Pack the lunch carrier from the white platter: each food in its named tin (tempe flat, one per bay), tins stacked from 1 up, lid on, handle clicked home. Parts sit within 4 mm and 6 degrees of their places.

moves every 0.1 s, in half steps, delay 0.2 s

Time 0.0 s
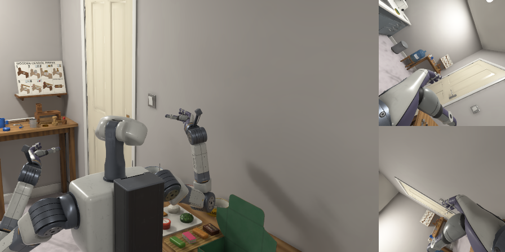C515 R486605693416482551552496585096t515488623i521606624m504606625r487607622l472604602e523697650 L349638646545483587588495453096t515512623i521394624m504394625r487393622l472396602e336712544

hold
R500498500 L500498500
R500490500e500490500 L500490500e500490500
R500480500e500480500 L500480500e500478500
R500470500e499470498 L500468500e502468499
R500460500e499462498 L500460500e500460500
R500452500e501452502 L500452500e499452503
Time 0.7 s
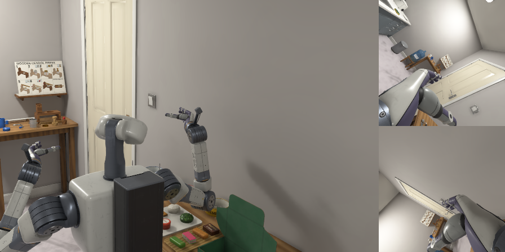C515 R486603693416482551552496585096t515488623i521606624m504606625r487607622l472604602e523695650 L349636646545483587588495453096t515512623i521394624m504394625r487393622l472396602e336710544

R500444500e505444504 L500446500e497450506
R500446500e506444503 L500446500e497450506
R500452500e503450501 L500452500e499454503
R500456500e500456500 L500456500e500456500
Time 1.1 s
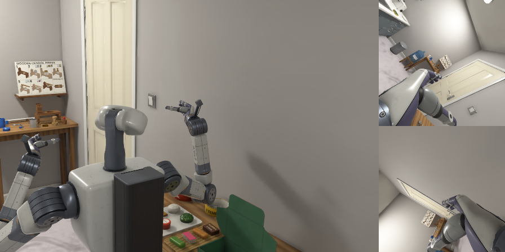C515 R486593693416482551552496585096t515488623i521606624m504606625r487607622l472604602e524686651 L349627646545483587588495453096t515512623i521394624m504394625r487393622l472396602e336701545

R500456500e500456500 L500456500e500456500
R500458500e497460499 L500458500e501458497
R500458500e497458499 L500458500e501456497
R500454500e500454500 L500454500e500454500
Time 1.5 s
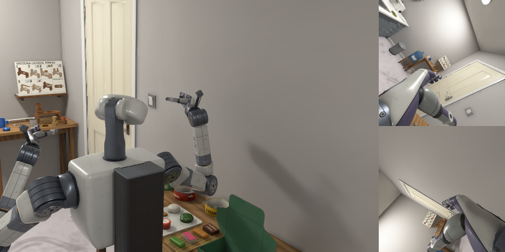C515 R486583693416483551552496585096t515488623i521606624m504606625r487607622l472604602e524676651 L349617646545483587588495453096t515512623i521394624m504394625r487393622l472396602e336691546

R502456499e500456500 L500458500e500458500
R500456500e500456500 L500456500e500458500
R500456500e500456500 L500456500e500456500
R500458500e500458500 L500456500e500456500
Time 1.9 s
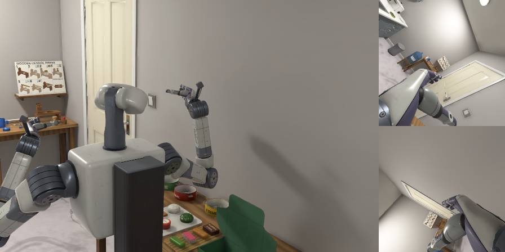C515 R486574693416483551552496585096t515488623i521606624m504606625r487607622l472604602e524667651 L349608646545483587588495453096t515512623i521394624m504394625r487393622l472396602e336682546

R500458500e500458500 L500458500e500458500
R500460500e499460498 L500460500e501460497
R500456500e500456500 L500456500e500456500
R500456500e498458501 L500458500e502456499
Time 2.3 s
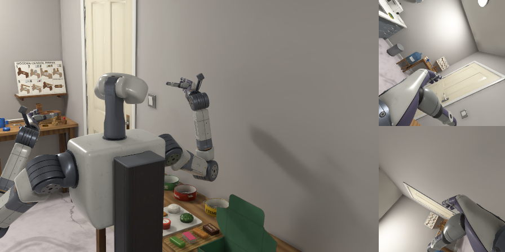C515 R486566693416483551552496585096t515488623i521606624m504606625r487607622l472604602e524658651 L349599646545483587588495453096t515512623i521394624m504394625r487393622l472396602e336673546

R500454500e500454500 L500454500e500456500
R500454500e500454500 L500454500e500454500
R500456500e500456500 L500454500e500456500
R500458500e500458500 L500458500e501456497
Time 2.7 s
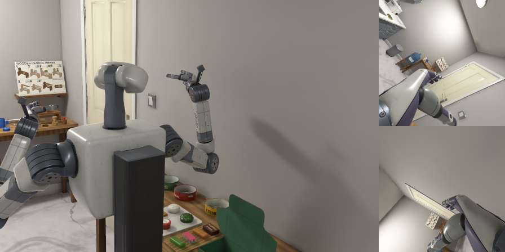C515 R486556693416482551552496585096t515488623i521606624m504606625r487607622l472604602e524649651 L349590646545483587588495453096t515512623i521394624m504394625r487393622l472396602e336664545

R500464500e496464497 L500464500e502460495
R500472500e493474495 L500474500e504468491
R500482500e494484497 L500482500e503480494
hold
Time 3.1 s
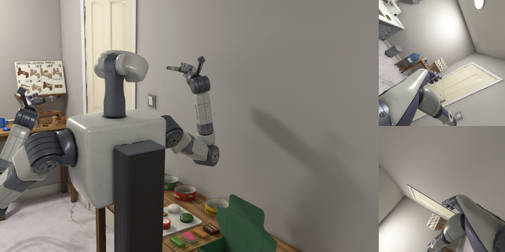C515 R486547693416483551552496585096t515488623i521606624m504606625r487607622l472604602e524639650 L349581646545483587588495453096t515512623i521394624m504394625r487393622l472396602e336654545

hold
hold
B500500499
B501500495
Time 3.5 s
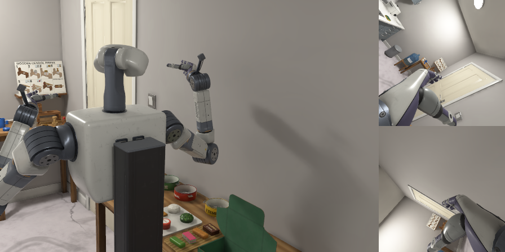C515 R486546693416482551552496585096t515488623i521606624m504606625r487607622l472604602e523638650 L349579646545483587588495453096t515512623i521394624m504394625r487393622l472396602e336653544

B501500489
B502500483
B503500478
B504500473
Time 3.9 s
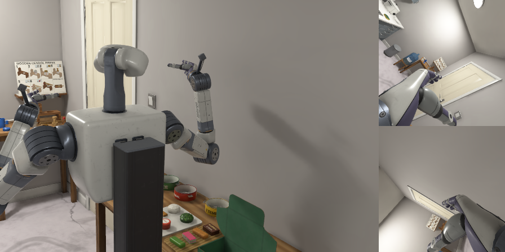C515 R488546692417482552554496584096t515488623i521606624m504606625r487607622l472604602e525638649 L351579647547483587588495452096t515512623i521394624m504394625r487393622l472396602e336653546

B505500468
B505500462
B506501457
B507501453
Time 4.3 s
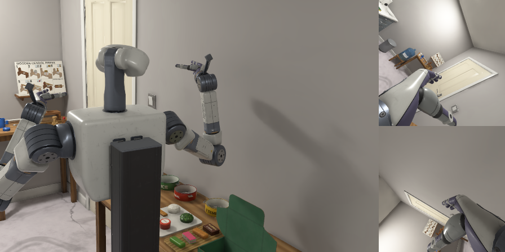C515 R499546690421482559560496580096t515488623i521606624m504606625r487607622l472604602e532638644 L358579656553483583584495445096t515512623i521394624m504394625r487393622l472396602e336653556

B509501449
L500500500 B510502444
B511503440
B511503435
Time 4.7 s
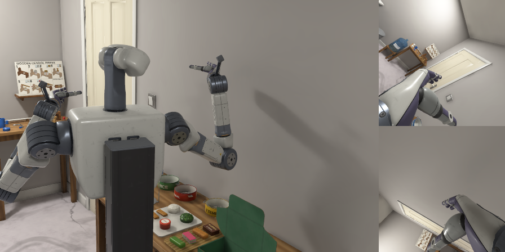C515 R517546684430482569570496571096t515488623i521606624m504606625r487607622l472604602e543638634 L373579669564483575575495434096t515512623i521394624m504394625r487393622l472396602e337653574

B512504432
B514505428
B515506426
B515508423
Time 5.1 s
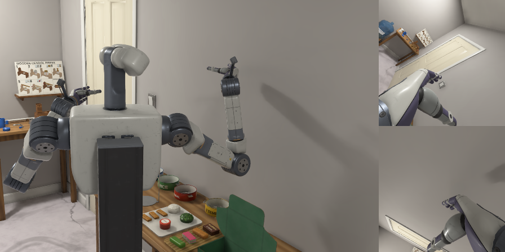C515 R538546672444483581582496556096t515488623i521606624m504606625r487607622l472604602e555638618 L394579685577483562562495421096t515512623i521394624m504394625r487393622l472396602e341653597

B515509420
B516510418
B516512415
B516514413
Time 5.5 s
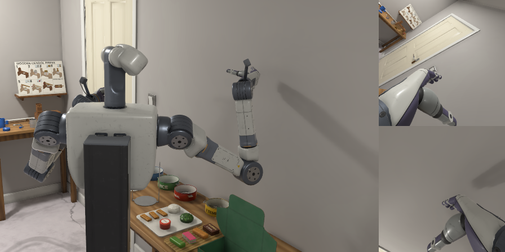C515 R559546654463483591593496537096t515488623i521606624m504606625r487607622l472604602e563638597 L421579698589483543543495410096t515512623i521394624m504394625r487393622l472396602e350653624

B515515413
B514516412
R497498499 B514517412
B513517413
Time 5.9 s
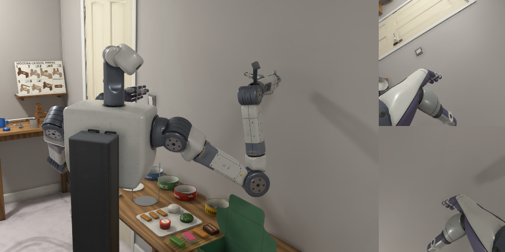C515 R576546623491483598600496509096t515488623i521606624m504606625r487607622l472604602e563638564 L457579705597483516515495401096t515512623i521394624m504394625r487393622l472396602e370653657

B511518412
B509519411
B509520412
B508520414
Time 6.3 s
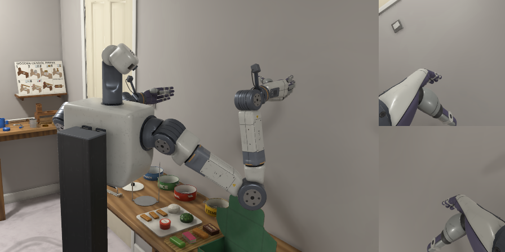C515 R581546595513483598599496486096t515488623i521606624m504606625r487607622l472604602e557638544 L483579702598483494493495400096t515512623i521394624m504394625r487393622l472396602e385653673

B505520415
B504518416
B503517420
B501517422
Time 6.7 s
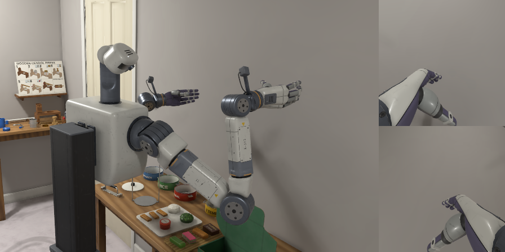C515 R577546562538483591592496461096t515488623i521606624m504606625r487607622l472604602e540638519 L510579690593483469467495406096t515512623i521394624m504394625r487393622l472396602e407653687

B501516425
B500515428
B499513430
B499512435
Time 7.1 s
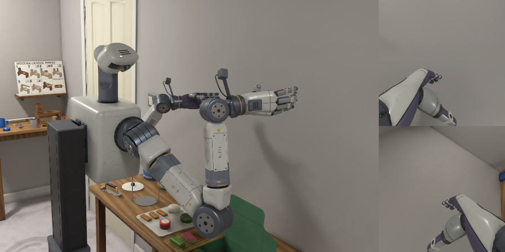C515 R565546533557482580581496441096t515488623i521606624m504606625r487607622l472604602e520638499 L529579672584483448447495416096t515512623i521394624m504394625r487393622l472396602e429653694

B498511438
B497509444
B498508447
B498507452
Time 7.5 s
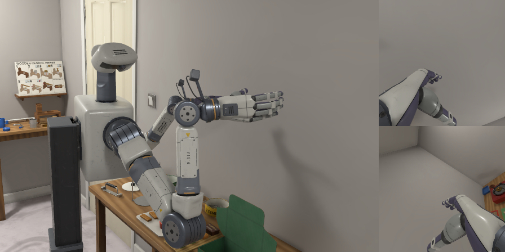C515 R550546509572483567568496427096t515488623i521606624m504606625r487607622l472604602e499638485 L541579653572483433431495428096t515512623i521394624m504394625r487393622l472396602e447653693

B497506457
B498505462
B499505466
B498504471
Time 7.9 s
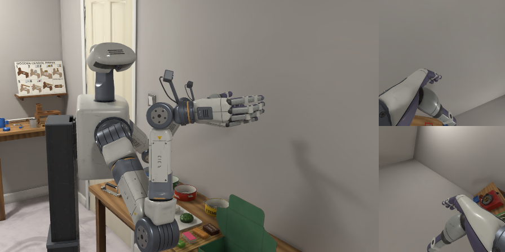C515 R535546493581483556557496418096t515488623i521606624m504606625r487607622l472604602e481638476 L548579637562483423422495438096t515512623i521394624m504394625r487393622l472396602e460653690

B498503477
B499502483
B499501488
hold
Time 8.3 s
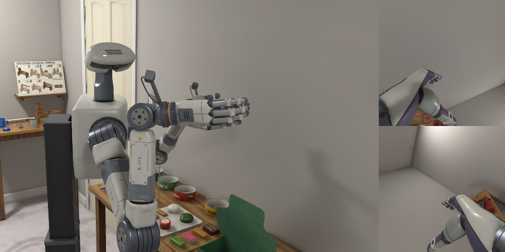C515 R525546484585483549549496413096t515488623i521606624m504606625r487607622l472604602e470638472 L550579626555483418416495445096t515512623i521394624m504394625r487393622l472396602e468653687

hold
hold
hold
hold
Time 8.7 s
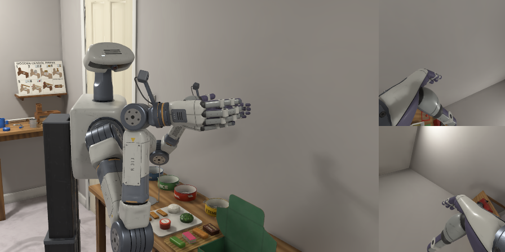C515 R522546482587482547547496412096t515488623i521606624m504606625r487607622l472604602e467638471 L551579623553483417415495447096t515512623i521394624m504394625r487393622l472396602e470653686

hold
hold
Li499500500m500507500r500502500
Li497500500m500533494r500520501l501508504
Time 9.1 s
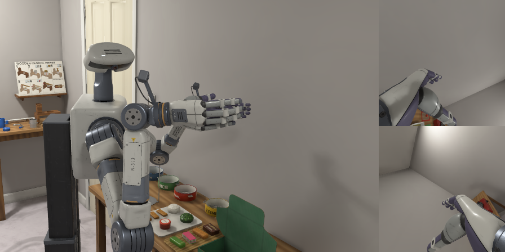C515 R522546482586482547547496412096t515488623i521606624m504606625r487607622l472604602e467638471 L551579624553483417415495447096t515512623i521394624m504394625r487393622l472396602e470653686

Li495500500m501556473r501552487l503537506
Li495500500m502552456r502563458l507561486
Lm502530460r502544447l507556457
Lm501509477r502516459l505528452
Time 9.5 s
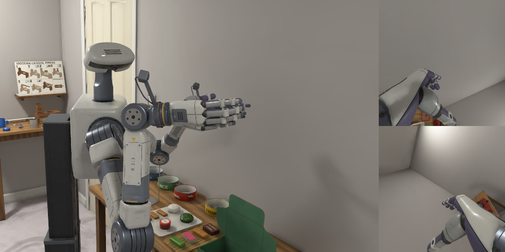C515 R523546482586482547547496412096t515488623i521606624m504606625r487607622l472604602e467638471 L551579624553483417415495447080t515512623i517395624m505439611r488430618l473418609e470653686

Lm501503491r501502485l501504470
Lm500501494r500500498l500499493
Lm500500496r500500498l500500498
Lr500499497l500500498
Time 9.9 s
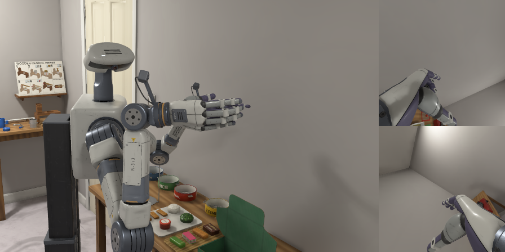C515 R522546482586482547547496412096t515488623i521606624m504606625r487607622l472604602e467638471 L551579624553483417415495447071t515512623i515395624m506457578r490460570l479461561e470653686

Lt500495502i500510502r500500496
L498498505508506498500t500488502r500500498
L495498512517512498500t500489501i500509501
L487496527525518496500t500495500i500505500
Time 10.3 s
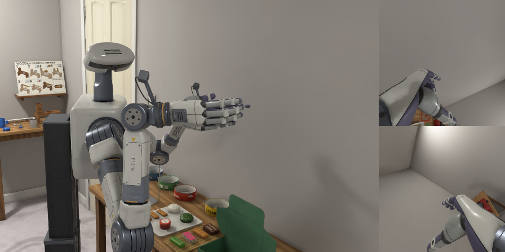C515 R522546482586482547547496412096t515488623i521606624m504606625r487607622l472604602e467638471 L551579623552483417415495448067t515510624i515400625m506457575r490460567l479461560e470653686

L477494542531522495500t500498500
L467492556533524494500t500496500i500505500
L460490565533526494500t500486501i500513501m500500497r500500497l500500498
L455490569533526494500t500497500i500504500m500500499r500500499l501500500
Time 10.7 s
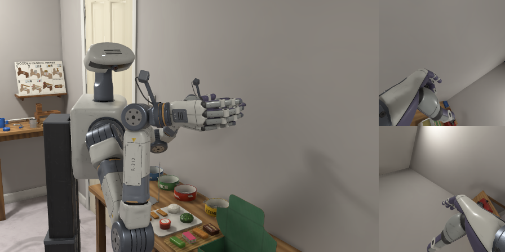C515 R523546482586482547547496412096t515488623i521606624m504606625r487607622l472604602e467638471 L547579629541498409409507459055t515501625i515407625m506457575r490460566l479461559e466644701

L453488573534524495500t500502500i500496500m500500501r500500501l500500501
L450490577532524496500m500500502r500500502
L447492578531526495500m500500501r500500501e436458537
L442500574533526494500e446480522
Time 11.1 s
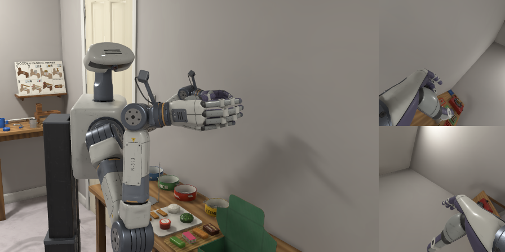C515 R522546482586482547547496412096t515488623i521606624m504606625r487607622l472604602e467638471 L537577644525519405404518478048t515497625i515410626m506457574r490460566l479461559e450624723

L437508568535526493500
L432520559535526493500
L430532551534528495500
L425546542534528495500
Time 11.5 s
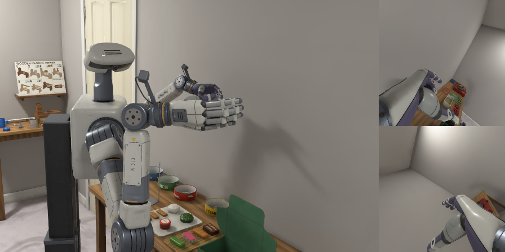C515 R523546482586483547547496412096t515488623i521606624m504606625r487607622l472604602e467638471 L525578659511540409403525499052t515499625i515407626m506457575r490460566l478461560e437618729

L421558535534526495500
L418570526534524495500e450526495
L418578517532524496500
L419584509529524496500
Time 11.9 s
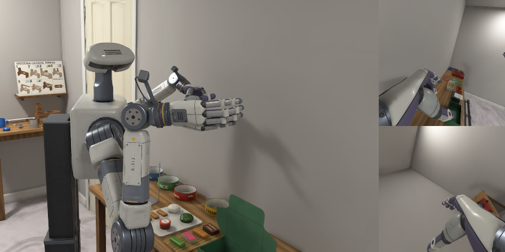C515 R523546482586482547547496412096t515488623i521606624m504606625r487607622l472604602e467638471 L509589668498560420406526522052t515499625i515407626m506457575r490460566l478461560e426616730

L420590504529522496500
L421592497528520497500
L426594492526520497500
L429598490524518498500
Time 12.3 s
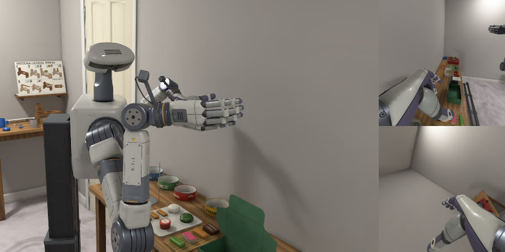C515 R523546482586483547547496412096t515488623i521606624m504606625r487607622l472604602e467638471 L492606670489575435412523541052t515499625i515407626m506457575r490460566l478461560e418629726

L434600490521516498500
L439604492521516498500
L443606492521514498500
L451606492519514497500
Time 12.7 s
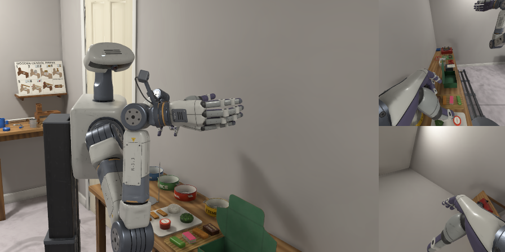C515 R522546482586483547547496412096t515488623i521606624m504606625r487607622l472604602e467638471 L478626669484585449418518554052t515499625i515407626m506457574r490460566l478461560e409644717

L456606494517512498500
L460610494515512499500
L465614494515510499500
L470616495512510498500
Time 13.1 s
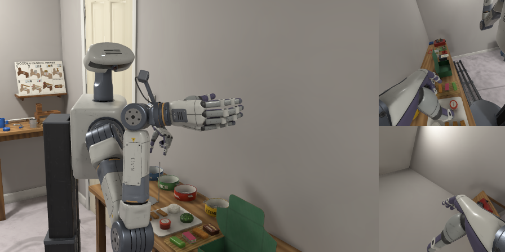C515 R522546482586483547547496412096t515488623i521606624m504606625r487607622l472604602e467638471 L468648668482591462423512563052t515499625i515407626m506457575r490460566l478461560e396654704

L475614495512508498500
L478616496510508497500
L482616496510506497500
L486616499510506497500
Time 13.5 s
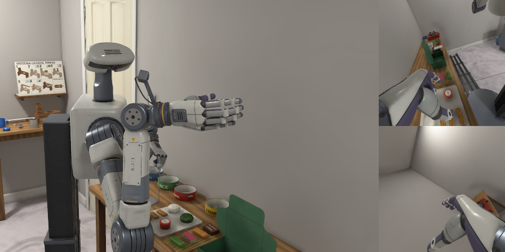C515 R522546482586483547547496412096t515488623i521606624m504606625r487607622l472604602e467638471 L462672667481594471428507569052t515499625i515407626m506457575r490460566l478461560e382658690

L490618498508506498500
L493616499508504498500e490510464
L495612498506502499500e497514465
L497590499504502500500e502512474
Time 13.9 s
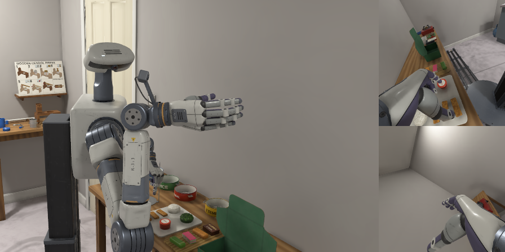C515 R522546482586482547547496412096t515488623i521606624m504606625r487607622l472604602e467638471 L459696667481595477431504573052t515499625i515407626m506457575r490460566l478461560e376658682

L499566498504502498500e504510486
L500534500e502504495
L500512500e501502497
hold
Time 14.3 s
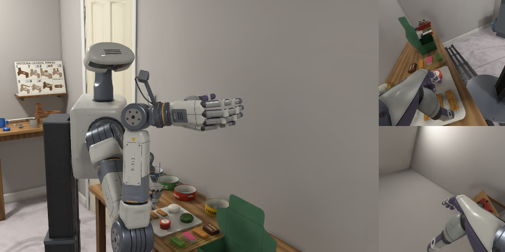C515 R523546482586483547547496412096t515488623i521606624m504606625r487607622l472604602e467638471 L458714667481596480432502574052t515499625i515407626m506457575r490460566l478461560e376661676

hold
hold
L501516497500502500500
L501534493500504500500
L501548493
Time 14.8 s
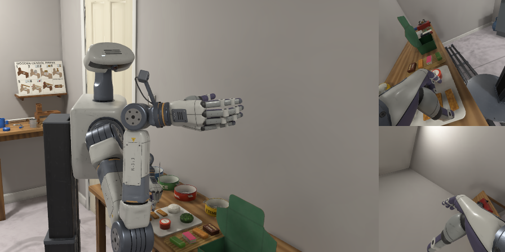C515 R522546482586482547547496412096t515488623i521606624m504606625r487607622l472604602e467638471 L458714667481596480432502574052t515499625i515407626m506457574r490460566l478461560e376661676

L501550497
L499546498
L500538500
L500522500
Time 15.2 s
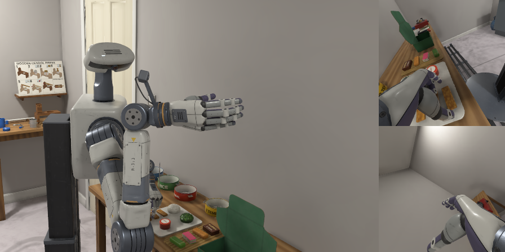C515 R523546482586483547547496412096t515488623i521606624m504606625r487607622l472604602e467638471 L458724666481596480434502575052t515499625i515407626m506457575r490460566l478461560e378663675

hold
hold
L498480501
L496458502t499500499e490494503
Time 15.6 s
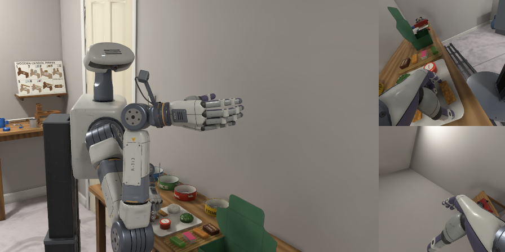C515 R522546482586482547547496412096t515488623i521606624m504606625r487607622l472604602e467638471 L459727665481596480434502575052t516499625i515407626m506457575r490460566l478461560e379664674

L498448501e488492504
L498456501e491492505
L500472500
hold
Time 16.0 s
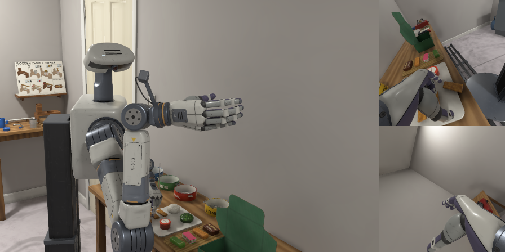C515 R522546482586482547547496412096t515488623i521606624m504606625r487607622l472604602e467638471 L458720666481596480434502575052t515499624i515407626m506457574r490460566l478461560e377663675

hold
hold
hold
L504488498500494500500
L512476496500486500500
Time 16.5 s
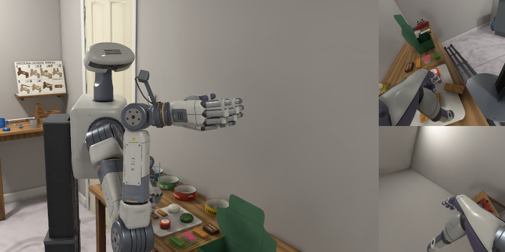C515 R523546482586482547547496412096t515488623i521606624m504606625r487607622l472604602e467638471 L458718666481596480434502575052t515499624i515407626m506457575r490460566l478461560e377662675

L531472490500476500500
L555476484500468500500
L574482476500464500500
L581488473501464502500e544536459
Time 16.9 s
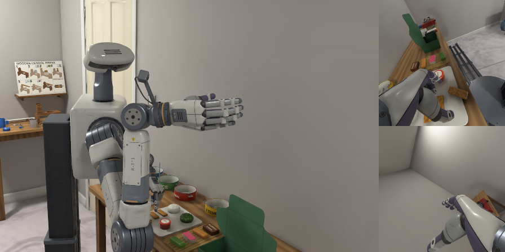C515 R522546482586482547547496412096t515488623i521606624m504606625r487607622l472604602e467638471 L463713664483596478425502566052t515499624i515407626m506457574r490460566l478461560e376662674

L570492474500464500500e536532453
L549494478500464500500e512516464
L514496484500462500500e478494476
L482498487500462500500e446474479
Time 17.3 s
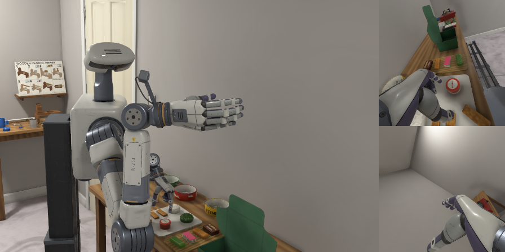C515 R523546482587483547547496412096t515488623i521606624m504606625r487607622l472604602e467638471 L477711659489596474411501545052t515499624i515407626m506457575r490460566l478461560e384669666

L446502493500464500500e413452481
L421502497502464499500e393430482
L411506500502464499500e390414484
L414510501500466500500e402412482
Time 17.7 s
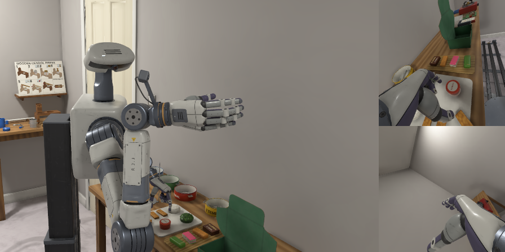C515 R523546482586482547547496412096t515488623i521606624m504606625r487607622l472604602e467638471 L472711657495596472402501521052t515499624i515407626m506457575r490460566l478461560e375665661

L439512501500474500500e436434482
L464512501500482500500e465460485
L487510500
L496506500
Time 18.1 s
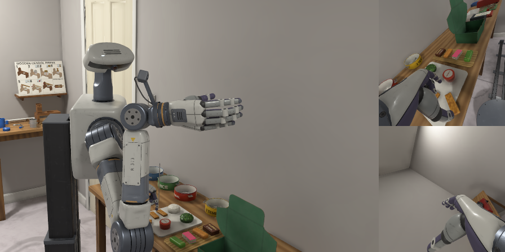C515 R522545482586482547547496412096t515488623i521606624m504606625r487607622l472604602e467638471 L458712657502596473400501499052t515499624i515407626m506457574r490460566l478461560e356649658

L500502500500500500500
hold
hold
L500518500e501500515
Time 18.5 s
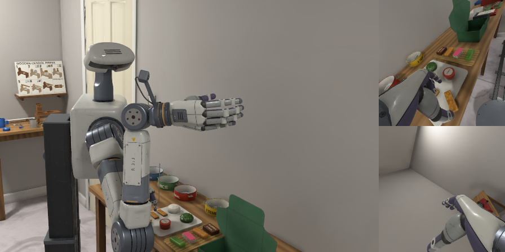C515 R523546482586482547547496412096t515488623i521606624m504606625r487607622l472604602e467638471 L457713657502596472400501497052t515499624i515407626m506457574r490460566l478461560e354646657

L499536503499498498500e505502518
L500550504
L501552502
L500548500
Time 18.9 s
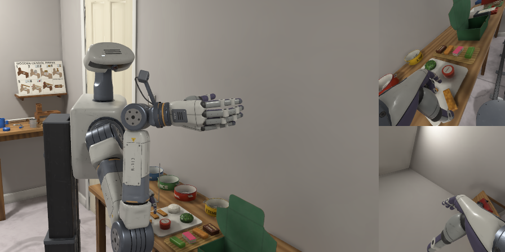C515 R523546482586482547547496412096t515488623i521606624m504606625r487607622l472604602e467638471 L456718657503596472400502496052t515499624i515407626m506457574r490460566l478461560e354647659

L499538498
L500520500
L500508500
hold
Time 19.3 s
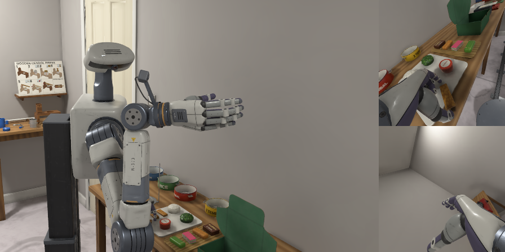C515 R522546482586482547547496412096t515488623i521606624m504606625r487607622l472604602e467638471 L457727657503596472400502496052t515499624i515407626m506457575r490460566l478461560e357649660

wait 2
Lt500493501i500504500
hold
Li500504500
Lt500496500i500504500
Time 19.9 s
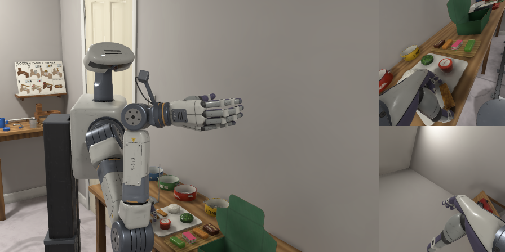C515 R522546482586482547547496412096t515488623i521606624m504606625r487607622l472604602e467638471 L457728657503596472400502496051t515498624i515408626m506457574r490460566l478461560e357649660

Li500504500
Lt500503500i500504500
Lt501500500i500501500
Lt500495500i500504500m500500497r500500498l501500498
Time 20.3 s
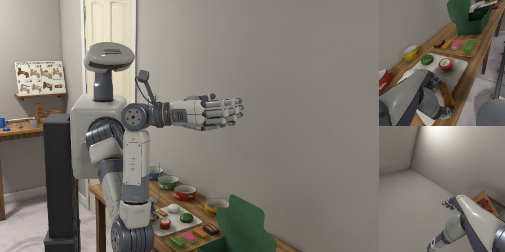C515 R522546482586482547547496412096t515488623i521606624m504606625r487607622l472604602e467638471 L457728657503596472400502496042t515492625i515413626m506457574r490460566l478461560e357649660

L500498500r500500497
L500496500i500505500m500500497l501500497
L500482500t500495500m500500497r500500497l500500497
L500462500i500506500m500500497r500500497
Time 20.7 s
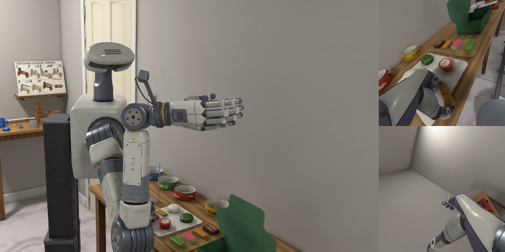C515 R522546482586482547547496412096t515488623i521606624m504606625r487607622l472604602e467638471 L457727657503596472400502496042t515492625i515414626m506457572r490460565l479461559e357649660

L504438503500502500500m500500497r500500497l500500498
L509416504500506500500t501495500m500500497r500499498l500499498
L528412510500512500500e508502532
L558424519500516500500
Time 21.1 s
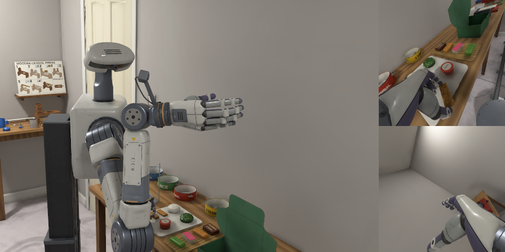C515 R522546482586482547547496412096t515488623i521606624m504606625r487607622l472604602e467638471 L457720657503596472400502496041t515492625i515415626m506456569r490460561l479461556e355647660

L586446529500520500500m500499499r500499499
L600464535500520500500
L604480537500518500500
L606486536500518500500
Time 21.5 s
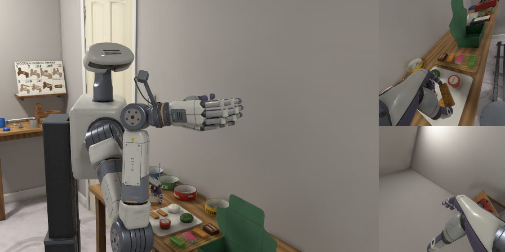C515 R522546482586482547547496412096t515488623i521606624m504606625r487607622l472604602e467638471 L467705661500596472400502507041t515491625i515415626m506456567r490459560l478460554e362652671

L605492535500518500500e620536567
L605494535500518500500e621528556
L607498535500516500500
L608498537500516500500
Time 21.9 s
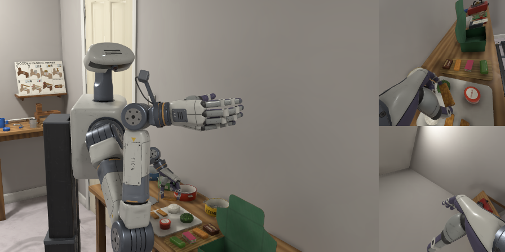C515 R522546482586482547547496412096t515488623i521606624m504606625r487607622l472604602e467638471 L491701669496596473402502521041t515491625i515415626m506456566r490459560l478460554e391662691

L608502537499516498500
L608504537499518498500t499495500i501505500l500500499
L606508536500518500500
L606510536502516499500
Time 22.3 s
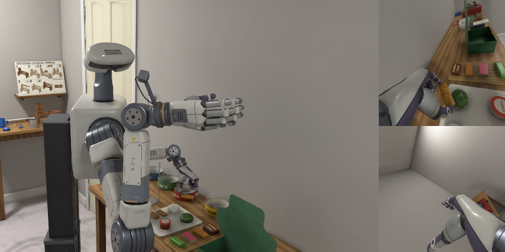C515 R523546482587483547547496412096t515488623i521606624m504606625r487607622l472604602e467638471 L510701676493596473405502531041t515491625i515415626m506456566r490459560l478460554e410663697

L602522534501516497500
L596536530502516499500
L574546524502514499500
L544548515502510499500
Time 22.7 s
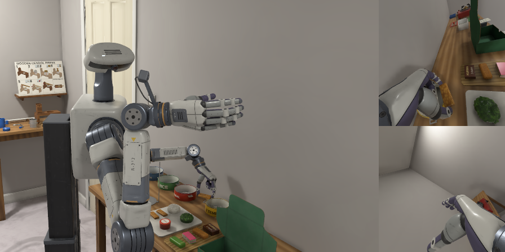C515 R523546482587483547547496412096t515488623i521606624m504606625r487607622l472604602e467638471 L531704683490596474410502543041t514491625i516415626m506456566r490459559l478460553e435662699

L517540507500506500500
L504518503
hold
hold
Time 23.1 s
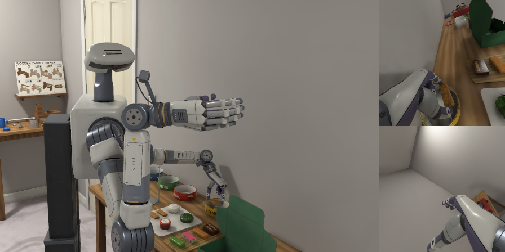C515 R523546482587483547547496412096t515488623i521606624m504606625r487607622l472604602e467638471 L542713687487596475414502550041t514491625i516415626m506456566r490459559l478460553e450659695

hold
L502524504502496499500t502495500i500505500
L505546504500494500500
L502558504500494500500
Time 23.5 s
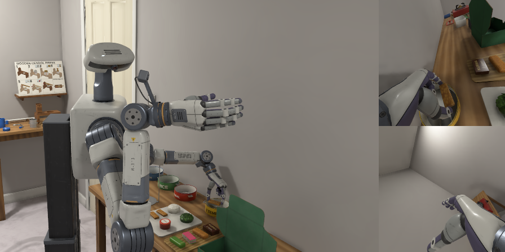C515 R522546482586482547547496412096t515488623i521606624m504606625r487607622l472604602e467638471 L542714687487596475414502550041t514491625i516415626m506456566r490459559l478460553e450659695

L503552501
L500544500
L500528500
L500514500
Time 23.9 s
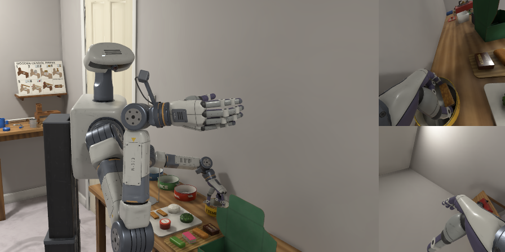C515 R523546482586483547547496412096t515488623i521606624m504606625r487607622l472604602e467638471 L542724687488596475412502547041t516491625i515415626m506456566r490459559l478460553e452660692

Lt499495500
hold
hold
Lt499496500i500504500
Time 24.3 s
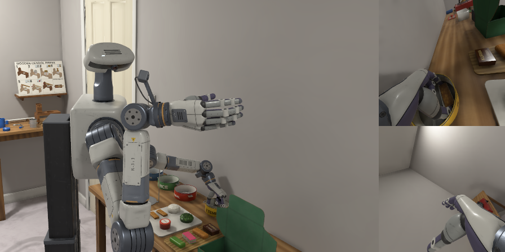C515 R522546482586482547547496412096t515488623i521606624m504606625r487607622l472604602e467638471 L542727687488596475412502547041t516491625i515415626m506456566r490459559l478460553e454660691

Lt500498500i500501500
Lt500501500i500499500
Lt500502500i500498500
hold
Lt500502500
L500498500
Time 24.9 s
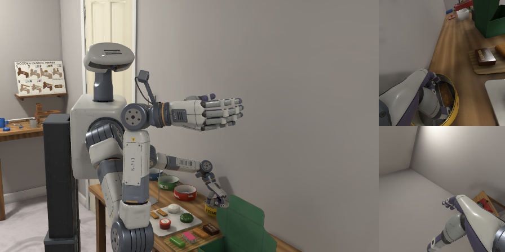C515 R522546482586482547547496412096t515488623i521606624m504606625r487607622l472604602e467638471 L542727687488596475412502547043t516492625i515414626m506456566r490459559l478460553e454660691

L503476505t500502500
L505448509
L501420511503504496500i500499500m500500502r500500501l500500501
L487412505506508494500t499500500m500501505r500501503l501501502
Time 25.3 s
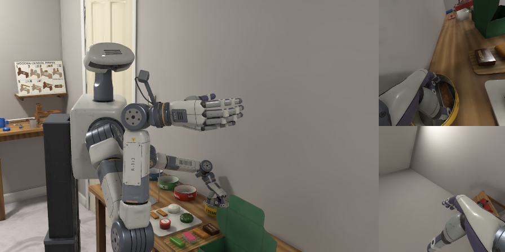C515 R523546482586482547547496412096t515488623i521606624m504606625r487607622l472604602e467638471 L542726688488596475412501547044t516494625i515413626m506456566r490459559l478460553e453660691

L459420495510512490500m500500505r500501505l501502503
L427434482515516485500t499500500m500501505r500501505l501502503
L402458473517518484500m500500503r500500502e384510526
L391474470517518484500m500500503r500500502l500500502e379506520
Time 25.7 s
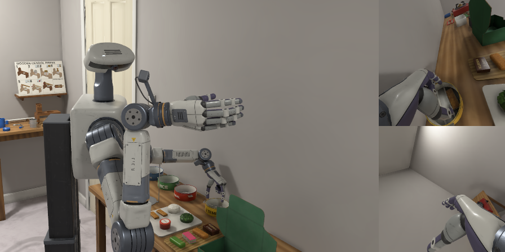C515 R523546482586483547547496412096t515488623i521606624m504606625r487607622l472604602e467638471 L540709689491598480414503552045t516494625i515412626m506456570r490459562l479461555e445659697

L386490470515518485500e376498514
L387496472515518485500m500500501e377488512
L387502472513518486500l500500501e378480506
L387504472513518486500e378474502
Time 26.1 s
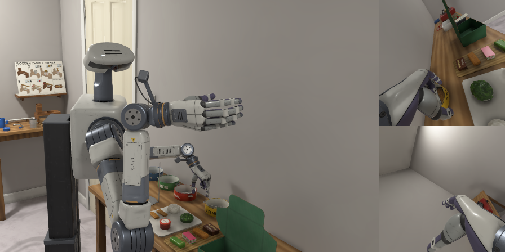C515 R522546482586482547547496412096t515488623i521606624m504606625r487607622l472604602e467638471 L519703684501600493422505562045t515494625i515412626m506456574r490460565l479462558e421660702

L387506475515516485500l500499501e379468494
L387510475516516487500e379462486
L387516475516518487500e382456475
L387524476515518485500
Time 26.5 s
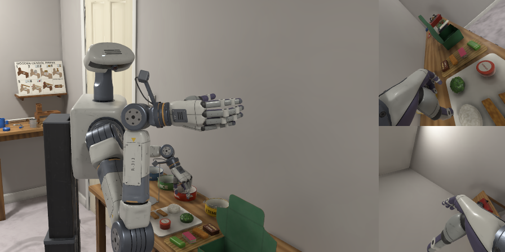C515 R522546482586482547547496412096t515488623i521606624m504606625r487607622l472604602e467638471 L496703678512599503431506572045t515494625i515412626m506456574r490460566l479462559e395655702

L396538479515516485500
L405550480516516487500
L438554486513512491500
L469550494506508494500
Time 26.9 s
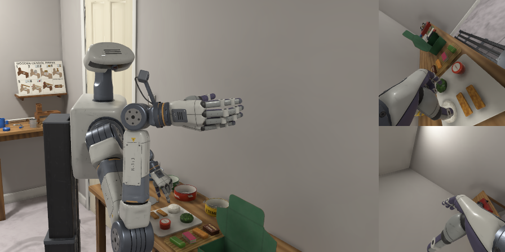C515 R522546482586482547547496412096t515488623i521606624m504606625r487607622l472604602e467638471 L474708674523597511440505580045t515494625i515412626m506456574r490460566l479461559e372645696

L490532498
L498512501500502500500
hold
hold
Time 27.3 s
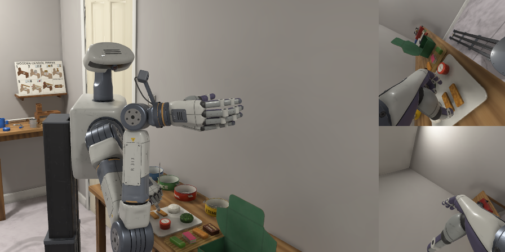C515 R523546482586483547547496412096t515488623i521606624m504606625r487607622l472604602e467638471 L466717672529595515446503584045t515494625i515412626m506456574r490460566l479461559e366642693

hold
L501522497t500505500i500495500e503514489
L502542495503502501500
L502550495
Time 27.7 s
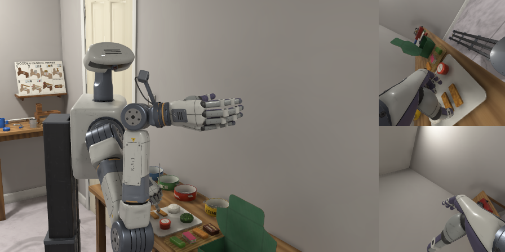C515 R522546482586482547547496412096t515488623i521606624m504606625r487607622l472604602e467638471 L466717672529595515446502584045t515494625i515412626m506456574r490460566l479461559e366642693

L500544496
L497526499
L498510501
hold
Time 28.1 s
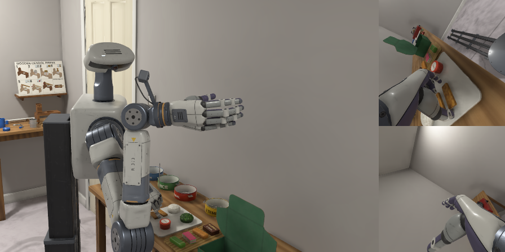C515 R523546482586483547547496412096t515488623i521606624m504606625r487607622l472604602e467638471 L466726671528594516447501585052t515499625i515408626m506456574r490460566l479461559e368646691

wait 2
Lt500496500i500504500
hold
Li500504500
Lt500497500i500504500
Lt500497500i500504500
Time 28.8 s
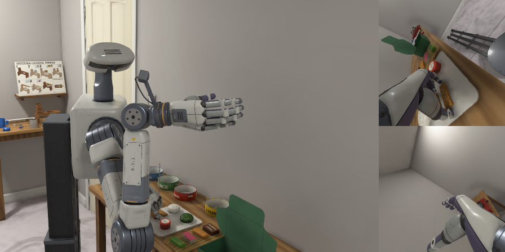C515 R522546482586482547547496412096t515488623i521606624m504606625r487607622l472604602e467638471 L466727671528595516447501585048t515496625i515410626m506456574r490460566l479461559e369647691

Lt500497500i500504500
Lt500497500i500504500
Lt500500499i500501500
Lt500495500i500505500m500500498r500500498l500500499
Lm500500497r500500497l500500497
L500498500t500493500i500506500m500500497
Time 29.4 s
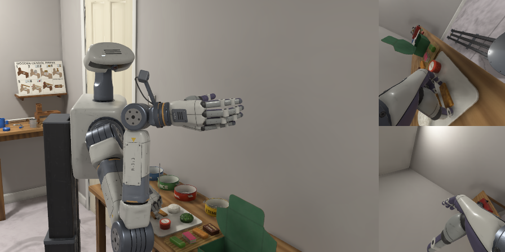C515 R522546482586482547547496412096t515488623i521606624m504606625r487607622l472604602e467638471 L466727671528595516447501585043t515494625i515415626m506456574r490460566l479461559e369646691

L500496500m500500497r500500497
L500482500m500500497r500500497l501499498
L500460500t500495500i501506500m500500497l501499498
L505434502500498500500m500500497r499499498e484480504
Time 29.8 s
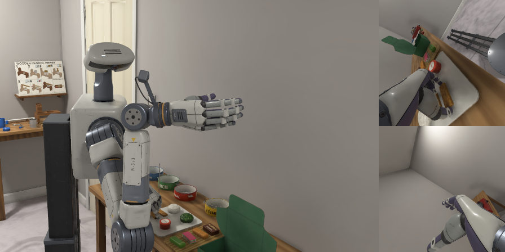C515 R522546482586482547547496412096t515488623i521606624m504606625r487607622l472604602e467638471 L466727671528595516447501585041t515492624i515416626m506456571r491460563l478461556e368646691

L511412503500494500500e482482501
L532410508500488500500e499500498
L562426514500484500500e529528503
L589446523500482500500e560554506
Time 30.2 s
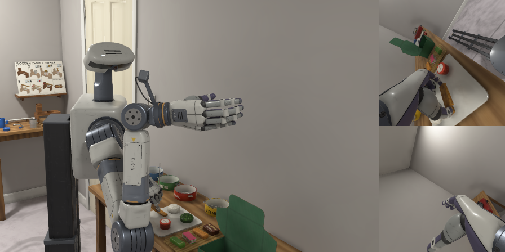C515 R522546482586482547547496412096t515488623i521606624m504606625r487607622l472604602e467638471 L467715672528594517445501584041t515492624i515416626m506456567r490459560l479460555e366643692

L605466527500482500500e584564509
L611482529500482500500m500500499r500499499l500500499e596564510
L610490527500482500500e604558508
L610494527500484500500e606552502
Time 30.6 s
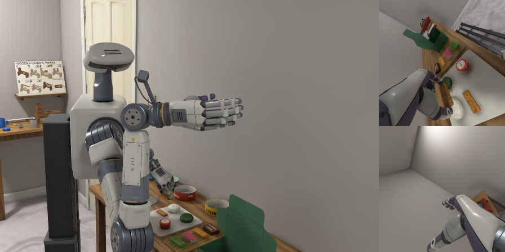C515 R522546482586482547547496412096t515488623i521606624m504606625r487607622l472604602e467638471 L483703676526594520436501577041t515492624i515416626m506456567r490459560l479460555e376652693

L612496526500484500500
L613498528499484498500
L611502529499482498500
L611506529502482499500
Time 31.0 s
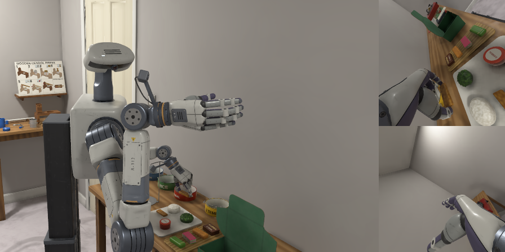C515 R522545482587482547547496412096t515488623i521606624m504606625r487607622l472604602e467638471 L506701682523595523427501568041t515492624i515416626m506456566r490458559l478460554e398662694

L612512526502484499500e609520478
L606522525500484500500e601516473
L599536524499484498500e593510471
L578546519501486497500
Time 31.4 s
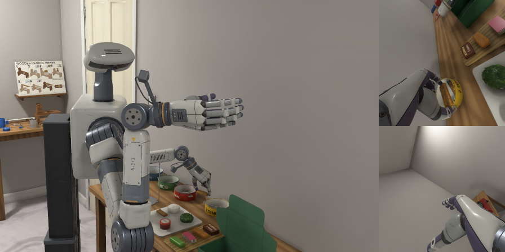C515 R522546482587483547547496412096t515488623i521606624m504606625r487607622l472604602e467638471 L531703689520595526419501558041t515492624i515416626m506456566r490458559l478460554e426668690

L545550512502490499500
L516540505502494499500
L503522501
hold
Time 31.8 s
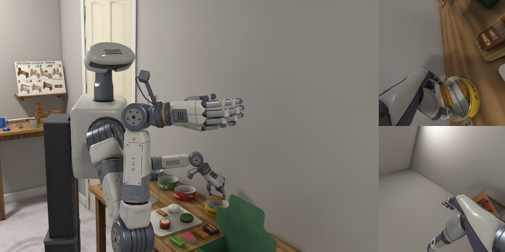C515 R523546482587483547547496412096t515488623i521606624m504606625r487607622l472604602e467638471 L545711692517595527414501551041t515492624i515416626m506456566r490458559l478460554e436669687

hold
hold
L499522503
L499544503
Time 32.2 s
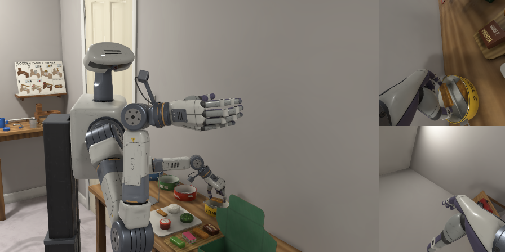C515 R522546482586482547547496412096t515488623i521606624m504606625r487607622l472604602e467638471 L545714692517595528413501550041t515492624i515416626m506456566r490458559l478460554e436669686

L498558501
L500552500t502495500
L500542500
L500528500
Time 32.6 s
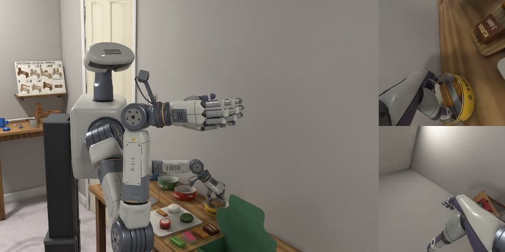C515 R522546482586482547547496412096t515488623i521606624m504606625r487607622l472604602e467638471 L545721692517595528413501550041t515492624i515416626m506456566r490458559l478460554e436670685

hold
L500504500
Lt499495500i500505500
hold
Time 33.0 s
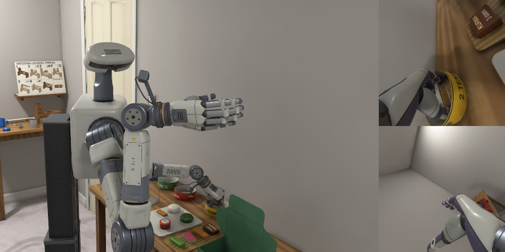C515 R523546482586483547547496412096t515488623i521606624m504606625r487607622l472604602e467638471 L545727692518595528413501550041t517492624i516416626m506456566r490458559l478460554e437670683

hold
Lt500497500i500503500
Lt501500500i501500500
Lt501502500i500498500
Lt501504500i500496500
Lt500504500i500496500
Lm500500501r500500501l500500501
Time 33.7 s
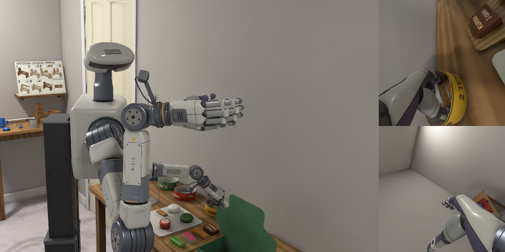C515 R522546482586482547547496412096t515488623i521606624m504606625r487607622l472604602e467638471 L545727692518594528413502550042t516493624i516415626m506456566r490458559l478460554e437670683

Lt499501500i500498500m500500504r500501503l500500502
Lm500500506r500502503
L500484500t499500500m500500506r500502503
L500458500t499500500m500500504r500501503l500500502
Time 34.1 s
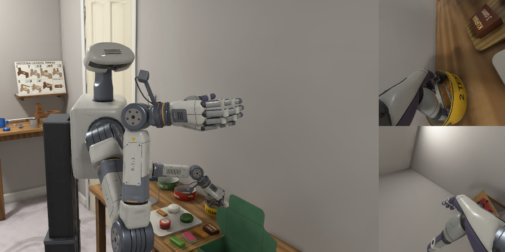C515 R522546482586482547547496412096t515488623i521606624m504606625r487607622l472604602e467638471 L545727692518594528413502550048t516497624i516411626m506456568r490459561l478460555e437670683

L496428500500502500500
L486408496498506501500m500500501r500500502e485492522
L462408493498510501500m500500501r500500502l500500502e465492528
L432424487500514500500e437492531
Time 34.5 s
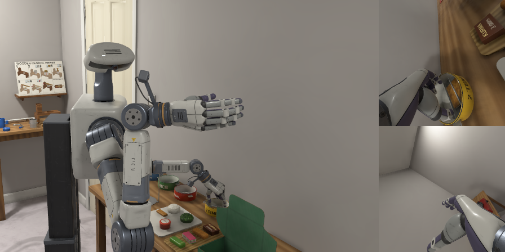C515 R523546482586482547547496412096t515488623i521606624m504606625r487607622l472604602e467638471 L544717692518594528414502551048t515497624i516411626m506456573r490460564l478460557e436669685

L405452483500514500500r500499501e410492530
L388474478500514500500l501501501e395488524
L383490476498514501500e388484519
L381496477498514501500e385476514
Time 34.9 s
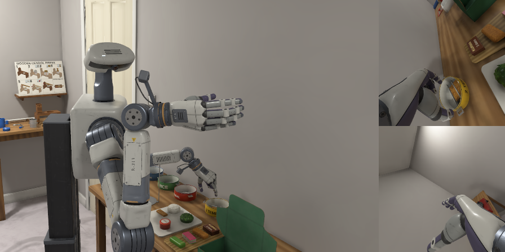C515 R523546482586482547547496412096t515488623i521606624m504606625r487607622l472604602e467638471 L530703689521594526419502558048t515497624i515411626m506456574r490460566l478460559e424668691

L384502478498514501500e385470509
L384508478500514500500e386462502
L383514476501514502500e387456497
L383516476501514502500e390448493
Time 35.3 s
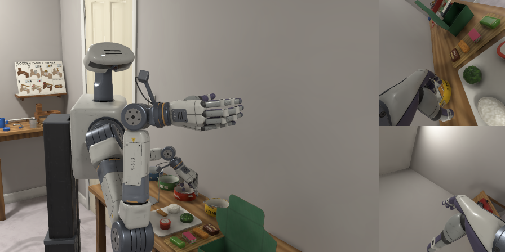C515 R522546482586482547547496412096t515488623i521606624m504606625r487607622l472604602e467638471 L506703685523595523425502566048t515497624i515411626m506456574r490460566l479461559e401663694

L388526478498514501500e400446490
L397542481498514501500
L422554485500510500500
L452556491500508500500
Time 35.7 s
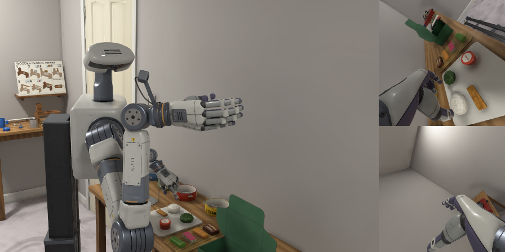C515 R522546482586482547547496412096t515488623i521606624m504606625r487607622l472604602e467638471 L483707680525595521432502573048t515497624i515411626m506456574r490460566l479461559e378653693

L482544496
L496522500
hold
hold
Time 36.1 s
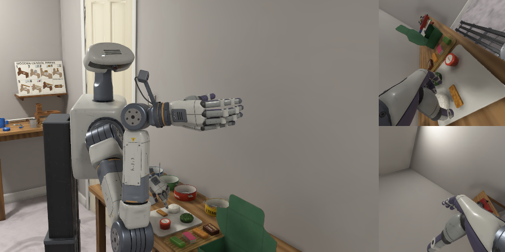C515 R522546482586482547547496412096t515488623i521606624m504606625r487607622l472604602e467638471 L474717678526595519435502576048t515497624i515411626m506456574r490460566l479461559e370648691

hold
L501522497501502502500t500503500i500497500
L502544495501504502500
L500554496t500502500e514518492
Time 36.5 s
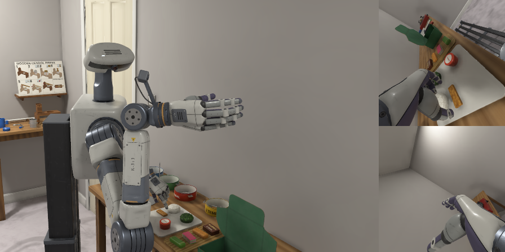C515 R522546482586482547547496412096t515488623i521606624m504606625r487607622l472604602e467638471 L474717678526595519435502576048t515497624i515410626m506456574r490460566l479461559e370648691

L499546498500502500500e510516490
L499528498
hold
hold
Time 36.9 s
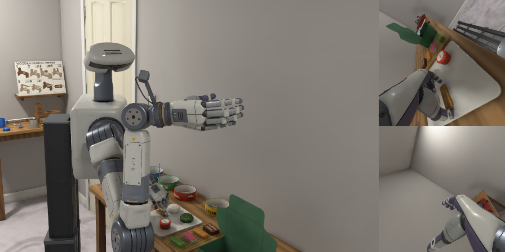C515 R523546482586483547547496412096t515488623i521606624m504606625r487607622l472604602e467638471 L474727677526595519437501578052t515499624i515408626m506456574r490460566l479461559e373651690

hold
Lt500495500i500504500
hold
Lt500495500
Lt500495500i499504500
Lt500495500
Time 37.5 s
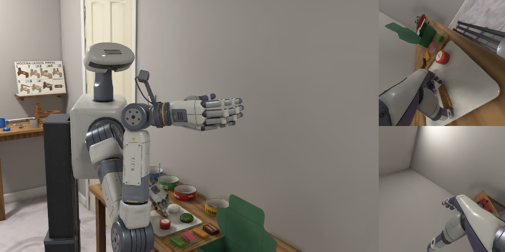C515 R523546482586482547547496412096t515488623i521606624m504606625r487607622l472604602e467638471 L474727677526595519437501578047t515496624i515411626m506456574r490460566l479461559e373651690

Li500504500
Lt500499500i501500500
Lt500495500i501505500m500500498r500500498l500500499
Lm500500497r500500497l500500497
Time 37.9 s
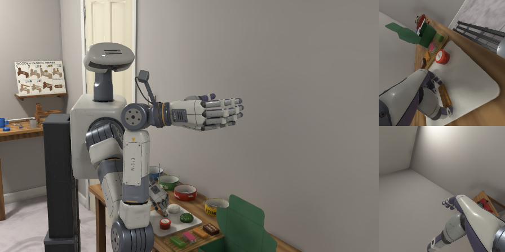C515 R522546482586482547547496412096t515488623i521606624m504606625r487607622l472604602e467638471 L474727677526595519437501578042t515492624i515413626m506456574r490460566l479461559e373651690

L500496500i500506500m500500497
L500490500t501494500m500500497r500500497
L500472500m500500497r500500497l501499498
L500452500m500500497l501499498
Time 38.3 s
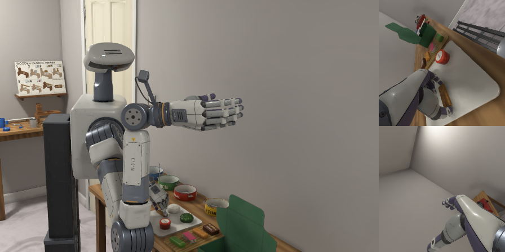C515 R522546482586482547547496412096t515488623i521606624m504606625r487607622l472604602e467638471 L474727677526595519437501578041t515491624i515414626m506456572r490460563l479461557e373651690

L505426502500498500500t500494500i500506500m500500497r500499498l500499498
L516410505500494500500e492488506
L541416512500490500500e516510505
L567434519500486500500
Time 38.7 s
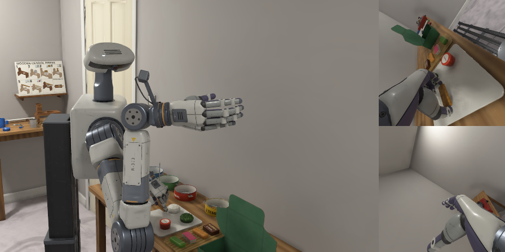C515 R522546482586482547547496412096t515488623i521606624m504606625r487607622l472604602e467638471 L474718677526595519437502578040t516491624i515414626m506456568r490460561l479460555e371648692

L590456524500486500500
L603474527500486500500
L606488529500488500500e602548513
L609494530500488500500r500499499l501500499e605544505
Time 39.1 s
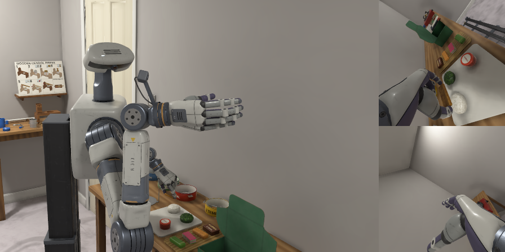C515 R522546482586482547547496412096t515488623i521606624m504606625r487607622l472604602e467638471 L486703681524595521430502572040t515490624i515415626m506456567r490459560l478459554e379653694

L606498529500488500500e605538501
L606498529500486500500
L606502529500486500500
L606504529502488499500
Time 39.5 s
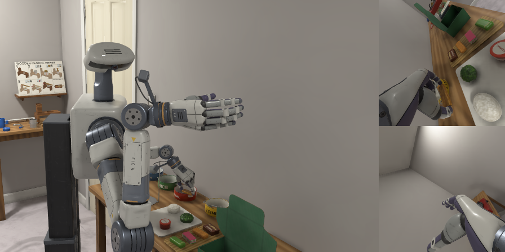C515 R522546482587482547547496412096t515488623i521606624m504606625r487607622l472604602e467638471 L508702687522595523424501565040t515490624i515415626m506456567r490458559l479459554e400662696

L605508527501488497500
L605512527501486497500
L596526526500486500500e592508473
L585542523500488500500
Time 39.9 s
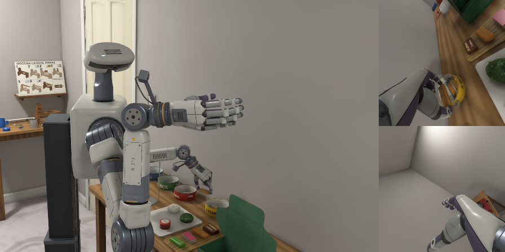C515 R523546482587483547547496412096t515488623i521606624m504606625r487607622l472604602e467638471 L530703693520595525419501558040t515490624i515415626m506456567r490458559l479459553e422665695

L557550513500492500500
L529546507501494497500
L508528502
hold
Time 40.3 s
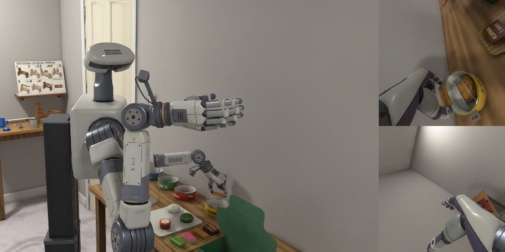C515 R523546482587483547547496412096t515488623i521606624m504606625r487607622l472604602e467638471 L547710698517595526414501551040t515490624i515415626m506456567r490458559l479459553e439666690

hold
L497502499
hold
L498512501500502500500
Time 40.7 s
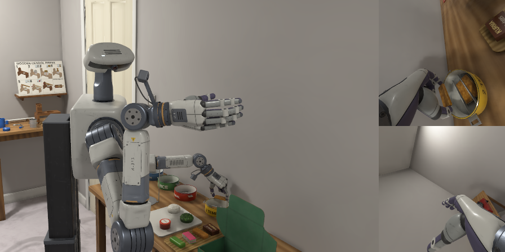C515 R522546482586482547547496412096t515488623i521606624m504606625r487607622l472604602e467638471 L548713698518595527413502550040t515490624i515415626m506456567r490458559l479459553e440667689

L497534504500504500500
L498550505
L499556503
L500548500
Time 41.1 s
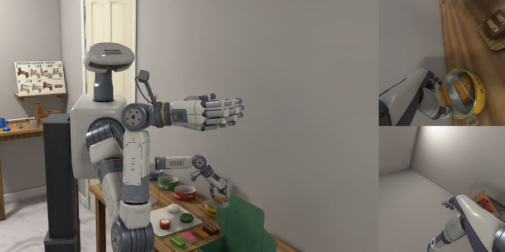C515 R522546482586482547547496412096t515488623i521606624m504606625r487607622l472604602e467638471 L548716698518595527414502551040t515490624i515415626m506456567r490458559l479459553e440667689

L500536500
L500520500
hold
hold
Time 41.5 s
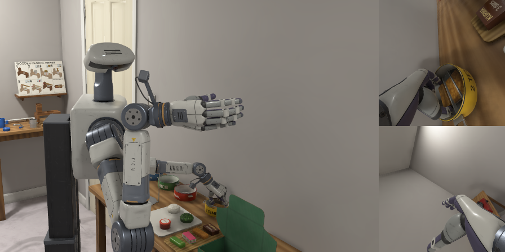C515 R523546482586483547547496412096t515488623i521606624m504606625r487607622l472604602e467638471 L548726699518595527414502552040t515490625i515415626m506456567r490458559l479459553e441667687

hold
Lt500497500i500503500
Lt499500500i500501500
Lt500502500i500498500
Lt500503500i500497500
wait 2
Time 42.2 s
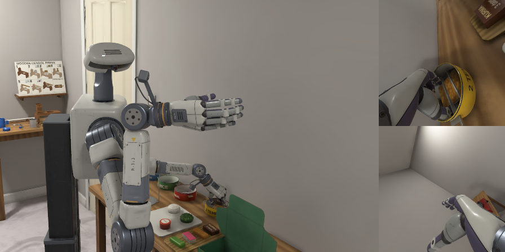C515 R522546482586482547547496412096t515488623i521606624m504606625r487607622l472604602e467638471 L548727698518595527414502552041t515491625i515414625m506456567r490458559l479459553e441668687

L499488498
L496464493
L493434488t500501500m500500502r500500502l500500502
L490412485m500500505r500501504
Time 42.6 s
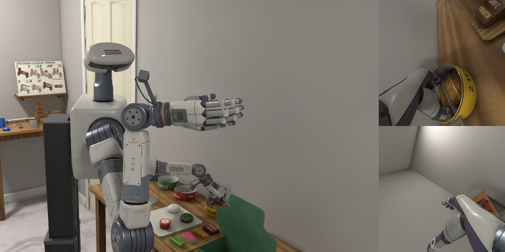C515 R523546482586482547547496412096t515488623i521606624m504606625r487607622l472604602e467638471 L548727698518595527414502552044t515493625i515412626m506456567r490458559l479459553e441668687

L478408480t500501500m500500506r500501505e475498513
L459420470501502502500t500501500r500502503l500500502e461504507
L437446454m500500503r500501503
L422468444
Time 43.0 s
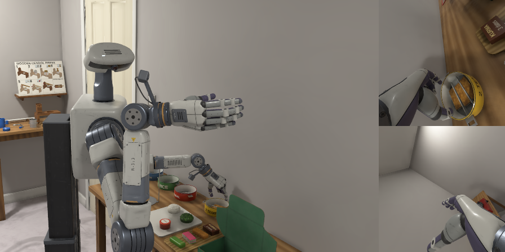C515 R522546482586482547547496412096t515488623i521606624m504606625r487607622l472604602e467638471 L546711695518595527414502552045t515494625i515412626m506457571r490459563l479460555e436667690

L414488437l500500502
L410500435500502500500
L412510434e413510469
L415518434l500501501e416508461
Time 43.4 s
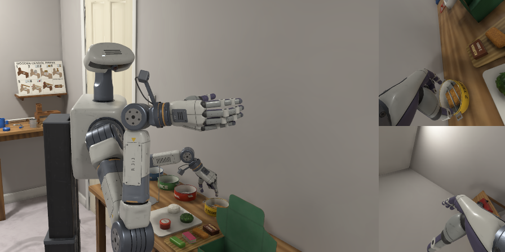C515 R522546482586482547547496412096t515488623i521606624m504606625r487607622l472604602e467638471 L528703683518595527415501552046t515495625i515411626m506457574r490460565l479460557e418670688

L420530436l500501501e419506459
L430546445e425502461
L446556459e443500465
L470556478e466500475
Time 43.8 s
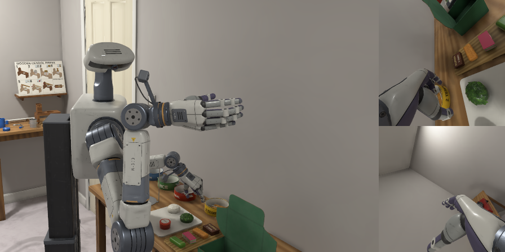C515 R522546482586482547547496412096t515488623i521606624m504606625r487607622l472604602e467638471 L513706671519594527415502553046t515495625i515411626m506457574r490460566l478460559e405671682

L489542492500502500500e486500487
L499520498
hold
hold
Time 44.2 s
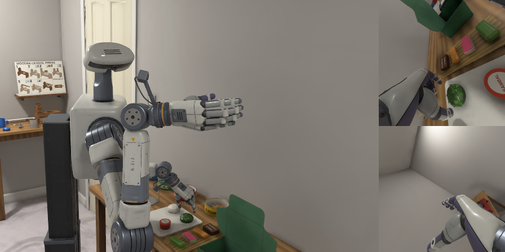C515 R522546482586482547547496412096t515488623i521606624m504606625r487607622l472604602e467638471 L506716665519594527415501553046t515495625i515411626m506457574r490460566l478461559e397671676

hold
L502520499t500506500i500495500
L502542499498498501500
L501552497
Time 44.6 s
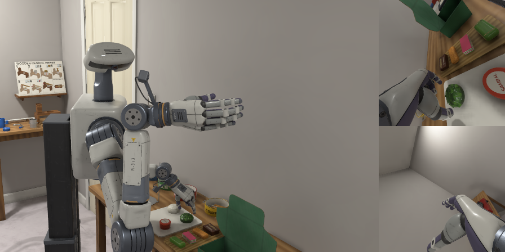C515 R522546482586482547547496412096t515488623i521606624m504606625r487607622l472604602e467638471 L506717665519594527416502554046t515495625i515411626m506457574r490460566l478461559e397671676

L500542500
L500526500
hold
hold
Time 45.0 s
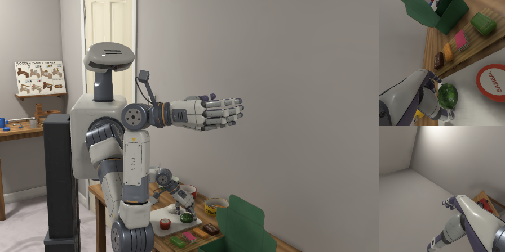C515 R523546482586483547547496412096t515488623i521606624m504606625r487607622l472604602e467638471 L506726665518595526415501553054t515500625i515407626m506457574r490460566l478461559e397672674

hold
Lt500496500i500504500
hold
Lt500496500i500504500
Lt500496500i500504500
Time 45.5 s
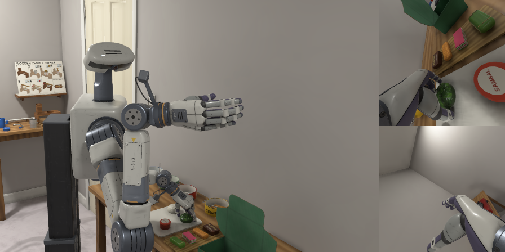C515 R522546482586482547547496412096t515488623i521606624m504606625r487607622l472604602e467638471 L506727665518595526415502553051t515499625i515409626m506457574r490460566l478461559e397672674

Lt500496500i500504500
Lt500496500i500504500
Lt500496500i500504500
Li500504500
Lt500501500i501500500
Lt500497500i500504500m500500499
Lt500495500i500505500m500500497r500500497l501500498
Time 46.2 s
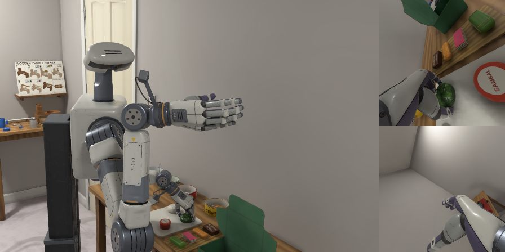C515 R522546482586482547547496412096t515488623i521606624m504606625r487607622l472604602e467638471 L506727665518595526415502553042t515493625i515415625m506457574r490460566l478461559e397672674

Li500506500
L500498500t500494500m500500497l501500497
L500496500i501506500m500500497r500500497
L500482500m500500497l500500498
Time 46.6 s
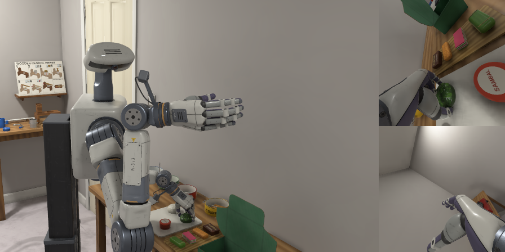C515 R522546482586482547547496412096t515488623i521606624m504606625r487607622l472604602e467638471 L506727665518595526415502553041t515492625i515416626m506456572r491460564l479461558e397672674

L498460501m500500497l500500498
L500432504499498498500t500494500m500500497r499499498l500499498
L500408513500494500500
L502402533500490500500e506496515
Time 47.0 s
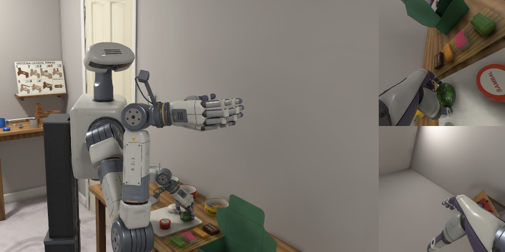C515 R523546482586482547547496412096t515488623i521606624m504606625r487607622l472604602e467638471 L506723665518595526415502553040t515492625i515417626m506456568r491460561l479460555e397671675

L504412562500486500500e509494525
L503432587500484500500
L506452604500484500500
L505468611500484500500
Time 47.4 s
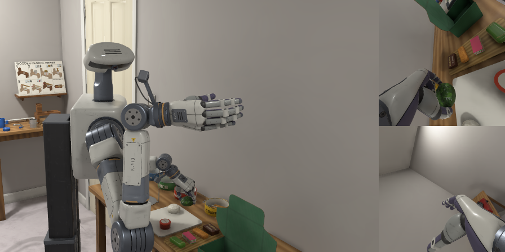C515 R522546482586482547547496412096t515488623i521606624m504606625r487607622l472604602e467638471 L506705672517595527412502547040t515492625i516417626m506456566r490459559l479459554e397670679

L505478615500486500500
L504484614501486502500e508478541
L504488614501486502500e510480536
L501492615502486499500e507480535
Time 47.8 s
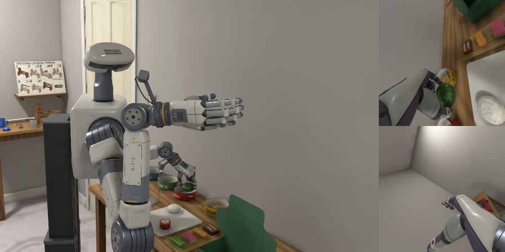C515 R522546482586482547547496412096t515488623i521606624m504606625r487607622l472604602e467638471 L507697694514595529407502537040t515491625i516417626m506456566r490459559l479459554e398666689

L494494616502488499500e504478537
L487496616500486500500
L479496613500486500500
L472498613500486500500
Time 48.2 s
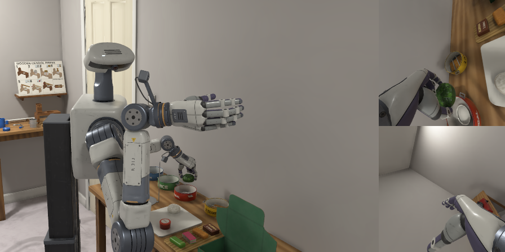C515 R523546482586482547547496412096t515488623i521606624m504606625r487607622l472604602e467638471 L507695717511595530404502529040t515491625i516417626m506456566r490459559l479459554e400661697

L465498609502486499500
L459500606502486499500
L451502603503486501500
L443504601501486502500e489484513
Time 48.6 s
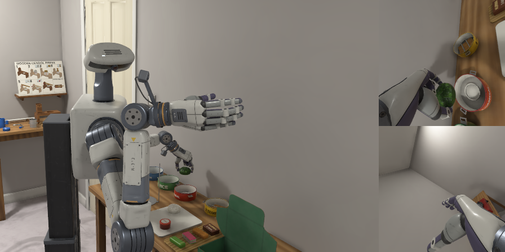C515 R522546482586483547547496412096t515488623i521606624m504606625r487607622l472604602e467638471 L501694740508595531402502519040t515491625i516417626m506456566r490459559l479459554e399656703

L438504597500488500500t502495500i500505500r500499499e489486508
L431506591500488500500
L426506587501486502500
L423510584501486502500
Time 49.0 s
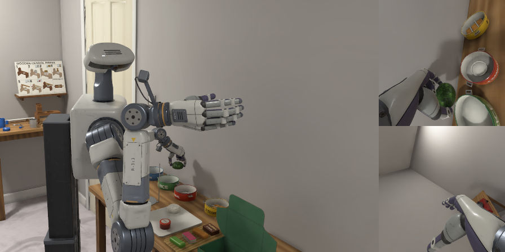C515 R522546482586482547547496412096t515488623i521606624m504606625r487607622l472604602e467638471 L490695761505595531401502510040t515491625i515417626m506456566r490459559l479459554e396652706

L423512584502488499500t499495500
L423518584502488499500
L426524583500486500500
L428538577501486502500
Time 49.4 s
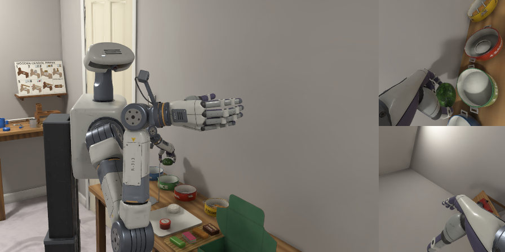C515 R522546482586482547547496412096t515488623i521606624m504606625r487607622l472604602e467638471 L472697781502595532400503500040t516491625i515417626m506456566r490459559l479459554e394649708

L434554572501486502500
L450560554501488502500
L471558531500490500500
L490542512
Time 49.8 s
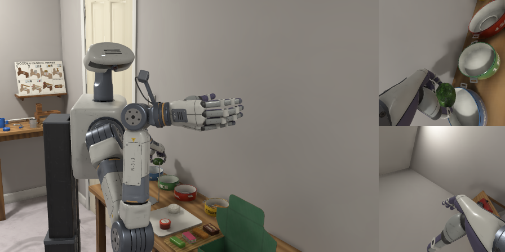C515 R522546482586482547547496412096t515488623i521606624m504606625r487607622l472604602e467638471 L459705795499595532400502491040t516491625i515417626m506456566r490459559l479459554e397648710

L498520501
hold
L499500498
hold
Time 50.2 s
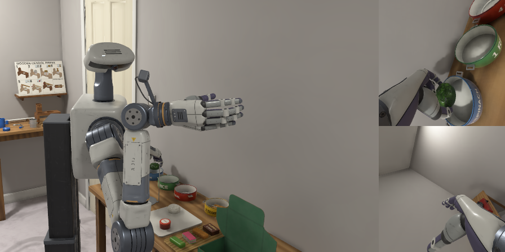C515 R523546482586483547547496412096t515488623i521606624m504606625r487607622l472604602e467638471 L455713799498595531401502487040t516491625i515417626m506456566r490459559l479459554e402649711

L500504500
L496520497
L490540494500498500500
L490554494
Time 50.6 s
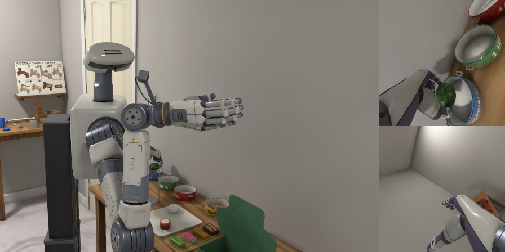C515 R522546482586482547547496412096t515488623i521606624m504606625r487607622l472604602e467638471 L455714799498595532401502487040t516491625i515417626m506456566r490459559l479459554e402649711

L496552497
L500542500
L500528500
L500512500
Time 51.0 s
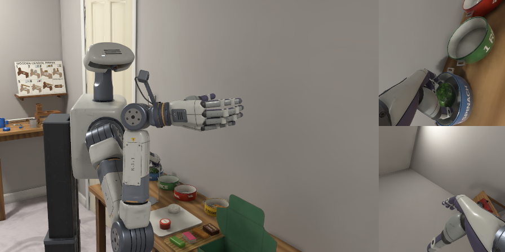C515 R522546482586482547547496412096t515488623i521606624m504606625r487607622l472604602e467638471 L454724798498595532401502486040t516491625i515417626m506456566r490459559l479459554e408651710

L500502500
hold
hold
hold
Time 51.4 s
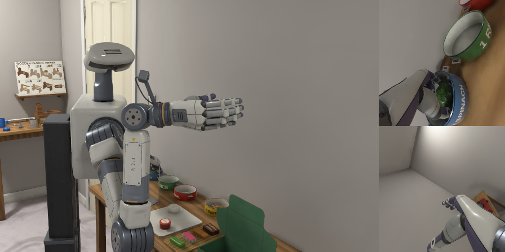C515 R522546482586482547547496412096t515488623i521606624m504606625r487607622l472604602e467638471 L454727798498595532401502486040t515491625i515417626m506456566r490459559l479459554e409651710

hold
Lt499496500i500504500
Lt500499500i500501500
L500502500t500501500i500499500
Lt500503500i500497500
Lt500504500i500496500
hold
Li500497500m500500502r500500502l500500502
Li500498500m500500505
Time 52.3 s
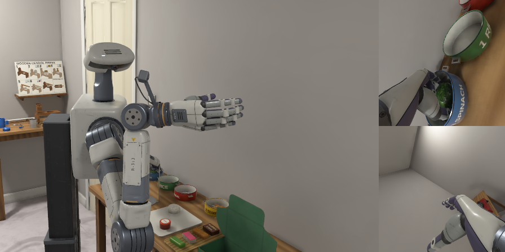C515 R522546482586482547547496412096t515488623i521606624m504606625r487607622l472604602e467638471 L454727798498595532401502486045t515495625i515413626m506456566r490459559l479459554e409651710

L500494500i500498500m500500506
L500470500m500500505r500500502l500500502
L502442499500502500500m500500503
L509416491500510500500m500500502r500500502
L519404481500518500500r500500502l500500502
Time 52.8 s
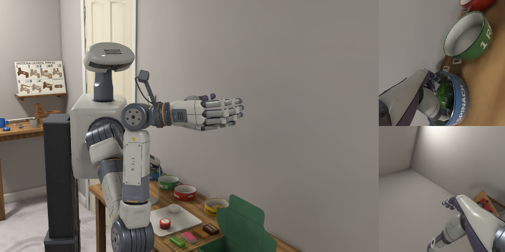C515 R523546482586483547547496412096t515488623i521606624m504606625r487607622l472604602e467638471 L454725798497595532401502486047t515496625i515411626m506457572r490459561l478460556e407651710

L540414460500524500500r500500502
L563430444500528500500r500500502
L576454430500530500500l501501501
L583466426500528500500r500501501
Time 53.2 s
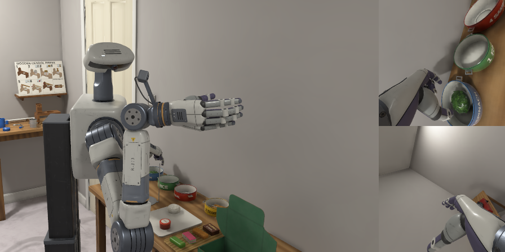C515 R522546482586482547547496412096t515488623i521606624m504606625r487607622l472604602e467638471 L458707794501595532400502497047t515496625i515411626m506457574r490459564l478460558e397648710

L584476423497526499500r500501501
L586480422499524498500
L586486420499522498500
L586492420500522500500
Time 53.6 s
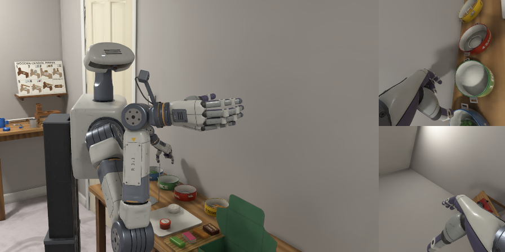C515 R523546482587482547547496412096t515488623i521606624m504606625r487607622l472604602e467638471 L475699779507595532401502517047t515496625i515410626m506457574r490460565l479461559e396649709

L584494419500522500500
L584494414499524498500
L574494410499524498500
L566496403500524500500
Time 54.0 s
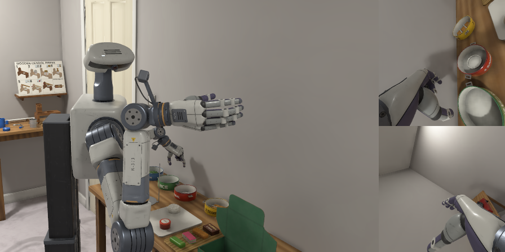C515 R522546482587482547547496412096t515488623i521606624m504606625r487607622l472604602e467638471 L493697763512595530405501532047t515496625i515410626m506457574r490460566l479461559e401650709

L555498396498524501500
L544498392497526499500
L533498387499526498500
L518500386500526500500
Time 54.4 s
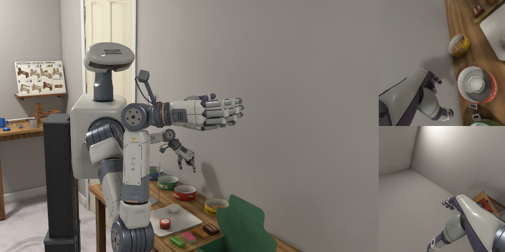C515 R523546482587482547547496412096t515488623i521606624m504606625r487607622l472604602e467638471 L507696743516595528412501548047t515496625i515410626m506457574r490460566l479461559e406653709

L504502384500526500500
L491502385499526498500
L477504385497524499500
L469504387498524501500
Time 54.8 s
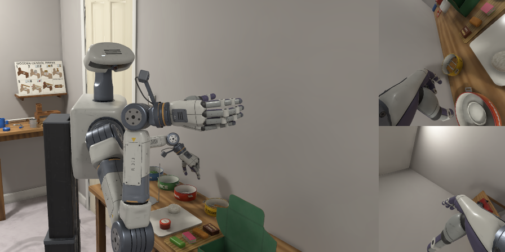C515 R523546482587482547547496412096t515488623i521606624m504606625r487607622l472604602e467638471 L512696719522595525422501563047t515496625i515410626m506457574r490460566l479461559e406655706

L458506388498524501500
L451506392500522500500e457508475
L445508393500522500500e454506470
L444510396500522500500e455504472
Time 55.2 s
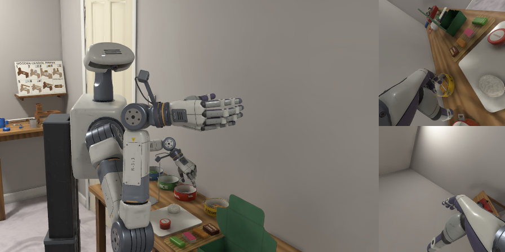C515 R522546482587482547547496412096t515488623i521606624m504606625r487607622l472604602e467638471 L506696696525595520434502575047t515496625i515410626m506457574r490460566l479461559e400656702

L443514397498522501500e458502473
L443518399498522501500
L444526400500522500500
L447536401500522500500
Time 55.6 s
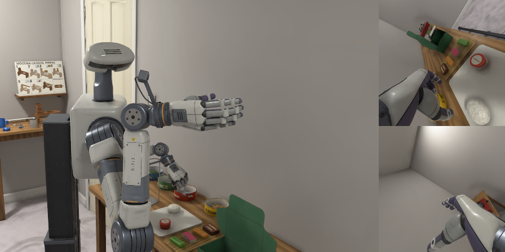C515 R522546482586482547547496412096t515488623i521606624m504606625r487607622l472604602e467638471 L495699674528595516447501585047t515496625i515410626m506457574r490460566l479461559e390658696

L451550408498524501500
L458562421498524501500e482508471
L471564450500518500500e489510476
L484556474500512500500
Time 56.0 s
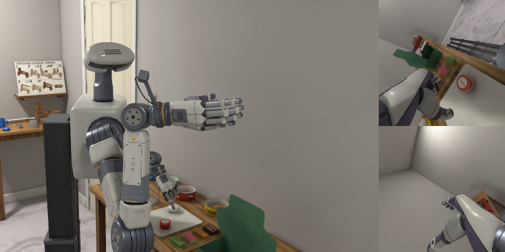C515 R522546482586482547547496412096t515488623i521606624m504606625r487607622l472604602e467638471 L484706654530595511461501592047t515496625i515410626m506457574r490460566l479461559e384658691

L496534493
hold
hold
hold
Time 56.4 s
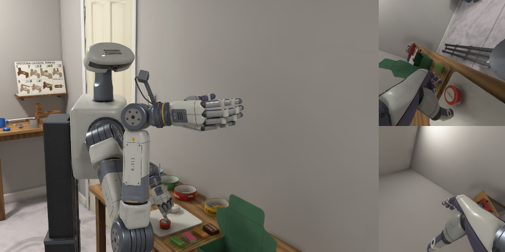C515 R522546482586482547547496412096t515488623i521606624m504606625r487607622l472604602e467638471 L480717647531595509470501595047t515496625i515410626m506457574r490460566l479461559e383660688

hold
hold
L502518499t500496500i500503500
L504536498t501481499i501518499m500500498r500500498l500500499
L504544498t500494500i500506500m500499500r500500501l500501500
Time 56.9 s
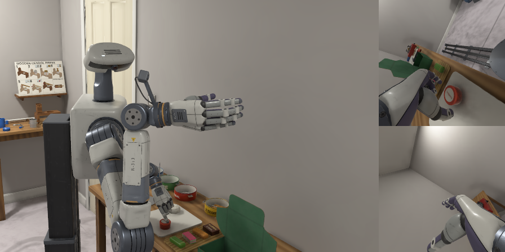C515 R522546482586482547547496412096t515488623i521606624m504606625r487607622l472604602e467638471 L480717647531595509470501595047t515496625i515410626m506457574r490460566l479461559e383660688

L502536499497500499500t501478497i502522497m500500498r500500498l500500498
L500524500t500509500i500491500m500500501r500500501l500500501
L500510500500500500500t500510500i500489500m500500501r500500501
Lt500513500i499486500
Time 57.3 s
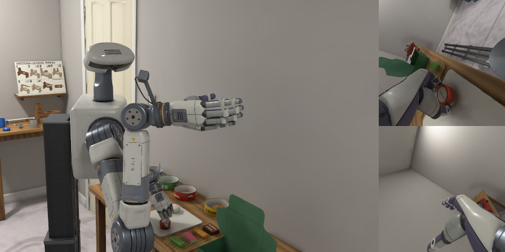C515 R522546482586482547547496412096t515488623i521606624m504606625r487607622l472604602e467638471 L481725647532595508470503595030t515485624i516422625m506456573r490460564l478461558e384661687

Lt500506500i500495500m500500501
Lt500501500i500501500
Lt500494500i500505500
hold
Li500504500
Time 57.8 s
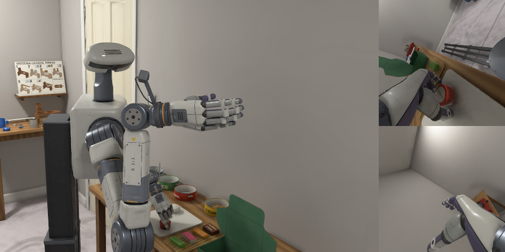C515 R523546482586483547547496412096t515488623i521606624m504606625r487607622l472604602e467638471 L481725647531595508470502595048t515496624i515411626m506456574r490460566l478461560e385661686

Lt500496500i500505500
Lt500496500i500505500
Lt500496500i500505500
Lt500497500i500505500
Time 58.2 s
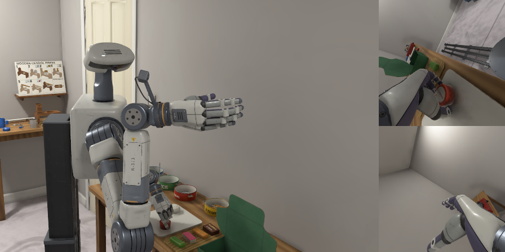C515 R522546482586482547547496412096t515488623i521606624m504606625r487607622l472604602e467638471 L481725647531595508470502595039t515490624i515416626m506456574r490460566l478461560e385661686

Lt500497500i500505500
Lt500497500i500505500
Lt500499500i500501500
Lt500495499i500505499m500500499r500500499l501500499
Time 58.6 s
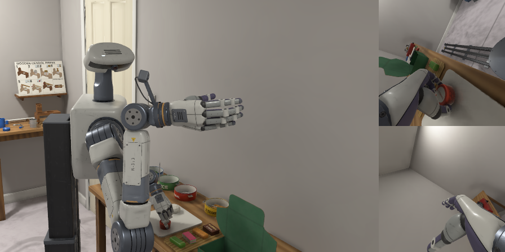C515 R522546482586482547547496412096t515488623i521606624m504606625r487607622l472604602e467638471 L481725647531595508470502595032t515486624i515422626m506456574r490460566l478461560e385661686

Lt501493499i501507499m500500497r500500497l501500497
L500498500t501492499i501508499
L500496500m500500497r500500497
L500482500m500500497r500500497l500500498
L498460501m500500497l500500498e492494502
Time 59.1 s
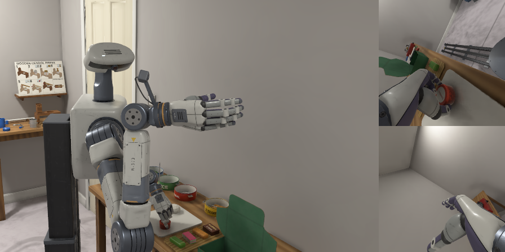C515 R522546482586482547547496412096t515488623i521606624m504606625r487607622l472604602e467638471 L481725647531595508470502595030t515485624i515424625m506456572r490460563l479461557e385661686

L502430504m500500497r500500497l500500498e493490508
L507406505m500500497r500500497l500499498e501488520
L521398518e520490533
L542408536m500500497r500499498l500499498e543496543
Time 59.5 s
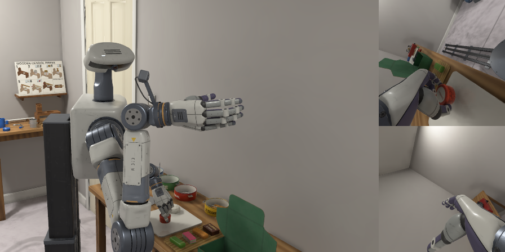C515 R522546482586482547547496412096t515488623i521606624m504606625r487607622l472604602e467638471 L481715647531595508469502595030t515485624i515424625m506456568r490460560l479461555e383660687

L563428555e564498547
L579448567e577500547
L584466573m500499499r499498499l500499499e579498542
L586480576e578498535
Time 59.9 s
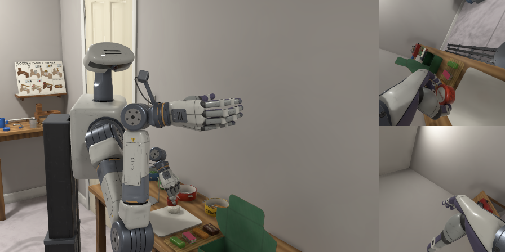C515 R522546482586482547547496412096t515488623i521606624m504606625r487607622l472604602e467638471 L490698655532595508470502595030t515485624i515424625m506456565r490459558l478459553e391659695

L580488582e571494530
L572492588e563490528
L559494598e550484525
L544498608e537480526
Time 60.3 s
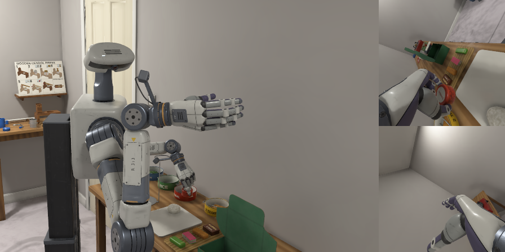C515 R523546482586483547547496412096t515488623i521606624m504606625r487607622l472604602e467638471 L507694671531595508470502595031t515485624i515424625m506455564r490458557l478458552e407658703

L524502612e520478525
L506504613e509478525
L488506613
L476510613
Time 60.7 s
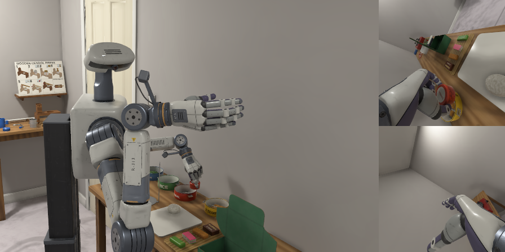C515 R523546482586483547547496412096t515488623i521606624m504606625r487607622l472604602e467638471 L515693693531595508470502595031t515485624i515424625m506455564r490458557l478458552e415654708

L466516611
L465526607
L466542598
L472560588
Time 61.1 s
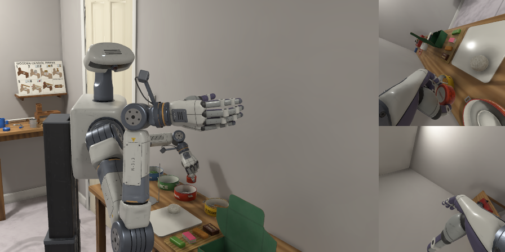C515 R522546482586482547547496412096t515488623i521606624m504606625r487607622l472604602e467638471 L510696716532595508470503595031t515485624i515424625m506455564r490458557l478458552e414650713

L479566563
L489562535
L496544514
L499522503
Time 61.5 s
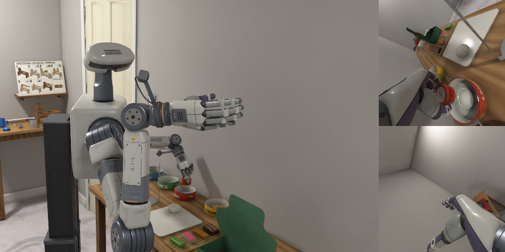C515 R522546482586483547547496412096t515488623i521606624m504606625r487607622l472604602e467638471 L504708732532595507470503595031t515485624i515424625m506455564r490458557l478458552e416649713

hold
hold
hold
L499522498
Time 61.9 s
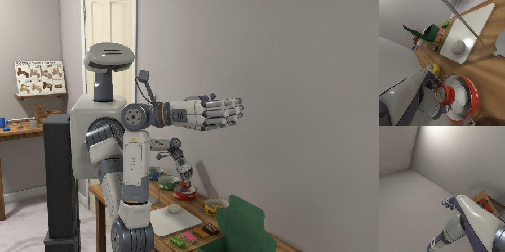C515 R522546482586482547547496412096t515488623i521606624m504606625r487607622l472604602e467638471 L504712733532595508469502595031t515485624i515424625m506455564r490458557l478458552e418650712

L496544497
L498556496
L500550500
L500540500
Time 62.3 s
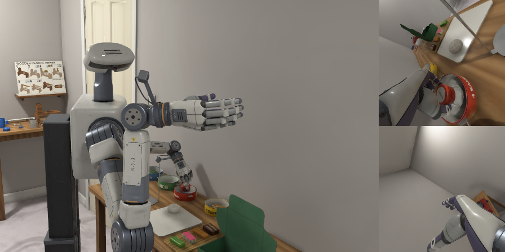C515 R522546482586482547547496412096t515488623i521606624m504606625r487607622l472604602e467638471 L504717733532595508469502595031t515485624i515424625m506455564r490458557l478458552e419652711

L500526500
L499514498
hold
hold
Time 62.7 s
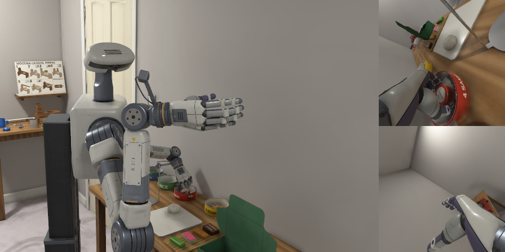C515 R523546482586483547547496412096t515488623i521606624m504606625r487607622l472604602e467638471 L504725733531595508469502595031t515485624i515424625m506455564r490458557l478458552e423654709

hold
Lt500496500i500504500
Lt500501500i500501500
Lt500502500i500498500
Lt500504500i500496500
Lt500506500i500491500m500501503r500500502l500500502
Lm500501505l501502503
Lt500503500i500495500m500501507r501503504l500501503
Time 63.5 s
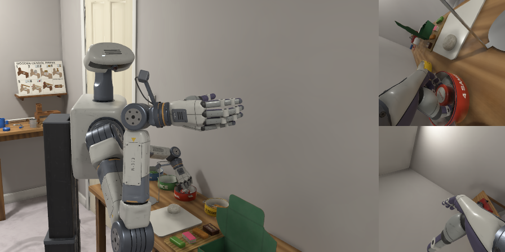C515 R522546482586482547547496412096t515488623i521606624m504606625r487607622l472604602e467638471 L504725733531595508469502595034t515488624i515422625m506455564r490458557l478458552e423654709

Li500499500m500500506r500503504l501502504
L500490500m500500505r500502504
L500474500t500499500l501501503
L501452502r500500502
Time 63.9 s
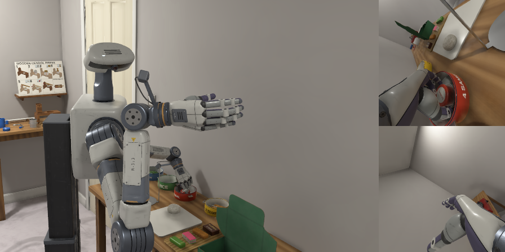C515 R522546482586482547547496412096t515488623i521606624m504606625r487607622l472604602e467638471 L504725733531595508469502595042t515492624i515414626m506457572r490461562l478460556e422654709

L498438501m500500501r500500502l500500502
L500438500
L500450500r500499501
L500470500r500499501
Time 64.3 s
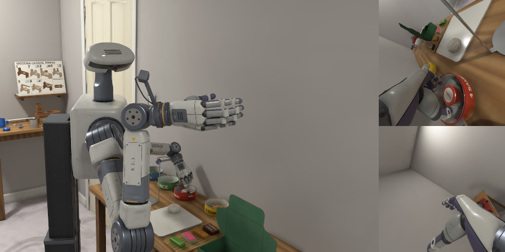C515 R522546482586482547547496412096t515488623i521606624m504606625r487607622l472604602e467638471 L504717733532595508469502595041t515492624i515415626m506457574r490461564l479461558e419652711

hold
L500498500
hold
hold
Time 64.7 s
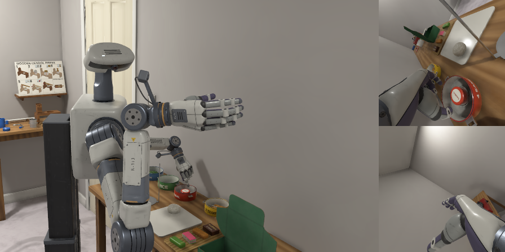C515 R522546482586482547547496412096t515488623i521606624m504606625r487607622l472604602e467638471 L504709733531595508469502595041t515492624i515415626m506457574r490460566l478461559e417650713

R500496500 L500496500
R500484500e500484500 L500484500e501482502
R500466500e500466500 L500466500e501464502
R500452500e499452498 L500452500e500452500
R498444501e501444493 L500444500e496450502
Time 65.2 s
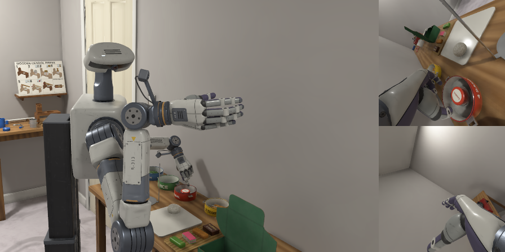C515 R523544482586483547547496412096t515488623i521606624m504606625r487607622l472604602e467637471 L504708733531595508469502595041t515492624i515415626m506457574r490460566l478461559e417649713

R500446500e502446495 L500446500e498452501
R499452498e501452497 L500452500e500454500
R500458500e499458503 L500460500e502456499
R500462500e500462504 L500462500e502456499
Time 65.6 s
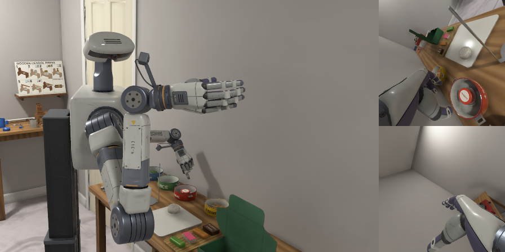C515 R522534482586482547547496412096t515488623i521606624m504606625r487607622l472604602e467626470 L504697733532595508469502595041t515492624i515415626m506457574r490460566l478461559e416639713

R500472500e500474509 L500472500e504462498
L500486500e504480498
hold
hold
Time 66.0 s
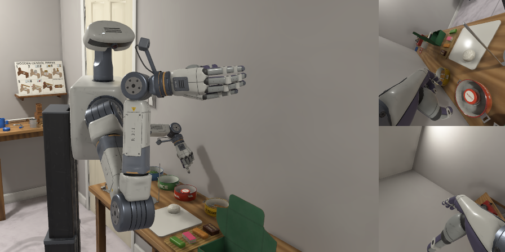C515 R522526482586483547547496412096t515488623i521606624m504606625r487607622l472604602e467618471 L504690733531595508469502595041t515492624i515415626m506457574r490460566l478461559e416630713

hold
hold
hold
B503496500
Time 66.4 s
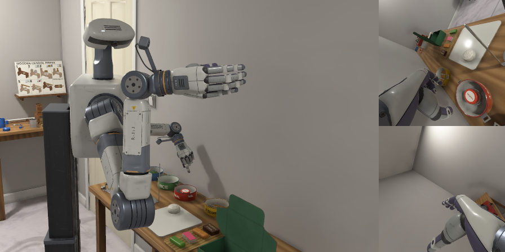C515 R523526482586483547547496412096t515488623i521606624m504606625r487607622l472604602e467618471 L504689733531595508469502595041t515492624i515415626m506457574r490460566l478461559e417630713

B509484500
B517470500
B524460500
B525458500
B521462500
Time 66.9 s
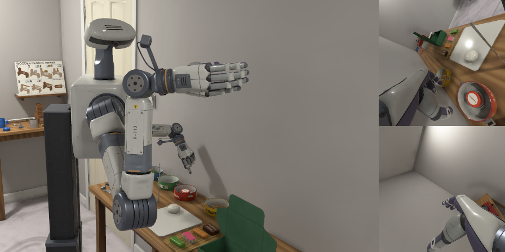C515 R525524479586482547547496412096t515488623i521606624m504606625r487607622l472604602e471618465 L507690729532594507469503595041t515492624i515415626m506457574r490460566l478461559e421630707

B514474500
hold
hold
hold
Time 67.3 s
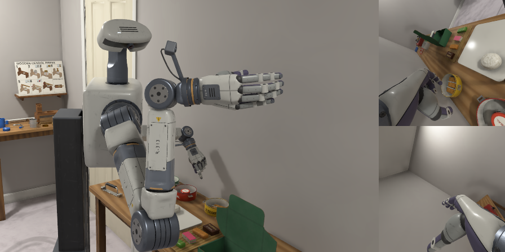C515 R540527459587483547547497412096t515488623i521606624m504606625r487607622l472604602e482618451 L520689711531595509469501595041t515492624i515415626m506457574r490460566l478461559e432630693

hold
hold
hold
hold
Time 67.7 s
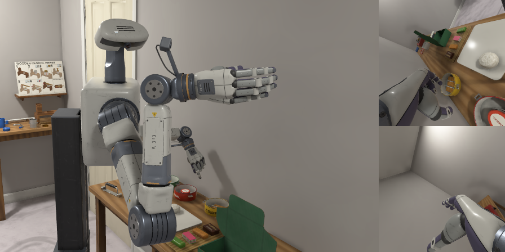C515 R536525464586482547547496412096t515488623i521606624m504606625r487607622l472604602e482618451 L518690714532595508469503595041t515492624i515415626m506457574r490460566l478461559e432630693

hold
hold
hold
L501500497500498500500t500501500i500499500
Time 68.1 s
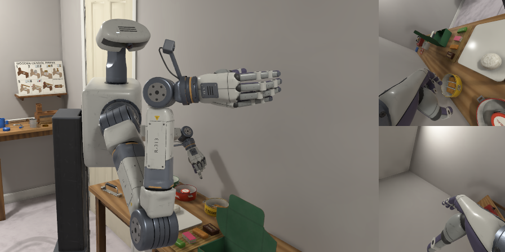C515 R538526461586482547547497412096t515488623i521606624m504606625r487607622l472604602e482618451 L519689713531595508469502595041t515492624i515415626m506457574r490460566l478461559e432630693

L498500492500492500500t500509500i500492500
L488502486500484500500
L471510475500474500500t500507500
L458516464500468500500
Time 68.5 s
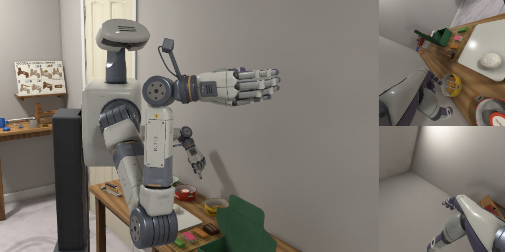C515 R538526462587483547547496412096t515488623i521606624m504606625r487607622l472604602e482618451 L519689713531595509467502595044t515493624i515413626m506457574r490460566l478461559e431630693

L445520452500466500500
L441522445500464500500
L440528444500464500500
L440534444500464500500
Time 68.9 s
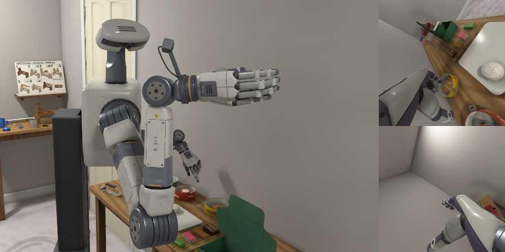C515 R538525463586482547547496412096t515488623i521606624m504606625r487607622l472604602e482618451 L511692706529595515449502586054t515500624i515407626m506457574r490460566l478461559e416632687

L439544446500466500500
L442552447500466500500
L450564454502468499500
L459574461500472500500
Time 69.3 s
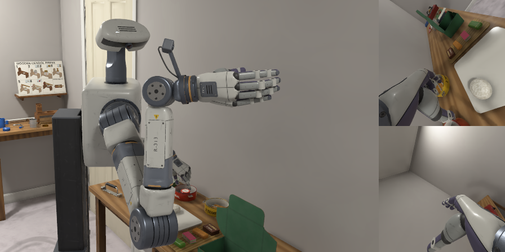C515 R538526462586482547547496412096t515488623i521606624m504606625r487607622l472604602e482618451 L498699695524595522428502570054t515500624i515407626m506457574r490460566l478461559e398635675

L476566477500482500500
L490552490500490500500
L499528498
hold
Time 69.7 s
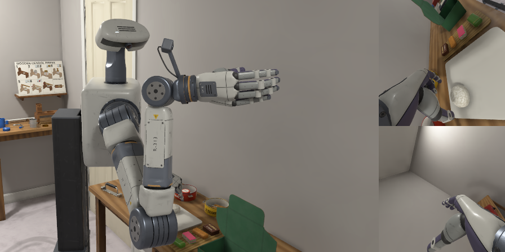C515 R537526462586482547547496412096t515488623i521606624m504606625r487607622l472604602e482618451 L490713687519595526416502555054t515500624i515407626m506457574r490460566l478461559e392639661

hold
L500500500
hold
L500512500e505508493
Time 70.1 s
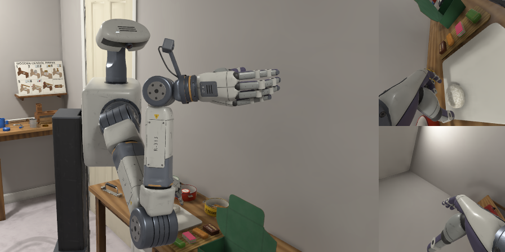C515 R538525462586483547547496412096t515488623i521606624m504606625r487607622l472604602e482618451 L489716687519595526415502553054t515500624i515407626m506457574r490460566l478461559e392641659

L501532502
L501546502
L501548502
L498536501
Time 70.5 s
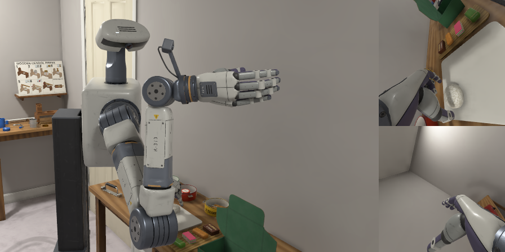C515 R538526462586482547547496412096t515488623i521606624m504606625r487607622l472604602e482618451 L489719687519595526416502554054t515500624i515407626m506457574r490460566l478461559e394642658

hold
L500504500
hold
hold
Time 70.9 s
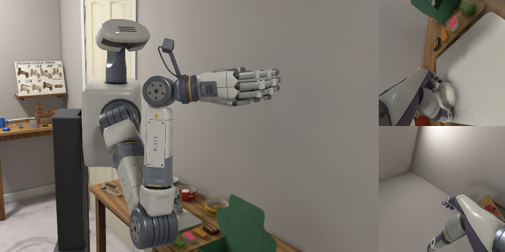C515 R538526462586482547547496412096t515488623i521606624m504606625r487607622l472604602e482618451 L489726687519595526416502554054t515500624i515407626m506457574r490460566l478461559e397644658

Lt500494500i500504500
hold
Lt500494500i500504500
Lt500495500i500504500
Lt500495500i500504500
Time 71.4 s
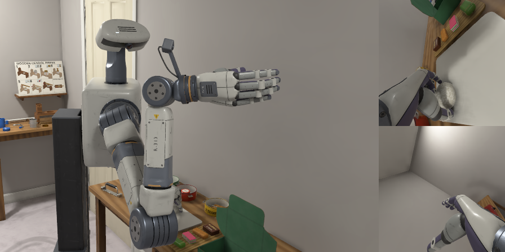C515 R538526462586482547547496412096t515488623i521606624m504606625r487607622l472604602e482618451 L490726687519595526416502554046t515495624i515410626m506457574r490460566l478461559e397644658

Lt500495500i500504500
Lt500495500i500504500
Lt500501500i500504500
Lt500497500i500503500
Lt500494500i500505500m500500497r500500497l501500498
Li500504500
L500496500t500493500i500505500m500500497r500500497l501500497
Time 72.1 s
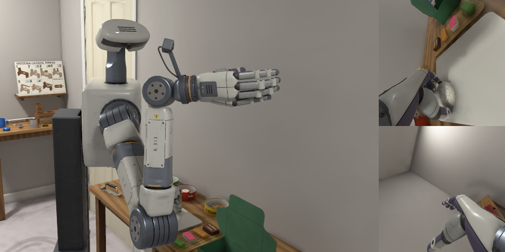C515 R538526462586482547547496412096t515488623i521606624m504606625r487607622l472604602e482618451 L489726687519595526416502554040t515491624i515415626m506457574r490460565l479461559e397644658

L500490500m500500497r500500497
L500472500i500506500m500500497r500500497l500500498
L500452500500498500500m500500497l500499498
L502422504500494500500m500500497r500499498
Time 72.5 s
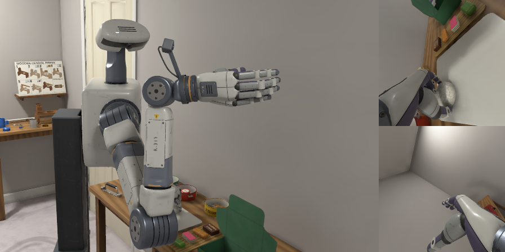C515 R538526462586482547547496412096t515488623i521606624m504606625r487607622l472604602e482618451 L489725687519595526416502554038t515489624i515415625m506456570r490460562l479461556e396644658

L505404509500488500500e473484496
L518400529500480500500e491494496
L530414547500474500500e513508500
L544434569500470500500
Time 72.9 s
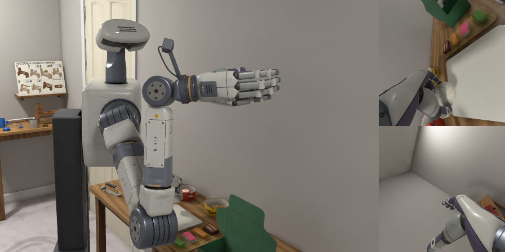C515 R538525462586482547547496412096t515488623i521606624m504606625r487607622l472604602e482618451 L490709689517595528413502549038t515489624i515416625m506456567r490459560l479460555e391640659

L552452584500468500500
L555468593500468500500
L554480596500470500500
L544488599500468500500
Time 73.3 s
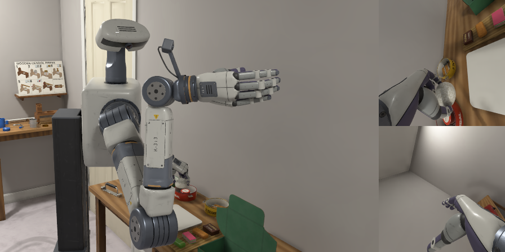C515 R538526462586482547547496412096t515488623i521606624m504606625r487607622l472604602e482618451 L499696703511595530404502529038t515489624i515416626m506456567r490459560l479460554e397643661

L531492601503468501500
L513496604503466501500e557508522
L495498605502466499500e546504518
L473502603500466500500e529498516
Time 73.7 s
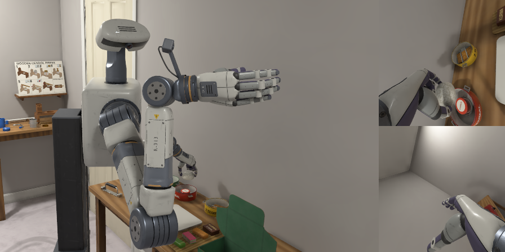C515 R538526462586483547547496412096t515488623i521606624m504606625r487607622l472604602e482618451 L507694724504595532400501507038t515489624i515416626m506456567r490459560l479460555e411646668

L455506599500468500500
L439510589500468500500
L431512582503470501500
L426522578503470501500
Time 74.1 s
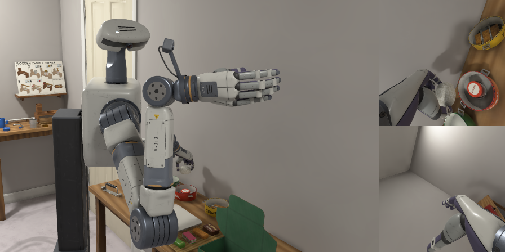C515 R538526462586483547547496412096t515488623i521606624m504606625r487607622l472604602e482618451 L500695745496595531401502483038t515489624i515416626m506456567r490459560l479460555e418645672

L430532574502472499500
L438550563500474500500
L449564552501476502500
L470564532501482502500
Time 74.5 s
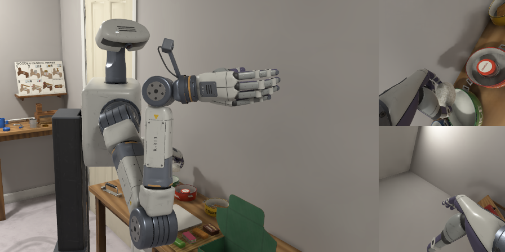C515 R538526462586482547547496412096t515488623i521606624m504606625r487607622l472604602e482618451 L485700760490595530407502463038t515489624i515416626m506456567r490459560l479460555e418644674

L487552514503490501500
L498530501
L501510497500498500500
L502500499
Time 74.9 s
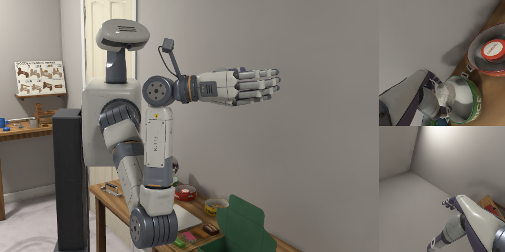C515 R538526462586483547547496412096t515488623i521606624m504606625r487607622l472604602e482618451 L479713766486595529412501453038t515489624i515416626m506456567r490459560l479460555e423644676

L500500500500500500500
hold
hold
L496520497
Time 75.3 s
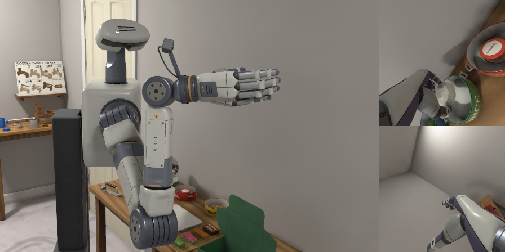C515 R538526462586482547547496412096t515488623i521606624m504606625r487607622l472604602e482618451 L480713766486595529412502453038t515489624i515416626m506456567r490459560l479460555e423644676

L491542496
L493556495
L497552499
L500542500
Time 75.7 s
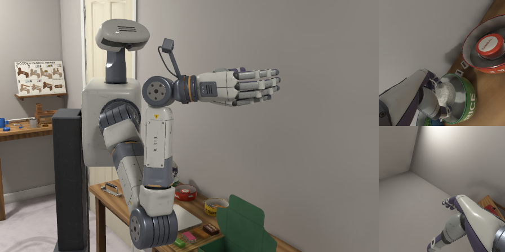C515 R538526462586482547547496412096t515488623i521606624m504606625r487607622l472604602e482618451 L478718766486595529412501453038t515489624i515416626m506456567r490459560l479460554e424644676

L500528500
L500512500
hold
hold
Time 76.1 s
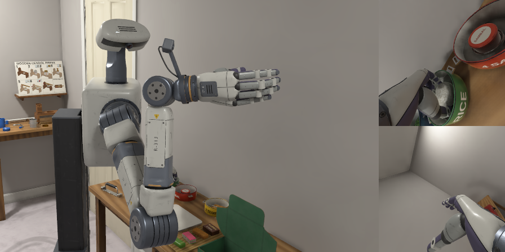C515 R538526462586483547547496412096t515488623i521606624m504606625r487607622l472604602e482618451 L478726765486595529412501453038t515489624i515416626m506456567r490459560l479460555e429644677

hold
hold
L500502500t500497500i501503500
Lt501500500i500501500
Lt500502500i500498500
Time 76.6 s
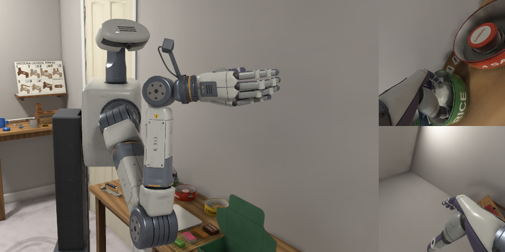C515 R538526462586483547547496412096t515488623i521606624m504606625r487607622l472604602e482618451 L478726766486595529412501453038t515489624i515416626m506456567r490459560l479460555e429644677

Lt500504500i500496500
Lt500504500i500495500
L500500500t500504500i500497500
Lt500503500m500500504r500500502l500500502
Lm500500506r500502503l500500503
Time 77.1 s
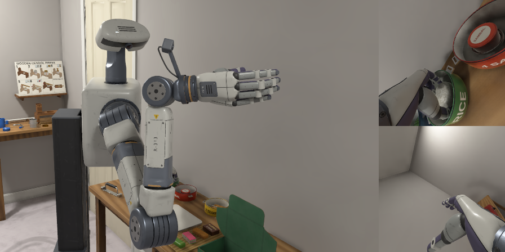C515 R538526462586482547547496412096t515488623i521606624m504606625r487607622l472604602e482618451 L478726766486595529412502453044t515493624i515412626m506456567r490459560l479460555e429644678

L500484500m500500506r500502503
L500458500t500501500i500499500m500500504r500501503e477506487
L500440500l500500502e469506485
L499438498e469504489
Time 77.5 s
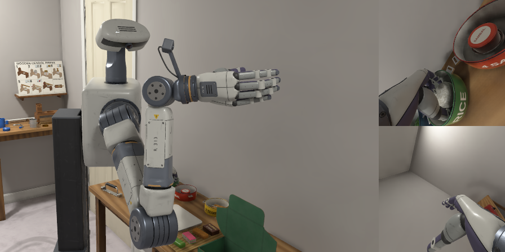C515 R538526462586482547547496412096t515488623i521606624m504606625r487607622l472604602e482618451 L478725765486595529412501453047t515496624i515411626m506457572r490461563l479460557e429644677

L499452498r500499501e477500494
Lr500499501l500501501e490500498
Lr500499501
L501502502r500500501
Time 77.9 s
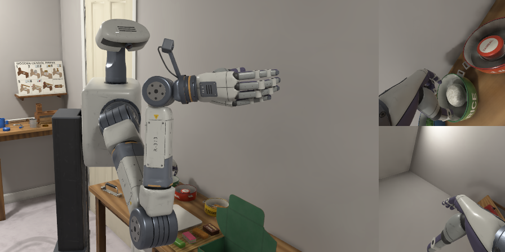C515 R538526462586482547547496412096t515488623i521606624m504606625r487607622l472604602e482618451 L478714765486595530412502453048t515496624i515410626m506457574r490460565l478460559e423645675

hold
Ll501500500
hold
Lt500502500i500498499m500500501
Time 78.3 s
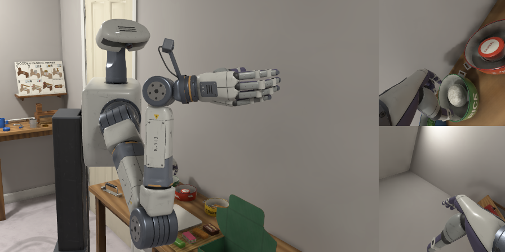C515 R538526462586483547547496412096t515488623i521606624m504606625r487607622l472604602e482618451 L478713765486595529412501453048t515496625i515410626m506457574r490460566l478461560e423644675

Lt500511499i501487496m499495512r499500506l500500501
Lt497525494i503474491m498473535r498492527l500500515
Lt498532488i505467486m498435539r496456548l497481540
Lt498529484i505472485m499421522r496421537l492439540
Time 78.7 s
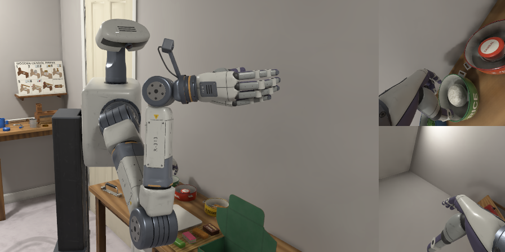C515 R538526462586482547547496412096t515488623i521606624m504606625r487607622l472604602e482618451 L478713765486595529412502453052t515499624i515407624m506456576r490460567l479461560e423644675

Lm500441502r495420513l490419513
Lt502508493m500472494r502448492l493434488
Lt502503496i501498498m500489495r502480491l498467479
Lr503492495l500489488
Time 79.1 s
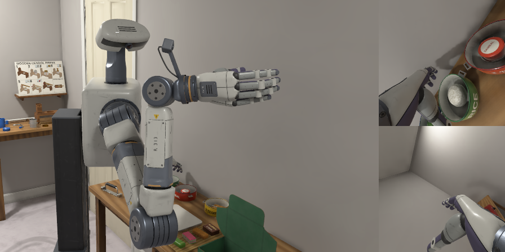C515 R538526462586482547547496412096t515488623i521606624m504606625r487607622l472604602e482618451 L478713765486595529412502453096t513533610i520372609m504381613r485391615l472409606e423644675

L500500500499496498500t501496504i500506505m500504504r501503504l502502502
L501498502494490494500i500505504m500505504r500504504
L501498502488480490500i500505504m500505504r500505504
L503498501484472488500t500496503i500504503m500503502r500503502
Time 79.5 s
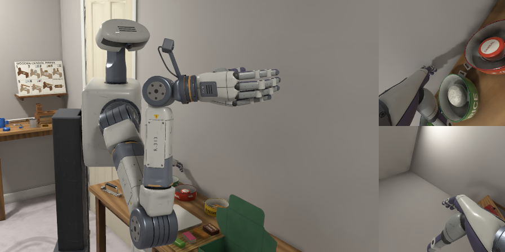C515 R538526462586482547547496412096t515488623i521606624m504606625r487607622l472604602e482618451 L478713765486595529412502452096t515536607i521371608m504371609r488371606l470378587e423645675

L504498500483468484500t500493503i500504502m500502501l500499499
L504498500483468484500t500499500i500502502m500501501
L503500501483468484500t500495503i500503502m500502501
L503504501484468486500t500483508i500509504m500506502
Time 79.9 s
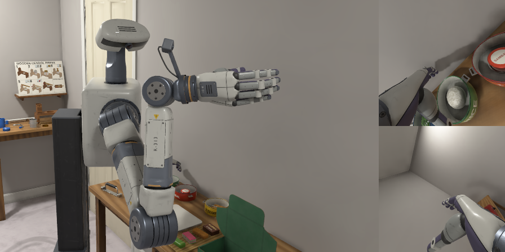C515 R538526462586482547547496412096t515488623i521606624m504606625r487607622l472604602e482618451 L479713765490598518422504438096t515530613i521378613m504377614r488376611l472382592e426646674

L503506501486470487500t500499500i501500500m500500501
L500510500488478490500t500492504i500505503m500503502
L500510500492486493500t500510495i500494498m500497499
L500506500
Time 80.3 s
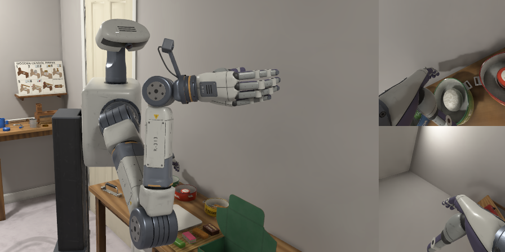C515 R538526462586482547547496412096t515488623i521606624m504606625r487607622l472604602e482618451 L480713765498600505438503421096t515518618i521384616m504381616r488377611l471381591e431647673

hold
hold
hold
L500518500
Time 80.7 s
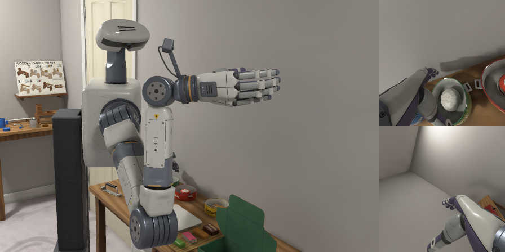C515 R538526462586482547547496412096t515488623i521606624m504606625r487607622l472604602e482618451 L480715765501600501443502418096t515527614i521378614m504378615r488377611l471381591e432647673

L500534500501498502500
L500540500
L500534500
L498520501
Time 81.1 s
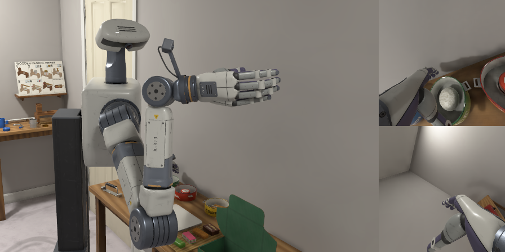C515 R538526462586482547547496412096t515488623i521606624m504606625r487607622l472604602e482618451 L480718765501600501444502417096t515528614i521378614m504378615r488377611l471381591e433647673

hold
hold
L500500500
hold
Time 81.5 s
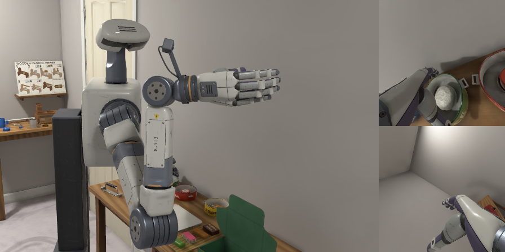C515 R538526462586483547547496412096t515488623i521606624m504606625r487607622l472604602e482618451 L480723765501600502444502417096t515528614i521378614m504378615r488377611l471381591e435646674

Lt500495503i500506504m500504503r500505504l500505505
hold
Li500506504m500504503r500505504l500505505
Lt500501500i500505503m500504503r500506504l501505504
Lt500503498i500505503m500504503r500506504l501505504
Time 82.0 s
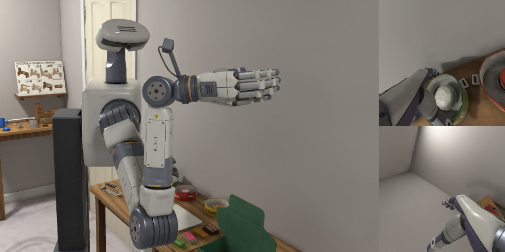C515 R538526462586482547547496412096t515488623i521606624m504606625r487607622l472604602e482618451 L480723765501600502444502417096t515525615i521382617m504381617r488380614l471385594e435646674

Li501500500m500504503r500506503
Li500499499m500505503r500506503l500504503
Lt500501499m500505503r500506503l500508505
Lm500505503
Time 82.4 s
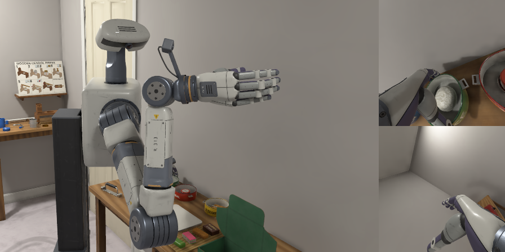C515 R538526462586482547547496412096t515488623i521606624m504606625r487607622l472604602e482618451 L480723765501600502444502417096t515527615i521386620m504385620r488387618l472390599e435646675

Lt500498501m499500500r500500501l500500499
Lt500494503i500503501m500500499l500496498
Lt500490505i500506503m500502500r500499499
L500486500499500498500t500490505i500506503m500504501
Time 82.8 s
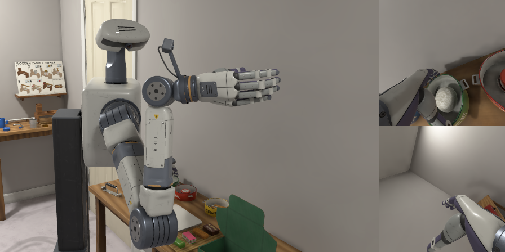C515 R538526462586482547547496412096t515488623i521606624m504606625r487607622l472604602e482618451 L480723765501600502444502417096t515527614i521385618m504389623r488392621l472397603e435646675

L500460500500500496500i500506503m500508502r500506501l500501501
L500426500t499493502i500508503m500510502r500505501l500503502
L499400498t497493502m501510502r500504501e474508482
L498384496500496500500
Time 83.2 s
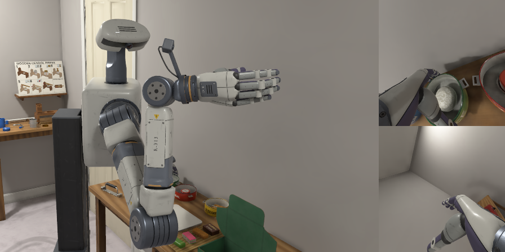C515 R538526462586483547547496412096t515488623i521606624m504606625r487607622l472604602e482618451 L480720765502600501444502417096t516520618i521386619m504387622r487390620l472393601e433647673

L496382493500492500500t496494502r501503501
L492386486498490501500
L487388480498488501500
L481390469500486500500t497494501r501504501
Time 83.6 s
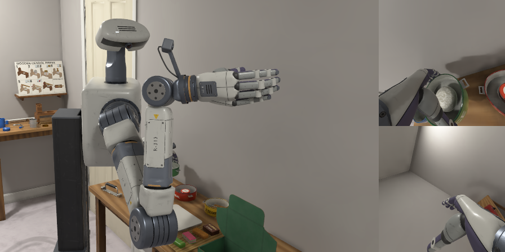C515 R538525462587482547547496412096t515488623i521606624m504606625r487607622l472604602e482618451 L480698764502600502446503416096t516521618i522388620m504388622r487391620l472396602e428648670

L476396459499484498500
L471404445499482498500
L462414434498480501500
L458428425498478501500
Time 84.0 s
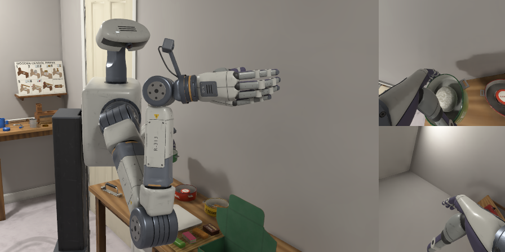C515 R538525463587483547547496412096t515488623i521606624m504606625r487607622l472604602e482618451 L476676758503600502455503411096t515521618i522388620m504388623r488391620l472396602e424649667

L453438416498474501500
L450454411498472501500
L446470404498472501500
L445492402498472501500
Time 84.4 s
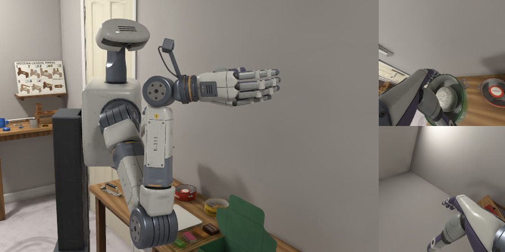C515 R538526462587483547547496412096t515488623i521606624m504606625r487607622l472604602e482618451 L468661743502600502469503405096t515521618i522388620m504388623r488391620l472396602e420652658

L445510402500470500500t498495502i498506502m501509502r500505502
L453522416500472500500
L466528441498478501500
L483526468498486501500
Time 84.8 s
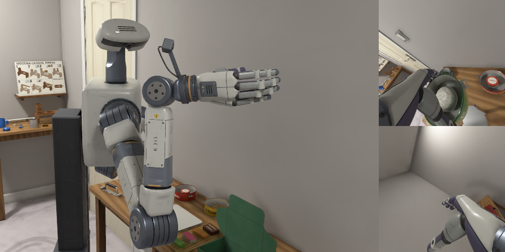C515 R538525462587483547547496412096t515488623i521606624m504606625r487607622l472604602e482618451 L457658724502600503490503401096t515521618i522388620m504388623r488391620l472396602e416656640

L493516488i499505502r501506502
hold
hold
hold
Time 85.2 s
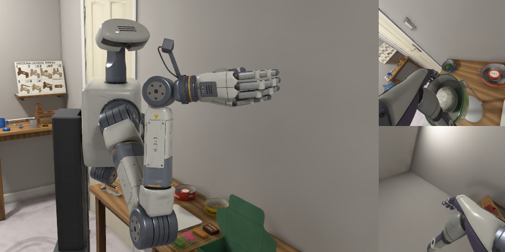C515 R538526462587482547547496412096t515488623i521606624m504606625r487607622l472604602e482618451 L452662715501600503501503400096t515522618i521389620m504389623r487392621l472396602e416657628

L502520499496500500500e487498500
L503542501e468492499
L501552502496500500500e455488497
L500544500e458486498
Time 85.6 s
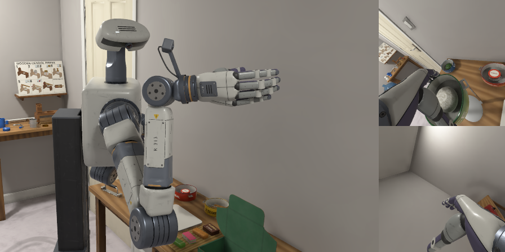C515 R538526462586482547547496412096t515488623i521606624m504606625r487607622l472604602e482618451 L452664715501600502501502400096t515522618i521389620m504389623r487392621l472396602e415657628

L500526500e472490499
Le488496499
hold
hold
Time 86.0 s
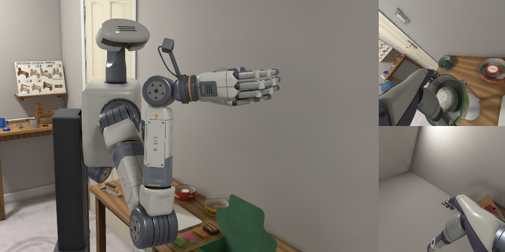C515 R538525462586482547547496412096t515488623i521606624m504606625r487607622l472604602e482618451 L452673716501600500501500400096t516522618i521389620m504389623r487392621l472396602e407654628

hold
L498500501
L498502501
L498506501
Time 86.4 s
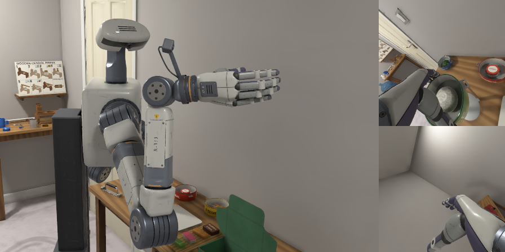C515 R538526462586483547547496412096t515488623i521606624m504606625r487607622l472604602e482618451 L452673716501600500501500400096t516522618i521389620m504389623r487392621l472396602e407654628

L500508500
L500508500
L500508500
L500508500
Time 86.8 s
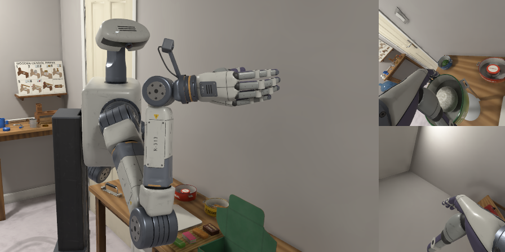C515 R538526462586482547547496412096t515488623i521606624m504606625r487607622l472604602e482618451 L452674716501600500501500400096t516522618i521389620m504389623r487392621l472396602e407654627

L500508500e491498500
L500506500e484496504
L500504500e487496505
hold
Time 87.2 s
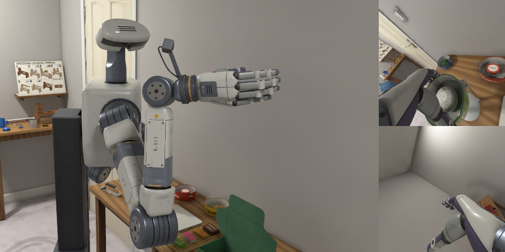C515 R538526462586483547547496412096t515488623i521606624m504606625r487607622l472604602e482618451 L452676716501600500501500400096t516522618i521389620m504389623r487392621l472396602e406654627

hold
hold
L499524498e476490502
L499552498503500501500e453480505
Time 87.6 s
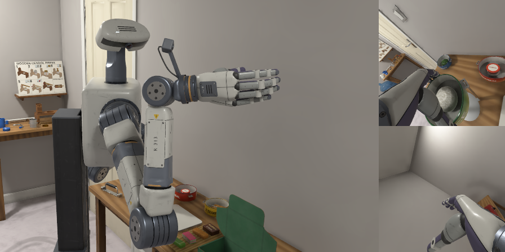C515 R538525462586482547547496412096t515488623i521606624m504606625r487607622l472604602e482618451 L452677716501600500501500400096t516522618i521389620m504389623r487392621l472396602e405653627

L499578498e440472514
L500586500e442470527
L500594500e446468538
L500592500t496493502i500505502m501509502r501506502e456470544
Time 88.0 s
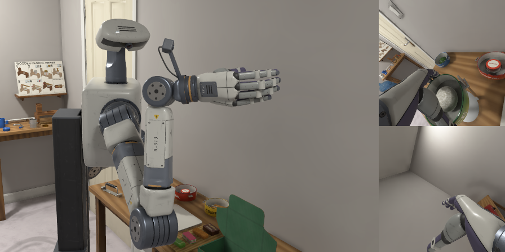C515 R538526462586482547547496412096t515488623i521606624m504606625r487607622l472604602e482618451 L452688716501600501501501400096t516522618i521389620m504389623r487392621l472396602e397650628

L502592499e467474552
L502590499e477478555
L499582498e490486544
L499566498e505500522
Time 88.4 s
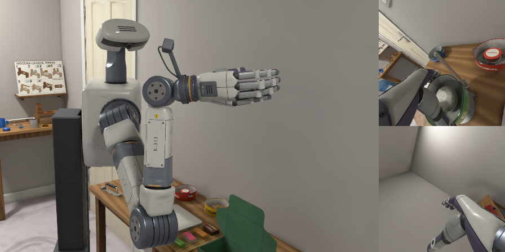C515 R538526462586482547547496412096t515488623i521606624m504606625r487607622l472604602e482618451 L452708716501600501501501400096t515522618i521389621m504389624r488392622l472396602e388644637

L499546498502500499500e508504507
L502528499e506504503
L502512499e502500504
Le501500502
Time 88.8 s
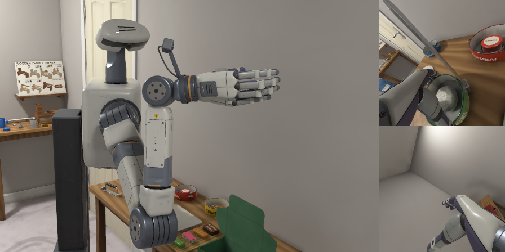C515 R538525462586483547547496412096t515488623i521606624m504606625r487607622l472604602e482618451 L452721716501600502501502400096t515522618i521389621m504389624r488392622l472396602e388643643

hold
hold
Lt498496502i499502501m500504501r501503501
Lt500499500i500500501m500500501r500500501
Lt500502499i500498499m500498499r500498499l500498499
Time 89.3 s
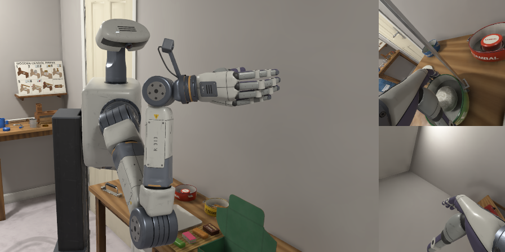C515 R538526462586482547547496412096t515488623i521606624m504606625r487607622l472604602e482618451 L452721716501600502501502400096t515522618i521389621m504389624r488392622l472396602e389643644

Lt502504497i500497497m500496497r500496497l500496497
Lt500507495i500493494m500492493r500489492l500488491
Lt498506495i500492494m500491492r500490493l500489491
Lt498501499i500495497m500494495r500491494
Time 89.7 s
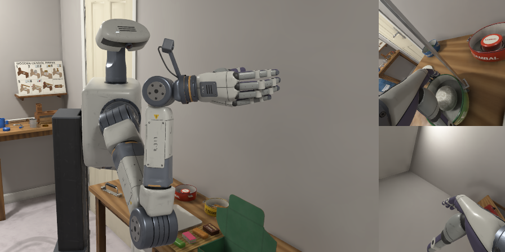C515 R538526462586482547547496412096t515488623i521606624m504606625r487607622l472604602e482618451 L452721716501600502501502400096t516527615i521385618m504385621r488387619l472393600e389643644

Lt499498501l499495496
L500486500
L500458500
L500426500
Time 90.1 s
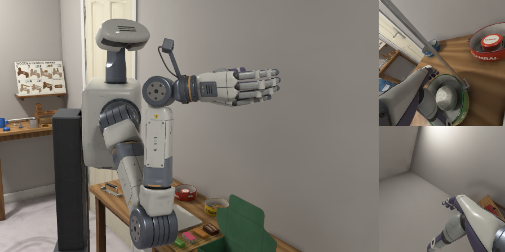C515 R538526462586482547547496412096t515488623i521606624m504606625r487607622l472604602e482618451 L452721716501600502501502400096t515528614i522379615m504379616r488379613l472385594e389643644

L498402501e465470512
L499388498l500499499e465466519
L500382500e467466522
L500384500500500500500e474470523
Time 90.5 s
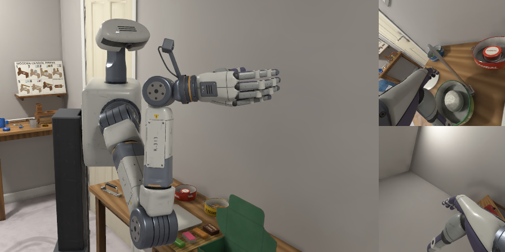C515 R538526462586482547547496412096t515488623i521606624m504606625r487607622l472604602e482618451 L452705716501600502501502400096t515527614i522380615m504379616r488378613l472383593e384640645

L500384500e477472526
L504388498503500501500e485476526
L509400495505502502500e494484526
L529422491512502501500e511500526
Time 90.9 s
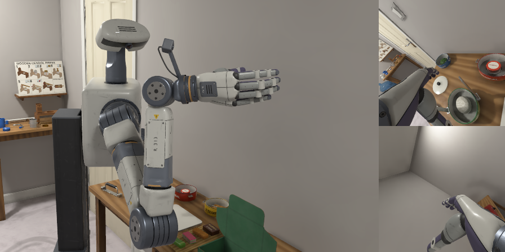C515 R538526462586482547547496412096t515488623i521606624m504606625r487607622l472604602e482618451 L452681715501600503501503400096t515527614i522380615m504379616r488378613l472383593e378633649

L560452484518502499500e536520529
L587484476521502500500
L603512472522502502500
L609530471521502500500
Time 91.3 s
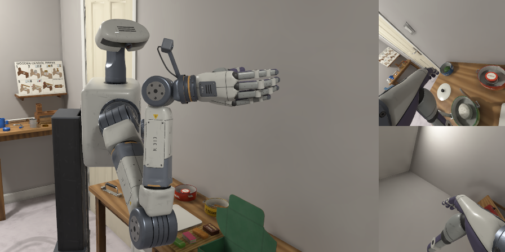C515 R537525462586482547547496412096t515488623i521606624m504606625r487607622l472604602e482618451 L460667713501599513500513401096t515527614i522380615m504378616r488378613l472383593e380633654

L611540470518502499500e593552513
L607542472513502500500e594546511
L606546473512502501500e598542504
L604548474e599538495
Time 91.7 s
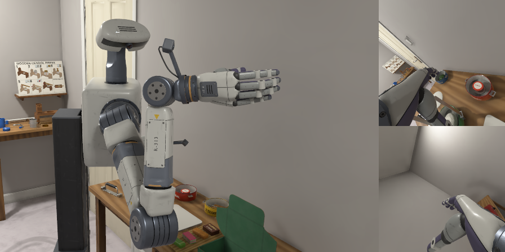C515 R538526462587483547547496412096t515488623i521606624m504606625r487607622l472604602e482618451 L482673708501597526499526403096t515527614i522380615m504378616r488378613l472383593e397644658

L604550474e598534488
L602548475e597528487
L602550475496502500500e596522485
L603552477491502500500e598514484
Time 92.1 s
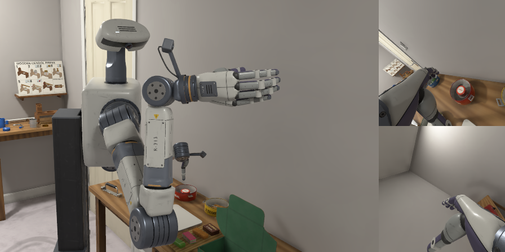C515 R538526462587483547547496412096t515488623i521606624m504606625r487607622l472604602e482618451 L503683703500595530498530405096t515527614i522380615m504378616r488378613l472383593e417652658

L601554477487502500500
L598556479484502500500
L597560478482502501500
L589566480479502500500
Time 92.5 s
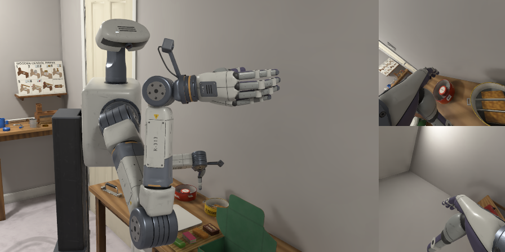C515 R538526462587482547547496412096t515488623i521606624m504606625r487607622l472604602e482618451 L527695698500598522497522403096t515527614i522380615m504378616r488378613l472383593e443655653

L582572483479502500500
L562572489479502500500
L539564493481502499500
L515544499488500499500
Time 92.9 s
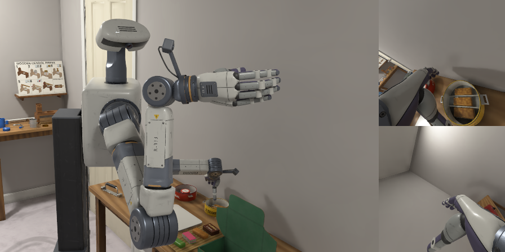C515 R538526462587483547547496412096t515488623i521606624m504606625r487607622l472604602e482618451 L542708694500600510496510401096t515527614i522380615m504379616r488378613l472383593e457654650

L503520501
L500504500
hold
hold
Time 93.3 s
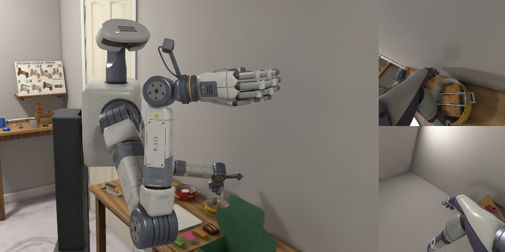C515 R538526462586483547547496412096t515488623i521606624m504606625r487607622l472604602e482618451 L546715693500600503495503400096t515527614i522380615m504378616r488378613l472383593e464652650

L501518502497500499500t500501499i500499499m500499499r500499499l500498498
L501534502
L501540502
L500532500
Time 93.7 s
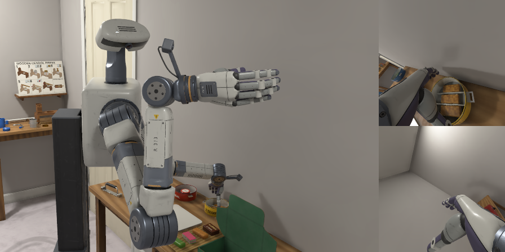C515 R538526462586482547547496412096t515488623i521606624m504606625r487607622l472604602e482618451 L546717693500600502495502400096t515527614i522379614m504378615r488378612l472383592e464652649

L500518500
L500506500
hold
hold
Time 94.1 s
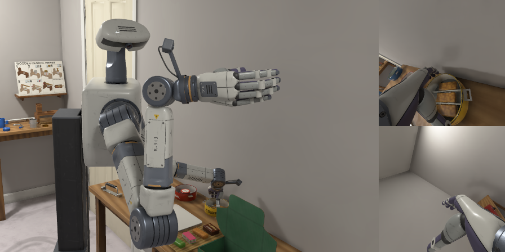C515 R538526462586483547547496412096t515488623i521606624m504606625r487607622l472604602e482618451 L546723693500600501495501400096t514528614i522379614m504378615r487377612l472382592e466651649

hold
Lt501495503i499504503m500505503r500506504l500505505
hold
Li500504503m500504503r500506504l500505505
Lt501501500i500505503m500504503r500505503l500505504
Lt500504498i500504503m500503503r500505503l500507505
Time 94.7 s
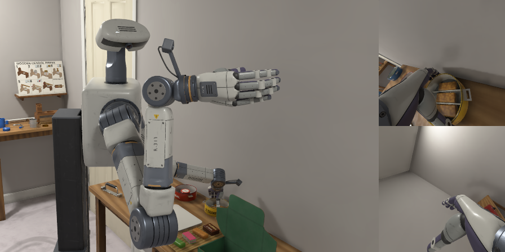C515 R538526462586482547547496412096t515488623i521606624m504606625r487607622l472604602e482618451 L546723693500600502495502400096t515524616i521382616m504382617r488382615l472387596e466651649

Li500502502m500504503r500505503l500504503
Li500498499m500504503r500505503l500507504
Lm500505503r500504503l500505503
Lm500505503r500505502
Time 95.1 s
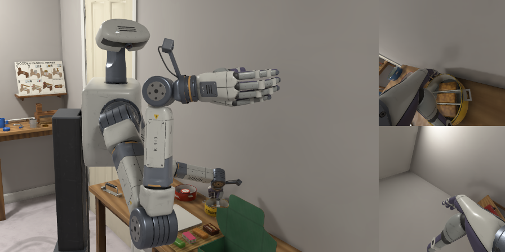C515 R538526462586482547547496412096t515488623i521606624m504606625r487607622l472604602e482618451 L546723693500600502495502400096t515527614i521385619m504386621r488388619l472393601e466651649

Lt500499500i500502501m500501500r500501501l500497498
Lt500495503i500505503m500501500
Lt500490505i500508504m500502500
Lt500489505i500508503m500504500
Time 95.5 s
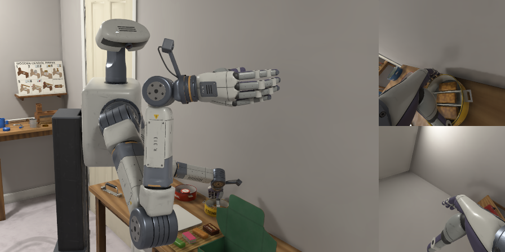C515 R538526462586482547547496412096t515488623i521606624m504606625r487607622l472604602e482618451 L546723693500600502495502400096t515527614i521384618m504389623r488392621l472396602e466651649

Lm500506501r500501500
L500486500t499491503i499509504m500510503r500506502l500502502
L500460500501500497500
L500428500500498496500t497493502e476506511
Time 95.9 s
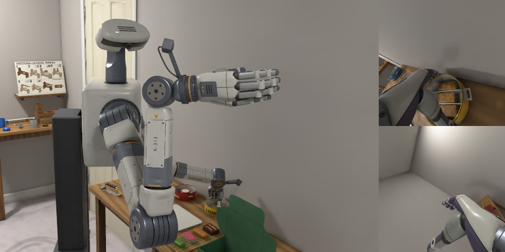C515 R538526462586482547547496412096t515488623i521606624m504606625r487607622l472604602e482618451 L546723693500600501495501400096t516521618i521387620m504388622r487390621l472394601e466651649

L498402501
L495388503500496500500
L487386505500494500500
L476392506500494500500t496493502i500510503r501505501
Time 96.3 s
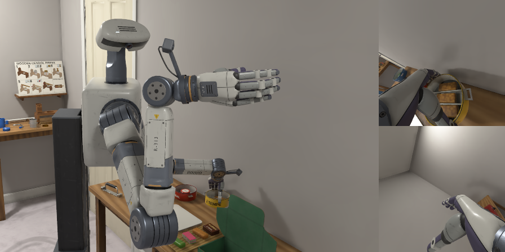C515 R538525462586482547547496412096t515488623i521606624m504606625r487607622l472604602e482618451 L546707693502600501496502400096t516521618i521387620m504389624r487392621l472396602e462652651

L464394508498492501500
L450398513498490501500t495494502e477500521
L436408516501490502500
L422418519501490502500
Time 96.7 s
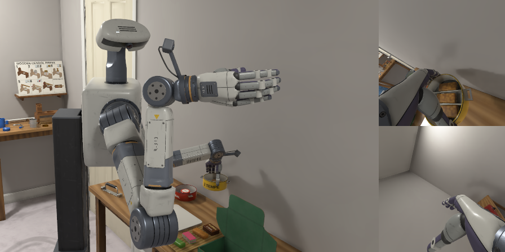C515 R538526462586483547547496412096t515488623i521606624m504606625r487607622l472604602e482618451 L540685694502600501502501400096t516522618i521388621m504389624r487392621l472396602e459653652

L414426521500488500500
L407438525498488501500
L401448526499488503500
L399456527501486502500e438500520
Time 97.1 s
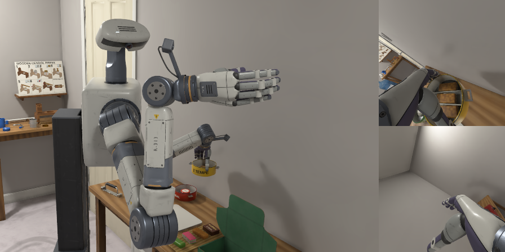C515 R538526462586482547547496412096t515488623i521606624m504606625r487607622l472604602e482618451 L522667699502600501510501401096t514523618i521389621m504389624r487392621l472396602e449653657

L396462526500486500500e435500514
L394466527500486500500e440504494
L392474526499488503500t498493502i499508503m501509502e446510475
L393482525501488502500e454514457
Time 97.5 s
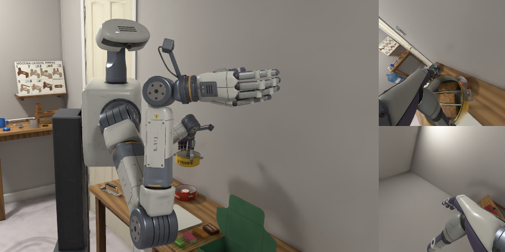C515 R538526462586483547547496412096t515488623i521606624m504606625r487607622l472604602e482618451 L503660704502600502518501402096t514523618i521389621m504389624r487392621l472396602e439653659

L392490526501486502500e454512452
L390498527501486502500
L390504527501486502500
L392510526500486500500e420490482
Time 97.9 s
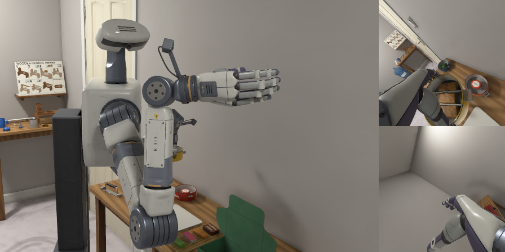C515 R538526462586483547547496412096t515488623i521606624m504606625r487607622l472604602e482618451 L481657709502600502527501404096t515523617i521388621m504389624r487392621l472396602e429656652

L393514525500486500500e421488479
L406518523501486502500t498493502r501505501e436488473
L433522515501488502500e462494471
L462520509501492502500
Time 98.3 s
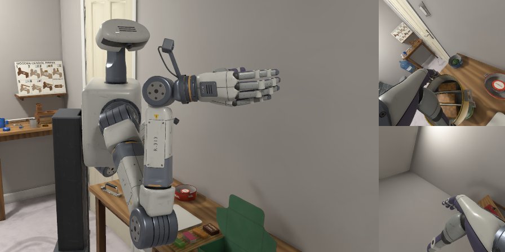C515 R538525462586482547547496412096t515488623i521606624m504606625r487607622l472604602e482618451 L459659715502600502536501407096t515523617i521388621m504389624r487392621l472396602e413654646

L486510503
hold
hold
hold
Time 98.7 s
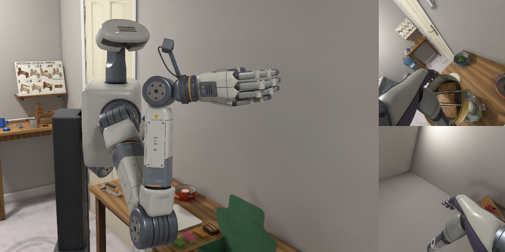C515 R538526462586483547547496412096t515488623i521606624m504606625r487607622l472604602e482618451 L452662716501600502541502409096t515522617i521388621m504389624r487393621l472396602e408653642

L500520500
L498542501500502500500
L500552500
L500544500501502502500
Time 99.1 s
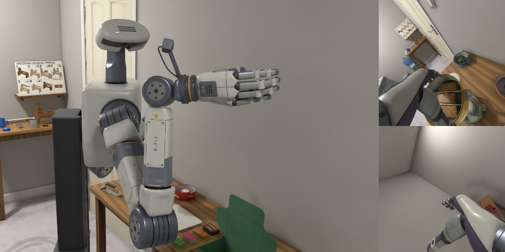C515 R538525462586482547547496412096t515488623i521606624m504606625r487607622l472604602e482618451 L452665716501600502541502409096t515522617i521388621m504389624r487393621l472396602e407654641

L500528500
hold
hold
hold
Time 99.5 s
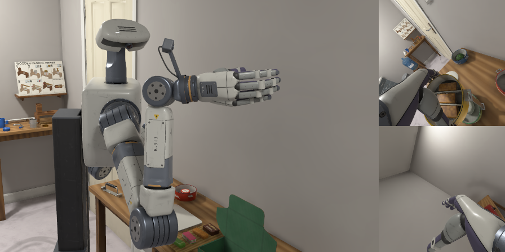C515 R538526462586483547547496412096t515488623i521606624m504606625r487607622l472604602e482618451 L452673716500600503539502408096t515522617i521388621m504389624r487393621l472396602e406654636

hold
L499502498502500499500
L499504498e487494498
L499508498e482492505
L500508500e481490510
L500510500e481492510
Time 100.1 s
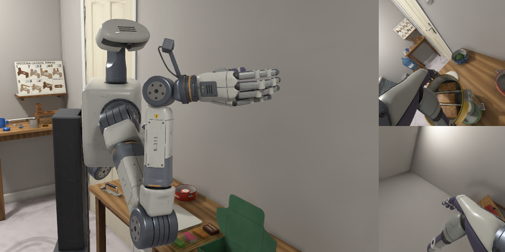C515 R538526462586483547547496412096t515488623i521606624m504606625r487607622l472604602e482618451 L452673716501600503540503408096t515522617i521388621m504389624r487393621l472396602e405653636

L500508500e481492510
L500508500e481492510
L502506499e487492509
hold
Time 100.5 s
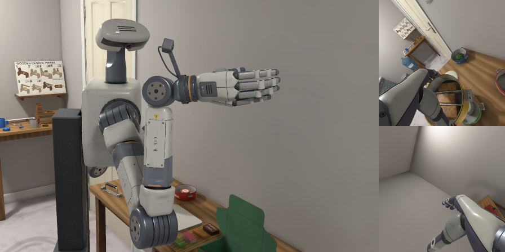C515 R538526462586482547547496412096t515488623i521606624m504606625r487607622l472604602e482618451 L451676716500600504539503408096t515522617i521388621m504389624r487393621l472396602e401651638

hold
hold
L499524498502502499500e476488506
L497550499e457476516
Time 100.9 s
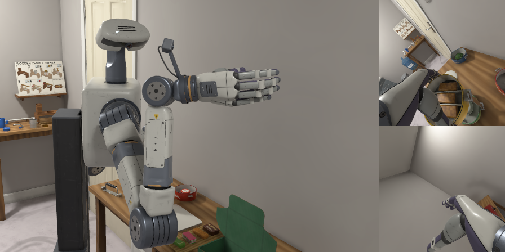C515 R538525462586482547547496412096t515488623i521606624m504606625r487607622l472604602e482618451 L452677716501600504539503408096t515522617i521388621m504389624r488393621l472396602e400650639

L498574501e454472525
L500584500e467476527
L500590500e484488513
L500586500t498493502i498508502m501510501e495496507
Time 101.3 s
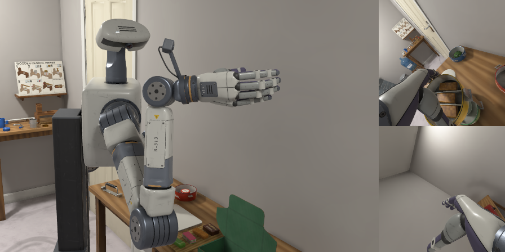C515 R538526462586482547547496412096t515488623i521606624m504606625r487607622l472604602e482618451 L452685716501600504538504408096t515522617i521388621m504389624r488393621l472396602e393647642

L502576499e505502504
L502560499e507504501
L500542500499500498500e508506498
L498528501496500497500e504504500
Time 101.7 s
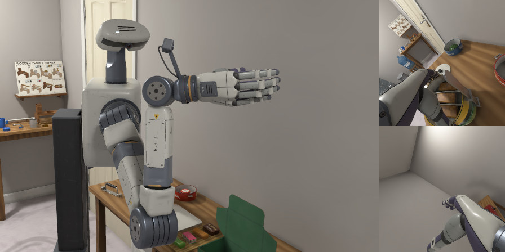C515 R538526462586483547547496412096t515488623i521606624m504606625r487607622l472604602e482618451 L452703716501600504539504408096t516522617i521389621m504389624r487393621l472396602e392645644

hold
L500502500
hold
hold
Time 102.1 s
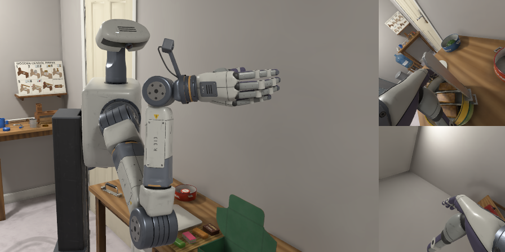C515 R538525462586483547547496412096t515488623i521606624m504606625r487607622l472604602e482618451 L451710716502600503539502408096t516522617i521389620m504389624r487393621l472396602e393646644

Lt497496502i499504502m500505501r501502501
Lt500501500i500500501m500500501r500500501
Lt501502499i500498499m500498499r500498499l500498498
Lt502503498i500496497m500496497r500496497l500496497
Lt501506496i500494494m500492493r500487491l500488491
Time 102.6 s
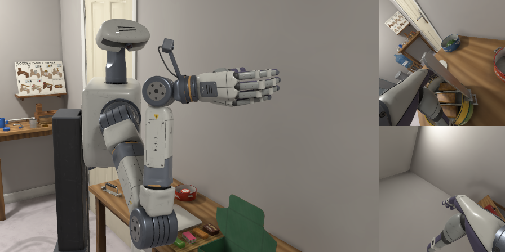C515 R538526462586482547547496412096t515488623i521606624m504606625r487607622l472604602e482618451 L452710716502600503539502408096t516524617i521387620m504388624r487392622l472396602e393646644

Lt497505496i500493494m500491492r500491493
Lt498501498i500496497m500494495r500491494l500491493
Lt498498500
L500488500t500498501
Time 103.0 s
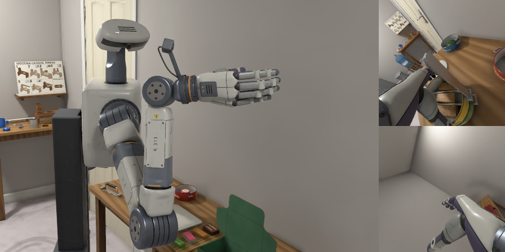C515 R538526462586482547547496412096t515488623i521606624m504606625r487607622l472604602e482618451 L452710716502600503539502408096t516530613i521381615m504380616r487382614l472385594e393646644

L500466500m500500501
L500438500
L500414500e484486513
L500402500e484484520
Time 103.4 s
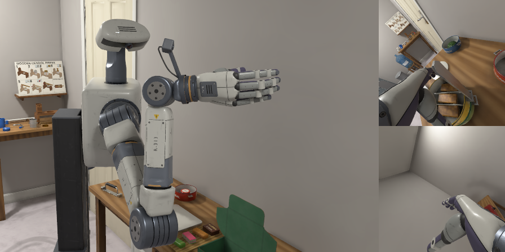C515 R538526462586482547547496412096t515488623i521606624m504606625r487607622l472604602e482618451 L452705716502600503539502408096t515527614i521380615m504379616r487379612l472383592e392646644

L500396500e485484524
L500398500e493488524
L500400500e496488527
L500414500e502490529
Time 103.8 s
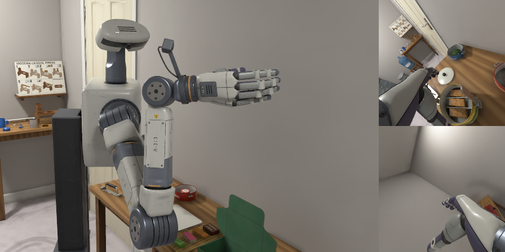C515 R538526462586482547547496412096t515488623i521606624m504606625r487607622l472604602e482618451 L452685716502600503539502408096t515527614i521380615m504379616r487379612l472383592e389643647

L502436499
L500462500
L500482500
L500496500
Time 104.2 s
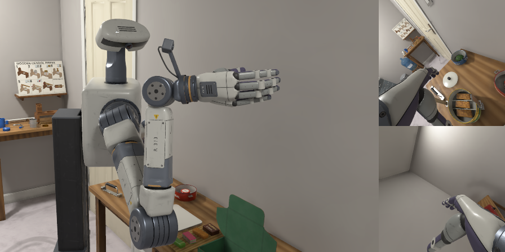C515 R538526462586482547547496412096t515488623i521606624m504606625r487607622l472604602e482618451 L452669716502600503539502408096t515527614i521380615m504379616r487379612l472383592e388641652

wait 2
Li500499500
Lt517489505i501496498m500498500
Lt547462504i502490494m500489498r499496498l499499499
Lt563430491i504485490m500480494r498490496l496498498
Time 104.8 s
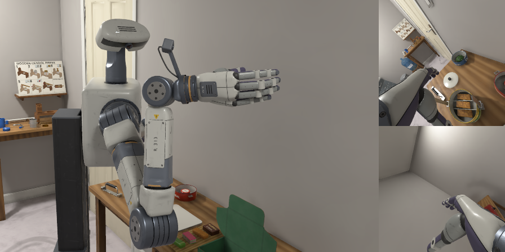C515 R538526462586482547547496412096t515488623i521606624m504606625r487607622l472604602e482618451 L452668716502600503539502408096t515527614i521380615m504379616r487379612l472383592e389641653

Lt548408470i505482486m500474488r496482490l493498497
Lt506406457i504487488m500479487r496482488l490496495
Lt481432464i502492492r497488490
Lt476464480i500497497m500497498r499497497
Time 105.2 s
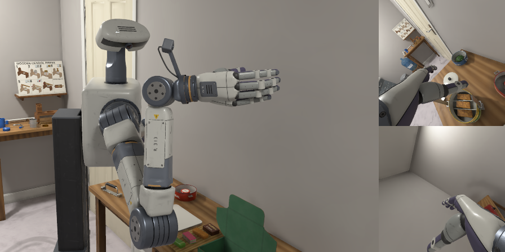C515 R538526462586482547547496412096t515488623i521606624m504606625r487607622l472604602e482618451 L452668716502600503539502408076t584449601i526362602m504355608r484364606l467382592e389641653

Lt486491498i497506507m500509508r500502502
Lt492512511i491536526m500547523r501521514l499505503
Lt487528515i490569530m501592505r504573515l505540515
Lt476540509i493579519m502593471r507597480l513574497
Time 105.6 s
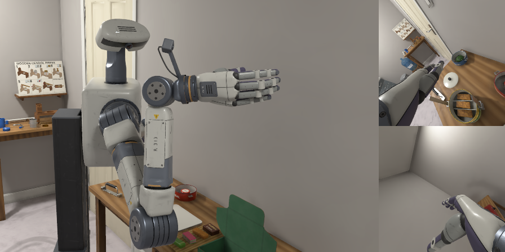C515 R538526462586482547547496412096t515488623i521606624m504606625r487607622l472604602e482618451 L452668716502600503539502408028t560400576i525360601m504353608r483359601l461380589e389641653

Lt468543496i499562504m502562454r506577456l515572470
Lt476531493i502535496r504533452l506543458
Lt486517494i501510498m501504488l505511470
Lt494507499m500501494r500501491
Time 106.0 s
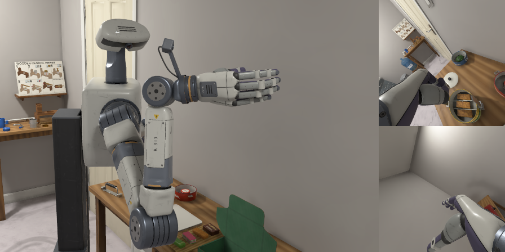C515 R538526462586482547547496412096t515488623i521606624m504606625r487607622l472604602e482618451 L452668716502600503539502408000t533443585i516443627m506454585r490458581l472458581e389641653

L500500500499502503500t498503500i500504499m500500495r500500497l501499495
L498500501497508506500t498502499i500502499
L496500502495514512500
L493500504492522515500t498500499i500501500
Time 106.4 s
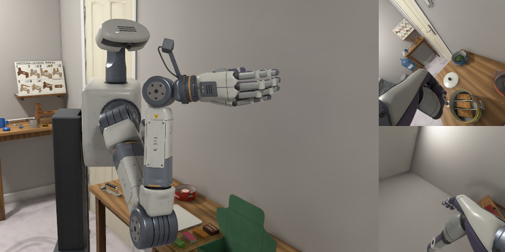C515 R538526462586482547547496412096t515488623i521606624m504606625r487607622l472604602e482618451 L452668716501600502538502407000t523455582i517451625m506456575r490460566l477461561e389641653

L492500502492526518500
L491500500491530521500
L491500500490530524500e483466536
L492500502490530524500e484464538
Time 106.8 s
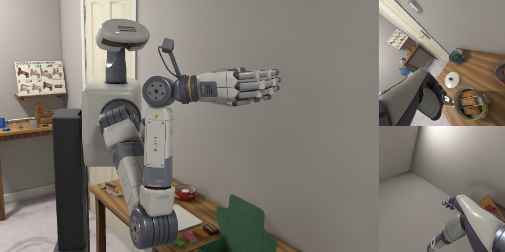C515 R538526462586482547547496412096t515488623i521606624m504606625r487607622l472604602e482618451 L450668716489599498522500403000t521456581i517452625m506456574r490460566l477461560e386637657

L492500502490530524500
L491502500489532522500
L491502500489530522500
L493500499489530522500
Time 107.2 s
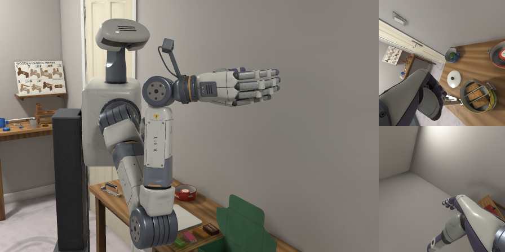C515 R538526462586482547547496412096t515488623i521606624m504606625r487607622l472604602e482618451 L447668716472596495501495400000t521456581i517453624m506456574r490460566l477461560e383631665

L493500499489530522500
L491502500489532522500
L490502498490530524500
L490502498492530523500
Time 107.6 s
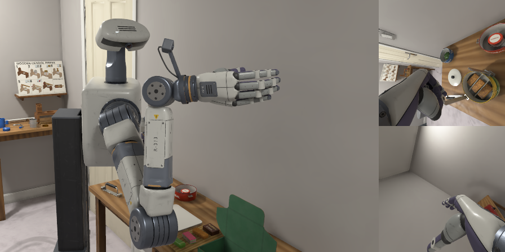C515 R538526462586482547547496412096t515488623i521606624m504606625r487607622l472604602e482618451 L445668716455589496478484404000t521456581i517453624m506456574r490460566l477461560e381623672

L490502498489530522500e495464530
L491502500489530522500
L493502499489530522500
L492502498491530521500e500486513
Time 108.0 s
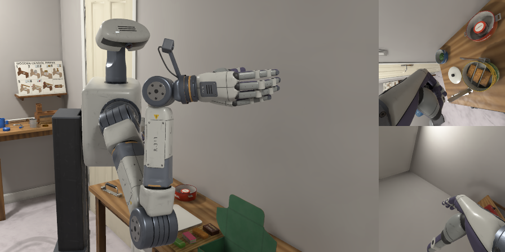C515 R538526462586482547547496412096t515488623i521606624m504606625r487607622l472604602e482618451 L442668716441580501462473412000t521456581i517453624m506456574r490460566l477461560e380616677

L492508498491528521500e501500502
L492534498493522517500e504508498
L495568498495516512500
L497596499
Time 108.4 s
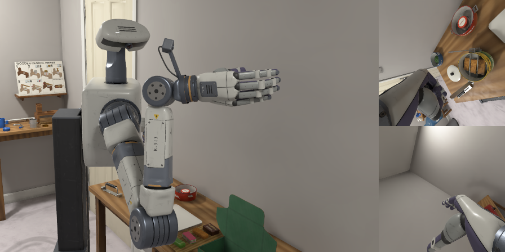C515 R538525462586482547547496412096t515488623i521606624m504606625r487607622l472604602e482618451 L440669716431572508451462421000t521456581i517453624m506456574r490460566l477461560e380615679

L501608502
L500610500
L500606500
L499586498e520530491
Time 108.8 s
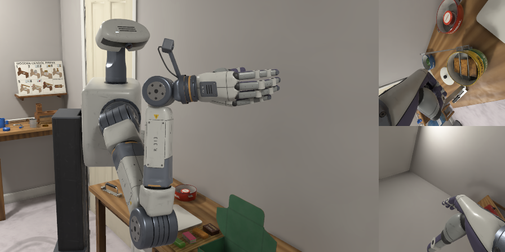C515 R538525462586483547547496412096t515488623i521606624m504606625r487607622l472604602e482618451 L440692717429569510449459424000t521456581i517453624m506456574r490460566l477461560e384621678

L499562498
L500530500
L500512500
hold
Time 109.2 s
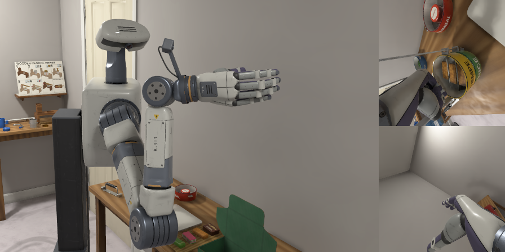C515 R538526462586483547547496412096t515488623i521606624m504606625r487607622l472604602e482618451 L440705716429570510449459424000t521456581i517453624m506456574r490460566l477461560e387626676

hold
hold
L500514500
L502528499
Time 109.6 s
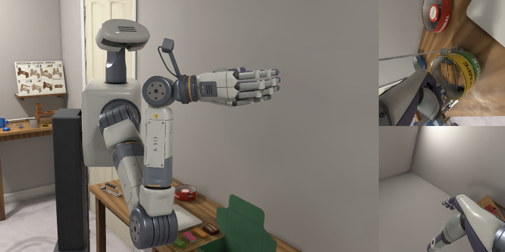C515 R538526462586482547547496412096t515488623i521606624m504606625r487607622l472604602e482618451 L440705716429570510449459424000t521456581i517453624m506456574r490460566l477461560e388626676

L502534499
L502530499
L500524500
L500516500
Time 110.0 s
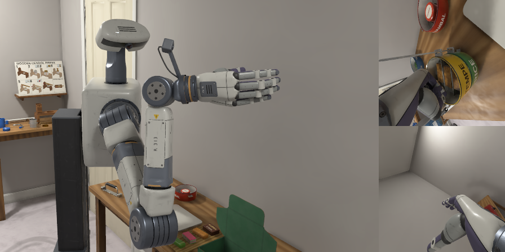C515 R538526462586482547547496412096t515488623i521606624m504606625r487607622l472604602e482618451 L440711716429570510449459424000t521456581i517453624m506456574r490460566l477461560e389628675

L500510500
L502508499
hold
L504502500
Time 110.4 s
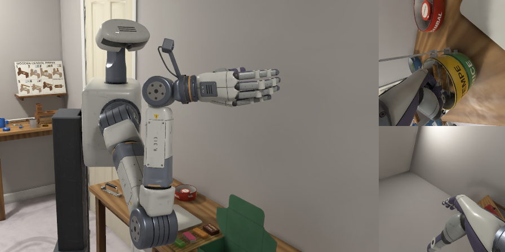C515 R538526462586482547547496412096t515488623i521606624m504606625r487607622l472604602e482618451 L440714716429570510449459424000t521456581i517453624m506456574r490460566l477461560e390630674

L506502499
L506502499
Li500498501
hold
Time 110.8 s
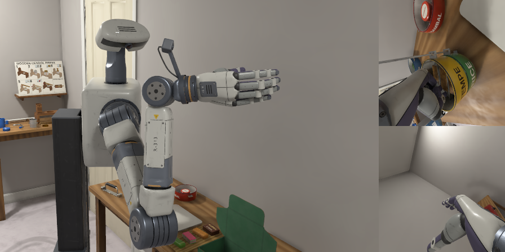C515 R538526462586482547547496412096t515488623i521606624m504606625r487607622l472604602e482618451 L441714716429570510449459424000t521456581i517454624m506456574r490460566l477461560e391631674

hold
L501480502i499497501
L501454502
L501422502i500499500
L498400501i500501500
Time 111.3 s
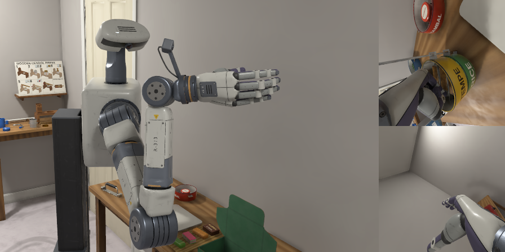C515 R538526462586482547547496412096t515488623i521606624m504606625r487607622l472604602e482618451 L441713716429570510449459424000t521456581i517452625m506456574r490460566l477461560e391630674

L498388501e471450522
L500384500
L501386502
L501390502
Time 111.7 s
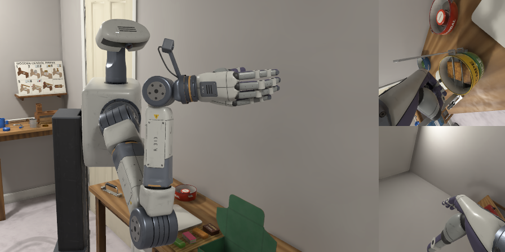C515 R538526462586482547547496412096t515488623i521606624m504606625r487607622l472604602e482618451 L441694716430570511448460424000t521456581i517452625m506456574r490460566l477461560e385622677

L500410500
L500438500
L500466500e498486508
hold
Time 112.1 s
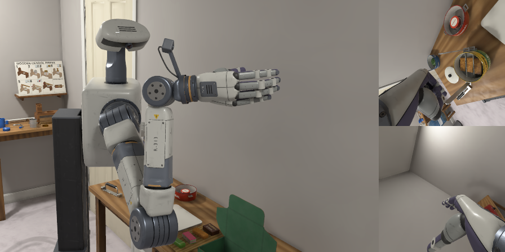C515 R538526462586482547547496412096t515488623i521606624m504606625r487607622l472604602e482618451 L441673716430570511448460424000t521456581i517452625m506456574r490460566l477461560e382616680

hold
hold
hold
L503500501502496492500
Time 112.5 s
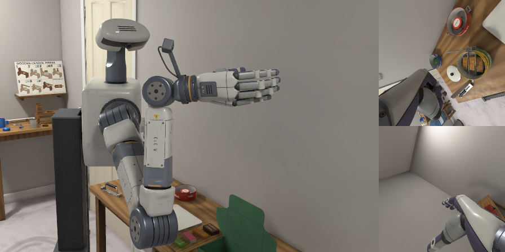C515 R538526462586482547547496412096t515488623i521606624m504606625r487607622l472604602e482618451 L441668716429570510449459424000t521456581i517452625m506456574r490460566l477461560e382614681

L506498503506492481500
L512496505507490471500e481528456
L514496504511488465500e483548434
L515498503511486462500e486548431
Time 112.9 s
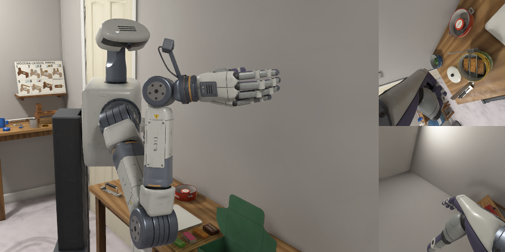C515 R538526462586483547547496412096t515488623i521606624m504606625r487607622l472604602e482618451 L442668717433574510448464422000t521456581i517452625m506456574r490460566l477461560e380615679

L514498504512486464500e487536437
L514496506512486464500e488526443
L514498504510486463500e489524442
L515498503510486463500e491524441
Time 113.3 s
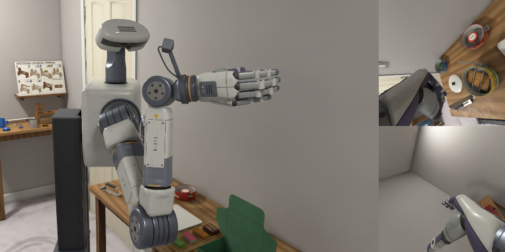C515 R538525462586482547547496412096t515488623i521606624m504606625r487607622l472604602e482618451 L446668718453588511449483416000t521456581i517452625m506456574r490460566l477461560e377623666

L515500503511484462500e495526439
L514500504511484462500e498526437
L513500502511486462500
L513500502512486464500e500520441
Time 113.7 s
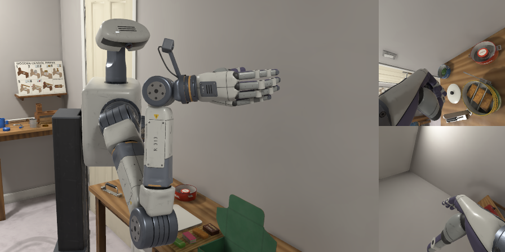C515 R538525462586482547547496412096t515488623i521606624m504606625r487607622l472604602e482618451 L450668719476596514456502410000t521456581i517452625m506456574r490460566l477461560e376629654

L514500501511486465500e503518446
L515500503511486465500e510522442
L514500504511484462500e519528433
L513502502511484462500
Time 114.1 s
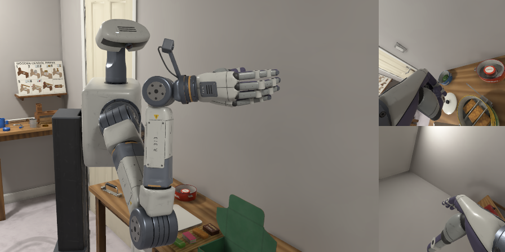C515 R538526462586483547547496412096t515488623i521606624m504606625r487607622l472604602e482618451 L454668719502598521471521407000t521456581i517452625m506456574r490460566l477461560e376634639

L514502501511486462500
L514502501512486464500e532526437
L515508503511486465500e525516450
L513532502509488470500e520512465
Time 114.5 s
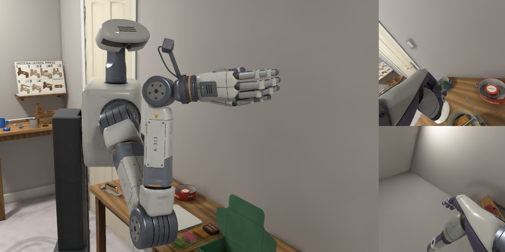C515 R538526462587483547547496412096t515488623i521606624m504606625r487607622l472604602e482618451 L457668720522593529486533407000t521456581i517452625m506456574r490460566l477461560e380639628

L508562502507492478500e519512472
L505592502503496489500e519512485
L503610501e520512496
L500618500e524516503
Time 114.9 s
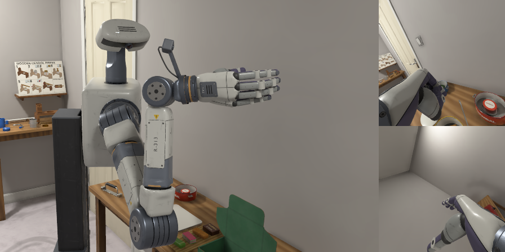C515 R538526462586482547547496412096t515488623i521606624m504606625r487607622l472604602e482618451 L460674721538584537501540408000t521456581i517452625m506456574r490460566l477461560e385642620

L500616500e530522502
L500592500e531520499
L499568498e527516499
L499532498e515508499
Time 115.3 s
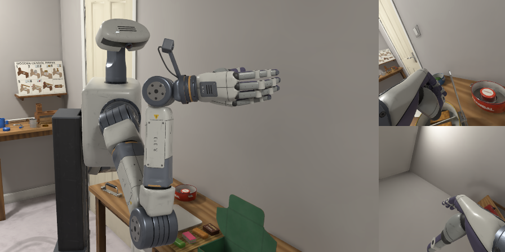C515 R538526462586482547547496412096t515488623i521606624m504606625r487607622l472604602e482618451 L461697721539584538502541409000t521456581i517452625m506456574r490460566l477461560e390645620

Le504504500
L500500500
hold
hold
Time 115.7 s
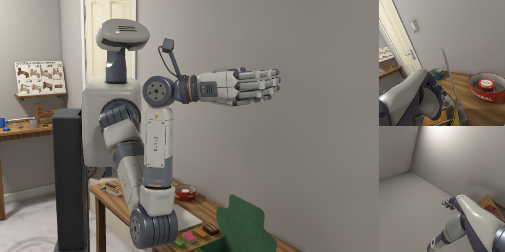C515 R538526462586482547547496412096t515488623i521606624m504606625r487607622l472604602e482618451 L461706721540584538502540409000t521456581i517452625m506456574r490460566l477461560e394648619

L501514502e507504501
L501528502502498499500e516508500
L501536502e519510501
L500532500e516508500
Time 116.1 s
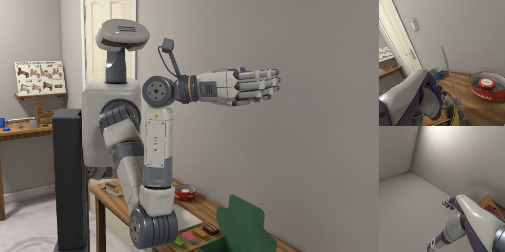C515 R538526462586482547547496412096t515488623i521606624m504606625r487607622l472604602e482618451 L461708721539584538503540409000t521456581i517452625m506456574r490460566l477461560e394648619

L500524500e511506503
L500516500
L498510501
L496506500e492498506
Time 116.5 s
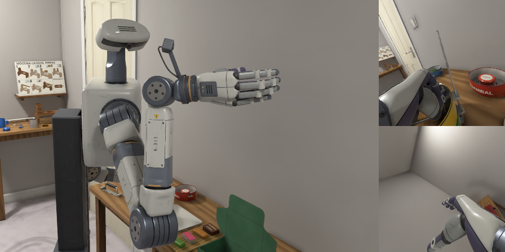C515 R538526462586482547547496412096t515488623i521606624m504606625r487607622l472604602e482618451 L461714721539583539503541409000t521456581i517452625m506456574r490460566l477461560e398650620

L495504498e484494513
L494502501
hold
hold
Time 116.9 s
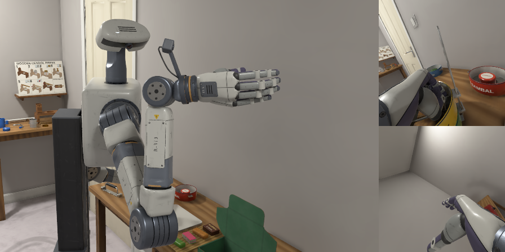C515 R538526462586483547547496412096t515488623i521606624m504606625r487607622l472604602e482618451 L460715721539583539503541409000t521456581i517452625m506456574r490460566l477461560e397650621

hold
L501484497e474488516
L501468497e453476530
L499444498e440464537
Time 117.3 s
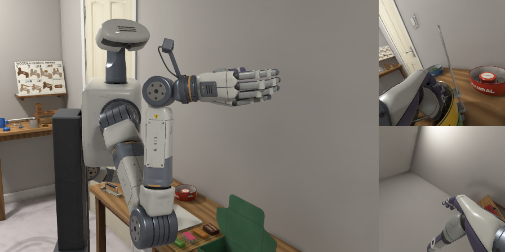C515 R538526462586482547547496412096t515488623i521606624m504606625r487607622l472604602e482618451 L460715721539583539504541409000t521456581i517452625m506456574r490460566l477461560e397649621

L500426500
L500408500
L502404499e442452536
L500400500e444450539
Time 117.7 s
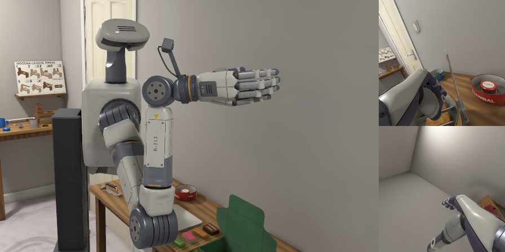C515 R538525462586482547547496412096t515488623i521606624m504606625r487607622l472604602e482618451 L460700721539583539504541409000t521456581i517452625m506456574r490460566l477461560e383641629

L500402500e450450538
L500406500e457454534
L500410500
L500428500
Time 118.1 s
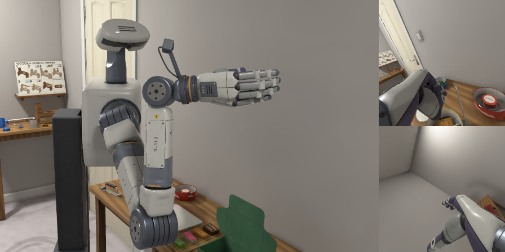C515 R538526462586482547547496412096t515488623i521606624m504606625r487607622l472604602e482618451 L460682721539583539503541409000t521456581i517452625m506456574r490460566l477461560e375633635

L500450500
L501474502
hold
hold
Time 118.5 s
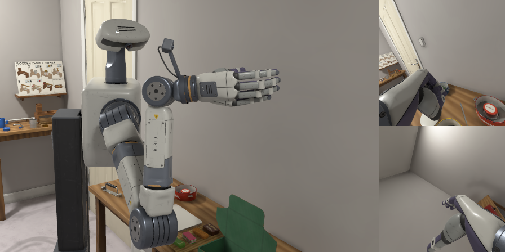C515 R538526462586482547547496412096t515488623i521606624m504606625r487607622l472604602e482618451 L460669721539583539503541409000t521456581i517452625m506456574r490460566l477461560e369626639

hold
hold
L504494495496510497500
L510484493495520496500e479468516
L522464486495530496500e476462519
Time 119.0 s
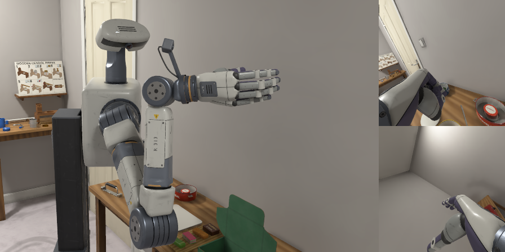C515 R538525462586482547547496412096t515488623i521606624m504606625r487607622l472604602e482618451 L460668721539583539503541409000t521456581i517452625m506456574r490460566l477461560e369626640

L535444477494534494500e478460523
L550426466494538494500e481456533
L556418461494538494500e487458539
L561416458494536494500e492464545
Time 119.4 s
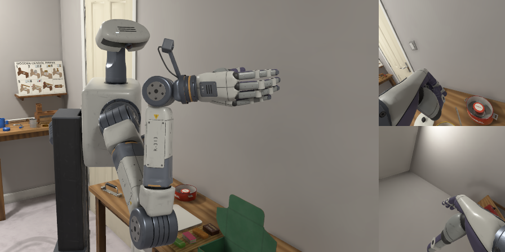C515 R538525462586482547547496412096t515488623i521606624m504606625r487607622l472604602e482618451 L464661718548583528488538408000t521456581i517452625m506456574r490460566l477461560e365619644

L563416457494536494500e499468553
L564416459494536494500e504470559
L562420460494536494500e512476561
L565422456492538493500e521482564
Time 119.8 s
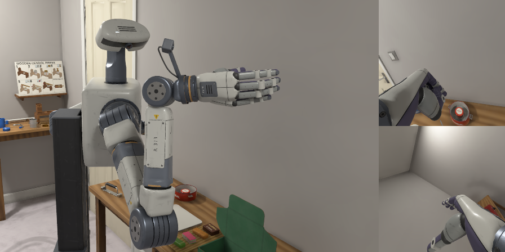C515 R538526462586482547547496412096t515488623i521606624m504606625r487607622l472604602e482618451 L478642708557582509463535414000t521456581i517452625m506456574r490460566l477461560e363610656

L567424455492538493500e531492567
L569424456492538493500e540502570
L569426456494538492500e550514568
L566430458494540492500e562524564
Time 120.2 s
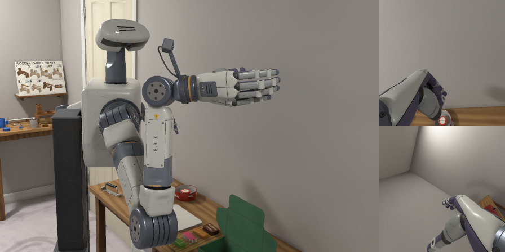C515 R538525462586482547547496412096t515488623i521606624m504606625r487607622l472604602e482618451 L490628699560579492446534423000t521456581i517452625m506456574r490460566l477461560e367607666

L557438463494538494500e567532557
L542456473495530496500e552526542
L526474484495520496500e535514527
L510490493496510497500e515504510
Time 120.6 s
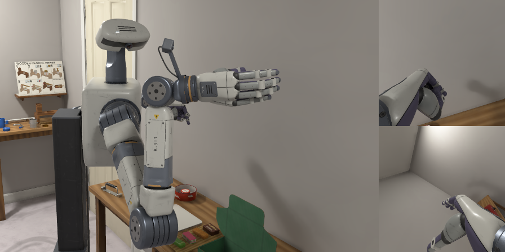C515 R538526462586482547547496412096t515488623i521606624m504606625r487607622l472604602e482618451 L503614690559576472428534439000t521456581i517452625m506456574r490460566l477461560e379612680

hold
hold
L500500500500500500500
hold
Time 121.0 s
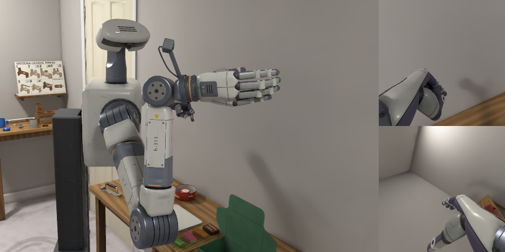C515 R538525462586483547547496412096t515488623i521606624m504606625r487607622l472604602e482618451 L507610688557574466423534445000t521456581i517452625m506456574r490460566l477461560e383613683

B500501501
B498504503
B495509506
B492514510
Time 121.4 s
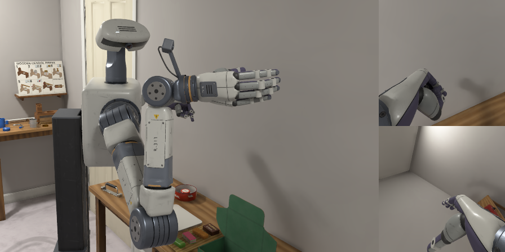C515 R538526462586482547547496412096t515488623i521606624m504606625r487607622l472604602e483618452 L507610688557574466423534445000t521456581i517452625m506456574r490460566l477461560e383613683

B489519514
B486525518
B484530521
B483533523
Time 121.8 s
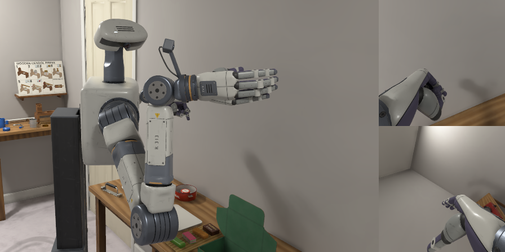C515 R537526470585482549550497413096t515488623i521606624m504606625r487607622l472604602e482618458 L500610694558574467425534443000t521456581i517452625m506456574r490460566l477461560e377613687

B481538526
B479543529
B478548533
B478552535
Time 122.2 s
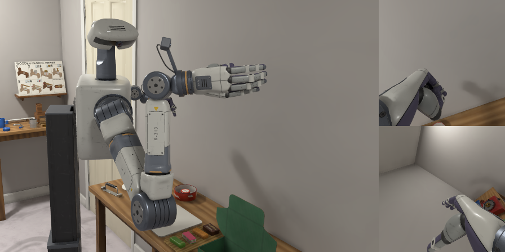C515 R535526491582482555555496417096t515488623i521606624m504606625r487607622l472604602e480618475 L482610712560574471429534438000t521456581i517452625m506456574r490460566l477461560e360613696

B477557537
B477561539
B478564541
B480566542
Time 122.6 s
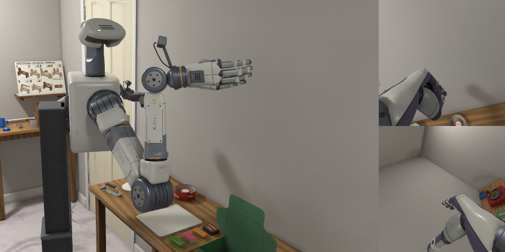C515 R528526527575482564565496424096t515488623i521606624m504606625r487607622l472604602e476618509 L451610741563574478437534431000t521456581i517452625m506456574r490460566l477461560e327613712

B482569542
L502500499 B483573544
B484573544
B486575545
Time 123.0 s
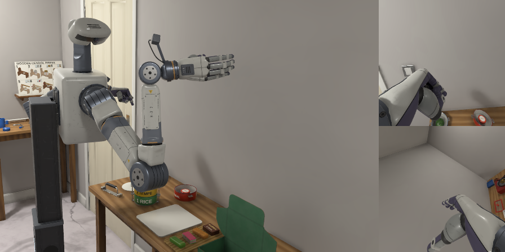C515 R520526562567482572573496431096t515488623i521606624m504606625r487607622l472604602e471618535 L420610767565574485445534424000t521456581i517452625m506456574r490460566l477461560e304613723

B490575545
B493575545
B495574544
B497572543
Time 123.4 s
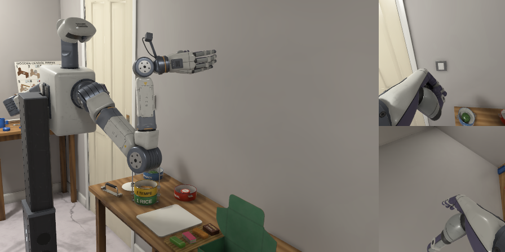C515 R508525607557482580581496441096t515488623i521606624m504606625r487607622l472604602e463618573 L381610796567574494455534417000t521456581i517452625m506456574r490460566l477461560e273613738

B499570542
B502568541
B504564539
B505560537
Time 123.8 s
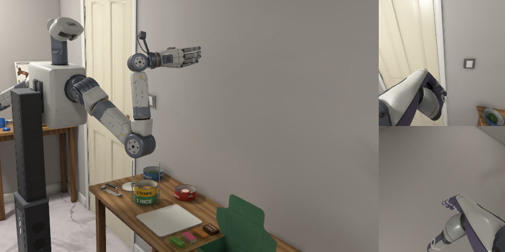C515 R495526651546483587588496452096t515488623i521606624m504606625r487607622l472604602e454618611 L345610822567574503466534412000t521456581i517452625m506456574r490460566l477461560e244613750

B506556535
B508552532
B508547529
B508544527
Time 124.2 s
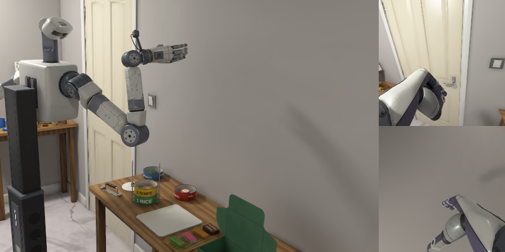C515 R480525689537483591593496462096t515488623i521606624m504606625r487607622l472604602e445618645 L313610843566574510476534409000t521456581i517452625m506456574r490460566l477461560e221613760

B508538525
B508532522
B507527518
B506522514
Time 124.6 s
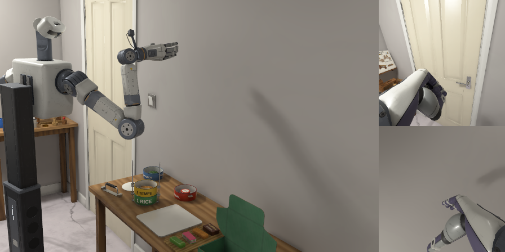C515 R469525716529482594595496470096t515488623i521606624m504606625r487607622l472604602e438618669 L289610856565574515483534407000t521456581i517452625m506456574r490460566l477461560e205613766

B505516511
B503511507
B501506504
hold
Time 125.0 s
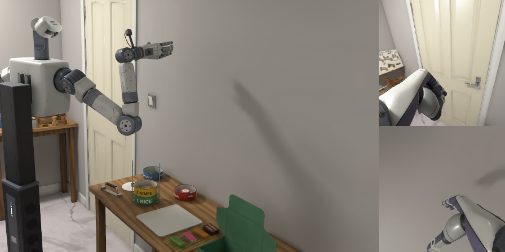C515 R463525731525483595597496474096t515488623i521606624m504606625r487607622l472604602e434618683 L277610863564574518488534407000t521456581i517452625m506456574r490460566l477461560e197613769

hold
hold
hold
hold
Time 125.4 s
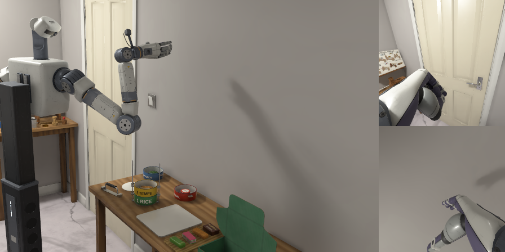C515 R462525733524482595597496475096t515488623i521606624m504606625r487607622l472604602e433618685 L275610863564574519488534407000t521456581i517452625m506456574r490460566l477461560e195613769

hold
hold
hold
hold
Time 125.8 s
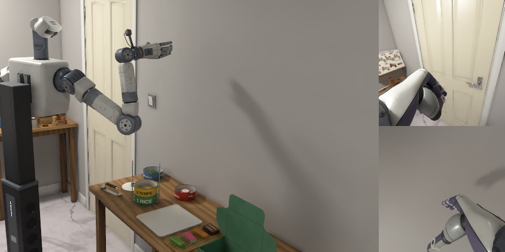C515 R462526733524483595597496475096t515488623i521606624m504606625r487607622l472604602e433618685 L276610863564574519488534407000t521456581i517452625m506456574r490460566l477461560e195613769

hold
R506508506496500502500
R516522521488500504500
R530546539477498508500e497506504
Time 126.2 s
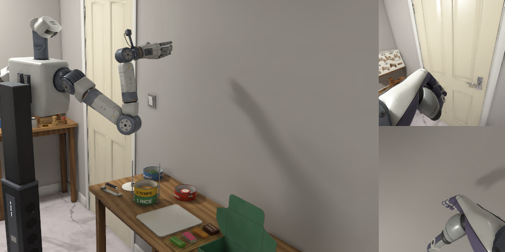C515 R463526733524482595597496475096t515488623i521606624m504606625r487607622l472604602e433618685 L276610863564574519488534407000t521456581i517452625m506456574r490460566l477461560e195613769

R544574556465498512500e495510507
R555604573454496516500e493514508
R560636586441494518500e491516505
R554668592432488521500e488520504
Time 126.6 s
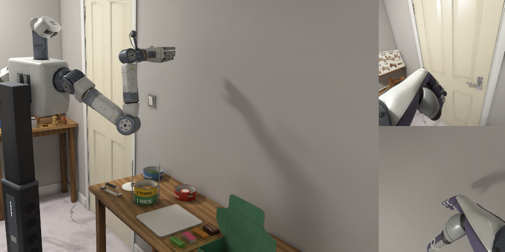C515 R468535740524498597597498476096t515488623i521606624m504606625r487607622l472604602e432619686 L275610863564574519488534407000t521456581i517452625m506456574r490460566l477461560e195613769

R542698591424484523500e486522503
R526720583418478521500e484524504
R506738574413470519500e481528508
R485742565413462515500e477534517
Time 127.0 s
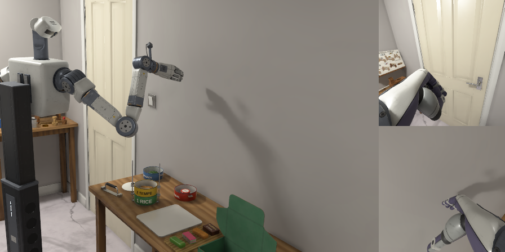C515 R478570758513544589599502484096t515488623i521606624m504606625r487607622l472604602e430623687 L276610863564574519488534407000t521456581i517452625m506456574r490460566l477461560e195613769

R465734562420454507500e469544530
R447706571432446496500e463552545
R438670583447440485500e456556558
R435626590461438478500e455550565
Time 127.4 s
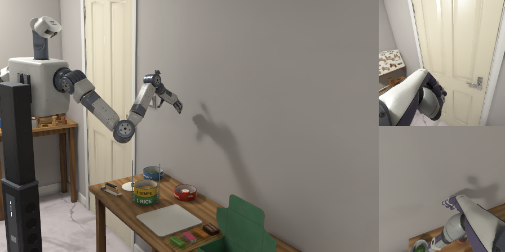C515 R474626772487590542599509511096t515488623i521606624m504606625r487607622l472604602e423633693 L276610863564574519488534407000t521456581i517452625m506456574r490460566l477461560e195613769

R433594590471440475500e455544565
R438566583478448476500e459536558
R446548572483456477500e464528551
R457532555488466482500e471520538
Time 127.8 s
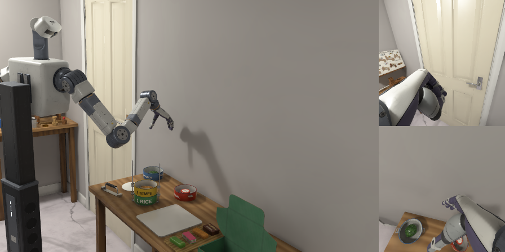C515 R462649787489599513589504546096t515488623i521606624m504606625r487607622l472604602e416641702 L276610863564574519488534407000t521456581i517452625m506456574r490460566l477461560e195613769

R467520540493476488500e478514527
R482510521496486493500e487506514
Re496502505
hold
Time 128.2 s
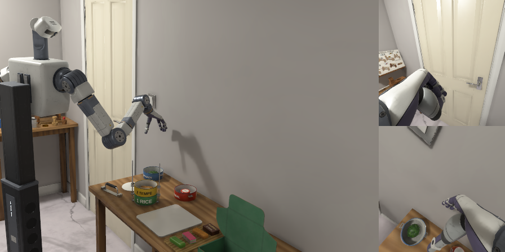C515 R453657799500600502574499567096t515488623i521606624m504606625r487607622l472604602e410645711 L275610863564574519488534407000t521456581i517452625m506456574r490460566l477461560e195613770

hold
R500500500
hold
Rt500498500i500503499m500501500
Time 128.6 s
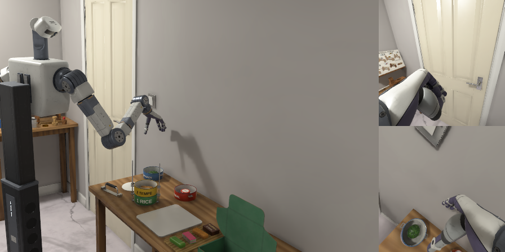C515 R452657799501600501572498569096t515488623i521606624m504606625r487607622l472604602e409646712 L276610863564574519488534407000t521456581i517452625m506456574r490460566l477461560e195613769

Rt500492496i500510495m500506497r500503499l500501499
Rt499484492i500517490m500514492r500510494l499506496
Rt501480487i500520485m500519487r500517489l499512491
Rt501483487i500517487m500518486r500517487l498516487
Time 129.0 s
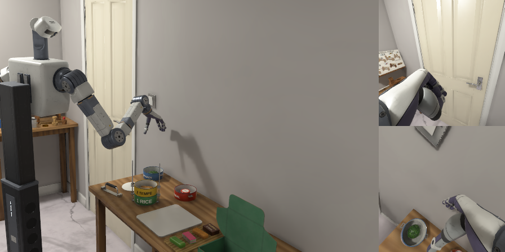C515 R452658800501600501573498569096t515483621i521610622m504609624r487608621l472604602e409646712 L275610863564574519488534407000t521456581i517452625m506456574r490460566l477461560e195613769

Rt500490491i500511490l498515486
Ri500505495r500509493
Rt497499498m500502498r500506496l499506493
Rt500502501i500496503m500497502r500499501l501499501
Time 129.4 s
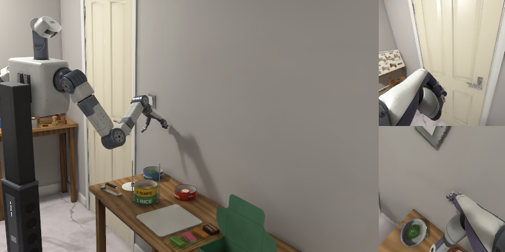C515 R452658800501600501573498569096t515464607i521630608m504630609r487627607l470622587e409646712 L276610863564574519488534407000t521456581i517452625m506456574r490460566l477461560e195613769

R500518500t501504504i500492506m500495504r500494505l502496505
R500544500
R500576500t501504504m500496504r500496504
R500596500t500504503m500497503
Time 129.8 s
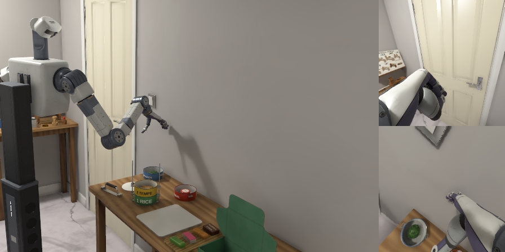C515 R452660800501600501573498569096t515467609i521625612m504626611r487626609l471621588e409646711 L276610863564574519488534407000t521456581i517452625m506456574r490460566l477461560e195613769

R500610500m500499500
R501612502502500499500t500507504i500494503m500498501r500499500
R500612500t500501500i500499500
R500610500t500505503i500496502m500497502
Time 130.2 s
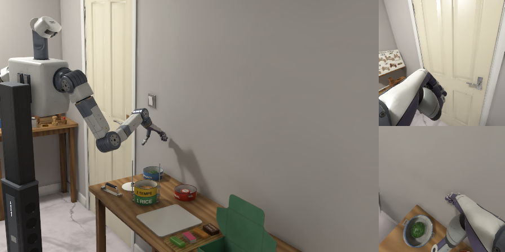C515 R452680800501600501573499569096t515471613i521622614m504623614r487623612l472618591e403649708 L276610863564574519488534407000t521456581i517452625m506456574r490460566l477461560e195613769

R500610500t500496498i500503499m500500501
R501608502t500501501i500500501m501500500
R500590500t500496498i500503499m500501500
R500568500t500499499i500501499
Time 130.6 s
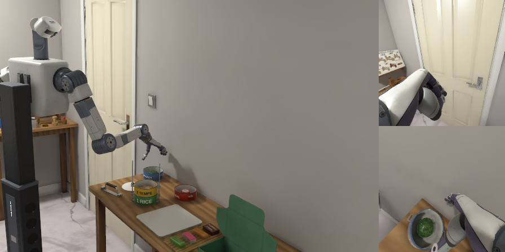C515 R452705800501600501572498569096t515473614i521621615m504622615r487623611l472618591e397652708 L275610863564574519488534407000t521456581i517452625m506456574r490460566l477461560e195613769

R500538500
hold
R500502500
hold
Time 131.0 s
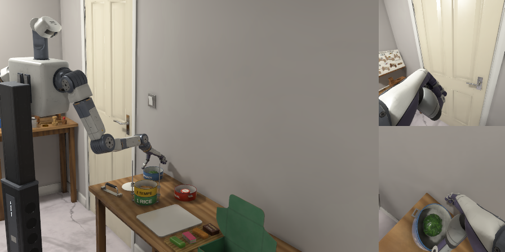C515 R452715800501600502572498569096t515472614i521621614m504622615r487623611l472618591e396653710 L276610863564574519488534407000t521456581i517452625m506456574r490460566l477461560e195613769

hold
R500516500
R500532500
R500540500498500501500
R502534499
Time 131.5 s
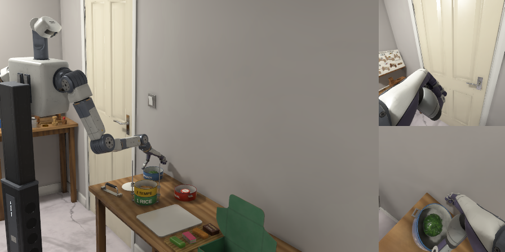C515 R452717800501600502572498569096t515472614i521622614m504622615r487623611l472618591e395653711 L276610863564574519488534407000t521456581i517452625m506456574r490460566l477461560e195613769

R500522500
hold
hold
hold
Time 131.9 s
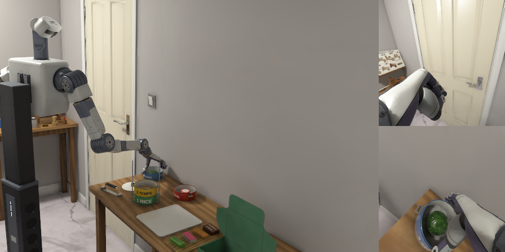C515 R452722800501600501572499569096t515472614i521622614m504622615r487623611l472618591e395653713 L276610863564574519488534407000t521456581i517452625m506456574r490460566l477461560e195613769

Rt500505504i500496504m500495504r500495504l500495505
hold
Ri500494504m500494504r500495504l500495505
Rt500501500i500492505m500494504r500495504l500495504
Rt500497497i500492504m500494503r500494503l500496503
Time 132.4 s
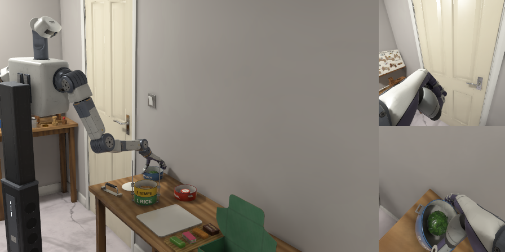C515 R452723800501600501572499569096t515475616i521619616m504619618r488619614l472614595e395653713 L276610863564574519488534407000t521456581i517452625m506456574r490460566l477461560e195613769

Ri500498501m500495503r500494503l500496503
Rm500494503r500494503l500492505
Rm500495503
Rt500501500i500499500m500499500r500496503l500497502
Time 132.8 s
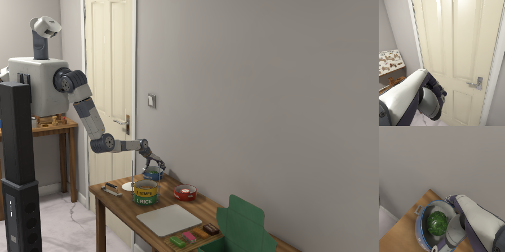C515 R452722800501600501572498569096t515473614i521613620m504612622r488613618l472609599e395653713 L275610863564574519488534407000t521456581i517452625m506456574r490460566l477461560e195613769

Rt500505503i500496502
Rt500510505i500494503m500498500l500502499
Rt500510505i500493503m500494501r500496501
R502486499503500501500r500495501
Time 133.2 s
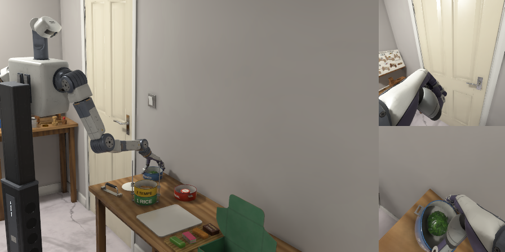C515 R452722800501600501572499569096t516476616i521612620m504612623r488609621l472604602e395653713 L275610863564574519488534407000t521456581i517452625m506456574r490460566l477461560e195613769

R502460499t499509503i500490504m500491502l500499501
R502428499503500501500t497508502
R500398500503498501500t495508502
R499386494501494502500t495507502m501491502
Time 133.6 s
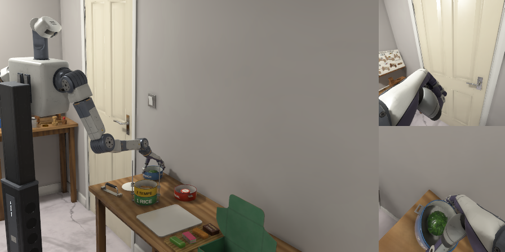C515 R452719800501600502572498569096t517478618i521612621m504611623r487608621l472604602e395653711 L276610863564574519488534407000t521456581i517452625m506456574r490460566l477461560e195613769

R498384488500492500500
R501386477500490500500e537482460
R500390466500486500500
R499396451500484500500
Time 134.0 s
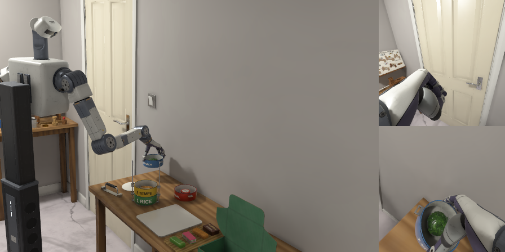C515 R452698798500600503570498571096t516478618i522612621m504611623r487608621l472603603e399651705 L275610863564574519488534407000t521456581i517452625m506456574r490460566l477461560e195613769

R496404438500484500500
R498414424500482500500t496506502i499490503r501495501
R497422413498480501500
R496434404498480501500
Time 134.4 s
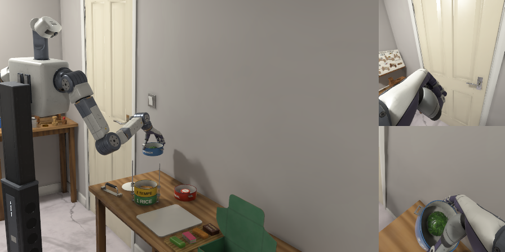C515 R452677789500600503563497578096t515478618i522612621m504611624r487608621l472603603e406647694 L276610863564574519488534407000t521456581i517452625m506456574r490460566l477461560e195613770

R498444399501480502500
R498454394501478502500
R496460391500478500500
R495468389500478500500e467452404
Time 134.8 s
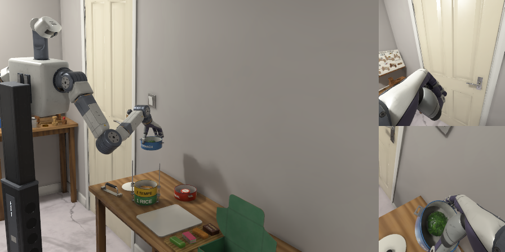C515 R451663771500600503552498586096t515477617i522611621m504610624r487607621l472603603e410637674 L276610863564574519488534407000t521456581i517452625m506456574r490460566l477461560e195613770

R494478387500478500500t498507502i498492503r501496501e450462415
R494490387498478501500e441470427
R496500386498478501500
R498510386498476501500
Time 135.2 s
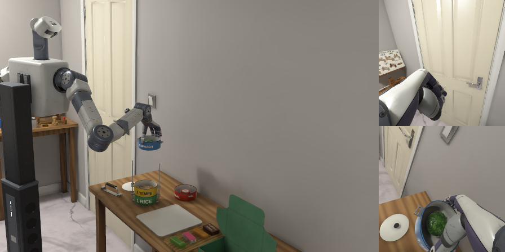C515 R450657748500600503537497593096t515477617i522611621m504610624r487607621l472603603e404628654 L276610863564574519488534407000t521456581i517452625m506456574r490460566l477461560e195613769

R497516388500476500500
R497520406500478500500
R497524431500482500500
R499520460498488501500
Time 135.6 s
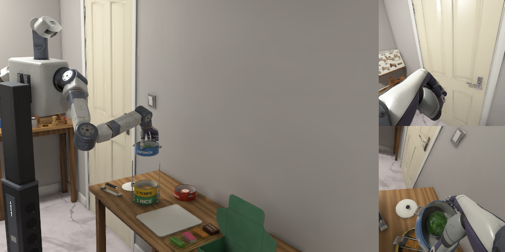C515 R449658725499600503521497598096t515477617i521611621m504610624r487607621l472603603e390623643 L276610863564574519488534407000t521456581i517452625m506456574r490460566l477461560e195613769

R499512485498494501500
hold
Rt499507502r501495501
R500498500
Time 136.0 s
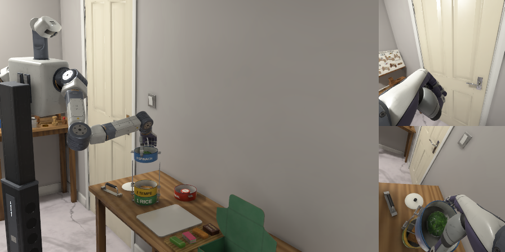C515 R449662715498600503512497599096t515477617i521611621m504610624r487607621l472603603e386622640 L276610863564574519488534407000t521456581i517452625m506456574r490460566l477461560e195613769

R500502500
R502520504501500502500m501491502r501494502
R504540507503500505500
R504550507503500505500
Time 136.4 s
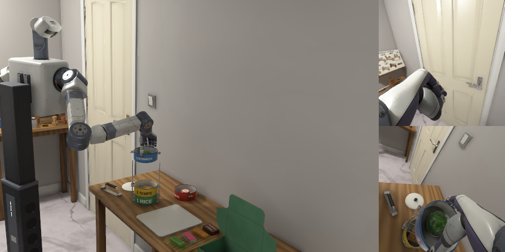C515 R449662715498600503512498599096t516478617i521611621m504610624r487607621l472603603e386622640 L276610863564574519488534407000t521456581i517452625m506456574r490460566l477461560e195613769

R502544504
R500526500
hold
R500500500t496507502i499491503r502494501
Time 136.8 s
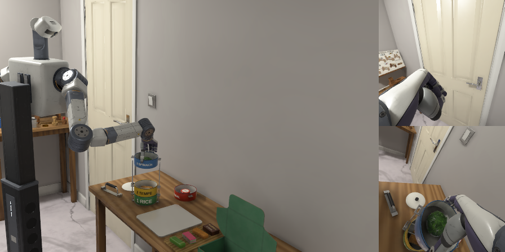C515 R449671716495600504512496599096t517478617i521611621m504610624r487607622l472603603e386625642 L276610863564574519488534407000t521456581i517452625m506456574r490460566l477461560e195613769

hold
hold
hold
R500500500502500499500
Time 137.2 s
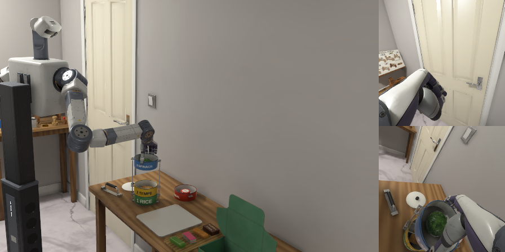C515 R449673716496600504512496599096t516478617i521611621m504610624r488607622l472603603e386626643 L275610863564574519488534407000t521456581i517452625m506456574r490460566l477461560e195613769

R498502501504500498500
R498506501
R500508500
R500510500
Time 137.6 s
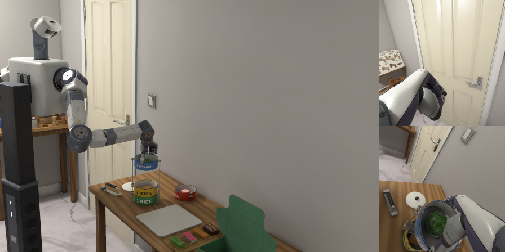C515 R449673716496600506512495599096t516478617i521611621m504610624r488607621l472603603e385626643 L276610863564574519488534407000t521456581i517452625m506456574r490460566l477461560e195613769

R500510500
R500510500
R500508500
hold
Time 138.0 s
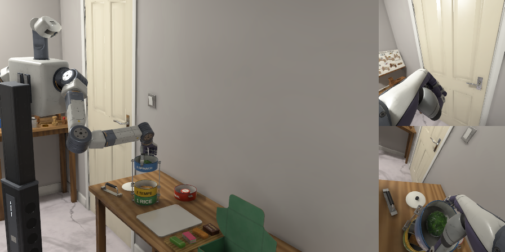C515 R449675716496600506512495599096t516478617i521611621m504610624r488607621l472603603e385627643 L276610863564574519488534407000t521456581i517452625m506456574r490460566l477461560e195613769

hold
hold
R500524500
R502552499501500502500
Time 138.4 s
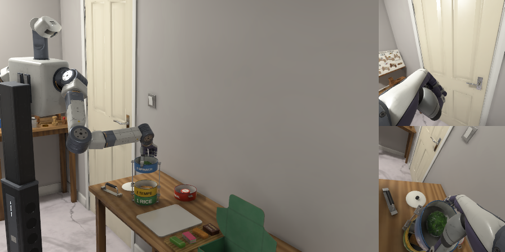C515 R449676716496600506512495599096t516478617i521611621m504610624r488607621l472603603e384627644 L276610863564574519488534407000t521456581i517452625m506456574r490460566l477461560e195613769

R500578500
R500582500
R500570500499500498500
R500548500496500497500
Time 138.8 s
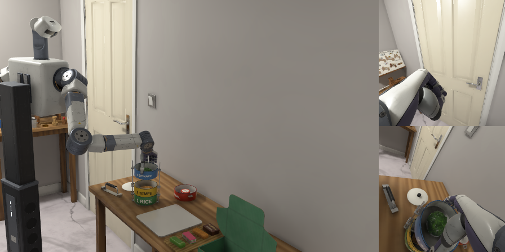C515 R449688716495600506512494599096t516478617i521611621m504610624r488607621l472603603e384630646 L276610863564574519488534407000t521456581i517452625m506456574r490460566l477461560e195613769

R498530501494500497500
R498518501494500497500
R500508500
hold
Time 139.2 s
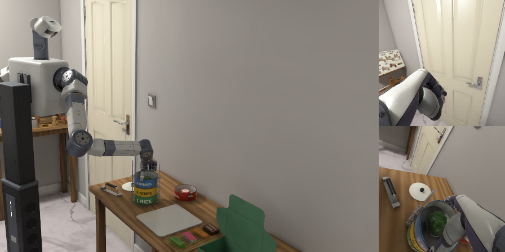C515 R449698716497600503512498599096t516478617i521611621m504610624r488607621l472603603e384634649 L276610863564574519488534407000t521456581i517452625m506456574r490460566l477461560e195613769

hold
Rt498506502i499493502m501493501r501496501
Rt499502501i500498501m500498501r500499500
Rt498499499i500501499m500501499r500501500l500501499
R500500500t502497498i500503498m500503498r500503498l500503498
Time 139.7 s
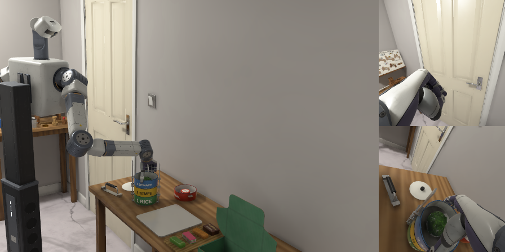C515 R449698716497600502512498599096t516478617i521611621m504610624r488607621l472603603e384634649 L276610863564574519488534407000t521456581i517452625m506456574r490460566l477461560e195613769

Rt501495497i500505497m500505497r500505497l500506496
Rt499493495i499509493m500510492r500514491l501510493
Rt498495496i500507495r500512492l500509493
Rt498501500i500504497m500505495l500508493
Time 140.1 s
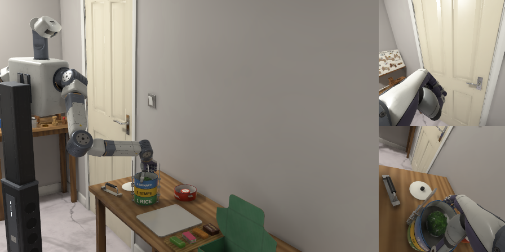C515 R449698716497600502512498599096t517474616i522614619m504614622r488610620l472606601e384634649 L276610863564574519488534407000t521456581i517452625m506456574r490460566l477461560e195613769

R500496500m500501499r500502498
R498472501i500499500
R500444500
R500416500l499503497
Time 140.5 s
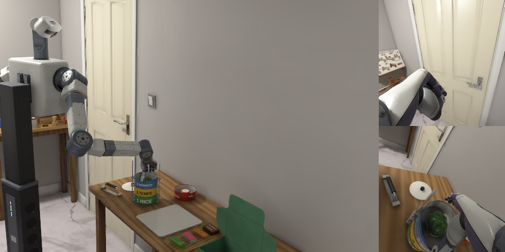C515 R449698716497600502512498599096t516472614i521621615m504621616r488622612l472614595e384634649 L276610863564574519488534407000t521456581i517452625m506456574r490460566l477461560e195613769

R500398500l499503497
R499392503502506499500
R501400506504514500500
R508420514509524500500
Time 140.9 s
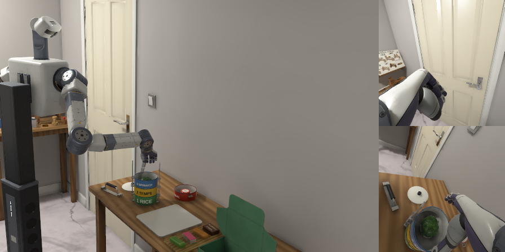C515 R449682716498600502512498599096t515473614i521620615m504621616r488622612l472614595e385628645 L276610863564574519488534407000t521456581i517452625m506456574r490460566l477461560e195613769

R514438526513532500500
R519456540515536499500
R523468551514536497500
R527478558514536497500
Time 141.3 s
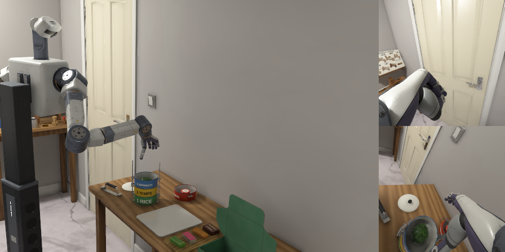C515 R451665719499600508527492596096t515473614i521620615m504621616r488622612l472614595e383627643 L275610863564574519488534407000t521456581i517452625m506456574r490460566l477461560e195613769

R530484564514538497500
R531490563515538499500
R533494562514536497500
R538500559512538498500
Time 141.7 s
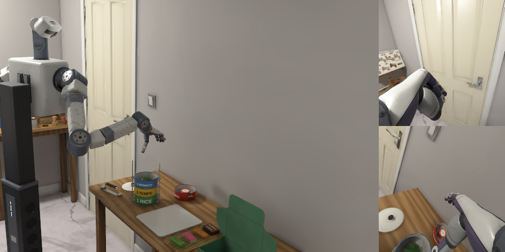C515 R456660731504598518551482584096t515473614i521620615m504621616r488622612l472614595e384633649 L276610863564574519488534407000t521456581i517452625m506456574r490460566l477461560e195613769

R542508553509538500500
R549514540507540501500e504550580
R554520528504540503500e502546580
R556528515502540504500
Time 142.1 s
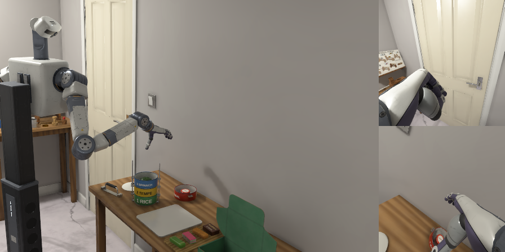C515 R464659743511596524571475566096t515473614i521620615m504621616r488622612l472614595e385643661 L275610863564574519488534407000t521456581i517452625m506456574r490460566l477461560e195613769

R561534504498538505500
R565542490495538507500
R570546478493538508500
R571556471491538509500
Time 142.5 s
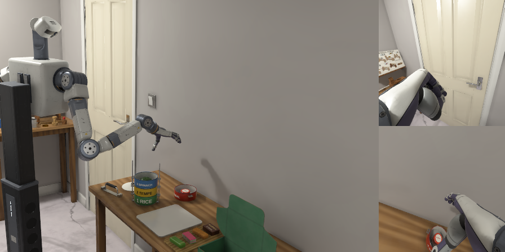C515 R476665747514596523587477544096t515473614i521620615m504621616r488622612l472614595e387650677 L275610863564574519488534407000t521456581i517452625m506456574r490460566l477461560e195613769

R571564467490536510500
R566576467490534510500
R563588469490534512500
R552598474490530510500
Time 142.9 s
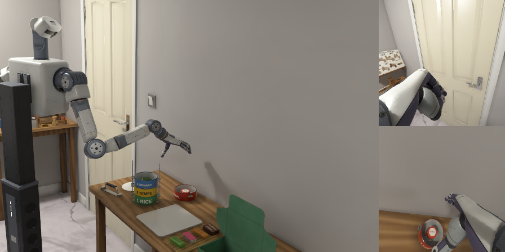C515 R490676742512598514597485520096t515473614i521620615m504621616r488622612l472614595e392652688 L276610863564574519488534407000t521456581i517452625m506456574r490460566l477461560e195613769

R541604480490526510500
R528610485491520509500
R519608490492516506500
R511588494493510504500
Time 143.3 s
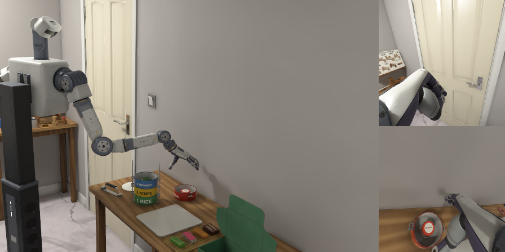C515 R501695736506600505600494500096t515473614i521620615m504621616r488622612l472614595e398651699 L276610863564574519488534407000t521456581i517452625m506456574r490460566l477461560e195613769

R505564497495506503500
R502532499498504501500
R499512498
hold
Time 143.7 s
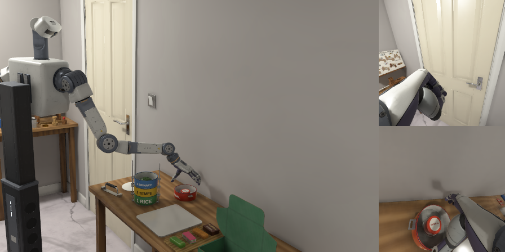C515 R504713735502600500600498492096t515473614i521620615m504621616r488622612l472614595e403650706 L276610863564574519488534407000t521456581i517452625m506456574r490460566l477461560e195613769

hold
hold
R502518499500498500500t500499499i500502499m500501499r500501499l499504497
R502536499500496500500
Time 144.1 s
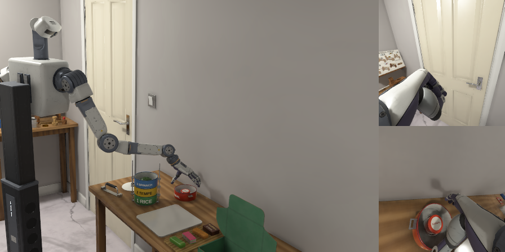C515 R504714735502600500600498491096t515473614i521620615m504621616r488622612l472614595e403649707 L275610863564574519488534407000t521456581i517452625m506456574r490460566l477461560e195613769

R503540501l499504496
R503534501
R500520500l500501499
hold
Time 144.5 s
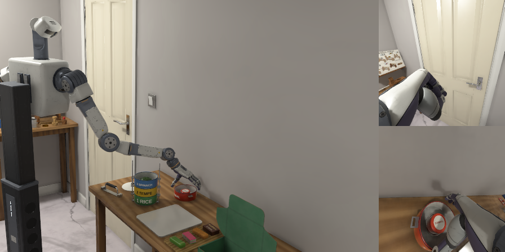C515 R504720735502600500600498493096t515473614i521622614m504622615r487622611l471618591e404649708 L276610863564574519488534407000t521456581i517452625m506456574r490460566l477461560e195613769

hold
hold
hold
R500502500t501505504i500496504m500495504r500496503l501496504
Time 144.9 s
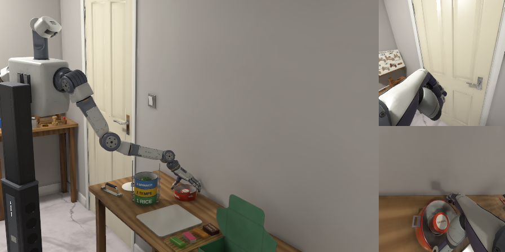C515 R504722735502600500600498493096t514472614i521622614m504622615r487623611l471619590e405648709 L276610863564574519488534407000t521456581i517452625m506456574r490460566l477461560e195613769

Rt501505503
Ri500494504r500496503l500496504
Rt500499500i500492505m500495504r500496503l500495504
Rt500496497i500492504m500495503r500496503l500495504
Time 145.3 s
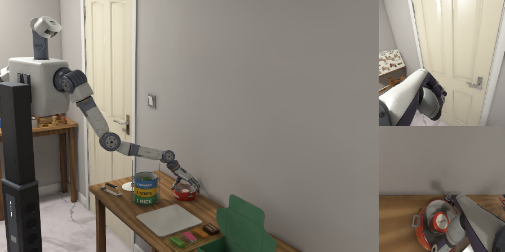C515 R504723735502600500600498493096t515475616i521619617m504618618r488619614l472616594e405648709 L276610863564574519488534407000t521456581i517452625m506456574r490460566l477461560e195613769

Ri500499500m500495503r500496503l500495504
Rm500494503r500496503l500495504
Rm500495503r500495503
Rt500500501i500501500m500499500r500494503l500495504
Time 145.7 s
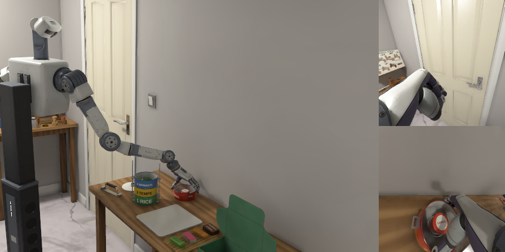C515 R504722735502600500600498493096t515473614i521614620m504613622r488615617l472610598e405648709 L276610863564574519488534407000t521456581i517452625m506456574r490460566l477461560e195613769

Rt500505502i500497501l500498501
Rt500510505i499494503m500498500
Rt500512505i499493503m500496501r500499501
R500486500501500502500t500509504m500494501r500498501
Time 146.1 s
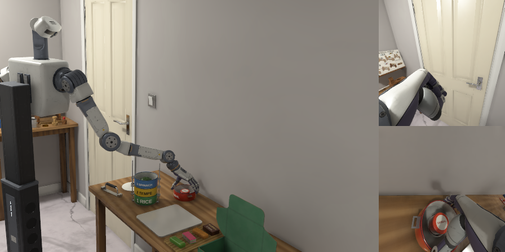C515 R504723735502600500600498493096t515475615i521614619m504612622r488609620l472605602e405648709 L275610863564574519488534407000t521456581i517452625m506456574r490460566l477461560e195613769

R502460499503500501500t499508503i500492503m500491502r500496501l500499501
R503428501504498498500t497507502
R500402500502496499500
R495388503500492500500t496506502r501497501
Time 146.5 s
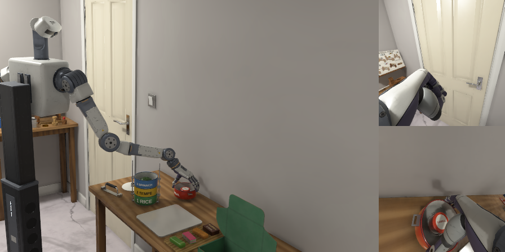C515 R504718735502600501600498493096t517479618i521613620m504613623r487609620l472605601e404649707 L276610863564574519488534407000t521456581i517452625m506456574r490460566l477461560e195613769

R491384505500488500500
R482390509500482500500
R474390514500478500500
R461396521501476502500t497506501m501491502r501496501
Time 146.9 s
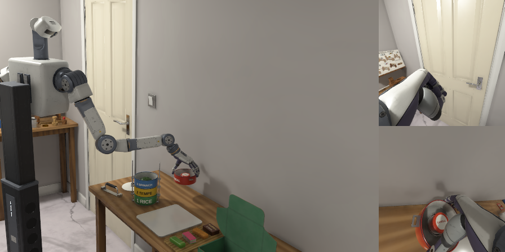C515 R503696736502600502600498499096t516479618i521613620m504612623r487609620l472604602e401650702 L275610863564574519488534407000t521456581i517452625m506456574r490460566l477461560e195613769

R449402527501474502500
R438412533500472500500
R428422539500470500500t497505502i499492503e492500472
R420434536501468502500
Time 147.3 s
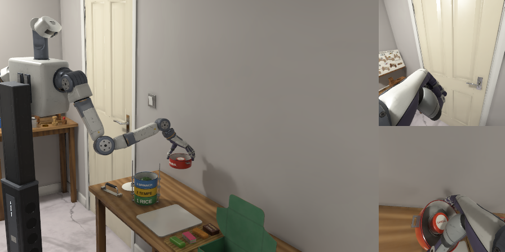C515 R494675740502600502599498516096t515479618i522612620m504612623r488609620l472604602e400650696 L276610863564574519488534407000t521456581i517452625m506456574r490460566l477461560e195613769

R412440531499464503500
R413448515500462500500
R416456495500460500500
R423468471501460502500
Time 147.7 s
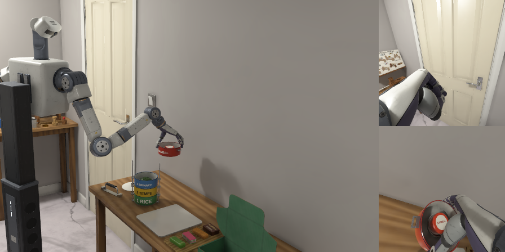C515 R477662747501600502592498539096t515477618i522612621m504611623r488608620l472604602e397650690 L276610863564574519488534407000t521456581i517452625m506456574r490460566l477461560e195613769

R430480449501460502500
R438492427501462502500
R445502409501462502500
R453510403501462502500
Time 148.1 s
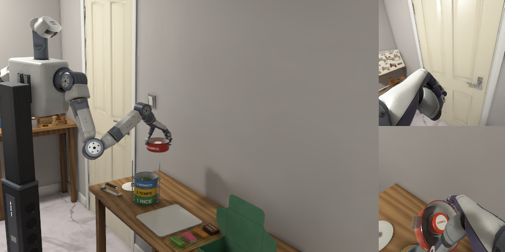C515 R462656740501600503578498563096t515477618i522612621m504611623r488608620l472604602e391649678 L276610863564574519488534407000t521456581i517452625m506456574r490460566l477461560e195613769

R455516404500462500500
R466520423500468500500e446480450
R477522449500474500500
R489518474498484501500
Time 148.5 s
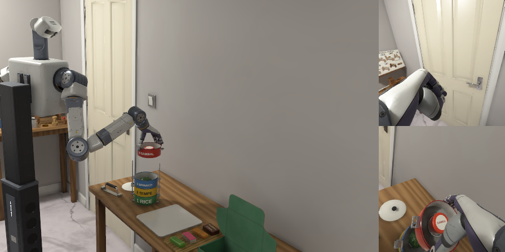C515 R452659721500600503559498581096t515477618i522612621m504611623r488608620l472604602e378645661 L276610863564574519488534407000t521456581i517452625m506456574r490460566l477461560e195613769

R498508492498492501500t499506502r500496501
hold
R500498500
hold
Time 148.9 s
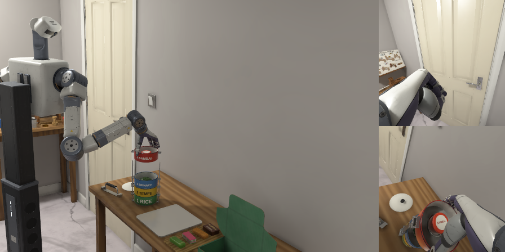C515 R450662716499600503550498587096t515477618i522612621m504611623r488608620l472604602e373643657 L276610863564574519488534407000t521456581i517452625m506456574r490460566l477461560e195613769

hold
hold
R500522504
R499546507501500502500
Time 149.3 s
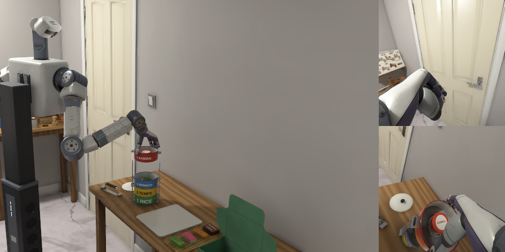C515 R450662716499600502550498587096t516477618i521612621m504611623r487608620l472604602e373642657 L276610863564574519488534407000t521456581i517452625m506456574r490460566l477461560e195613769

R498556505
R501546502
R500528500
R500510500
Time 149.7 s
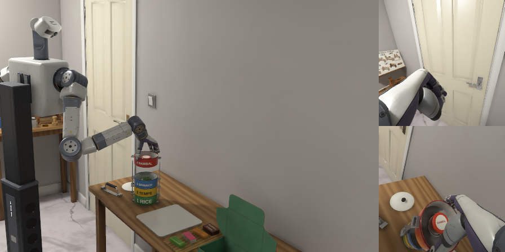C515 R449670717498600503550498587096t516477618i521612621m504611623r487608620l472604602e371644658 L276610863564574519488534407000t521456581i517452625m506456574r490460566l477461560e195613770

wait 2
R500500500
R500502500499500498500
R500506500
R500508500
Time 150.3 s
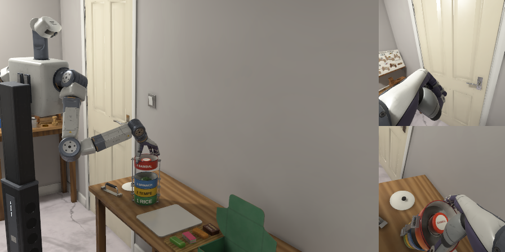C515 R450673717498600503550498587096t516477618i521612621m504611623r487608620l472604602e370644659 L276610863564574519488534407000t521456581i517452625m506456574r490460566l477461560e195613770

R500508500
R500508500
R500508500
R500508500t497507502i499494502m501491502r501497501
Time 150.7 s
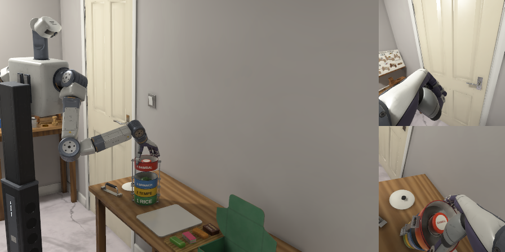C515 R450675717499600503550498587096t516477618i521612621m504611623r487608620l472604602e369645659 L276610863564574519488534407000t521456581i517452625m506456574r490460566l477461560e195613769

R500506500
hold
hold
hold
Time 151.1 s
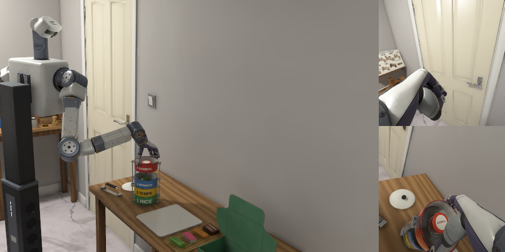C515 R450676717499600503550498587096t515478618i521612620m504611623r488608621l472604602e369645659 L276610863564574519488534407000t521456581i517452625m506456574r490460566l477461560e195613769

R496518500502498499500
R493536499
R493544499500498500500
R498536501
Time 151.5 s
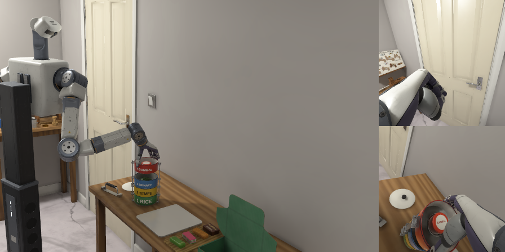C515 R449679717499600503549498587096t515478618i521612620m504611623r488608621l472604602e368645660 L276610863564574519488534407000t521456581i517452625m506456574r490460566l477461560e195613769

R498530501
R498520501e492506511
R498510501
hold
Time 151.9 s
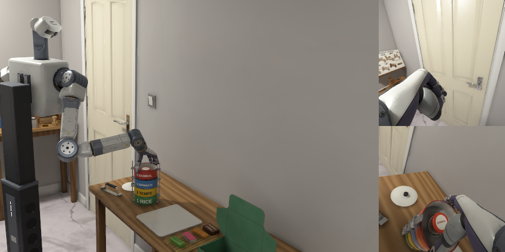C515 R449686717499600503549498587096t514478618i521612620m504611623r488608620l472604602e366646661 L276610863564574519488534407000t521456581i517452625m506456574r490460566l477461560e195613769

hold
hold
R497500499t499503501i500497501m500495501r500498501
Rt499500500i500500501m500500501r500500501
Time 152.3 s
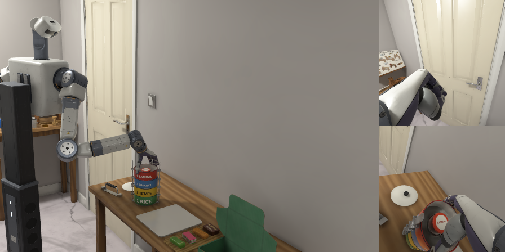C515 R449687717499600503549498587096t514478618i521612620m504611623r488608620l472604602e366647662 L276610863564574519488534407000t521456581i517452625m506456574r490460566l477461560e195613769

Rt498498499i500502499m500502499r500502499l500502498
Rt504495498i500504497m500504497r500504497l500504497
Rt502493495i500506494m500508493r500511492l500512490
Rt501494495i500507494m500509492r501509493
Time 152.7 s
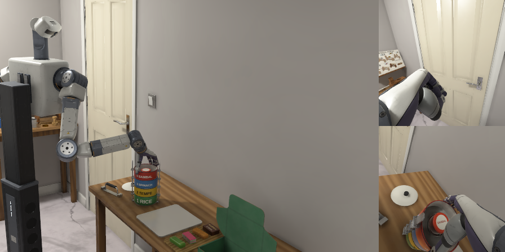C515 R449687717499600503549498587096t513477617i521614620m504613623r487610620l472604602e365646662 L276610863564574519488534407000t521456581i517452625m506456574r490460566l477461560e195613769

Rt498500498i500504497m500506495r500508495
Rt499502501m500502499l499506495
R502490499t500503502
R500470500
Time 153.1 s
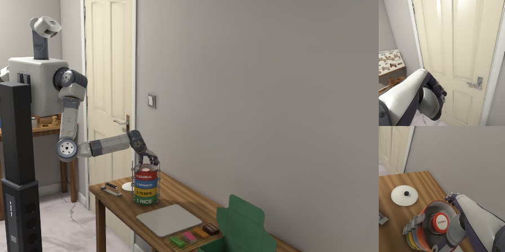C515 R449687717499600503549498587096t515471613i522621614m504622615r488620613l473614595e365646662 L275610863564574519488534407000t521456581i517452625m506456574r490460566l477461560e195613769

R500448500m500499500
R500432500
R500432500
R500446500
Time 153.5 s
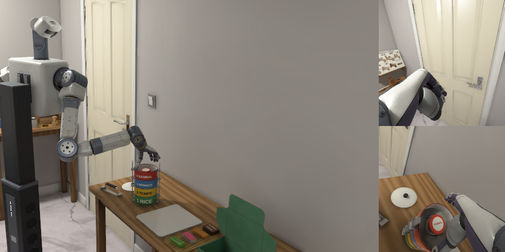C515 R449680717499600503549498587096t515473615i522620614m504621616r487621613l472617592e366646660 L276610863564574519488534407000t521456581i517452625m506456574r490460566l477461560e195613769

R500466500
R500486500
hold
hold
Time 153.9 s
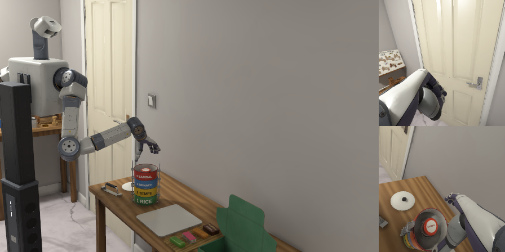C515 R449670717499600503549498587096t515473615i522620614m504621616r487621613l472617592e370644658 L276610863564574519488534407000t521456581i517452625m506456574r490460566l477461560e195613769

hold
Rt500501501i499498502m500493502r500498500
Rt501505504i497494505m500467502r500481504l500494505
Rt500510507i495489508m501434482r501438494l503459514
Rt501512507i495487507m502434462r502425469l506429497
Rt502510505m502457458r502442451l507431465
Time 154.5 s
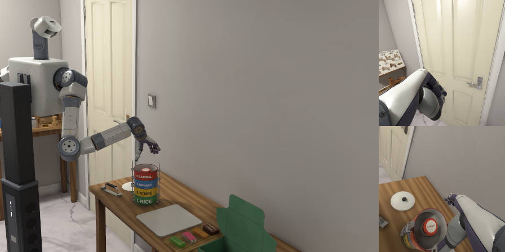C515 R449670717499600503549498587096t515474616i520619616m504611618r487617614l472616593e370643658 L276610863564574519488534407000t521456581i517452625m506456574r490460566l477461560e195613769

Rt500506502r502476459l505461457
Rt499503501l501492470
Rm500499497l500500489
Rr500500498
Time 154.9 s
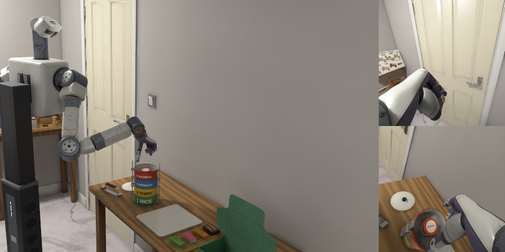C515 R449670717499600503549498587071t517487623i516602625m506544578r489540572l479539571e370643658 L276610863564574519488534407000t521456581i517452625m506456574r490460566l477461560e195613769

Rt500501500i499500500m500500499l501499497
R506498515500498496500t500512501i500489500
R516496539500496491500t500513501i500489500
R530492568500496487500t500515501i500490500e535520536
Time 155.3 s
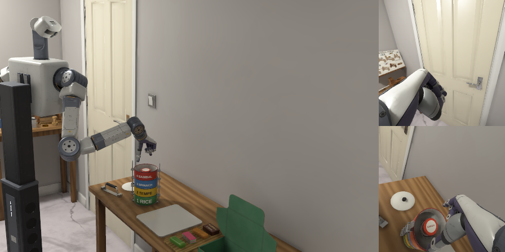C515 R449670717499600503549498587069t515488623i515601625m506544575r490540567l479539561e370643658 L276610863564574519488534407000t521456581i517452625m506456574r490460566l477461560e195613769

R542490591499496485500t500513500i500490499e552524551
R541494605499496485500t500514500i500488500
R530500611500496484500t500513500i500489500
R499516600500496484500t500512500i500495500
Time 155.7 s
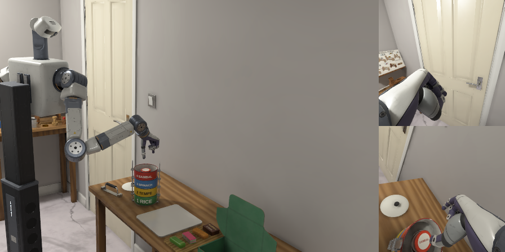C515 R454669729507600503546494589046t515504624i515588626m506544575r490540566l479539560e377647664 L275610863564574519488534407000t521456581i517452625m506456574r490460566l477461560e195613769

R467536586500496484500t500503500i500495500
R433552565500496487500t500502500i500495500
R413562542500496487500t500502500
R407570525499496489500t500505499i500495499m500500499r500500499e407504487
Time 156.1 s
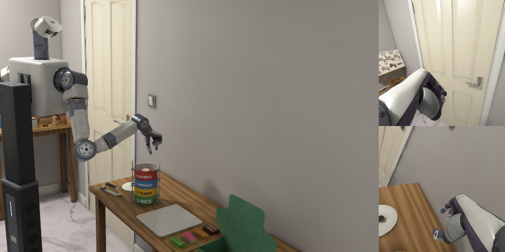C515 R456672749518598502542490590027t515518624i515578625m506544575r490540566l479539560e380651675 L276610863564574519488534407000t521456581i517452625m506456574r490460566l477461560e195613769

R412582518499498489500t501520496i502481496m500500497r500500498l500501498e430488463
R425592513500498491500t500506499i500493499m500500499r500501499l500501500e453482459
R441602509499498494500t499497501i499504501m500500501r500500501e470486469
R455610508500498496500t499490502r500500501l500500501e485490481
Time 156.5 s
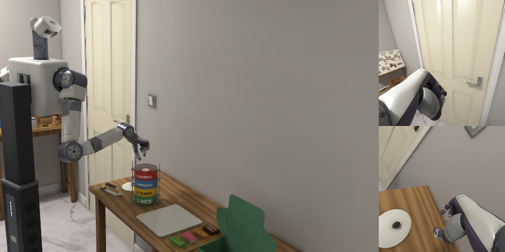C515 R438686756526596502540487591017t515524623i516569624m506544573r490540566l479539559e364652673 L275610863564574519488534407000t521456581i517452625m506456574r490460566l477461560e195613769

R469614505500498496500e496498493
R480602501e497504506
R491578500i500501500e501506511
R496546502e508502507
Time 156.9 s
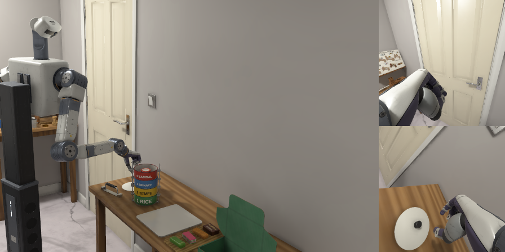C515 R429707758530595502538486592021t515521624i515572625m506543574r490540566l478539559e360650668 L276610863564574519488534407000t521456581i517452625m506456574r490460566l477461560e195613769

hold
hold
R500500500
R500500500
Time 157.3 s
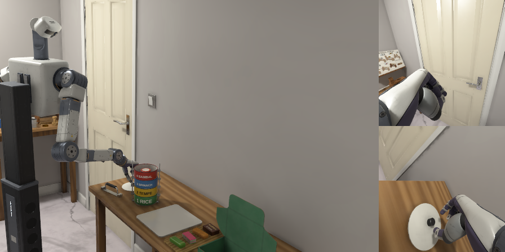C515 R427718758531595502537486592023t515521624i515573625m506544574r490540566l478539559e360651670 L276610863564574519488534407000t521456581i517452625m506456574r490460566l477461560e195613769

R500504500
R501518502
R499534503
R498538501
R500532500
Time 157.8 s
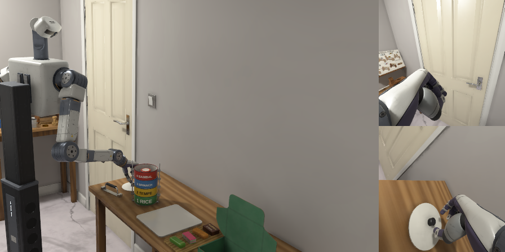C515 R427720758530595502537486592023t515521624i515573625m506544574r490540566l478539559e361651670 L275610863564574519488534407000t521456581i517452625m506456574r490460566l477461560e195613769

R502518499
R500506500
R499504498499500498500
hold
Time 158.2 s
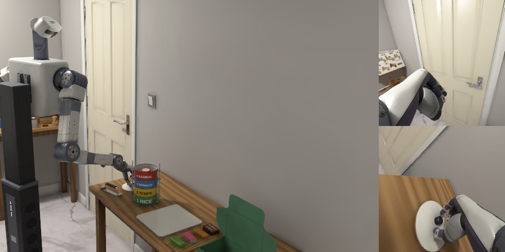C515 R427726759530595502537486592023t514520624i515573625m506543574r490540566l478539559e361652673 L275610863564574519488534407000t521456581i517452625m506456574r490460566l477461560e195613769

hold
R502502499t502500501i500499500
Rt501504500i500495500
Rt501505500
Rt501506500i500495500
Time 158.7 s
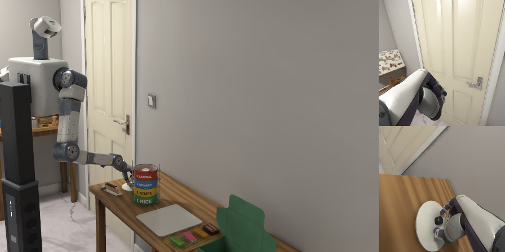C515 R427726759531595502537486592022t514521624i515573625m506543574r490540566l478539559e361652673 L275610863564574519488534407000t521456581i517452625m506456574r490460566l477461560e195613769

Ri500495500
Rt501505500i500495500
Rt501505500i500495500
Rt501505500i500495500
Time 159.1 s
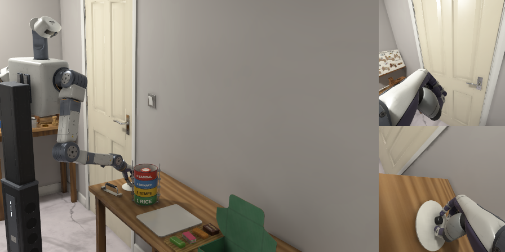C515 R427726758531595502537486592016t514525624i515568626m506543574r490540566l478539559e361652673 L275610863564574519488534407000t521456581i517452625m506456574r490460566l477461560e195613769

Rt501505500i500499500
Rt501505500
Rt501503500
Rt502504498i501492498
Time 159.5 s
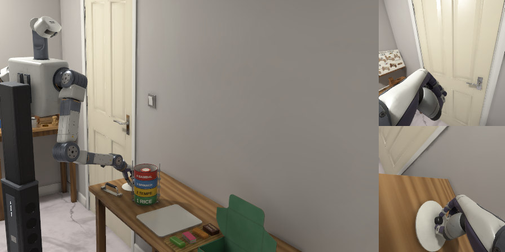C515 R427726759531595502537486592010t514529625i515564626m506543574r490540566l478539559e361652673 L275610863564574519488534407000t521456581i517452625m506456574r490460566l477461560e195613769

Rt502508498i502488497m500500497r500501498l501500498
Rt502511497i502485496r500500497
Rm500500497l501500497
R499486498t502512497i501488496m500500497r500500497
R499460498m500500497r500500497l501500498
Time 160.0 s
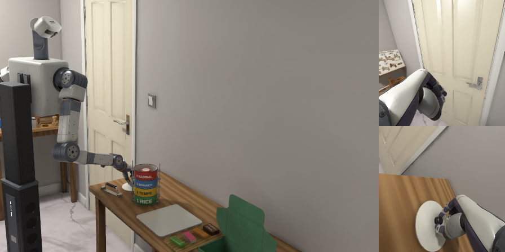C515 R427726759531595502537486592008t514530624i516562626m506544572r490540564l479539558e361652673 L276610863564574519488534407000t521456581i517452625m506456574r490460566l477461560e195613769

R502426499m500500497l500500498
R503402501500498500500m500500497r500500497l500500498
R504390500
R511386499500496500500t501512497i502489497m500500497r500501497l500501498
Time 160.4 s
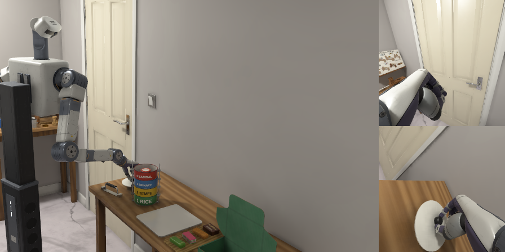C515 R427716758531595502537486592008t515530625i515561625m506544568r490540561l479539555e360651670 L276610863564574519488534407000t521456581i517452625m506456574r490460566l477461560e195613769

R520390496500494500500
R533392494500492500500m500500497r500501498l500501498
R544398490501492502500
R558404489501492502500
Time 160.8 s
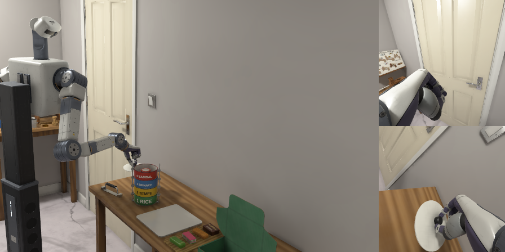C515 R430693758531595503534486593008t515530625i516562626m506544565r490541558l479540553e365648664 L275610863564574519488534407000t521456581i517452625m506456574r490460566l477461560e195613769

R570414487500492500500t500512496m500501498r499501499l500501499e591464476
R580424484500490500500e591456479
R584432475500488500500
R584438462500488500500r500502499
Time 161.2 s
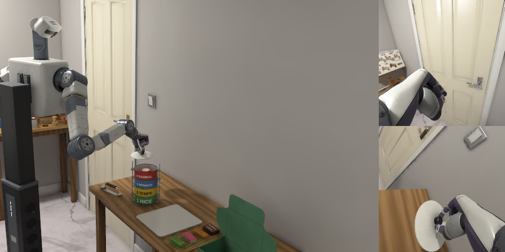C515 R443674755531595505529486595008t515530624i516562626m506545563r490541557l478541552e383641658 L276610863564574519488534407000t521456581i517452625m506456574r490460566l477461560e195613769

R569448443500486500500
R545458424502484499500
R513476407502486499500e473442437
R485492397500486500500e437460438
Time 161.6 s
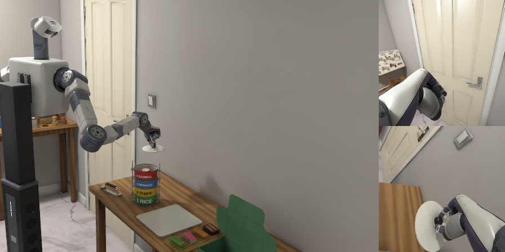C515 R458662746530595508519486597008t514530624i516562626m506545562r490543556l478542551e398627650 L276610863564574519488534407000t521456581i517452625m506456574r490460566l477461560e195613769

R465506396500486500500
R460514399500488500500e403494463
R465522414500490500500e408522488
R475526441500490500500e428538509
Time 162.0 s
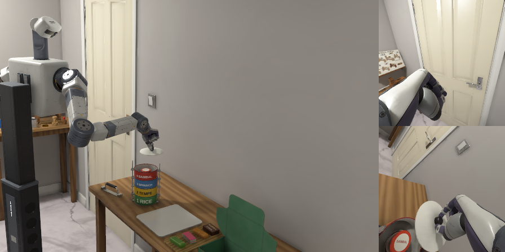C515 R455661726530595511509485598008t514530624i516562626m506545562r490543556l478542551e388618638 L275610863564574519488534407000t521456581i517452625m506456574r490460566l477461560e195613769

R487522468498492501500e459530513
R496512488
hold
hold
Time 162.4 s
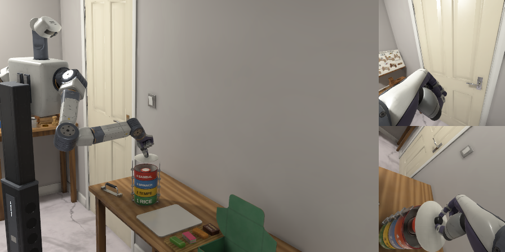C515 R451665715529595513504485599008t514530624i516562626m506545562r490543556l478542551e373623637 L275610863564574519488534407000t521456581i517452625m506456574r490460566l477461560e195613770

hold
R495522503
R494544506
R496556505
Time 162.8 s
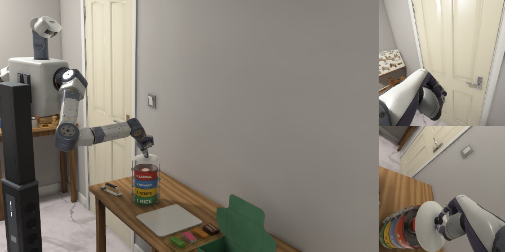C515 R451666715529595512504486599008t514530624i516562626m506545562r490543556l478542551e373623638 L276610863564574519488534407000t521456581i517452625m506456574r490460566l477461560e195613769

R499552503
R500540500
R500526500t502512497
R500512500
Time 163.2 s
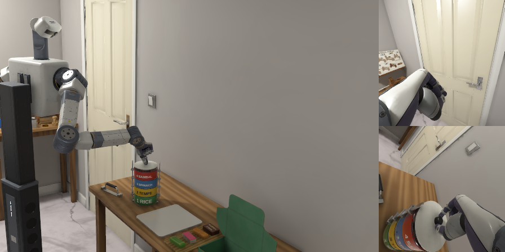C515 R450677716528595512504486599008t514530624i516562626m506545562r490543556l478542551e372626640 L276610863564574519488534407000t521456581i517452625m506456574r490460566l477461560e195613769

R500504500
hold
hold
R500500500t501506499i501494499
Rt499500500i500499500
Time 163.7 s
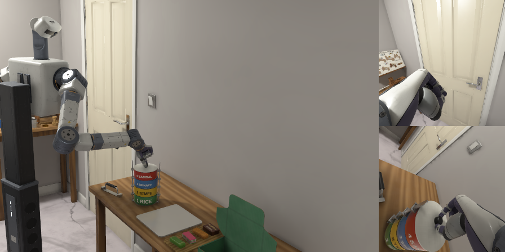C515 R450679716529595512504486599008t514530624i516562626m506545562r490543556l478542551e371628641 L276610863564574519488534407000t521456581i517452625m506456574r490460566l477461560e195613769

Rt500498500i500502500
Rt500496500i500504500
Rt501493499i500508499m500500502r500499502l500499501
Rt501494500m500499507r500500504l500500503
Rt500497500m500499508r500499505l500499503
Rt500499500i499501500m500498508r500497505l501498506
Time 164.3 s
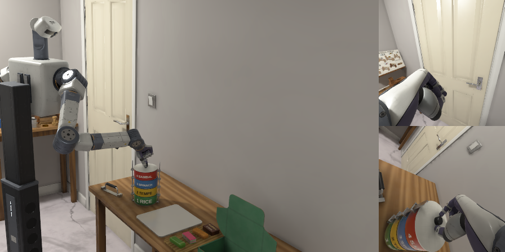C515 R450679715529595512504486599017t515525624i516568626m506545563r490543557l478541552e371628641 L276610863564574519488534407000t521456581i517452625m506456574r490460566l477461560e195613769

R500486500m500500506r500497504
R500460500r500499504l500500503
R497434511503504501500t500501500r500500502l500500502
R490420528507512505500r500500502
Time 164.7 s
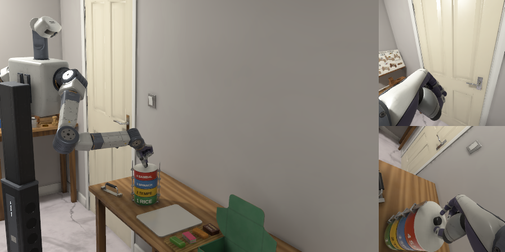C515 R450677715528595512504486599019t515523624i515571625m506543573r490540563l479539558e371627641 L276610863564574519488534407000t521456581i517452625m506456574r490460566l477461560e195613769

R482424555510518506500r500500502
R473442580511522508500l501500501
R466464598511522508500
R460484603511522508500e499560553
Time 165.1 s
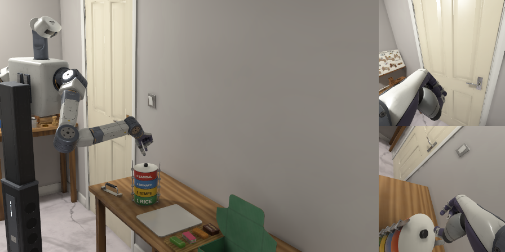C515 R447662723527595515513481597018t515524624i515571625m506544574r490540566l478539559e372625639 L275610863564574519488534407000t521456581i517452625m506456574r490460566l477461560e195613769

R448502594514524509500e470570563
R430518576514526509500e428568566
R415534545514524509500e388546553
R408546515513522507500e370506520
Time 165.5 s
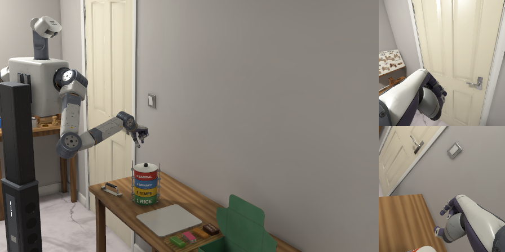C515 R438660743524595518530475592018t515524624i515571625m506544574r490540566l479539560e371636649 L276610863564574519488534407000t521456581i517452625m506456574r490460566l477461560e195613769

R407560487510520506500e382462475
R411566470510518506500e406434448
R421574463510516506500e421432454
R431582464507514505500e427446478
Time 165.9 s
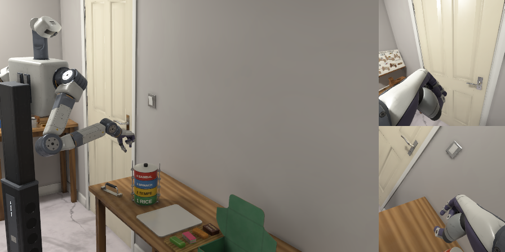C515 R419670745523595522545469584018t515524624i515571625m506544574r490540566l479539560e348639653 L275610864564574519488534407000t521456581i517452625m506456574r490460566l477461560e195613769

R439592471505512504500e439464496
R450600479505510504500e462484505
R464606483505508504500e487502509
R477608487504508503500
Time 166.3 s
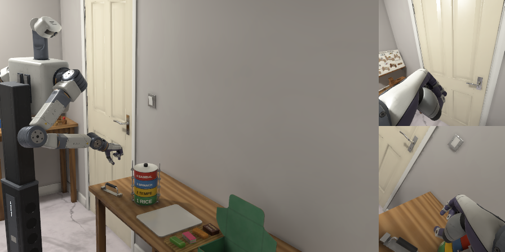C515 R404690738522594525555467577018t515524624i515571625m506544574r490540566l479539560e331627648 L275610863564574519488534407000t521456581i517452625m506456574r490460566l477461560e195613769

R488596490503506501500
R494576497
R497546499
R500520500
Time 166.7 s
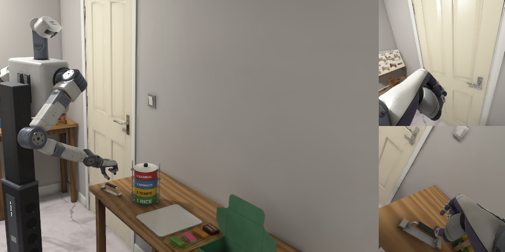C515 R401708737522594527558466574018t515524624i515571625m506544574r490540566l479539560e332630650 L276610863564574519488534407000t521456581i517452625m506456574r490460566l477461560e195613770

hold
hold
hold
R500518500501502502500
R499536503
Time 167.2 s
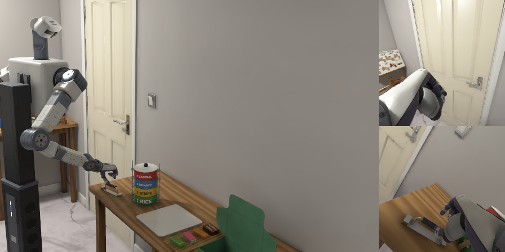C515 R400712737522594527558466574018t515524624i515571625m506544574r490540566l479539560e334632651 L275610863564574519488534407000t521456581i517452625m506456574r490460566l477461560e195613770

R499542503
R500534500
R500520500
hold
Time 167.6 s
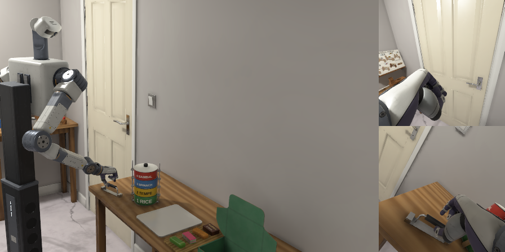C515 R400717737521594527559466573018t515524624i515571625m506544574r490540566l479539560e336634652 L276610863564574519488534407000t521456581i517452625m506456574r490460566l477461560e195613770

hold
R500500500
hold
Rt500504500i500495500
hold
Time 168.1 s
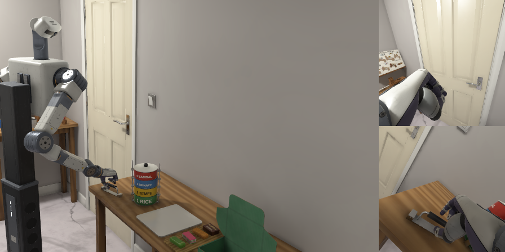C515 R400720737521594527559466573018t515524624i515571625m506544574r490540566l479539560e337635653 L275610863564574519488534407000t521456581i517452625m506456574r490460566l477461560e195613770

Ri500495500
Rt500503500i500495500
Rt500503500i500495500
Ri500495500
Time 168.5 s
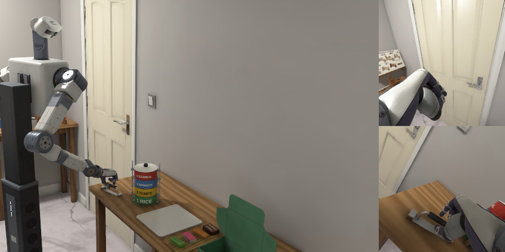C515 R400720737521594527559466573012t515527624i515566625m506544574r490540566l479539560e337635653 L276610863564574519488534407000t521456581i517452625m506456574r490460566l477461560e195613769

Rt500503500i501495500
Rt500503500i501495500
Rt500503500i501494500
Rt500501501i500500499
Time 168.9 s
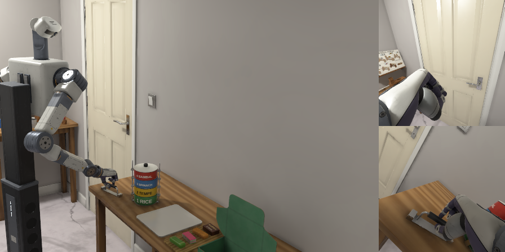C515 R400720737521594527559466573006t515531624i516560626m506544574r490540566l479539560e337635653 L276610863564574519488534407000t521456581i517452625m506456574r490460566l477461560e195613769

Rt501504499i501494498r500500499
Rt501510497i502489496m500500497r500500497l500500497
Rt501514495i502485495
Rm500500497r500500497
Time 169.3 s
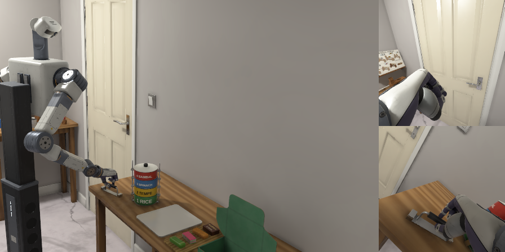C515 R400720737521594527559466573005t515531625i516559625m506544574r490540566l479539560e337635653 L276610863564574519488534407000t521456581i517452625m506456574r490460566l477461560e195613769

R500486500t501514496i502486495m500500497r500500497l501501498
R500458500m500500497l501501498
R500428500500498500500m500500497r500500497l501501498
R500402500m500500497r500500497l500500498
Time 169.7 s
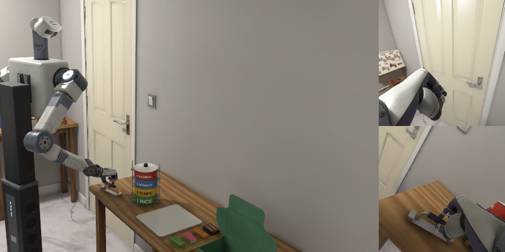C515 R400718737521594527559466573004t515532624i516558625m507544570r490540562l479540556e337635652 L276610863564574519488534407000t521456581i517452625m506456574r490460566l477461560e195613769

R504388503500496500500
R512384505502492499500m500500497r500501497l500500498
R521388509502490499500
R533392514500488500500m500500497l500501498
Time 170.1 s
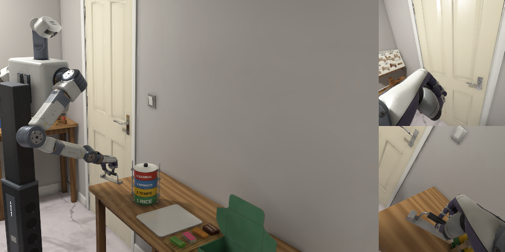C515 R401698737520594527557466575004t515532624i516558625m507544567r490540559l479540554e331628649 L275610863564574519488534407000t521456581i517452625m506456574r490460566l477461560e195613769

R544396519500486500500
R556404524500484500500m500501498r499501499e585512477
R571412530500484500500e611520483
R580424534500482500500e635518489
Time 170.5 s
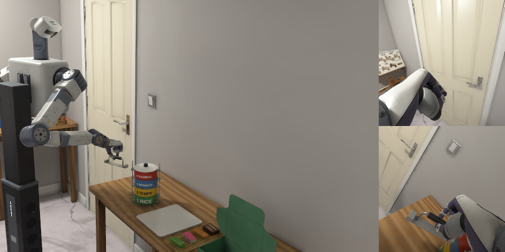C515 R408676740518594529550466579004t515532624i516558625m507544564r490541557l478541552e337624643 L275610863564574519488534407000t521456581i517452625m506456574r490460566l477461560e195613769

R591432531502480499500r500502499l500501499
R599440520502478499500
R597448495500476500500
R587462467500476500500e610408468
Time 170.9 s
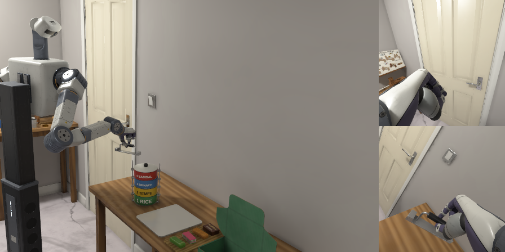C515 R425661746514594531539466585004t515532624i516558625m507545563r490543556l478542551e364627640 L275610863564574519488534407000t521456581i517452625m506456574r490460566l477461560e195613769

R575474442500476500500e544446481
R559488416500476500500e479510500
R545500401502476499500e454542511
R536510394503476501500e462536509
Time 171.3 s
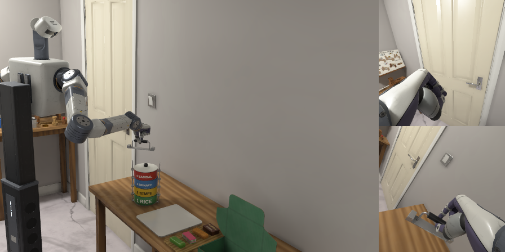C515 R442654739508594532524466591004t515532624i516558625m507545563r490543556l478542551e387612634 L276610863564574519488534407000t521456581i517452625m506456574r490460566l477461560e195613769

R533518405502478499500e487514505
R526524429500482500500e502506504
R515524456500486500500
R504514482
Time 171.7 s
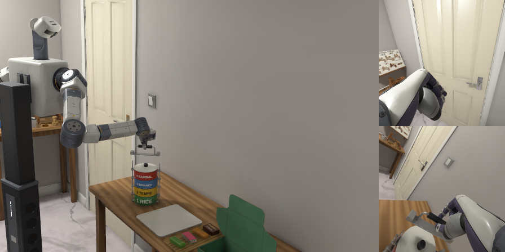C515 R450657717503594535508465593004t515532624i516558625m507545563r490543556l478542551e381619636 L276610863564574519488534407000t521456581i517452625m506456574r490460566l477461560e195613770

hold
R498500501498500501500
hold
hold
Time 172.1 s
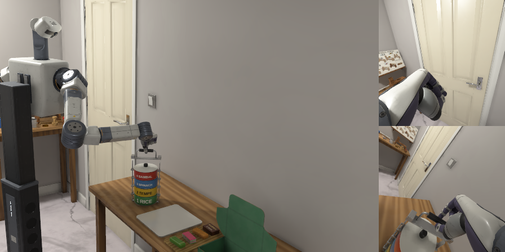C515 R451659715502594535505465594004t515532624i516558625m507545563r490543556l478542551e381619636 L276610863564574519488534407000t521456581i517452625m506456574r490460566l477461560e195613770

R501508502496502502500
R500514504495504503500
R500512504
R501506502498502501500
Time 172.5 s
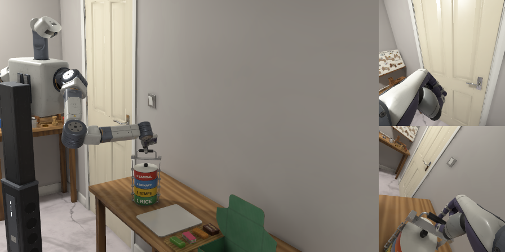C515 R451660715501594533506467594004t515532624i516558625m507545563r490543556l478542551e381619636 L276610863564574519488534407000t521456581i517452625m506456574r490460566l477461560e195613770

Rt503514495
hold
hold
R498500501
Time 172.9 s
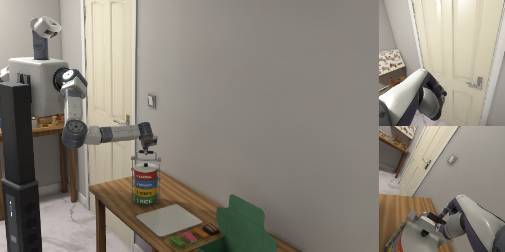C515 R451662715501595532508468594004t515532624i516558625m507545563r490543556l478542551e382619636 L276610863564574519488534407000t521456581i517452625m506456574r490460566l477461560e195613770

R498504501
R498508501
R500510500
R500510500
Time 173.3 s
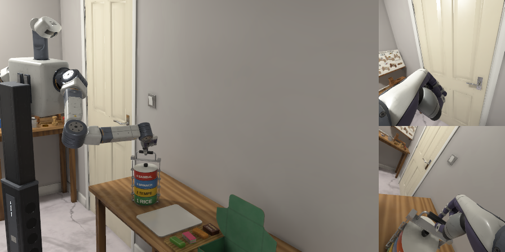C515 R451662715501595532508468594004t516532624i516558625m507545563r490543556l478542551e382619636 L276610863564574519488534407000t521456581i517452625m506456574r490460566l477461560e195613770

R500512500
R500512500
R500512500
R500510500
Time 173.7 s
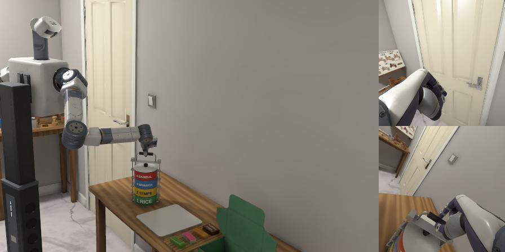C515 R451664716501595532508468594004t516532624i516558625m507545563r490543556l478542551e382620637 L276610863564574519488534407000t521456581i517452625m506456574r490460566l477461560e195613770

hold
hold
Rt501512496i502489496
Rt500505499i500495499
Rt500499500i500501500
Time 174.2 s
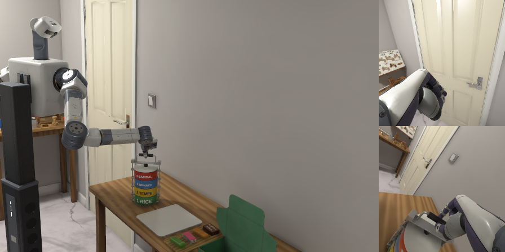C515 R451666715501595532508468594006t515531624i516558626m507545563r490543556l478542551e382621638 L276610863564574519488534407000t521456581i517452625m506456574r490460566l477461560e195613770

Rt500497500i499503500
Rt501496500i500505500
Rt500493500i499509500m500498503r500498503l500498503
Rt500495500m500499503r500499503l500499503
Rt499499500m500499508r500498507l501497504
Ri500501500m500501505r500499504l501499505
R500494500496500500500m500500503l500500503
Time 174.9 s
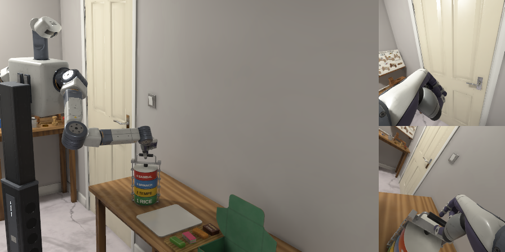C515 R451666716501595532508468594015t515525624i515566626m507544565r490542558l478541553e382621638 L276610863564574519488534407000t521456581i517452625m506456574r490460566l477461560e195613770

R500486500491500500500m499500502r500500502l500500503
R500482500488500502500r500500502
R500482500486500503500m500500502e517480493
R500482500487498500500m500500502r500500502l501500501e512490498
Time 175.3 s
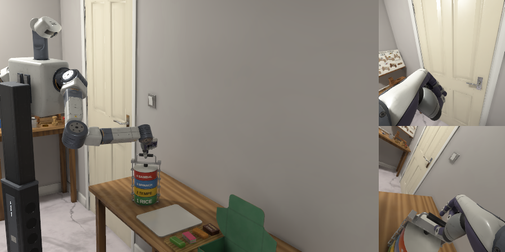C515 R451665715501596529508471595015t515526624i515568626m507544570r490541562l478540557e383619637 L276610863564574519488534407000t521456581i517452625m506456574r490460566l477461560e195613770

R500484500488498499500m500500502l501500501e507496501
R498490501491500500500m500500502e505498502
Rm500500502r500499501l500500501
hold
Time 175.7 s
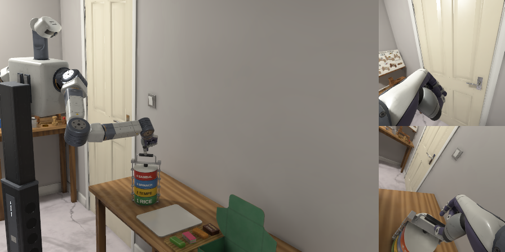C515 R451661715500598520507480598014t515526624i515568626m506543573r490541565l479539559e385616636 L276610863564574519488534407000t521456581i517452625m506456574r490460566l477461560e195613769

R500500500
hold
Rt500504500i500495500
hold
Ri500494500
Rt500503501i500494500
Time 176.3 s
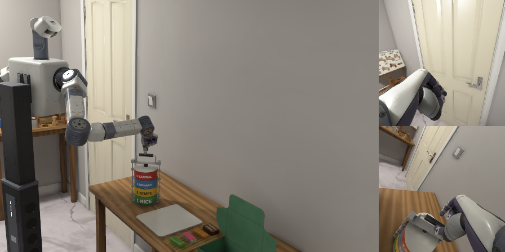C515 R451661715500598518508482598013t515527624i515567626m506543574r490540566l479539560e386616636 L276610863564574519488534407000t521456581i517452625m506456574r490460566l477461560e195613769

Rt500503500i500494500
Rt500504500i501494500
Rt500505500i501494500
Ri501494500
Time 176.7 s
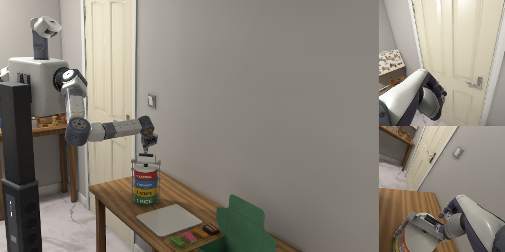C515 R451661715500598518508482598005t515531625i516560626m506543574r490540566l479539560e386616636 L275610863564574519488534407000t521456581i517452625m506456574r490460566l477461560e195613769

Rt500504500i501494499
Rt500505500
R500502500t500505500
R502510499t500505500
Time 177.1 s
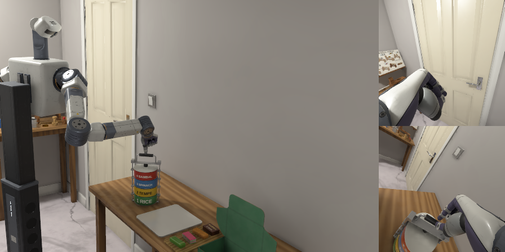C515 R451661715500598518508482598000t515536625i517553626m506543574r490540566l479539560e386616636 L276610863564574519488534407000t521456581i517452625m506456574r490460566l477461560e195613769

R502516499t500504499i500498500
R500518500t502517493i503483493m500500498r500500498l500500499
R500516500t502521491i504479491m500500497r500500497l501500497
R500520500t505536480i508464478m500500497
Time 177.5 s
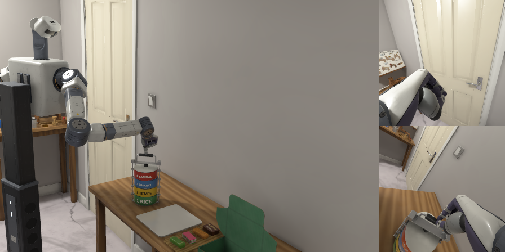C515 R451663715500598518508482598000t515540625i517552626m506544574r490540566l479539560e385617636 L275610863564574519488534407000t521456581i517452625m506456574r490460566l477461560e195613769

R502522499t507543472i510457468m500500497r500500497
R502522499t506539476i509461473m500500497r500500497l500500498
Rt505535480i507465478m500500497l500500498
Rt504530485i506469483m500500497r500500497l500500498
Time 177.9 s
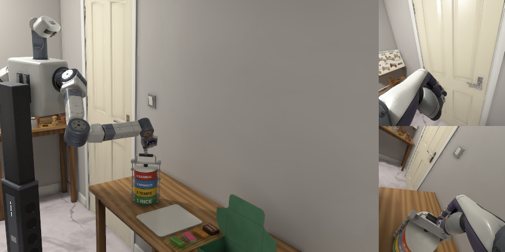C515 R451663715500598519508481598000t515541624i517550625m506544571r490540563l479539557e385617637 L275610863564574519488534407000t521456581i517452625m506456574r490460566l477461560e195613769

Rt503525489i505474487m500500497r500501498l500501498
Rt503519492i504479491
R500512500t502514495i502485494m500501500r500502500
R502502499t502509497i502491497m500500502r500501501l500500501
R500494500t501504499i499498499m500500503r500500503l500499502
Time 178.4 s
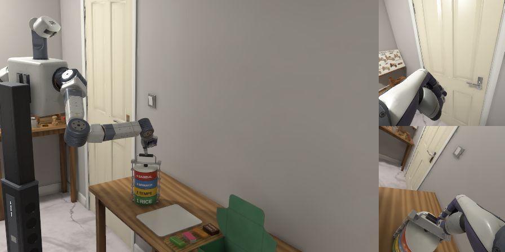C515 R451663715500598519508481598000t514541624i517549625m506544566r490541559l479540554e385617637 L275610863564574519488534407000t521456581i517452625m506456574r490460566l477461560e195613769

R500488500t500509498i496493497m500499503l500499503
R500488500t500505499i497499499m500500503r500499503
Rt501505499i499500500m500500503r500500503l501500502
Rt502504499i500502500m500500503l501500502
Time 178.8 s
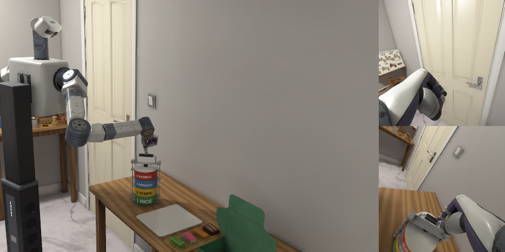C515 R451662715500598518508482598000t514539625i517549625m506543569r490541562l478540556e385617636 L276610863564574519488534407000t521456581i517452625m506456574r490460566l477461560e195613769

Rm500500503r500500502l500500502
Rt502508498i501496499
R500500500t501504499i500499500l500500501
Rt501503499i499501500
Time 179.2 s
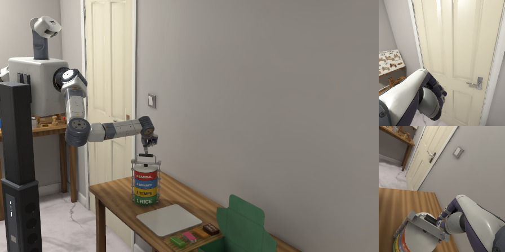C515 R451661715500598518508482598000t514539625i517550625m506543573r490541565l479539558e386617636 L276610863564574519488534407000t521456581i517452625m506456574r490460566l477461560e195613769

Rt501497500i499506501
Rt501490500i498514501r500500501
Rt501487500i498519501m500500501
Ri499515500
Ri500507499
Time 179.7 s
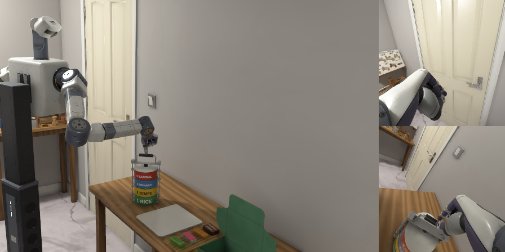C515 R451661715500598518508482598001t515535625i516558627m506544574r490540565l479539559e385617636 L275610863564574519488534407000t521456581i517452625m506456574r490460566l477461560e195613769

hold
hold
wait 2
R500502500503500501500
R500508500509500500500
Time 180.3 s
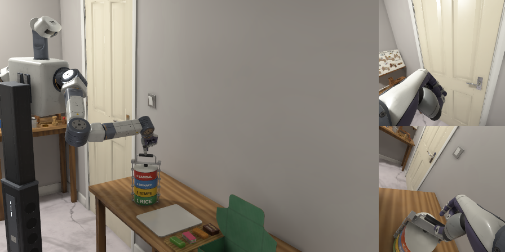C515 R451661715500598518508482598015t515526625i515568626m506544575r491540566l479539559e385617636 L275610863564574519488534407000t521456581i517452625m506456574r490460566l477461560e195613769

R499514498512500498500
R501518497512500498500
R501516497513500500500
R501514497513500500500
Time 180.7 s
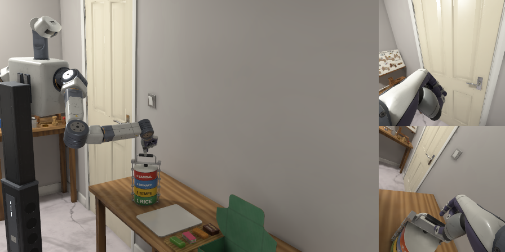C515 R451663715500597524508476597015t515526625i515568626m506544575r491540566l479539559e383619637 L276610863564574519488534407000t521456581i517452625m506456574r490460566l477461560e195613769

R499512498511500499500
R499508498506500499500
hold
R500500500
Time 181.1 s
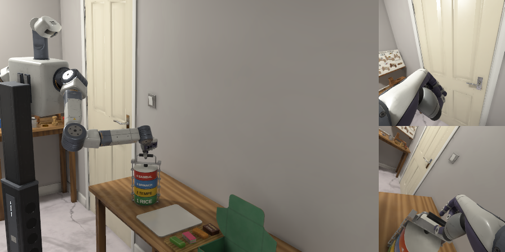C515 R451666715501595532507468594015t515526625i515568626m506544575r491540566l479539559e380623639 L276610863564574519488534407000t521456581i517452625m506456574r490460566l477461560e195613769

hold
Rt500506500i500495500
Rt500507500i500494500
Rt500507500i500494500
Rt500507500i500493500
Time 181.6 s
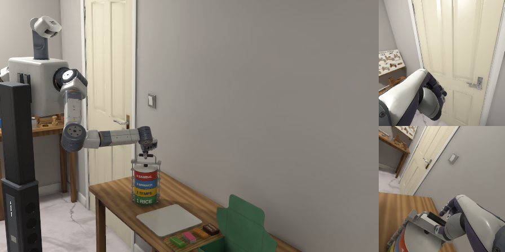C515 R451666715501594533507467594011t515528625i516566626m506544575r491540566l479539559e380624640 L276610863564574519488534407000t521456581i517452625m506456574r490460566l477461560e195613769

Rt500501500i500494500
Rt500501499i501493499
Rt500507498i501494498m500500499
Rt501514496i502490496m500500497r500500497l500500498
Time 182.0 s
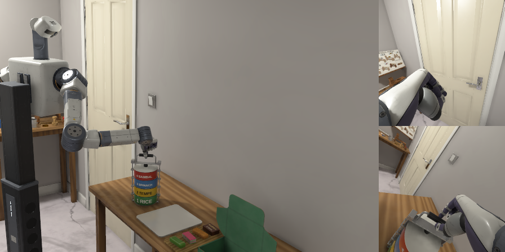C515 R451666715501594533507467594005t515532625i515560627m506544575r491540566l479539559e380624640 L275610863564574519488534407000t521456581i517452625m506456574r490460566l477461560e195613769

Rt502519494i503486494
R499498498m500500497l501500497
R500496500i502485495m500500497r500500497
R500494500t501516495m500500497l501501498
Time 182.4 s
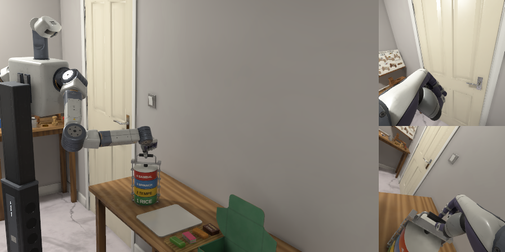C515 R451666715501595533507467594002t515534625i516559626m506544572r491540563l479539557e380624640 L276610863564574519488534407000t521456581i517452625m506456574r490460566l477461560e195613769

Rm500500497r499500497l500500498
hold
R500496500m500500497r500500497l500500498
hold
R500500500
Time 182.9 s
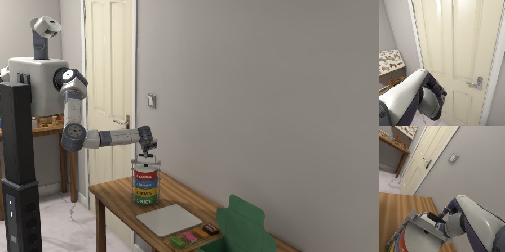C515 R451666715500595533508467594003t515534625i516559626m506544568r490540560l479540554e380624640 L276610863564574519488534407000t521456581i517452625m506456574r490460566l477461560e195613769

Rt502517494m500500497r500501498l500501498
hold
hold
R500500500m500501498r499501499l500501499
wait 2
Rr500502499
Rt501513496i502488496r500501500
Rt501505499i501495499
Rt500499500i500501500r500499500
Rt500497500i499503500r500499500
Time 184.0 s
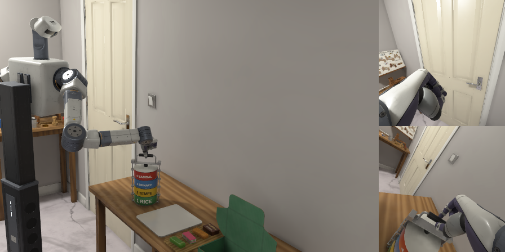C515 R451666715501594533507467594004t515533625i516560626m507545563r490543556l478542551e380624640 L276610863564574519488534407000t521456581i517452625m506456574r490460566l477461560e195613769

Rt500495500i499505500
Rt500486499i499515499m500500502r500499502l500499501
Rt500485499i500516499m500499507r500499506l501498505
Rt500489499i500512499m500499505r500499506l500498504
Rt500495500m500500506l501498504
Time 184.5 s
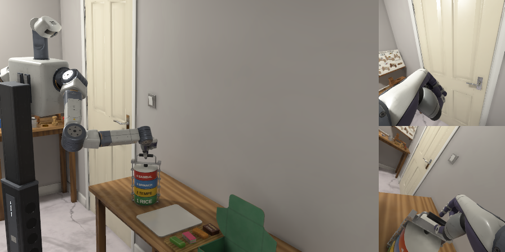C515 R451666715501595533507467594018t515524625i515569626m507545563r490541557l478541551e380624640 L276610863564574519488534407000t521456581i517452625m506456574r490460566l477461560e195613769

Rt500499500i500501500m500500506r500500502l500499504
R500496500r500500502
R500474500r500500502
R500446500r500500502l501500502
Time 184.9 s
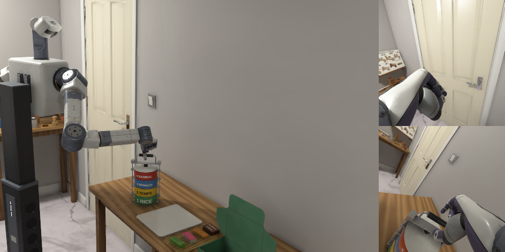C515 R451666715501595533507467594029t515516624i515577625m507544572r490540563l478539557e380624640 L276610863564574519488534407000t521456581i517452625m506456574r490460566l477461560e195613769

R506422490r500500502
R514414475
R531426452
R546446430e524472489
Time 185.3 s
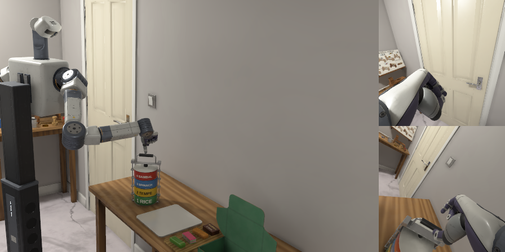C515 R452654713501595533508468594029t515516624i515577625m507544574r490540565l479539560e381621638 L276610863564574519488534407000t521456581i517452625m506456574r490460566l477461560e195613769

R557472415e528474492
R556486413
R547494427
R533498448
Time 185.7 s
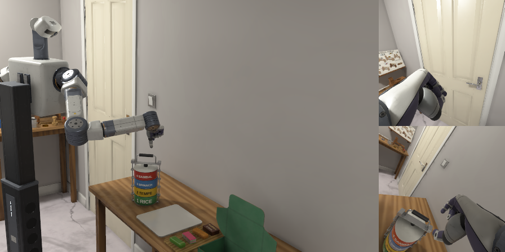C515 R461644699501594533508467594029t515516624i515577625m507544574r490540566l479539560e385615636 L275610863564574519488534407000t521456581i517452625m506456574r490460566l477461560e195613769

R517500473
hold
hold
hold
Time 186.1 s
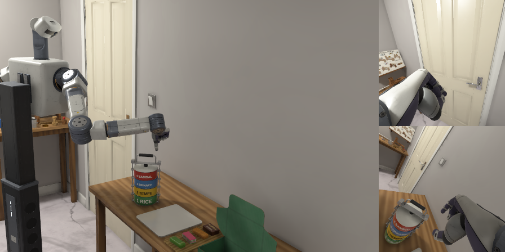C515 R467644689500594533508467594029t515516624i515577625m507544574r490540566l479539560e390614636 L276610863564574519488534407000t521456581i517452625m506456574r490460566l477461560e195613769

hold
hold
hold
hold
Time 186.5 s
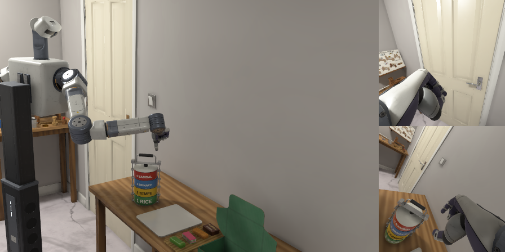C515 R467644690501595533508467594029t515516624i515577625m507544574r490540566l479539560e390614636 L276610863564574519488534407000t521456581i517452625m506456574r490460566l477461560e195613769

R500500500
hold
hold
hold
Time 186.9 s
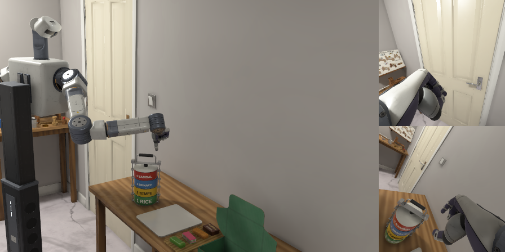C515 R467644690501595533508468594029t515516624i515577625m507544574r490540566l479539560e390614636 L276610863564574519488534407000t521456581i517452625m506456574r490460566l477461560e195613769

done
